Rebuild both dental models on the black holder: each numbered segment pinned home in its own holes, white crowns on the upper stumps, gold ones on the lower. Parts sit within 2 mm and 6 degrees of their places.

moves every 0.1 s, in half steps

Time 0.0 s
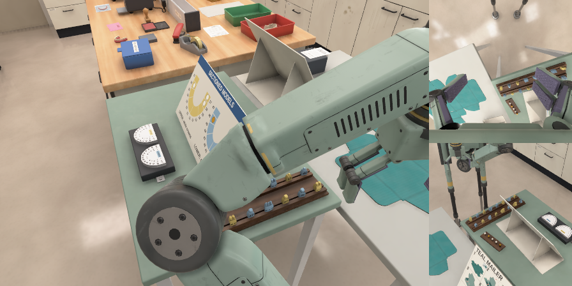C542 R563590318500600500400500498120e487573297

hold
hold
B500502499
B500504497
B500506496
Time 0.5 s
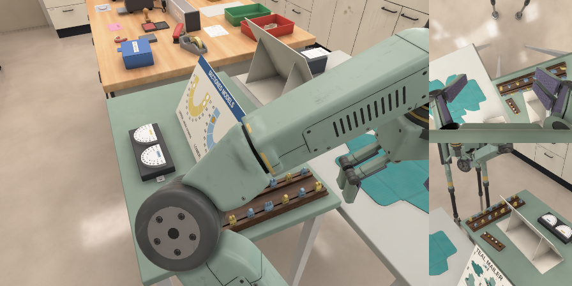C542 R562590318500600500400500498120e486573297

B499508495
B499510494
B499512492
B500513491
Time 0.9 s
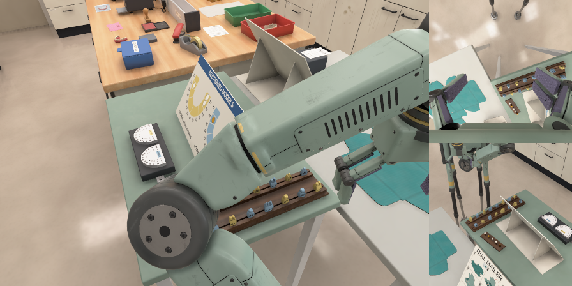C542 R560590318500600500400500500120e484573297

B500515490
B499517488
B499519487
B499521486
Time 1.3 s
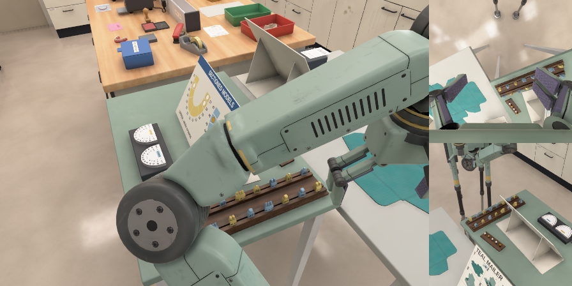C542 R557590316500600500400500504120e481573299

B499522485
B499524484
B499526483
B499527482
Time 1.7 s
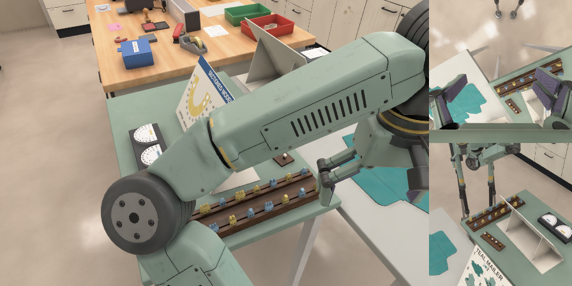C542 R552590315500600500400500509120e476573302

B499529480
B499530479
B499532479
B498533478
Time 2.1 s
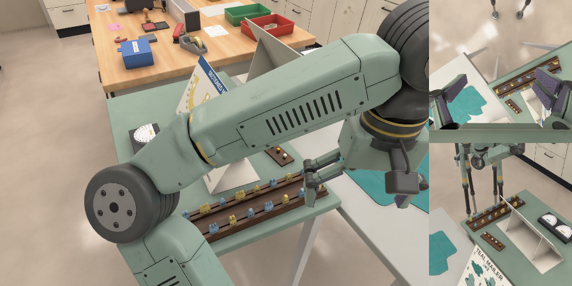C542 R547590314500600500401500515120e470573305

B498535476
B499536475
B499537476
B499539475
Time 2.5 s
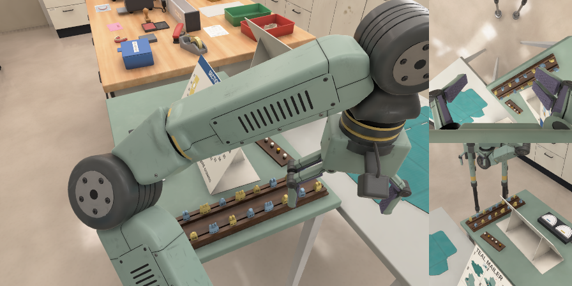C542 R540590313500600500402500522120e462573310

B499539474
B499540473
B498542471
B498543471
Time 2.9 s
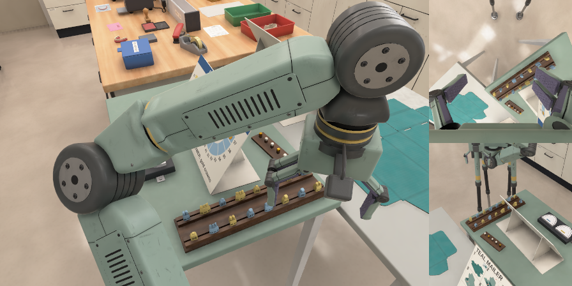C542 R533590312500600500405500530120e455573315

B499543471
B499544470
B499545470
B498546469
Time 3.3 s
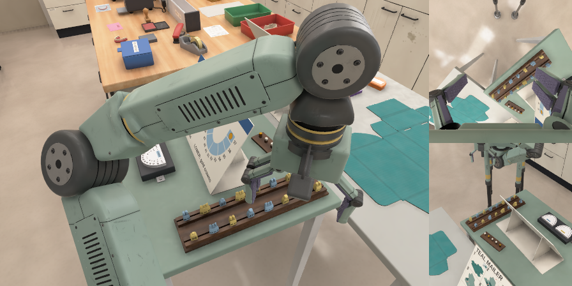C542 R524590313500600500408500538120e447573322

B498547469
B499547469
B499546469
B499546468
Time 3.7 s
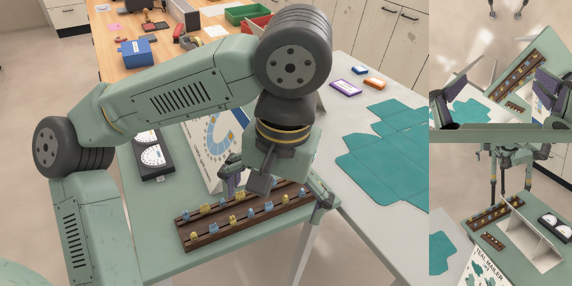C542 R516590313500600500412500547120e440573330

B499547468
B499547469
B498548468
B498549467
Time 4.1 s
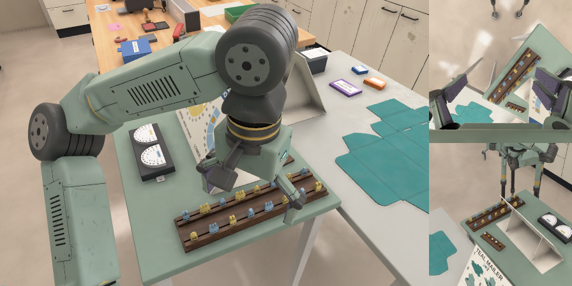C542 R507590315500600500416500555120e433573339

B499549467
B499548468
B499547469
B498547469
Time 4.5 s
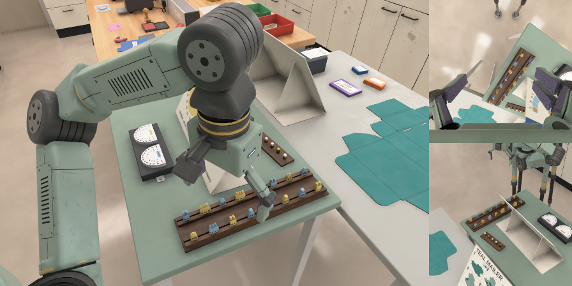C542 R498590318500600500422500563120e427573349

B498546469
B499546468
B499545470
B499546469
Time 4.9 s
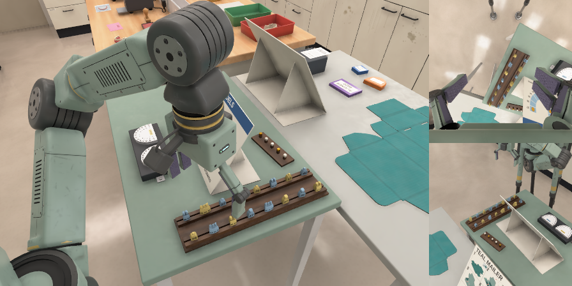C542 R490590321500600500428500570120e422573358

B498544470
B499543471
B499543471
B499541472
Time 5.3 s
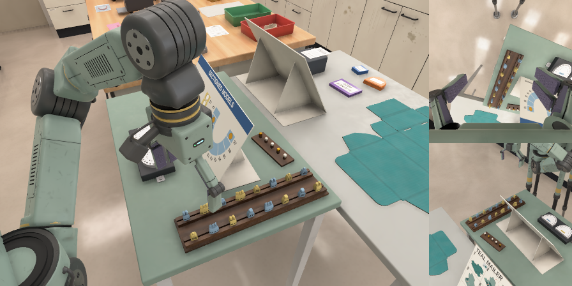C542 R483590325500600500435500576120e418573368

B498540474
B498539474
B499539474
B499537475
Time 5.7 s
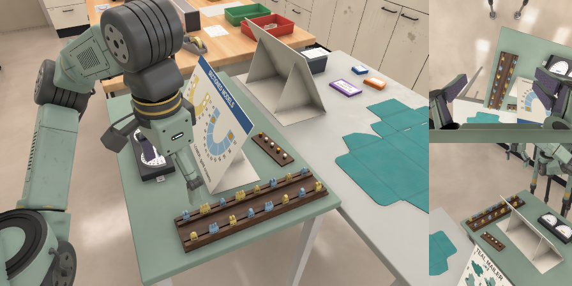C542 R477590329500600500441500580120e416573377

B499536476
B499534477
B499534477
B498532478
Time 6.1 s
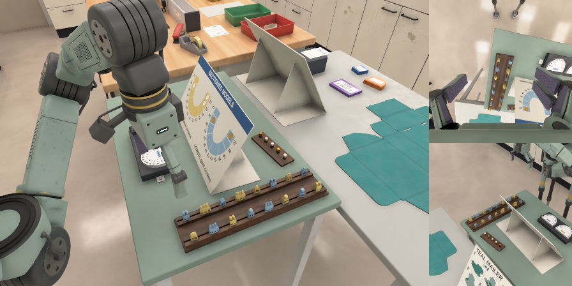C542 R472590332500600500446500584120e414573385

B498531479
B499529481
B499527482
B499525483
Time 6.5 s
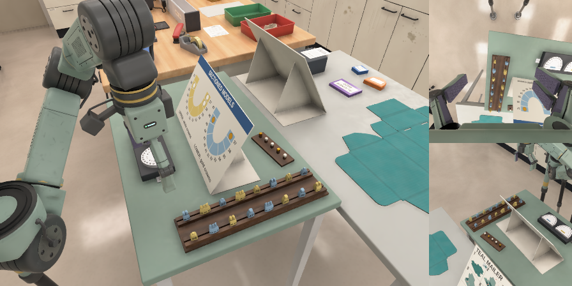C542 R468590336500600500451500587120e413573392

B499524484
B499522485
B499521486
B499519488
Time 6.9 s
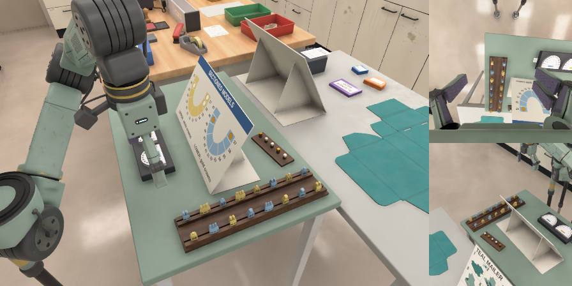C542 R464590339500600500455500589120e412573397

B499517489
B499515490
B500513491
B500511492
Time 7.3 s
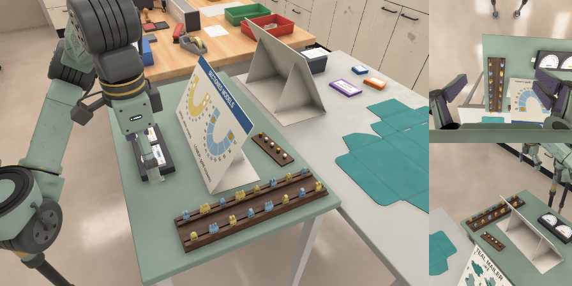C542 R463590341500600500458500591120e412573401

B500509493
B499507495
B499506497
B500504498
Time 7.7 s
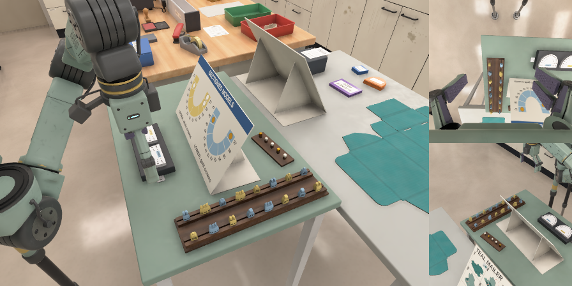C542 R462590341500600500459500591120e412573403

hold
hold
hold
hold
hold
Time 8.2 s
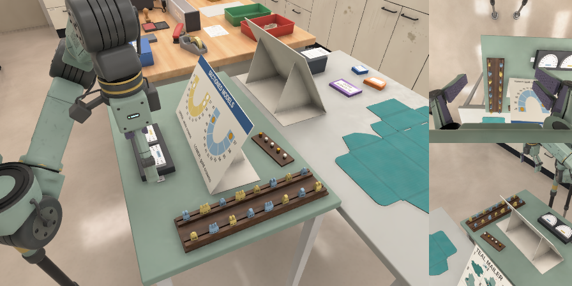C542 R462590342500600500459500591120e412573403

hold
R506508498501498496500
R514518498504494491500
R528534497509488481500
R542548495516482473500
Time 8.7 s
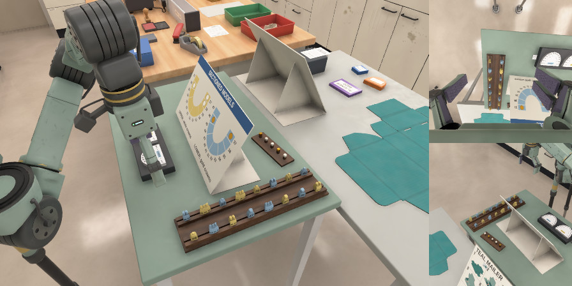C542 R465594341507600504455500589120e411573403

R552564494520476468500
R559576495523474463500e515500496
R561582494525474462500e544512495
R562590494527472462500e574522489
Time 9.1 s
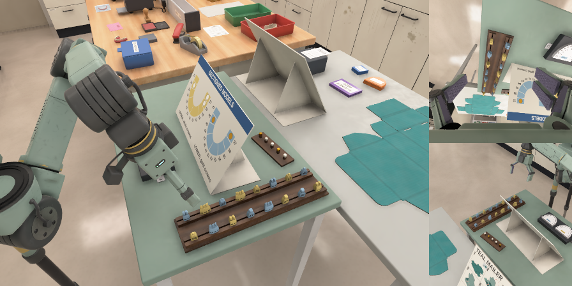C542 R477609340529593524439499579120e415573402

R561594494528474464500e587522477
R560598492530474465500e597516462
R554592492529476470500e603516450
R545580492526480474500e596518448
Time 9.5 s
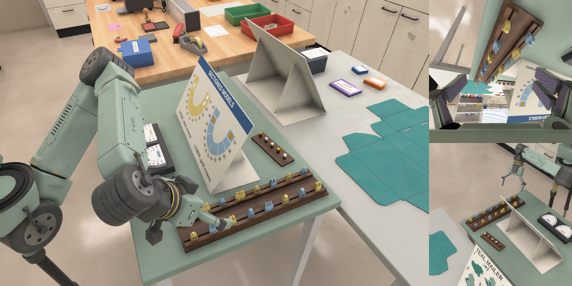C542 R490629339542576549424499565120e435576395

R532558496520486482500e569512455
R518536497511492489500
R508516498505496495500
hold
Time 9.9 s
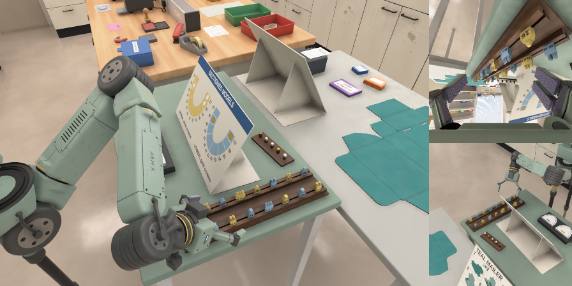C542 R494638338544567560420500559120e445578387

hold
hold
R507500504502498499500
R517498508503494497500
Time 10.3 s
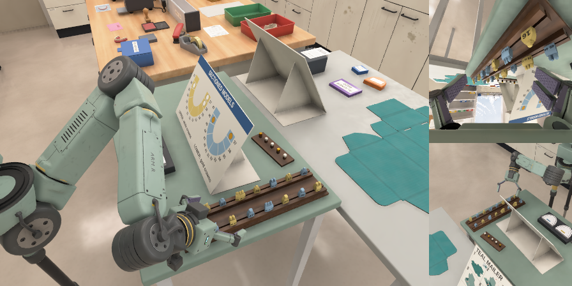C542 R495638339544567560419500559120e446578387

R531496517507490494500
R543496522511486493500
R548498525513484493500
R548500525513484493500
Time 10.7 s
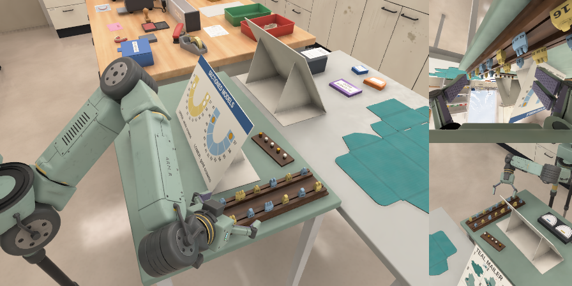C542 R503638343540560569414500551120e449577383

R536502519509488496500
R521502511505492497500
R509500504
hold
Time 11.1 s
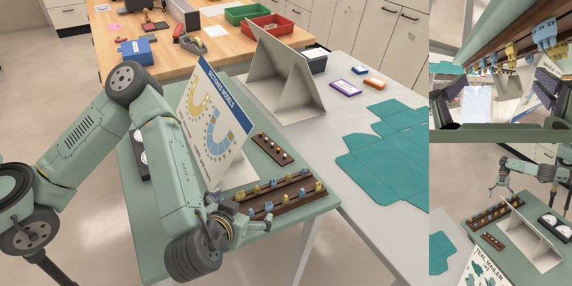C542 R509638346537556574410500545120e452577380

hold
R506500509498492501500
R518500520496482501500
R533500537494464502500
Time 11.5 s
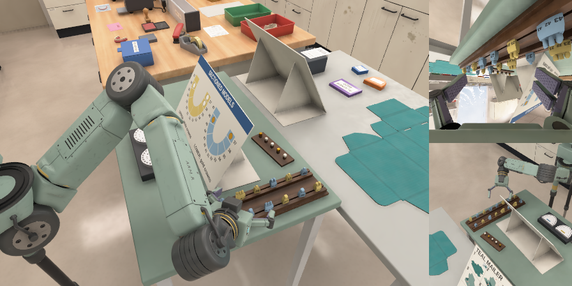C542 R510638348532557576408500539120e453578380

R547498554492448502500
R560500569490434503500e533514468
R565502574490428501500e535506453
R565502572489430499500e540510446
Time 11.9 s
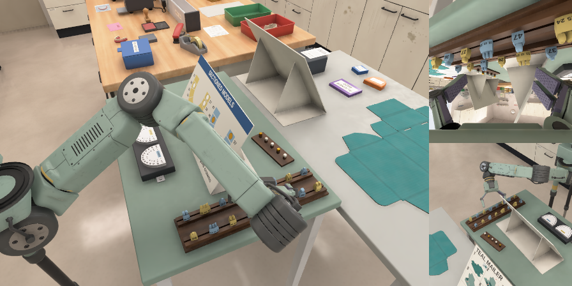C542 R522638361495562578400500494120e460581373

R556504562491442496500e538516449
R538502542495460497500e529516459
R524500527497476497500e519508470
R513500511499490496500
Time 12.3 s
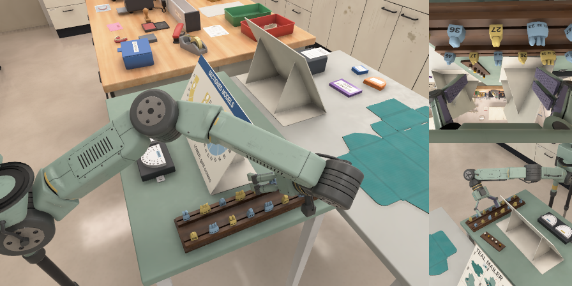C542 R531638371470567569408499461120e466585364

R505500503499498498500
hold
hold
R501498498495502497460
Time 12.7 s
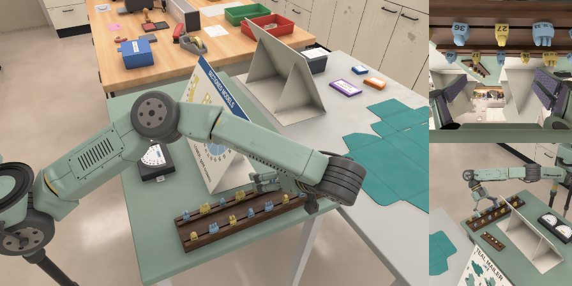C542 R531638372470567568408500460120e467585363

R501494496486500493460
R502490491474500488460
R505488488463500485460
R506490484453498479460
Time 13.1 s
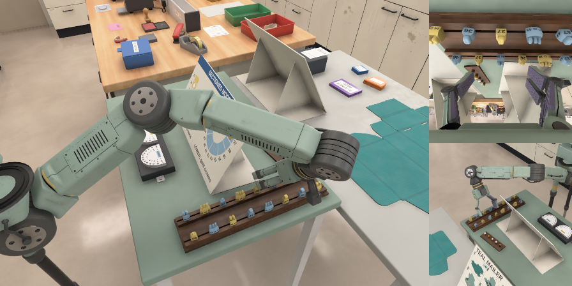C542 R532636369477583552408500460096e463582369

R508494481448492476460
R508502481447476473460
R509512479449458470460
R509516479456434468460e466532567
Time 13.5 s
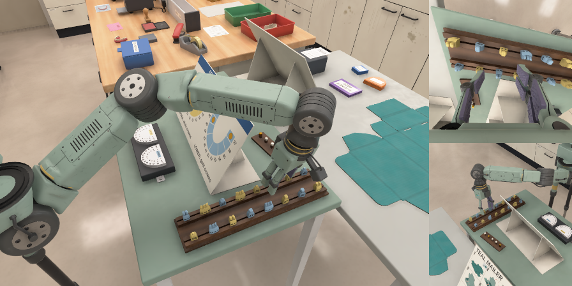C542 R534637365490598515420501440059e455582381

R508516481468416471463e471542563
R508512483482404480500e482530540
R508506483493400489500e491506513
R508502481497402495500e503510503
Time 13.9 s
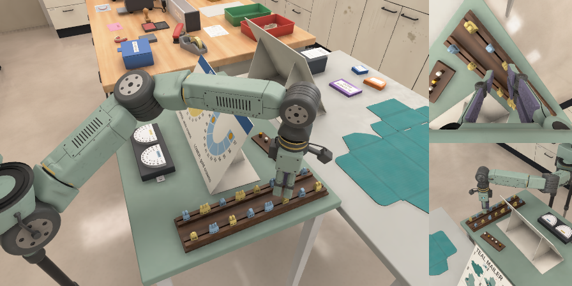C542 R536639361500600501477501403027e451588389

R506502484499400498500e506510498
R507502486500398500500
R506500484500400500500e508496490
R506500484500402500500e509506494
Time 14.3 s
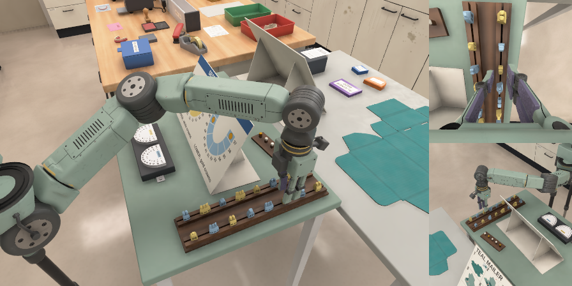C542 R537639358500600500549500413026e452588388

R507502486500402500500e508500492
R504500491500398500500e504496493
R501498498500400500500e502504499
R498500509500400500500
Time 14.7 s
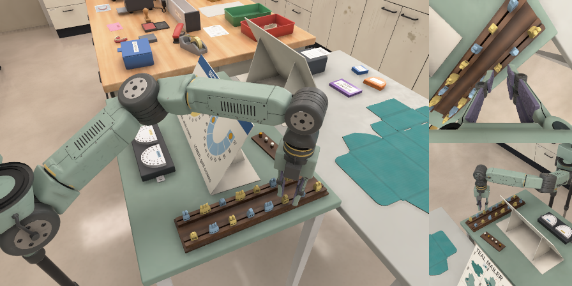C542 R538639357500600500595500469026e454589387

R495502514500404500500
R493500514500410500500e492502510
R495498512500424500500e497512511
R499500511500444500500e496510509
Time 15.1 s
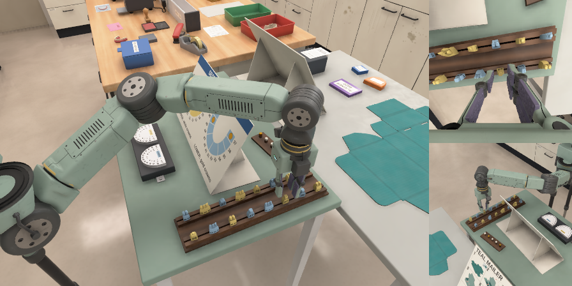C542 R537639360500600500596500529026e452589389

R499500504500466500500
R499500502500484500500
hold
R500500500
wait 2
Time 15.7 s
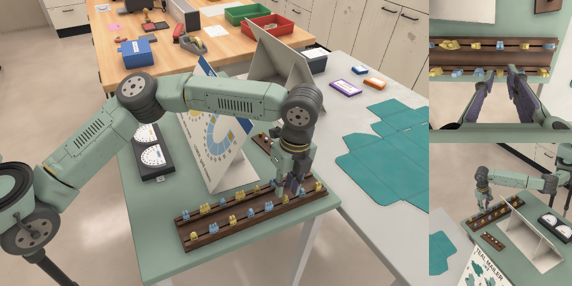C542 R537639360500600500592500540026e452589389

hold
R498508501
R498516499
R498526499
R498526501
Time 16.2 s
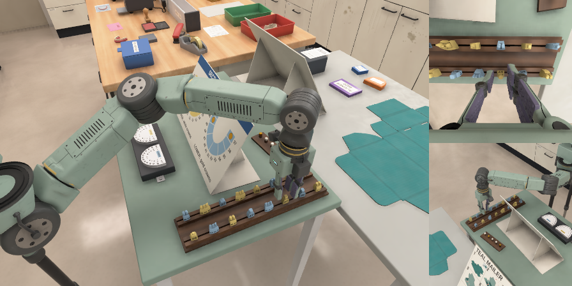C542 R536642360500600500592500539026e452590390

R499524502
R500518500
R500510500
R500504500
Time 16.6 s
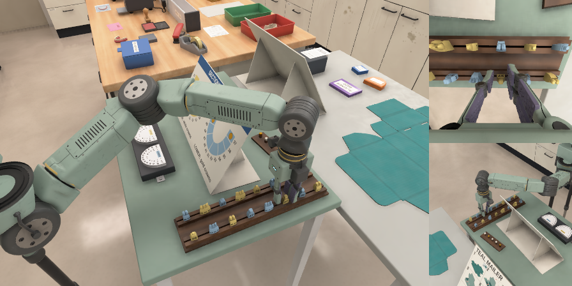C542 R536646360500600500592500539026e452592391

R500502500
hold
R500500500500500500483
hold
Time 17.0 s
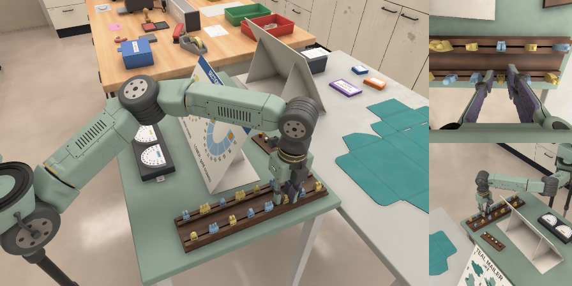C542 R536646360500600500592500539026e452592391

hold
hold
hold
hold
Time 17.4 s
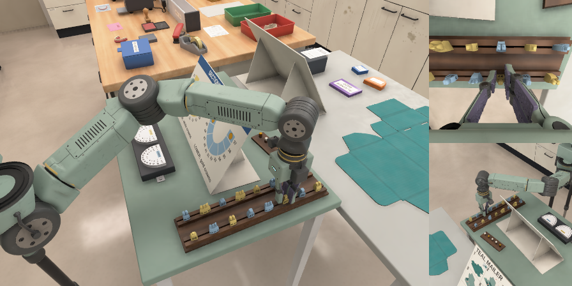C542 R536646360500600500592500539016e451592391

R500496500
R500488500
R500474500
R500462500
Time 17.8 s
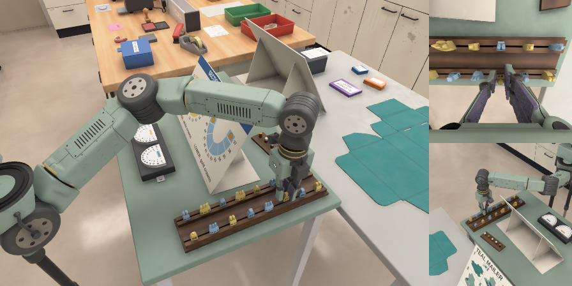C542 R536643360500600500592500539015e451591390

R500460500
R500470500
R499482498
R499492498
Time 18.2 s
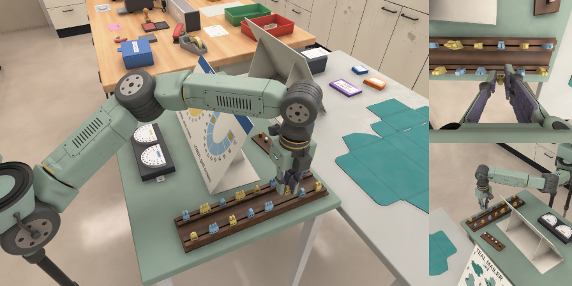C542 R536637360500600500592500539015e451588389

hold
hold
hold
R495496497500510500500
R486490495500524500500
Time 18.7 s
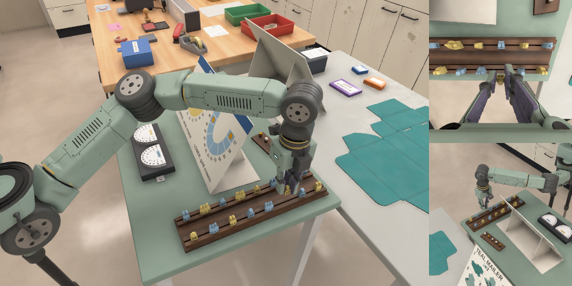C542 R536636360500600500593500537015e451588389

R473480491500546500500
R458472488500568500500
R442462491500586500500
R427454497500596500500
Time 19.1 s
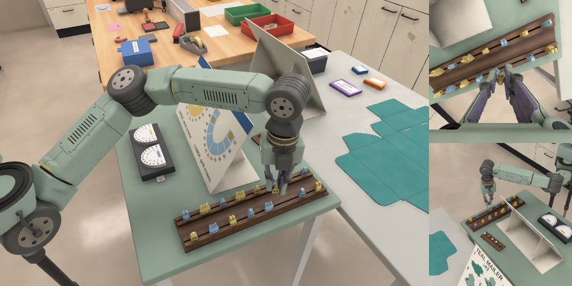C542 R527631357501600500600499491015e445586393

R415450506501602502500
R409452514501602502500e443506542
R410458526499600502500e443518544
R410464536499600504500e443522544
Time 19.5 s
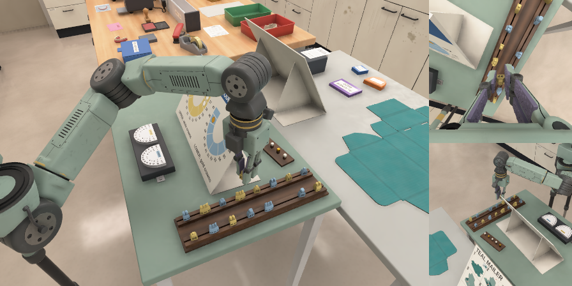C542 R508621360502600500567499425015e432586403

R410470544501602504500e437520542
R411474548501604502500e423508537
R413480556501602502500e409494530
R415486562501602502500e401488524
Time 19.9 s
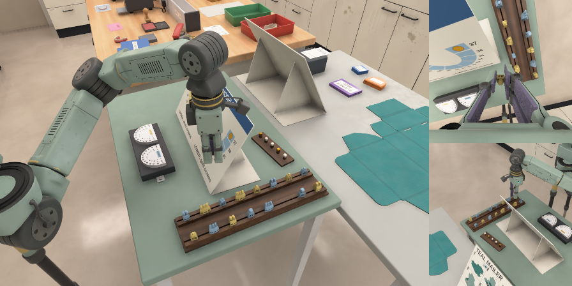C542 R490615370501600500497500400015e415588411

R418492565501602502500e402496520
R419498569501602502500e400500514
R424502572501602502500e401502510
R424508574501604502500e402502503
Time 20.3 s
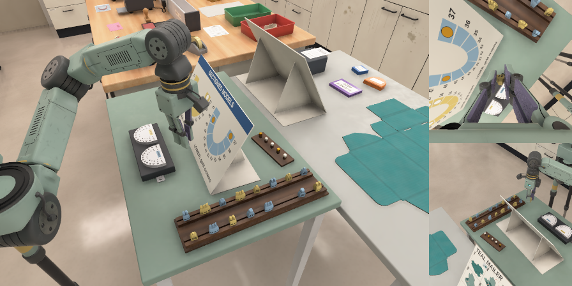C542 R472614385501600500429501429015e394588414

R427512575501602502500e404506498
R429516577501602502500e413520498
R435520575502600501500e422522496
R437524577502600501500e426520493
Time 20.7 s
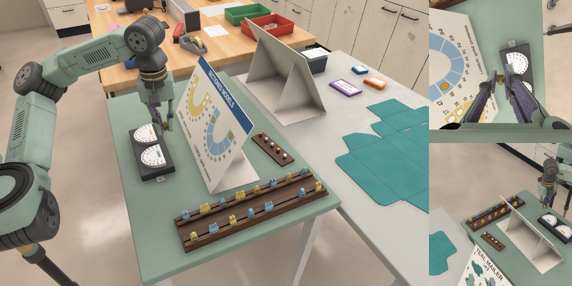C542 R457618401501600500400501497015e374592414

R441526574501598502500e431518489
R443528573501596502500e433510482
R442534577502596499500e431496473
R442536579502596499500e435494472
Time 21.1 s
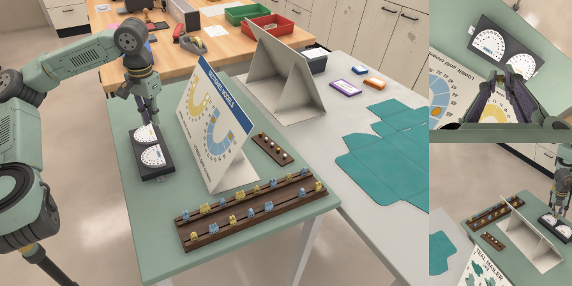C542 R444624417500600500423501563015e359594410

R448538576502580499500e453516486
R452538571502560499500e468538498
R465540555501538502500e474528496
R478538533501518502500e481502491
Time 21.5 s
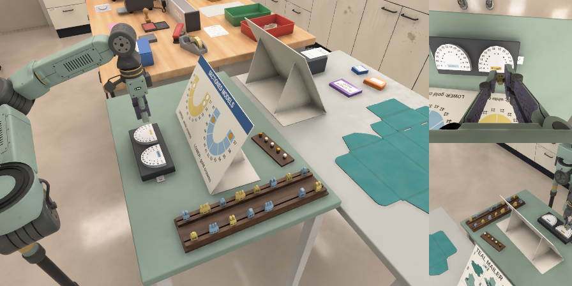C542 R434633432501600499459501591015e351599408

R490532517e485496491
R497524505502502499500e491502496
R500514500
hold
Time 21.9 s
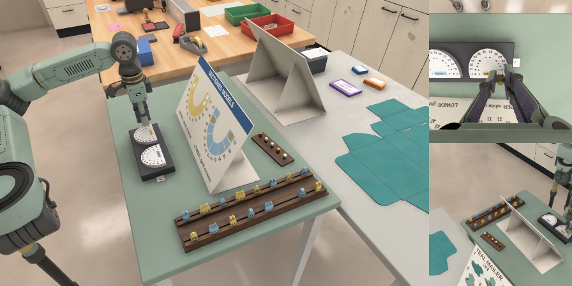C542 R433638434500600500462500592015e349599407

hold
R502502501
R502506501
R502508501
R502508499
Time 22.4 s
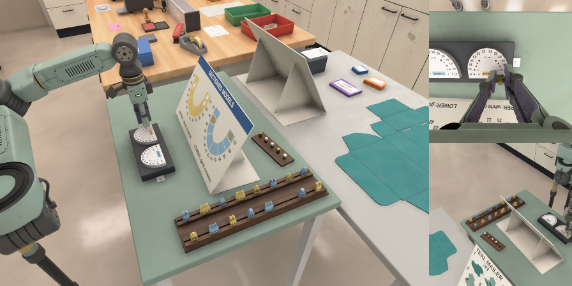C542 R433639434500600500462500592015e349599407

R502506499
R500506500
R500508500
R500508500
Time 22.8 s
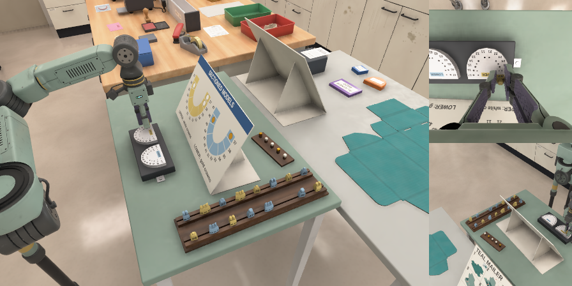C542 R433640434500600500462500592015e349600407

R500508500
R500510500
R500508500
R500504500
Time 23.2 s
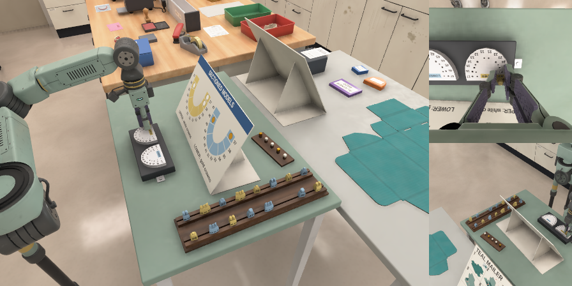C542 R434642434500600500462500592015e349601408

R500502500
hold
hold
R500502500500500500511
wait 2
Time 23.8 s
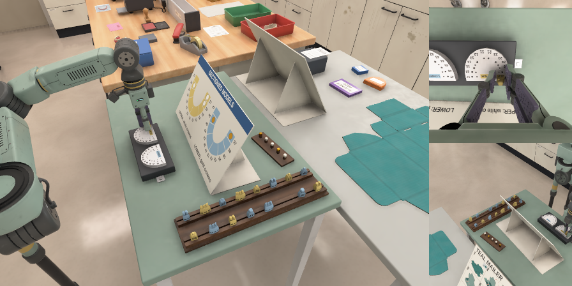C542 R434643434500600500462500592022e349601408

hold
R500492500
R500480500
R500468500
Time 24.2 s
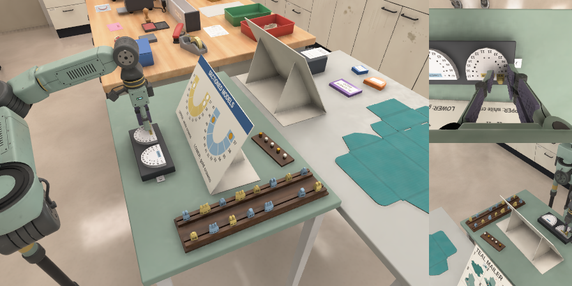C542 R434641434500600500462500592027e349600408

R500464500
R503470495498494501500
R510482485498480501500
R523488469499460502500
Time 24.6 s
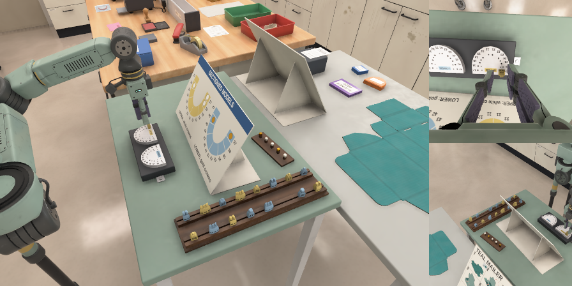C542 R434634433500600499456501590027e351597407

R535490451497438505500e523454494
R544490439495418505500e531448494
R549490429495406503500e538470504
R553492426493402504500e540496516
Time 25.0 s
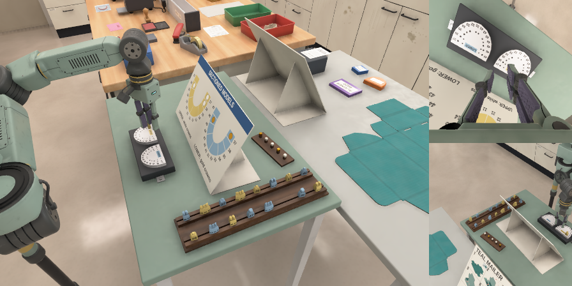C542 R443632420498600496415500552027e357588407

R555496426490400503500e537496513
R554500424492400500500e532500512
R555502419491398498500e528506513
R554502422491400496500e525500508
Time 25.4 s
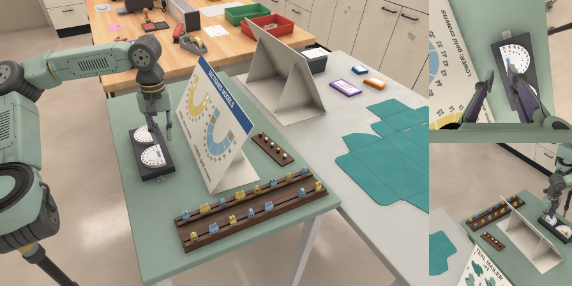C542 R455632404502600491402500482027e365588410

R554504422491400496500e525498508
R554504424492402494500e526494505
R555504426494404493500e531496506
R555504426494402493500e541498508
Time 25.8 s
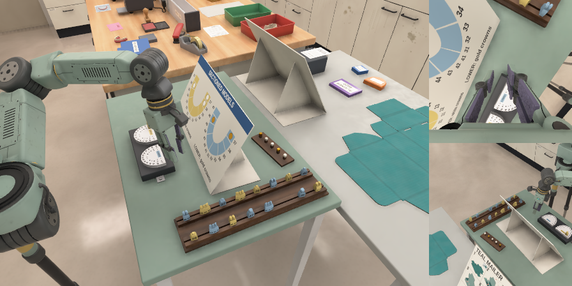C542 R466633387512599491439500421027e371586411

R555504427496404491500e549492506
R554504432497406490500e559484503
R555504434498408492500e571472496
R557506435500408492500e586466490
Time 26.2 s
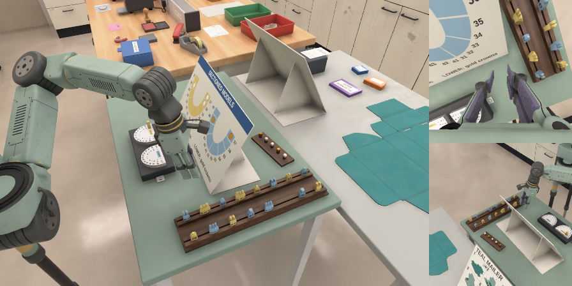C542 R478634372521598501503500400027e384582411

R560506437502408491500e600458478
R562506438502404491500e622476478
R567506441504402491500e646506480
R576508451504400493500e663536475
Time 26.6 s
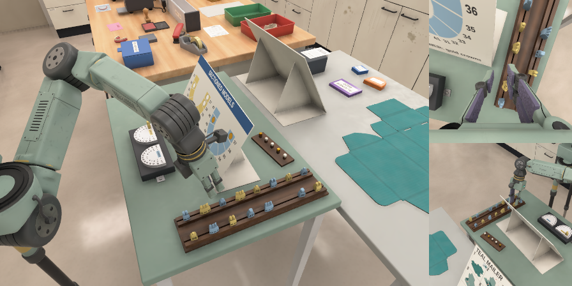C542 R491635359519596518567500426027e411578407

R583508463507396494500e666552462
R590508489507394496500e640530444
R594508512510394497500e612506431
R579506541510406497500
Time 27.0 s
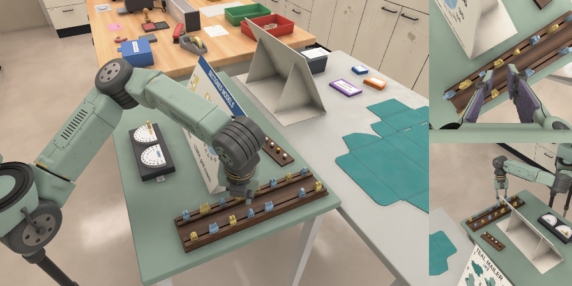C542 R510637356501595532600501492027e441584396

R562506554508418498500
R538504550506440498500
R519502534504464499500
R507500519502482499500
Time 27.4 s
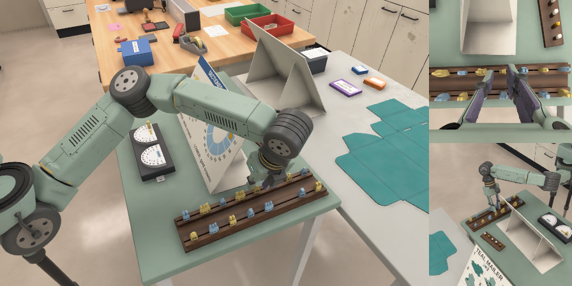C542 R520638365486593533593500538027e449585389

hold
hold
hold
R500508506
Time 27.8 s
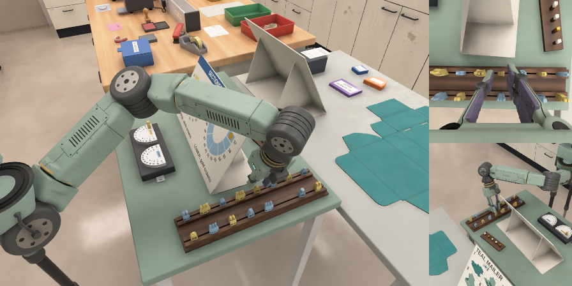C542 R520638366485593533592500540027e449585389

R498518509
R498526509
R499526504
R500522500
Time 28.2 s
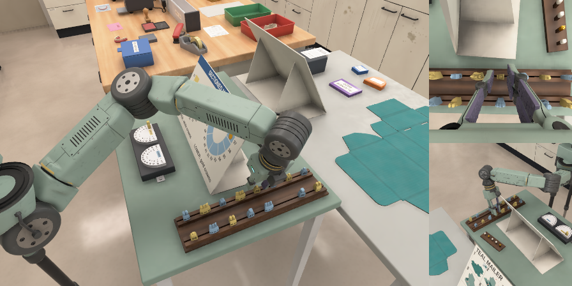C542 R519643367485593533592500540027e449587390

R500518500499500498500
R500510500
R500504500
hold
R500500500500500500483
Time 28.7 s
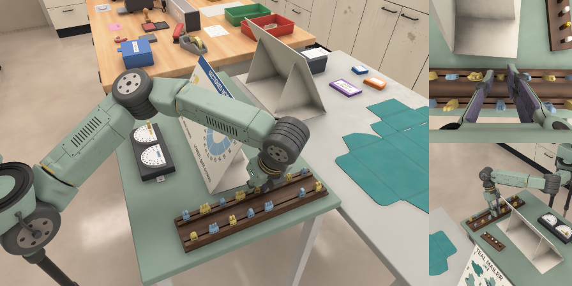C542 R519645367486593533592500540027e449588391

hold
hold
hold
hold
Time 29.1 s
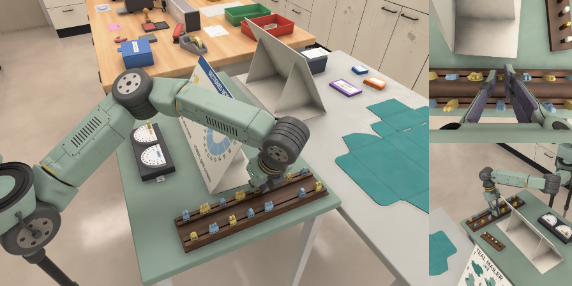C542 R519645367486593533592500540016e449588391

hold
R500496500
R500488500
R500476500
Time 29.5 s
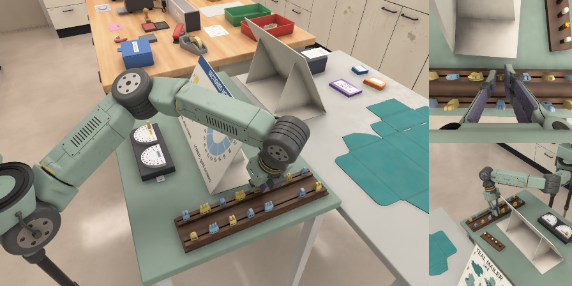C542 R519644367486593533592500540015e449587391

R500462500
R500460500
R500470500
R500482500
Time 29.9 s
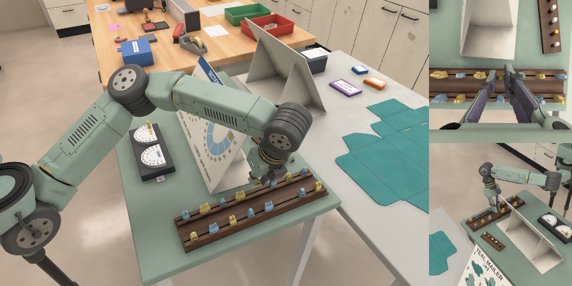C542 R519637367486593533592499540015e448584389

hold
hold
hold
R492500492500512500500
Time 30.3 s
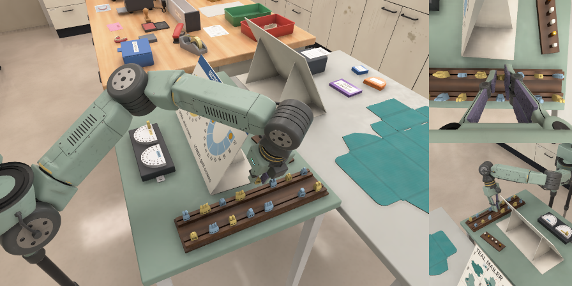C542 R519636367486593533592500540015e448583389

R482500480500526500500
R462498467500546500500
R445498457500566500500e453494535
R426498464500586500500
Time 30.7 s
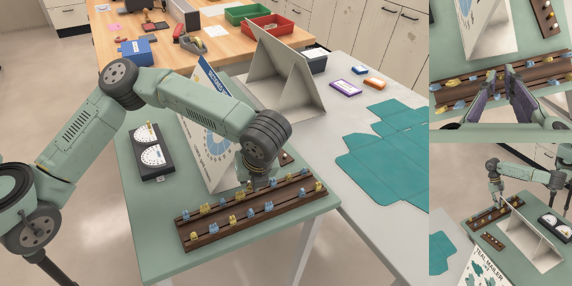C542 R512635361498593536600499508015e442582394

R413498477499598502500
R405498502499602502500
R408498526499602502500e373556583
R413498548499602502500e360588582
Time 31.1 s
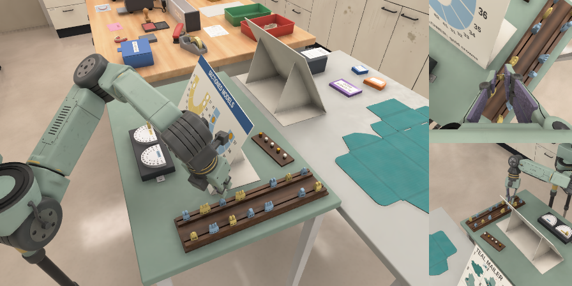C542 R493635360523593529579499439015e418587409

R419498563501604502500e352614572
R429496568501598502500
R432496572501600502500
R438498572501596502500
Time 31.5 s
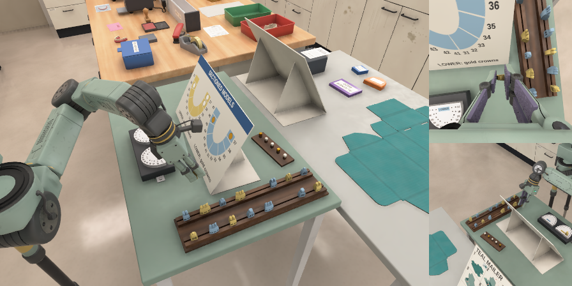C542 R477634374536593506516500401015e388612421

R439498574501598502500
R440498578501598502500e453596494
R441498576501598502500e473566493
R443498573501598502500e461502492
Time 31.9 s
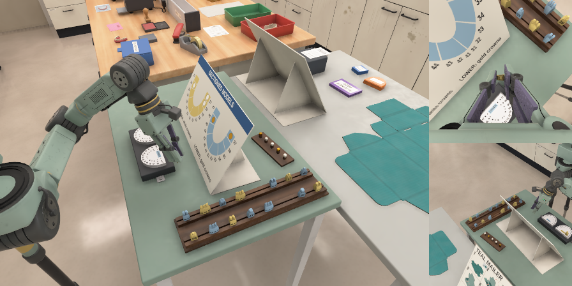C542 R464633389531593481447500415015e376632420

R441496574501598502500e446452492
R439494574501600502500
R441494574500602500500
R443494573502602499500e458368480
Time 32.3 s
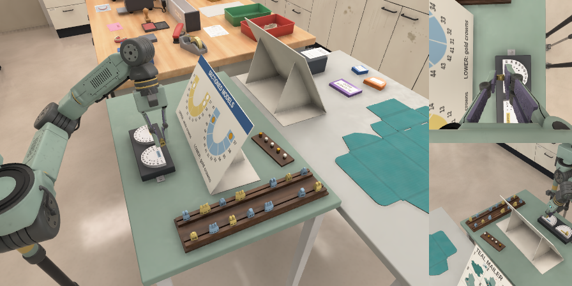C542 R451632405510593465404501473015e370626419

R439492574502604501500e455330471
R433494576502602499500e480368470
R438504572502600499500e497406474
R443508567502594499500e501416473
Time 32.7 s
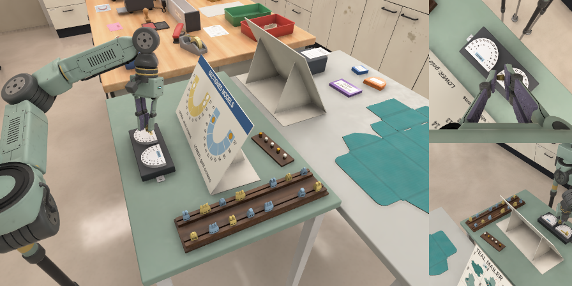C542 R438632420484593467411501546015e365597413

R446506560502588501500e500436475
R462508551502572501500e502462485
R483508538502548501500e507482494
R502512522502526499500e511496501
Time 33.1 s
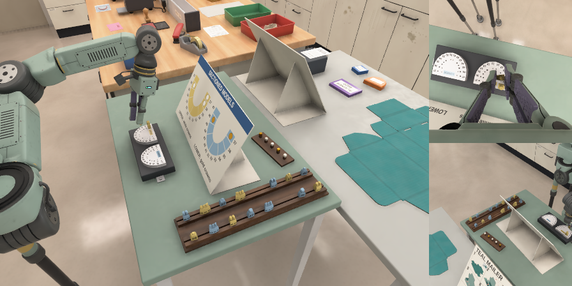C542 R430633431470593480445501584015e365588410

R512516513502512499500
R512520507
R509520504
R504514501
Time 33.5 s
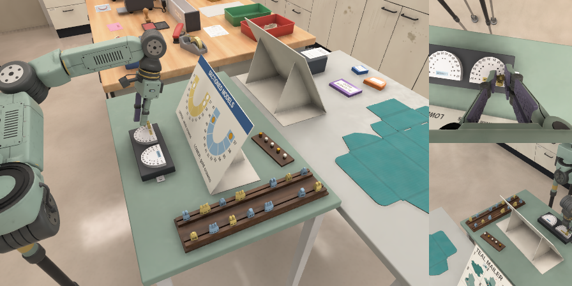C542 R432637433469593482450500586015e367589411

hold
hold
hold
R502502501
R505502503
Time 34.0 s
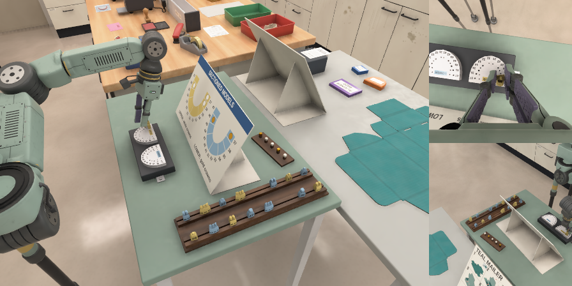C542 R432638433469594482449500586015e367590411

R505504503
R502504501
R500504500
R500506500
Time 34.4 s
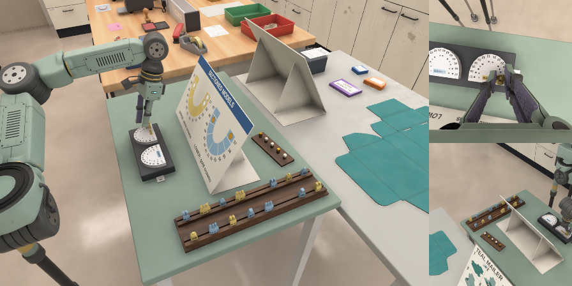C542 R433639433469594482450500586015e368590412

R500508500
R500508500
R502510499
R500508500
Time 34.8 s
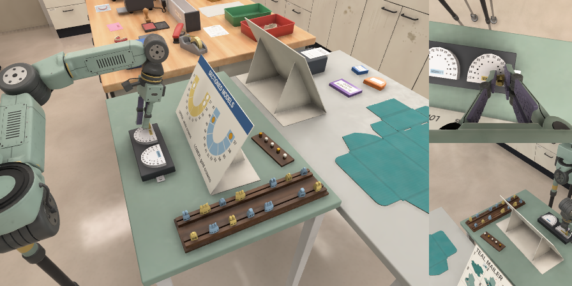C542 R433640433469593482449500586015e368591412

R500506500
R500506500
hold
hold
R500506500498500501511
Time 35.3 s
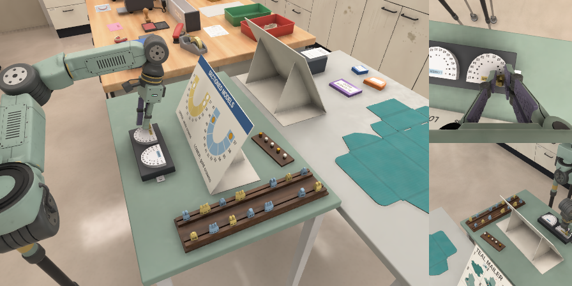C542 R433641433469594482449500586015e368591412

hold
hold
R500500500
hold
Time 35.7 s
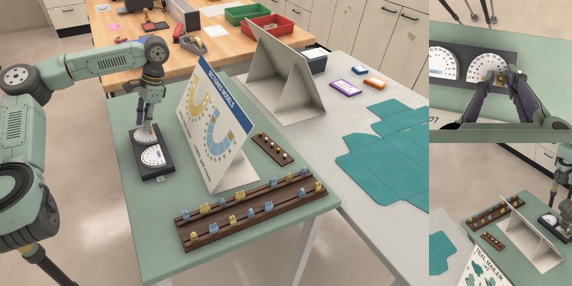C542 R433641433469593482450500586026e368592412

hold
R500494500
R501482502
R500468500
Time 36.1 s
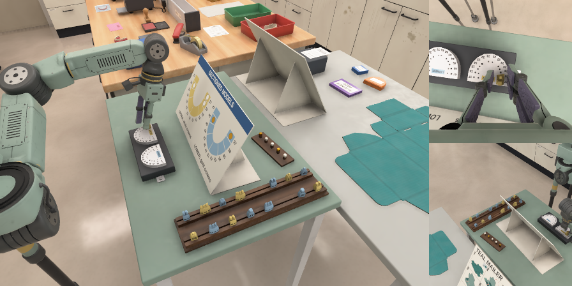C542 R433639434469593481449500586027e368591412

R500460500
R503464495502496499500
R508476490502490499500
R520486474501476498500
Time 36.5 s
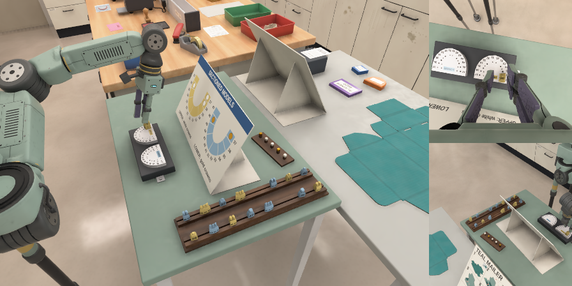C542 R434632432471594481445500583027e369588411

R534490456503458495500e500498500
R547490436505440495500e496502499
R556490423505428495500e494504500
R562492413507420494500e492506500
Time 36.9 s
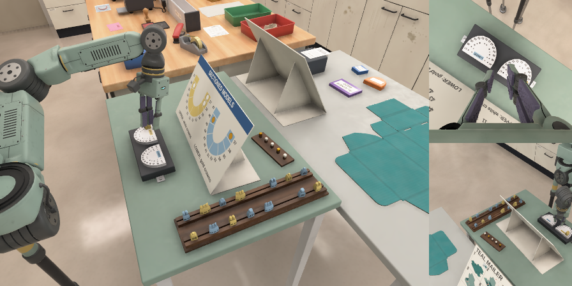C542 R445630418485596475413500550027e368587410

R563494409509418494500e489500497
R559498410507418496500e494502500
R561502409508418498500e502500501
R562506407508416500500e517510510
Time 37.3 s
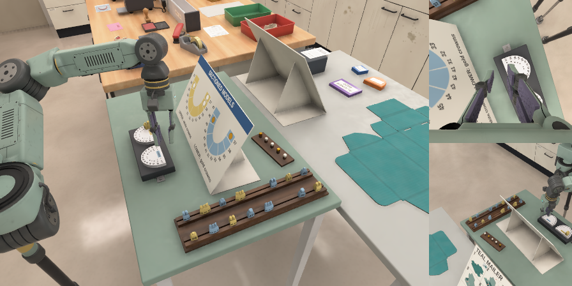C542 R458630398501598478400499492027e368587410

R563506409508416500500e530510513
R561508411508416500500e548512516
R563510411509416502500e572518520
R564512413507418504500e591512517
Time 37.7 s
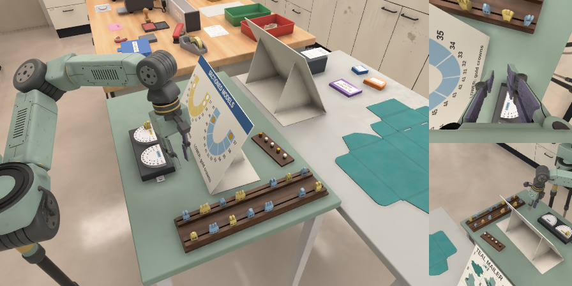C542 R471632379510599489423500436027e378589414

R564514415506418507500e606502509
R565514417504418507500e618500502
R567516418504418507500e626502491
R572518419502416508500e634506481
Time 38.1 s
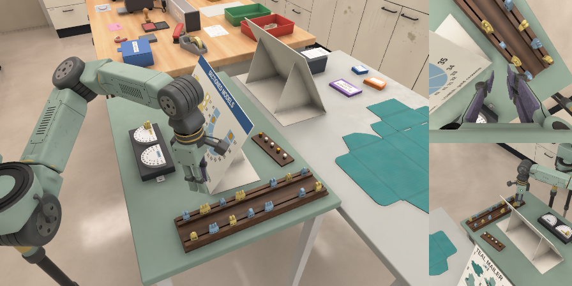C542 R485635362507600498473500404027e404589414

R573516423500418508500e626498467
R572514427500420508500e620504462
R567514439500430506500e599502459
R554512453499444504500
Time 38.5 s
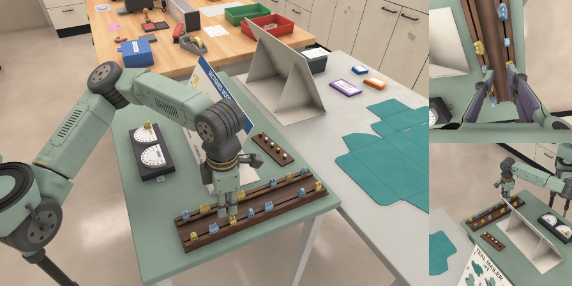C542 R500638347501600501527500404027e429590406

R536506472499462502500
R519502487498480501500
hold
hold
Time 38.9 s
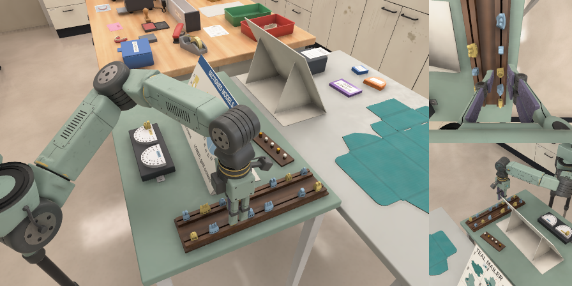C542 R504639344500600500539500408027e435588402

R500500500500500500500
hold
hold
R500508500
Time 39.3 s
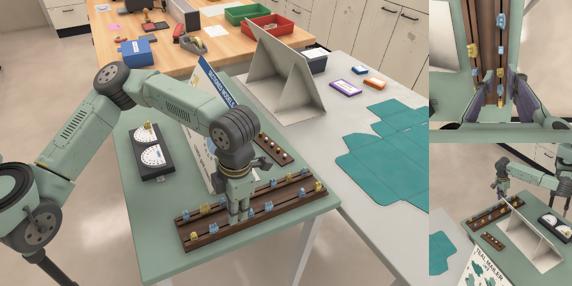C542 R504639344500600500539500408027e435588402

R498518501
R499524502
R501526502
R500524500
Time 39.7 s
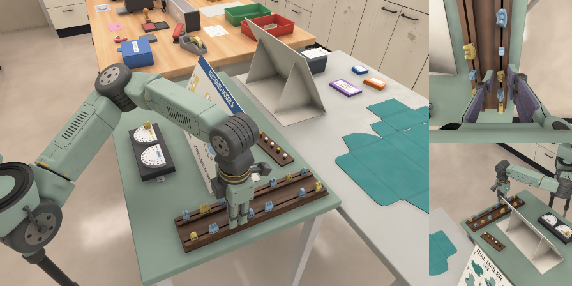C542 R504644345500600500540500408027e435590403

R500520500
R500510500
hold
R500500500
R500500500500500500483
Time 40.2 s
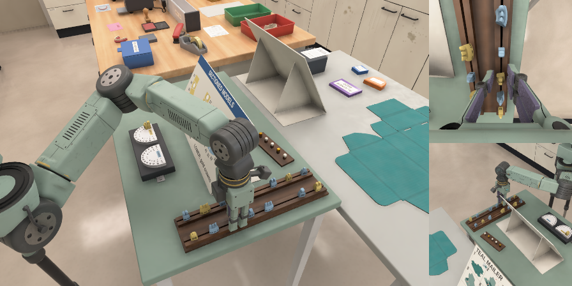C542 R504646345500600500539500408027e435591403

hold
hold
hold
hold
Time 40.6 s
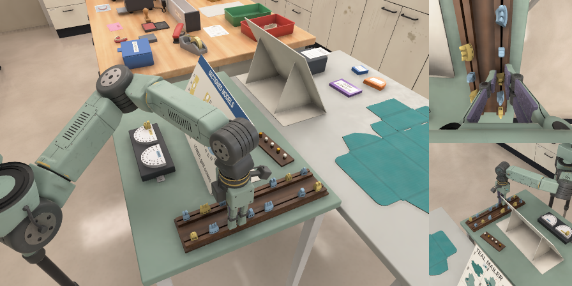C542 R504646345500600500539500408016e435591403

hold
R500496500
R500488500
R500474500
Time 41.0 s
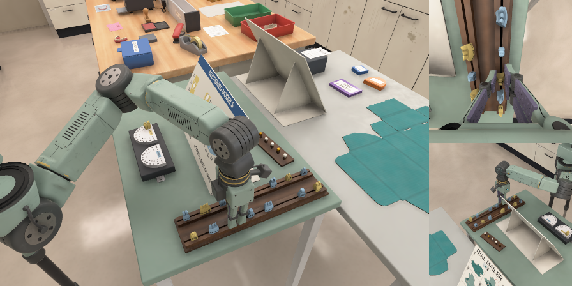C542 R504644345500600500539500408016e435590403

R500462500
R500462500
R500470500
R500482500
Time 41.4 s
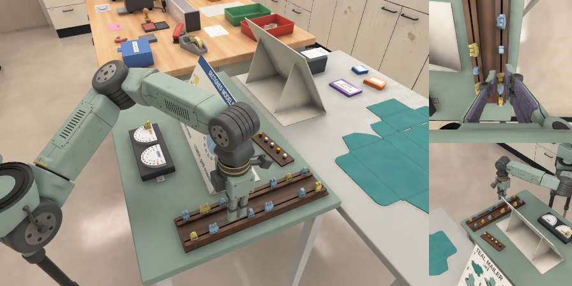C542 R504637345500600500539500408016e434587402

hold
hold
hold
R492500508500508500500
R482498519500518500500
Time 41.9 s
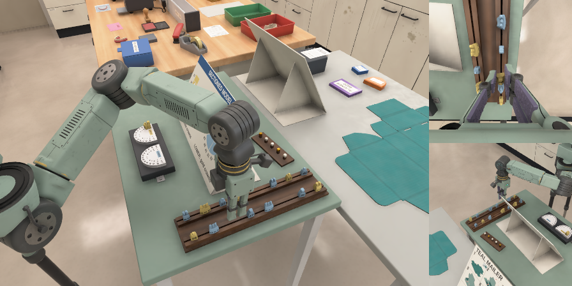C542 R503637345500600500537500407016e434587402

R467496538500534500500
R450494555500550500500
R437494566500562500500
R427492575501570502500
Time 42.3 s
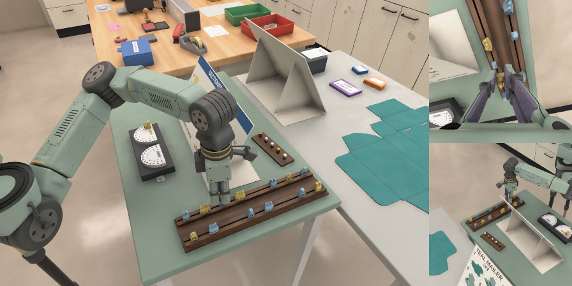C542 R493636356501600500504500400016e422592410

R422492579501574502500e407534541
R423492576501574502500e400514529
R419492577501576502500e389500519
R419490577501576502500e387496509
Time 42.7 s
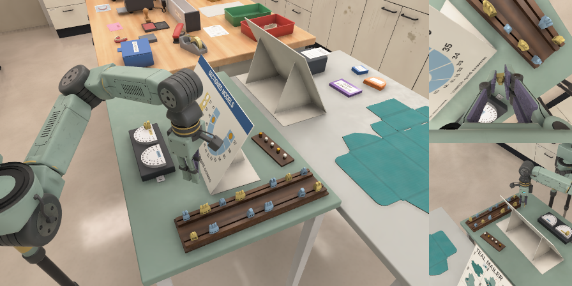C542 R476634372501600500451500413016e400596417

R421492577501576502500e384490500
R423492576501574502500e391496494
R423492578502576501500e393494485
R424494580502576501500e394490476
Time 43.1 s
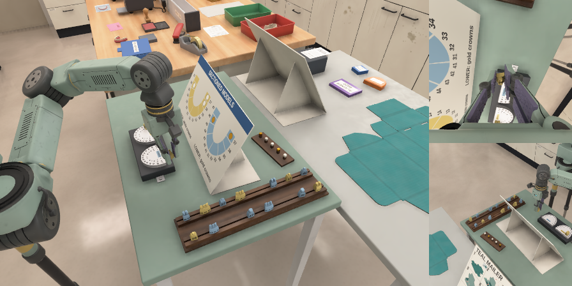C542 R460632389501600500413501451016e376596416

R425492584501576502500e399488471
R428492581501574502500e416498473
R431498584501576502500e421494467
R436502585500576500500e432498468
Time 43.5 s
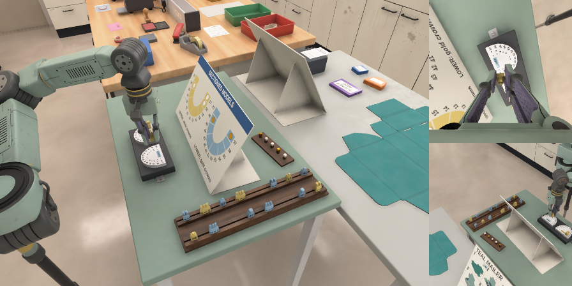C542 R444631406500600500400501505016e357594409

R437504591500576500500e441502472
R444506587502572499500e455502477
R454508576502562501500e468498482
R468506558502548501500e486506493
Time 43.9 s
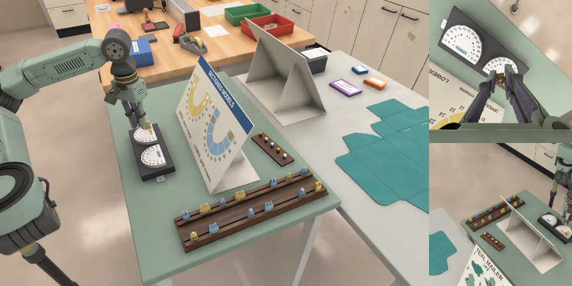C542 R432632424501600499416501554016e347595404

R482506540502532501500e492512500
R492510519502516499500
R498518507
R501526502
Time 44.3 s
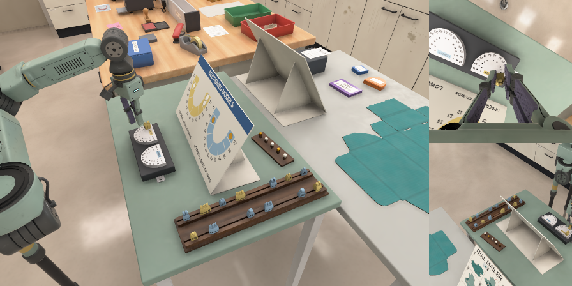C542 R429634430500600500425500566016e345598404

R502526499
R502522499
hold
hold
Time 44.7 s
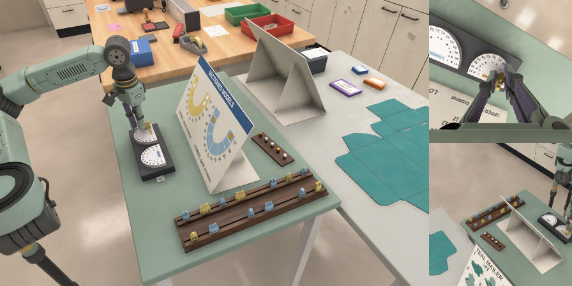C542 R429639430500600500425500566016e345600405

R499500498
hold
R500500500
R501502502
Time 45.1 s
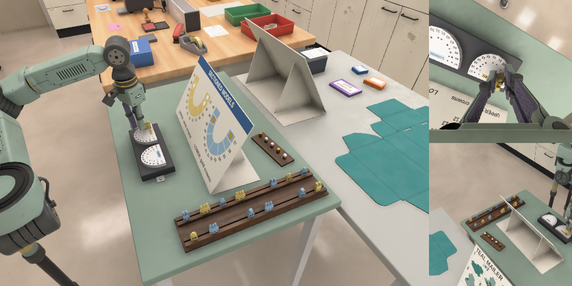C542 R429639430500600500425500566016e345600405

R501502504
R503502503
R502504501
hold
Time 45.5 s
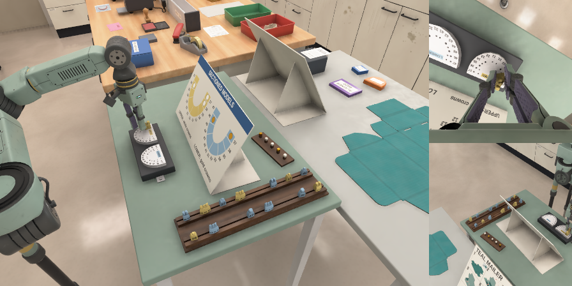C542 R430640430500600500425500566016e345600405

R500506500
R500508500
R500510500
R500510500
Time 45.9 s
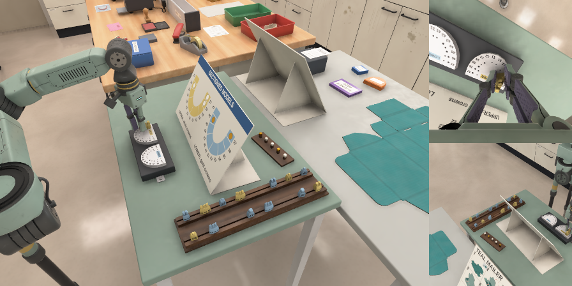C542 R430641430500600500425500566016e345601405

R500508500
R500506500
R500504500
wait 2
R500504500498500501510
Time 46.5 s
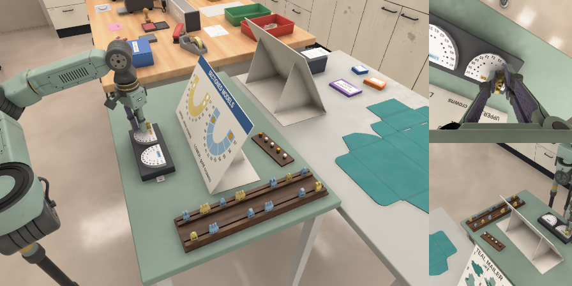C542 R430642430500600500425500566016e345601405

hold
hold
hold
R500492500
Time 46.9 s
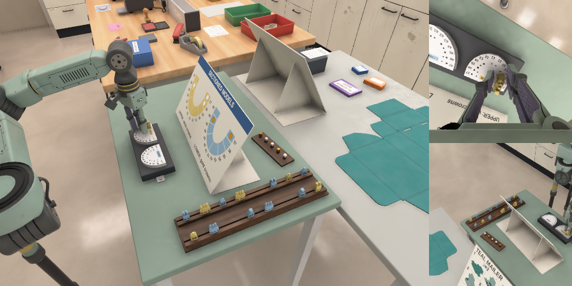C542 R429643430500600499425501566026e345602405

R500480500
R500470500
R500466500
R505470495500494500500
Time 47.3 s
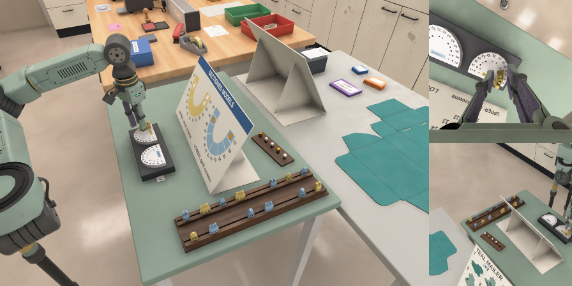C542 R429637430500600499425501566026e346599405

R512480484500484500500
R524488467500466500500
R540492446500446500500e517456493
R549492429500430500500
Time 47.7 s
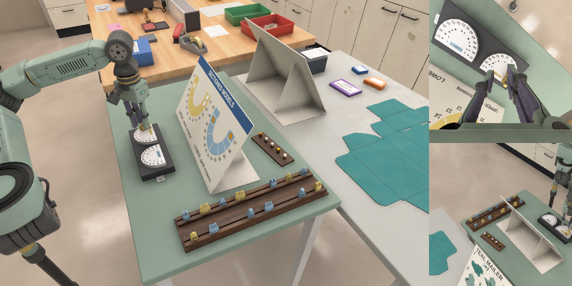C542 R435634424500600500411501546026e348593404

R559494416500418500500e538462504
R563496411500412500500e551488520
R565500410498410499500e559502528
R565504410498408499500e567500528
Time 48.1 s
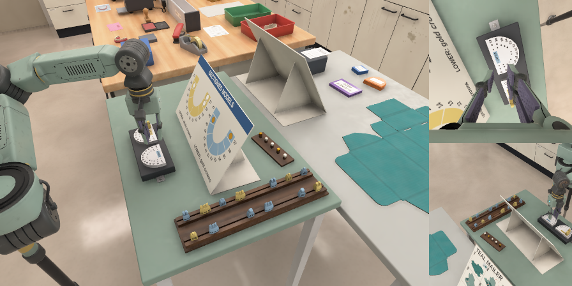C542 R448633405500600500401500485026e359588407

R565506410499410498500e575498526
R565508408500410500500e583496524
R565508408498408499500e591500522
R564508413498410499500e593502517
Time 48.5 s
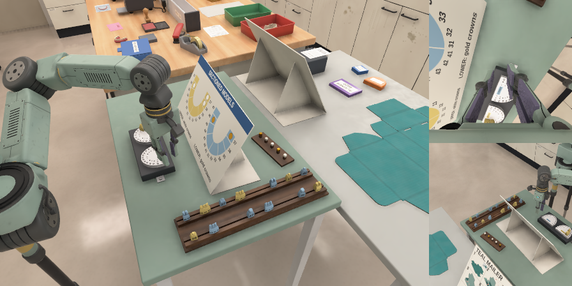C542 R462634386500600501432500427026e376587412

R563512411498410499500e600502511
R565514408499408498500e605502505
R566512412499410498500e607502499
R561512418498416499500e602508494
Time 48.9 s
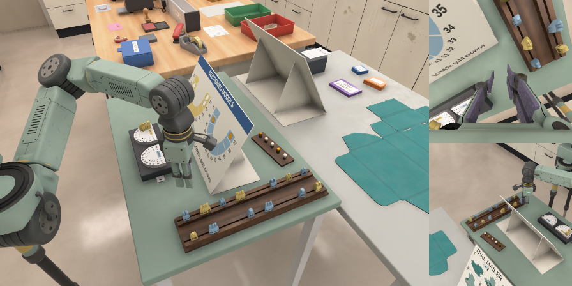C542 R475637367500600501492501400026e399586413

R555510426498424499500e594512489
R542508441500440500500e576512488
R527506462500460500500e547502490
R515504479499478498500
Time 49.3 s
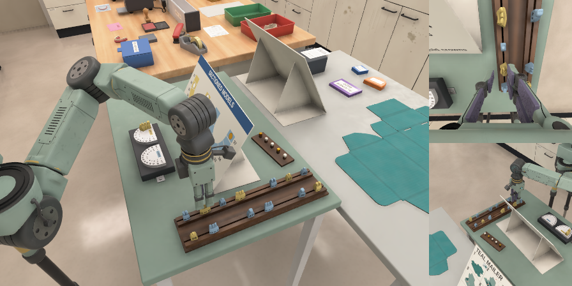C542 R485639354499600500536501407026e415588411

R504502493499490498500
hold
hold
hold
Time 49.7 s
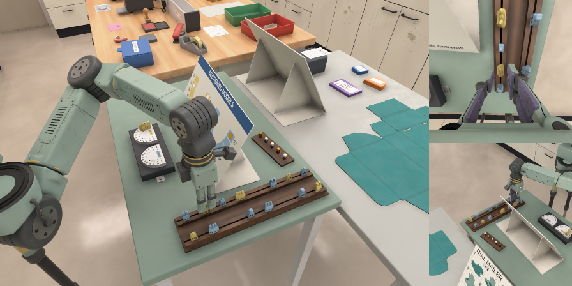C542 R485639353500600500540500408026e416587410

R500508500
R501518502
R501524502
R502524499
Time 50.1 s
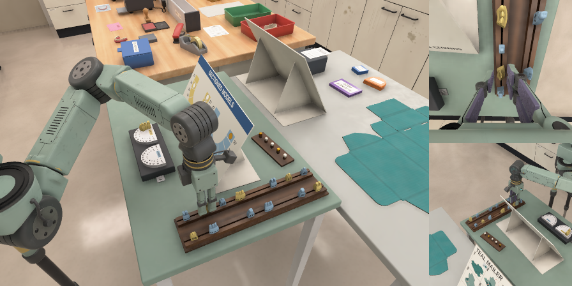C542 R485643353500600500540500408026e416588411

R500524500
R500518500
R500510500
hold
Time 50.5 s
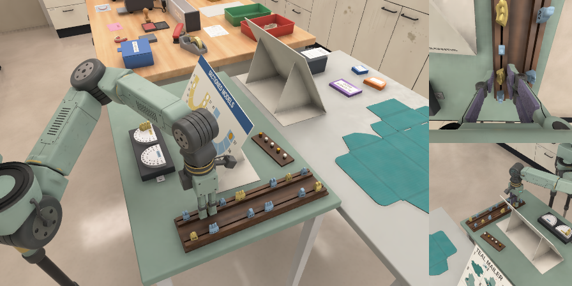C542 R485646353500600500540500408026e416590411

R500502500
R500500500500500500484
hold
hold
hold
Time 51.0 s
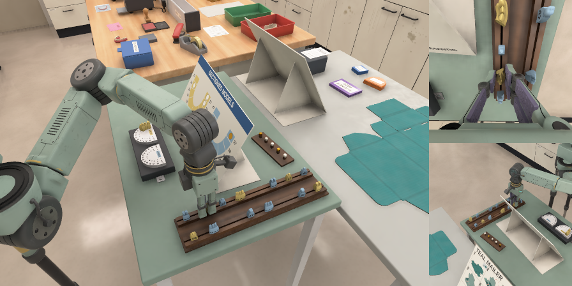C542 R485646353500600500540500408017e416590411

hold
hold
hold
R500492500
R500482500
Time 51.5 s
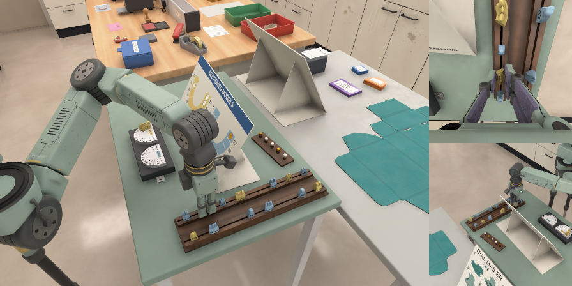C542 R485646353500600500540500408017e416590411

R500468500
R500460500
R500464500
R500476500
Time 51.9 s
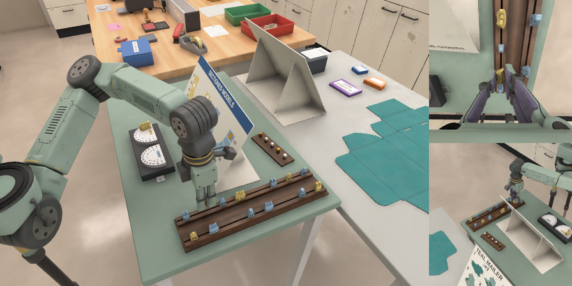C542 R485638353500600500540500408017e416587410

R500488500
R500496500
hold
hold
R494498510500508500500
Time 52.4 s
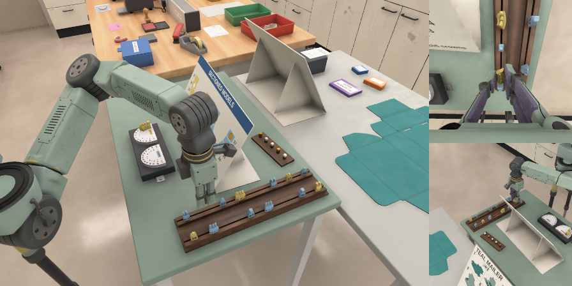C542 R485637353500600500540500408017e416586410

R485496521500516500500
R472494536500528500500
R460494552500542500500
R448492568500554500500
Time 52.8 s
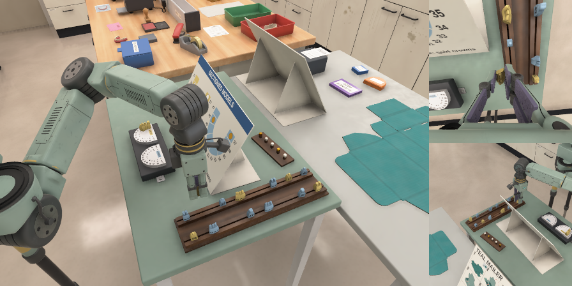C542 R480636360501600500520500402017e408590414

R440490578501562502500e420540525
R440490578501564502500e410518513
R439490580501566502500e402502503
R438490578502564501500e401496495
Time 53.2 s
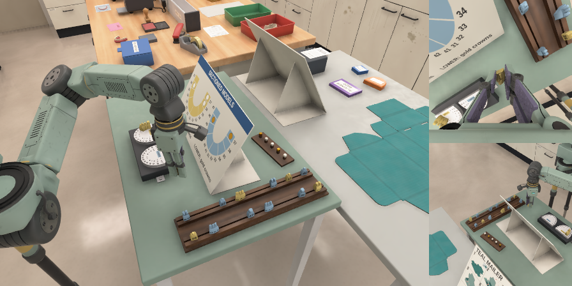C542 R467633377501600499474500403017e389596417

R437490581502566501500e399488485
R440492578501564502500e409492483
R440492578501564502500e414496481
R440494578500566500500e420500478
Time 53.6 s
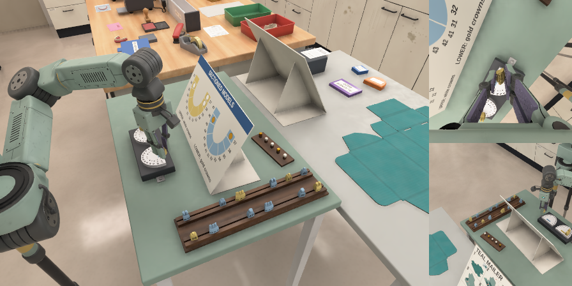C542 R454632394500600500432500426017e369595414

R440494578502566499500e421490469
R439498580502566499500e432492468
R440500578502564501500e438496471
R440506578501564502500e445496471
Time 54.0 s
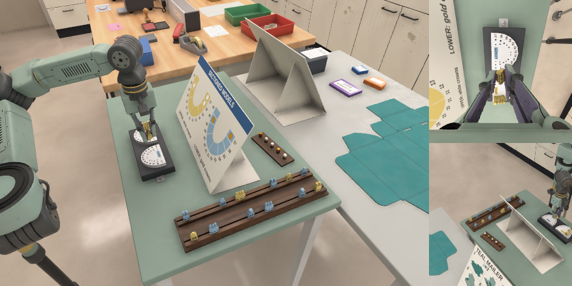C542 R441631411501600500406501466017e353594408

R441506576500562500500e452500473
R450506563500554500500e463500479
R463506547502542501500e475494482
R479506530502526501500e487494489
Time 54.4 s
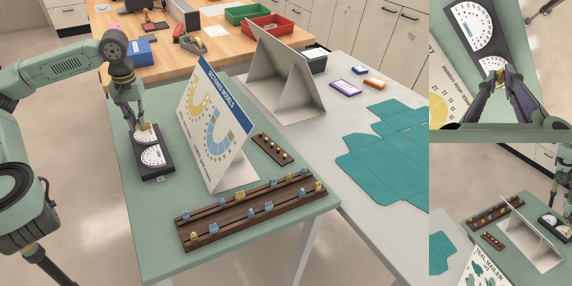C542 R430633424501600499400501504017e345594403

R490508515502512499500
R497518505500504500500
R501526502500502500500
R502526499
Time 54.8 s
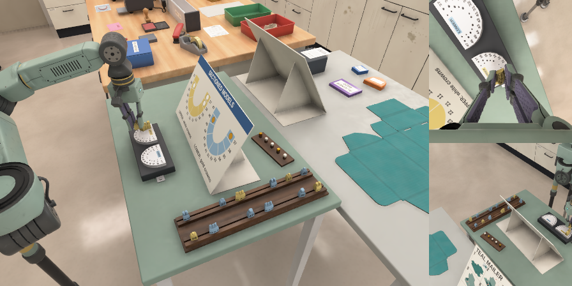C542 R429636426500600499401501510017e344596403

R500522500
R499512498
hold
R500500500
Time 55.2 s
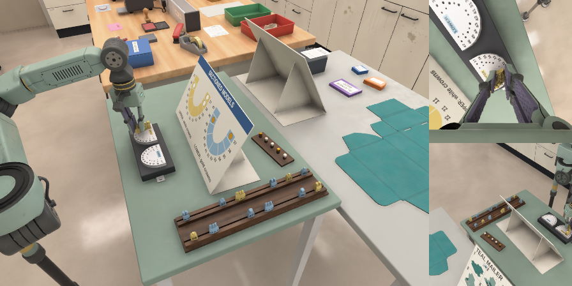C542 R429639426501600500401501510017e343597403

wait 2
R501500502
R501502504
R502504506
R501504504
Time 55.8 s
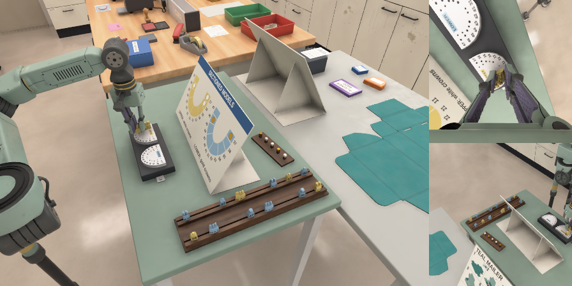C542 R429639427501600500401501510017e343598403

R501504502
R500506500
R500508500
R500510500
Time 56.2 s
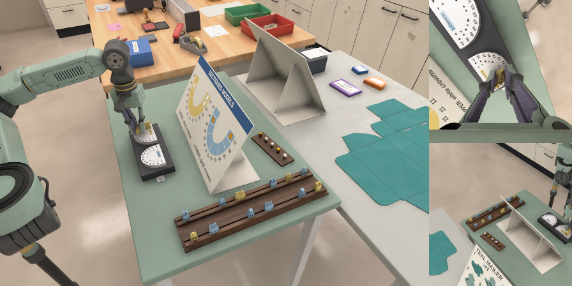C542 R429640427500600500401500510017e343598403

R501510502
R501510502
hold
R501506502
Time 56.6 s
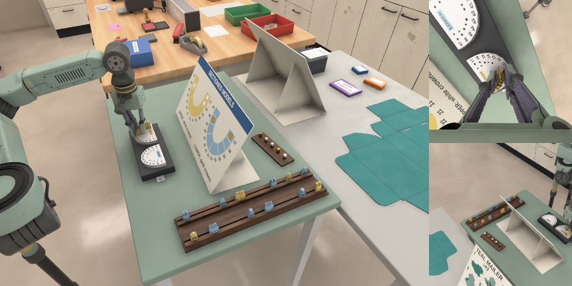C542 R429642427501600500401501510017e343599403

hold
hold
R501506502500500500510
hold
hold
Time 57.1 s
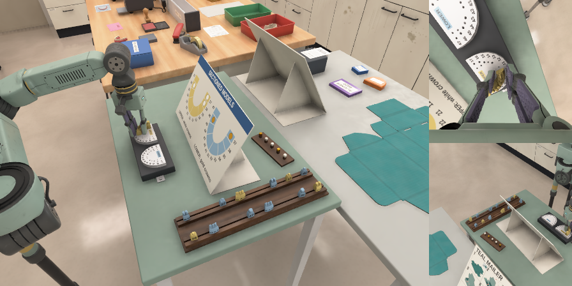C542 R429643427501600500401501510026e343599403

hold
R499492498
R500480500
R500468500
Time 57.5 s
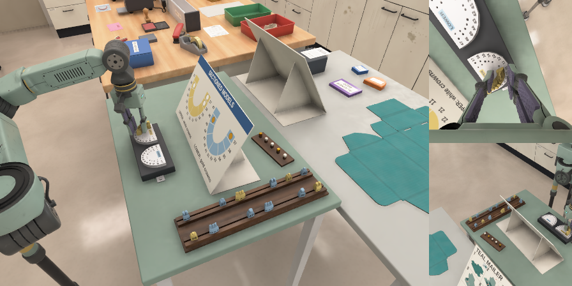C542 R429640427501600500401501510027e343598403

R500464500
R505468497500496500500
R513480488498490501500
R528488474498480501500
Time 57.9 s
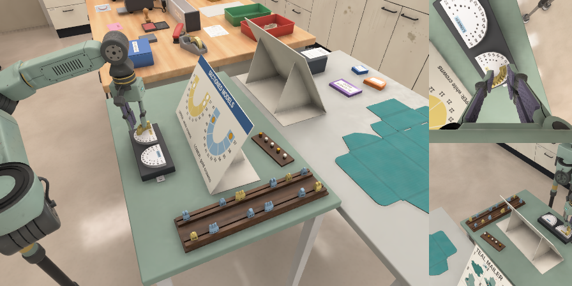C542 R431634425501600499400501505027e345595403

R543490458496468499500
R553490443495456497500e529462501
R558492431493450498500e531462500
R562494422493446496500e537486513
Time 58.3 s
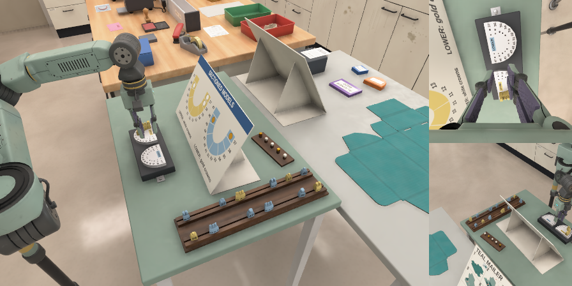C542 R442632412503600496404501472027e351588404

R561496420493446496500e538494517
R559500418492446494500e539504521
R559504418494444493500e544514526
R560506416494444493500e550514526
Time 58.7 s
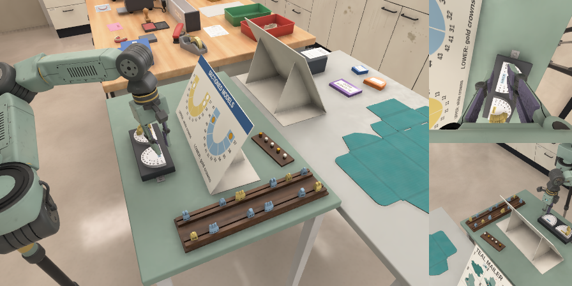C542 R455633395509599494423503436027e360588408

R559506418496444493500e556510524
R560506422496444493500e564508522
R563506423496446493500e577516525
R565508425498446492500e586510521
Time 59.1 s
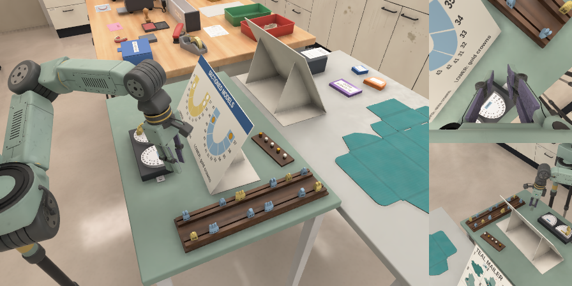C542 R469634378515599497455504411027e375590413

R569508426498444492500e595502514
R573510433498444492500e601498506
R581510439499444490500e617512504
R585510453502444491500e616506494
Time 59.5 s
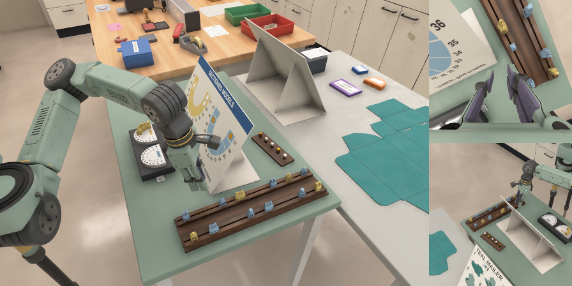C542 R485636364520598504494506400027e397590415

R592510465502442491500e615502482
R590510482502446493500e602502477
R582508499502454493500e580496475
R564506508502464493500
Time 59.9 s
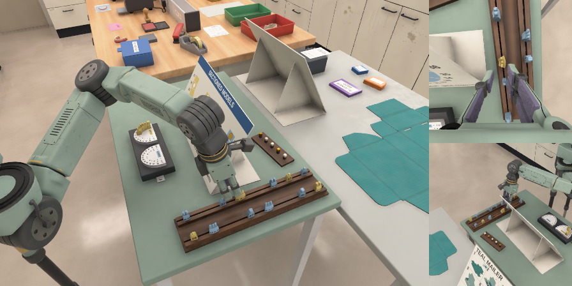C542 R503638361521597514531507405027e419590410

R544504511503474495500
R523502510501486498500
hold
hold
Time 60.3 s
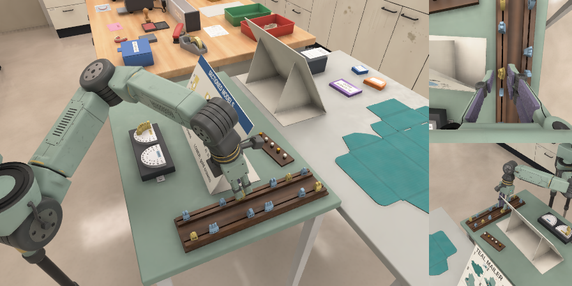C542 R507638362521596516540507408027e424589408

hold
hold
R500508500
R499516498
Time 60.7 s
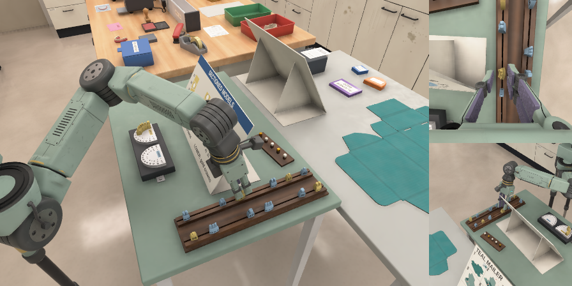C542 R507639362521596516540507408027e424589408

R499524498
R500528500
R500524500
R500518500
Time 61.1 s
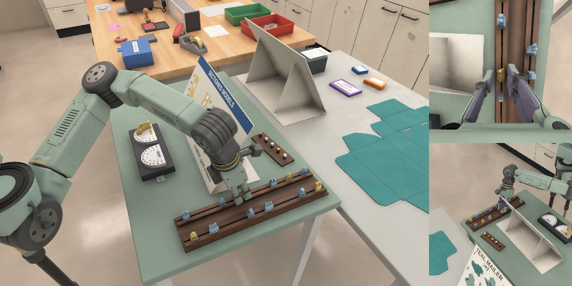C542 R507645362521596516539507408027e424591409

hold
R500504500
hold
R500500500500500500483
hold
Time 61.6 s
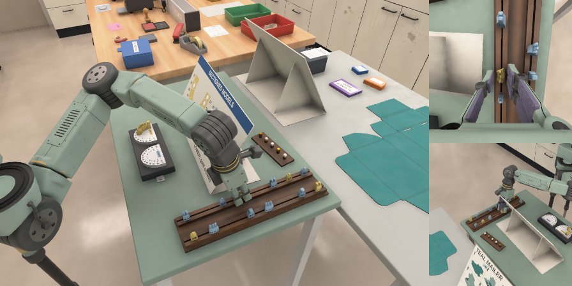C542 R507646362521596516539507408026e424591409

hold
hold
hold
hold
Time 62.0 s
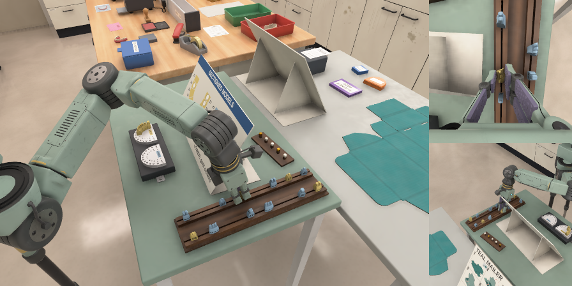C542 R507645362521596516539507408017e424591409

R500496500
R500488500
R500474500
R500462500
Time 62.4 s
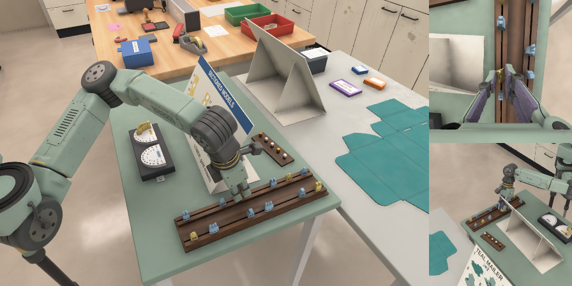C542 R507642362521596516539507408017e424590409

R500460500e501490496
R500470500e504502499
R500482500e506508500
hold
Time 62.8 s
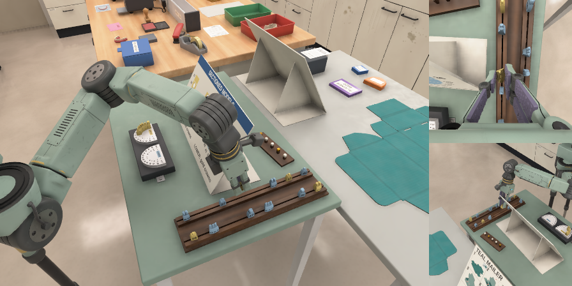C542 R507636362521596516539507408017e424590408

hold
hold
R489500497500504500500
R475498492500508500500
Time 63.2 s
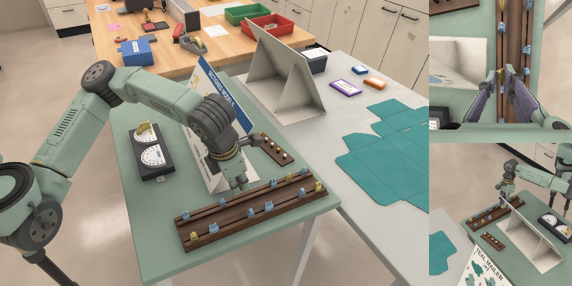C542 R506636362522596516538507408017e424590408

R450496490499514498500
R428496492498522501500
R409494508498528501500
R401492524496530501500
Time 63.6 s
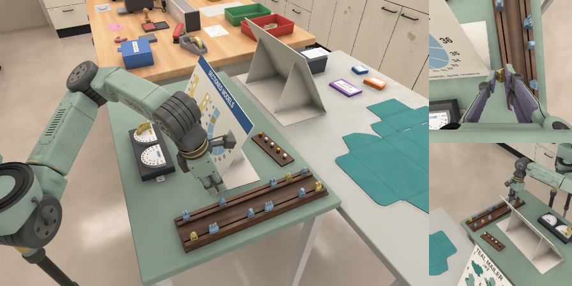C542 R490635362525596511522506403017e412592413

R402492545496532501500
R408494559499534502500e388568530
R416494572499534502500e389566517
R423492578499532502500e380540501
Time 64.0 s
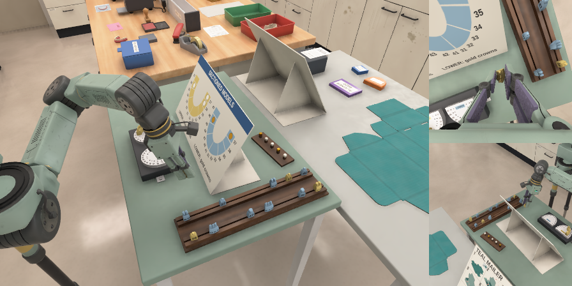C542 R471633375527596503498504400017e387605419

R427492585499534502500e380532490
R428492589499534502500e385524481
R433494590499532502500e403526478
R435492590499532502500e407508471
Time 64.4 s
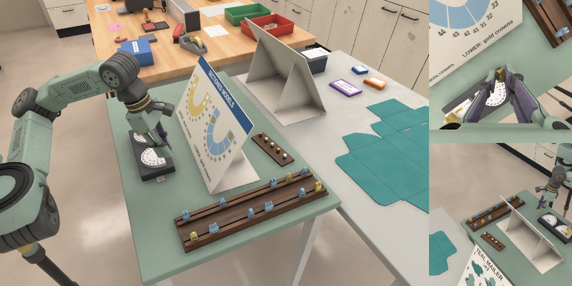C542 R456631393526596495473502404017e363611416

R436494587498534501500e414488463
R434496588499534502500e424480462
R430502589499532502500e437486465
R431508584499532502500e448488468
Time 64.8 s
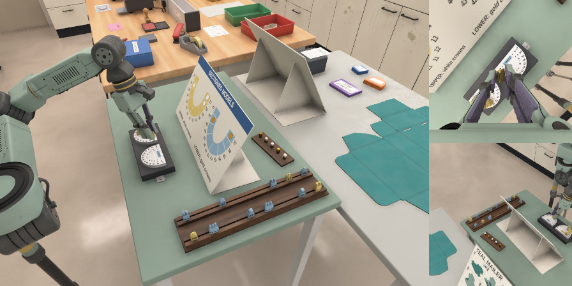C542 R442631412523596487451500413017e347609408

R437508568501528502500e459484471
R446506556501522502500e466478474
R465506532500514500500e479488483
R480508518500508500500e490500492
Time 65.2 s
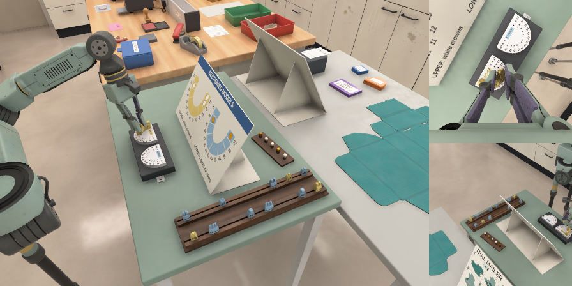C542 R432633422521596483439500421017e340606403

R492516508e495506497
R499522502502502501500e498510501
R500524500e496516501
R501520498500500500500e498510501
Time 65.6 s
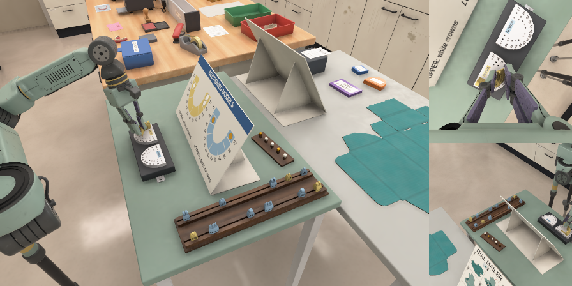C542 R431637422520597484437500422017e339609403

R500512500
hold
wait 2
R499500502
R497502503
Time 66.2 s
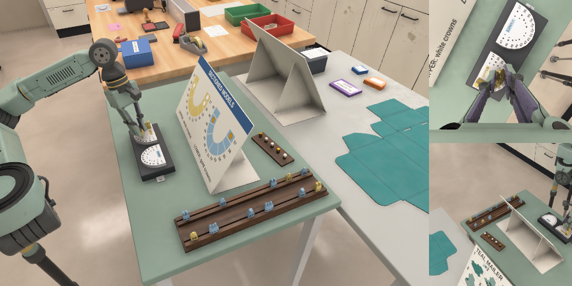C542 R431638423520597484438500422017e339609403

R497504503
hold
R498504501
R498506501
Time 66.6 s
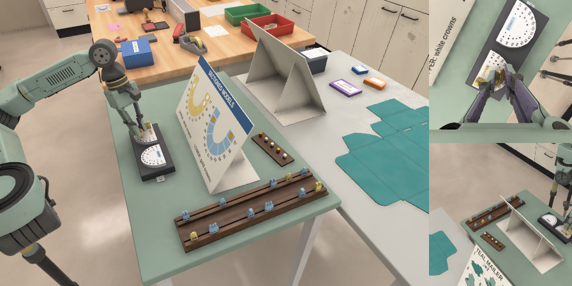C542 R430639423520597484438500422017e338610403

R500508500
R500508500
R500510500
R500508500
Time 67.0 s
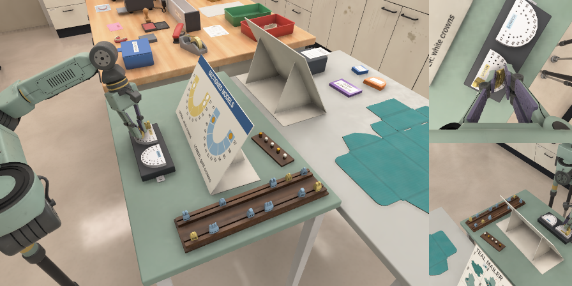C542 R430641423521597484438500422017e338611403

R500506500
R500504500
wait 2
R500506500500500500510
R500506500500500500509
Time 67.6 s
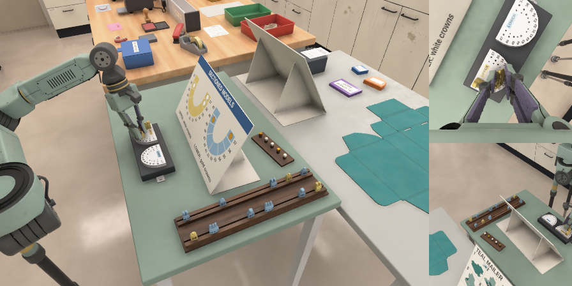C542 R430641423521596484438500422017e338611402

hold
hold
hold
hold
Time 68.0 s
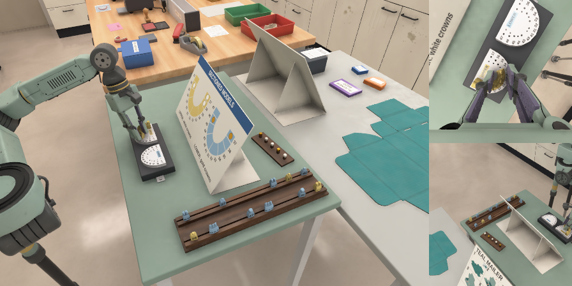C542 R430642423521597484438500422026e338611402

R500496500
R500488500
R502474499
R503458497
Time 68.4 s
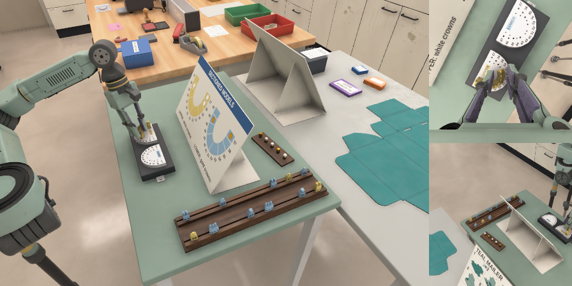C542 R431638423521597484438500422026e338610403

R517450485
R545456465501496502500
R567460447501492502500
R575462439501488502500
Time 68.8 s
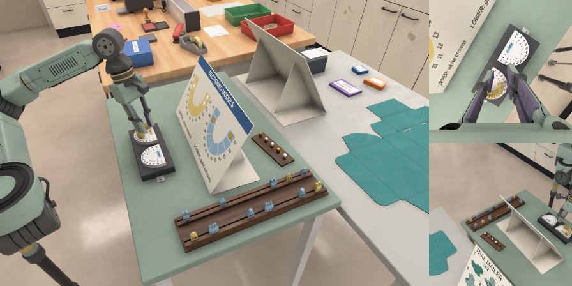C542 R441628415520597485441500419026e344602405

R577458438501484502500
R577460438502482501500
R579458438502480501500
R577460438501480502500e574458514
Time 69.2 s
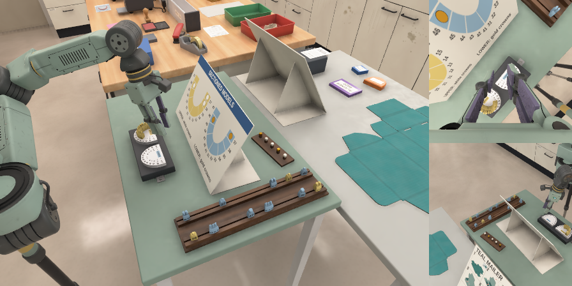C542 R457619402520597490453500412026e357589407

R579460438501478502500e591476522
R579462438501478504500e597482522
R578460436501480504500e605482516
R578462436501480502500e602476504
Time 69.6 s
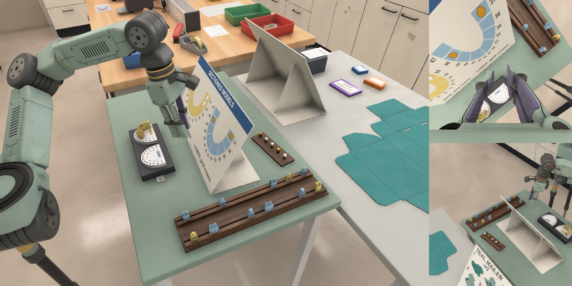C542 R474611388518598493467499406026e378584411

R580466435501480502500e607480499
R581468437503480503500e614484493
R581472439501480504500e612486485
R583474439501478502500e612488477
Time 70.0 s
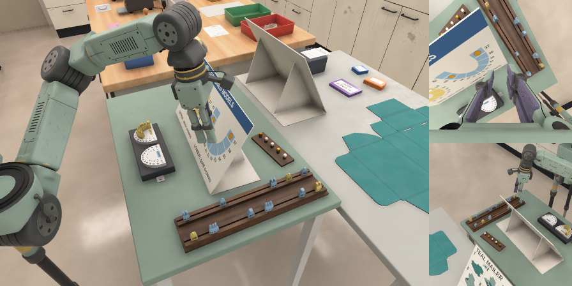C542 R492604375516599497482499402026e402580409

R586480440501478502500e610490469
R589492445501480502500e601484459
R593508455501480502500e601498459
R595528469501480502500e597520466
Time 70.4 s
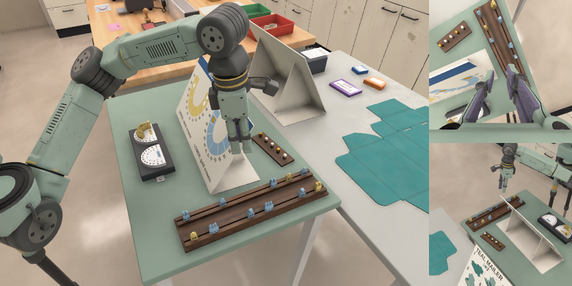C542 R511604364513599499497500400026e425578401

R595546483501480502500e587528469
R589558499501480502500
R585564509501480502500
R587568514501480502500
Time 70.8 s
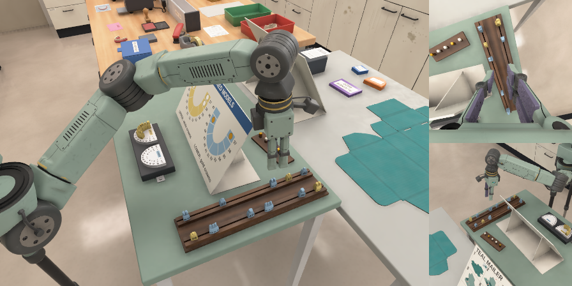C542 R530616363510600501512500401026e442583394

R583568517501480502500
R586570519501480502500
R584566519501480502500
R579562518501480502500
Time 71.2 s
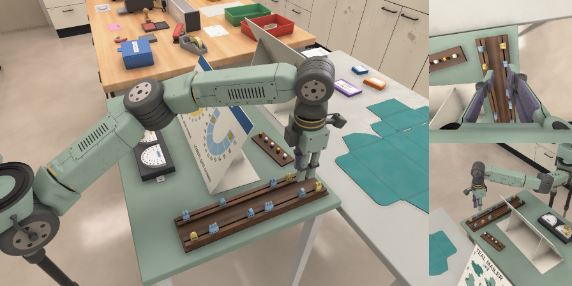C542 R548630366506600502527500404026e457591384

R571554516500482500500
R560544515500482500500
R544532511500486500500
R529520507500492500500
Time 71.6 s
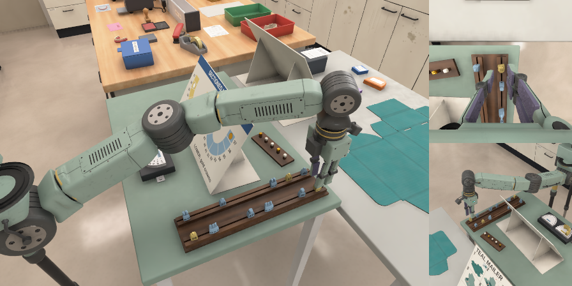C542 R559638368504600501538500408026e468597371

R517512508
R508504506501498498500
hold
hold
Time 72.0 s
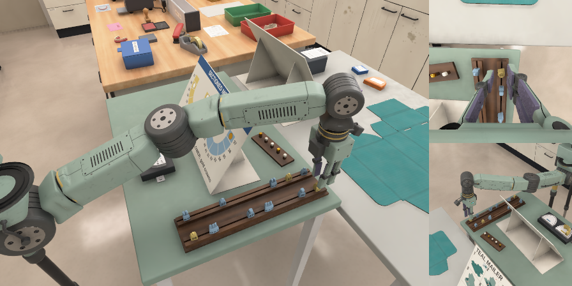C542 R561639369505600502540500408026e470598369

R500508500
R499518498
R499526498
R499528498
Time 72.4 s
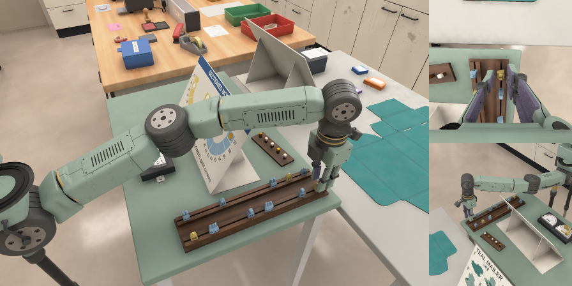C542 R561643369505600502540500408026e469599371

R500524500
R500518500
R500510500
hold
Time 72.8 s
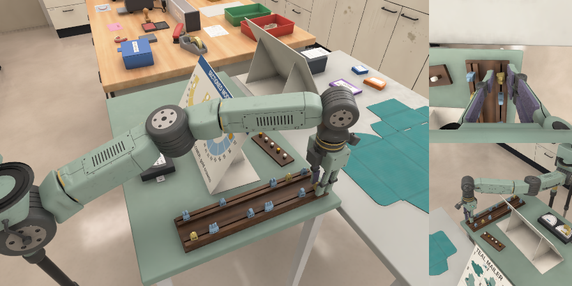C542 R561646369505600502540500408026e469601372

hold
R500500500500500500484
hold
hold
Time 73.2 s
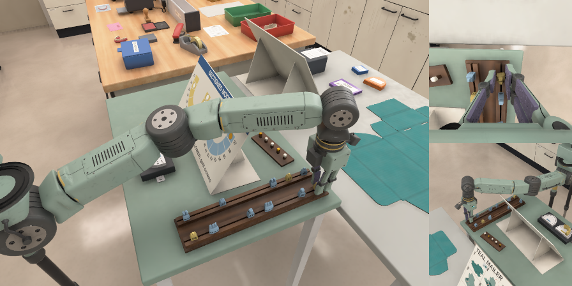C542 R561646369505600502540500408016e469601372

hold
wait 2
R500496500
R500488500
R500474500
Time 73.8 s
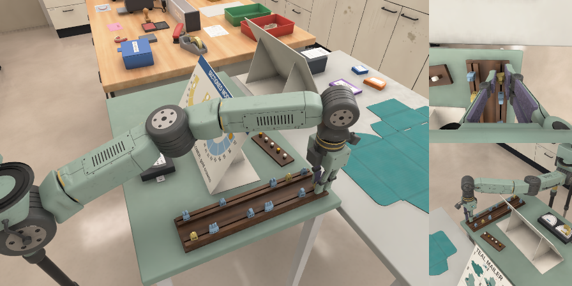C542 R561645369505600502540500408016e469601372

R500462500
R500460500
R500470500
R500482500
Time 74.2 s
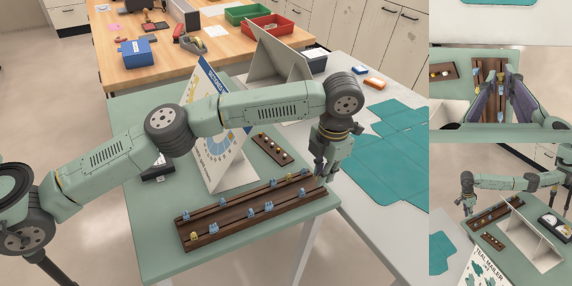C542 R561638369505600502540500408016e470598369

hold
R500498500
hold
hold
R494498500
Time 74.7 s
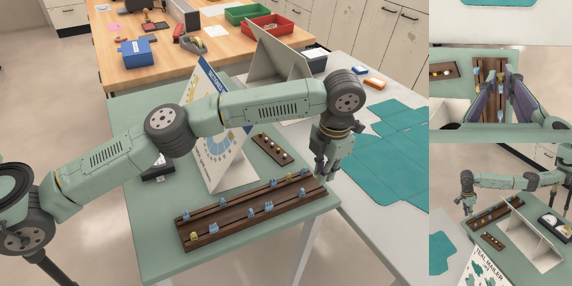C542 R561637369505600502540500408016e470597368

R482494496500502500500
R465486495498506501500
R450480490498506501500
R432472487498508501500e445470566
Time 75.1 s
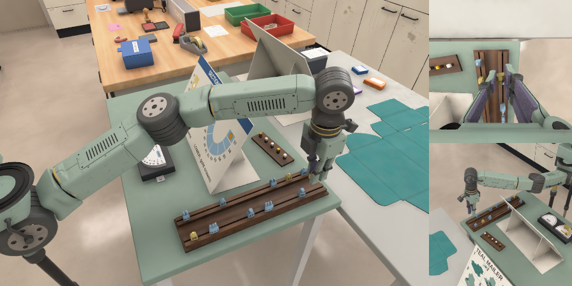C542 R554634368506600502537500407016e463594378

R421462484499510502500e435462561
R410452480499510502500e434460555
R410446480499508502500
R410442482499508502500
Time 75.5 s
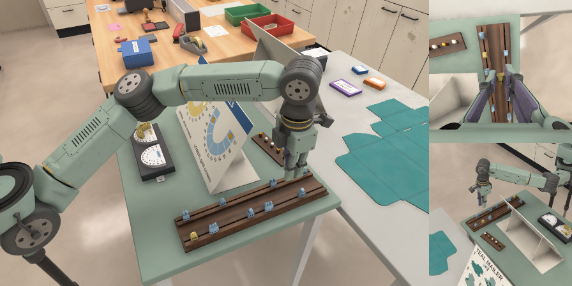C542 R536625364506600502530500405016e449586390

R411436484499510502500
R415434491499510502500
R414434502499510502500
R414442519499508502500
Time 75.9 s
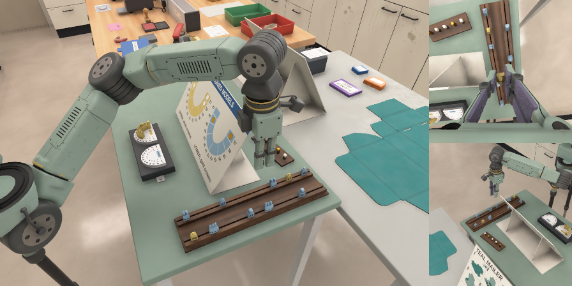C542 R518611362506600501524500403016e435578396

R412454534499508502500
R409472547499510502500
R410490557501510502500
R412504565501510502500
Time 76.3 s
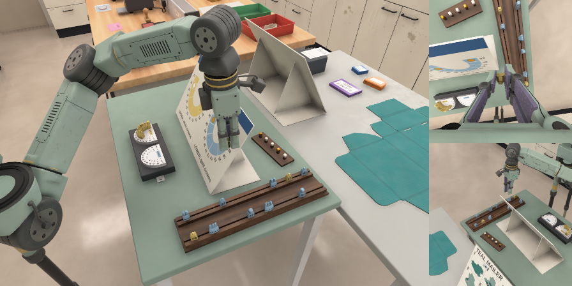C542 R499605371507600501517500401016e418577404

R414514566499510502500
R418522567499510502500
R419530569501510502500
R418532567501510502500
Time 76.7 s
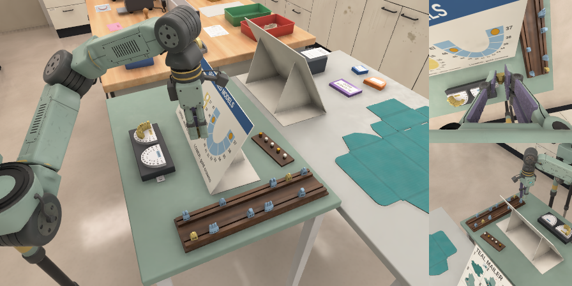C542 R481609385506600501510500400016e399584412

R420534567501508502500e407528514
R420538567499508502500e403526507
R420540567499510502500e400518497
R424542566501510502500e402518491
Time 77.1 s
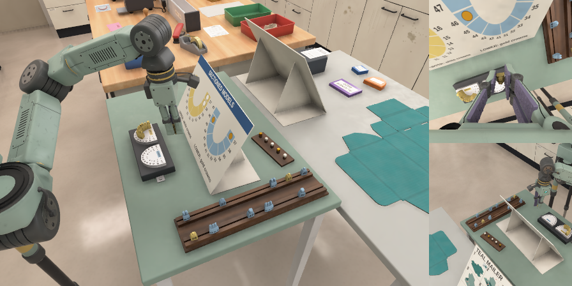C542 R464617399506600500503499400016e378590414

R424542564501508502500e406510481
R425542561500508500500e407514477
R425542561500508500500e416522479
R429542560500506500500e422512471
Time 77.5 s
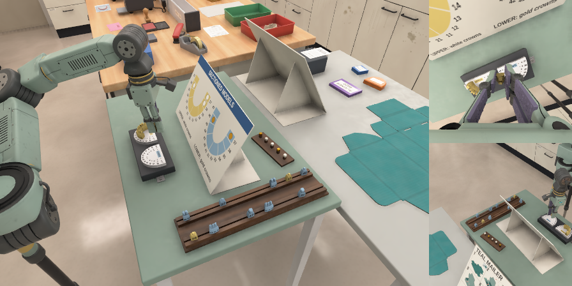C542 R447627412506600499497499400016e358594410

R436542554501504502500e435510472
R452542538
R476542519502502499500
R490536509
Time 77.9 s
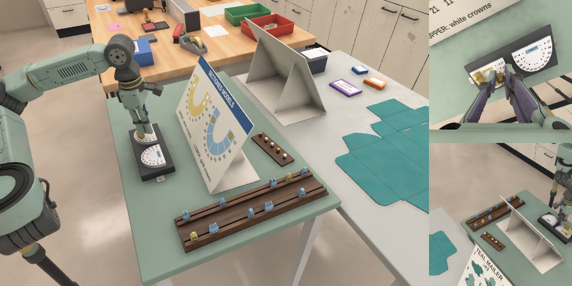C542 R437636421506600499494500400016e348598406

R497524503
R500510500
hold
hold
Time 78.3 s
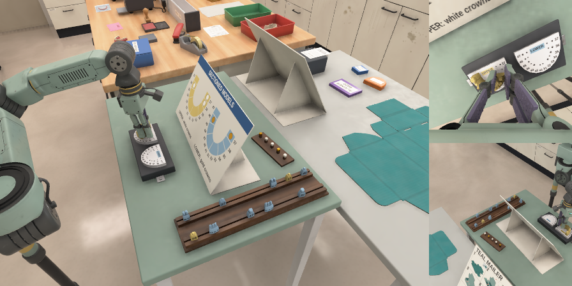C542 R437639421506600500494500400016e347600406

hold
R498500501
R496500501
R496502499
hold
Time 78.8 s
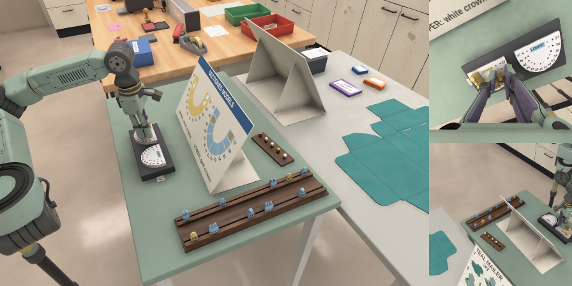C542 R436639421506600500494500400016e346600406

R500504500
R500506500
R500508500
R500510500
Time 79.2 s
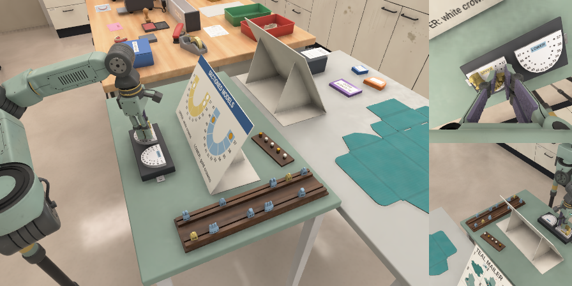C542 R436640421506600500494500400016e346601406

R500510500
R500510500
R500506500
R500504500
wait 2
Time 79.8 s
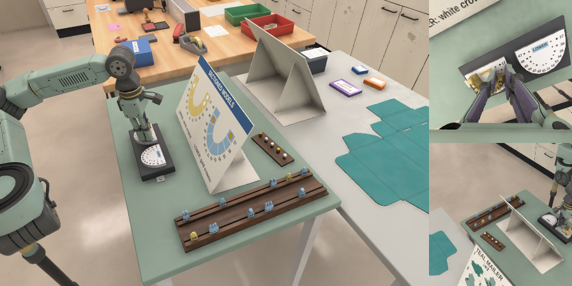C542 R436642421506600500494500400016e346602406

R500504500500500500510
hold
hold
hold
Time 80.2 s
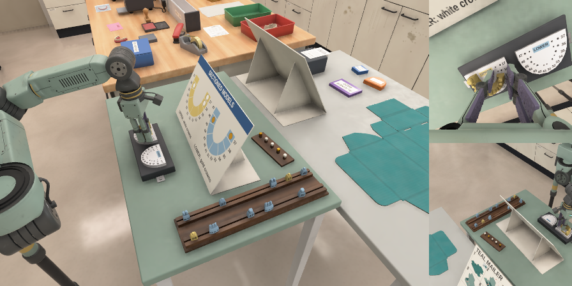C542 R436643421506600500494500400026e346602406

R500492500
R500480500
R500468500
R500464500
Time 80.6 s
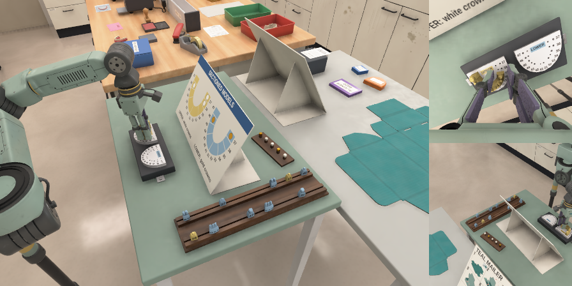C542 R436639421506600500494500400026e346600406

R503470495498496501500
R508480483498488501500
R517488464501474502500
R530490442501460502500
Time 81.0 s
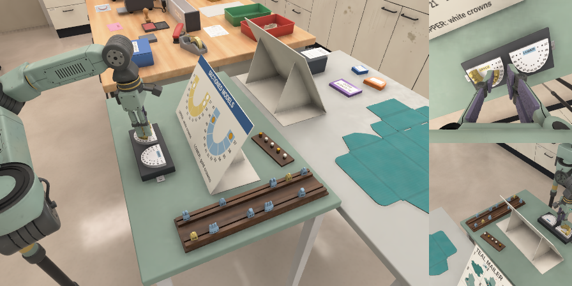C542 R438634417505600500504500400026e348595405

R540492423501448502500
R546494409499438502500e539452500
R547500403498434501500e553484519
R550506400498432501500e565492526
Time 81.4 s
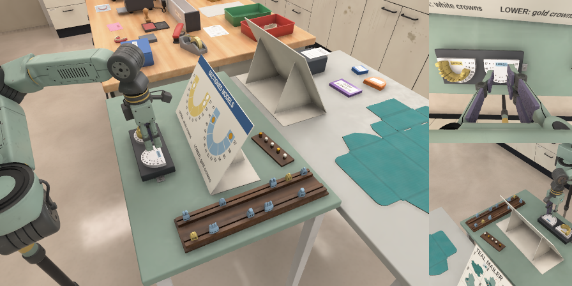C542 R447633399503600502546500411026e357587406

R550510400498432501500e576496530
R550508400498432501500e589502530
R549508402496432501500e596504526
R550510400496430501500e602494517
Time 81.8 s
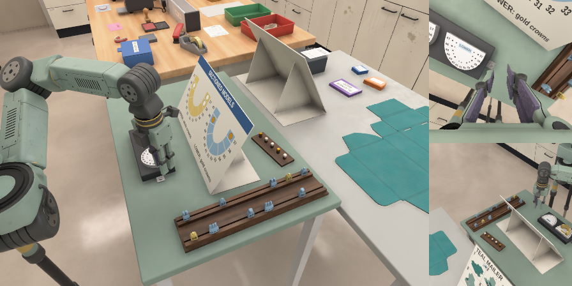C542 R458635377501600502583500444026e375586412

R550512400498432501500e607498513
R550512398498430499500e619510510
R549510402496432499500e619518504
R550510400496430499500e616500486
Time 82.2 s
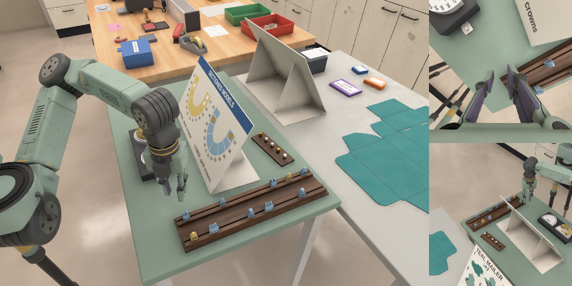C542 R468637356500600502600500491026e400586413

R549510404498434499500e603484475
R543508414498442499500e591486470
R533506436498454499500e564488475
R522504457498468499500
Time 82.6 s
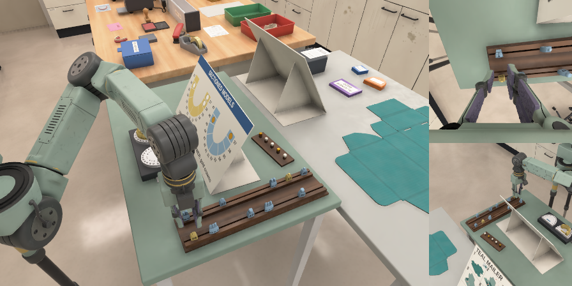C542 R477639338500600501595500532026e420583407

R511500479498484499500
R504500493498494499500
hold
hold
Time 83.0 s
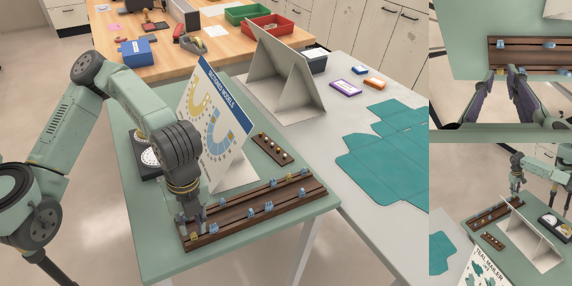C542 R479639335500600500592500540026e422582405

hold
R498508501
R497518503
R497524503
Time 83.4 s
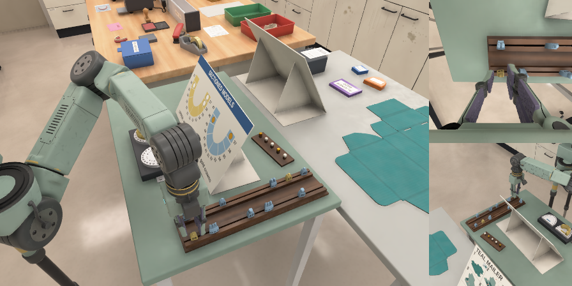C542 R479642336500600499592500539026e421582406

R498526501
R500522500
R500518500
R500510500
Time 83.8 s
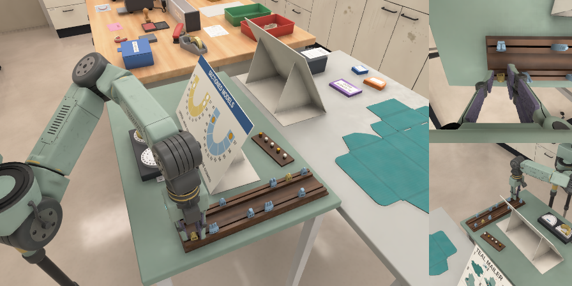C542 R478646335500600499592500539026e422584406

hold
R500502500
R500502500502500499483
hold
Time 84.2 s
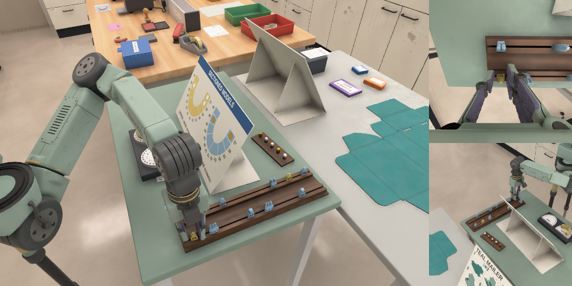C542 R478646335500600500592500539022e422584406

hold
hold
hold
hold
R500498500
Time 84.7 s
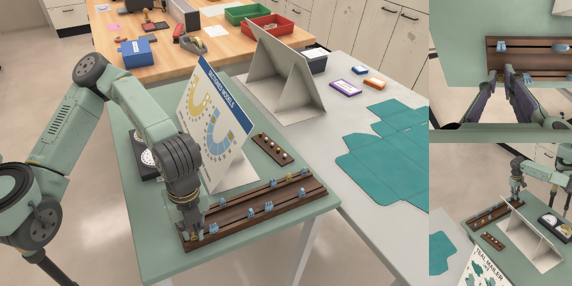C542 R478646335500600500592499539015e422583406

R500490500
R500482500
R500468500
R500460500e497492497
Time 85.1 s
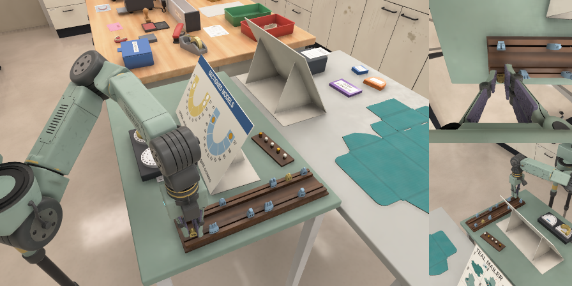C542 R478641335501600500592499539015e421582406

R501464502
R500476500
R500488500
hold
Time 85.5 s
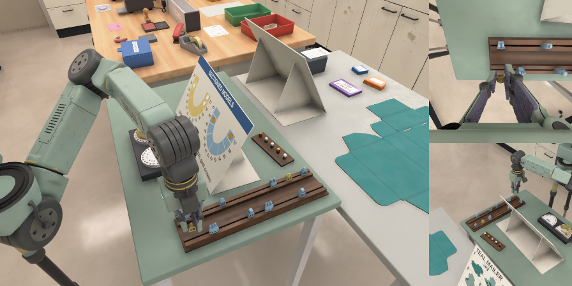C542 R478637336500600500592500539015e421581405

R500500500
hold
R499500502
R496500509500506500500
R491498521500512500500
R482496542500524500500
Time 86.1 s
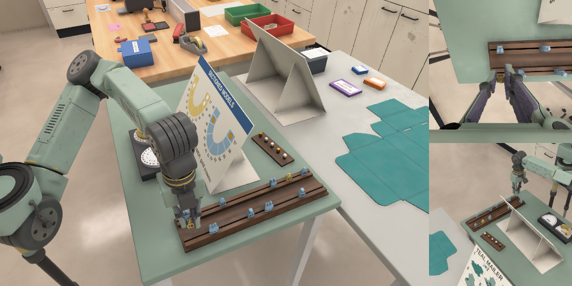C542 R477636339501600500594499533015e419582407

R473496563500534500500
R465494580501544502500e439556543
R460494589501552502500
R460494591501552502500e421544529
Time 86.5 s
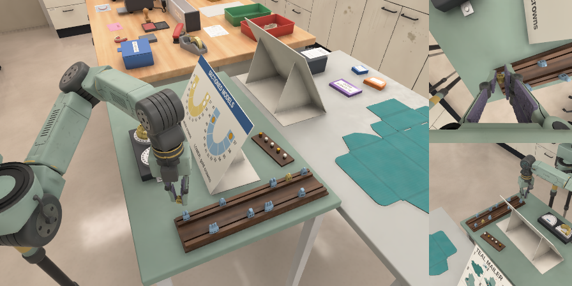C542 R469635356501600499600499500015e406593415

R460492591502552501500e413518515
R459490594502554501500e400500506
R461492593502554499500e400492496
R459492594500554500500e404490488
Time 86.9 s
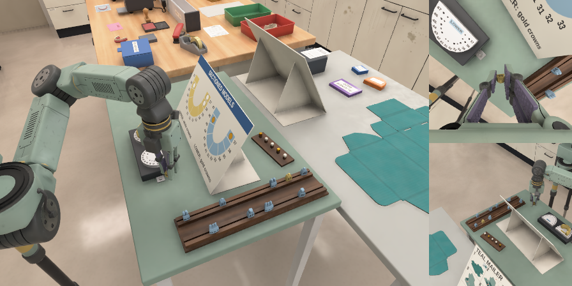C542 R461633376501600499592499462015e385595417

R459490594501554502500e416496487
R459490594502554501500e424498485
R461492593502554499500e429496482
R460494591502554499500e437494480
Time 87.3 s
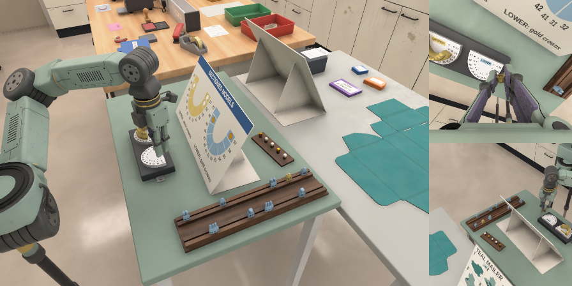C542 R452632396500600499570499429015e368595414

R459496594502554499500e442494478
R461502593502554499500e449492478
R461506589502552501500e458498482
R466506575502544501500e472502489
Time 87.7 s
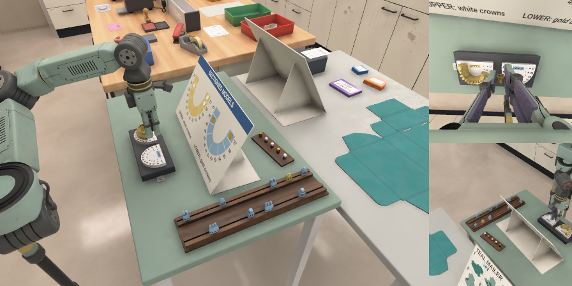C542 R443632415500600500539500408015e357594409

R476506556500534500500e476492486
R486506535502522499500e487488489
R492508519502510499500e493498496
R498518507
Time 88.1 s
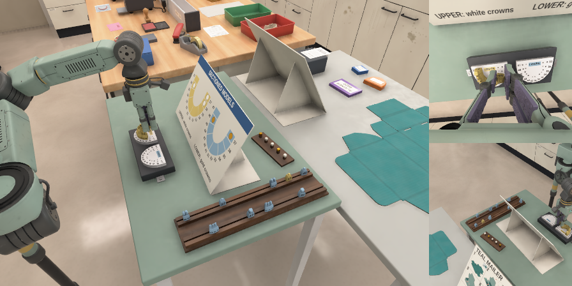C542 R440634422500600500526500403015e354594407

R500526500
R501526498
R500520500
R500512500500502500500
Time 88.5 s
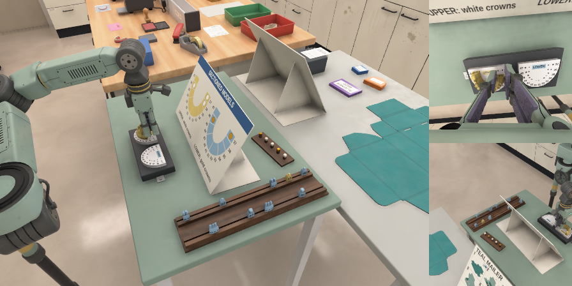C542 R440639422500600500526500403015e353596408

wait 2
R500500500
hold
R498502501
R498502499
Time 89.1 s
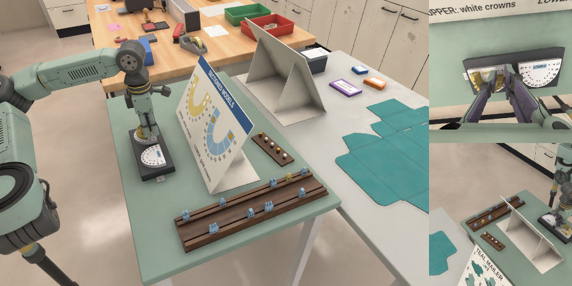C542 R440639422500600500525500403015e353597408

R498502499
R498502499
R498504501
R498506501
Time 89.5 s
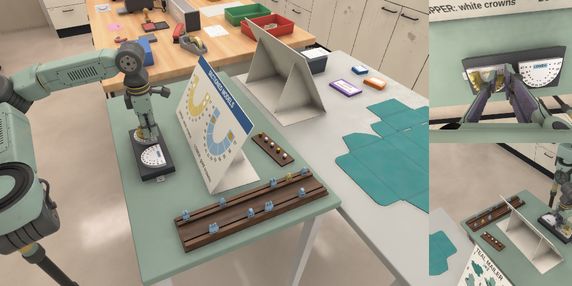C542 R440640422500600500525500403015e352597408

R500508500
R500508500
R500508500
R500508500
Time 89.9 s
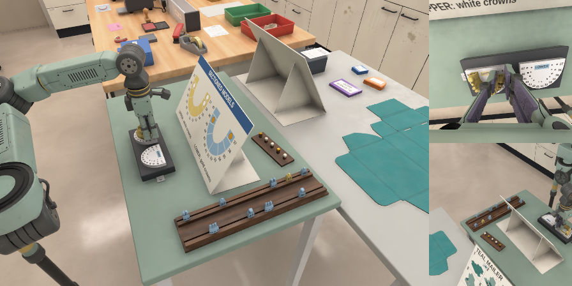C542 R440642421500600500525500403015e352598408

R500508500
R500506500
hold
hold
R500504500500500500511
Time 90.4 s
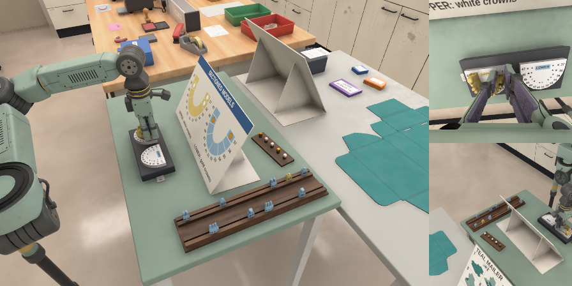C542 R440642422500600500525500403015e352598408

hold
R500502500
hold
R500494500
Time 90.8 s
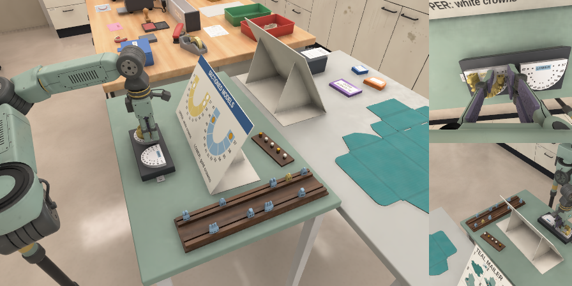C542 R440643422500600500525500403027e352598408

R500488500
R502476499
R503460497
R516450481500496500500
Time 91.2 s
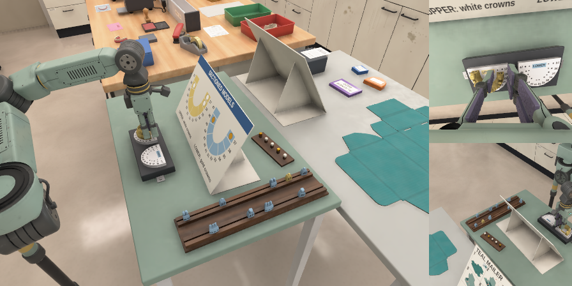C542 R440637421500600500525500403027e353596408

R534452456500492500500
R550452437500486500500
R558452429500478500500e558464507
R560452430500472500500e568478515
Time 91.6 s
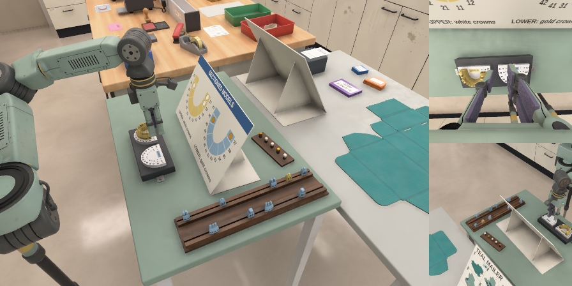C542 R449627409500600501536500407027e361587408

R563454432498468501500e578490521
R565454433498466501500e585488517
R569454434500464500500e589482509
R571458434500464500500e585464494
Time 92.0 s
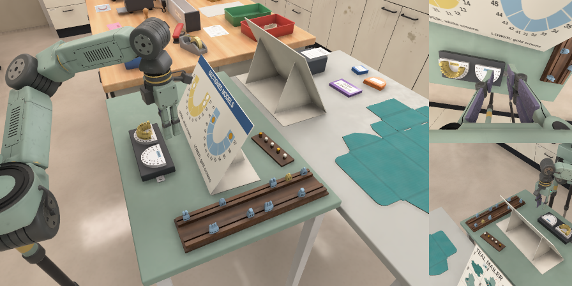C542 R463617395500600500558500418027e379584411

R572462437500466500500e578452481
R577462438499466498500e586462481
R581464439499464498500e595480485
R582472443498464499500e602496487
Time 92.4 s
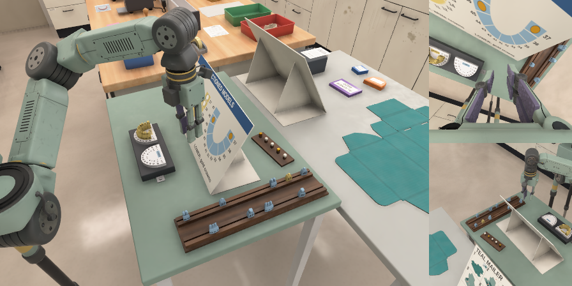C542 R480608382500600500577500436027e398576408

R587474446499464498500e604494479
R588478450500466500500e604500472
R589484454500466500500e598496464
R596492456499464498500e592490455
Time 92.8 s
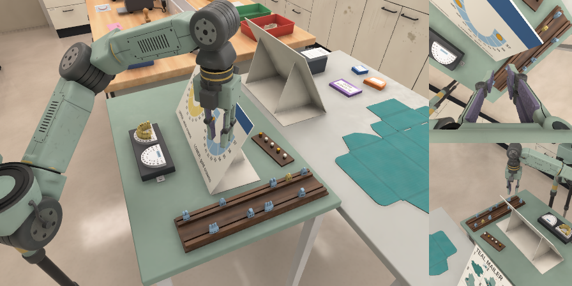C542 R499604371499600499591501458027e421575402

R598500464501466498500
R598512472501466498500
R599524482501466498500
R594540496501464498500
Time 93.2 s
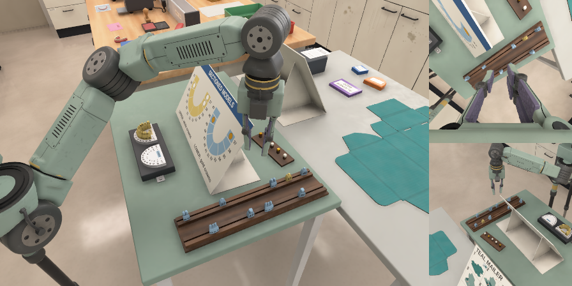C542 R520605364499600500598501482027e439574390

R587556508499464498500
R575570524501466498500
R561580536501466498500
R547584544501466498500
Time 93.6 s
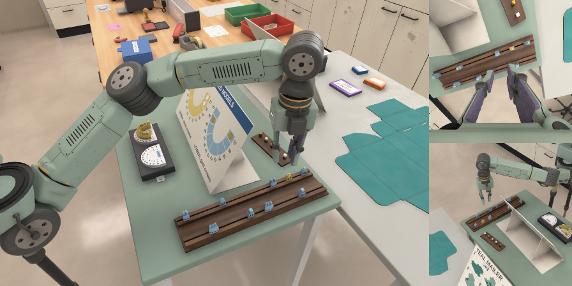C542 R536619368499600500600501508027e451581385

R533586547501464498500
R522578544499466498500
R512562538499472498500
R506544530501478498500
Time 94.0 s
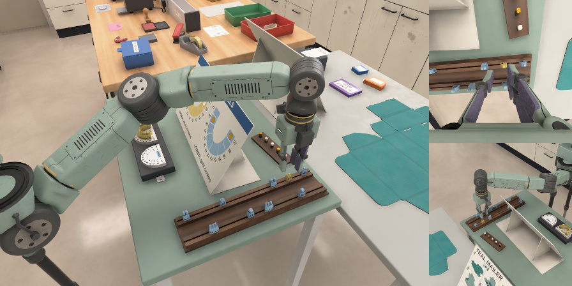C542 R541635376500600499595501532027e453589388

R503530520502484499500
R501516512500492500500
hold
hold
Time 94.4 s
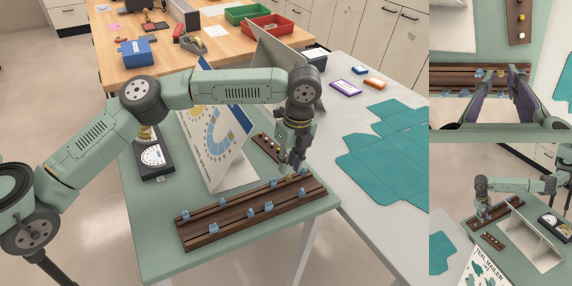C542 R542639379500600500592500539027e453591389

hold
R499508498
R501518498
R501526498
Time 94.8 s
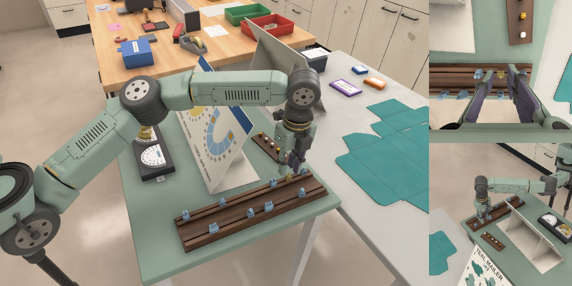C542 R542641379500600500592500539027e453591389

R501526498
R500524500500498500500
R500516500
R500510500
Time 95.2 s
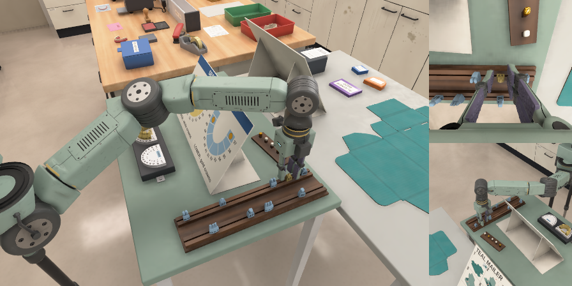C542 R542646379500600500592500540026e453593390

hold
R500502500
R500500500500500500483
hold
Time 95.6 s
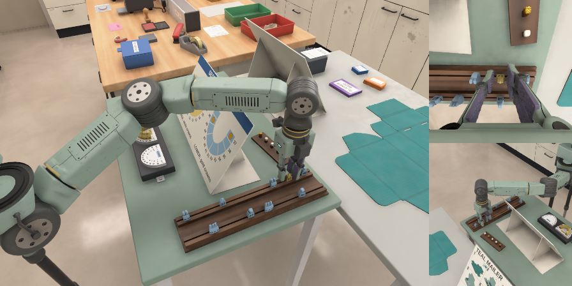C542 R542646379500600500592500540024e453594391

hold
hold
hold
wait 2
R500492500
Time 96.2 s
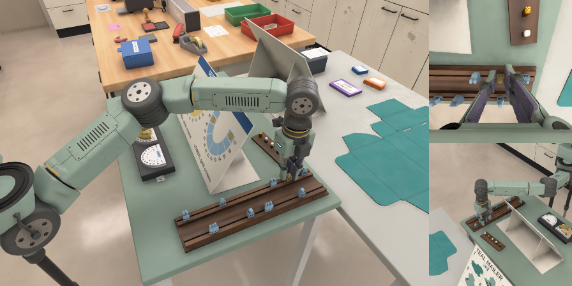C542 R542646379500600500592500540016e453593391

R500482500
R500468500
R500460500
R500462500
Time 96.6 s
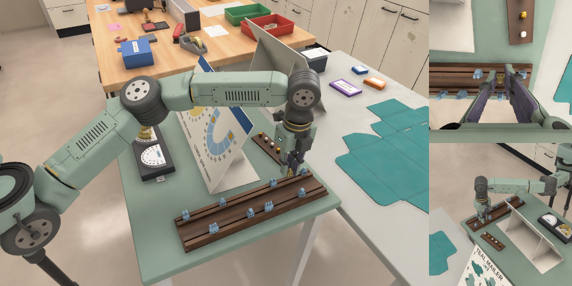C542 R542640379500600500592500540015e453591389

R500476500
R500488500
hold
hold
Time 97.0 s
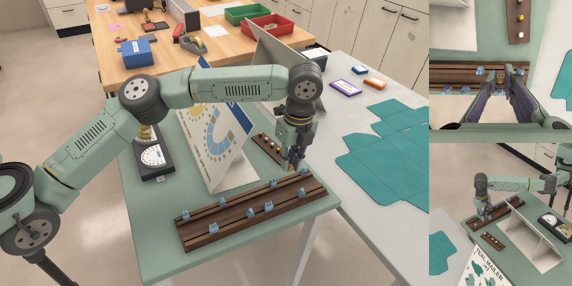C542 R542637379500600500592500540015e453590388

hold
R499494496500504500500
R499484490500508500500
R497470482500516500500
R493458475500522500500
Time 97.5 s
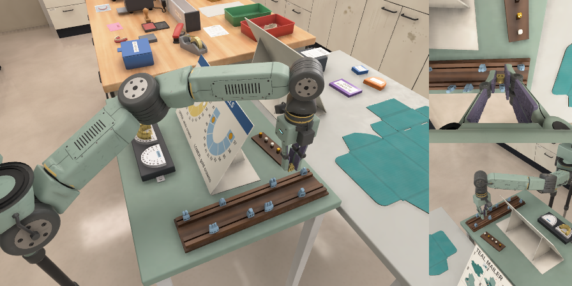C542 R541633377500600500594500534015e453588387

R486440464500526500500
R479428458500530500500
R468420457500532500500
R455420462500532500500
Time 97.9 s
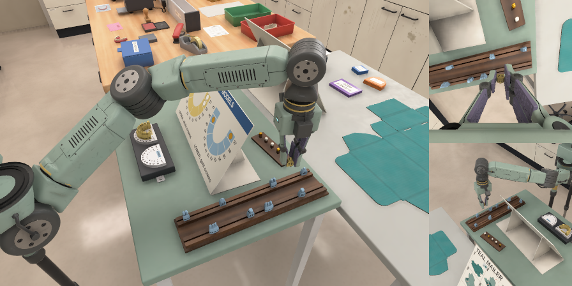C542 R537619368501600500599499513015e451581385

R439428473501532502500
R426436485499532502500
R415450498499532502500e443488542
R407464510499532502500e440508555
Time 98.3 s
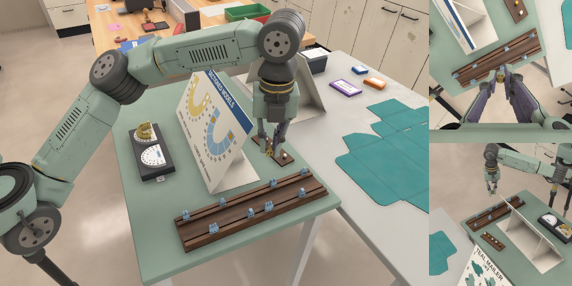C542 R522605364501600500599499489015e440575390

R405482525499532502500e432514557
R403492534499532502500e424512555
R404502542499532502500e419518554
R409510547499530502500e418520551
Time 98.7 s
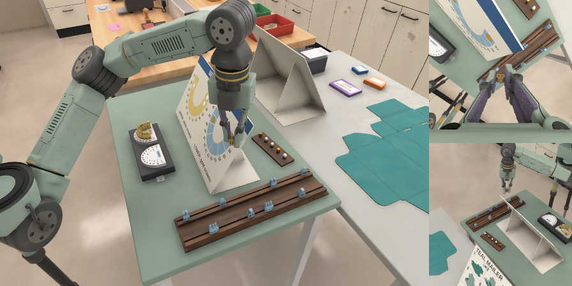C542 R502603370501600500594499466015e424577402

R412518552499532502500e413520546
R413522556501532502500
R418528557501532502500
R421532560499532502500e416538533
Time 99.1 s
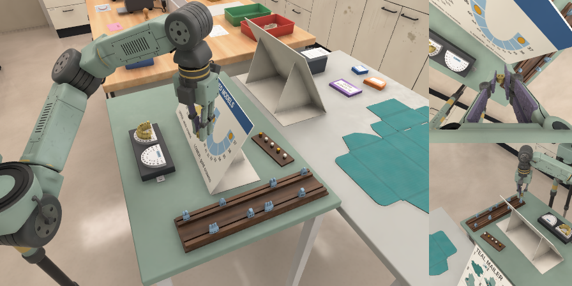C542 R483607382501600501583500445015e406583411

R423534562499532502500e408524520
R426536563501532502500e401514510
R428538565501530502500e401506501
R432540565500530500500e407516500
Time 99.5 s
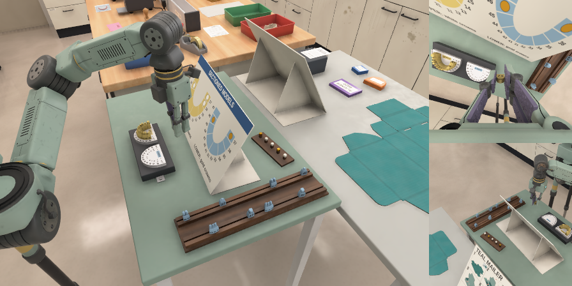C542 R467615395500600500568500427015e385587413

R433542567500532500500e412516494
R437542566500532500500e422524494
R438544570501530502500e422516487
R440546572501528502500e430518487
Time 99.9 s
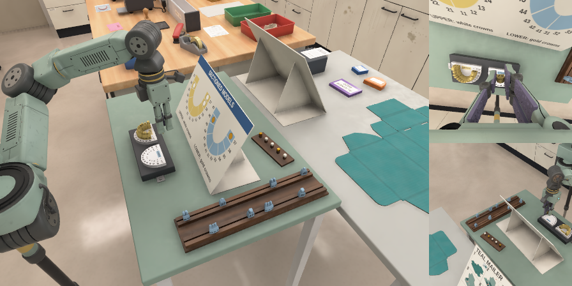C542 R454624409500600500550500413015e368591412

R444544569500522500500e439506481
R452544562500516500500e448508483
R468544544e467516492
R483544523e482524501
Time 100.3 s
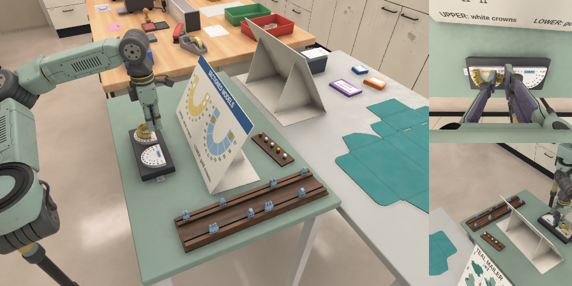C542 R444634422500600499539499408015e357594409

R494534508
R499522502
R502512499
hold
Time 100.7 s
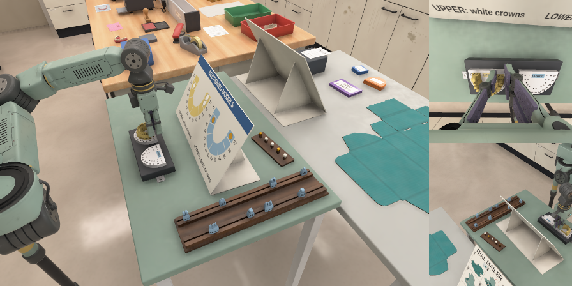C542 R443639423500600500539500408015e356597410

hold
hold
R498500499
R496500499
R496502499
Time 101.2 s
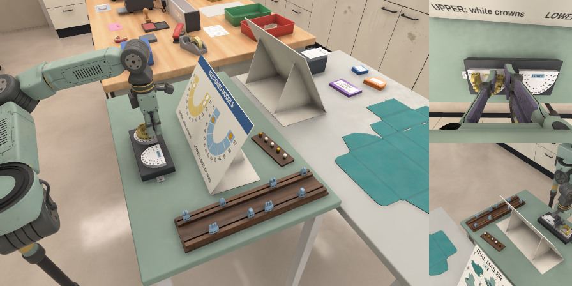C542 R442639423500600500539500408015e355597410

R498502499
R499504498
R500504500
R500508500
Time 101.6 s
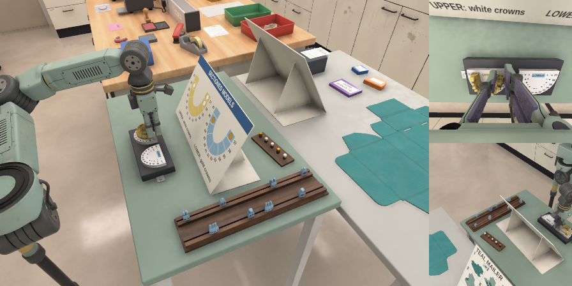C542 R442640423500600500539500408015e355598409

R500510500
R500510500
R500508500
R500506500
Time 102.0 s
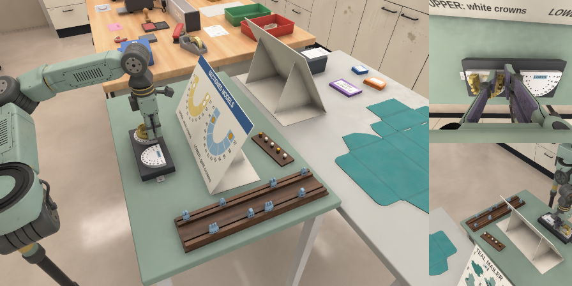C542 R442642423500600500539500408015e355599410

R500504500
hold
hold
R500504500500500500511
hold
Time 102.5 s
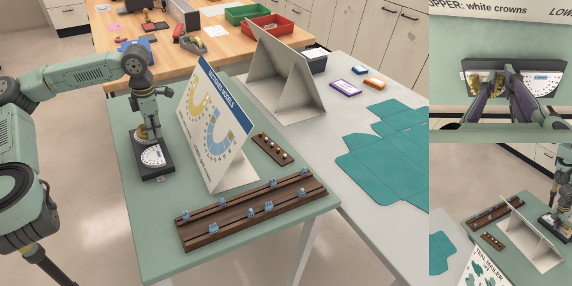C542 R442642423500600500539500408018e355599410

hold
hold
hold
hold
R500492500
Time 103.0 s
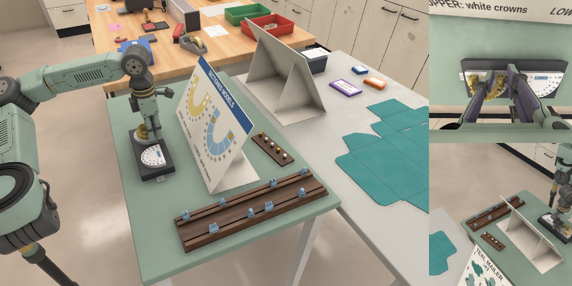C542 R442642423500600500539500408027e355599410

R500478500
R500468500
R500466500
R502470493500498500500
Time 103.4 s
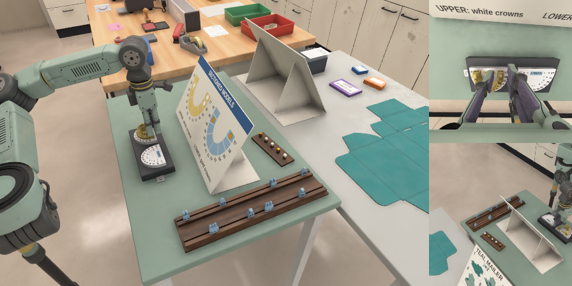C542 R442636423500600500539500408027e355596409

R509482481500492500500
R519488464500482500500
R530490442500472500500
R542492423500464500500
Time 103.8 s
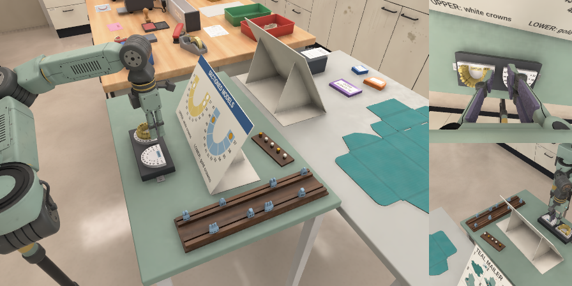C542 R447633413500600500553500415027e358592409

R549496411500458500500e543476507
R550500408500454500500e554488515
R554506405498452499500e563496519
R557508404498452499500e573492516
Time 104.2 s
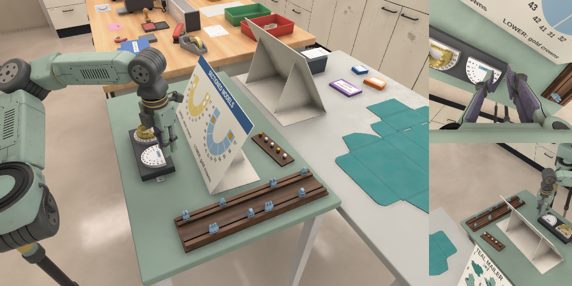C542 R458634393500600500578500438027e369587411

R559508410498454501500e585496515
R563508411500452500500e592498513
R565510417499454498500e598508511
R570508419499454498500e607512507
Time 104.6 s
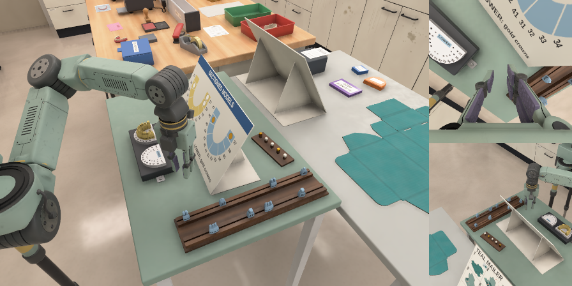C542 R472636374500600500595500468027e389587413

R575508422498452499500e611508498
R581510429498454499500e609508490
R585508436499454498500e608506480
R590508441500452500500e605494468
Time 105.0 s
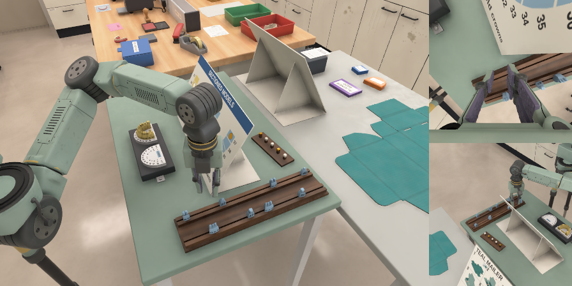C542 R490637359500600500600500502027e413588411

R594508448500452500500e602498463
R593506459499456498500e594514465
R585506469499462498500e578514467
R569506480501468498500
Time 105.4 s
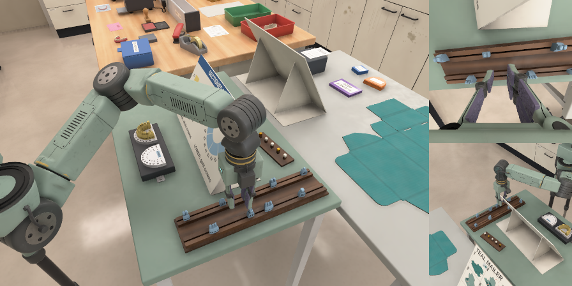C542 R509639351499600500595501533027e434589403

R546504488501478498500
R524500498499488498500
R509500502
R502500501499500498500
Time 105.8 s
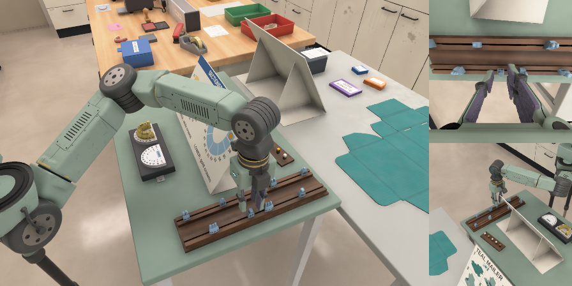C542 R513639350499600500592501540027e439588400

hold
hold
R499508502
R499518502
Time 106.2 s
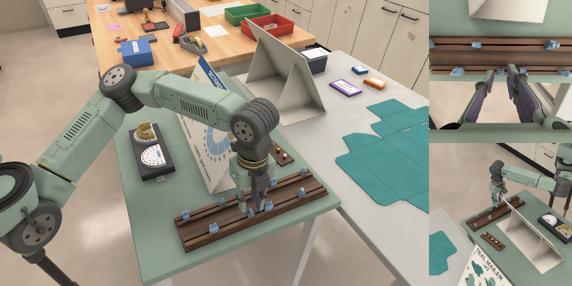C542 R513640350500600500592500539027e439589400

R501524502
R500526500
R500524500
R500518500
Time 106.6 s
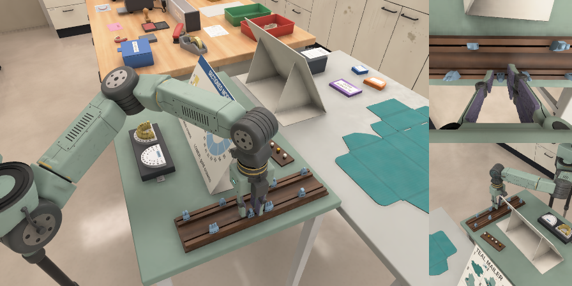C542 R513645350500600500592500539027e439591401

R500510500
R500504500
hold
R500500500500500500483
R500500500
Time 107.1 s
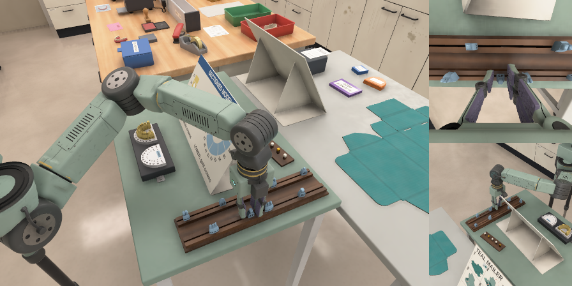C542 R513646350500600500592500540027e439591401

hold
hold
hold
hold
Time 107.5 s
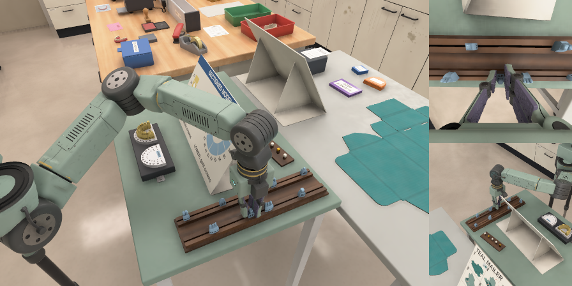C542 R513646350500600500592500539016e439591401

hold
R500492500
R500482500
R500468500
R500460500
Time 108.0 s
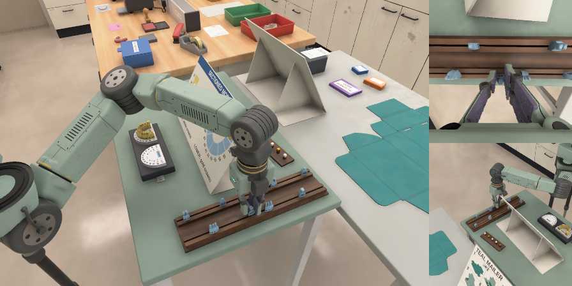C542 R513642350500600500592500540016e439590401

R500464500
R500474500
hold
hold
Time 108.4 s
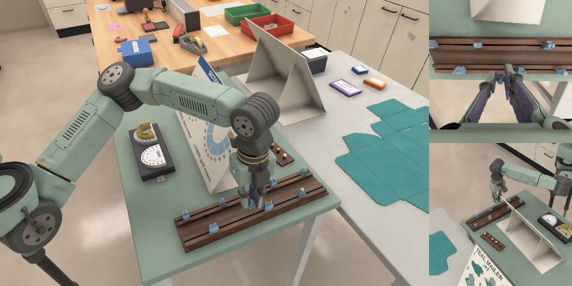C542 R513637350500600500592500540016e438587399

hold
R492500500500510500500
R483498498500524500500
R469498500500546500500
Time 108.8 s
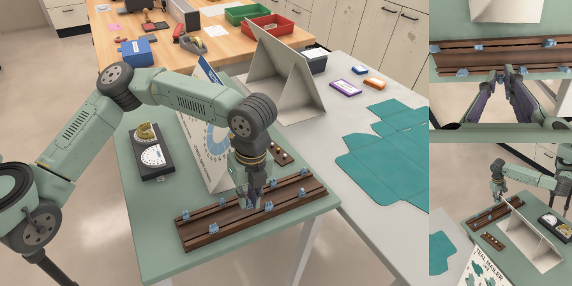C542 R511637350500600500595500532016e437587400

R455498504500566500500e478524525
R443498513500584500500e467534533
R441498520501594502500
R439498527501600502500
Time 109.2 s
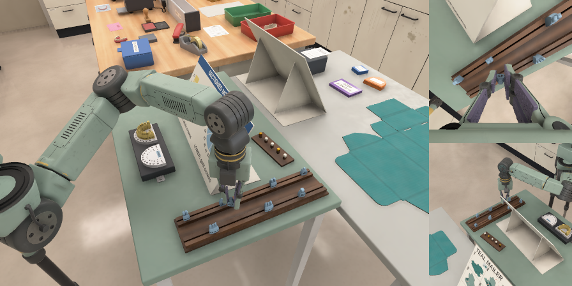C542 R501636352501600500597499475016e430593407

R441498534501602502500e446516531
R445496542501602502500e435504530
R447496543501600502500e436498523
R450496544501600502500e433496520
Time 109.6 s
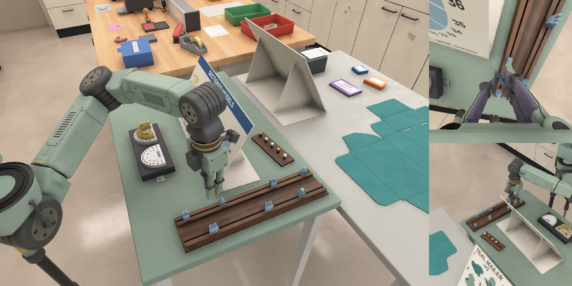C542 R488635360501600500553500415016e418596413

R453496548501600502500e437504519
R453494550500600500500e433498514
R455494549500602500500e428494511
R455494549501602502500e432496508
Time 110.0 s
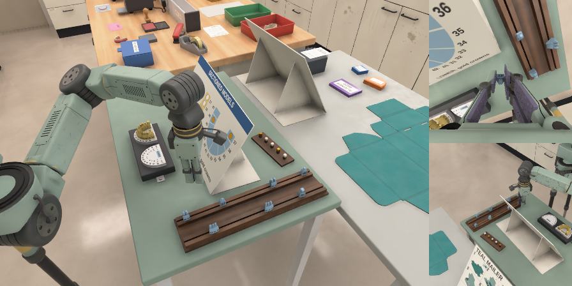C542 R478634371501600500481500402016e403595416

R458494551501600502500e436502507
R456496553500600500500e432496501
R456494551500600500500e431492498
R456494551502600501500e437500498
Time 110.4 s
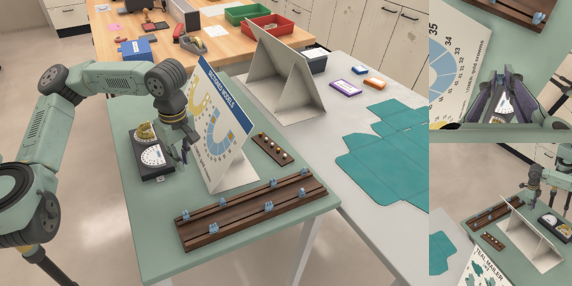C542 R469633382501600499420500440016e388595417

R458494552502600501500e439500496
R458494552500602500500e437494490
R456492553500602500500e436486484
R456492551502600499500e440492485
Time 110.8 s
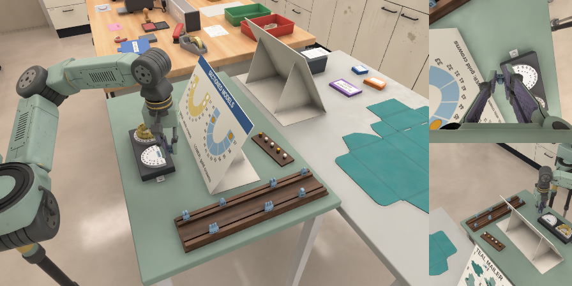C542 R459632393501600499400501509016e374594415

R454494552502602501500e447500487
R453500550501602502500e447504487
R456506545501596502500e448498483
R460508537500584500500e457508487
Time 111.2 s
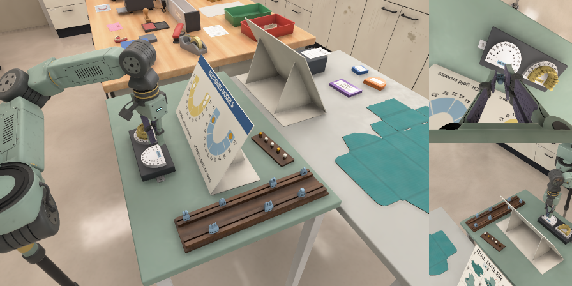C542 R449632403500600499433501574016e362595412

R470506529502562499500e472522497
R482506519502540499500e483516498
R490508509501522502500e488498495
R496518501e490488492
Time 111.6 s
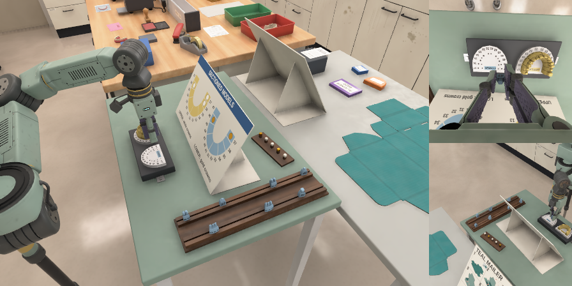C542 R445633408500600500460500592016e358597411

R500526500500502500500e490492494
R500526500e491504498
R500520500e494508500
R500512500
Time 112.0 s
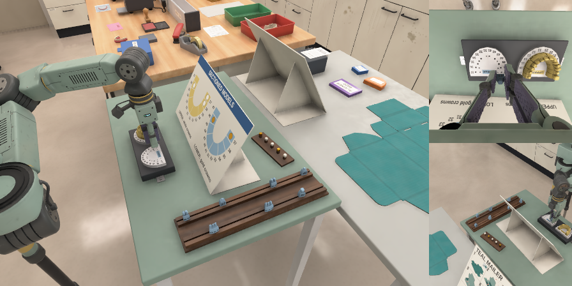C542 R445638408500600500461500592016e356597410

hold
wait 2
R499500498
hold
R499502498
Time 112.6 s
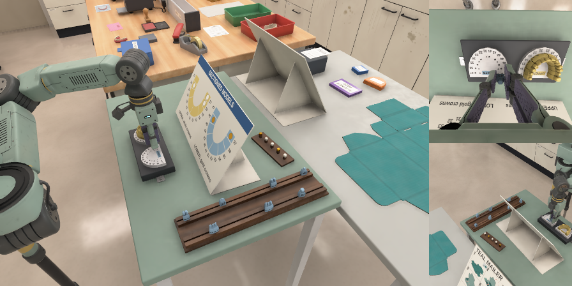C542 R445639407500600500461500592016e356597410

R499504498
R499504498
R500506500
R500508500
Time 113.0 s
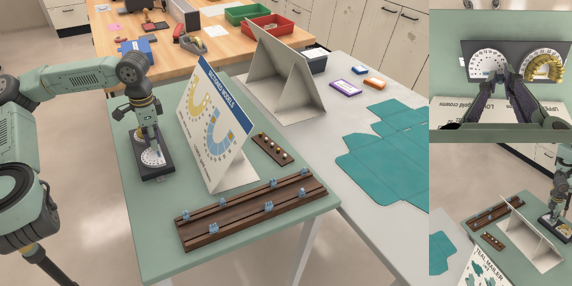C542 R445640407500600500461500592016e356598410

R500508500
R500508500
R500508500
R500508500
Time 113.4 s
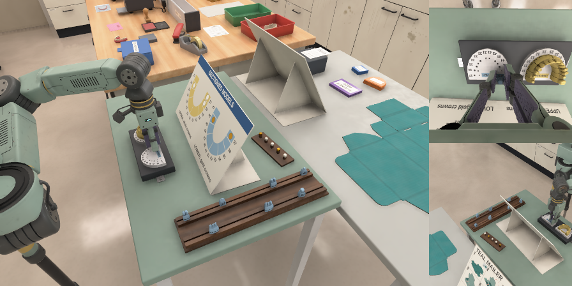C542 R445642407500600500461500592016e356599410

R500506500
hold
hold
R500504500500500500511
hold
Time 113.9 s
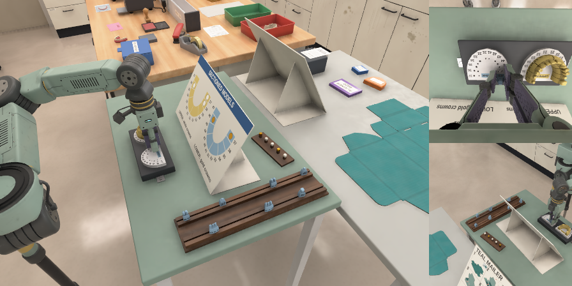C542 R445642407500600500461500592016e356599410

R500502500
hold
hold
hold
R500496500
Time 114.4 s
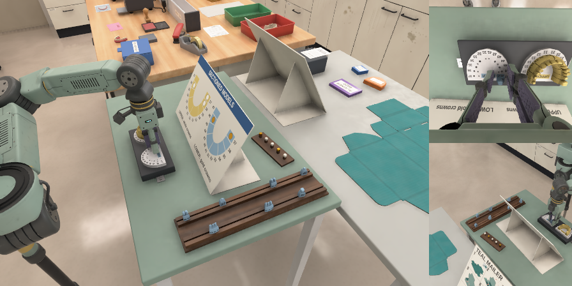C542 R445642407500600500461500592027e356599410

R500488500
R502474499
R505458497
R520450482500492500500
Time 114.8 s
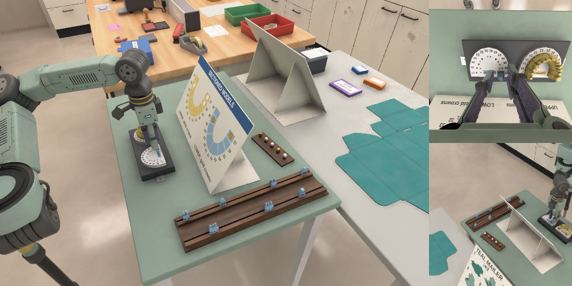C542 R445637407501600500461500592027e357597410

R544448463500478500500
R563448448500456500500
R569446440500432500500e581458508
R573444439500414500500e593478515
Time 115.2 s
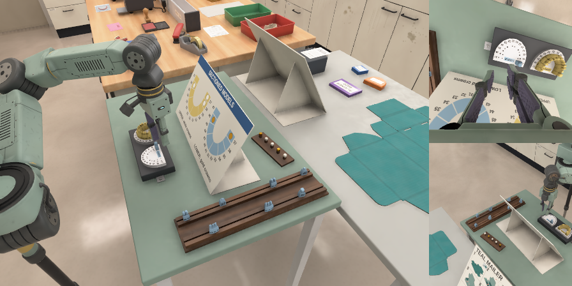C542 R457625397500600501435500576027e370586410

R573448441498404501500e593474506
R575450441498398501500e591462492
R577452440499396498500e591464486
R582454441499394498500e597474485
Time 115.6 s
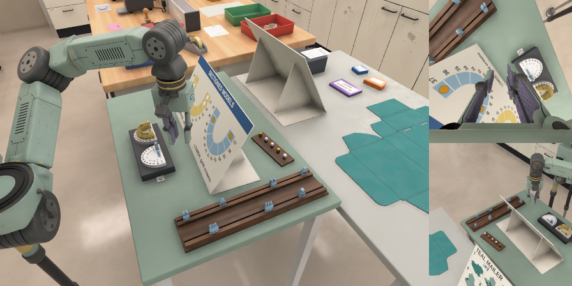C542 R473614384500600500401500513027e390579410

R584456441499394498500e603482483
R584462443500396500500e604490479
R587468446499396498500e605496474
R592474451499394498500e604494464
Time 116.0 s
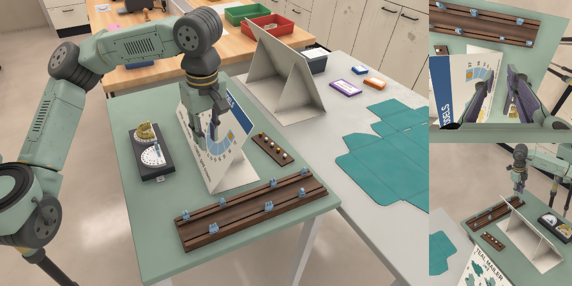C542 R491606372500600500420499440027e413576405

R597482454501394498500e598490455
R601494461502394499500e597500452
R602510473499396498500e589504452
R604526487499394498500e578504450
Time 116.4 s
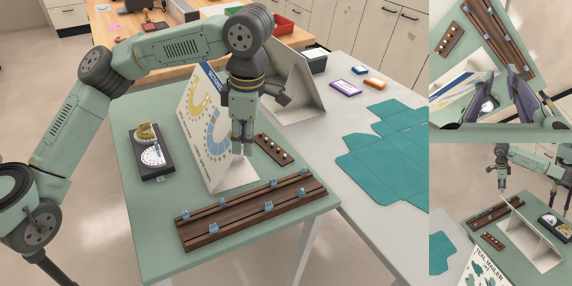C542 R513604364499600500486499401027e435575394

R598540503501396498500
R591554517501396498500
R587564531501394498500
R577570542501396498500
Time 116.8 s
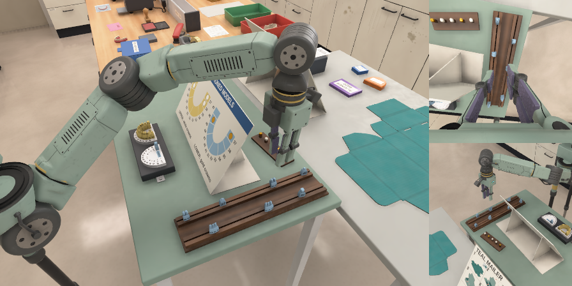C542 R533614366499600500559500419027e448578385

R571574548501394498500
R564576553501394498500
R556572554501396498500
R546564550501402498500
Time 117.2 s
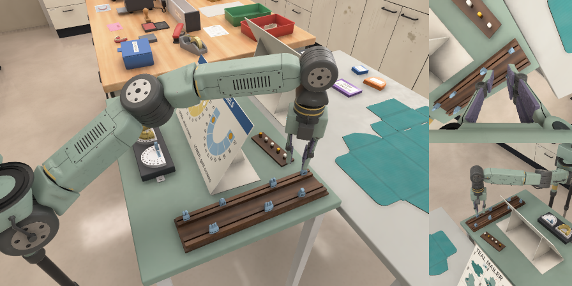C542 R546630376499600499599501484027e458587380

R538554544501412498500
R528540534502432499500
R517526525502454499500
R508514514501474498500
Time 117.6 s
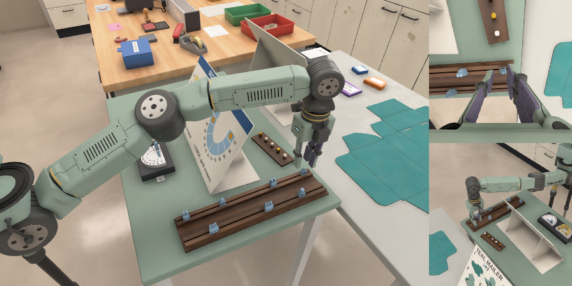C542 R553638383500600500593500536027e464593375

R502506508499490498500
R501502502500498500500
hold
hold
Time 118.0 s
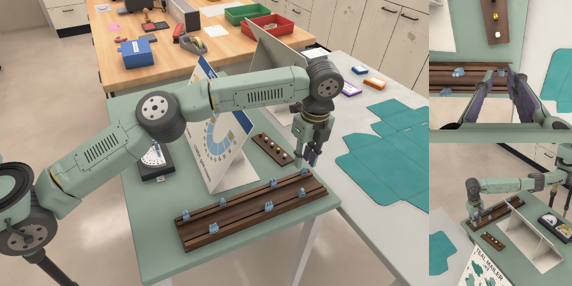C542 R553639383500600500592500540027e464593375

R500508500
R502518499
R502526499
R502528499
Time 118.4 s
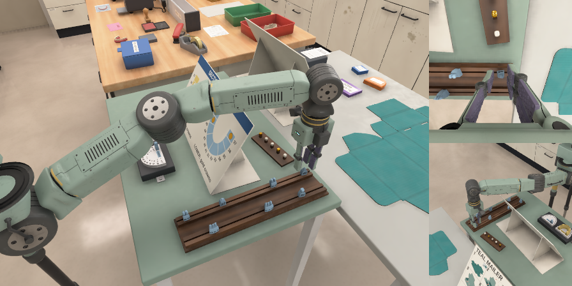C542 R553642383500600500592500540027e464594376

R500524500
R500518500
R500510500
hold
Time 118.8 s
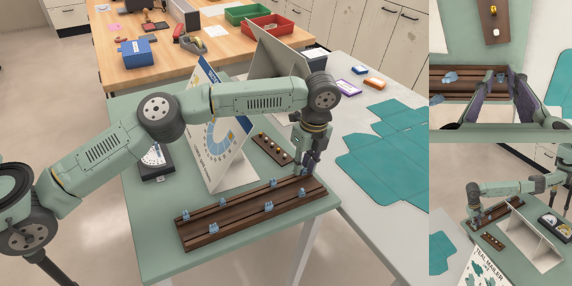C542 R553646383500600500592500539027e464596378

hold
R500500500500500500483
hold
hold
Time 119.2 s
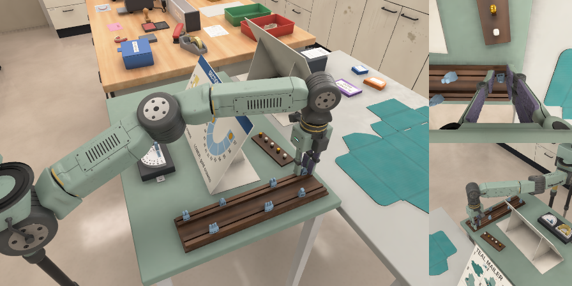C542 R553646383500600500592500539020e464596378

hold
hold
hold
R500498500
R500492500
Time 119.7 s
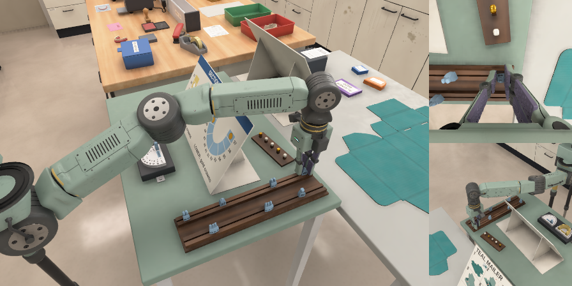C542 R553646383500600500592500539015e464596378

R500482500
R500468500
R500460500
R500464500
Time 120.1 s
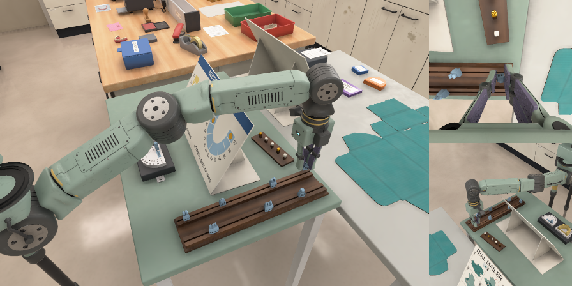C542 R553640383500600500592500539015e465594375

R500474500
R500488500
hold
hold
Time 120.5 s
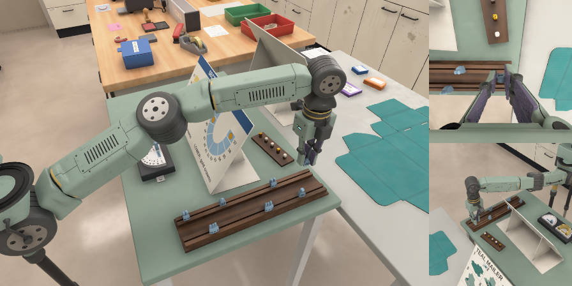C542 R553637383500600500592500539015e465593374

hold
R495496495500510500500
R489492489500524500500
R479486477500546500500
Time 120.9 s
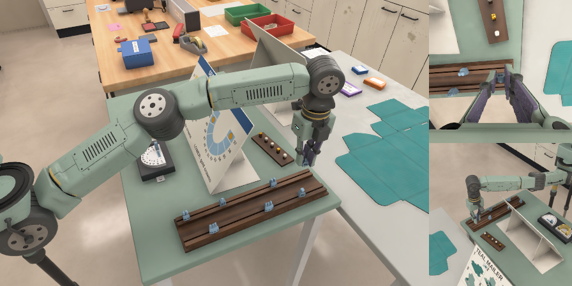C542 R552636382500600500596500528015e464592375

R468480467500566500500
R455468456500584500500
R443460449498594501500
R432456446498600501500
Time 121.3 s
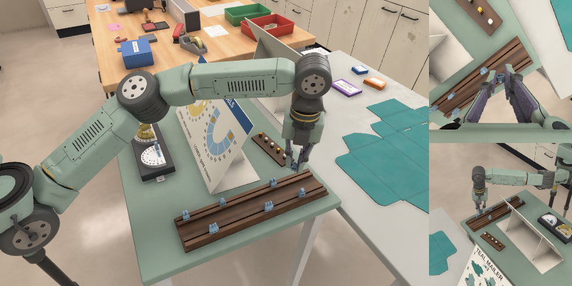C542 R542629372501600501594499466015e455585383

R424456448499602502500e452486544
R420454457499600502500e455498543
R417456466499600502500e453496539
R411460478499598502500e446494539
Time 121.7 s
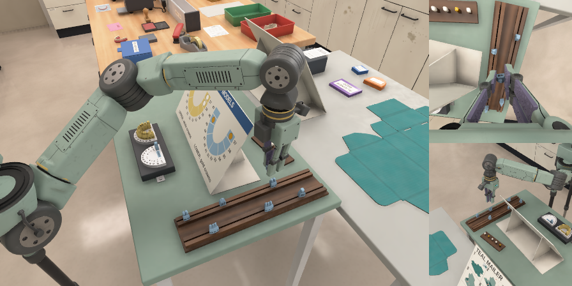C542 R524620363501600500545500411015e443582392

R406464490499600502500e441500544
R402472505501598502500e439512549
R401480518501602502500e430512549
R404490529499600504500e430520548
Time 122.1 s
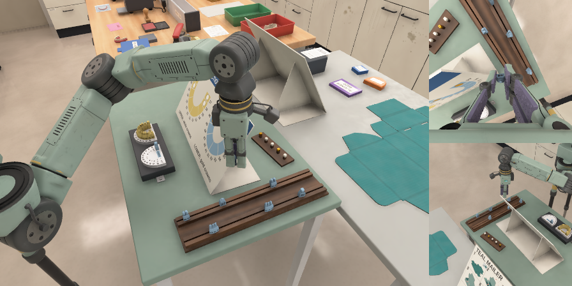C542 R504614364502600501474501403015e429583403

R404498538499598504500e432534547
R407506545501602502500e421530544
R409510549501602502500e406514535
R410516553501602502500e398510529
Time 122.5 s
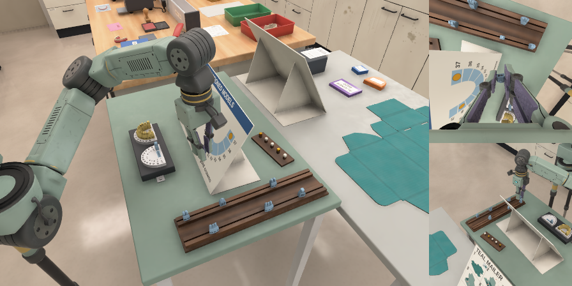C542 R484616374501600501415502447015e411588412

R413520556499600502500e396510521
R418526559499600502500e396510513
R418528559501602502500e394512507
R418530559501602502500e395514501
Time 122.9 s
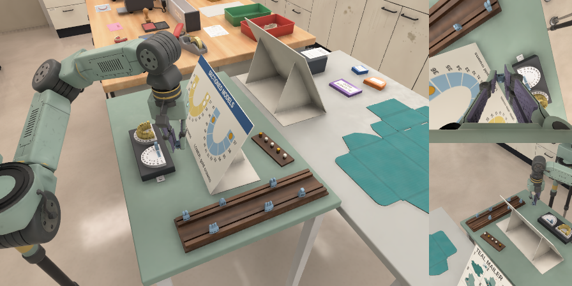C542 R466621386501600500402501517015e389591415

R423530560501600502500e394506491
R423534562501596502500e394504483
R427534559502586501500e404510480
R429536558502570499500e408512475
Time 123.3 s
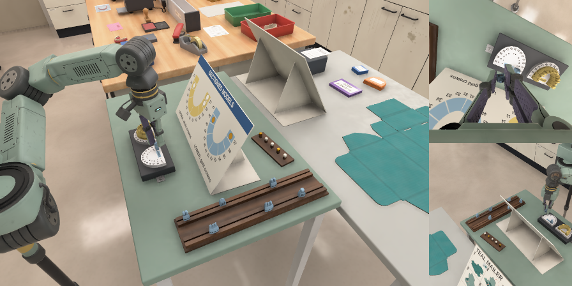C542 R450628398501600500434500575015e366593412

R435536552500548500500e421514475
R456540537501526502500e446518485
R478540518501510502500
R494534508
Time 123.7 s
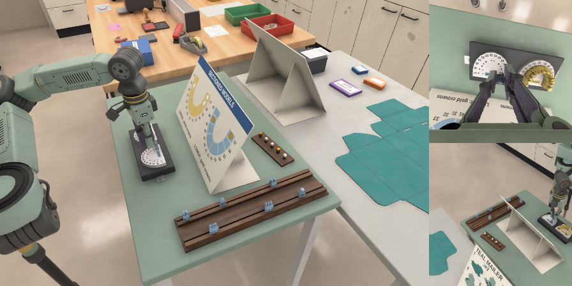C542 R442637405500600500447500585015e354597409

R499522502
hold
R500502500
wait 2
R502500501
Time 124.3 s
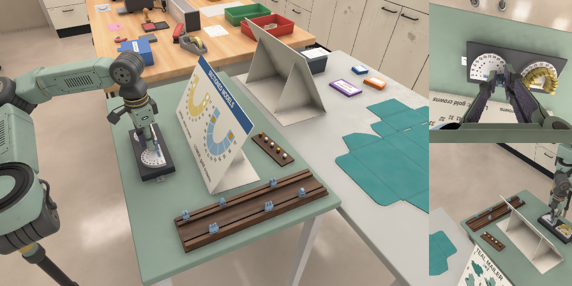C542 R442639405500600500447500585015e354599409

R503502503
R503502503
R502502501
R502504499
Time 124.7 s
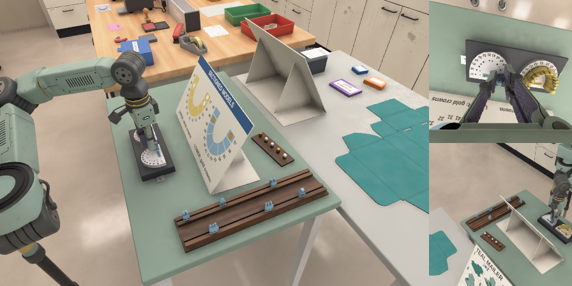C542 R442639406500600500447500585015e354599410

R500506500
R500508500
R500508500
R500510500
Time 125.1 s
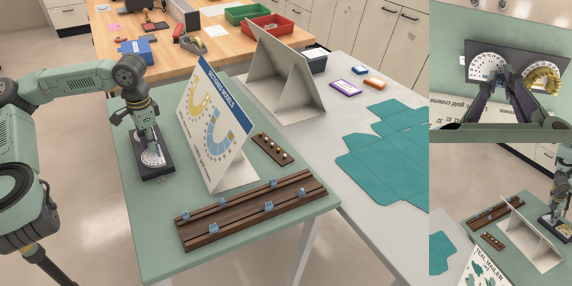C542 R442641406500600500447500585015e354600410

R500510500
R500506500
R500504500
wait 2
R500502500500500500511
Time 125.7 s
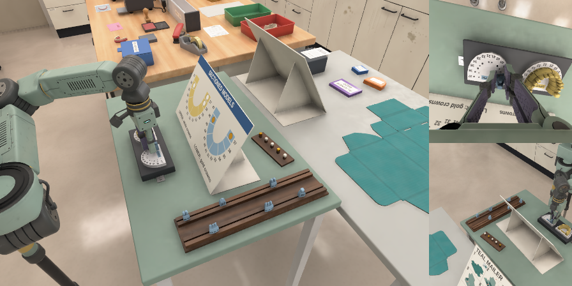C542 R442642406500600500447500585015e354600410

hold
hold
hold
hold
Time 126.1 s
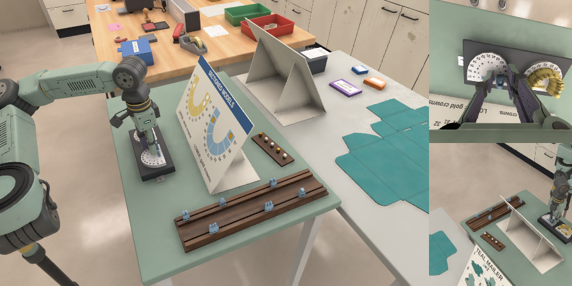C542 R442642406500600500447500585027e354601410

hold
R500492500
R500480500
R500470500
R500466500
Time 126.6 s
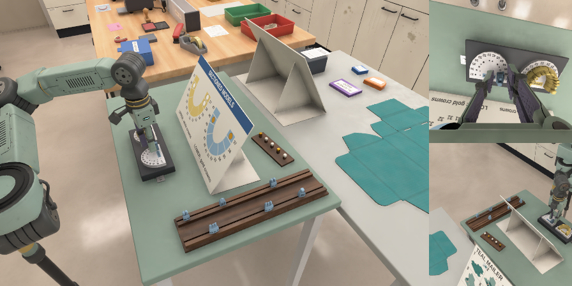C542 R442639406500600500447500585027e354599410

R503470495500494500500
R507482488500482500500
R514490474500462500500e508462490
R524490458500438500500e514444484
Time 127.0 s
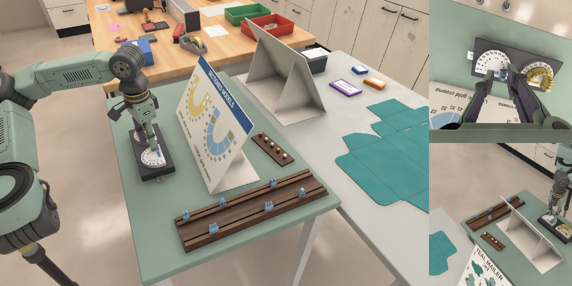C542 R444634403500600500436500577027e356594408

R531492444500420500500e526448489
R534498439500410500500e539478506
R537506436498402499500e549502520
R538510432498398499500e553502519
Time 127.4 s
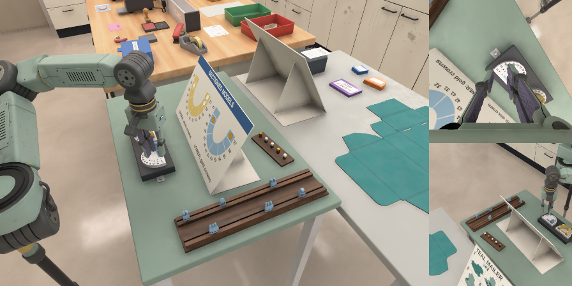C542 R451634390500600500402500522027e364587409

R536510434499400498500e553492513
R536510433500400500500e559494513
R536510434498400501500e569510519
R538510434498400499500e573514518
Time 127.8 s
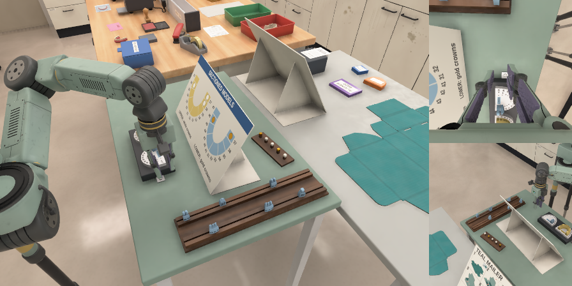C542 R459636376500600500413500451027e377586412

R538508434499400498500e573502510
R536508434500400500500e576500505
R536508434499400498500e580508504
R538508432499400498500e583512503
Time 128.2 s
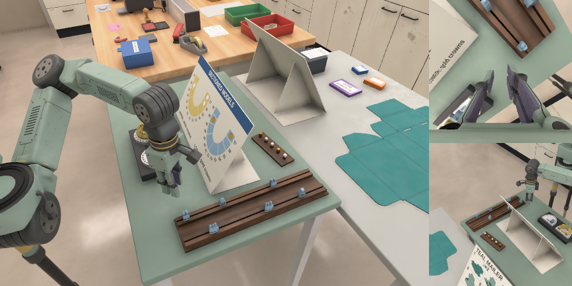C542 R467638362500600501469501405027e394587414

R533508437498408499500e578512498
R532506442498414499500e571506494
R524504457500432500500e557510495
R517502471500454500500e540510496
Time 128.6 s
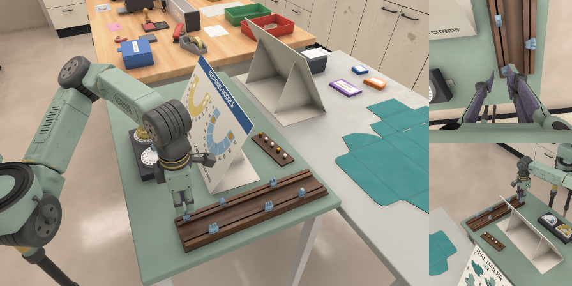C542 R474639350500600501529501404027e410589412

R509502485499476498500e516504498
Re504500499
R499500498500498500500
hold
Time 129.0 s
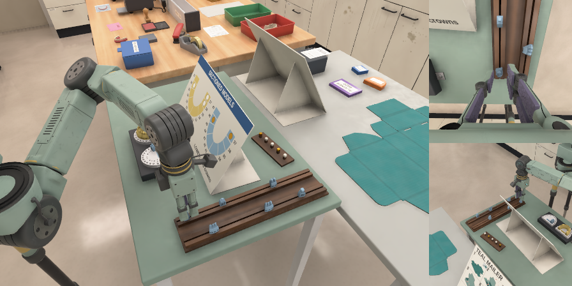C542 R475639348500600501540500408027e412589412

hold
R499508504
R500518506
R501524504
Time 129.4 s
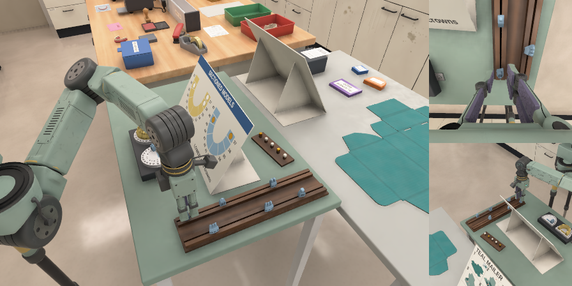C542 R475641348500600500539500408027e412590412

R501526502
R498524501
R498518501
R500510500
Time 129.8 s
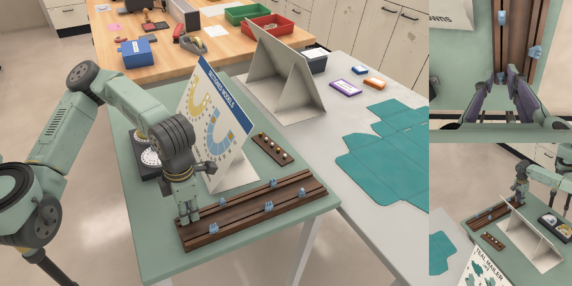C542 R475646349500600500539500408027e412592413

hold
hold
R500500500498500501483
hold
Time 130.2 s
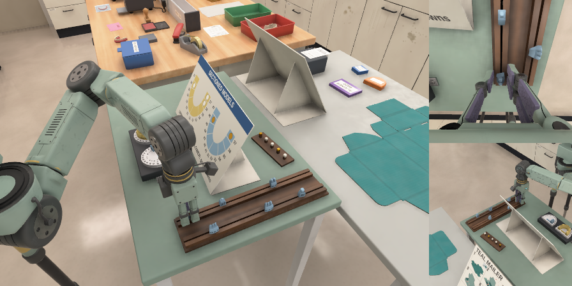C542 R475646349500600500539500408026e412592413

hold
hold
hold
hold
R500498500
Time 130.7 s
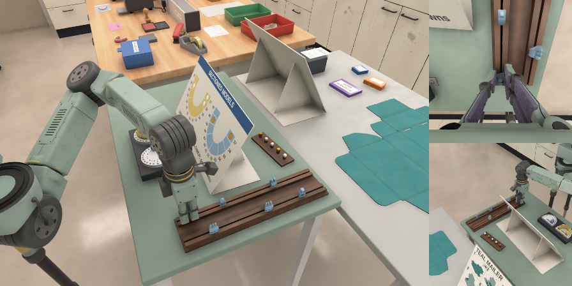C542 R475646349500600500539500408016e412592413

R500492500
R500482500
R500468500
R500460500
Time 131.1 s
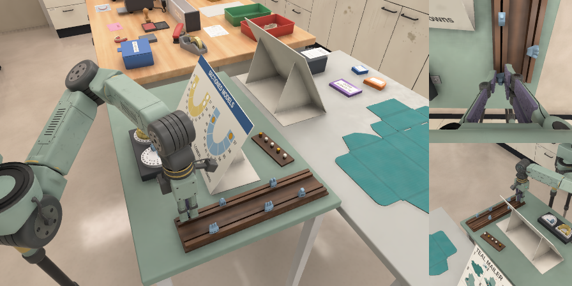C542 R475643349500600500539499408016e411591413

R500464500
R500476500
R500488500
R500496500
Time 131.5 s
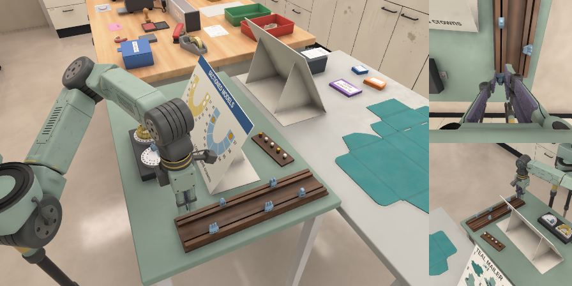C542 R475637349500600500540500408016e411588412

hold
hold
R496500507502510499500
R489498520502526499500
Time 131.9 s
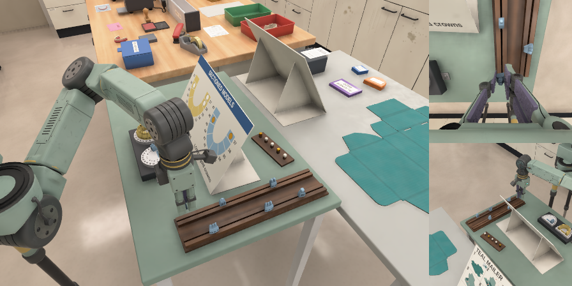C542 R474637350500600500534500406016e411589412

R478496535500548500500
R468496550498570501500
R459494563500588500500
R456492569502596501500e438548523
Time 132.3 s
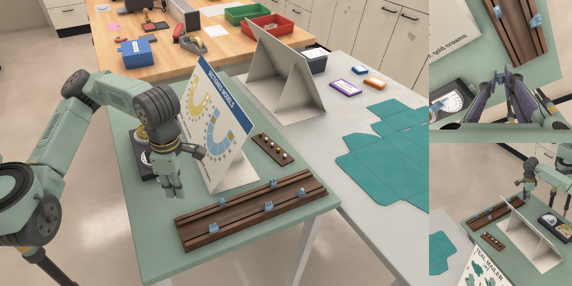C542 R467636361501600499480500402016e403600418

R453492574502602501500e421524513
R453492572501602502500e417514506
R453490572501602502500e418510501
R454488570502600501500e423510498
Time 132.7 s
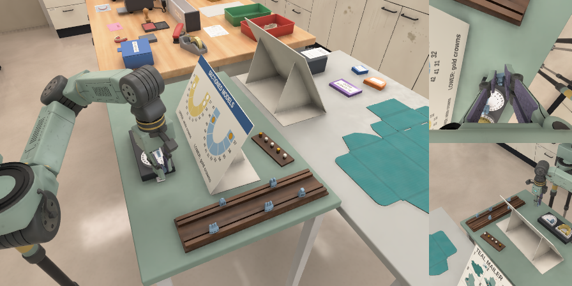C542 R457633377500600499419500442016e386605419

R456488568502598499500e428506492
R458490567502598499500e427502488
R455492572502600501500e425494483
R454498570501600502500e419480474
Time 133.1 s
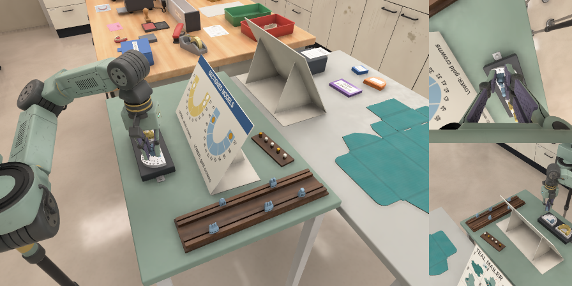C542 R447632391500600500401500510016e370606417

R457502565501594502500e417466466
R465504555502578499500e431462465
R474506542502560499500e448466468
R486508524502536499500e470476479
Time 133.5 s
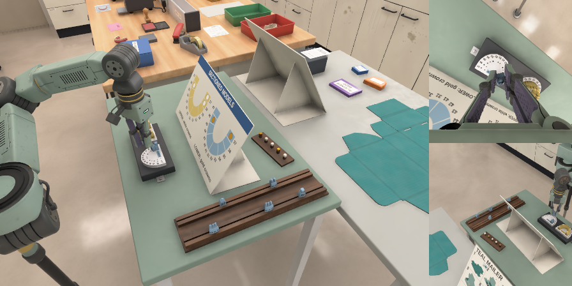C542 R440633402500600500418500558016e355599410

R495512512500518500500e482482486
R499520502e487484489
R498526501e490496492
R500524500
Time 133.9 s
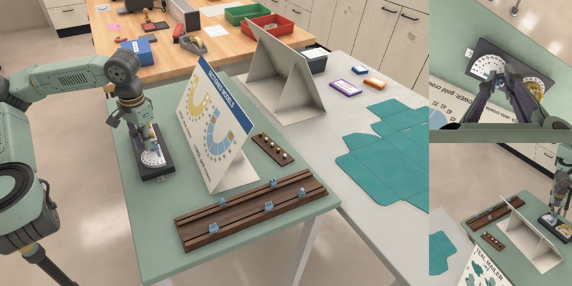C542 R440637403500600500421500562016e352596408

R500518500
hold
hold
hold
R502502501
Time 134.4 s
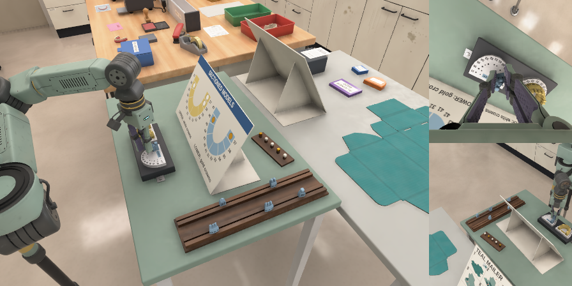C542 R440639403500600500421500561016e352597408

R503502503
R503502503
R502502501
R502504501
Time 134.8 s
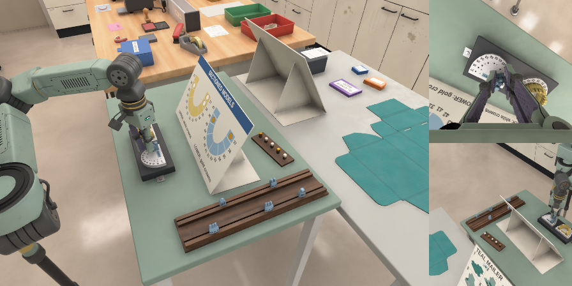C542 R441639403500600500421500561016e352598408

R500506500
R500508500
R500510500
R500510500
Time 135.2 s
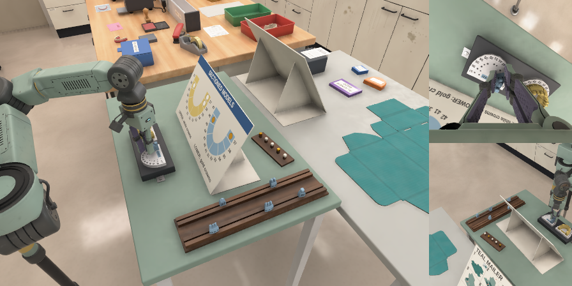C542 R440641403500600500421500561016e352598408

R500508500
R500506500
R500506500
hold
hold
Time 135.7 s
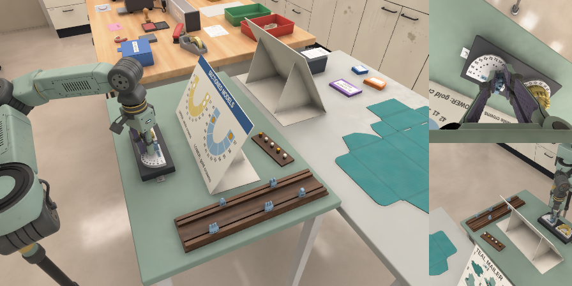C542 R440642403500600500421500561016e352599408

R500504500500500500510
hold
R500502500
hold
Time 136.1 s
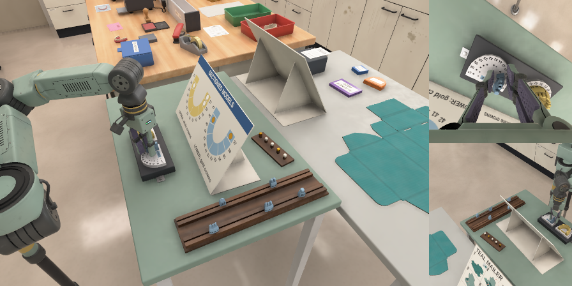C542 R441643403500600500421500561026e352599408

R500492500
R500480500
R500468500
R500464500
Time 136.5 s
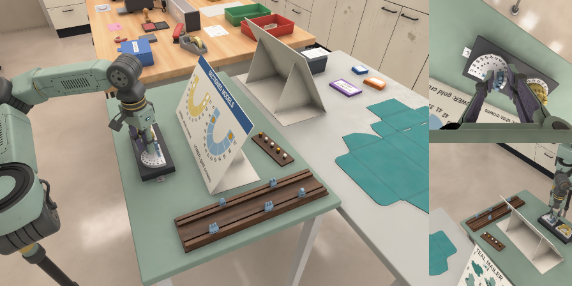C542 R440639403500600500421500561026e352598408

R505470495500494500500
R513482486500482500500
R527488468500464500500
R541488450500442500500
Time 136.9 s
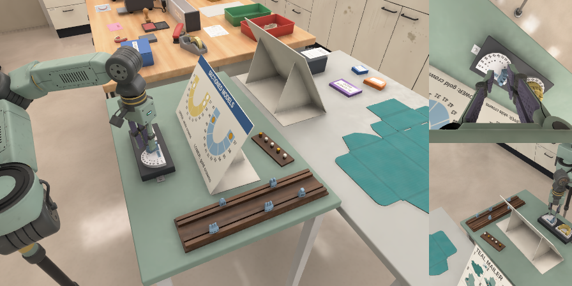C542 R443634400500600500414500550026e355592408

R551492435500422500500e552452503
R557504427500414500500e569480519
R562512422498408499500e583498526
R564512421498406499500e591502523
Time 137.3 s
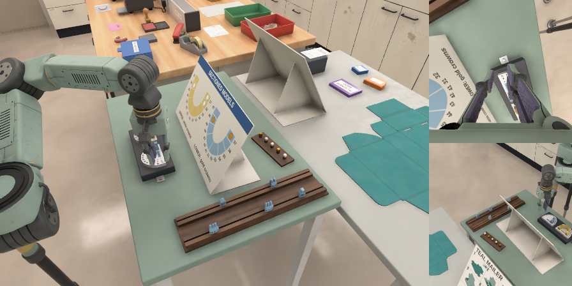C542 R455634385500600500400500491026e370586410

R562510422499404498500e589480508
R564510421500404500500e597484505
R565510419499402498500e611514514
R567510418499400498500e619528512
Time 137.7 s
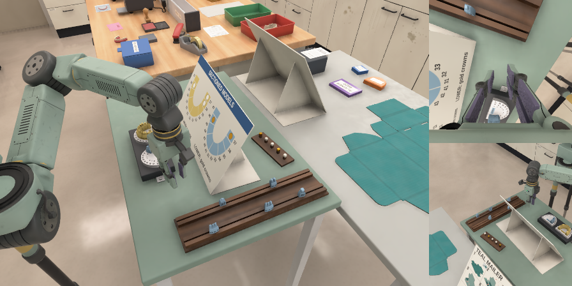C542 R469636368500600501430500429026e391585413

R567510416499398498500e622524501
R569508416499398498500e615514488
R569508416499398498500e614514478
R559506426499410498500e594508473
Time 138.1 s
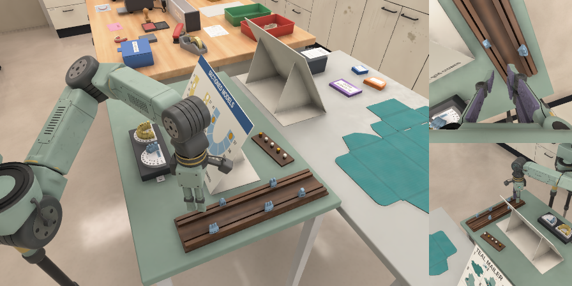C542 R483638350500600501497501400026e417588410

R550504437498424499500e582514474
R534502456499446498500e555508479
R520504474499468498500
R510500489499484498500
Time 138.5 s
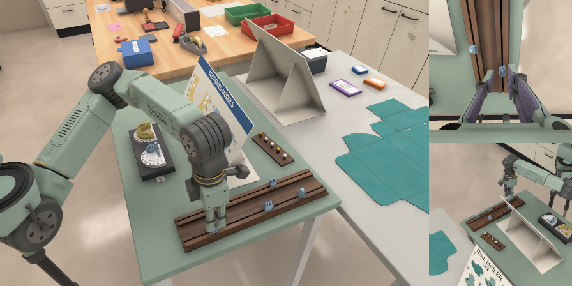C542 R491639340500600500537500407026e430589405

hold
hold
R500502500
R500510500
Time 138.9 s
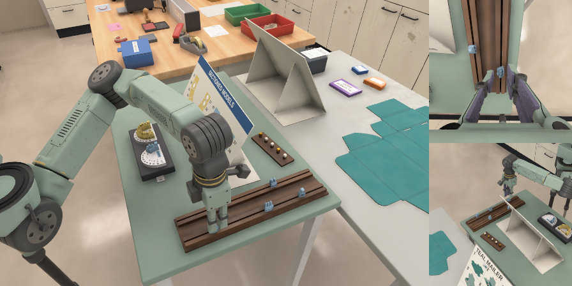C542 R492639339500600500540500408026e430589405

R500518500
R500524500
R498526501
R498524501
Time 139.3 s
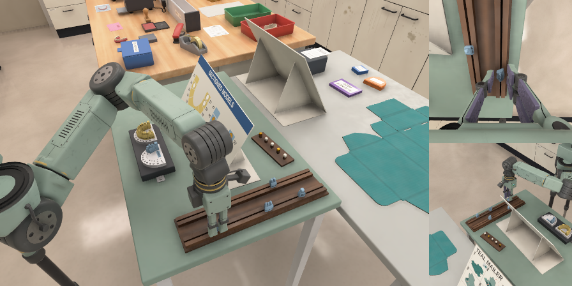C542 R492644339500600500540500408026e430590406

R500518500
R500510500
R500504500
hold
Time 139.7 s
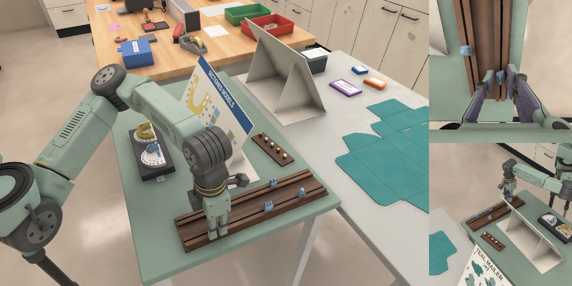C542 R492646339500600500540500408026e431591406

R500500500500500500484
hold
R500500500
hold
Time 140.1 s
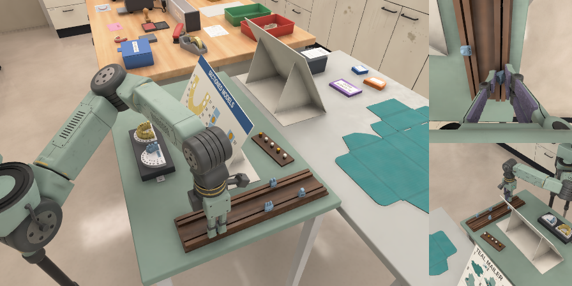C542 R492646339500600500540500408017e431591406

hold
hold
hold
R500492500
R500482500
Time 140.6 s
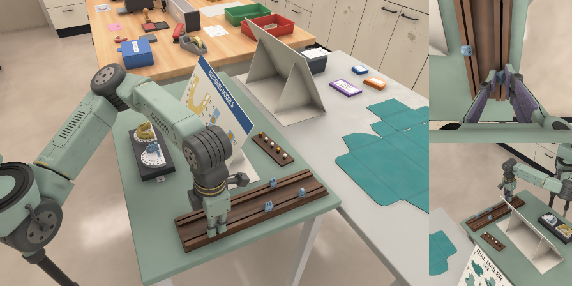C542 R492645339500600500540500408016e430591406

R500468500
R500458500
R500462500
R500476500
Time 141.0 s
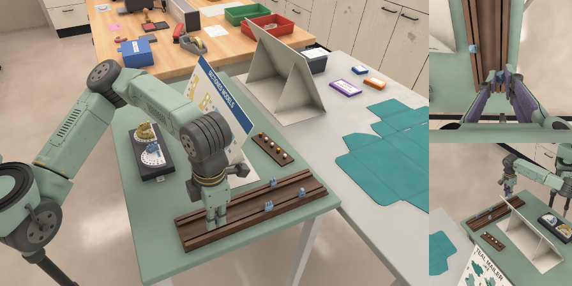C542 R492638339501600500540500408016e430588405

R500490500
R500496500
hold
hold
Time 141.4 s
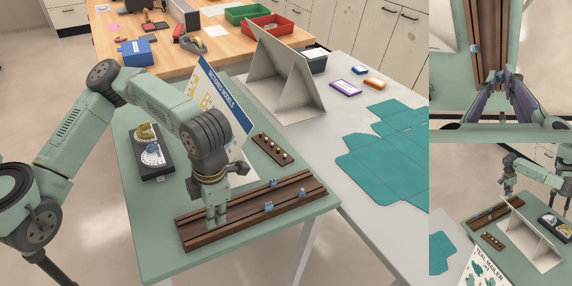C542 R492637339500600500540500408016e430587405

R492500508500510500500
R483500521500520500500
R467498540500536500500
R453496556501554502500
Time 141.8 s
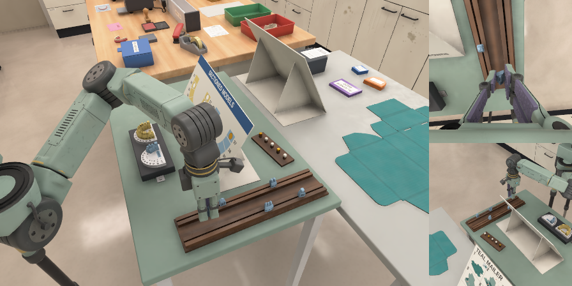C542 R486636345501600500520500402016e425590408

R440496570501568502500
R432496580501576502500e404524538
R427494583501580502500e385500526
R425492584501582502500e376492516
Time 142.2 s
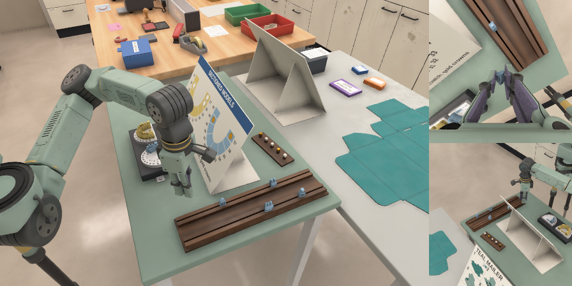C542 R472635362501600500465500406016e406595416

R427490583501584502500e376494508
R427490585501582502500e380500501
R427488585501582502500e377492489
R428490581501580502500e383494481
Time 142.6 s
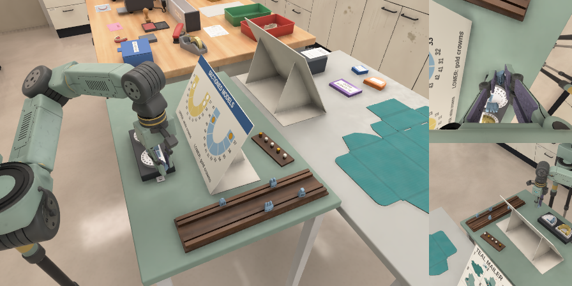C542 R456633380500600499418500443016e379595416

R429490583502582501500e387490472
R432492580502578499500e401496468
R441498567501566502500e421494469
R454504554501552502500e438490471
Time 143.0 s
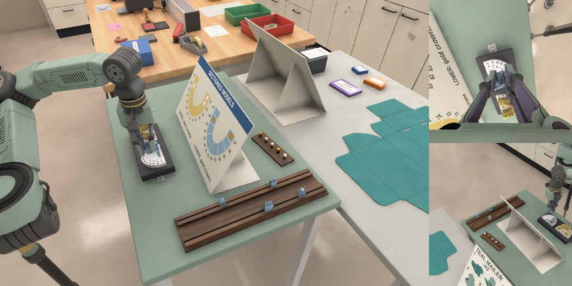C542 R443632396500600499400500492016e358595410

R473508532502532501500e464492481
R486510516502516499500
R495518505500506500500
R501524502
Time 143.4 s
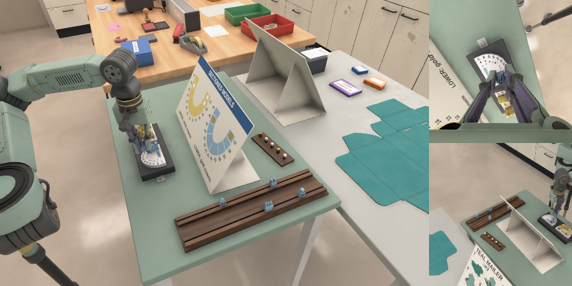C542 R440635399500600500400500503016e352595407

R502526499
R500520500
R500512500
hold
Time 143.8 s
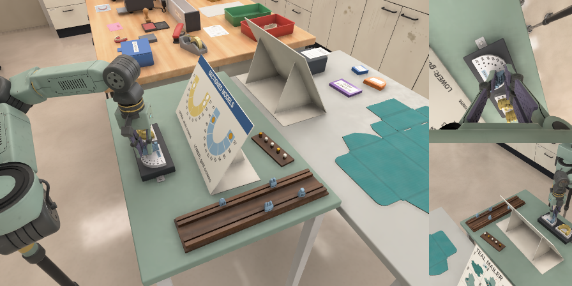C542 R440639399500600500400500503016e352597408

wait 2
R501500502
R499502504
R499502504
R501502502
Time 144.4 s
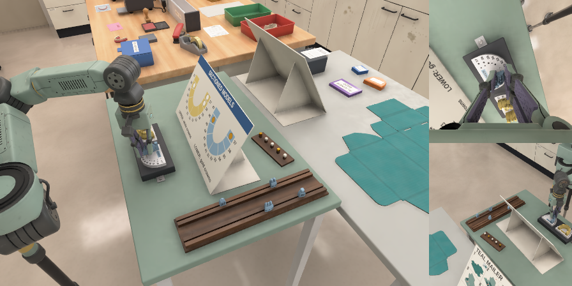C542 R440639400500600500400500503016e352598408

R501504502
R500506500
R500508500
R500510500
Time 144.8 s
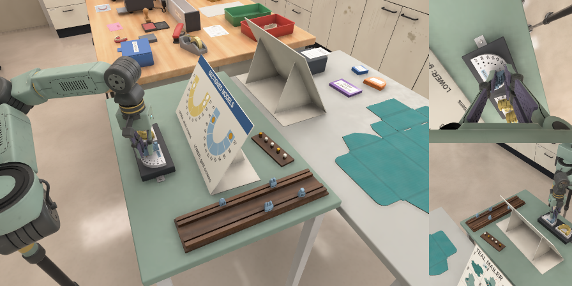C542 R440640400500600500400500503016e352598408

R500510500
R500508500
R500506500
R500504500
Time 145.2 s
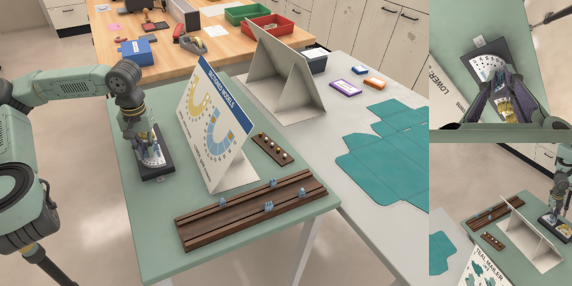C542 R440642400500600500400500503016e352599408

hold
hold
R500502500500500500510
hold
hold
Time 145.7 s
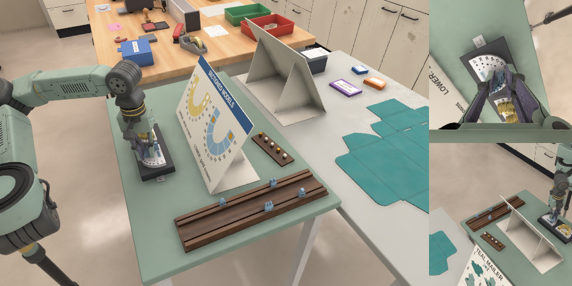C542 R440642400500600500400500503024e352599408

hold
R500500500
hold
R500494500
R500480500
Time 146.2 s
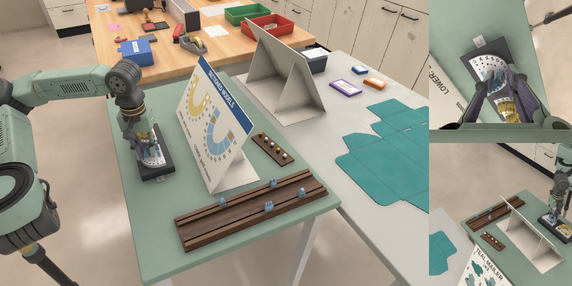C542 R440641400500600500400500503026e352599408

R500468500
R500466500
R505472495500496500500
R510482483500490500500
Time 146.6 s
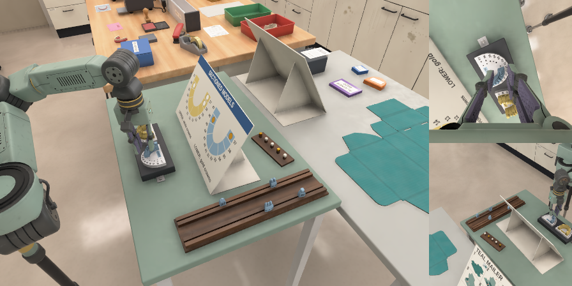C542 R441635399500600500400500501026e353596408

R519488464500478500500
R533490444500464500500e531448494
R547496428500454500500e552452503
R557506419500446500500e578482523
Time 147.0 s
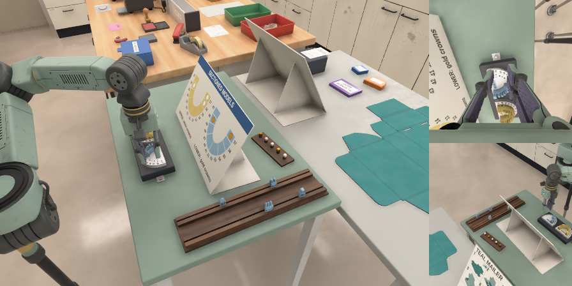C542 R448634386500600501404500473026e360587408

R565512417498442501500e596496528
R572512419498440499500e609502527
R578508426499440498500e617504521
R583508430499438498500e623504513
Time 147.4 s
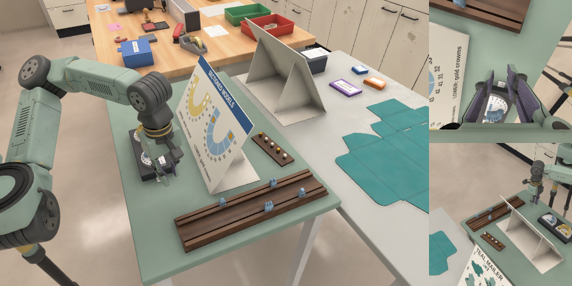C542 R464636370500600500424500435026e383587413

R587508438499440498500e618500502
R593508444499440498500e620502493
R597508454499440498500e615514490
R601506461499440498500e611514481
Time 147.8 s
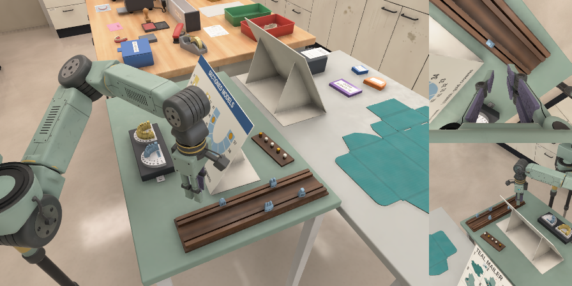C542 R484637358500600500460500409026e409587412

R602506471499440498500e601502469
R605504476499440498500e595510469
R607506484499440498500e590512466
R608506492499440498500e580506460
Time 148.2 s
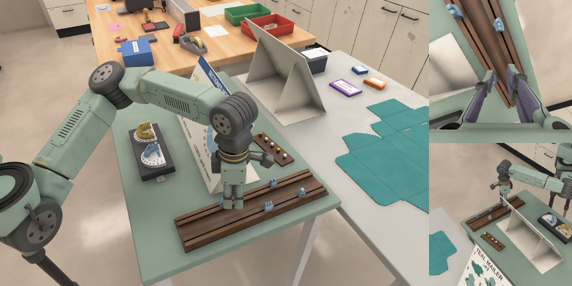C542 R506638353499600500502500400026e430589405

R603504500501442498500
R592502505501448498500
R572502508501460498500
R548502508501474498500
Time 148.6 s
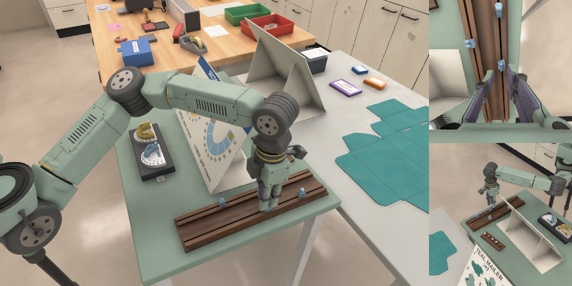C542 R524639353499600500535500406026e444589396

R527502507501486498500
R512500505499494498500
hold
hold
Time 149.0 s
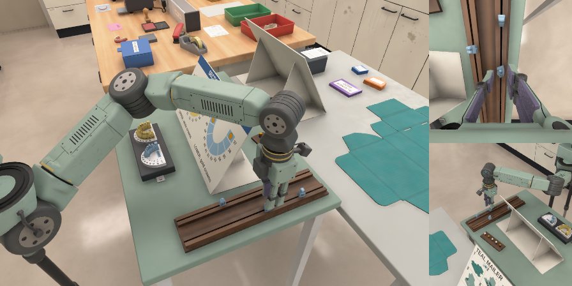C542 R526639354500600500539500408026e446589394

hold
R500508500
R500518500
R500526500
R500526500
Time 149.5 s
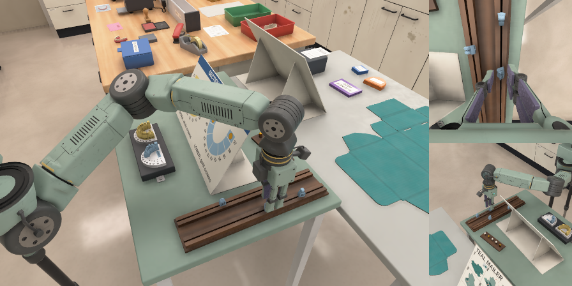C542 R526642354500600500539500408026e446590395

R500524500
R500518500
R500510500
R500504500
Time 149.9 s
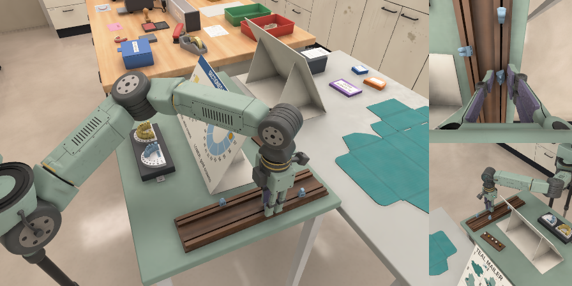C542 R526646354500600500539500408026e446592396

hold
R500500500500500500483
hold
hold
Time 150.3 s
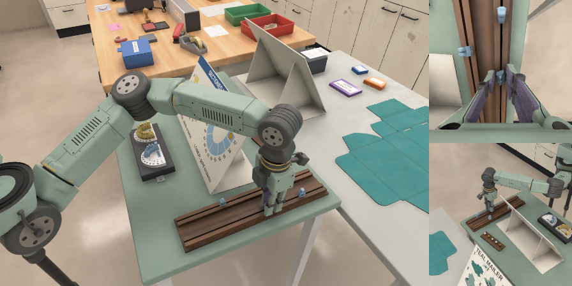C542 R526646354500600500539500408018e446592396

hold
hold
hold
R500498500
R500492500
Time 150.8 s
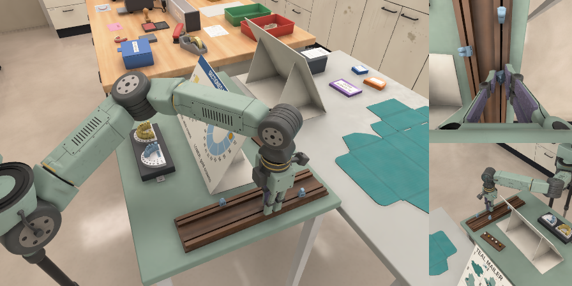C542 R526646354500600500539500408016e446592396

R500482500
R500468500
R500458500
R500464500
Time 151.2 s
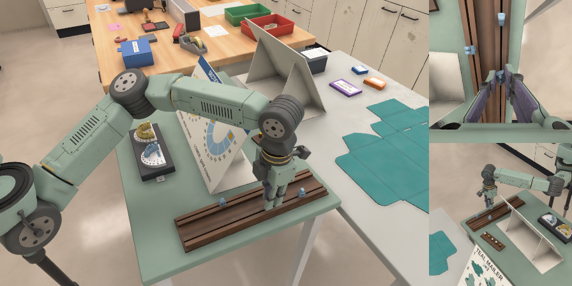C542 R526640354500600500539500408016e446589395

R499476498
hold
R500496500
hold
hold
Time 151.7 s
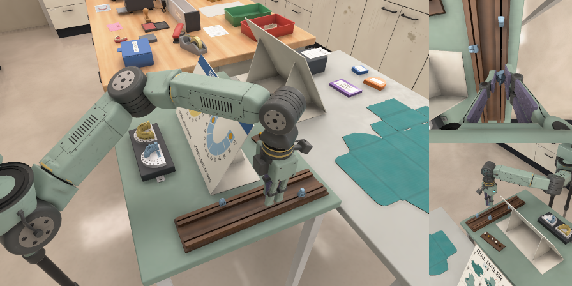C542 R526637354500600500539500408016e446588394

R489500499500504500500
R474500496500508500500
R451498496500516500500
R431498498500524500500
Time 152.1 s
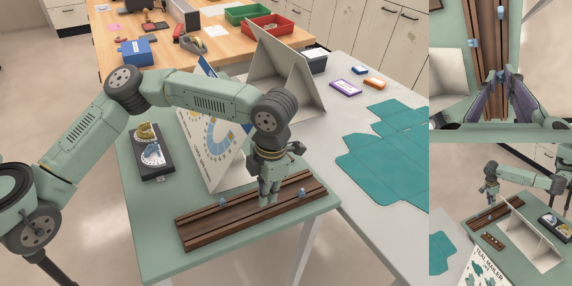C542 R521637353500600500533500406016e442587397

R411498501500530500500
R401498508501534502500
R397498517499536502500
R397496525499536502500
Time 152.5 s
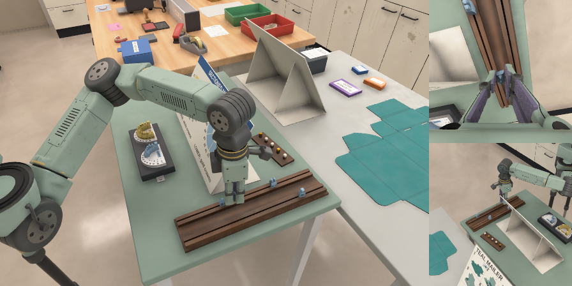C542 R501636355501600500510500400016e427587406

R400496535499536502500
R404494542501536502500
R408494551501536502500
R412494557499536504500
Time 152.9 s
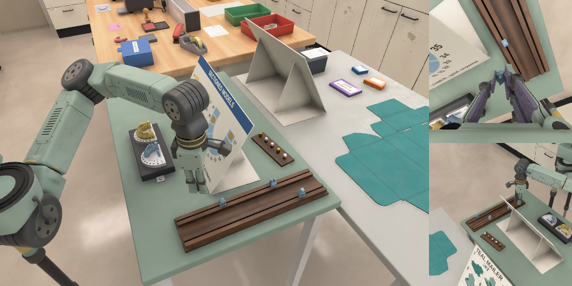C542 R480635363502600500483501401016e406592414

R415494562499536504500e402526520
R418492565501536502500e392508506
R419490569501536502500e383492494
R420490573501536502500e382488484
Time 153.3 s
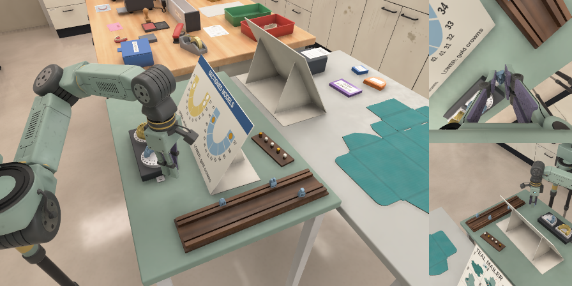C542 R462634377501600500458500409016e383595416

R424488572501536502500e392498481
R427490569501534502500e403506478
R439498560501528502500e422504477
R455506547501522502500e436494476
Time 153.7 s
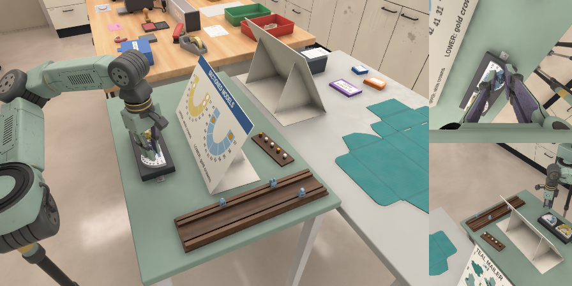C542 R447632391500600499437500422016e362595412

R471508530500514500500e457488478
R485510514502506499500e476490486
R495518505e490498494
R501526502e494506500
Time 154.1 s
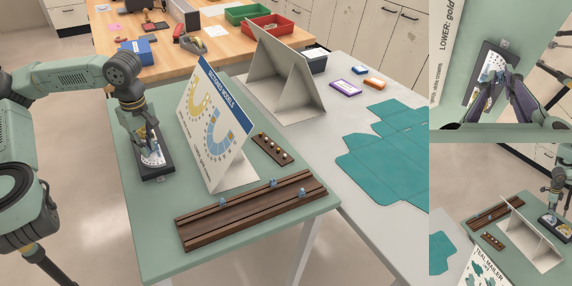C542 R443635395500600500432500427016e356594408

R500524500
R500520500
R500512500
hold
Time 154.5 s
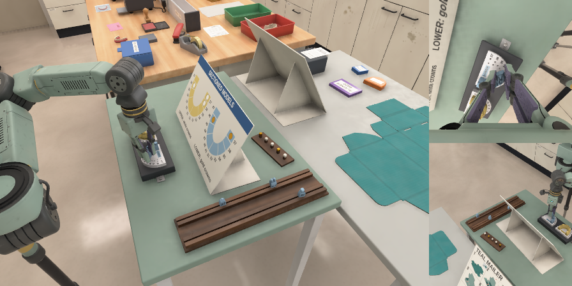C542 R443639395500600500432500426016e355595409

hold
hold
R499500502
R497502503
R497502503
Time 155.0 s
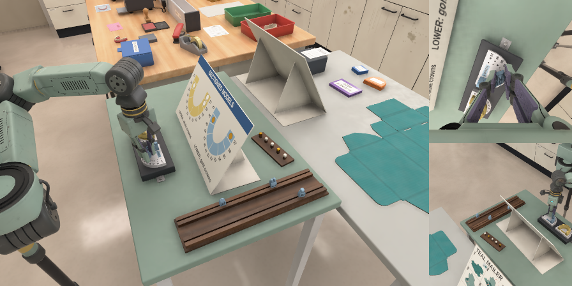C542 R442639396500600500432500426016e355596409

R497504503
R499504502
R500506500
R500508500
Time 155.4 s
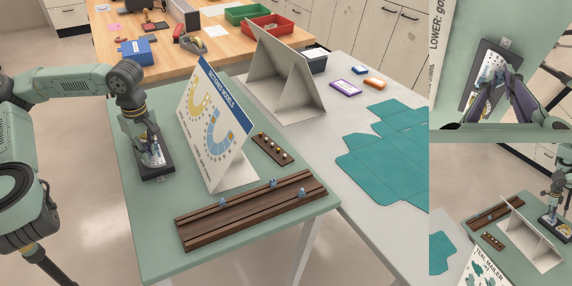C542 R442640396500600500432500426016e354596409

R500508500
R500508500
R500508500
R500508500
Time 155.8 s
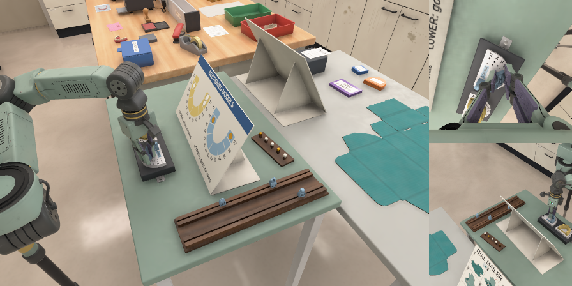C542 R442642396500600500432500426016e354597409

hold
R500502500
hold
hold
R500502500500502500510
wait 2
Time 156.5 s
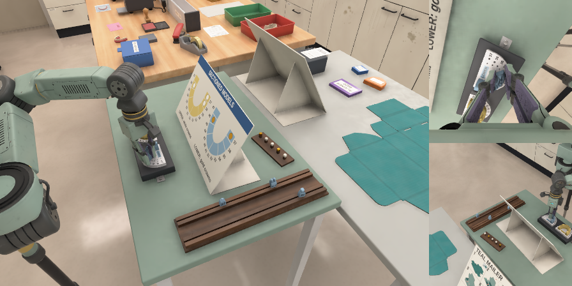C542 R442642396500600500432500427021e354598409

hold
hold
hold
R500496500
R500488500
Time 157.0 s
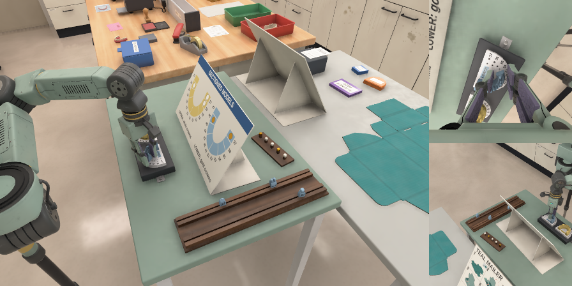C542 R442642396500600500432500427027e354598409

R501474498
R505460495
R517456479501496502500
R539464452501492502500
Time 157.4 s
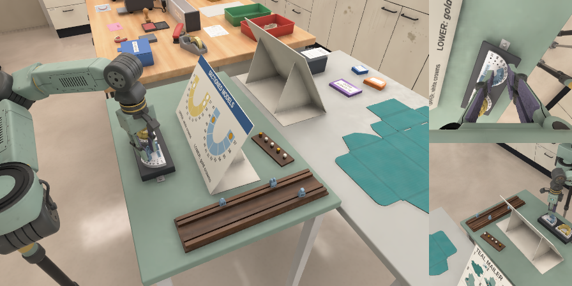C542 R444635394500600500432500426027e357593409

R558470431501488502500
R568472422501482502500e597462514
R571472425503476503500e612478518
R578474428503470503500e622476509
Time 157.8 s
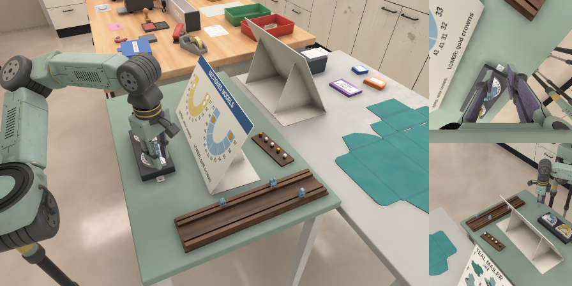C542 R458628379498600502443500418027e377584411

R579476431501470504500e622476499
R583478432501470504500e626482491
R587482438501470504500e629496487
R592486441503468503500e624494476
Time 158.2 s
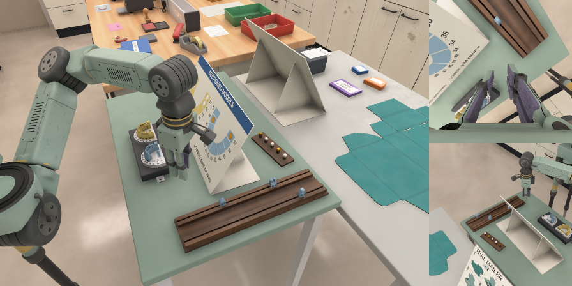C542 R475624365493600502462500407027e404580410

R594490448503470503500e620502470
R595492454501470504500e612502462
R600498463499470504500e602498454
R604504470501470504500
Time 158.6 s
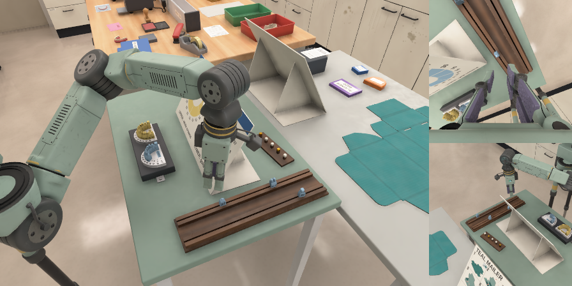C542 R496622355488599501484499401027e428580401

R607510482501470504500
R607518497501468504500
R604526516501468502500
R595536537501470502500
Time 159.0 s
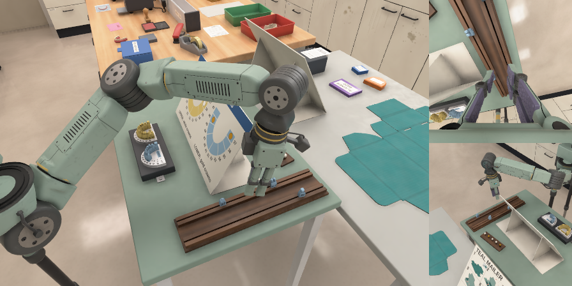C542 R518625353484599499507500400027e447582390

R579544556501470502500
R560548569501470502500
R537544571499472502500
R522538567499474502500e507518504
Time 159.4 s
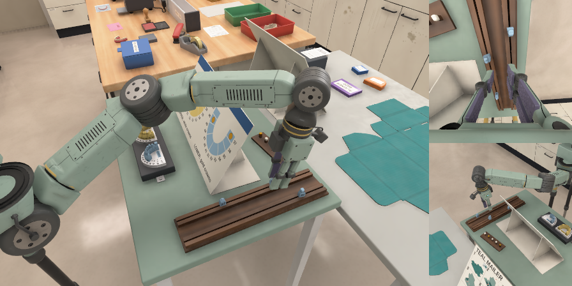C542 R531634365482598494529500404027e455590386

R511530551501480502500
R505518534500486500500
R501510518500494500500
hold
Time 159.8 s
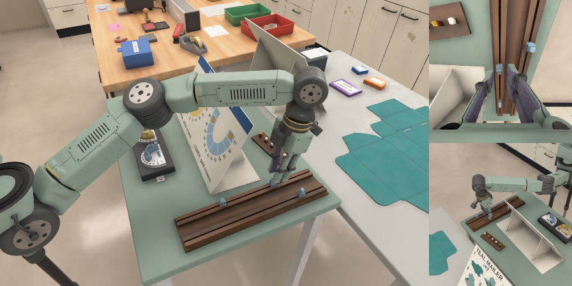C542 R533638373481598491539499408027e456591386

hold
hold
R501508502
R501518502
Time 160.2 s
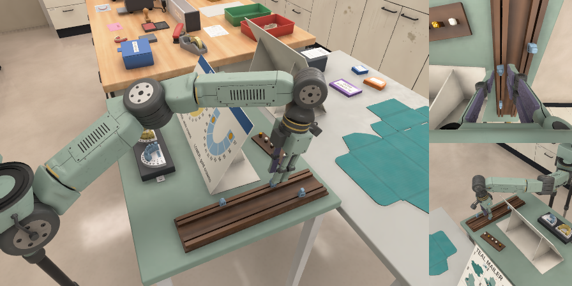C542 R533640373481598492539500408027e455592387

R501526502
R500526500500498500500
R502522499
R500518500
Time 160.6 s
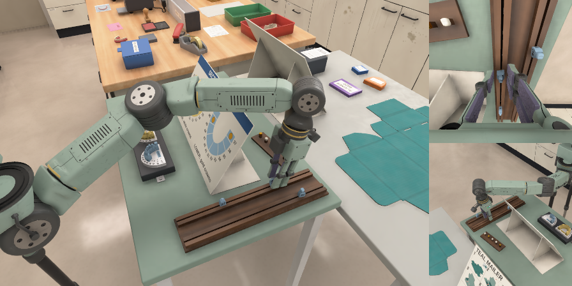C542 R533645373481598492540500408027e455594388

R500512500
hold
hold
R500500500500500500483
hold
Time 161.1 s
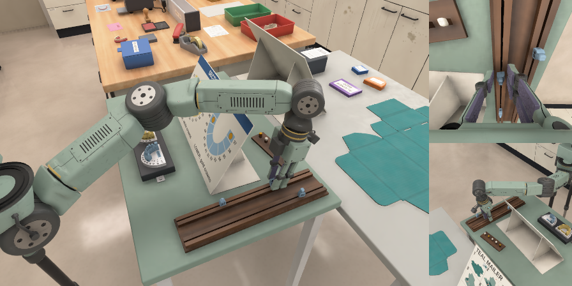C542 R533646373481598492540500408026e455595388

hold
hold
hold
hold
hold
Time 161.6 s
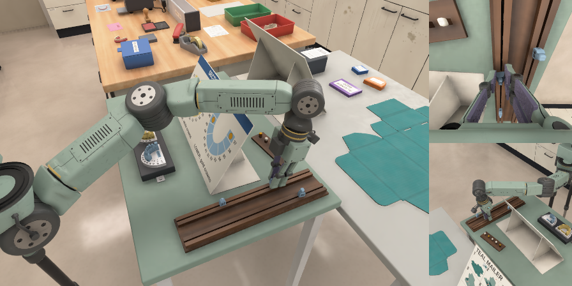C542 R533646373481598491540500408016e455595388

R500492500
R500482500
R499468498
R499460498
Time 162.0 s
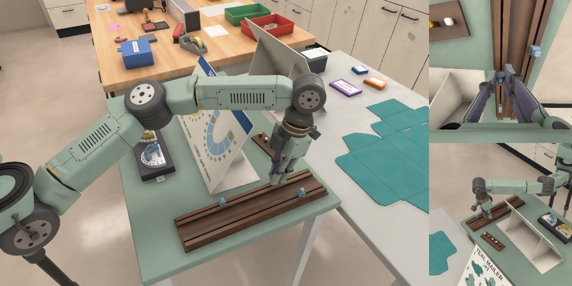C542 R533641373481598492540500408016e455593388

R500464500
R500474500
R500488500
hold
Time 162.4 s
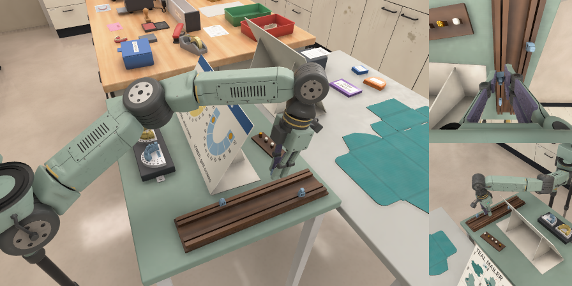C542 R533636373481598491540500408016e456591386

hold
hold
R503496495500502500500
R503488487500504500500
R500474475500508500500
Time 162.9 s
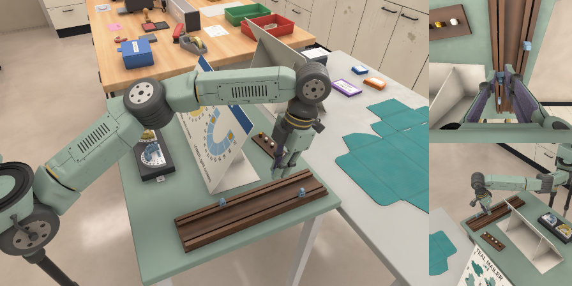C542 R533635371481598492538500407016e456590385

R494460469500510500500
R474446465500512500500
R453440469500514500500
R426440480500516500500
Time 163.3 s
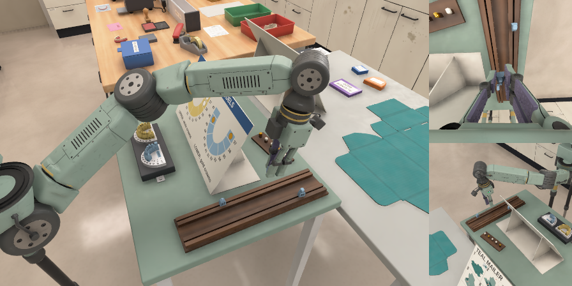C542 R526623365481598494529500404016e453584384

R411448492500516500500
R403460507499514502500
R399468516499514502500
R398478523499514502500e418492551
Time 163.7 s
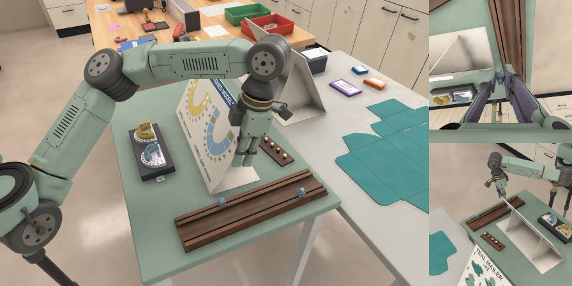C542 R506615366481598497518501402016e436576394

R398486527499516502500e421510554
R397494533499516502500e418514551
R396500538499514502500
R399506539499514502500
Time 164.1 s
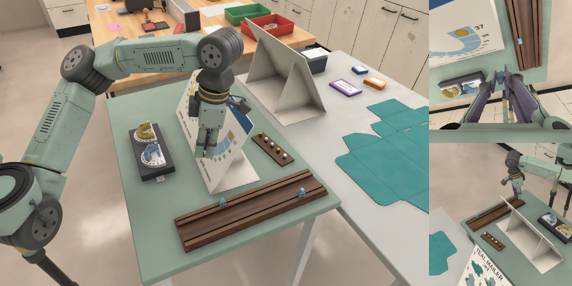C542 R484614373481598499507500400016e418578405

R402514543499516502500
R407524545499516504500e406514527
R409532549499514502500e403520524
R412540552499514502500
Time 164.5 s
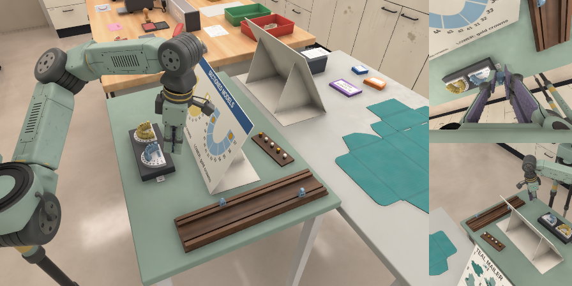C542 R464620383480598501496500400016e397582411

R419548554501514502500
R431552551501510502500e413526507
R442554546501506502500e414500490
R459552534500504500500e439500489
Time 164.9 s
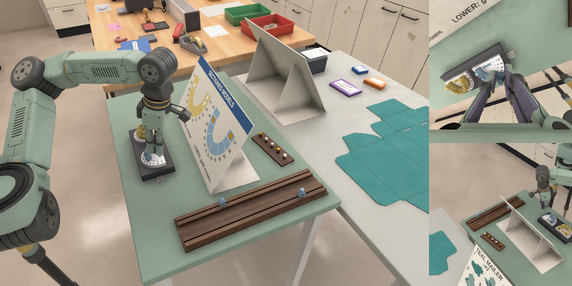C542 R450631393479598502489500401016e378587413

R478548520e467514500
R492538508
R499524502
R500512500
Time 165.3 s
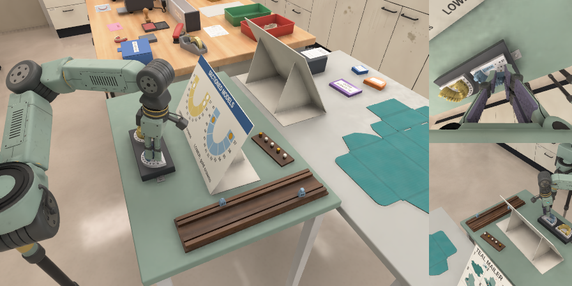C542 R448638395480598503488500401016e374590413

hold
R500500500
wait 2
R498500501
R496502501
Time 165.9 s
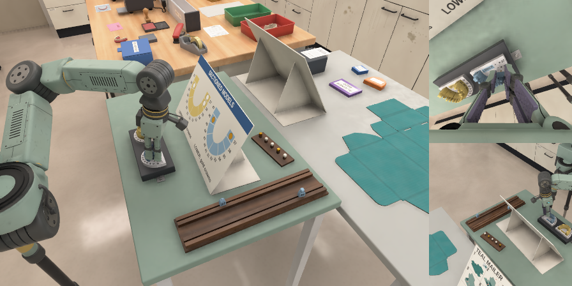C542 R448638395480598503488500401016e373590413

R496504501
R496504501
R498504501
R500504500
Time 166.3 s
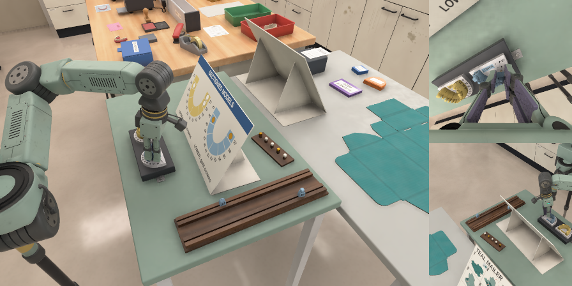C542 R448639395480598502488500401016e373591413

R500508500
R500510500
R500508500
R500508500
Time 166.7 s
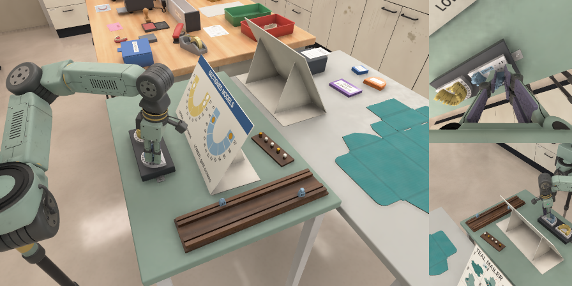C542 R448641395480598502488500401016e373591413

R500508500
hold
hold
R500502500500500500510
hold
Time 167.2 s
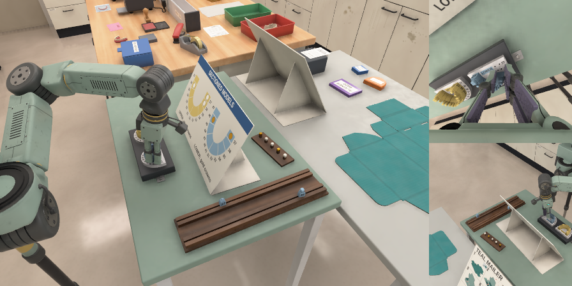C542 R448642395480598503488500401016e373592414

hold
hold
hold
R500492500
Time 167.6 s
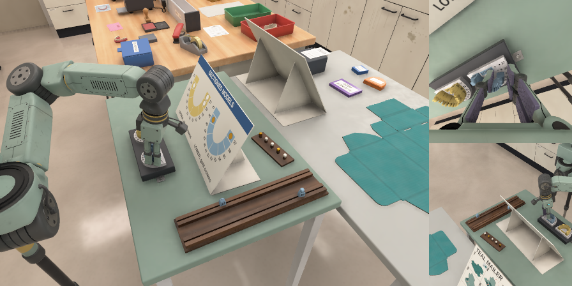C542 R448642395480598503488500401026e373592414

R500482500
R501466498
R508454492
R532460471500494500500
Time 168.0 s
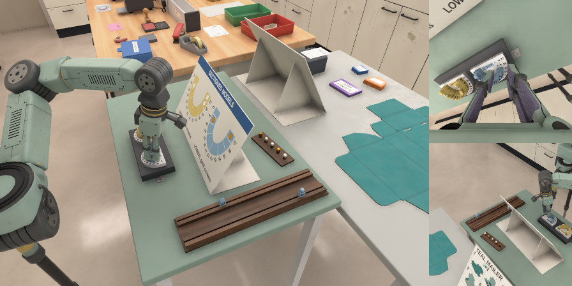C542 R448635394480598502488500401026e373589412

R557470448500486500500
R571476432499472498500
R577476424499460496500e582470491
R578474426500452494500e583488494
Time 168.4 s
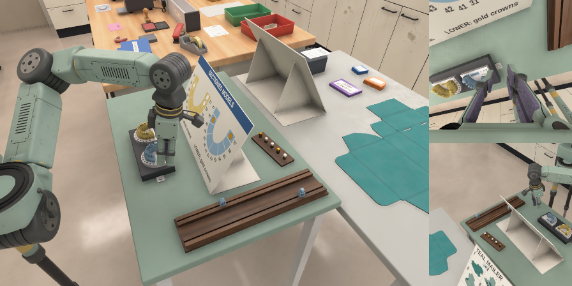C542 R462629381481598499507500400026e389581411

R580476425500446494500e586502498
R580478427500444494500e588506495
R580478427500444494500e588504489
R583480430502444493500e589506483
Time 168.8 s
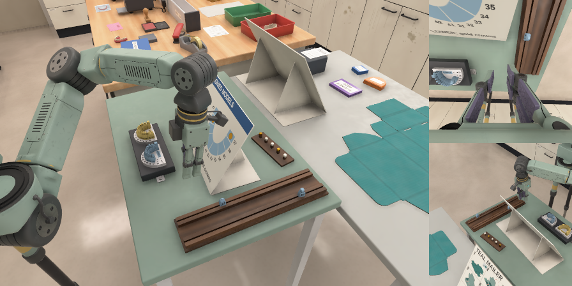C542 R479624365486599493545500411026e408581409

R588484433502442493500e591510478
R591490439503442495500e589506470
R596494448505444495500e588506466
R600504463505444495500e583510463
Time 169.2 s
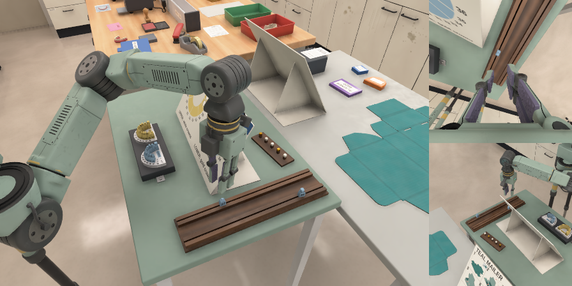C542 R498621352492599492578501437026e428582403

R605516481505444495500e572506460
R606528501505442497500e560502461
R600532519505444497500e553504465
R598538534507444496500
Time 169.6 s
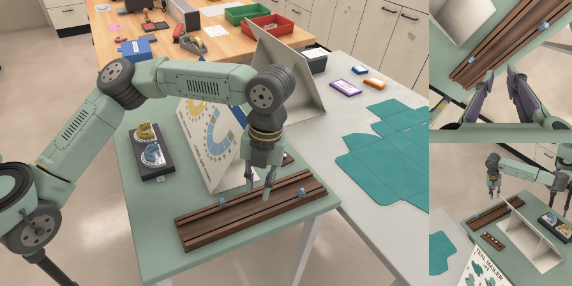C542 R520626351497600493597501474026e442583394

R594542543507444496500
R588542545507444496500
R581540547506444498500
R569536542506450498500
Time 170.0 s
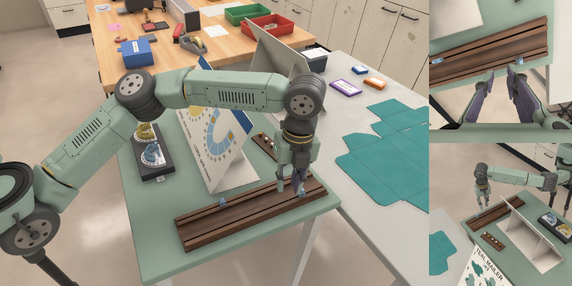C542 R539634360499600497599501515026e454587386

R554528533506458498500
R535518524506470498500
R521512517504480499500
R509506510
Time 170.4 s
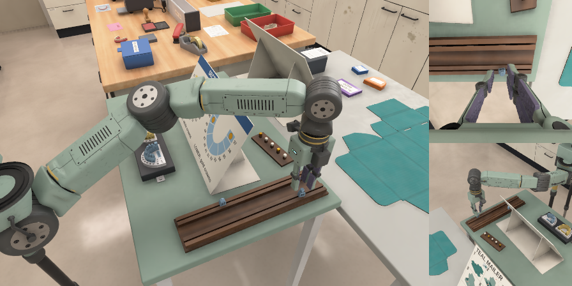C542 R548639364500600499592501538026e460590380

hold
hold
hold
hold
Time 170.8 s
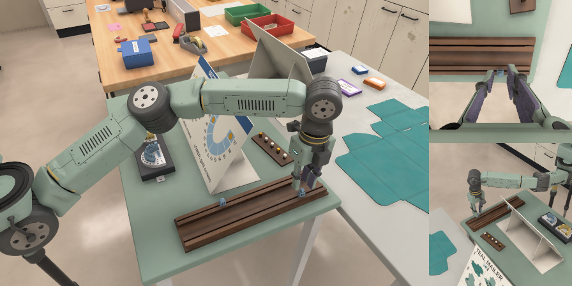C542 R548639365500600500592500539026e460590381

R500508500
R499518498
R499526498
R500528500
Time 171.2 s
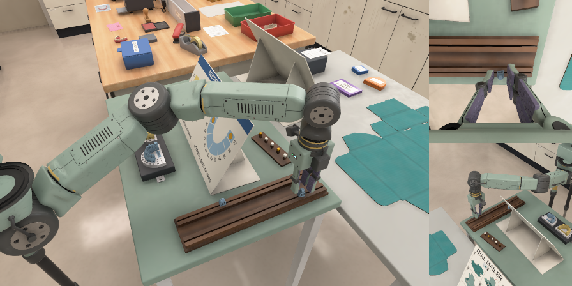C542 R548643365500600500592500539026e460591381

R500524500
R500518500
R500510500
hold
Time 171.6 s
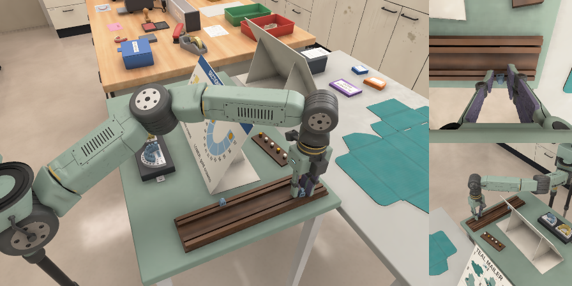C542 R548646365500600500592500539026e460593382

hold
R500500500500500500484
hold
hold
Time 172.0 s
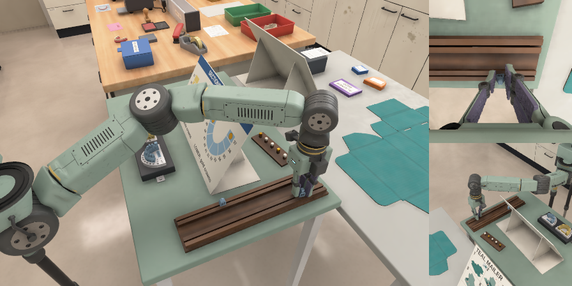C542 R548646365500600500592500539016e460593383

hold
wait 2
R500498500
R500492500500500500490
R500482500
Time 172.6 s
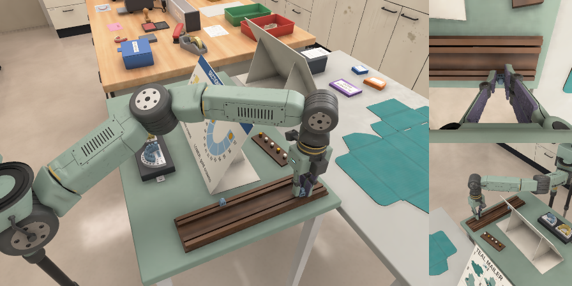C542 R548646365500600500592500539015e460593382

R500468500
R499458498
R499464498
R498476501
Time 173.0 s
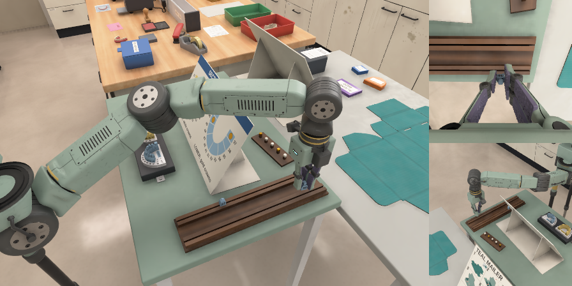C542 R548638365500600500592500539015e460590380

hold
R501496502
hold
hold
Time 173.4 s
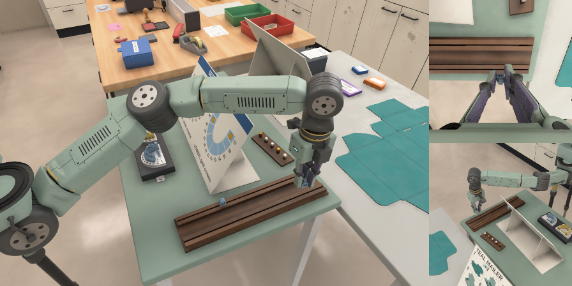C542 R548637365500600500592500539015e460589380

R494496500500504500500
R487488499500510500500
R475474498500520500500
R464462497500530500500
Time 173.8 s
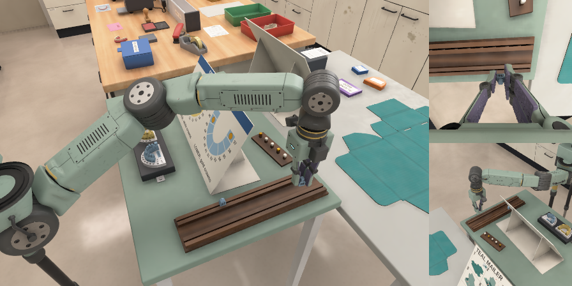C542 R545634365500600500595500532015e457588382

R448448497500538500500
R437438496500544500500
R431432496499546502500e452478531
R426432495499544502500e457492534
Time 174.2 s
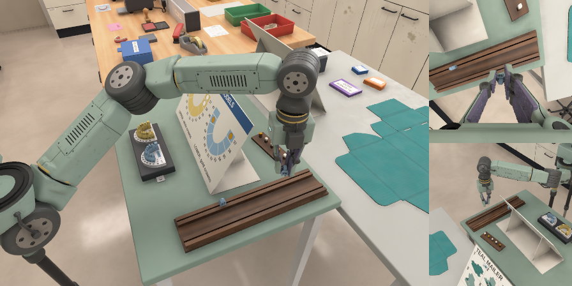C542 R532621364501600500600499501015e447581388

R420434494501544502500e451488534
R415442498501544502500
R408458504499546502500
R401480510499546502500
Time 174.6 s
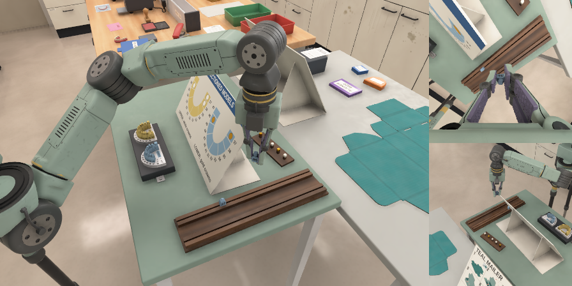C542 R514609363501600500595499469015e435578396

R403510524499546502500
R407532533499546504500
R412544542499546504500
R419546544499546502500e420542548
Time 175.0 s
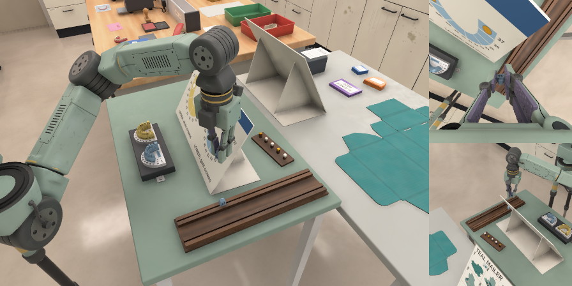C542 R494614370501600500579500439015e418584408

R420546548499546502500
R416546551501546502500e410542536
R417542553500546500500e399526525
R417538553501544502500e392514514
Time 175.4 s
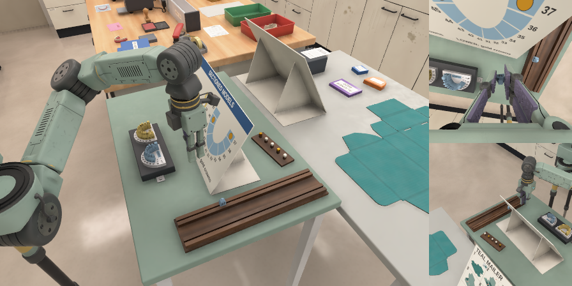C542 R477624380501600500554500416015e398591415

R416532551501542502500e391506502
R416530551499540502500e392516498
R416528551499532502500e394510489
R425526547500520500500e405514486
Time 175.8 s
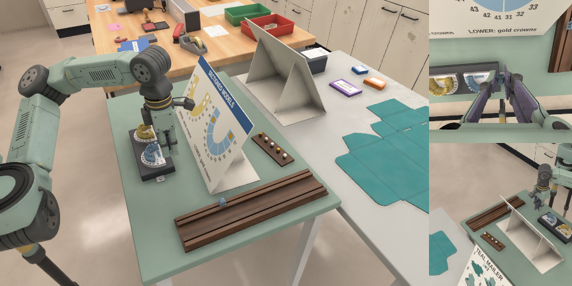C542 R459631391500600500528500404015e375594415

R447530533500512500500e427506484
R471534516e456492483
R489530507e480488489
R497522503
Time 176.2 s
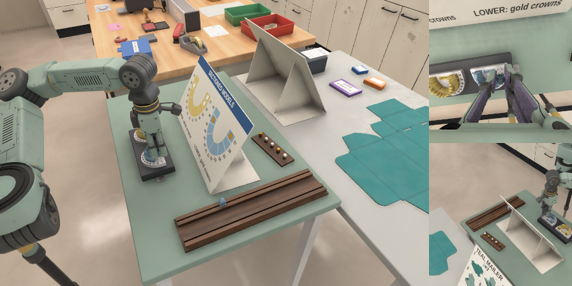C542 R451637396500600500523500403015e364594412

R500512500
hold
hold
hold
R498500501
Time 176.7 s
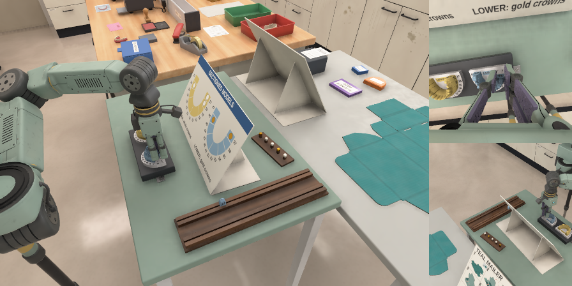C542 R451639396500600500523500403015e363595412

R496502499
R496502499
R498502501
R498504501
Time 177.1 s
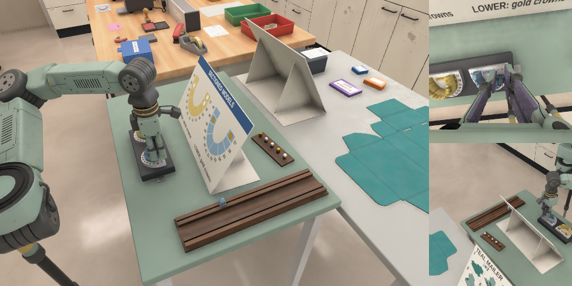C542 R450639396500600500523500403015e363595412

R500506500
R500508500
R500510500
R500510500
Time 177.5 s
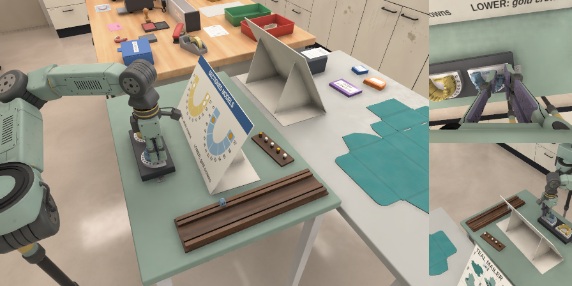C542 R450641396500600500523500403015e362596412

R500510500
R500506500
R500504500
hold
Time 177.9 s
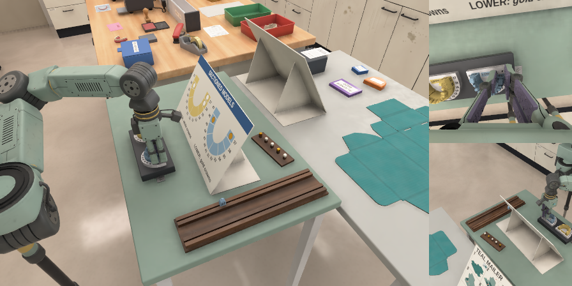C542 R450642396500600500523500403015e362596412

hold
R500502500500500500511
hold
hold
hold
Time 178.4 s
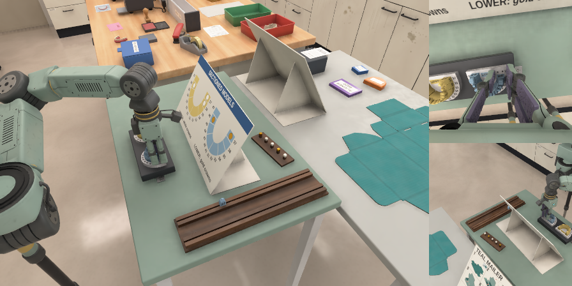C542 R450642396500600500523500403025e362596412

hold
hold
R500492500
R500480500
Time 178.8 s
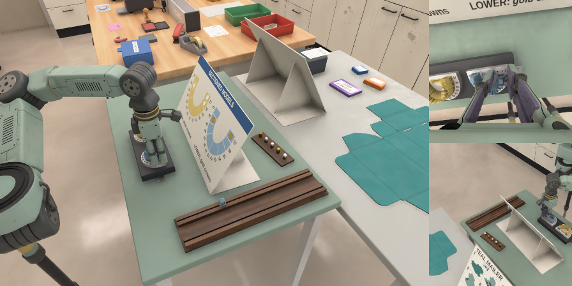C542 R450641396500600500523500403026e362596412

R500470500
R500466500
R503472495500494500500
R508482483501486502500
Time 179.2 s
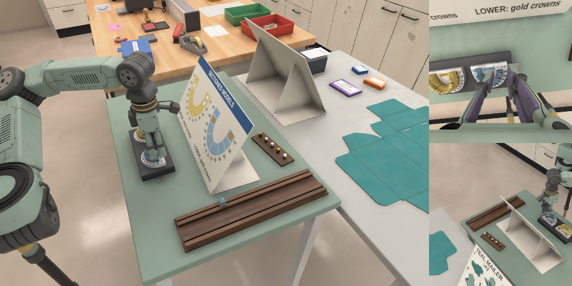C542 R450635395500600500526500404026e363593411

R518492468501472502500
R528498451500454500500e531462494
R541504437499438498500e553478505
R552510430500428500500e577496517
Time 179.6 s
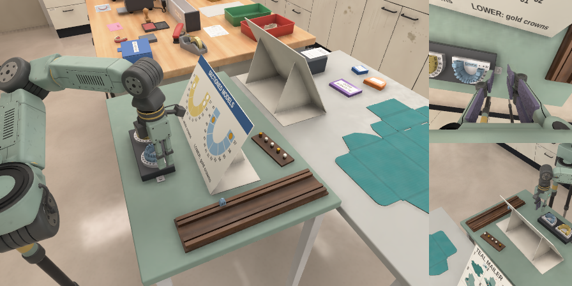C542 R458635384500600500559500419026e370586411

R560514430500426500500e592506521
R565512431499424498500e599508515
R568510436499422498500e602508508
R573510439498420499500e604508501
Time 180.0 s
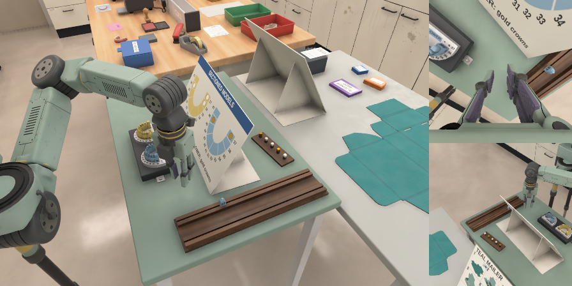C542 R472637369500600501593500464026e391587414

R578508442498422499500e604508495
R578506450499424498500e598502487
R576504459499426498500e593512486
R573504472499434498500e578506481
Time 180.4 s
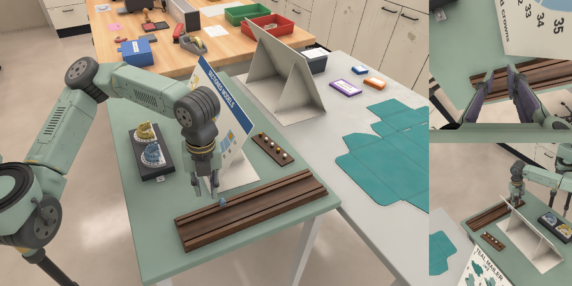C542 R488639359500600500598500518026e413589412

R560504486499448498500e551496482
R539502498499466498500
R521500503499482498500
hold
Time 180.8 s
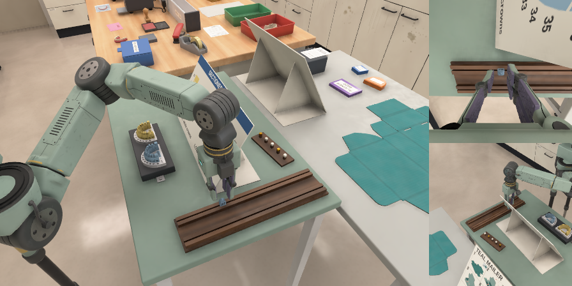C542 R496639359500600500592500540026e421588409

hold
hold
R499508502
R499518502
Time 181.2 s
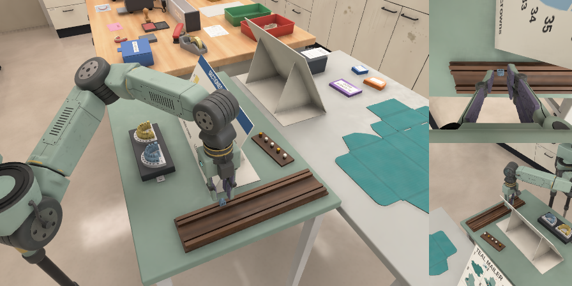C542 R496640359500600500592500539026e421588409

R501524502
R500526500
R500524500
R500518500
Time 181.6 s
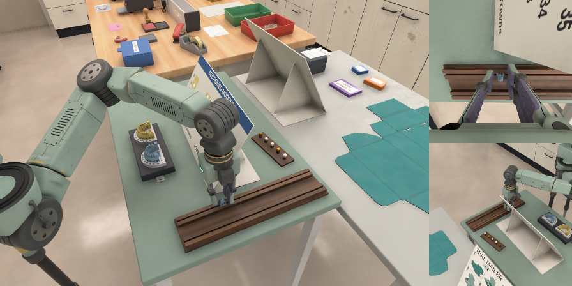C542 R496645359500600500592500539026e421590410

R500510500
R500504500
hold
R500500500500498500483
hold
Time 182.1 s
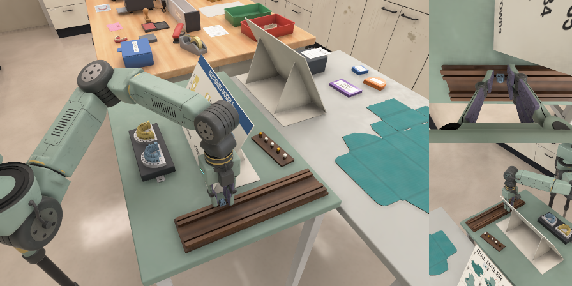C542 R496646359500600500592500540026e421590410

hold
hold
hold
hold
hold
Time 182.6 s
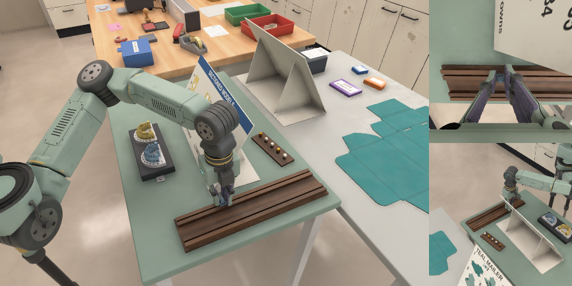C542 R496646359500600500592500540015e421590410

R500492500
R500482500
R500468500
R500460500
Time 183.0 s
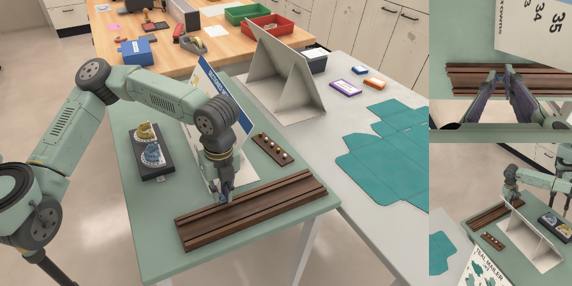C542 R496641359501600500592500540015e421589409

R500464500
R501476502
R500488500
hold
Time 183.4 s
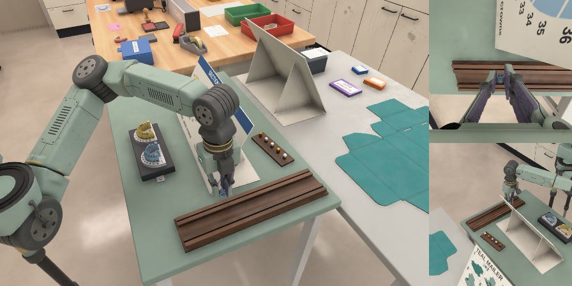C542 R496637359500600500592500540015e420586408

R500500500
hold
R498500501500502500500
R489498499500508500500
R478496502500518500500
R460494515500534500500
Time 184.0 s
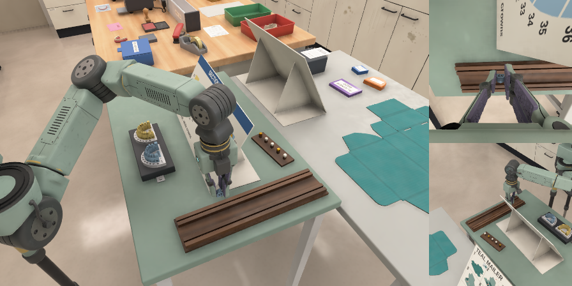C542 R494636359500600500594500534015e419586409

R446492529500550500500e453528527
R434490547501564502500e440540532
R431490560501572502500e432548532
R433490567501574502500e419526521
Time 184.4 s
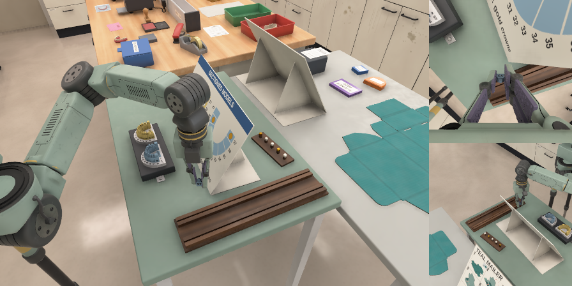C542 R480634368501600500599499490015e406594415

R434488571501574502500e405496509
R436488571501574502500e405494502
R436492571501576502500e408498497
R438496570501574502500e411500492
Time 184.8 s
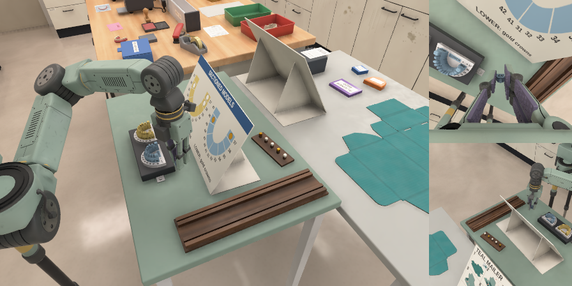C542 R466632383500600500579499439015e385595416

R439496566502570499500e416502489
R444500556502562499500e422498486
R457504542501548502500e447502489
R474506526501530502500e466498490
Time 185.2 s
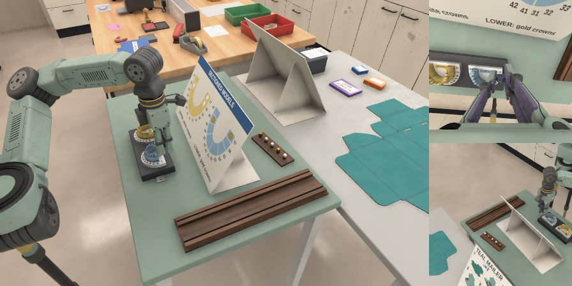C542 R455632395500600500545500411015e369595414

R489510511500514500500e481492491
R497518503e487482489
R498524501500502500500e490492494
R500526500
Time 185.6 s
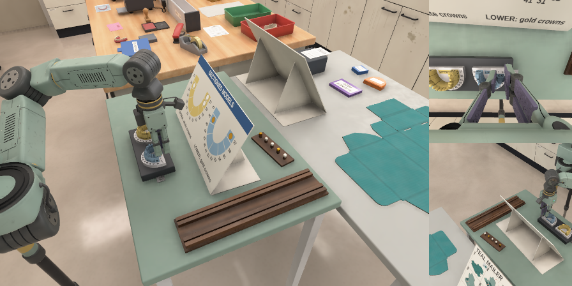C542 R453636397500600500539500408015e366593412

R500522500
R500512500
hold
hold
R498502501
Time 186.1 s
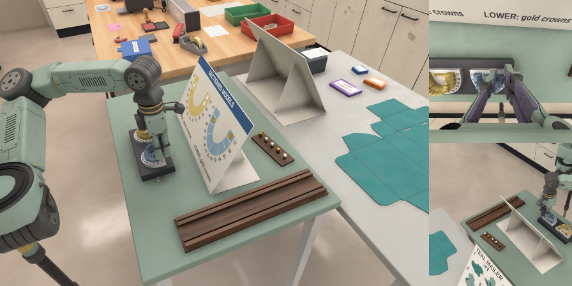C542 R453639397500600500539500408015e366595413

R496504499
R496504499
R498504499
R498504501
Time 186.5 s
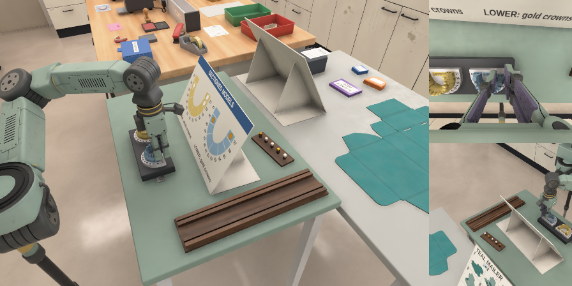C542 R452640397500600500539500408015e365595413

R500506500
R500508500
R500508500
R501510502
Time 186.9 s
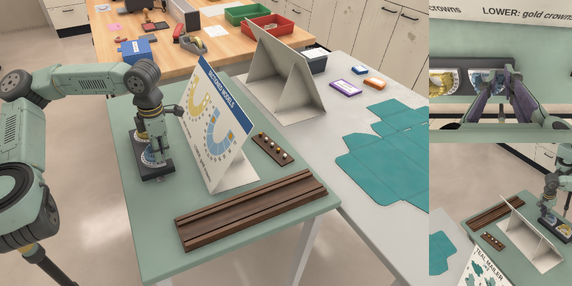C542 R452641397500600500539499408015e365596413

R500510500
R500508500
hold
R501504502
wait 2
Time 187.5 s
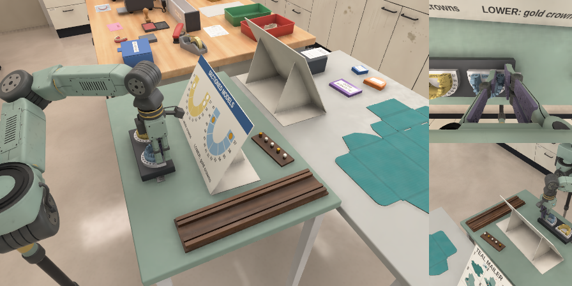C542 R452642397500600500539500408015e365596413

R500504500502500499511
hold
hold
hold
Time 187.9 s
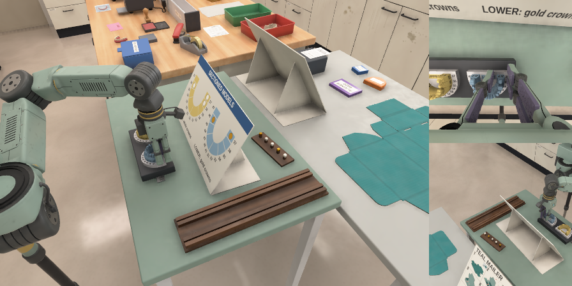C542 R452643397500600500539500408027e365596413

hold
hold
R500496500
R500488500
R500474500
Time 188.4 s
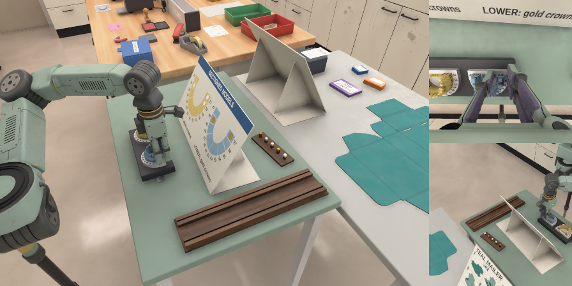C542 R452641397500600500539500408027e365596413

R501456498
R513442486500498500492
R529432470500492500500
R544428455498484501500e562458498
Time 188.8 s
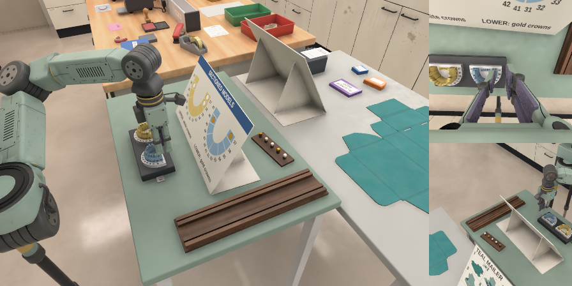C542 R456628392501600500542500409019e369589411

R551424451498474501500e574462499
R557426450500466500500e584466498
R561428451500460500500e587462492
R570432451500458500500e588454479
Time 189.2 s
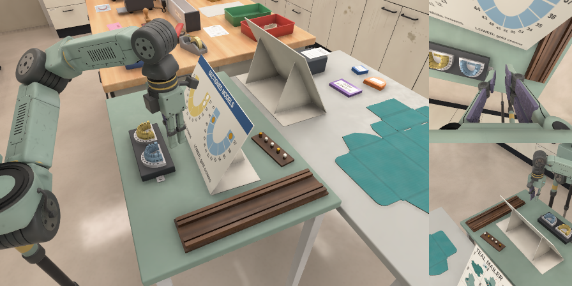C542 R469612382500600500564500423019e385581411

R576438451500458500500e593460477
R581444454500458500500e596466472
R584452459500458500500e600478471
R592458463499458498500e608492471
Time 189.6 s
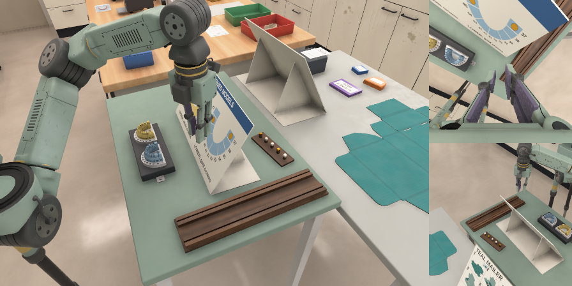C542 R486600372500600500584500447019e406573405

R598468466499458498500e607496466
R602480473500458500500e599488453
R606490478502458499500e593488446
R608502486501458498500e590498447
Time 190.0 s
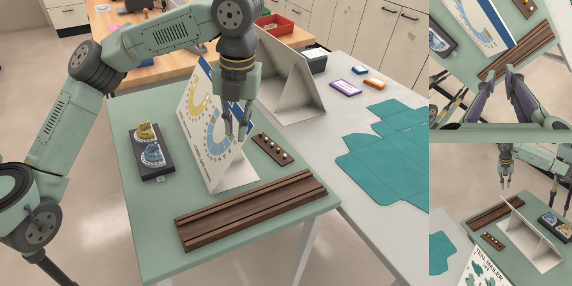C542 R508596367499600500597501475019e428571395

R606516495501458498500
R605530505501458498500
R603542514501458498500
R593554525501458498500
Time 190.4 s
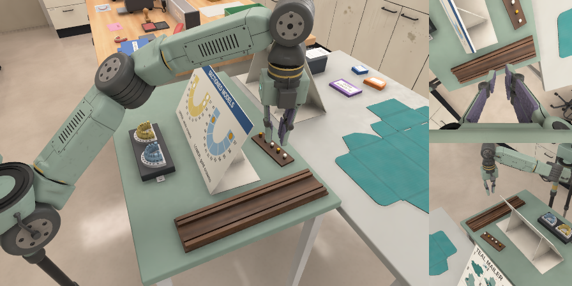C542 R530602368499600499600501506019e446574384

R582564536501458498500
R572572545501458498500
R560580554501458498500
R545584561501460498500
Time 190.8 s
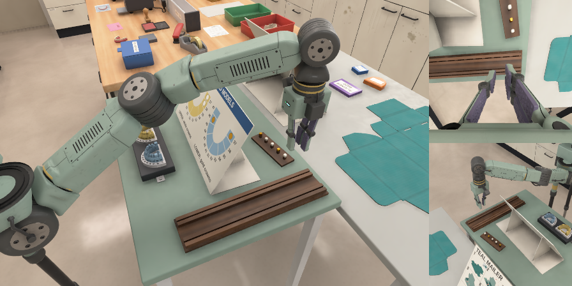C542 R544617377500600499593501536019e458583378

R531588568502464499500
R518586570502472499500
R506580569501482498500
R497570565501490498500
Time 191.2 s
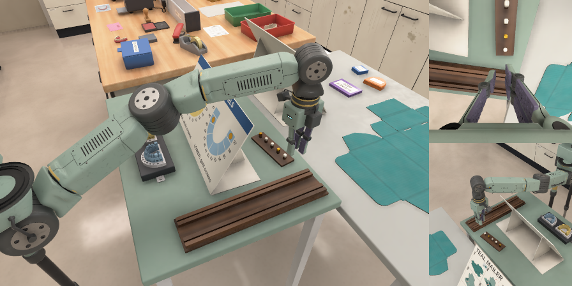C542 R547634391500600500585500552019e460592381

R491556552
R491538537
R492524525
R495512514
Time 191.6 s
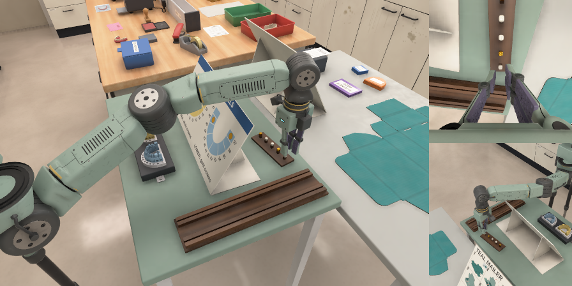C542 R545642399500600500585500553019e457596387

R499504504
hold
hold
R500506500
R499512498
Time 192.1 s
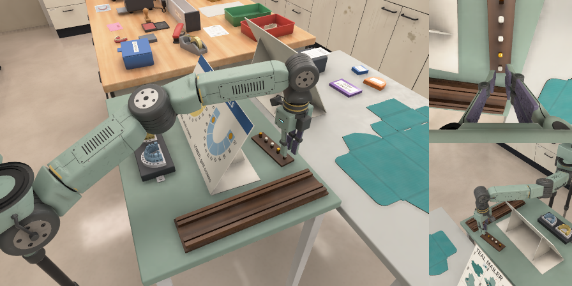C542 R545643399500600500585500553019e457596388

R499518498
R500520500
R499518502
R498512501
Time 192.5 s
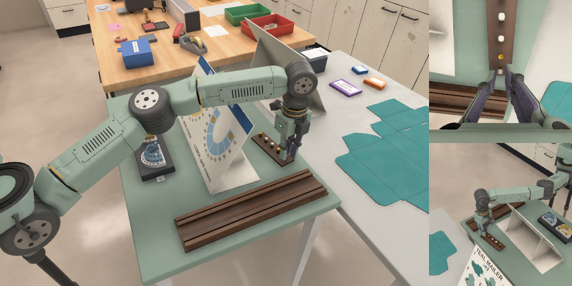C542 R545647399500600500585500553019e456598389

R500506500
hold
hold
hold
R500500500500500500488
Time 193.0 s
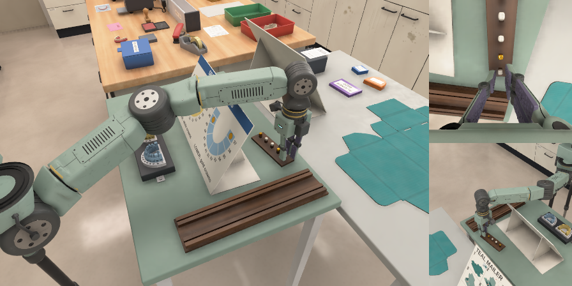C542 R545647399500600500585500553019e456598389

hold
hold
hold
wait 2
R500498500
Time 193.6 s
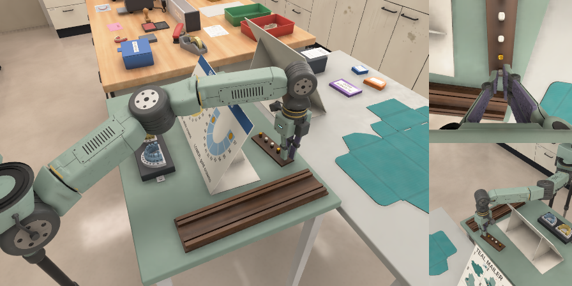C542 R545647399500600500585500553009e456598389

R500494500
R499488498
R499482498
R500480500
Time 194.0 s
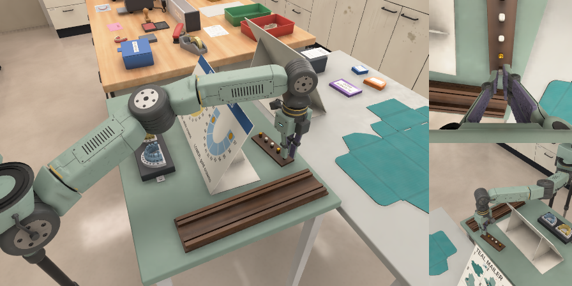C542 R545645399500600500585500553009e456597389

R500486500
R500492500
hold
hold
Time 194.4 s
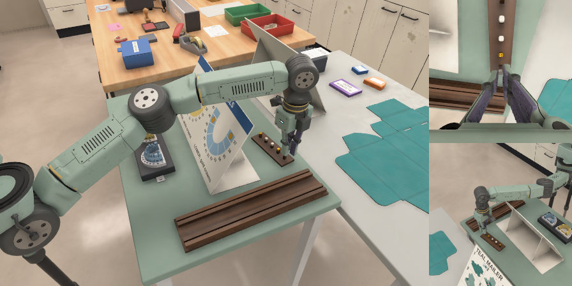C542 R545642398500600500585500553009e456596388

hold
R499494496500508500500
R497484490500520500500
R495468483500538500500
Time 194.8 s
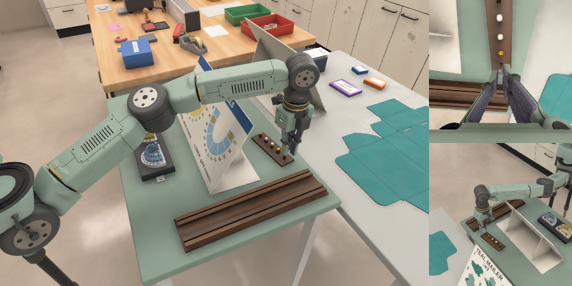C542 R545640397500600500590500544009e456596388

R495452474500554500500
R490434463500568500500
R486422456500576500500
R481410451500582500500
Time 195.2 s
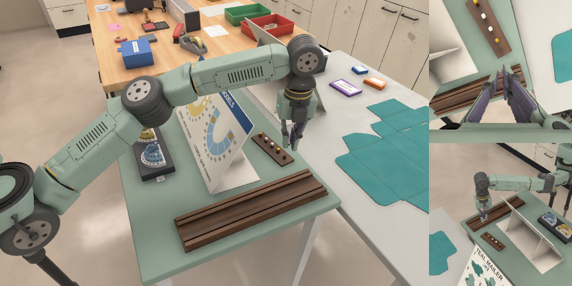C542 R542625389501600500600499493009e455589385

R477408452501580502500
R470408456501580502500
R463406460500584500500
R451410472500582500500
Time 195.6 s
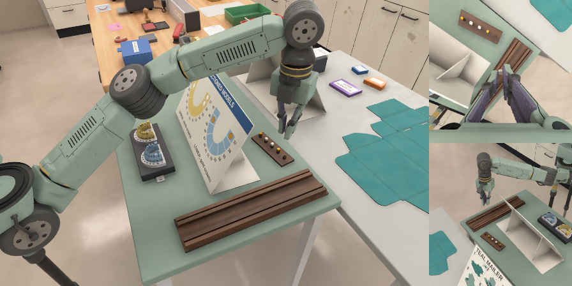C542 R535605380501600500578500438009e453580382

R439416479501582502500
R422432496499580502500
R409448509499582502500
R402470528498582501500e412482558
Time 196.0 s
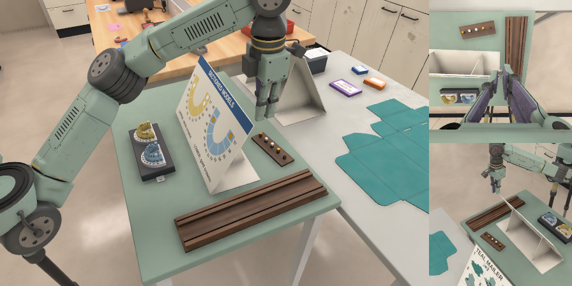C542 R519592380501600501529500404009e441573388

R399490539499582502500e402492561
R399508547499582502500e405508564
R404520550499582502500e409522561
R407530556499582502500e410530557
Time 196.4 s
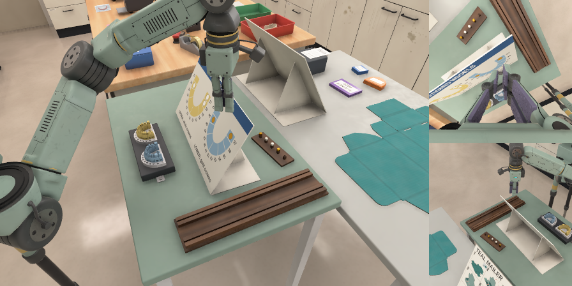C542 R498594389501600500470501405009e421574401

R412536557499580502500e414536550
R412542558499582502500e413542548
R416544557501580502500e415542539
R416548557501582502500e416544533
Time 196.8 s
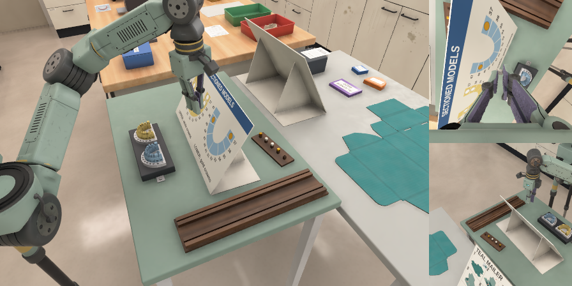C542 R479602401501600501421501438009e402582411

R418550557499582502500e411536522
R420550558499582502500e403516507
R420552558501582502500e398506496
R420552556501582502500e405510492
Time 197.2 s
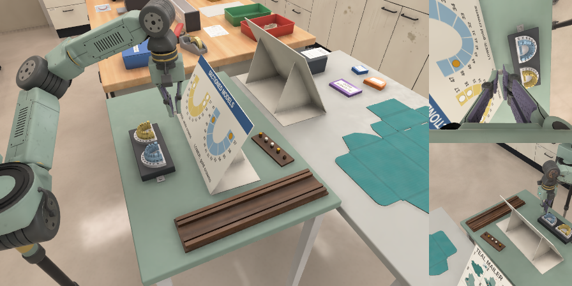C542 R462613413500600501400500494009e381587413

R422554558500584500500e411522492
R424556557500582500500e419524490
R426556557501582502500e423516483
R427554554501582502500e432522485
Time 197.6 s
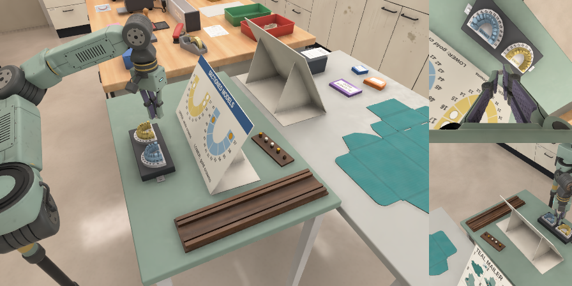C542 R446625426500600500415500552009e363591411

R434548548500580500500e446536492
R447542541500570500500e456524489
R457536534501558502500e463514487
R473522522501538502500e480510493
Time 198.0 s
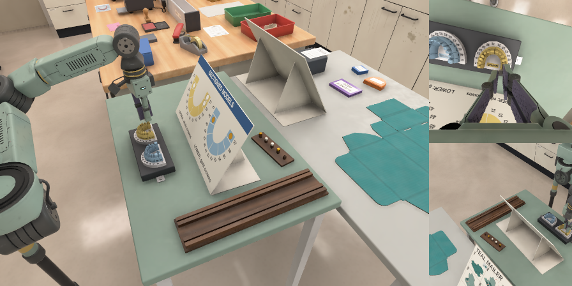C542 R435634434500600500448500585009e353597408

R483514513500522500500
R491506506
hold
hold
R502502499
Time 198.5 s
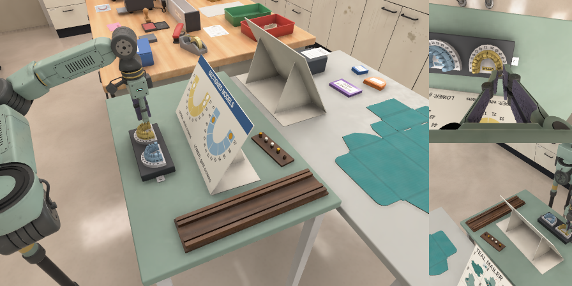C542 R434635435500600500453500588009e351599408

R503502497
R503502497
R501502498
R500504500
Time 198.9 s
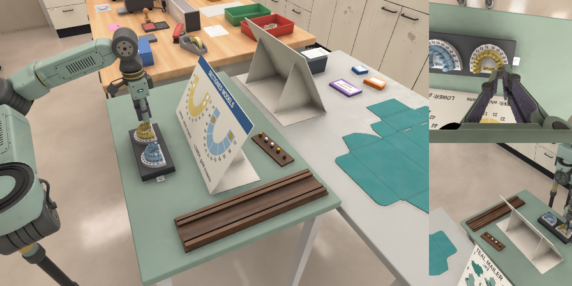C542 R434636434500600500453500588009e351599408

R500506500
R500508500
R500508500
R500508500
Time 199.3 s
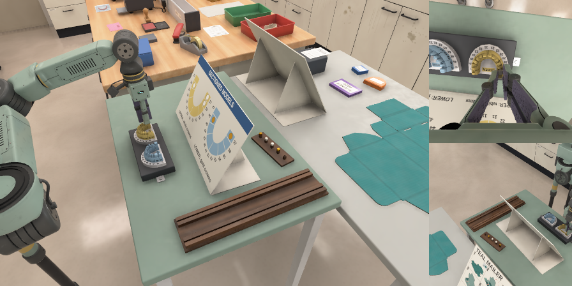C542 R434637434500600500453500588009e351600408

R500506500
R500504500
R500504500
hold
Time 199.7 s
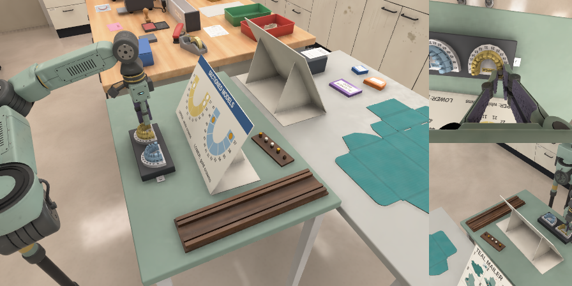C542 R434638434500600500453500588009e351600408

hold
R500504500500500500509
hold
hold
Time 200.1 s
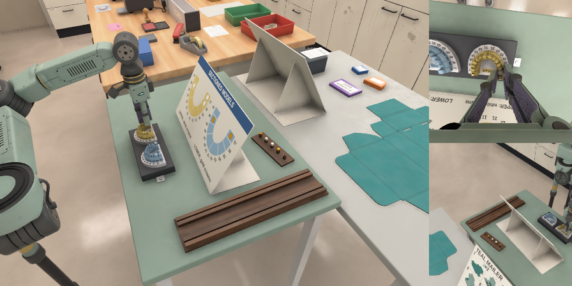C542 R434638434500600500453500588016e351600408

hold
R500498500
R500490500
R502480501
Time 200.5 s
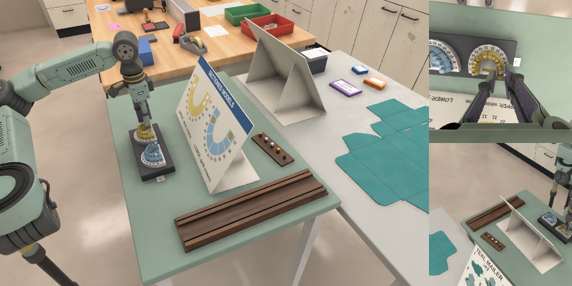C542 R434637434500600500453500588018e351600408

R512466499500494500500
R524454496501484502500
R536440495501464502500
R548428494500444500500
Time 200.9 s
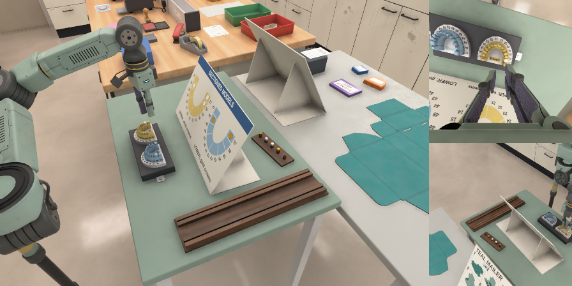C542 R440626434500600500437500578018e356593408

R560418492500422500500e563448504
R566418491500408500500e578472514
R570424490500404500500e585484517
R576426488502400499500e592480511
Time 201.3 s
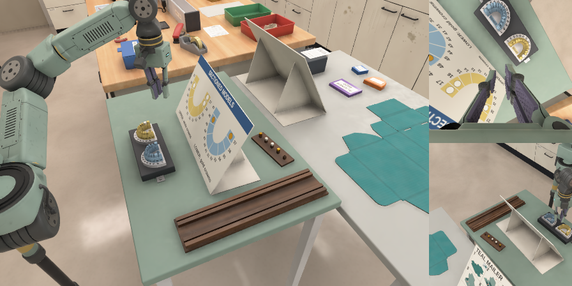C542 R454609432500600500402500522018e372585411

R581432487502400499500e594472502
R584440488500402500500e594460489
R592444488500400500500e597450476
R596452487502400499500
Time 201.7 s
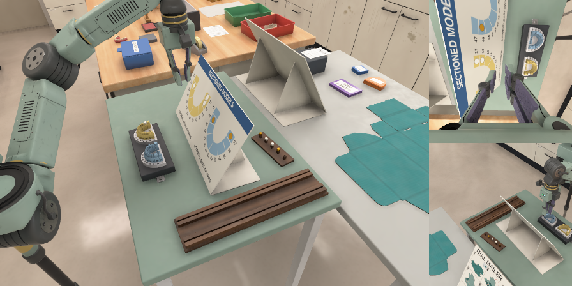C542 R473596429500600499413499451018e393577409

R599464484502400499500
R604478485502400499500e607482466
R604494487502402499500e607498467
R606506486501400498500e607506466
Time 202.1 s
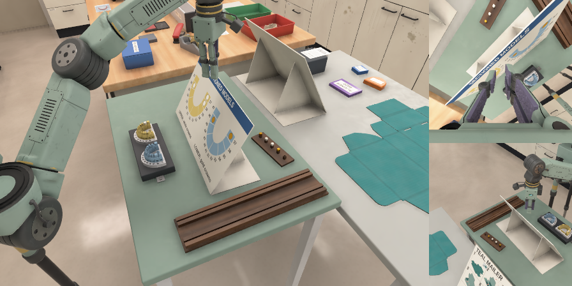C542 R495591425499600499468499405018e417572401

R602522487502402499500
R598538487502402499500
R592554488502402499500
R584566490502402499500
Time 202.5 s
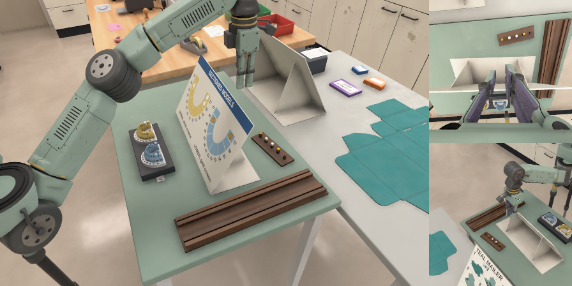C542 R515600422500600499539499408018e438576393

R575582493502400499500
R564592493502400499500
R551598497502402499500
R541600498502402499500
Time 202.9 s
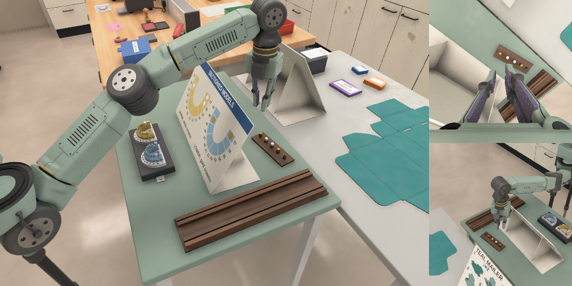C542 R528619421500600500591500458018e447585391

R530602496502400499500
R520596497500402500500
R512582499499410498500
R506562500499426498500
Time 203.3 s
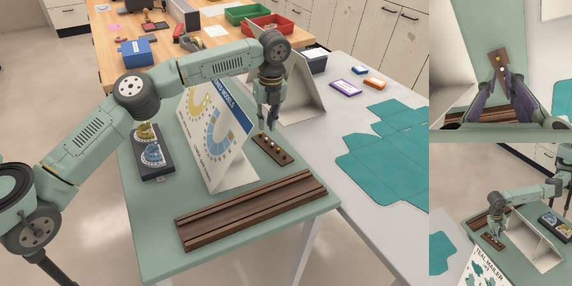C542 R532637420500600500597500524018e447592395

R502542499500446500500
R500526500500466500500
R500510500500484500500
R501502502500494500500
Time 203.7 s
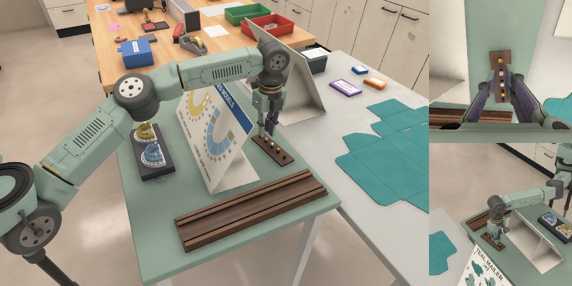C542 R532642420500600500589500545018e446594397

R500500500
hold
R500500500
hold
R502506501
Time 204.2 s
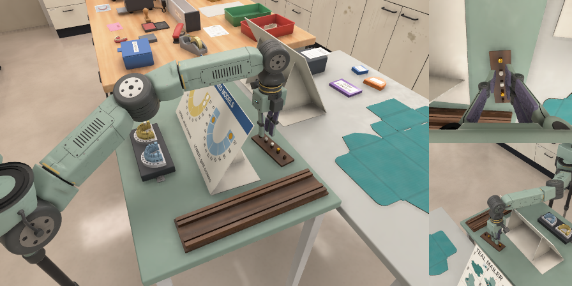C542 R532642420500600500589500545018e446594397

R502512501
R502516501
R500518500
R500518500
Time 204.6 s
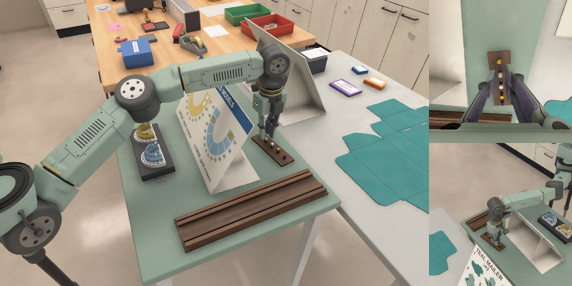C542 R532645420500600500589500545018e446595398

R500512500
R500506500
hold
R500502500
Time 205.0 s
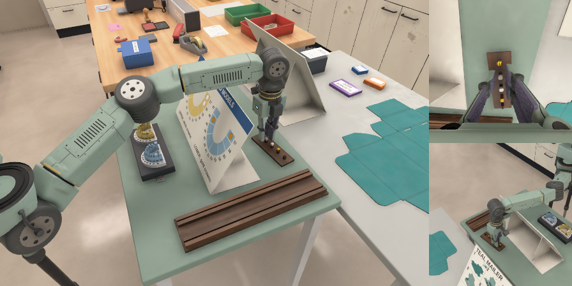C542 R532647421500600500589500545018e446596398

R500502500499500498488
hold
hold
hold
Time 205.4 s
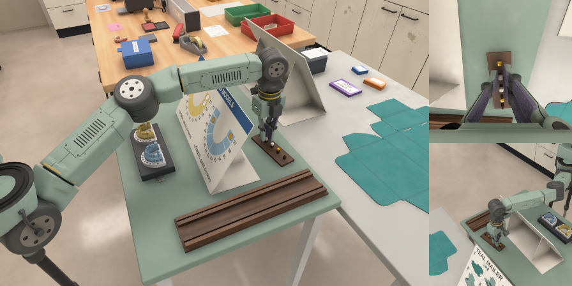C542 R532647421500600500589500545009e445596399

hold
hold
R500498500
R500496500
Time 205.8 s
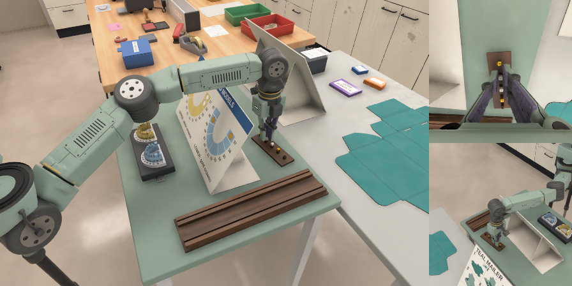C542 R532647421500600500589500545009e445596399

R500492500
R500484500
R500480500500500500496
R499484498
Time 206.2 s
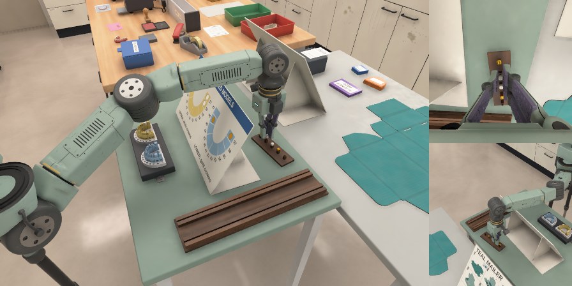C542 R532644421501600500589500545009e445594398

R500488500
hold
hold
hold
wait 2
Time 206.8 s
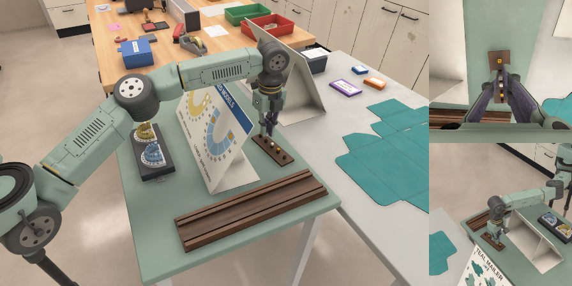C542 R532643421500600500589500545009e446594397

R503494495500504500500
R503484489500508500500
R506470478500516500500
R510456468500522500500
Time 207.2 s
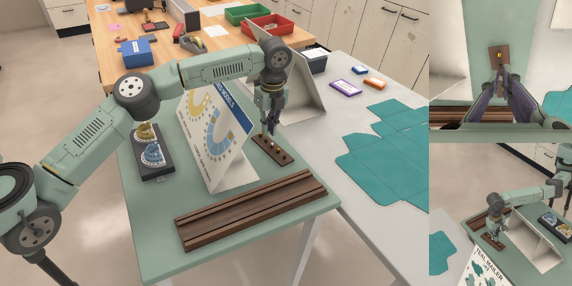C542 R533638417501600500593500538009e446593396

R513440457501526502500
R513426447501530502500
R510416444502532499500
R505410441500534500500
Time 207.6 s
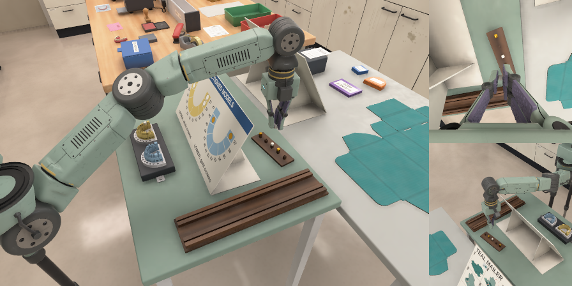C542 R536622406500600501599499516009e450586389

R497410441500532500500
R489410443500532500500
R475410446500532500500
R461412448499534502500
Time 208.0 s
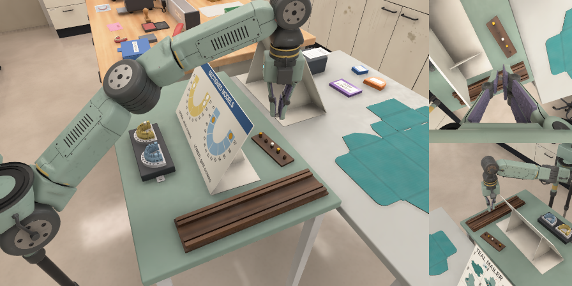C542 R532602394501600501600499492009e450578383

R440426460499532502500e457466516
R423442475498532501500e437480544
R405464494498532501500e417490563
R396486507499532502500e406496566
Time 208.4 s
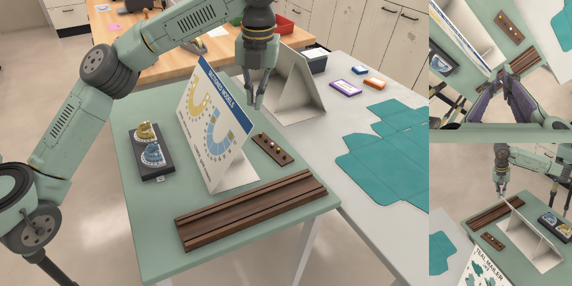C542 R515592390501600501595499468009e437572390

R393506518499532502500e398504566
R395522526499532502500
R400534530499532502500
R403540534497532503500
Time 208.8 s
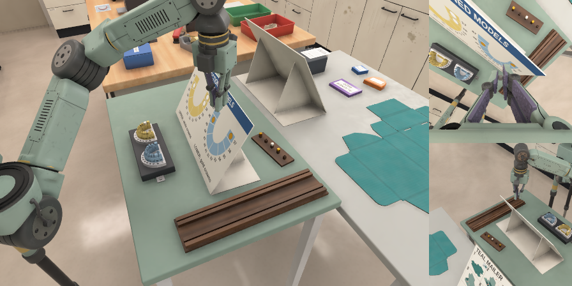C542 R493596395501600501584500446009e414574403

R406546537497532503500
R409550541499532502500
R411554540501532502500
R412558542498532501500e402538522
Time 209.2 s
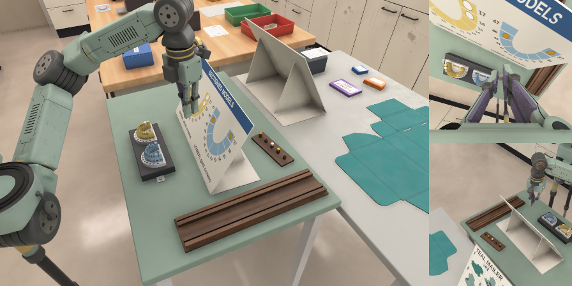C542 R474607403501600501569500427009e395583412

R418560542498532501500e406530511
R418562542499532502500e401522499
R418564542500532500500e404528496
R422562541500532500500e408522489
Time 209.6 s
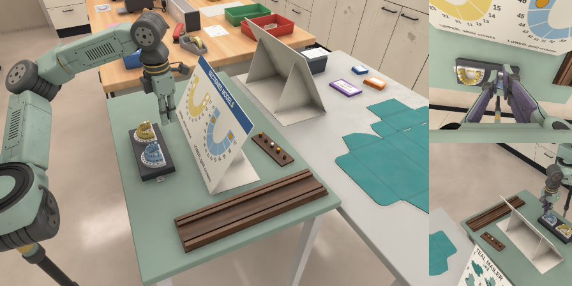C542 R456620412501600500549500413009e374589413

R428562542500532500500e418524487
R434558538501530502500e424514479
R444550531500526500500e439516481
R453540527500520500500
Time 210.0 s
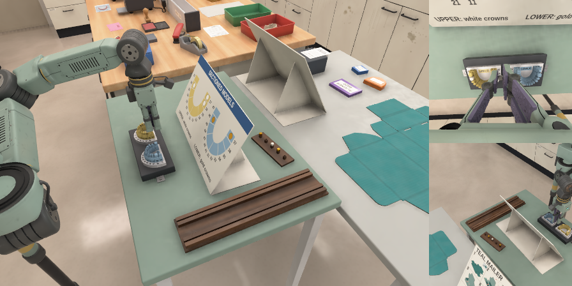C542 R443632419501600500530500405009e357593409

R472526518500512500500
R484518510501506502500
R493508504501502502500
hold
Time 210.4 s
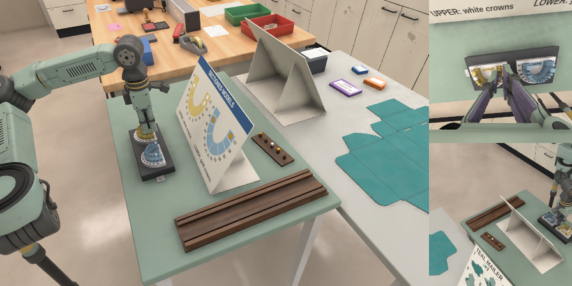C542 R440635421500600500526500403009e353597408

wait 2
R500500500
R501502502
R499502502
R499504502
R498504501
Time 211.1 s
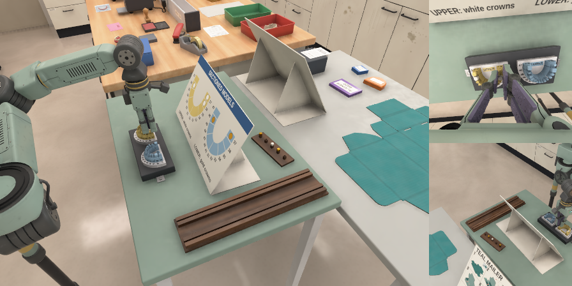C542 R440636422500600500526500403009e353597408

R500506500
R500506500
R500508500
R500508500
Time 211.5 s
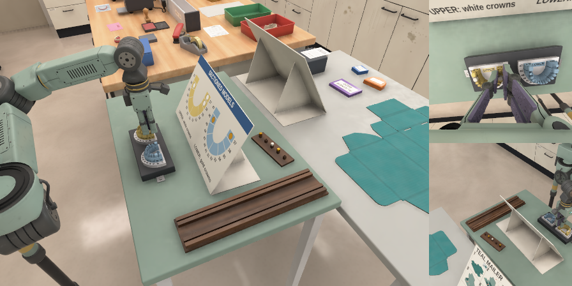C542 R440637422500600500526500403009e353598408

R500506500
R500504500
R500504500
hold
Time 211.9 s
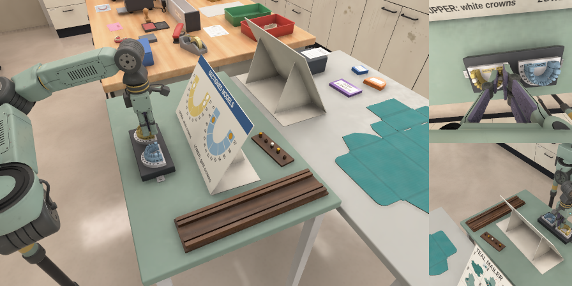C542 R439638421500600500526500403009e353598409

hold
R502500499500500500510
R502500499500500500509
hold
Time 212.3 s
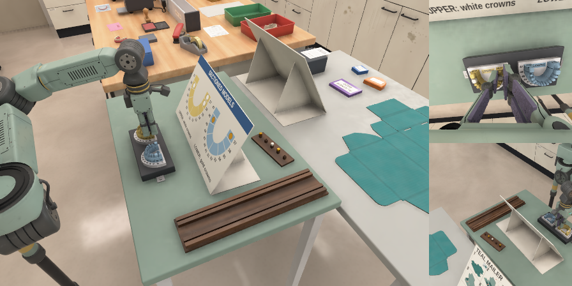C542 R440638421500600500526500403012e353598409

hold
hold
R500492500
R502482499
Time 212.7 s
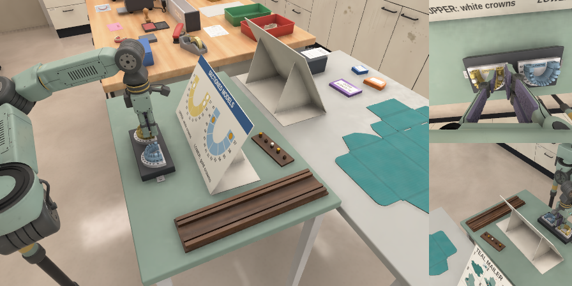C542 R440638421500600500526500403018e353598409

R511470495500498500500
R524460488500496500500
R540448479500488500500
R553438474500480500500
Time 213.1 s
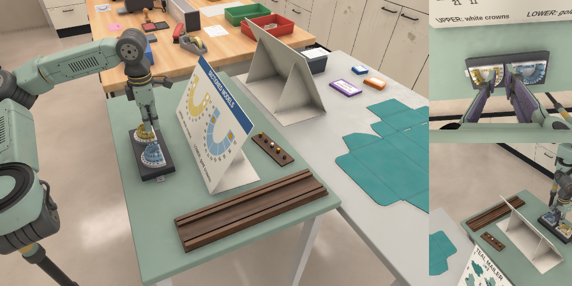C542 R444630419500600500530500405018e358592409

R563430471500472500500e566458507
R567430472500466500500e578474514
R573432470500464500500e587480514
R573436472500464500500e586474504
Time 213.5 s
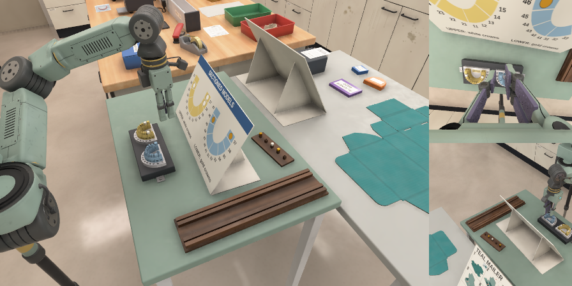C542 R459615413500600500551500414018e374585411

R577438471500464500500e588470497
R580440473500462500500e591468491
R582446474500464500500e591470486
R586450475502464499500e591466476
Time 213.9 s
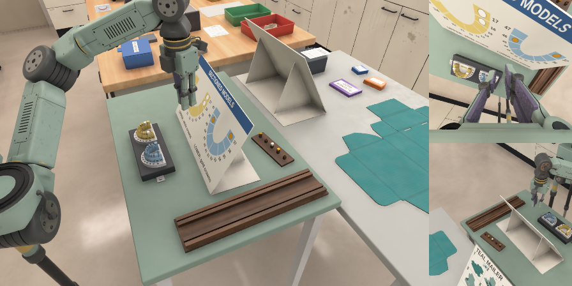C542 R476601407499600500573500431018e394578409

R589456476501464498500
R591460478501464498500
R594468481500464500500
R599478484500464500500e607494457
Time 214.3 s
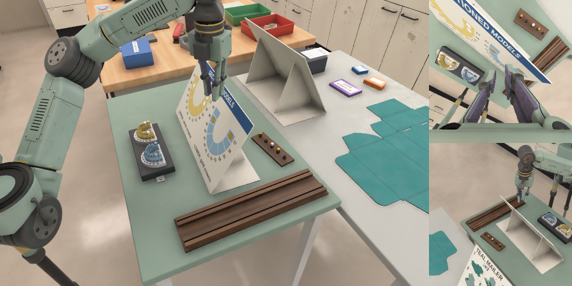C542 R495593402499600499589500453018e415571401

R603492489501464498500e605506458
R602506494501464498500
R599522499502464499500
R596540504502464499500
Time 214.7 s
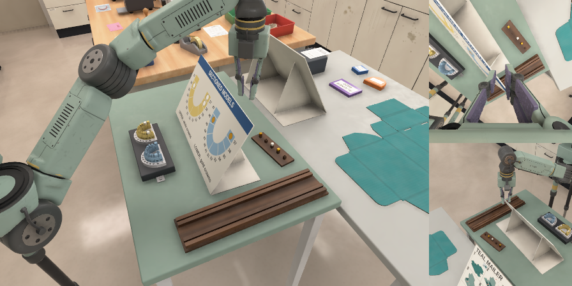C542 R517593400499600499598501479018e438573390

R584558513504464499500
R572574520503464497500
R556586524501464498500
R543594528501464498500
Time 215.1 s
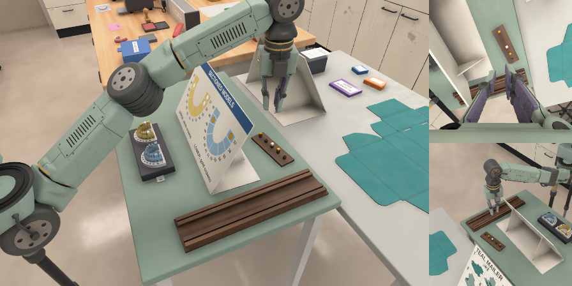C542 R532607403500600499600500506018e452582384

R529600530502464499500
R519600532502464499500
R510598530502464499500
R503590528499464498500
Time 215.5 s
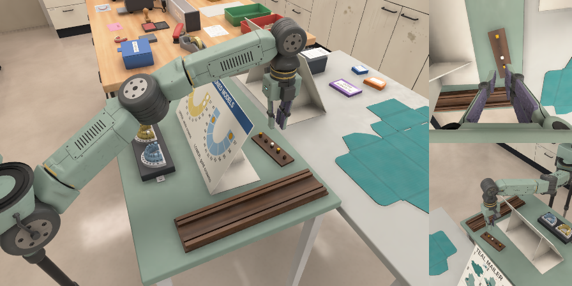C542 R537628409499600500595501532018e452591389

R498574523499468498500
R497560519499472498500
R497540513500480500500
R498524509500488500500
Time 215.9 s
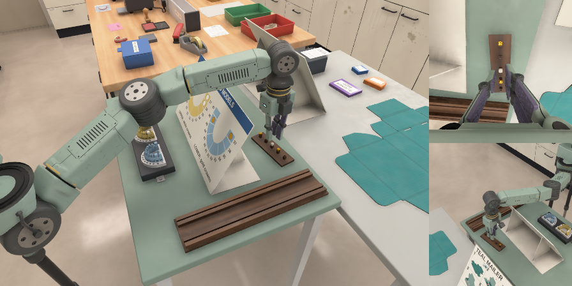C542 R536641414500600500586500551018e449596395

R499510502
hold
hold
hold
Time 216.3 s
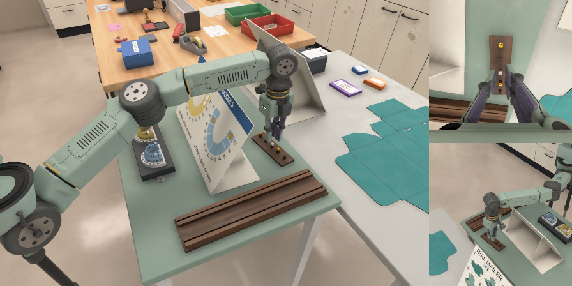C542 R536642414500600500585500552018e449597396

R500506500
R500512500
R501518502
R501518502
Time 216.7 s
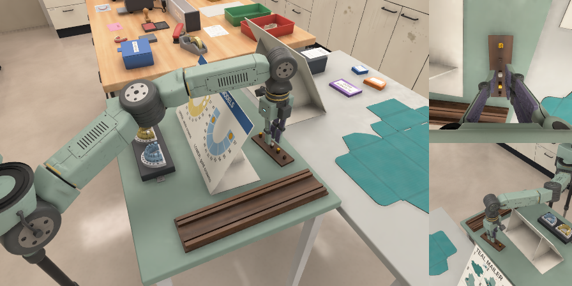C542 R536645414500600500585500552018e449598396

R500516500
R500512500
hold
R500502500
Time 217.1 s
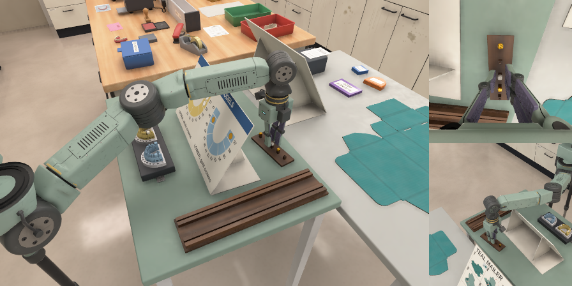C542 R536647414500600500585500552018e448599397

R499500498500500500489
hold
R500500500
hold
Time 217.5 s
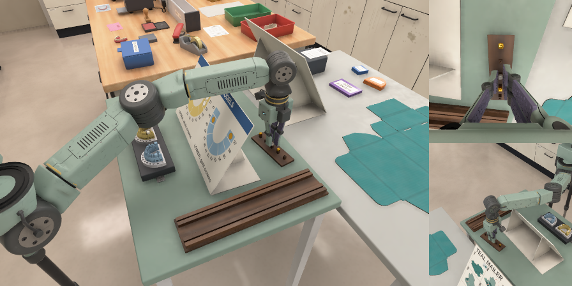C542 R536647414500600500585500552009e448599397

hold
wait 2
R500496500
R500492500
R500484500
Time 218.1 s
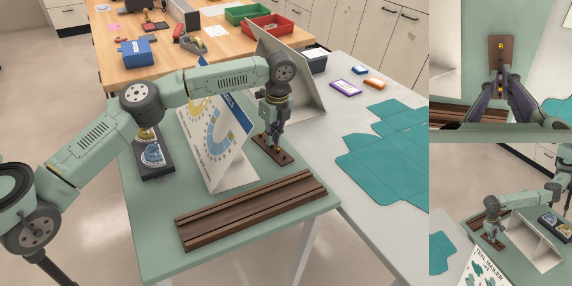C542 R536646414500600500585500552009e448598397

R500480500
R500482500
R500488500
hold
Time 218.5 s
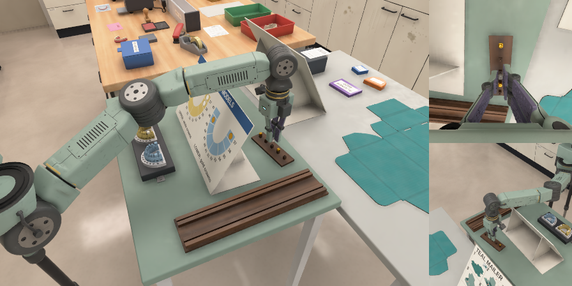C542 R536643414500600500585500552009e449597396

hold
hold
R501492498500502500500
R502482493500508500500
R503466487500516500500
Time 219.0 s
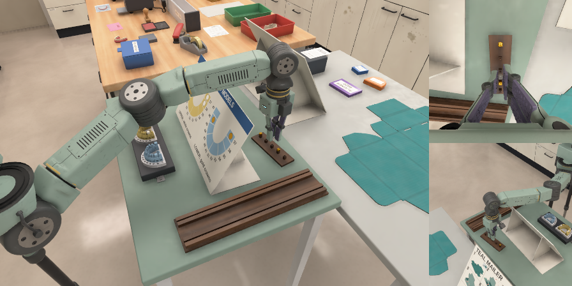C542 R536641413500600500586500550009e449596395

R502450483500522500500
R502430477500528500500
R497414472500532500500
R489404468500534500500
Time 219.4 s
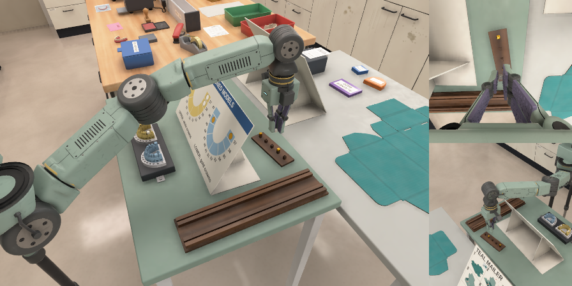C542 R536627409500600500595500532009e451590390

R480400470500534500500
R468404473501532502500
R457406476501534502500
R442416482500534500500
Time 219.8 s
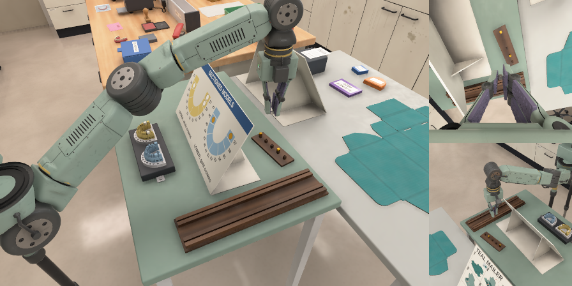C542 R530606403500600500600500507009e448580387

R427426488500534500500
R412440494500532500500
R405456500499532502500
R399476508499534502500
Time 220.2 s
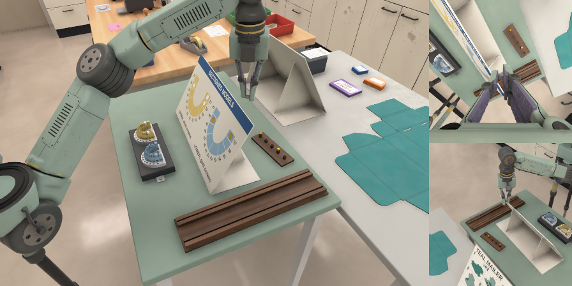C542 R512592401501600501598500483009e431572394

R396494513498534501500
R393510518498532501500e396512552
R394522522499534502500
R401534526499534502500
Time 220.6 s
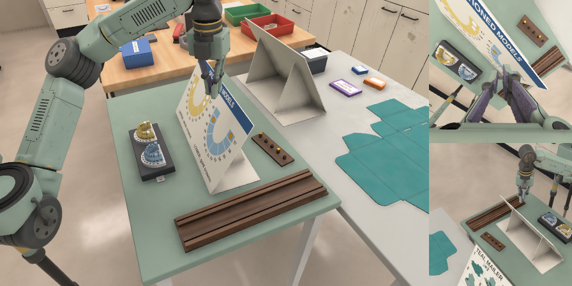C542 R490593404501600501591500459009e409573404

R404544528499534502500
R408554528497532503500
R411560530497534503500
R417566532498534501500e408546520
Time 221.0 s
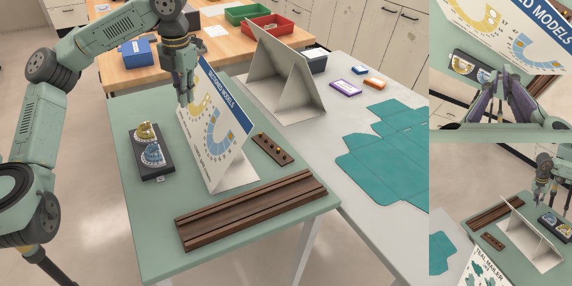C542 R470604410500600501578500437009e389582411

R419570532498534501500e405538509
R423574531499534502500e406530498
R430574531501532502500e415530493
R435574530500532500500e420524488
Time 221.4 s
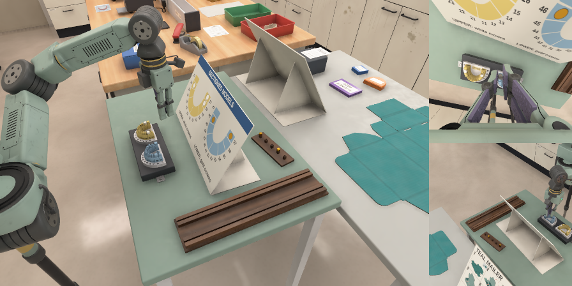C542 R454619416500600501560501420009e369589412

R441572528498532501500e428522486
R450562523498528501500e446528492
R463548518500522500500e464532497
R476534512500516500500e476518496
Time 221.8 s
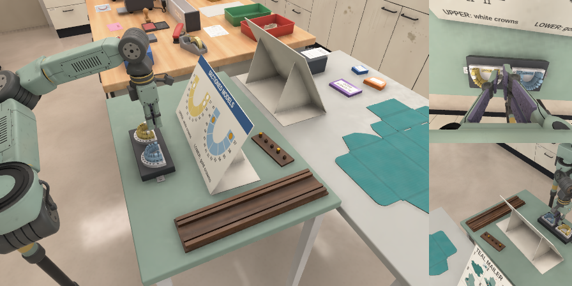C542 R444633421500600500542500409009e357596410

R487520507e486500493
R495508503e492494494
hold
R500500500500502500500
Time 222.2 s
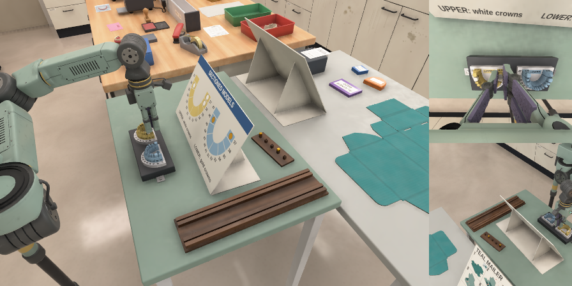C542 R442635423500600500539500408009e355596409

hold
hold
R500502500
R500504500
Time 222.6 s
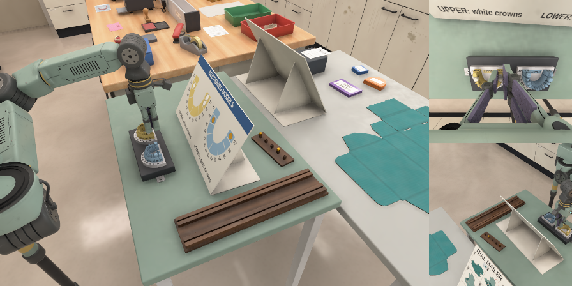C542 R442636423500600500538500408009e355596409

R500506500
R500506500
R500506500
R500508500
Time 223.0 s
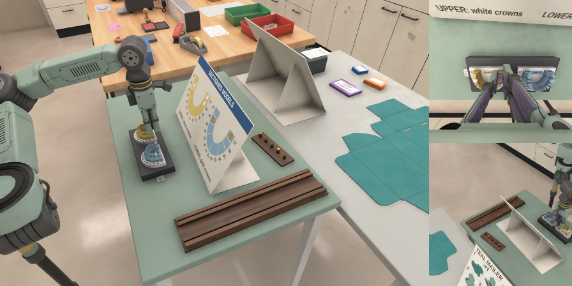C542 R442637423500600500538500408009e355596409

R500508500
R500506500
R500504500
R500506500
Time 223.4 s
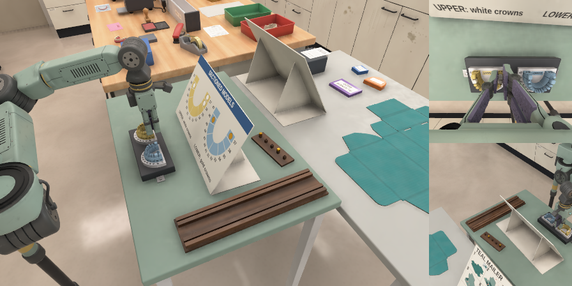C542 R442638422500600500538500408009e355597409

hold
hold
hold
hold
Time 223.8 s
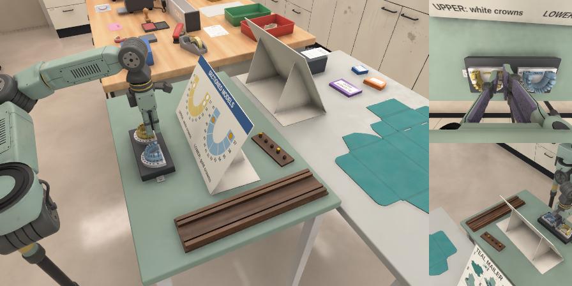C542 R442638422500600500538500408009e355597409

R498504501500500500509
hold
hold
hold
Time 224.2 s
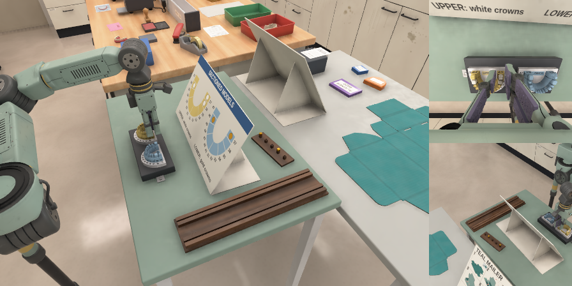C542 R442638422500600500538500408018e354597409

R500496500
R500488500
R505478497500498500500
R517468487500496500500
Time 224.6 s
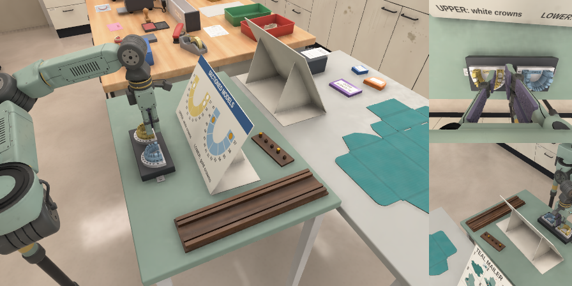C542 R442635422500600500539500408018e355596409

R531458475500494500500
R544448463502488499500
R552440455500480500500e554458502
R563434448500474500500e569470511
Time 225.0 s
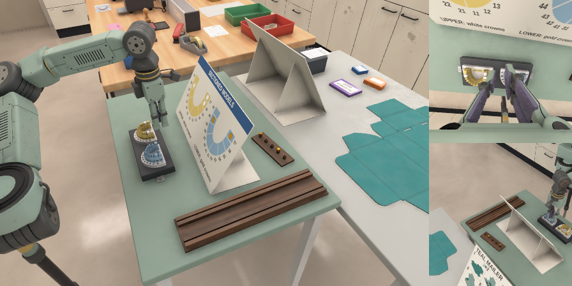C542 R452623414500600500549500413018e363588409

R567434447500470500500e581482516
R569438449500468500500e586480510
R572440450500468500500e587472502
R574442451500468500500e588472495
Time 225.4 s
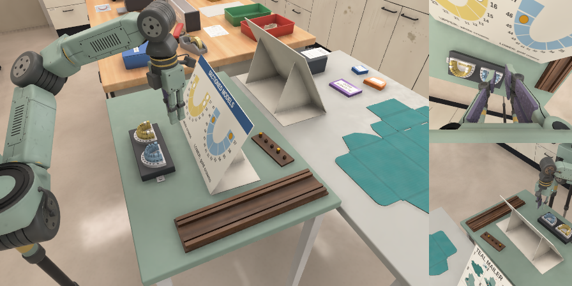C542 R467610403500600500568500427018e381583411

R578444450500468500500e590466487
R578450450500470500500e585458476
R582452451499470498500
R585456453499468498500
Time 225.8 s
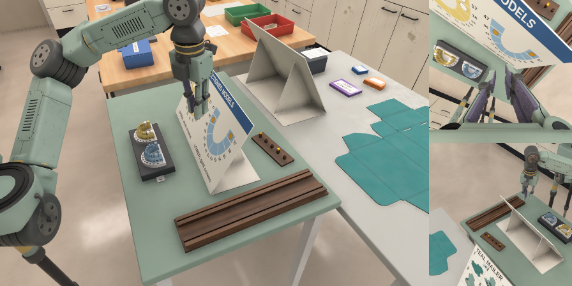C542 R484599393500600500583500444018e400574406

R590460456499468498500e596476464
R594466457500468500500e607494466
R597474460500470500500e608502461
R600482463501470498500e606504453
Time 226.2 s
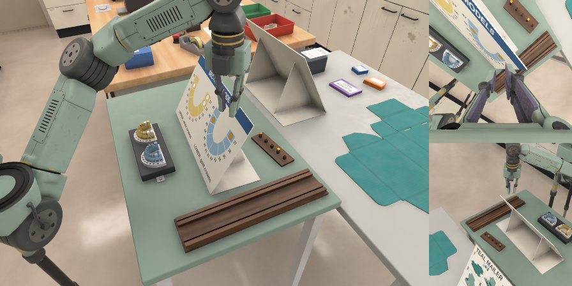C542 R504592383499600499594501465018e422571398

R600494470501468498500e600508449
R603508477501468498500
R602524487502470499500
R597540499502470499500
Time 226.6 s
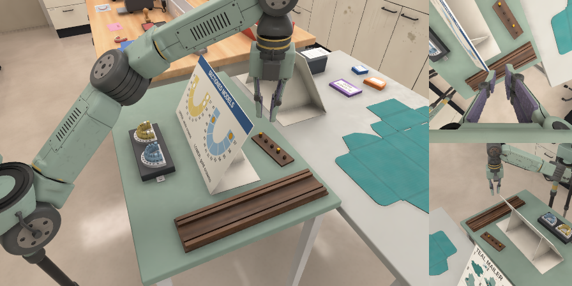C542 R526594379499600500599501488018e444573385

R591556509501468498500
R576572523501468498500
R562584537501468498500
R543590546501470498500
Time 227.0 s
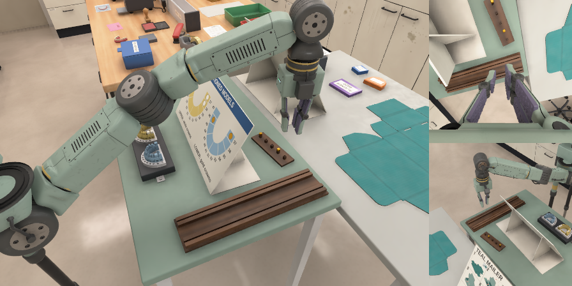C542 R541609384500600500599500512018e457581376

R530594552501470498500
R515594558502470499500
R505594559500468500500
R497586559499468498500
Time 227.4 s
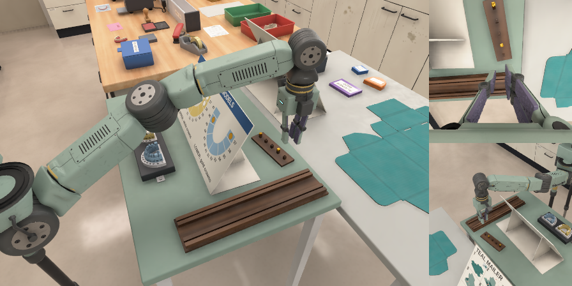C542 R544628395500600500594501534018e458590382

R492578554501470498500
R491562544502474499500
R492546531500478500500
R493528520500486500500
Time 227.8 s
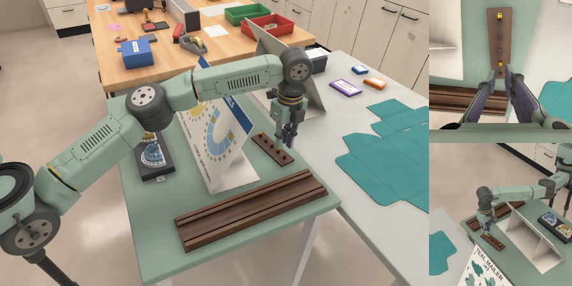C542 R542641404500600500586500551018e455596390

R493518514500492500500
hold
hold
hold
hold
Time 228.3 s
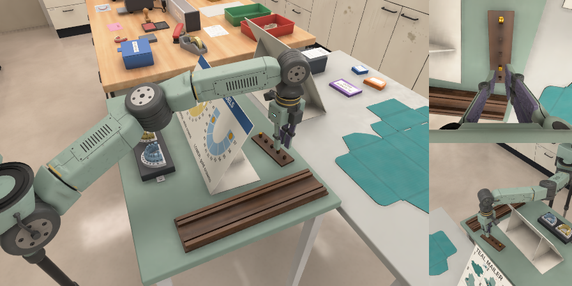C542 R541642405500600500585500552018e454597391

R500506500
R500512500
R500518500
R500518500
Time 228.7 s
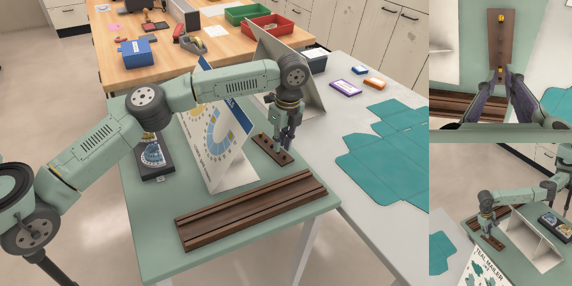C542 R541645405500600500585500552018e453598392

R500516500
R500512500
R500508500
hold
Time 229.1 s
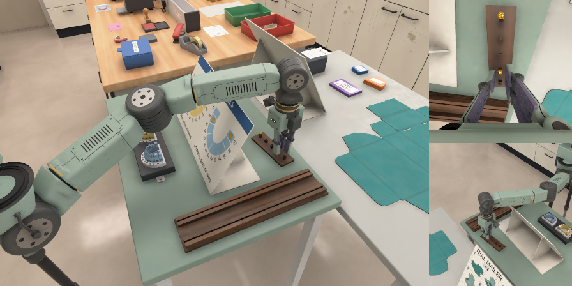C542 R541647405500600500585500552018e453599393

hold
R500500500500498500488
hold
R500500500500500500500
hold
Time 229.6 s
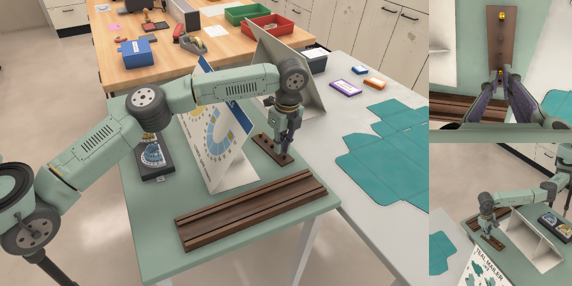C542 R541647405500600500585500553009e453599393

hold
hold
hold
R500496500
R500492500
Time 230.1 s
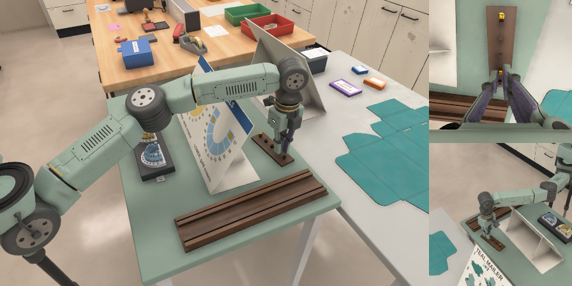C542 R541647405500600500585500553009e453599393

R500484500500500500496
R500480500
R500482500
R500488500
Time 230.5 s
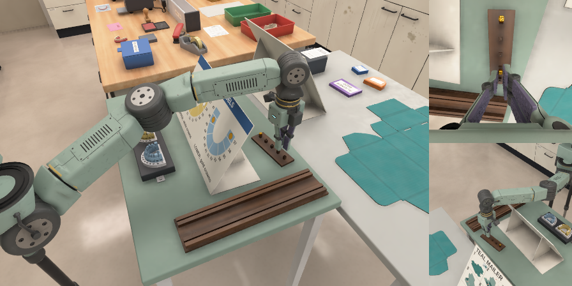C542 R541643405500600500585500553009e453598392

hold
hold
hold
R497500488500510500500
R495498474500522500500
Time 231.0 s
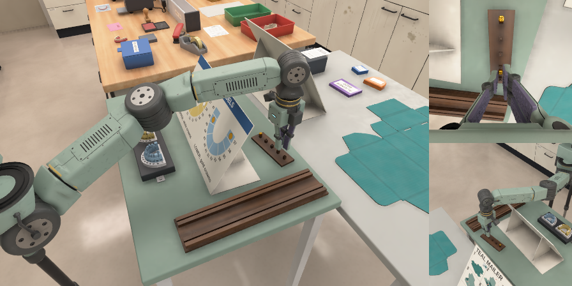C542 R541643404500600500586500551009e453597392

R492498453500540500500
R488498433500556500500
R483498413498572501500
R479498404498582501500
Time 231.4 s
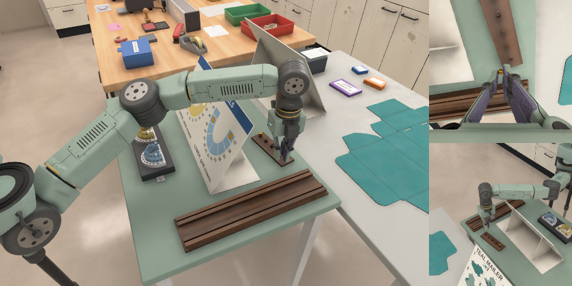C542 R539642391500600501599500514009e449596395

R475498397498588501500
R470496400498586501500
R464496404499586502500
R460496403501586502500
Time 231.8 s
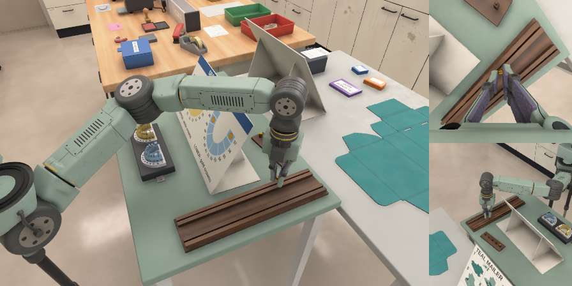C542 R532642369501600500587500451009e447595396

R450496406500588500500
R442494414498588501500
R429494426499588502500e486512516
R420494439499586502500
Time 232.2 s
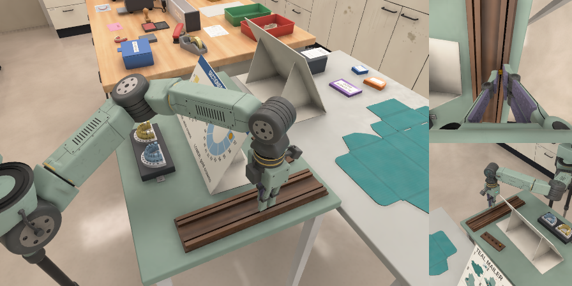C542 R520641351501600501540500408009e445595399

R407494462499588502500
R400494489499586502500
R398494514499588502500e429504546
R403492534499586502500e421502544
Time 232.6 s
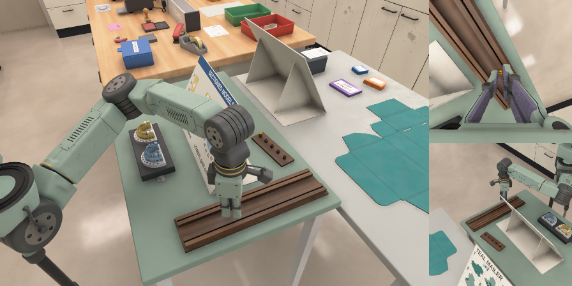C542 R500640347501600500477500403009e434597407

R408490549501588502500e405494542
R413492560501588502500e400496537
R419492569501586504500e395496532
R422492574501588502500e388492523
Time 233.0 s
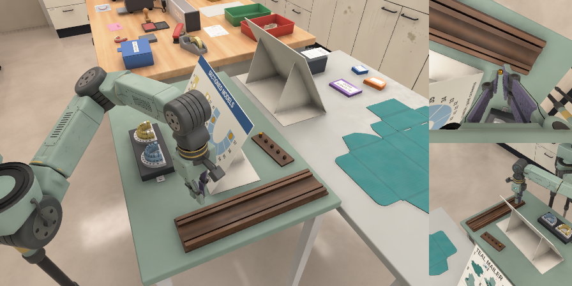C542 R481638359501600500422501437009e412597415

R427492577501588502500e384488514
R429490583501588502500e384490506
R433490584501588502500e390496500
R436490587501588502500e395500495
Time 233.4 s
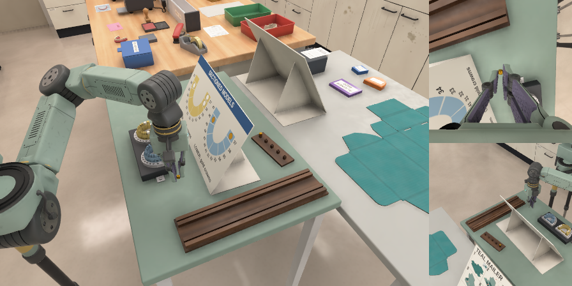C542 R466636375501600500400501497009e387596417

R440490586501586502500e404498488
R441490590501588502500e407498483
R443494590502586501500e416496479
R448498586502582499500e425496476
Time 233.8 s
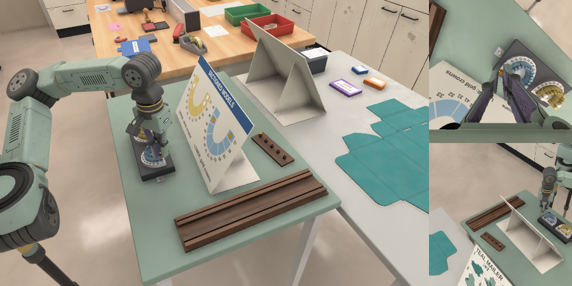C542 R453634394500600500418501558009e367596414

R455502574500572500500e441502480
R468506558502556501500e461500485
R479506539502538501500e474494488
R491504519502518499500e485488490
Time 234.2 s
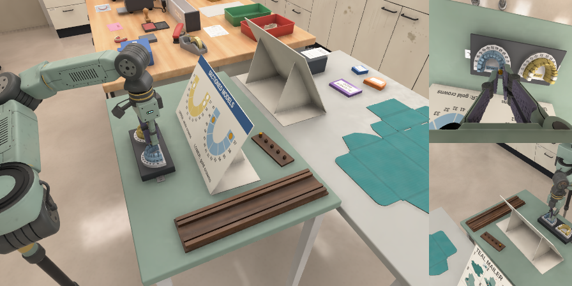C542 R445635407500600500449500586009e358596410

R498502507500508500500e494490493
R499502502500502500500e498498499
hold
hold
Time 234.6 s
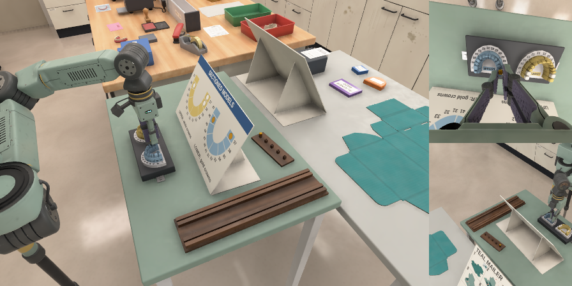C542 R445635408500600500452500588009e357595409

hold
hold
R501502498
hold
R501504498
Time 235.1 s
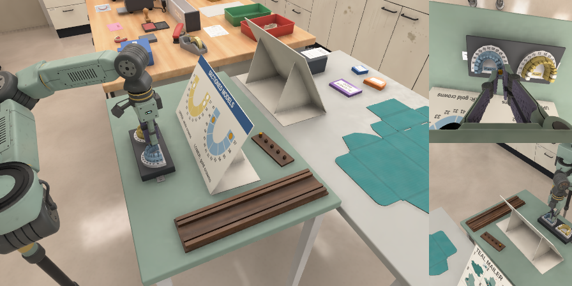C542 R445636407500600500452500588009e357595410

R500504500
R500506500
R500508500
R500508500
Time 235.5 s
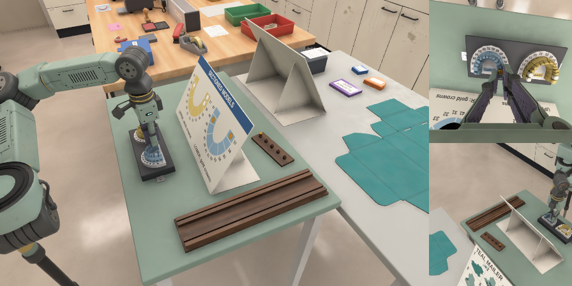C542 R445637407500600500452500588009e357596410

R500506500
R500506500
R500506500
hold
R500506500
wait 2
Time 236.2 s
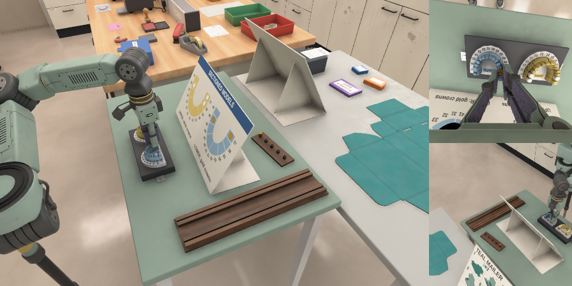C542 R445638407501600500452500588009e357596410

R500506500500500500510
R500506500500500500509
hold
hold
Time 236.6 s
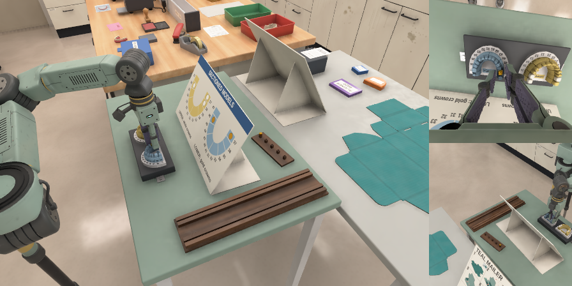C542 R445639407501600500452500588019e356597410

R500494500
R500488500
R507478496500498500500
R520470491500492500500
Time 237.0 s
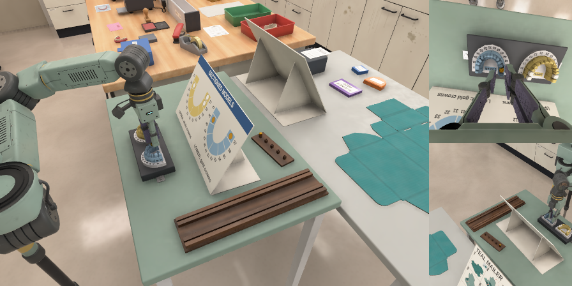C542 R446635407501600500451500587018e357595410

R539460483501478502500
R555454475501460502500
R568448469500440500500e574464507
R574444468499422498500e584480513
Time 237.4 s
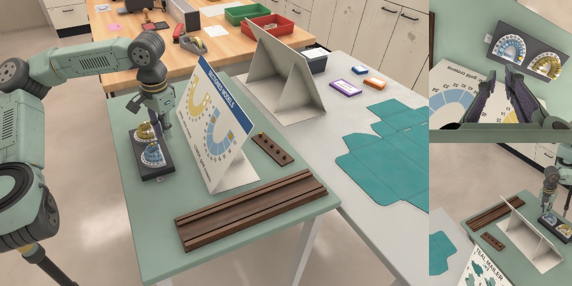C542 R459625401500600500424500565018e369586410

R576442467499412498500e589478508
R578438467500406500500e588462495
R577442469500406500500e586466490
R579440471499406498500e587468483
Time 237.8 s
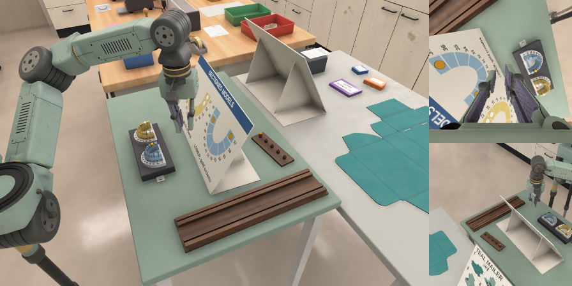C542 R475612395500600500400500502018e389580410

R580442473499408498500e585468477
R580440475500406500500e590472474
R581444477502406499500e595484475
R584448480502406499500e592482465
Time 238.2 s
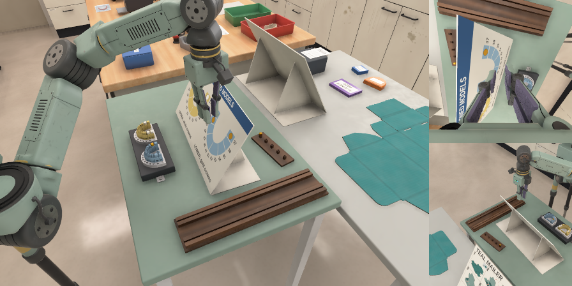C542 R493599389499600500422499438018e409574405

R588450487501406498500e592480455
R592454494501406498500e599488451
R591472509501406498500e597500452
R593494525502404499500e592506449
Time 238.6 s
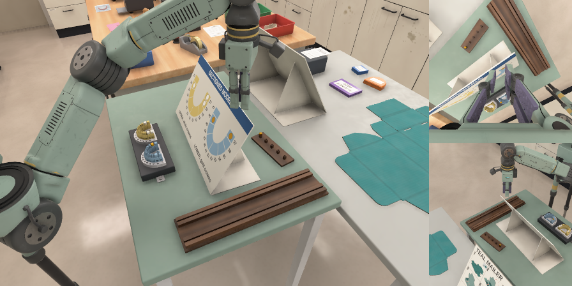C542 R512591389500600499480499402018e430572394

R580524543502408499500
R562550556501408498500
R544572565501406498500
R530582567502404499500
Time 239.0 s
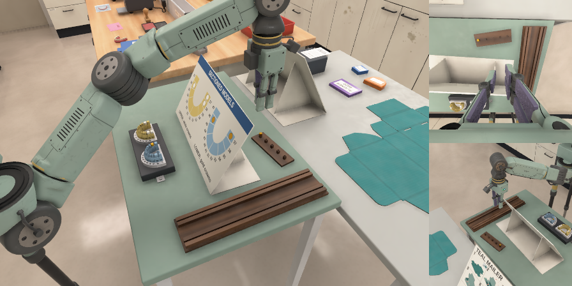C542 R524602401500600499547500412018e442576389

R519584563502406499500
R514588562502406499500
R510588561501406498500
R507588558501408498500
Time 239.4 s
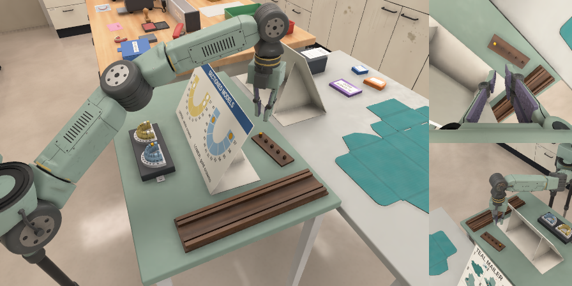C542 R527620413500600500593500463018e443584394

R504586555500406500500
R503580551500408500500
R502574545502410499500
R501560537502422499500
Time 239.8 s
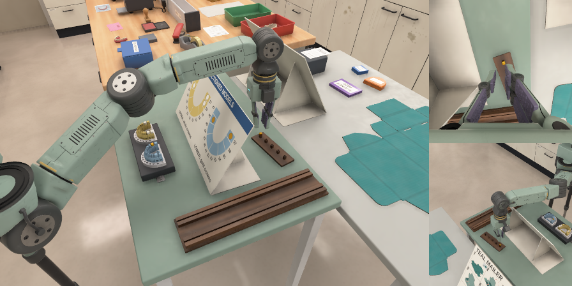C542 R528637424500600500596500528018e442591398

R501544527500438500500
R502528516500458500500
R500514508502478499500
hold
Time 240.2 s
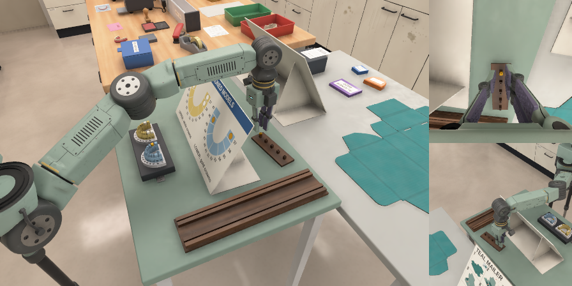C542 R528642427500600500585500553018e443594399

hold
hold
R502506499
R502512501
R502518501
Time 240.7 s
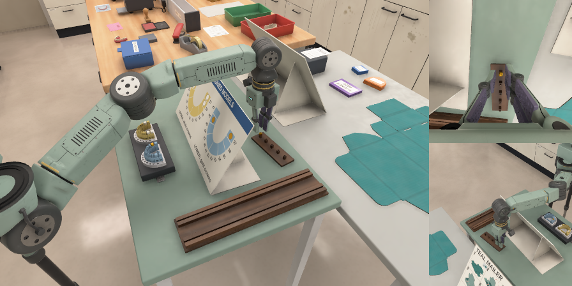C542 R528643427500600501585500553018e443594400

R500518500
R500516500
R500512500
hold
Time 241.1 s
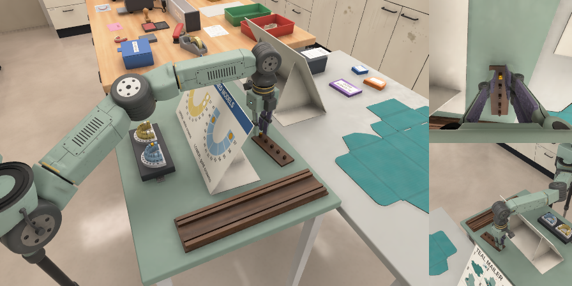C542 R528647427500600500585500552018e442596400

R500502500
hold
R500500500499500498489
hold
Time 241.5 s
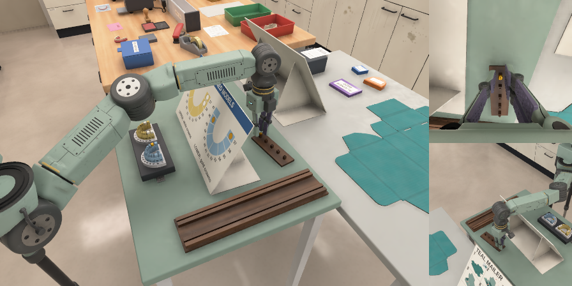C542 R528647427501600500585499553015e442596401

hold
hold
hold
hold
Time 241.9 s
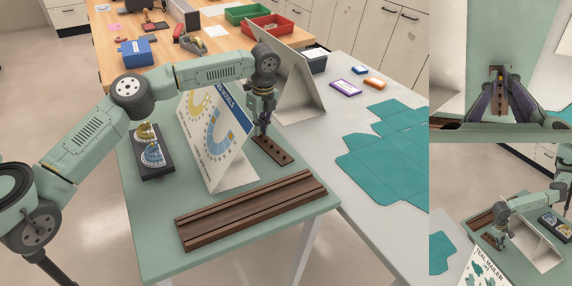C542 R528647427501600500585499552009e442596401

R500498500
R500494500
R500488500
R500482500
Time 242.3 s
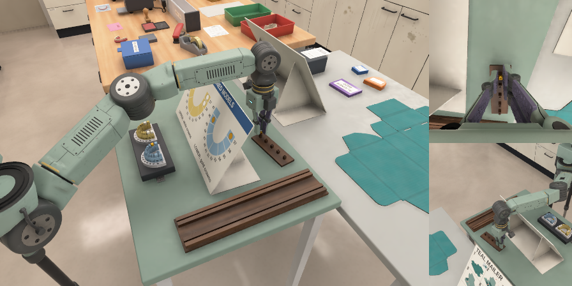C542 R528645427501600500585499552009e442595401

R500482500
R500486500
R500492500
hold
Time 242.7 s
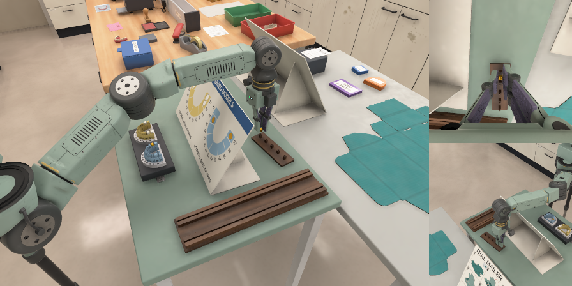C542 R528643427501600500585499552009e442594400

hold
hold
R501494496501502502500
R504484491501508502500
R508468481500516500500
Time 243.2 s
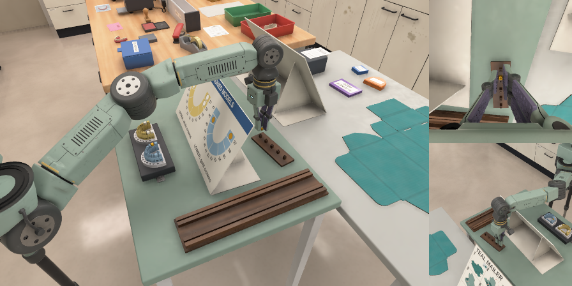C542 R529640426500600500587500549009e443593399

R509454471500522500500
R510438460500528500500
R510426452500532500500
R508416444500532500500
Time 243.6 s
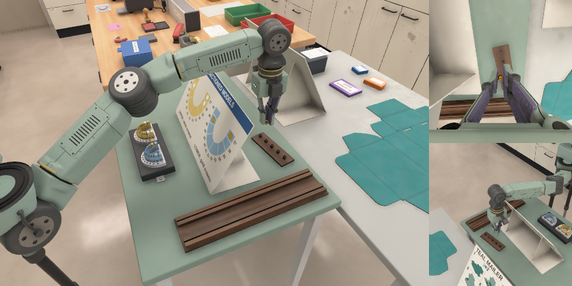C542 R531626417500600500596500529009e446588394

R504414439500532500500
R500414438498534501500
R493412436498536501500
R483416434501534502500
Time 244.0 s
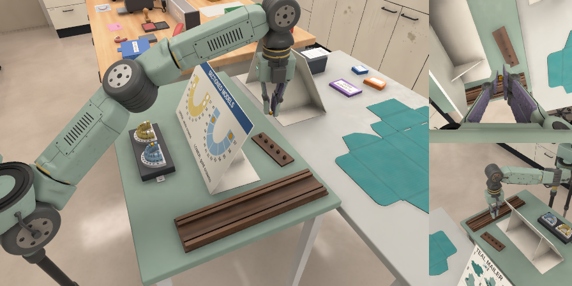C542 R530607403501600500600499505009e447580387

R474422432501532502500
R459428432500534500500e467466500
R443438434500534500500e456478522
R425456443498534501500e440488541
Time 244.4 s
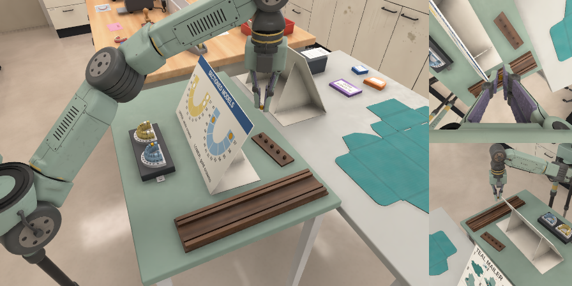C542 R520593388501600501598500479009e441573387

R413478453498532501500e426494550
R402502466499532502500e415502555
R399520479499534502500
R398536492497534503500
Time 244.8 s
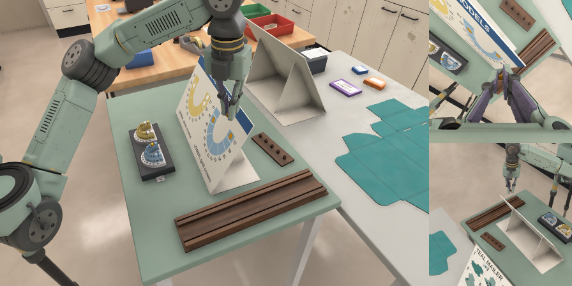C542 R500594382501600502590500455009e423572399

R401548501497532503500
R407558510497532503500
R411564515498534501500
R414568521499534502500
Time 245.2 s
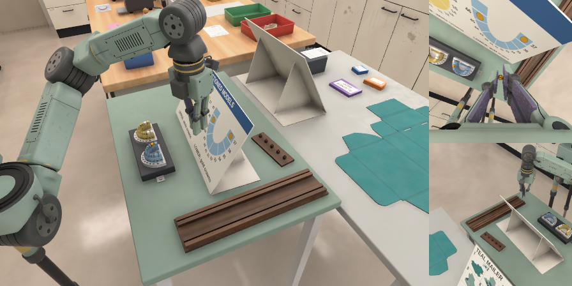C542 R480606384501600501576500435009e404581410

R418570526499534502500e411544530
R423572531499534502500e408540520
R426576532499532502500e404532511
R430576533498532501500e408536506
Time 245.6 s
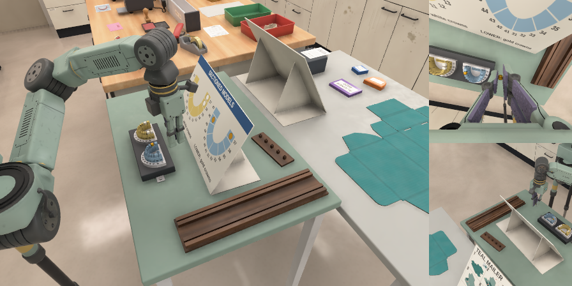C542 R464622390500600501558500418009e384589414

R438568531498532501500e414524496
R449558528499528502500e433522495
R461546523501524502500e447514493
R475532515500516500500e463502491
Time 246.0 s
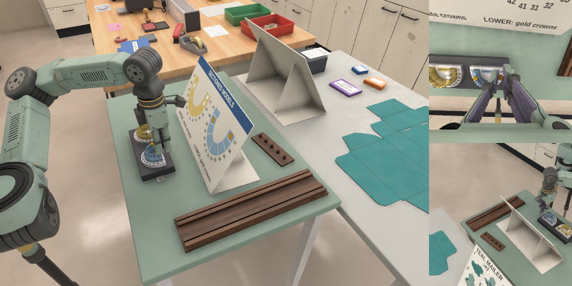C542 R454634395500600500540500409009e369594414

R484520508500508500500e473494491
Re490494494
R499502502
hold
R500500500
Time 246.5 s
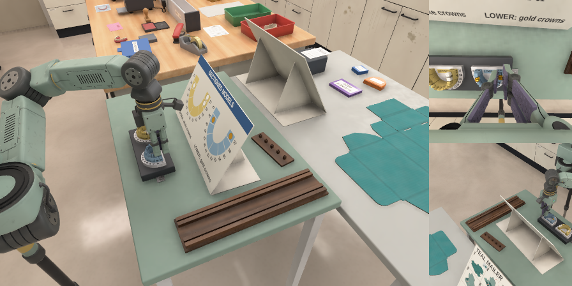C542 R453635396500600500539500408009e366594412

hold
R500500500
R499502502
hold
R499502502
R498504501
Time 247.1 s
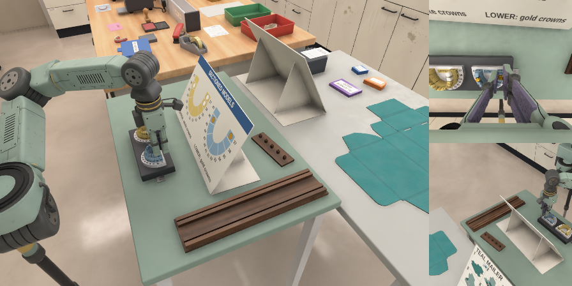C542 R452636397500600500539500408009e365594412

R500506500
R500506500
R500508500
R500508500
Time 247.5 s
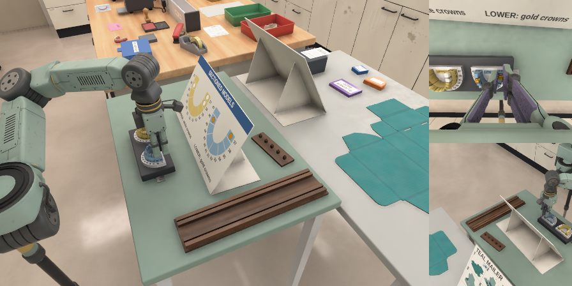C542 R452637397500600500539500408009e365595413

R500506500
R500504500
R500504500
hold
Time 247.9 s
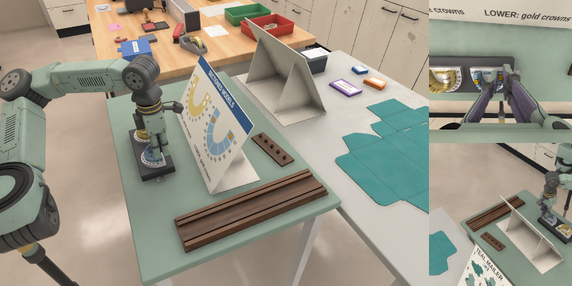C542 R452638397500600500539500408009e365595413

hold
R500502500500500500509
hold
hold
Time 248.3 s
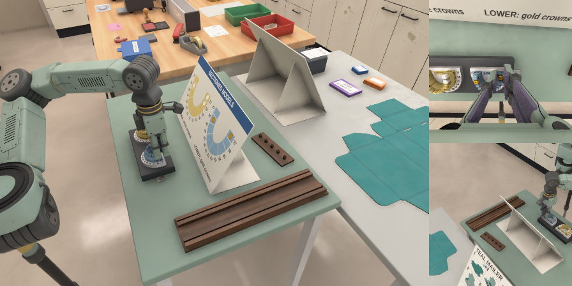C542 R452638397500600500539500408015e365595413

hold
R500498500
R500488500
R500478500500500500540
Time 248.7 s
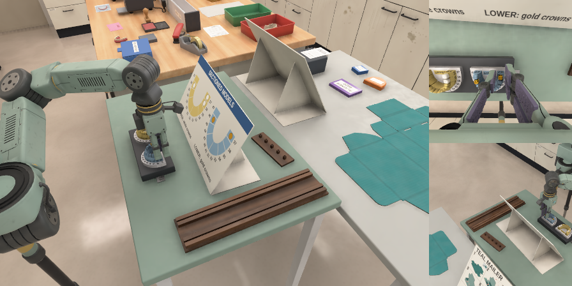C542 R452637397500600500539500408018e365595413

R499472502500500500540
R493470506500500500540
R484468510500500500540
R474466519500500500540
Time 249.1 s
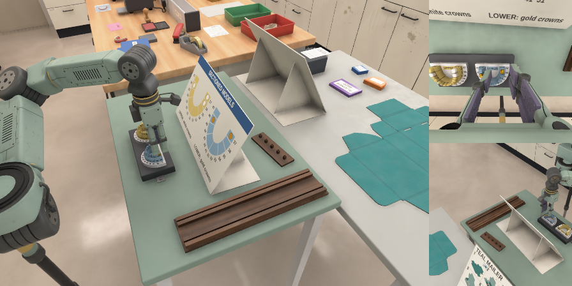C542 R451631398500600500539500408039e364593411

R463466526500500500540
R457468532500500500540
R459470532500500500540
R465474526501500502540e470484479
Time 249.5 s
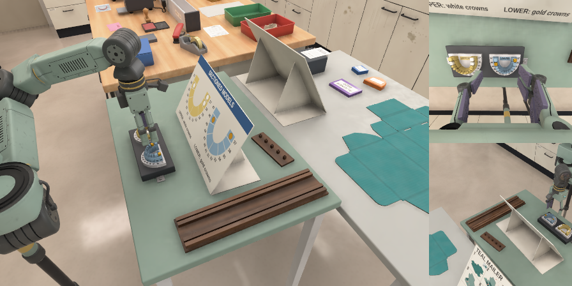C542 R443624404501600500539500408075e357593409

R474482519501500502540e475472476
R483488513501500502536e482474480
Re491486490
R499498502500500500500
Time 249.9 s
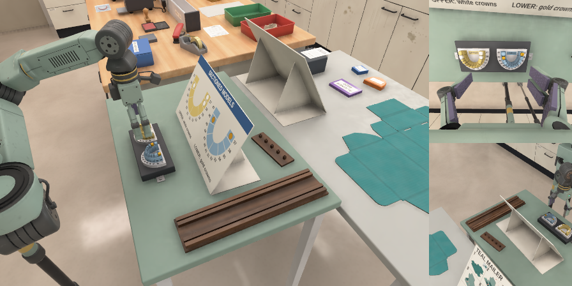C542 R439621407500600500539500408110e353588405

R500500500
hold
hold
hold
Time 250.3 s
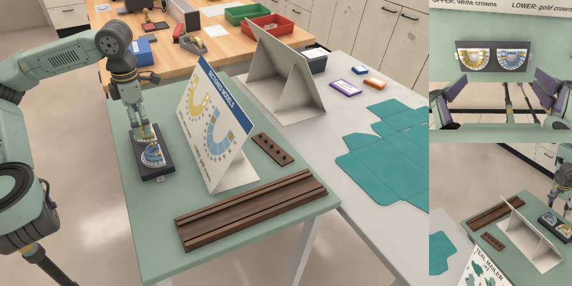C542 R438621407500600500539500408120e353588405

hold
hold
hold
hold
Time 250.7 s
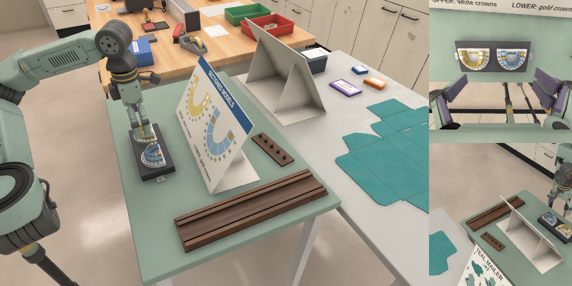C542 R439621407500600500539500408120e353588405

hold
hold
hold
hold
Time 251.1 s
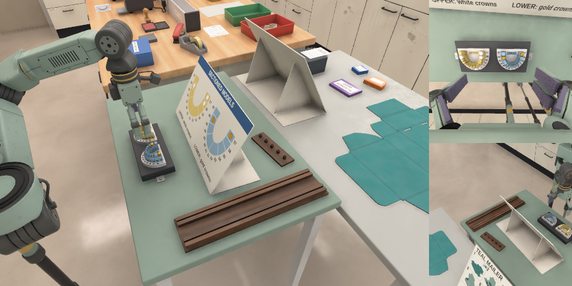C542 R439621407500600500539500408120e353588405

done
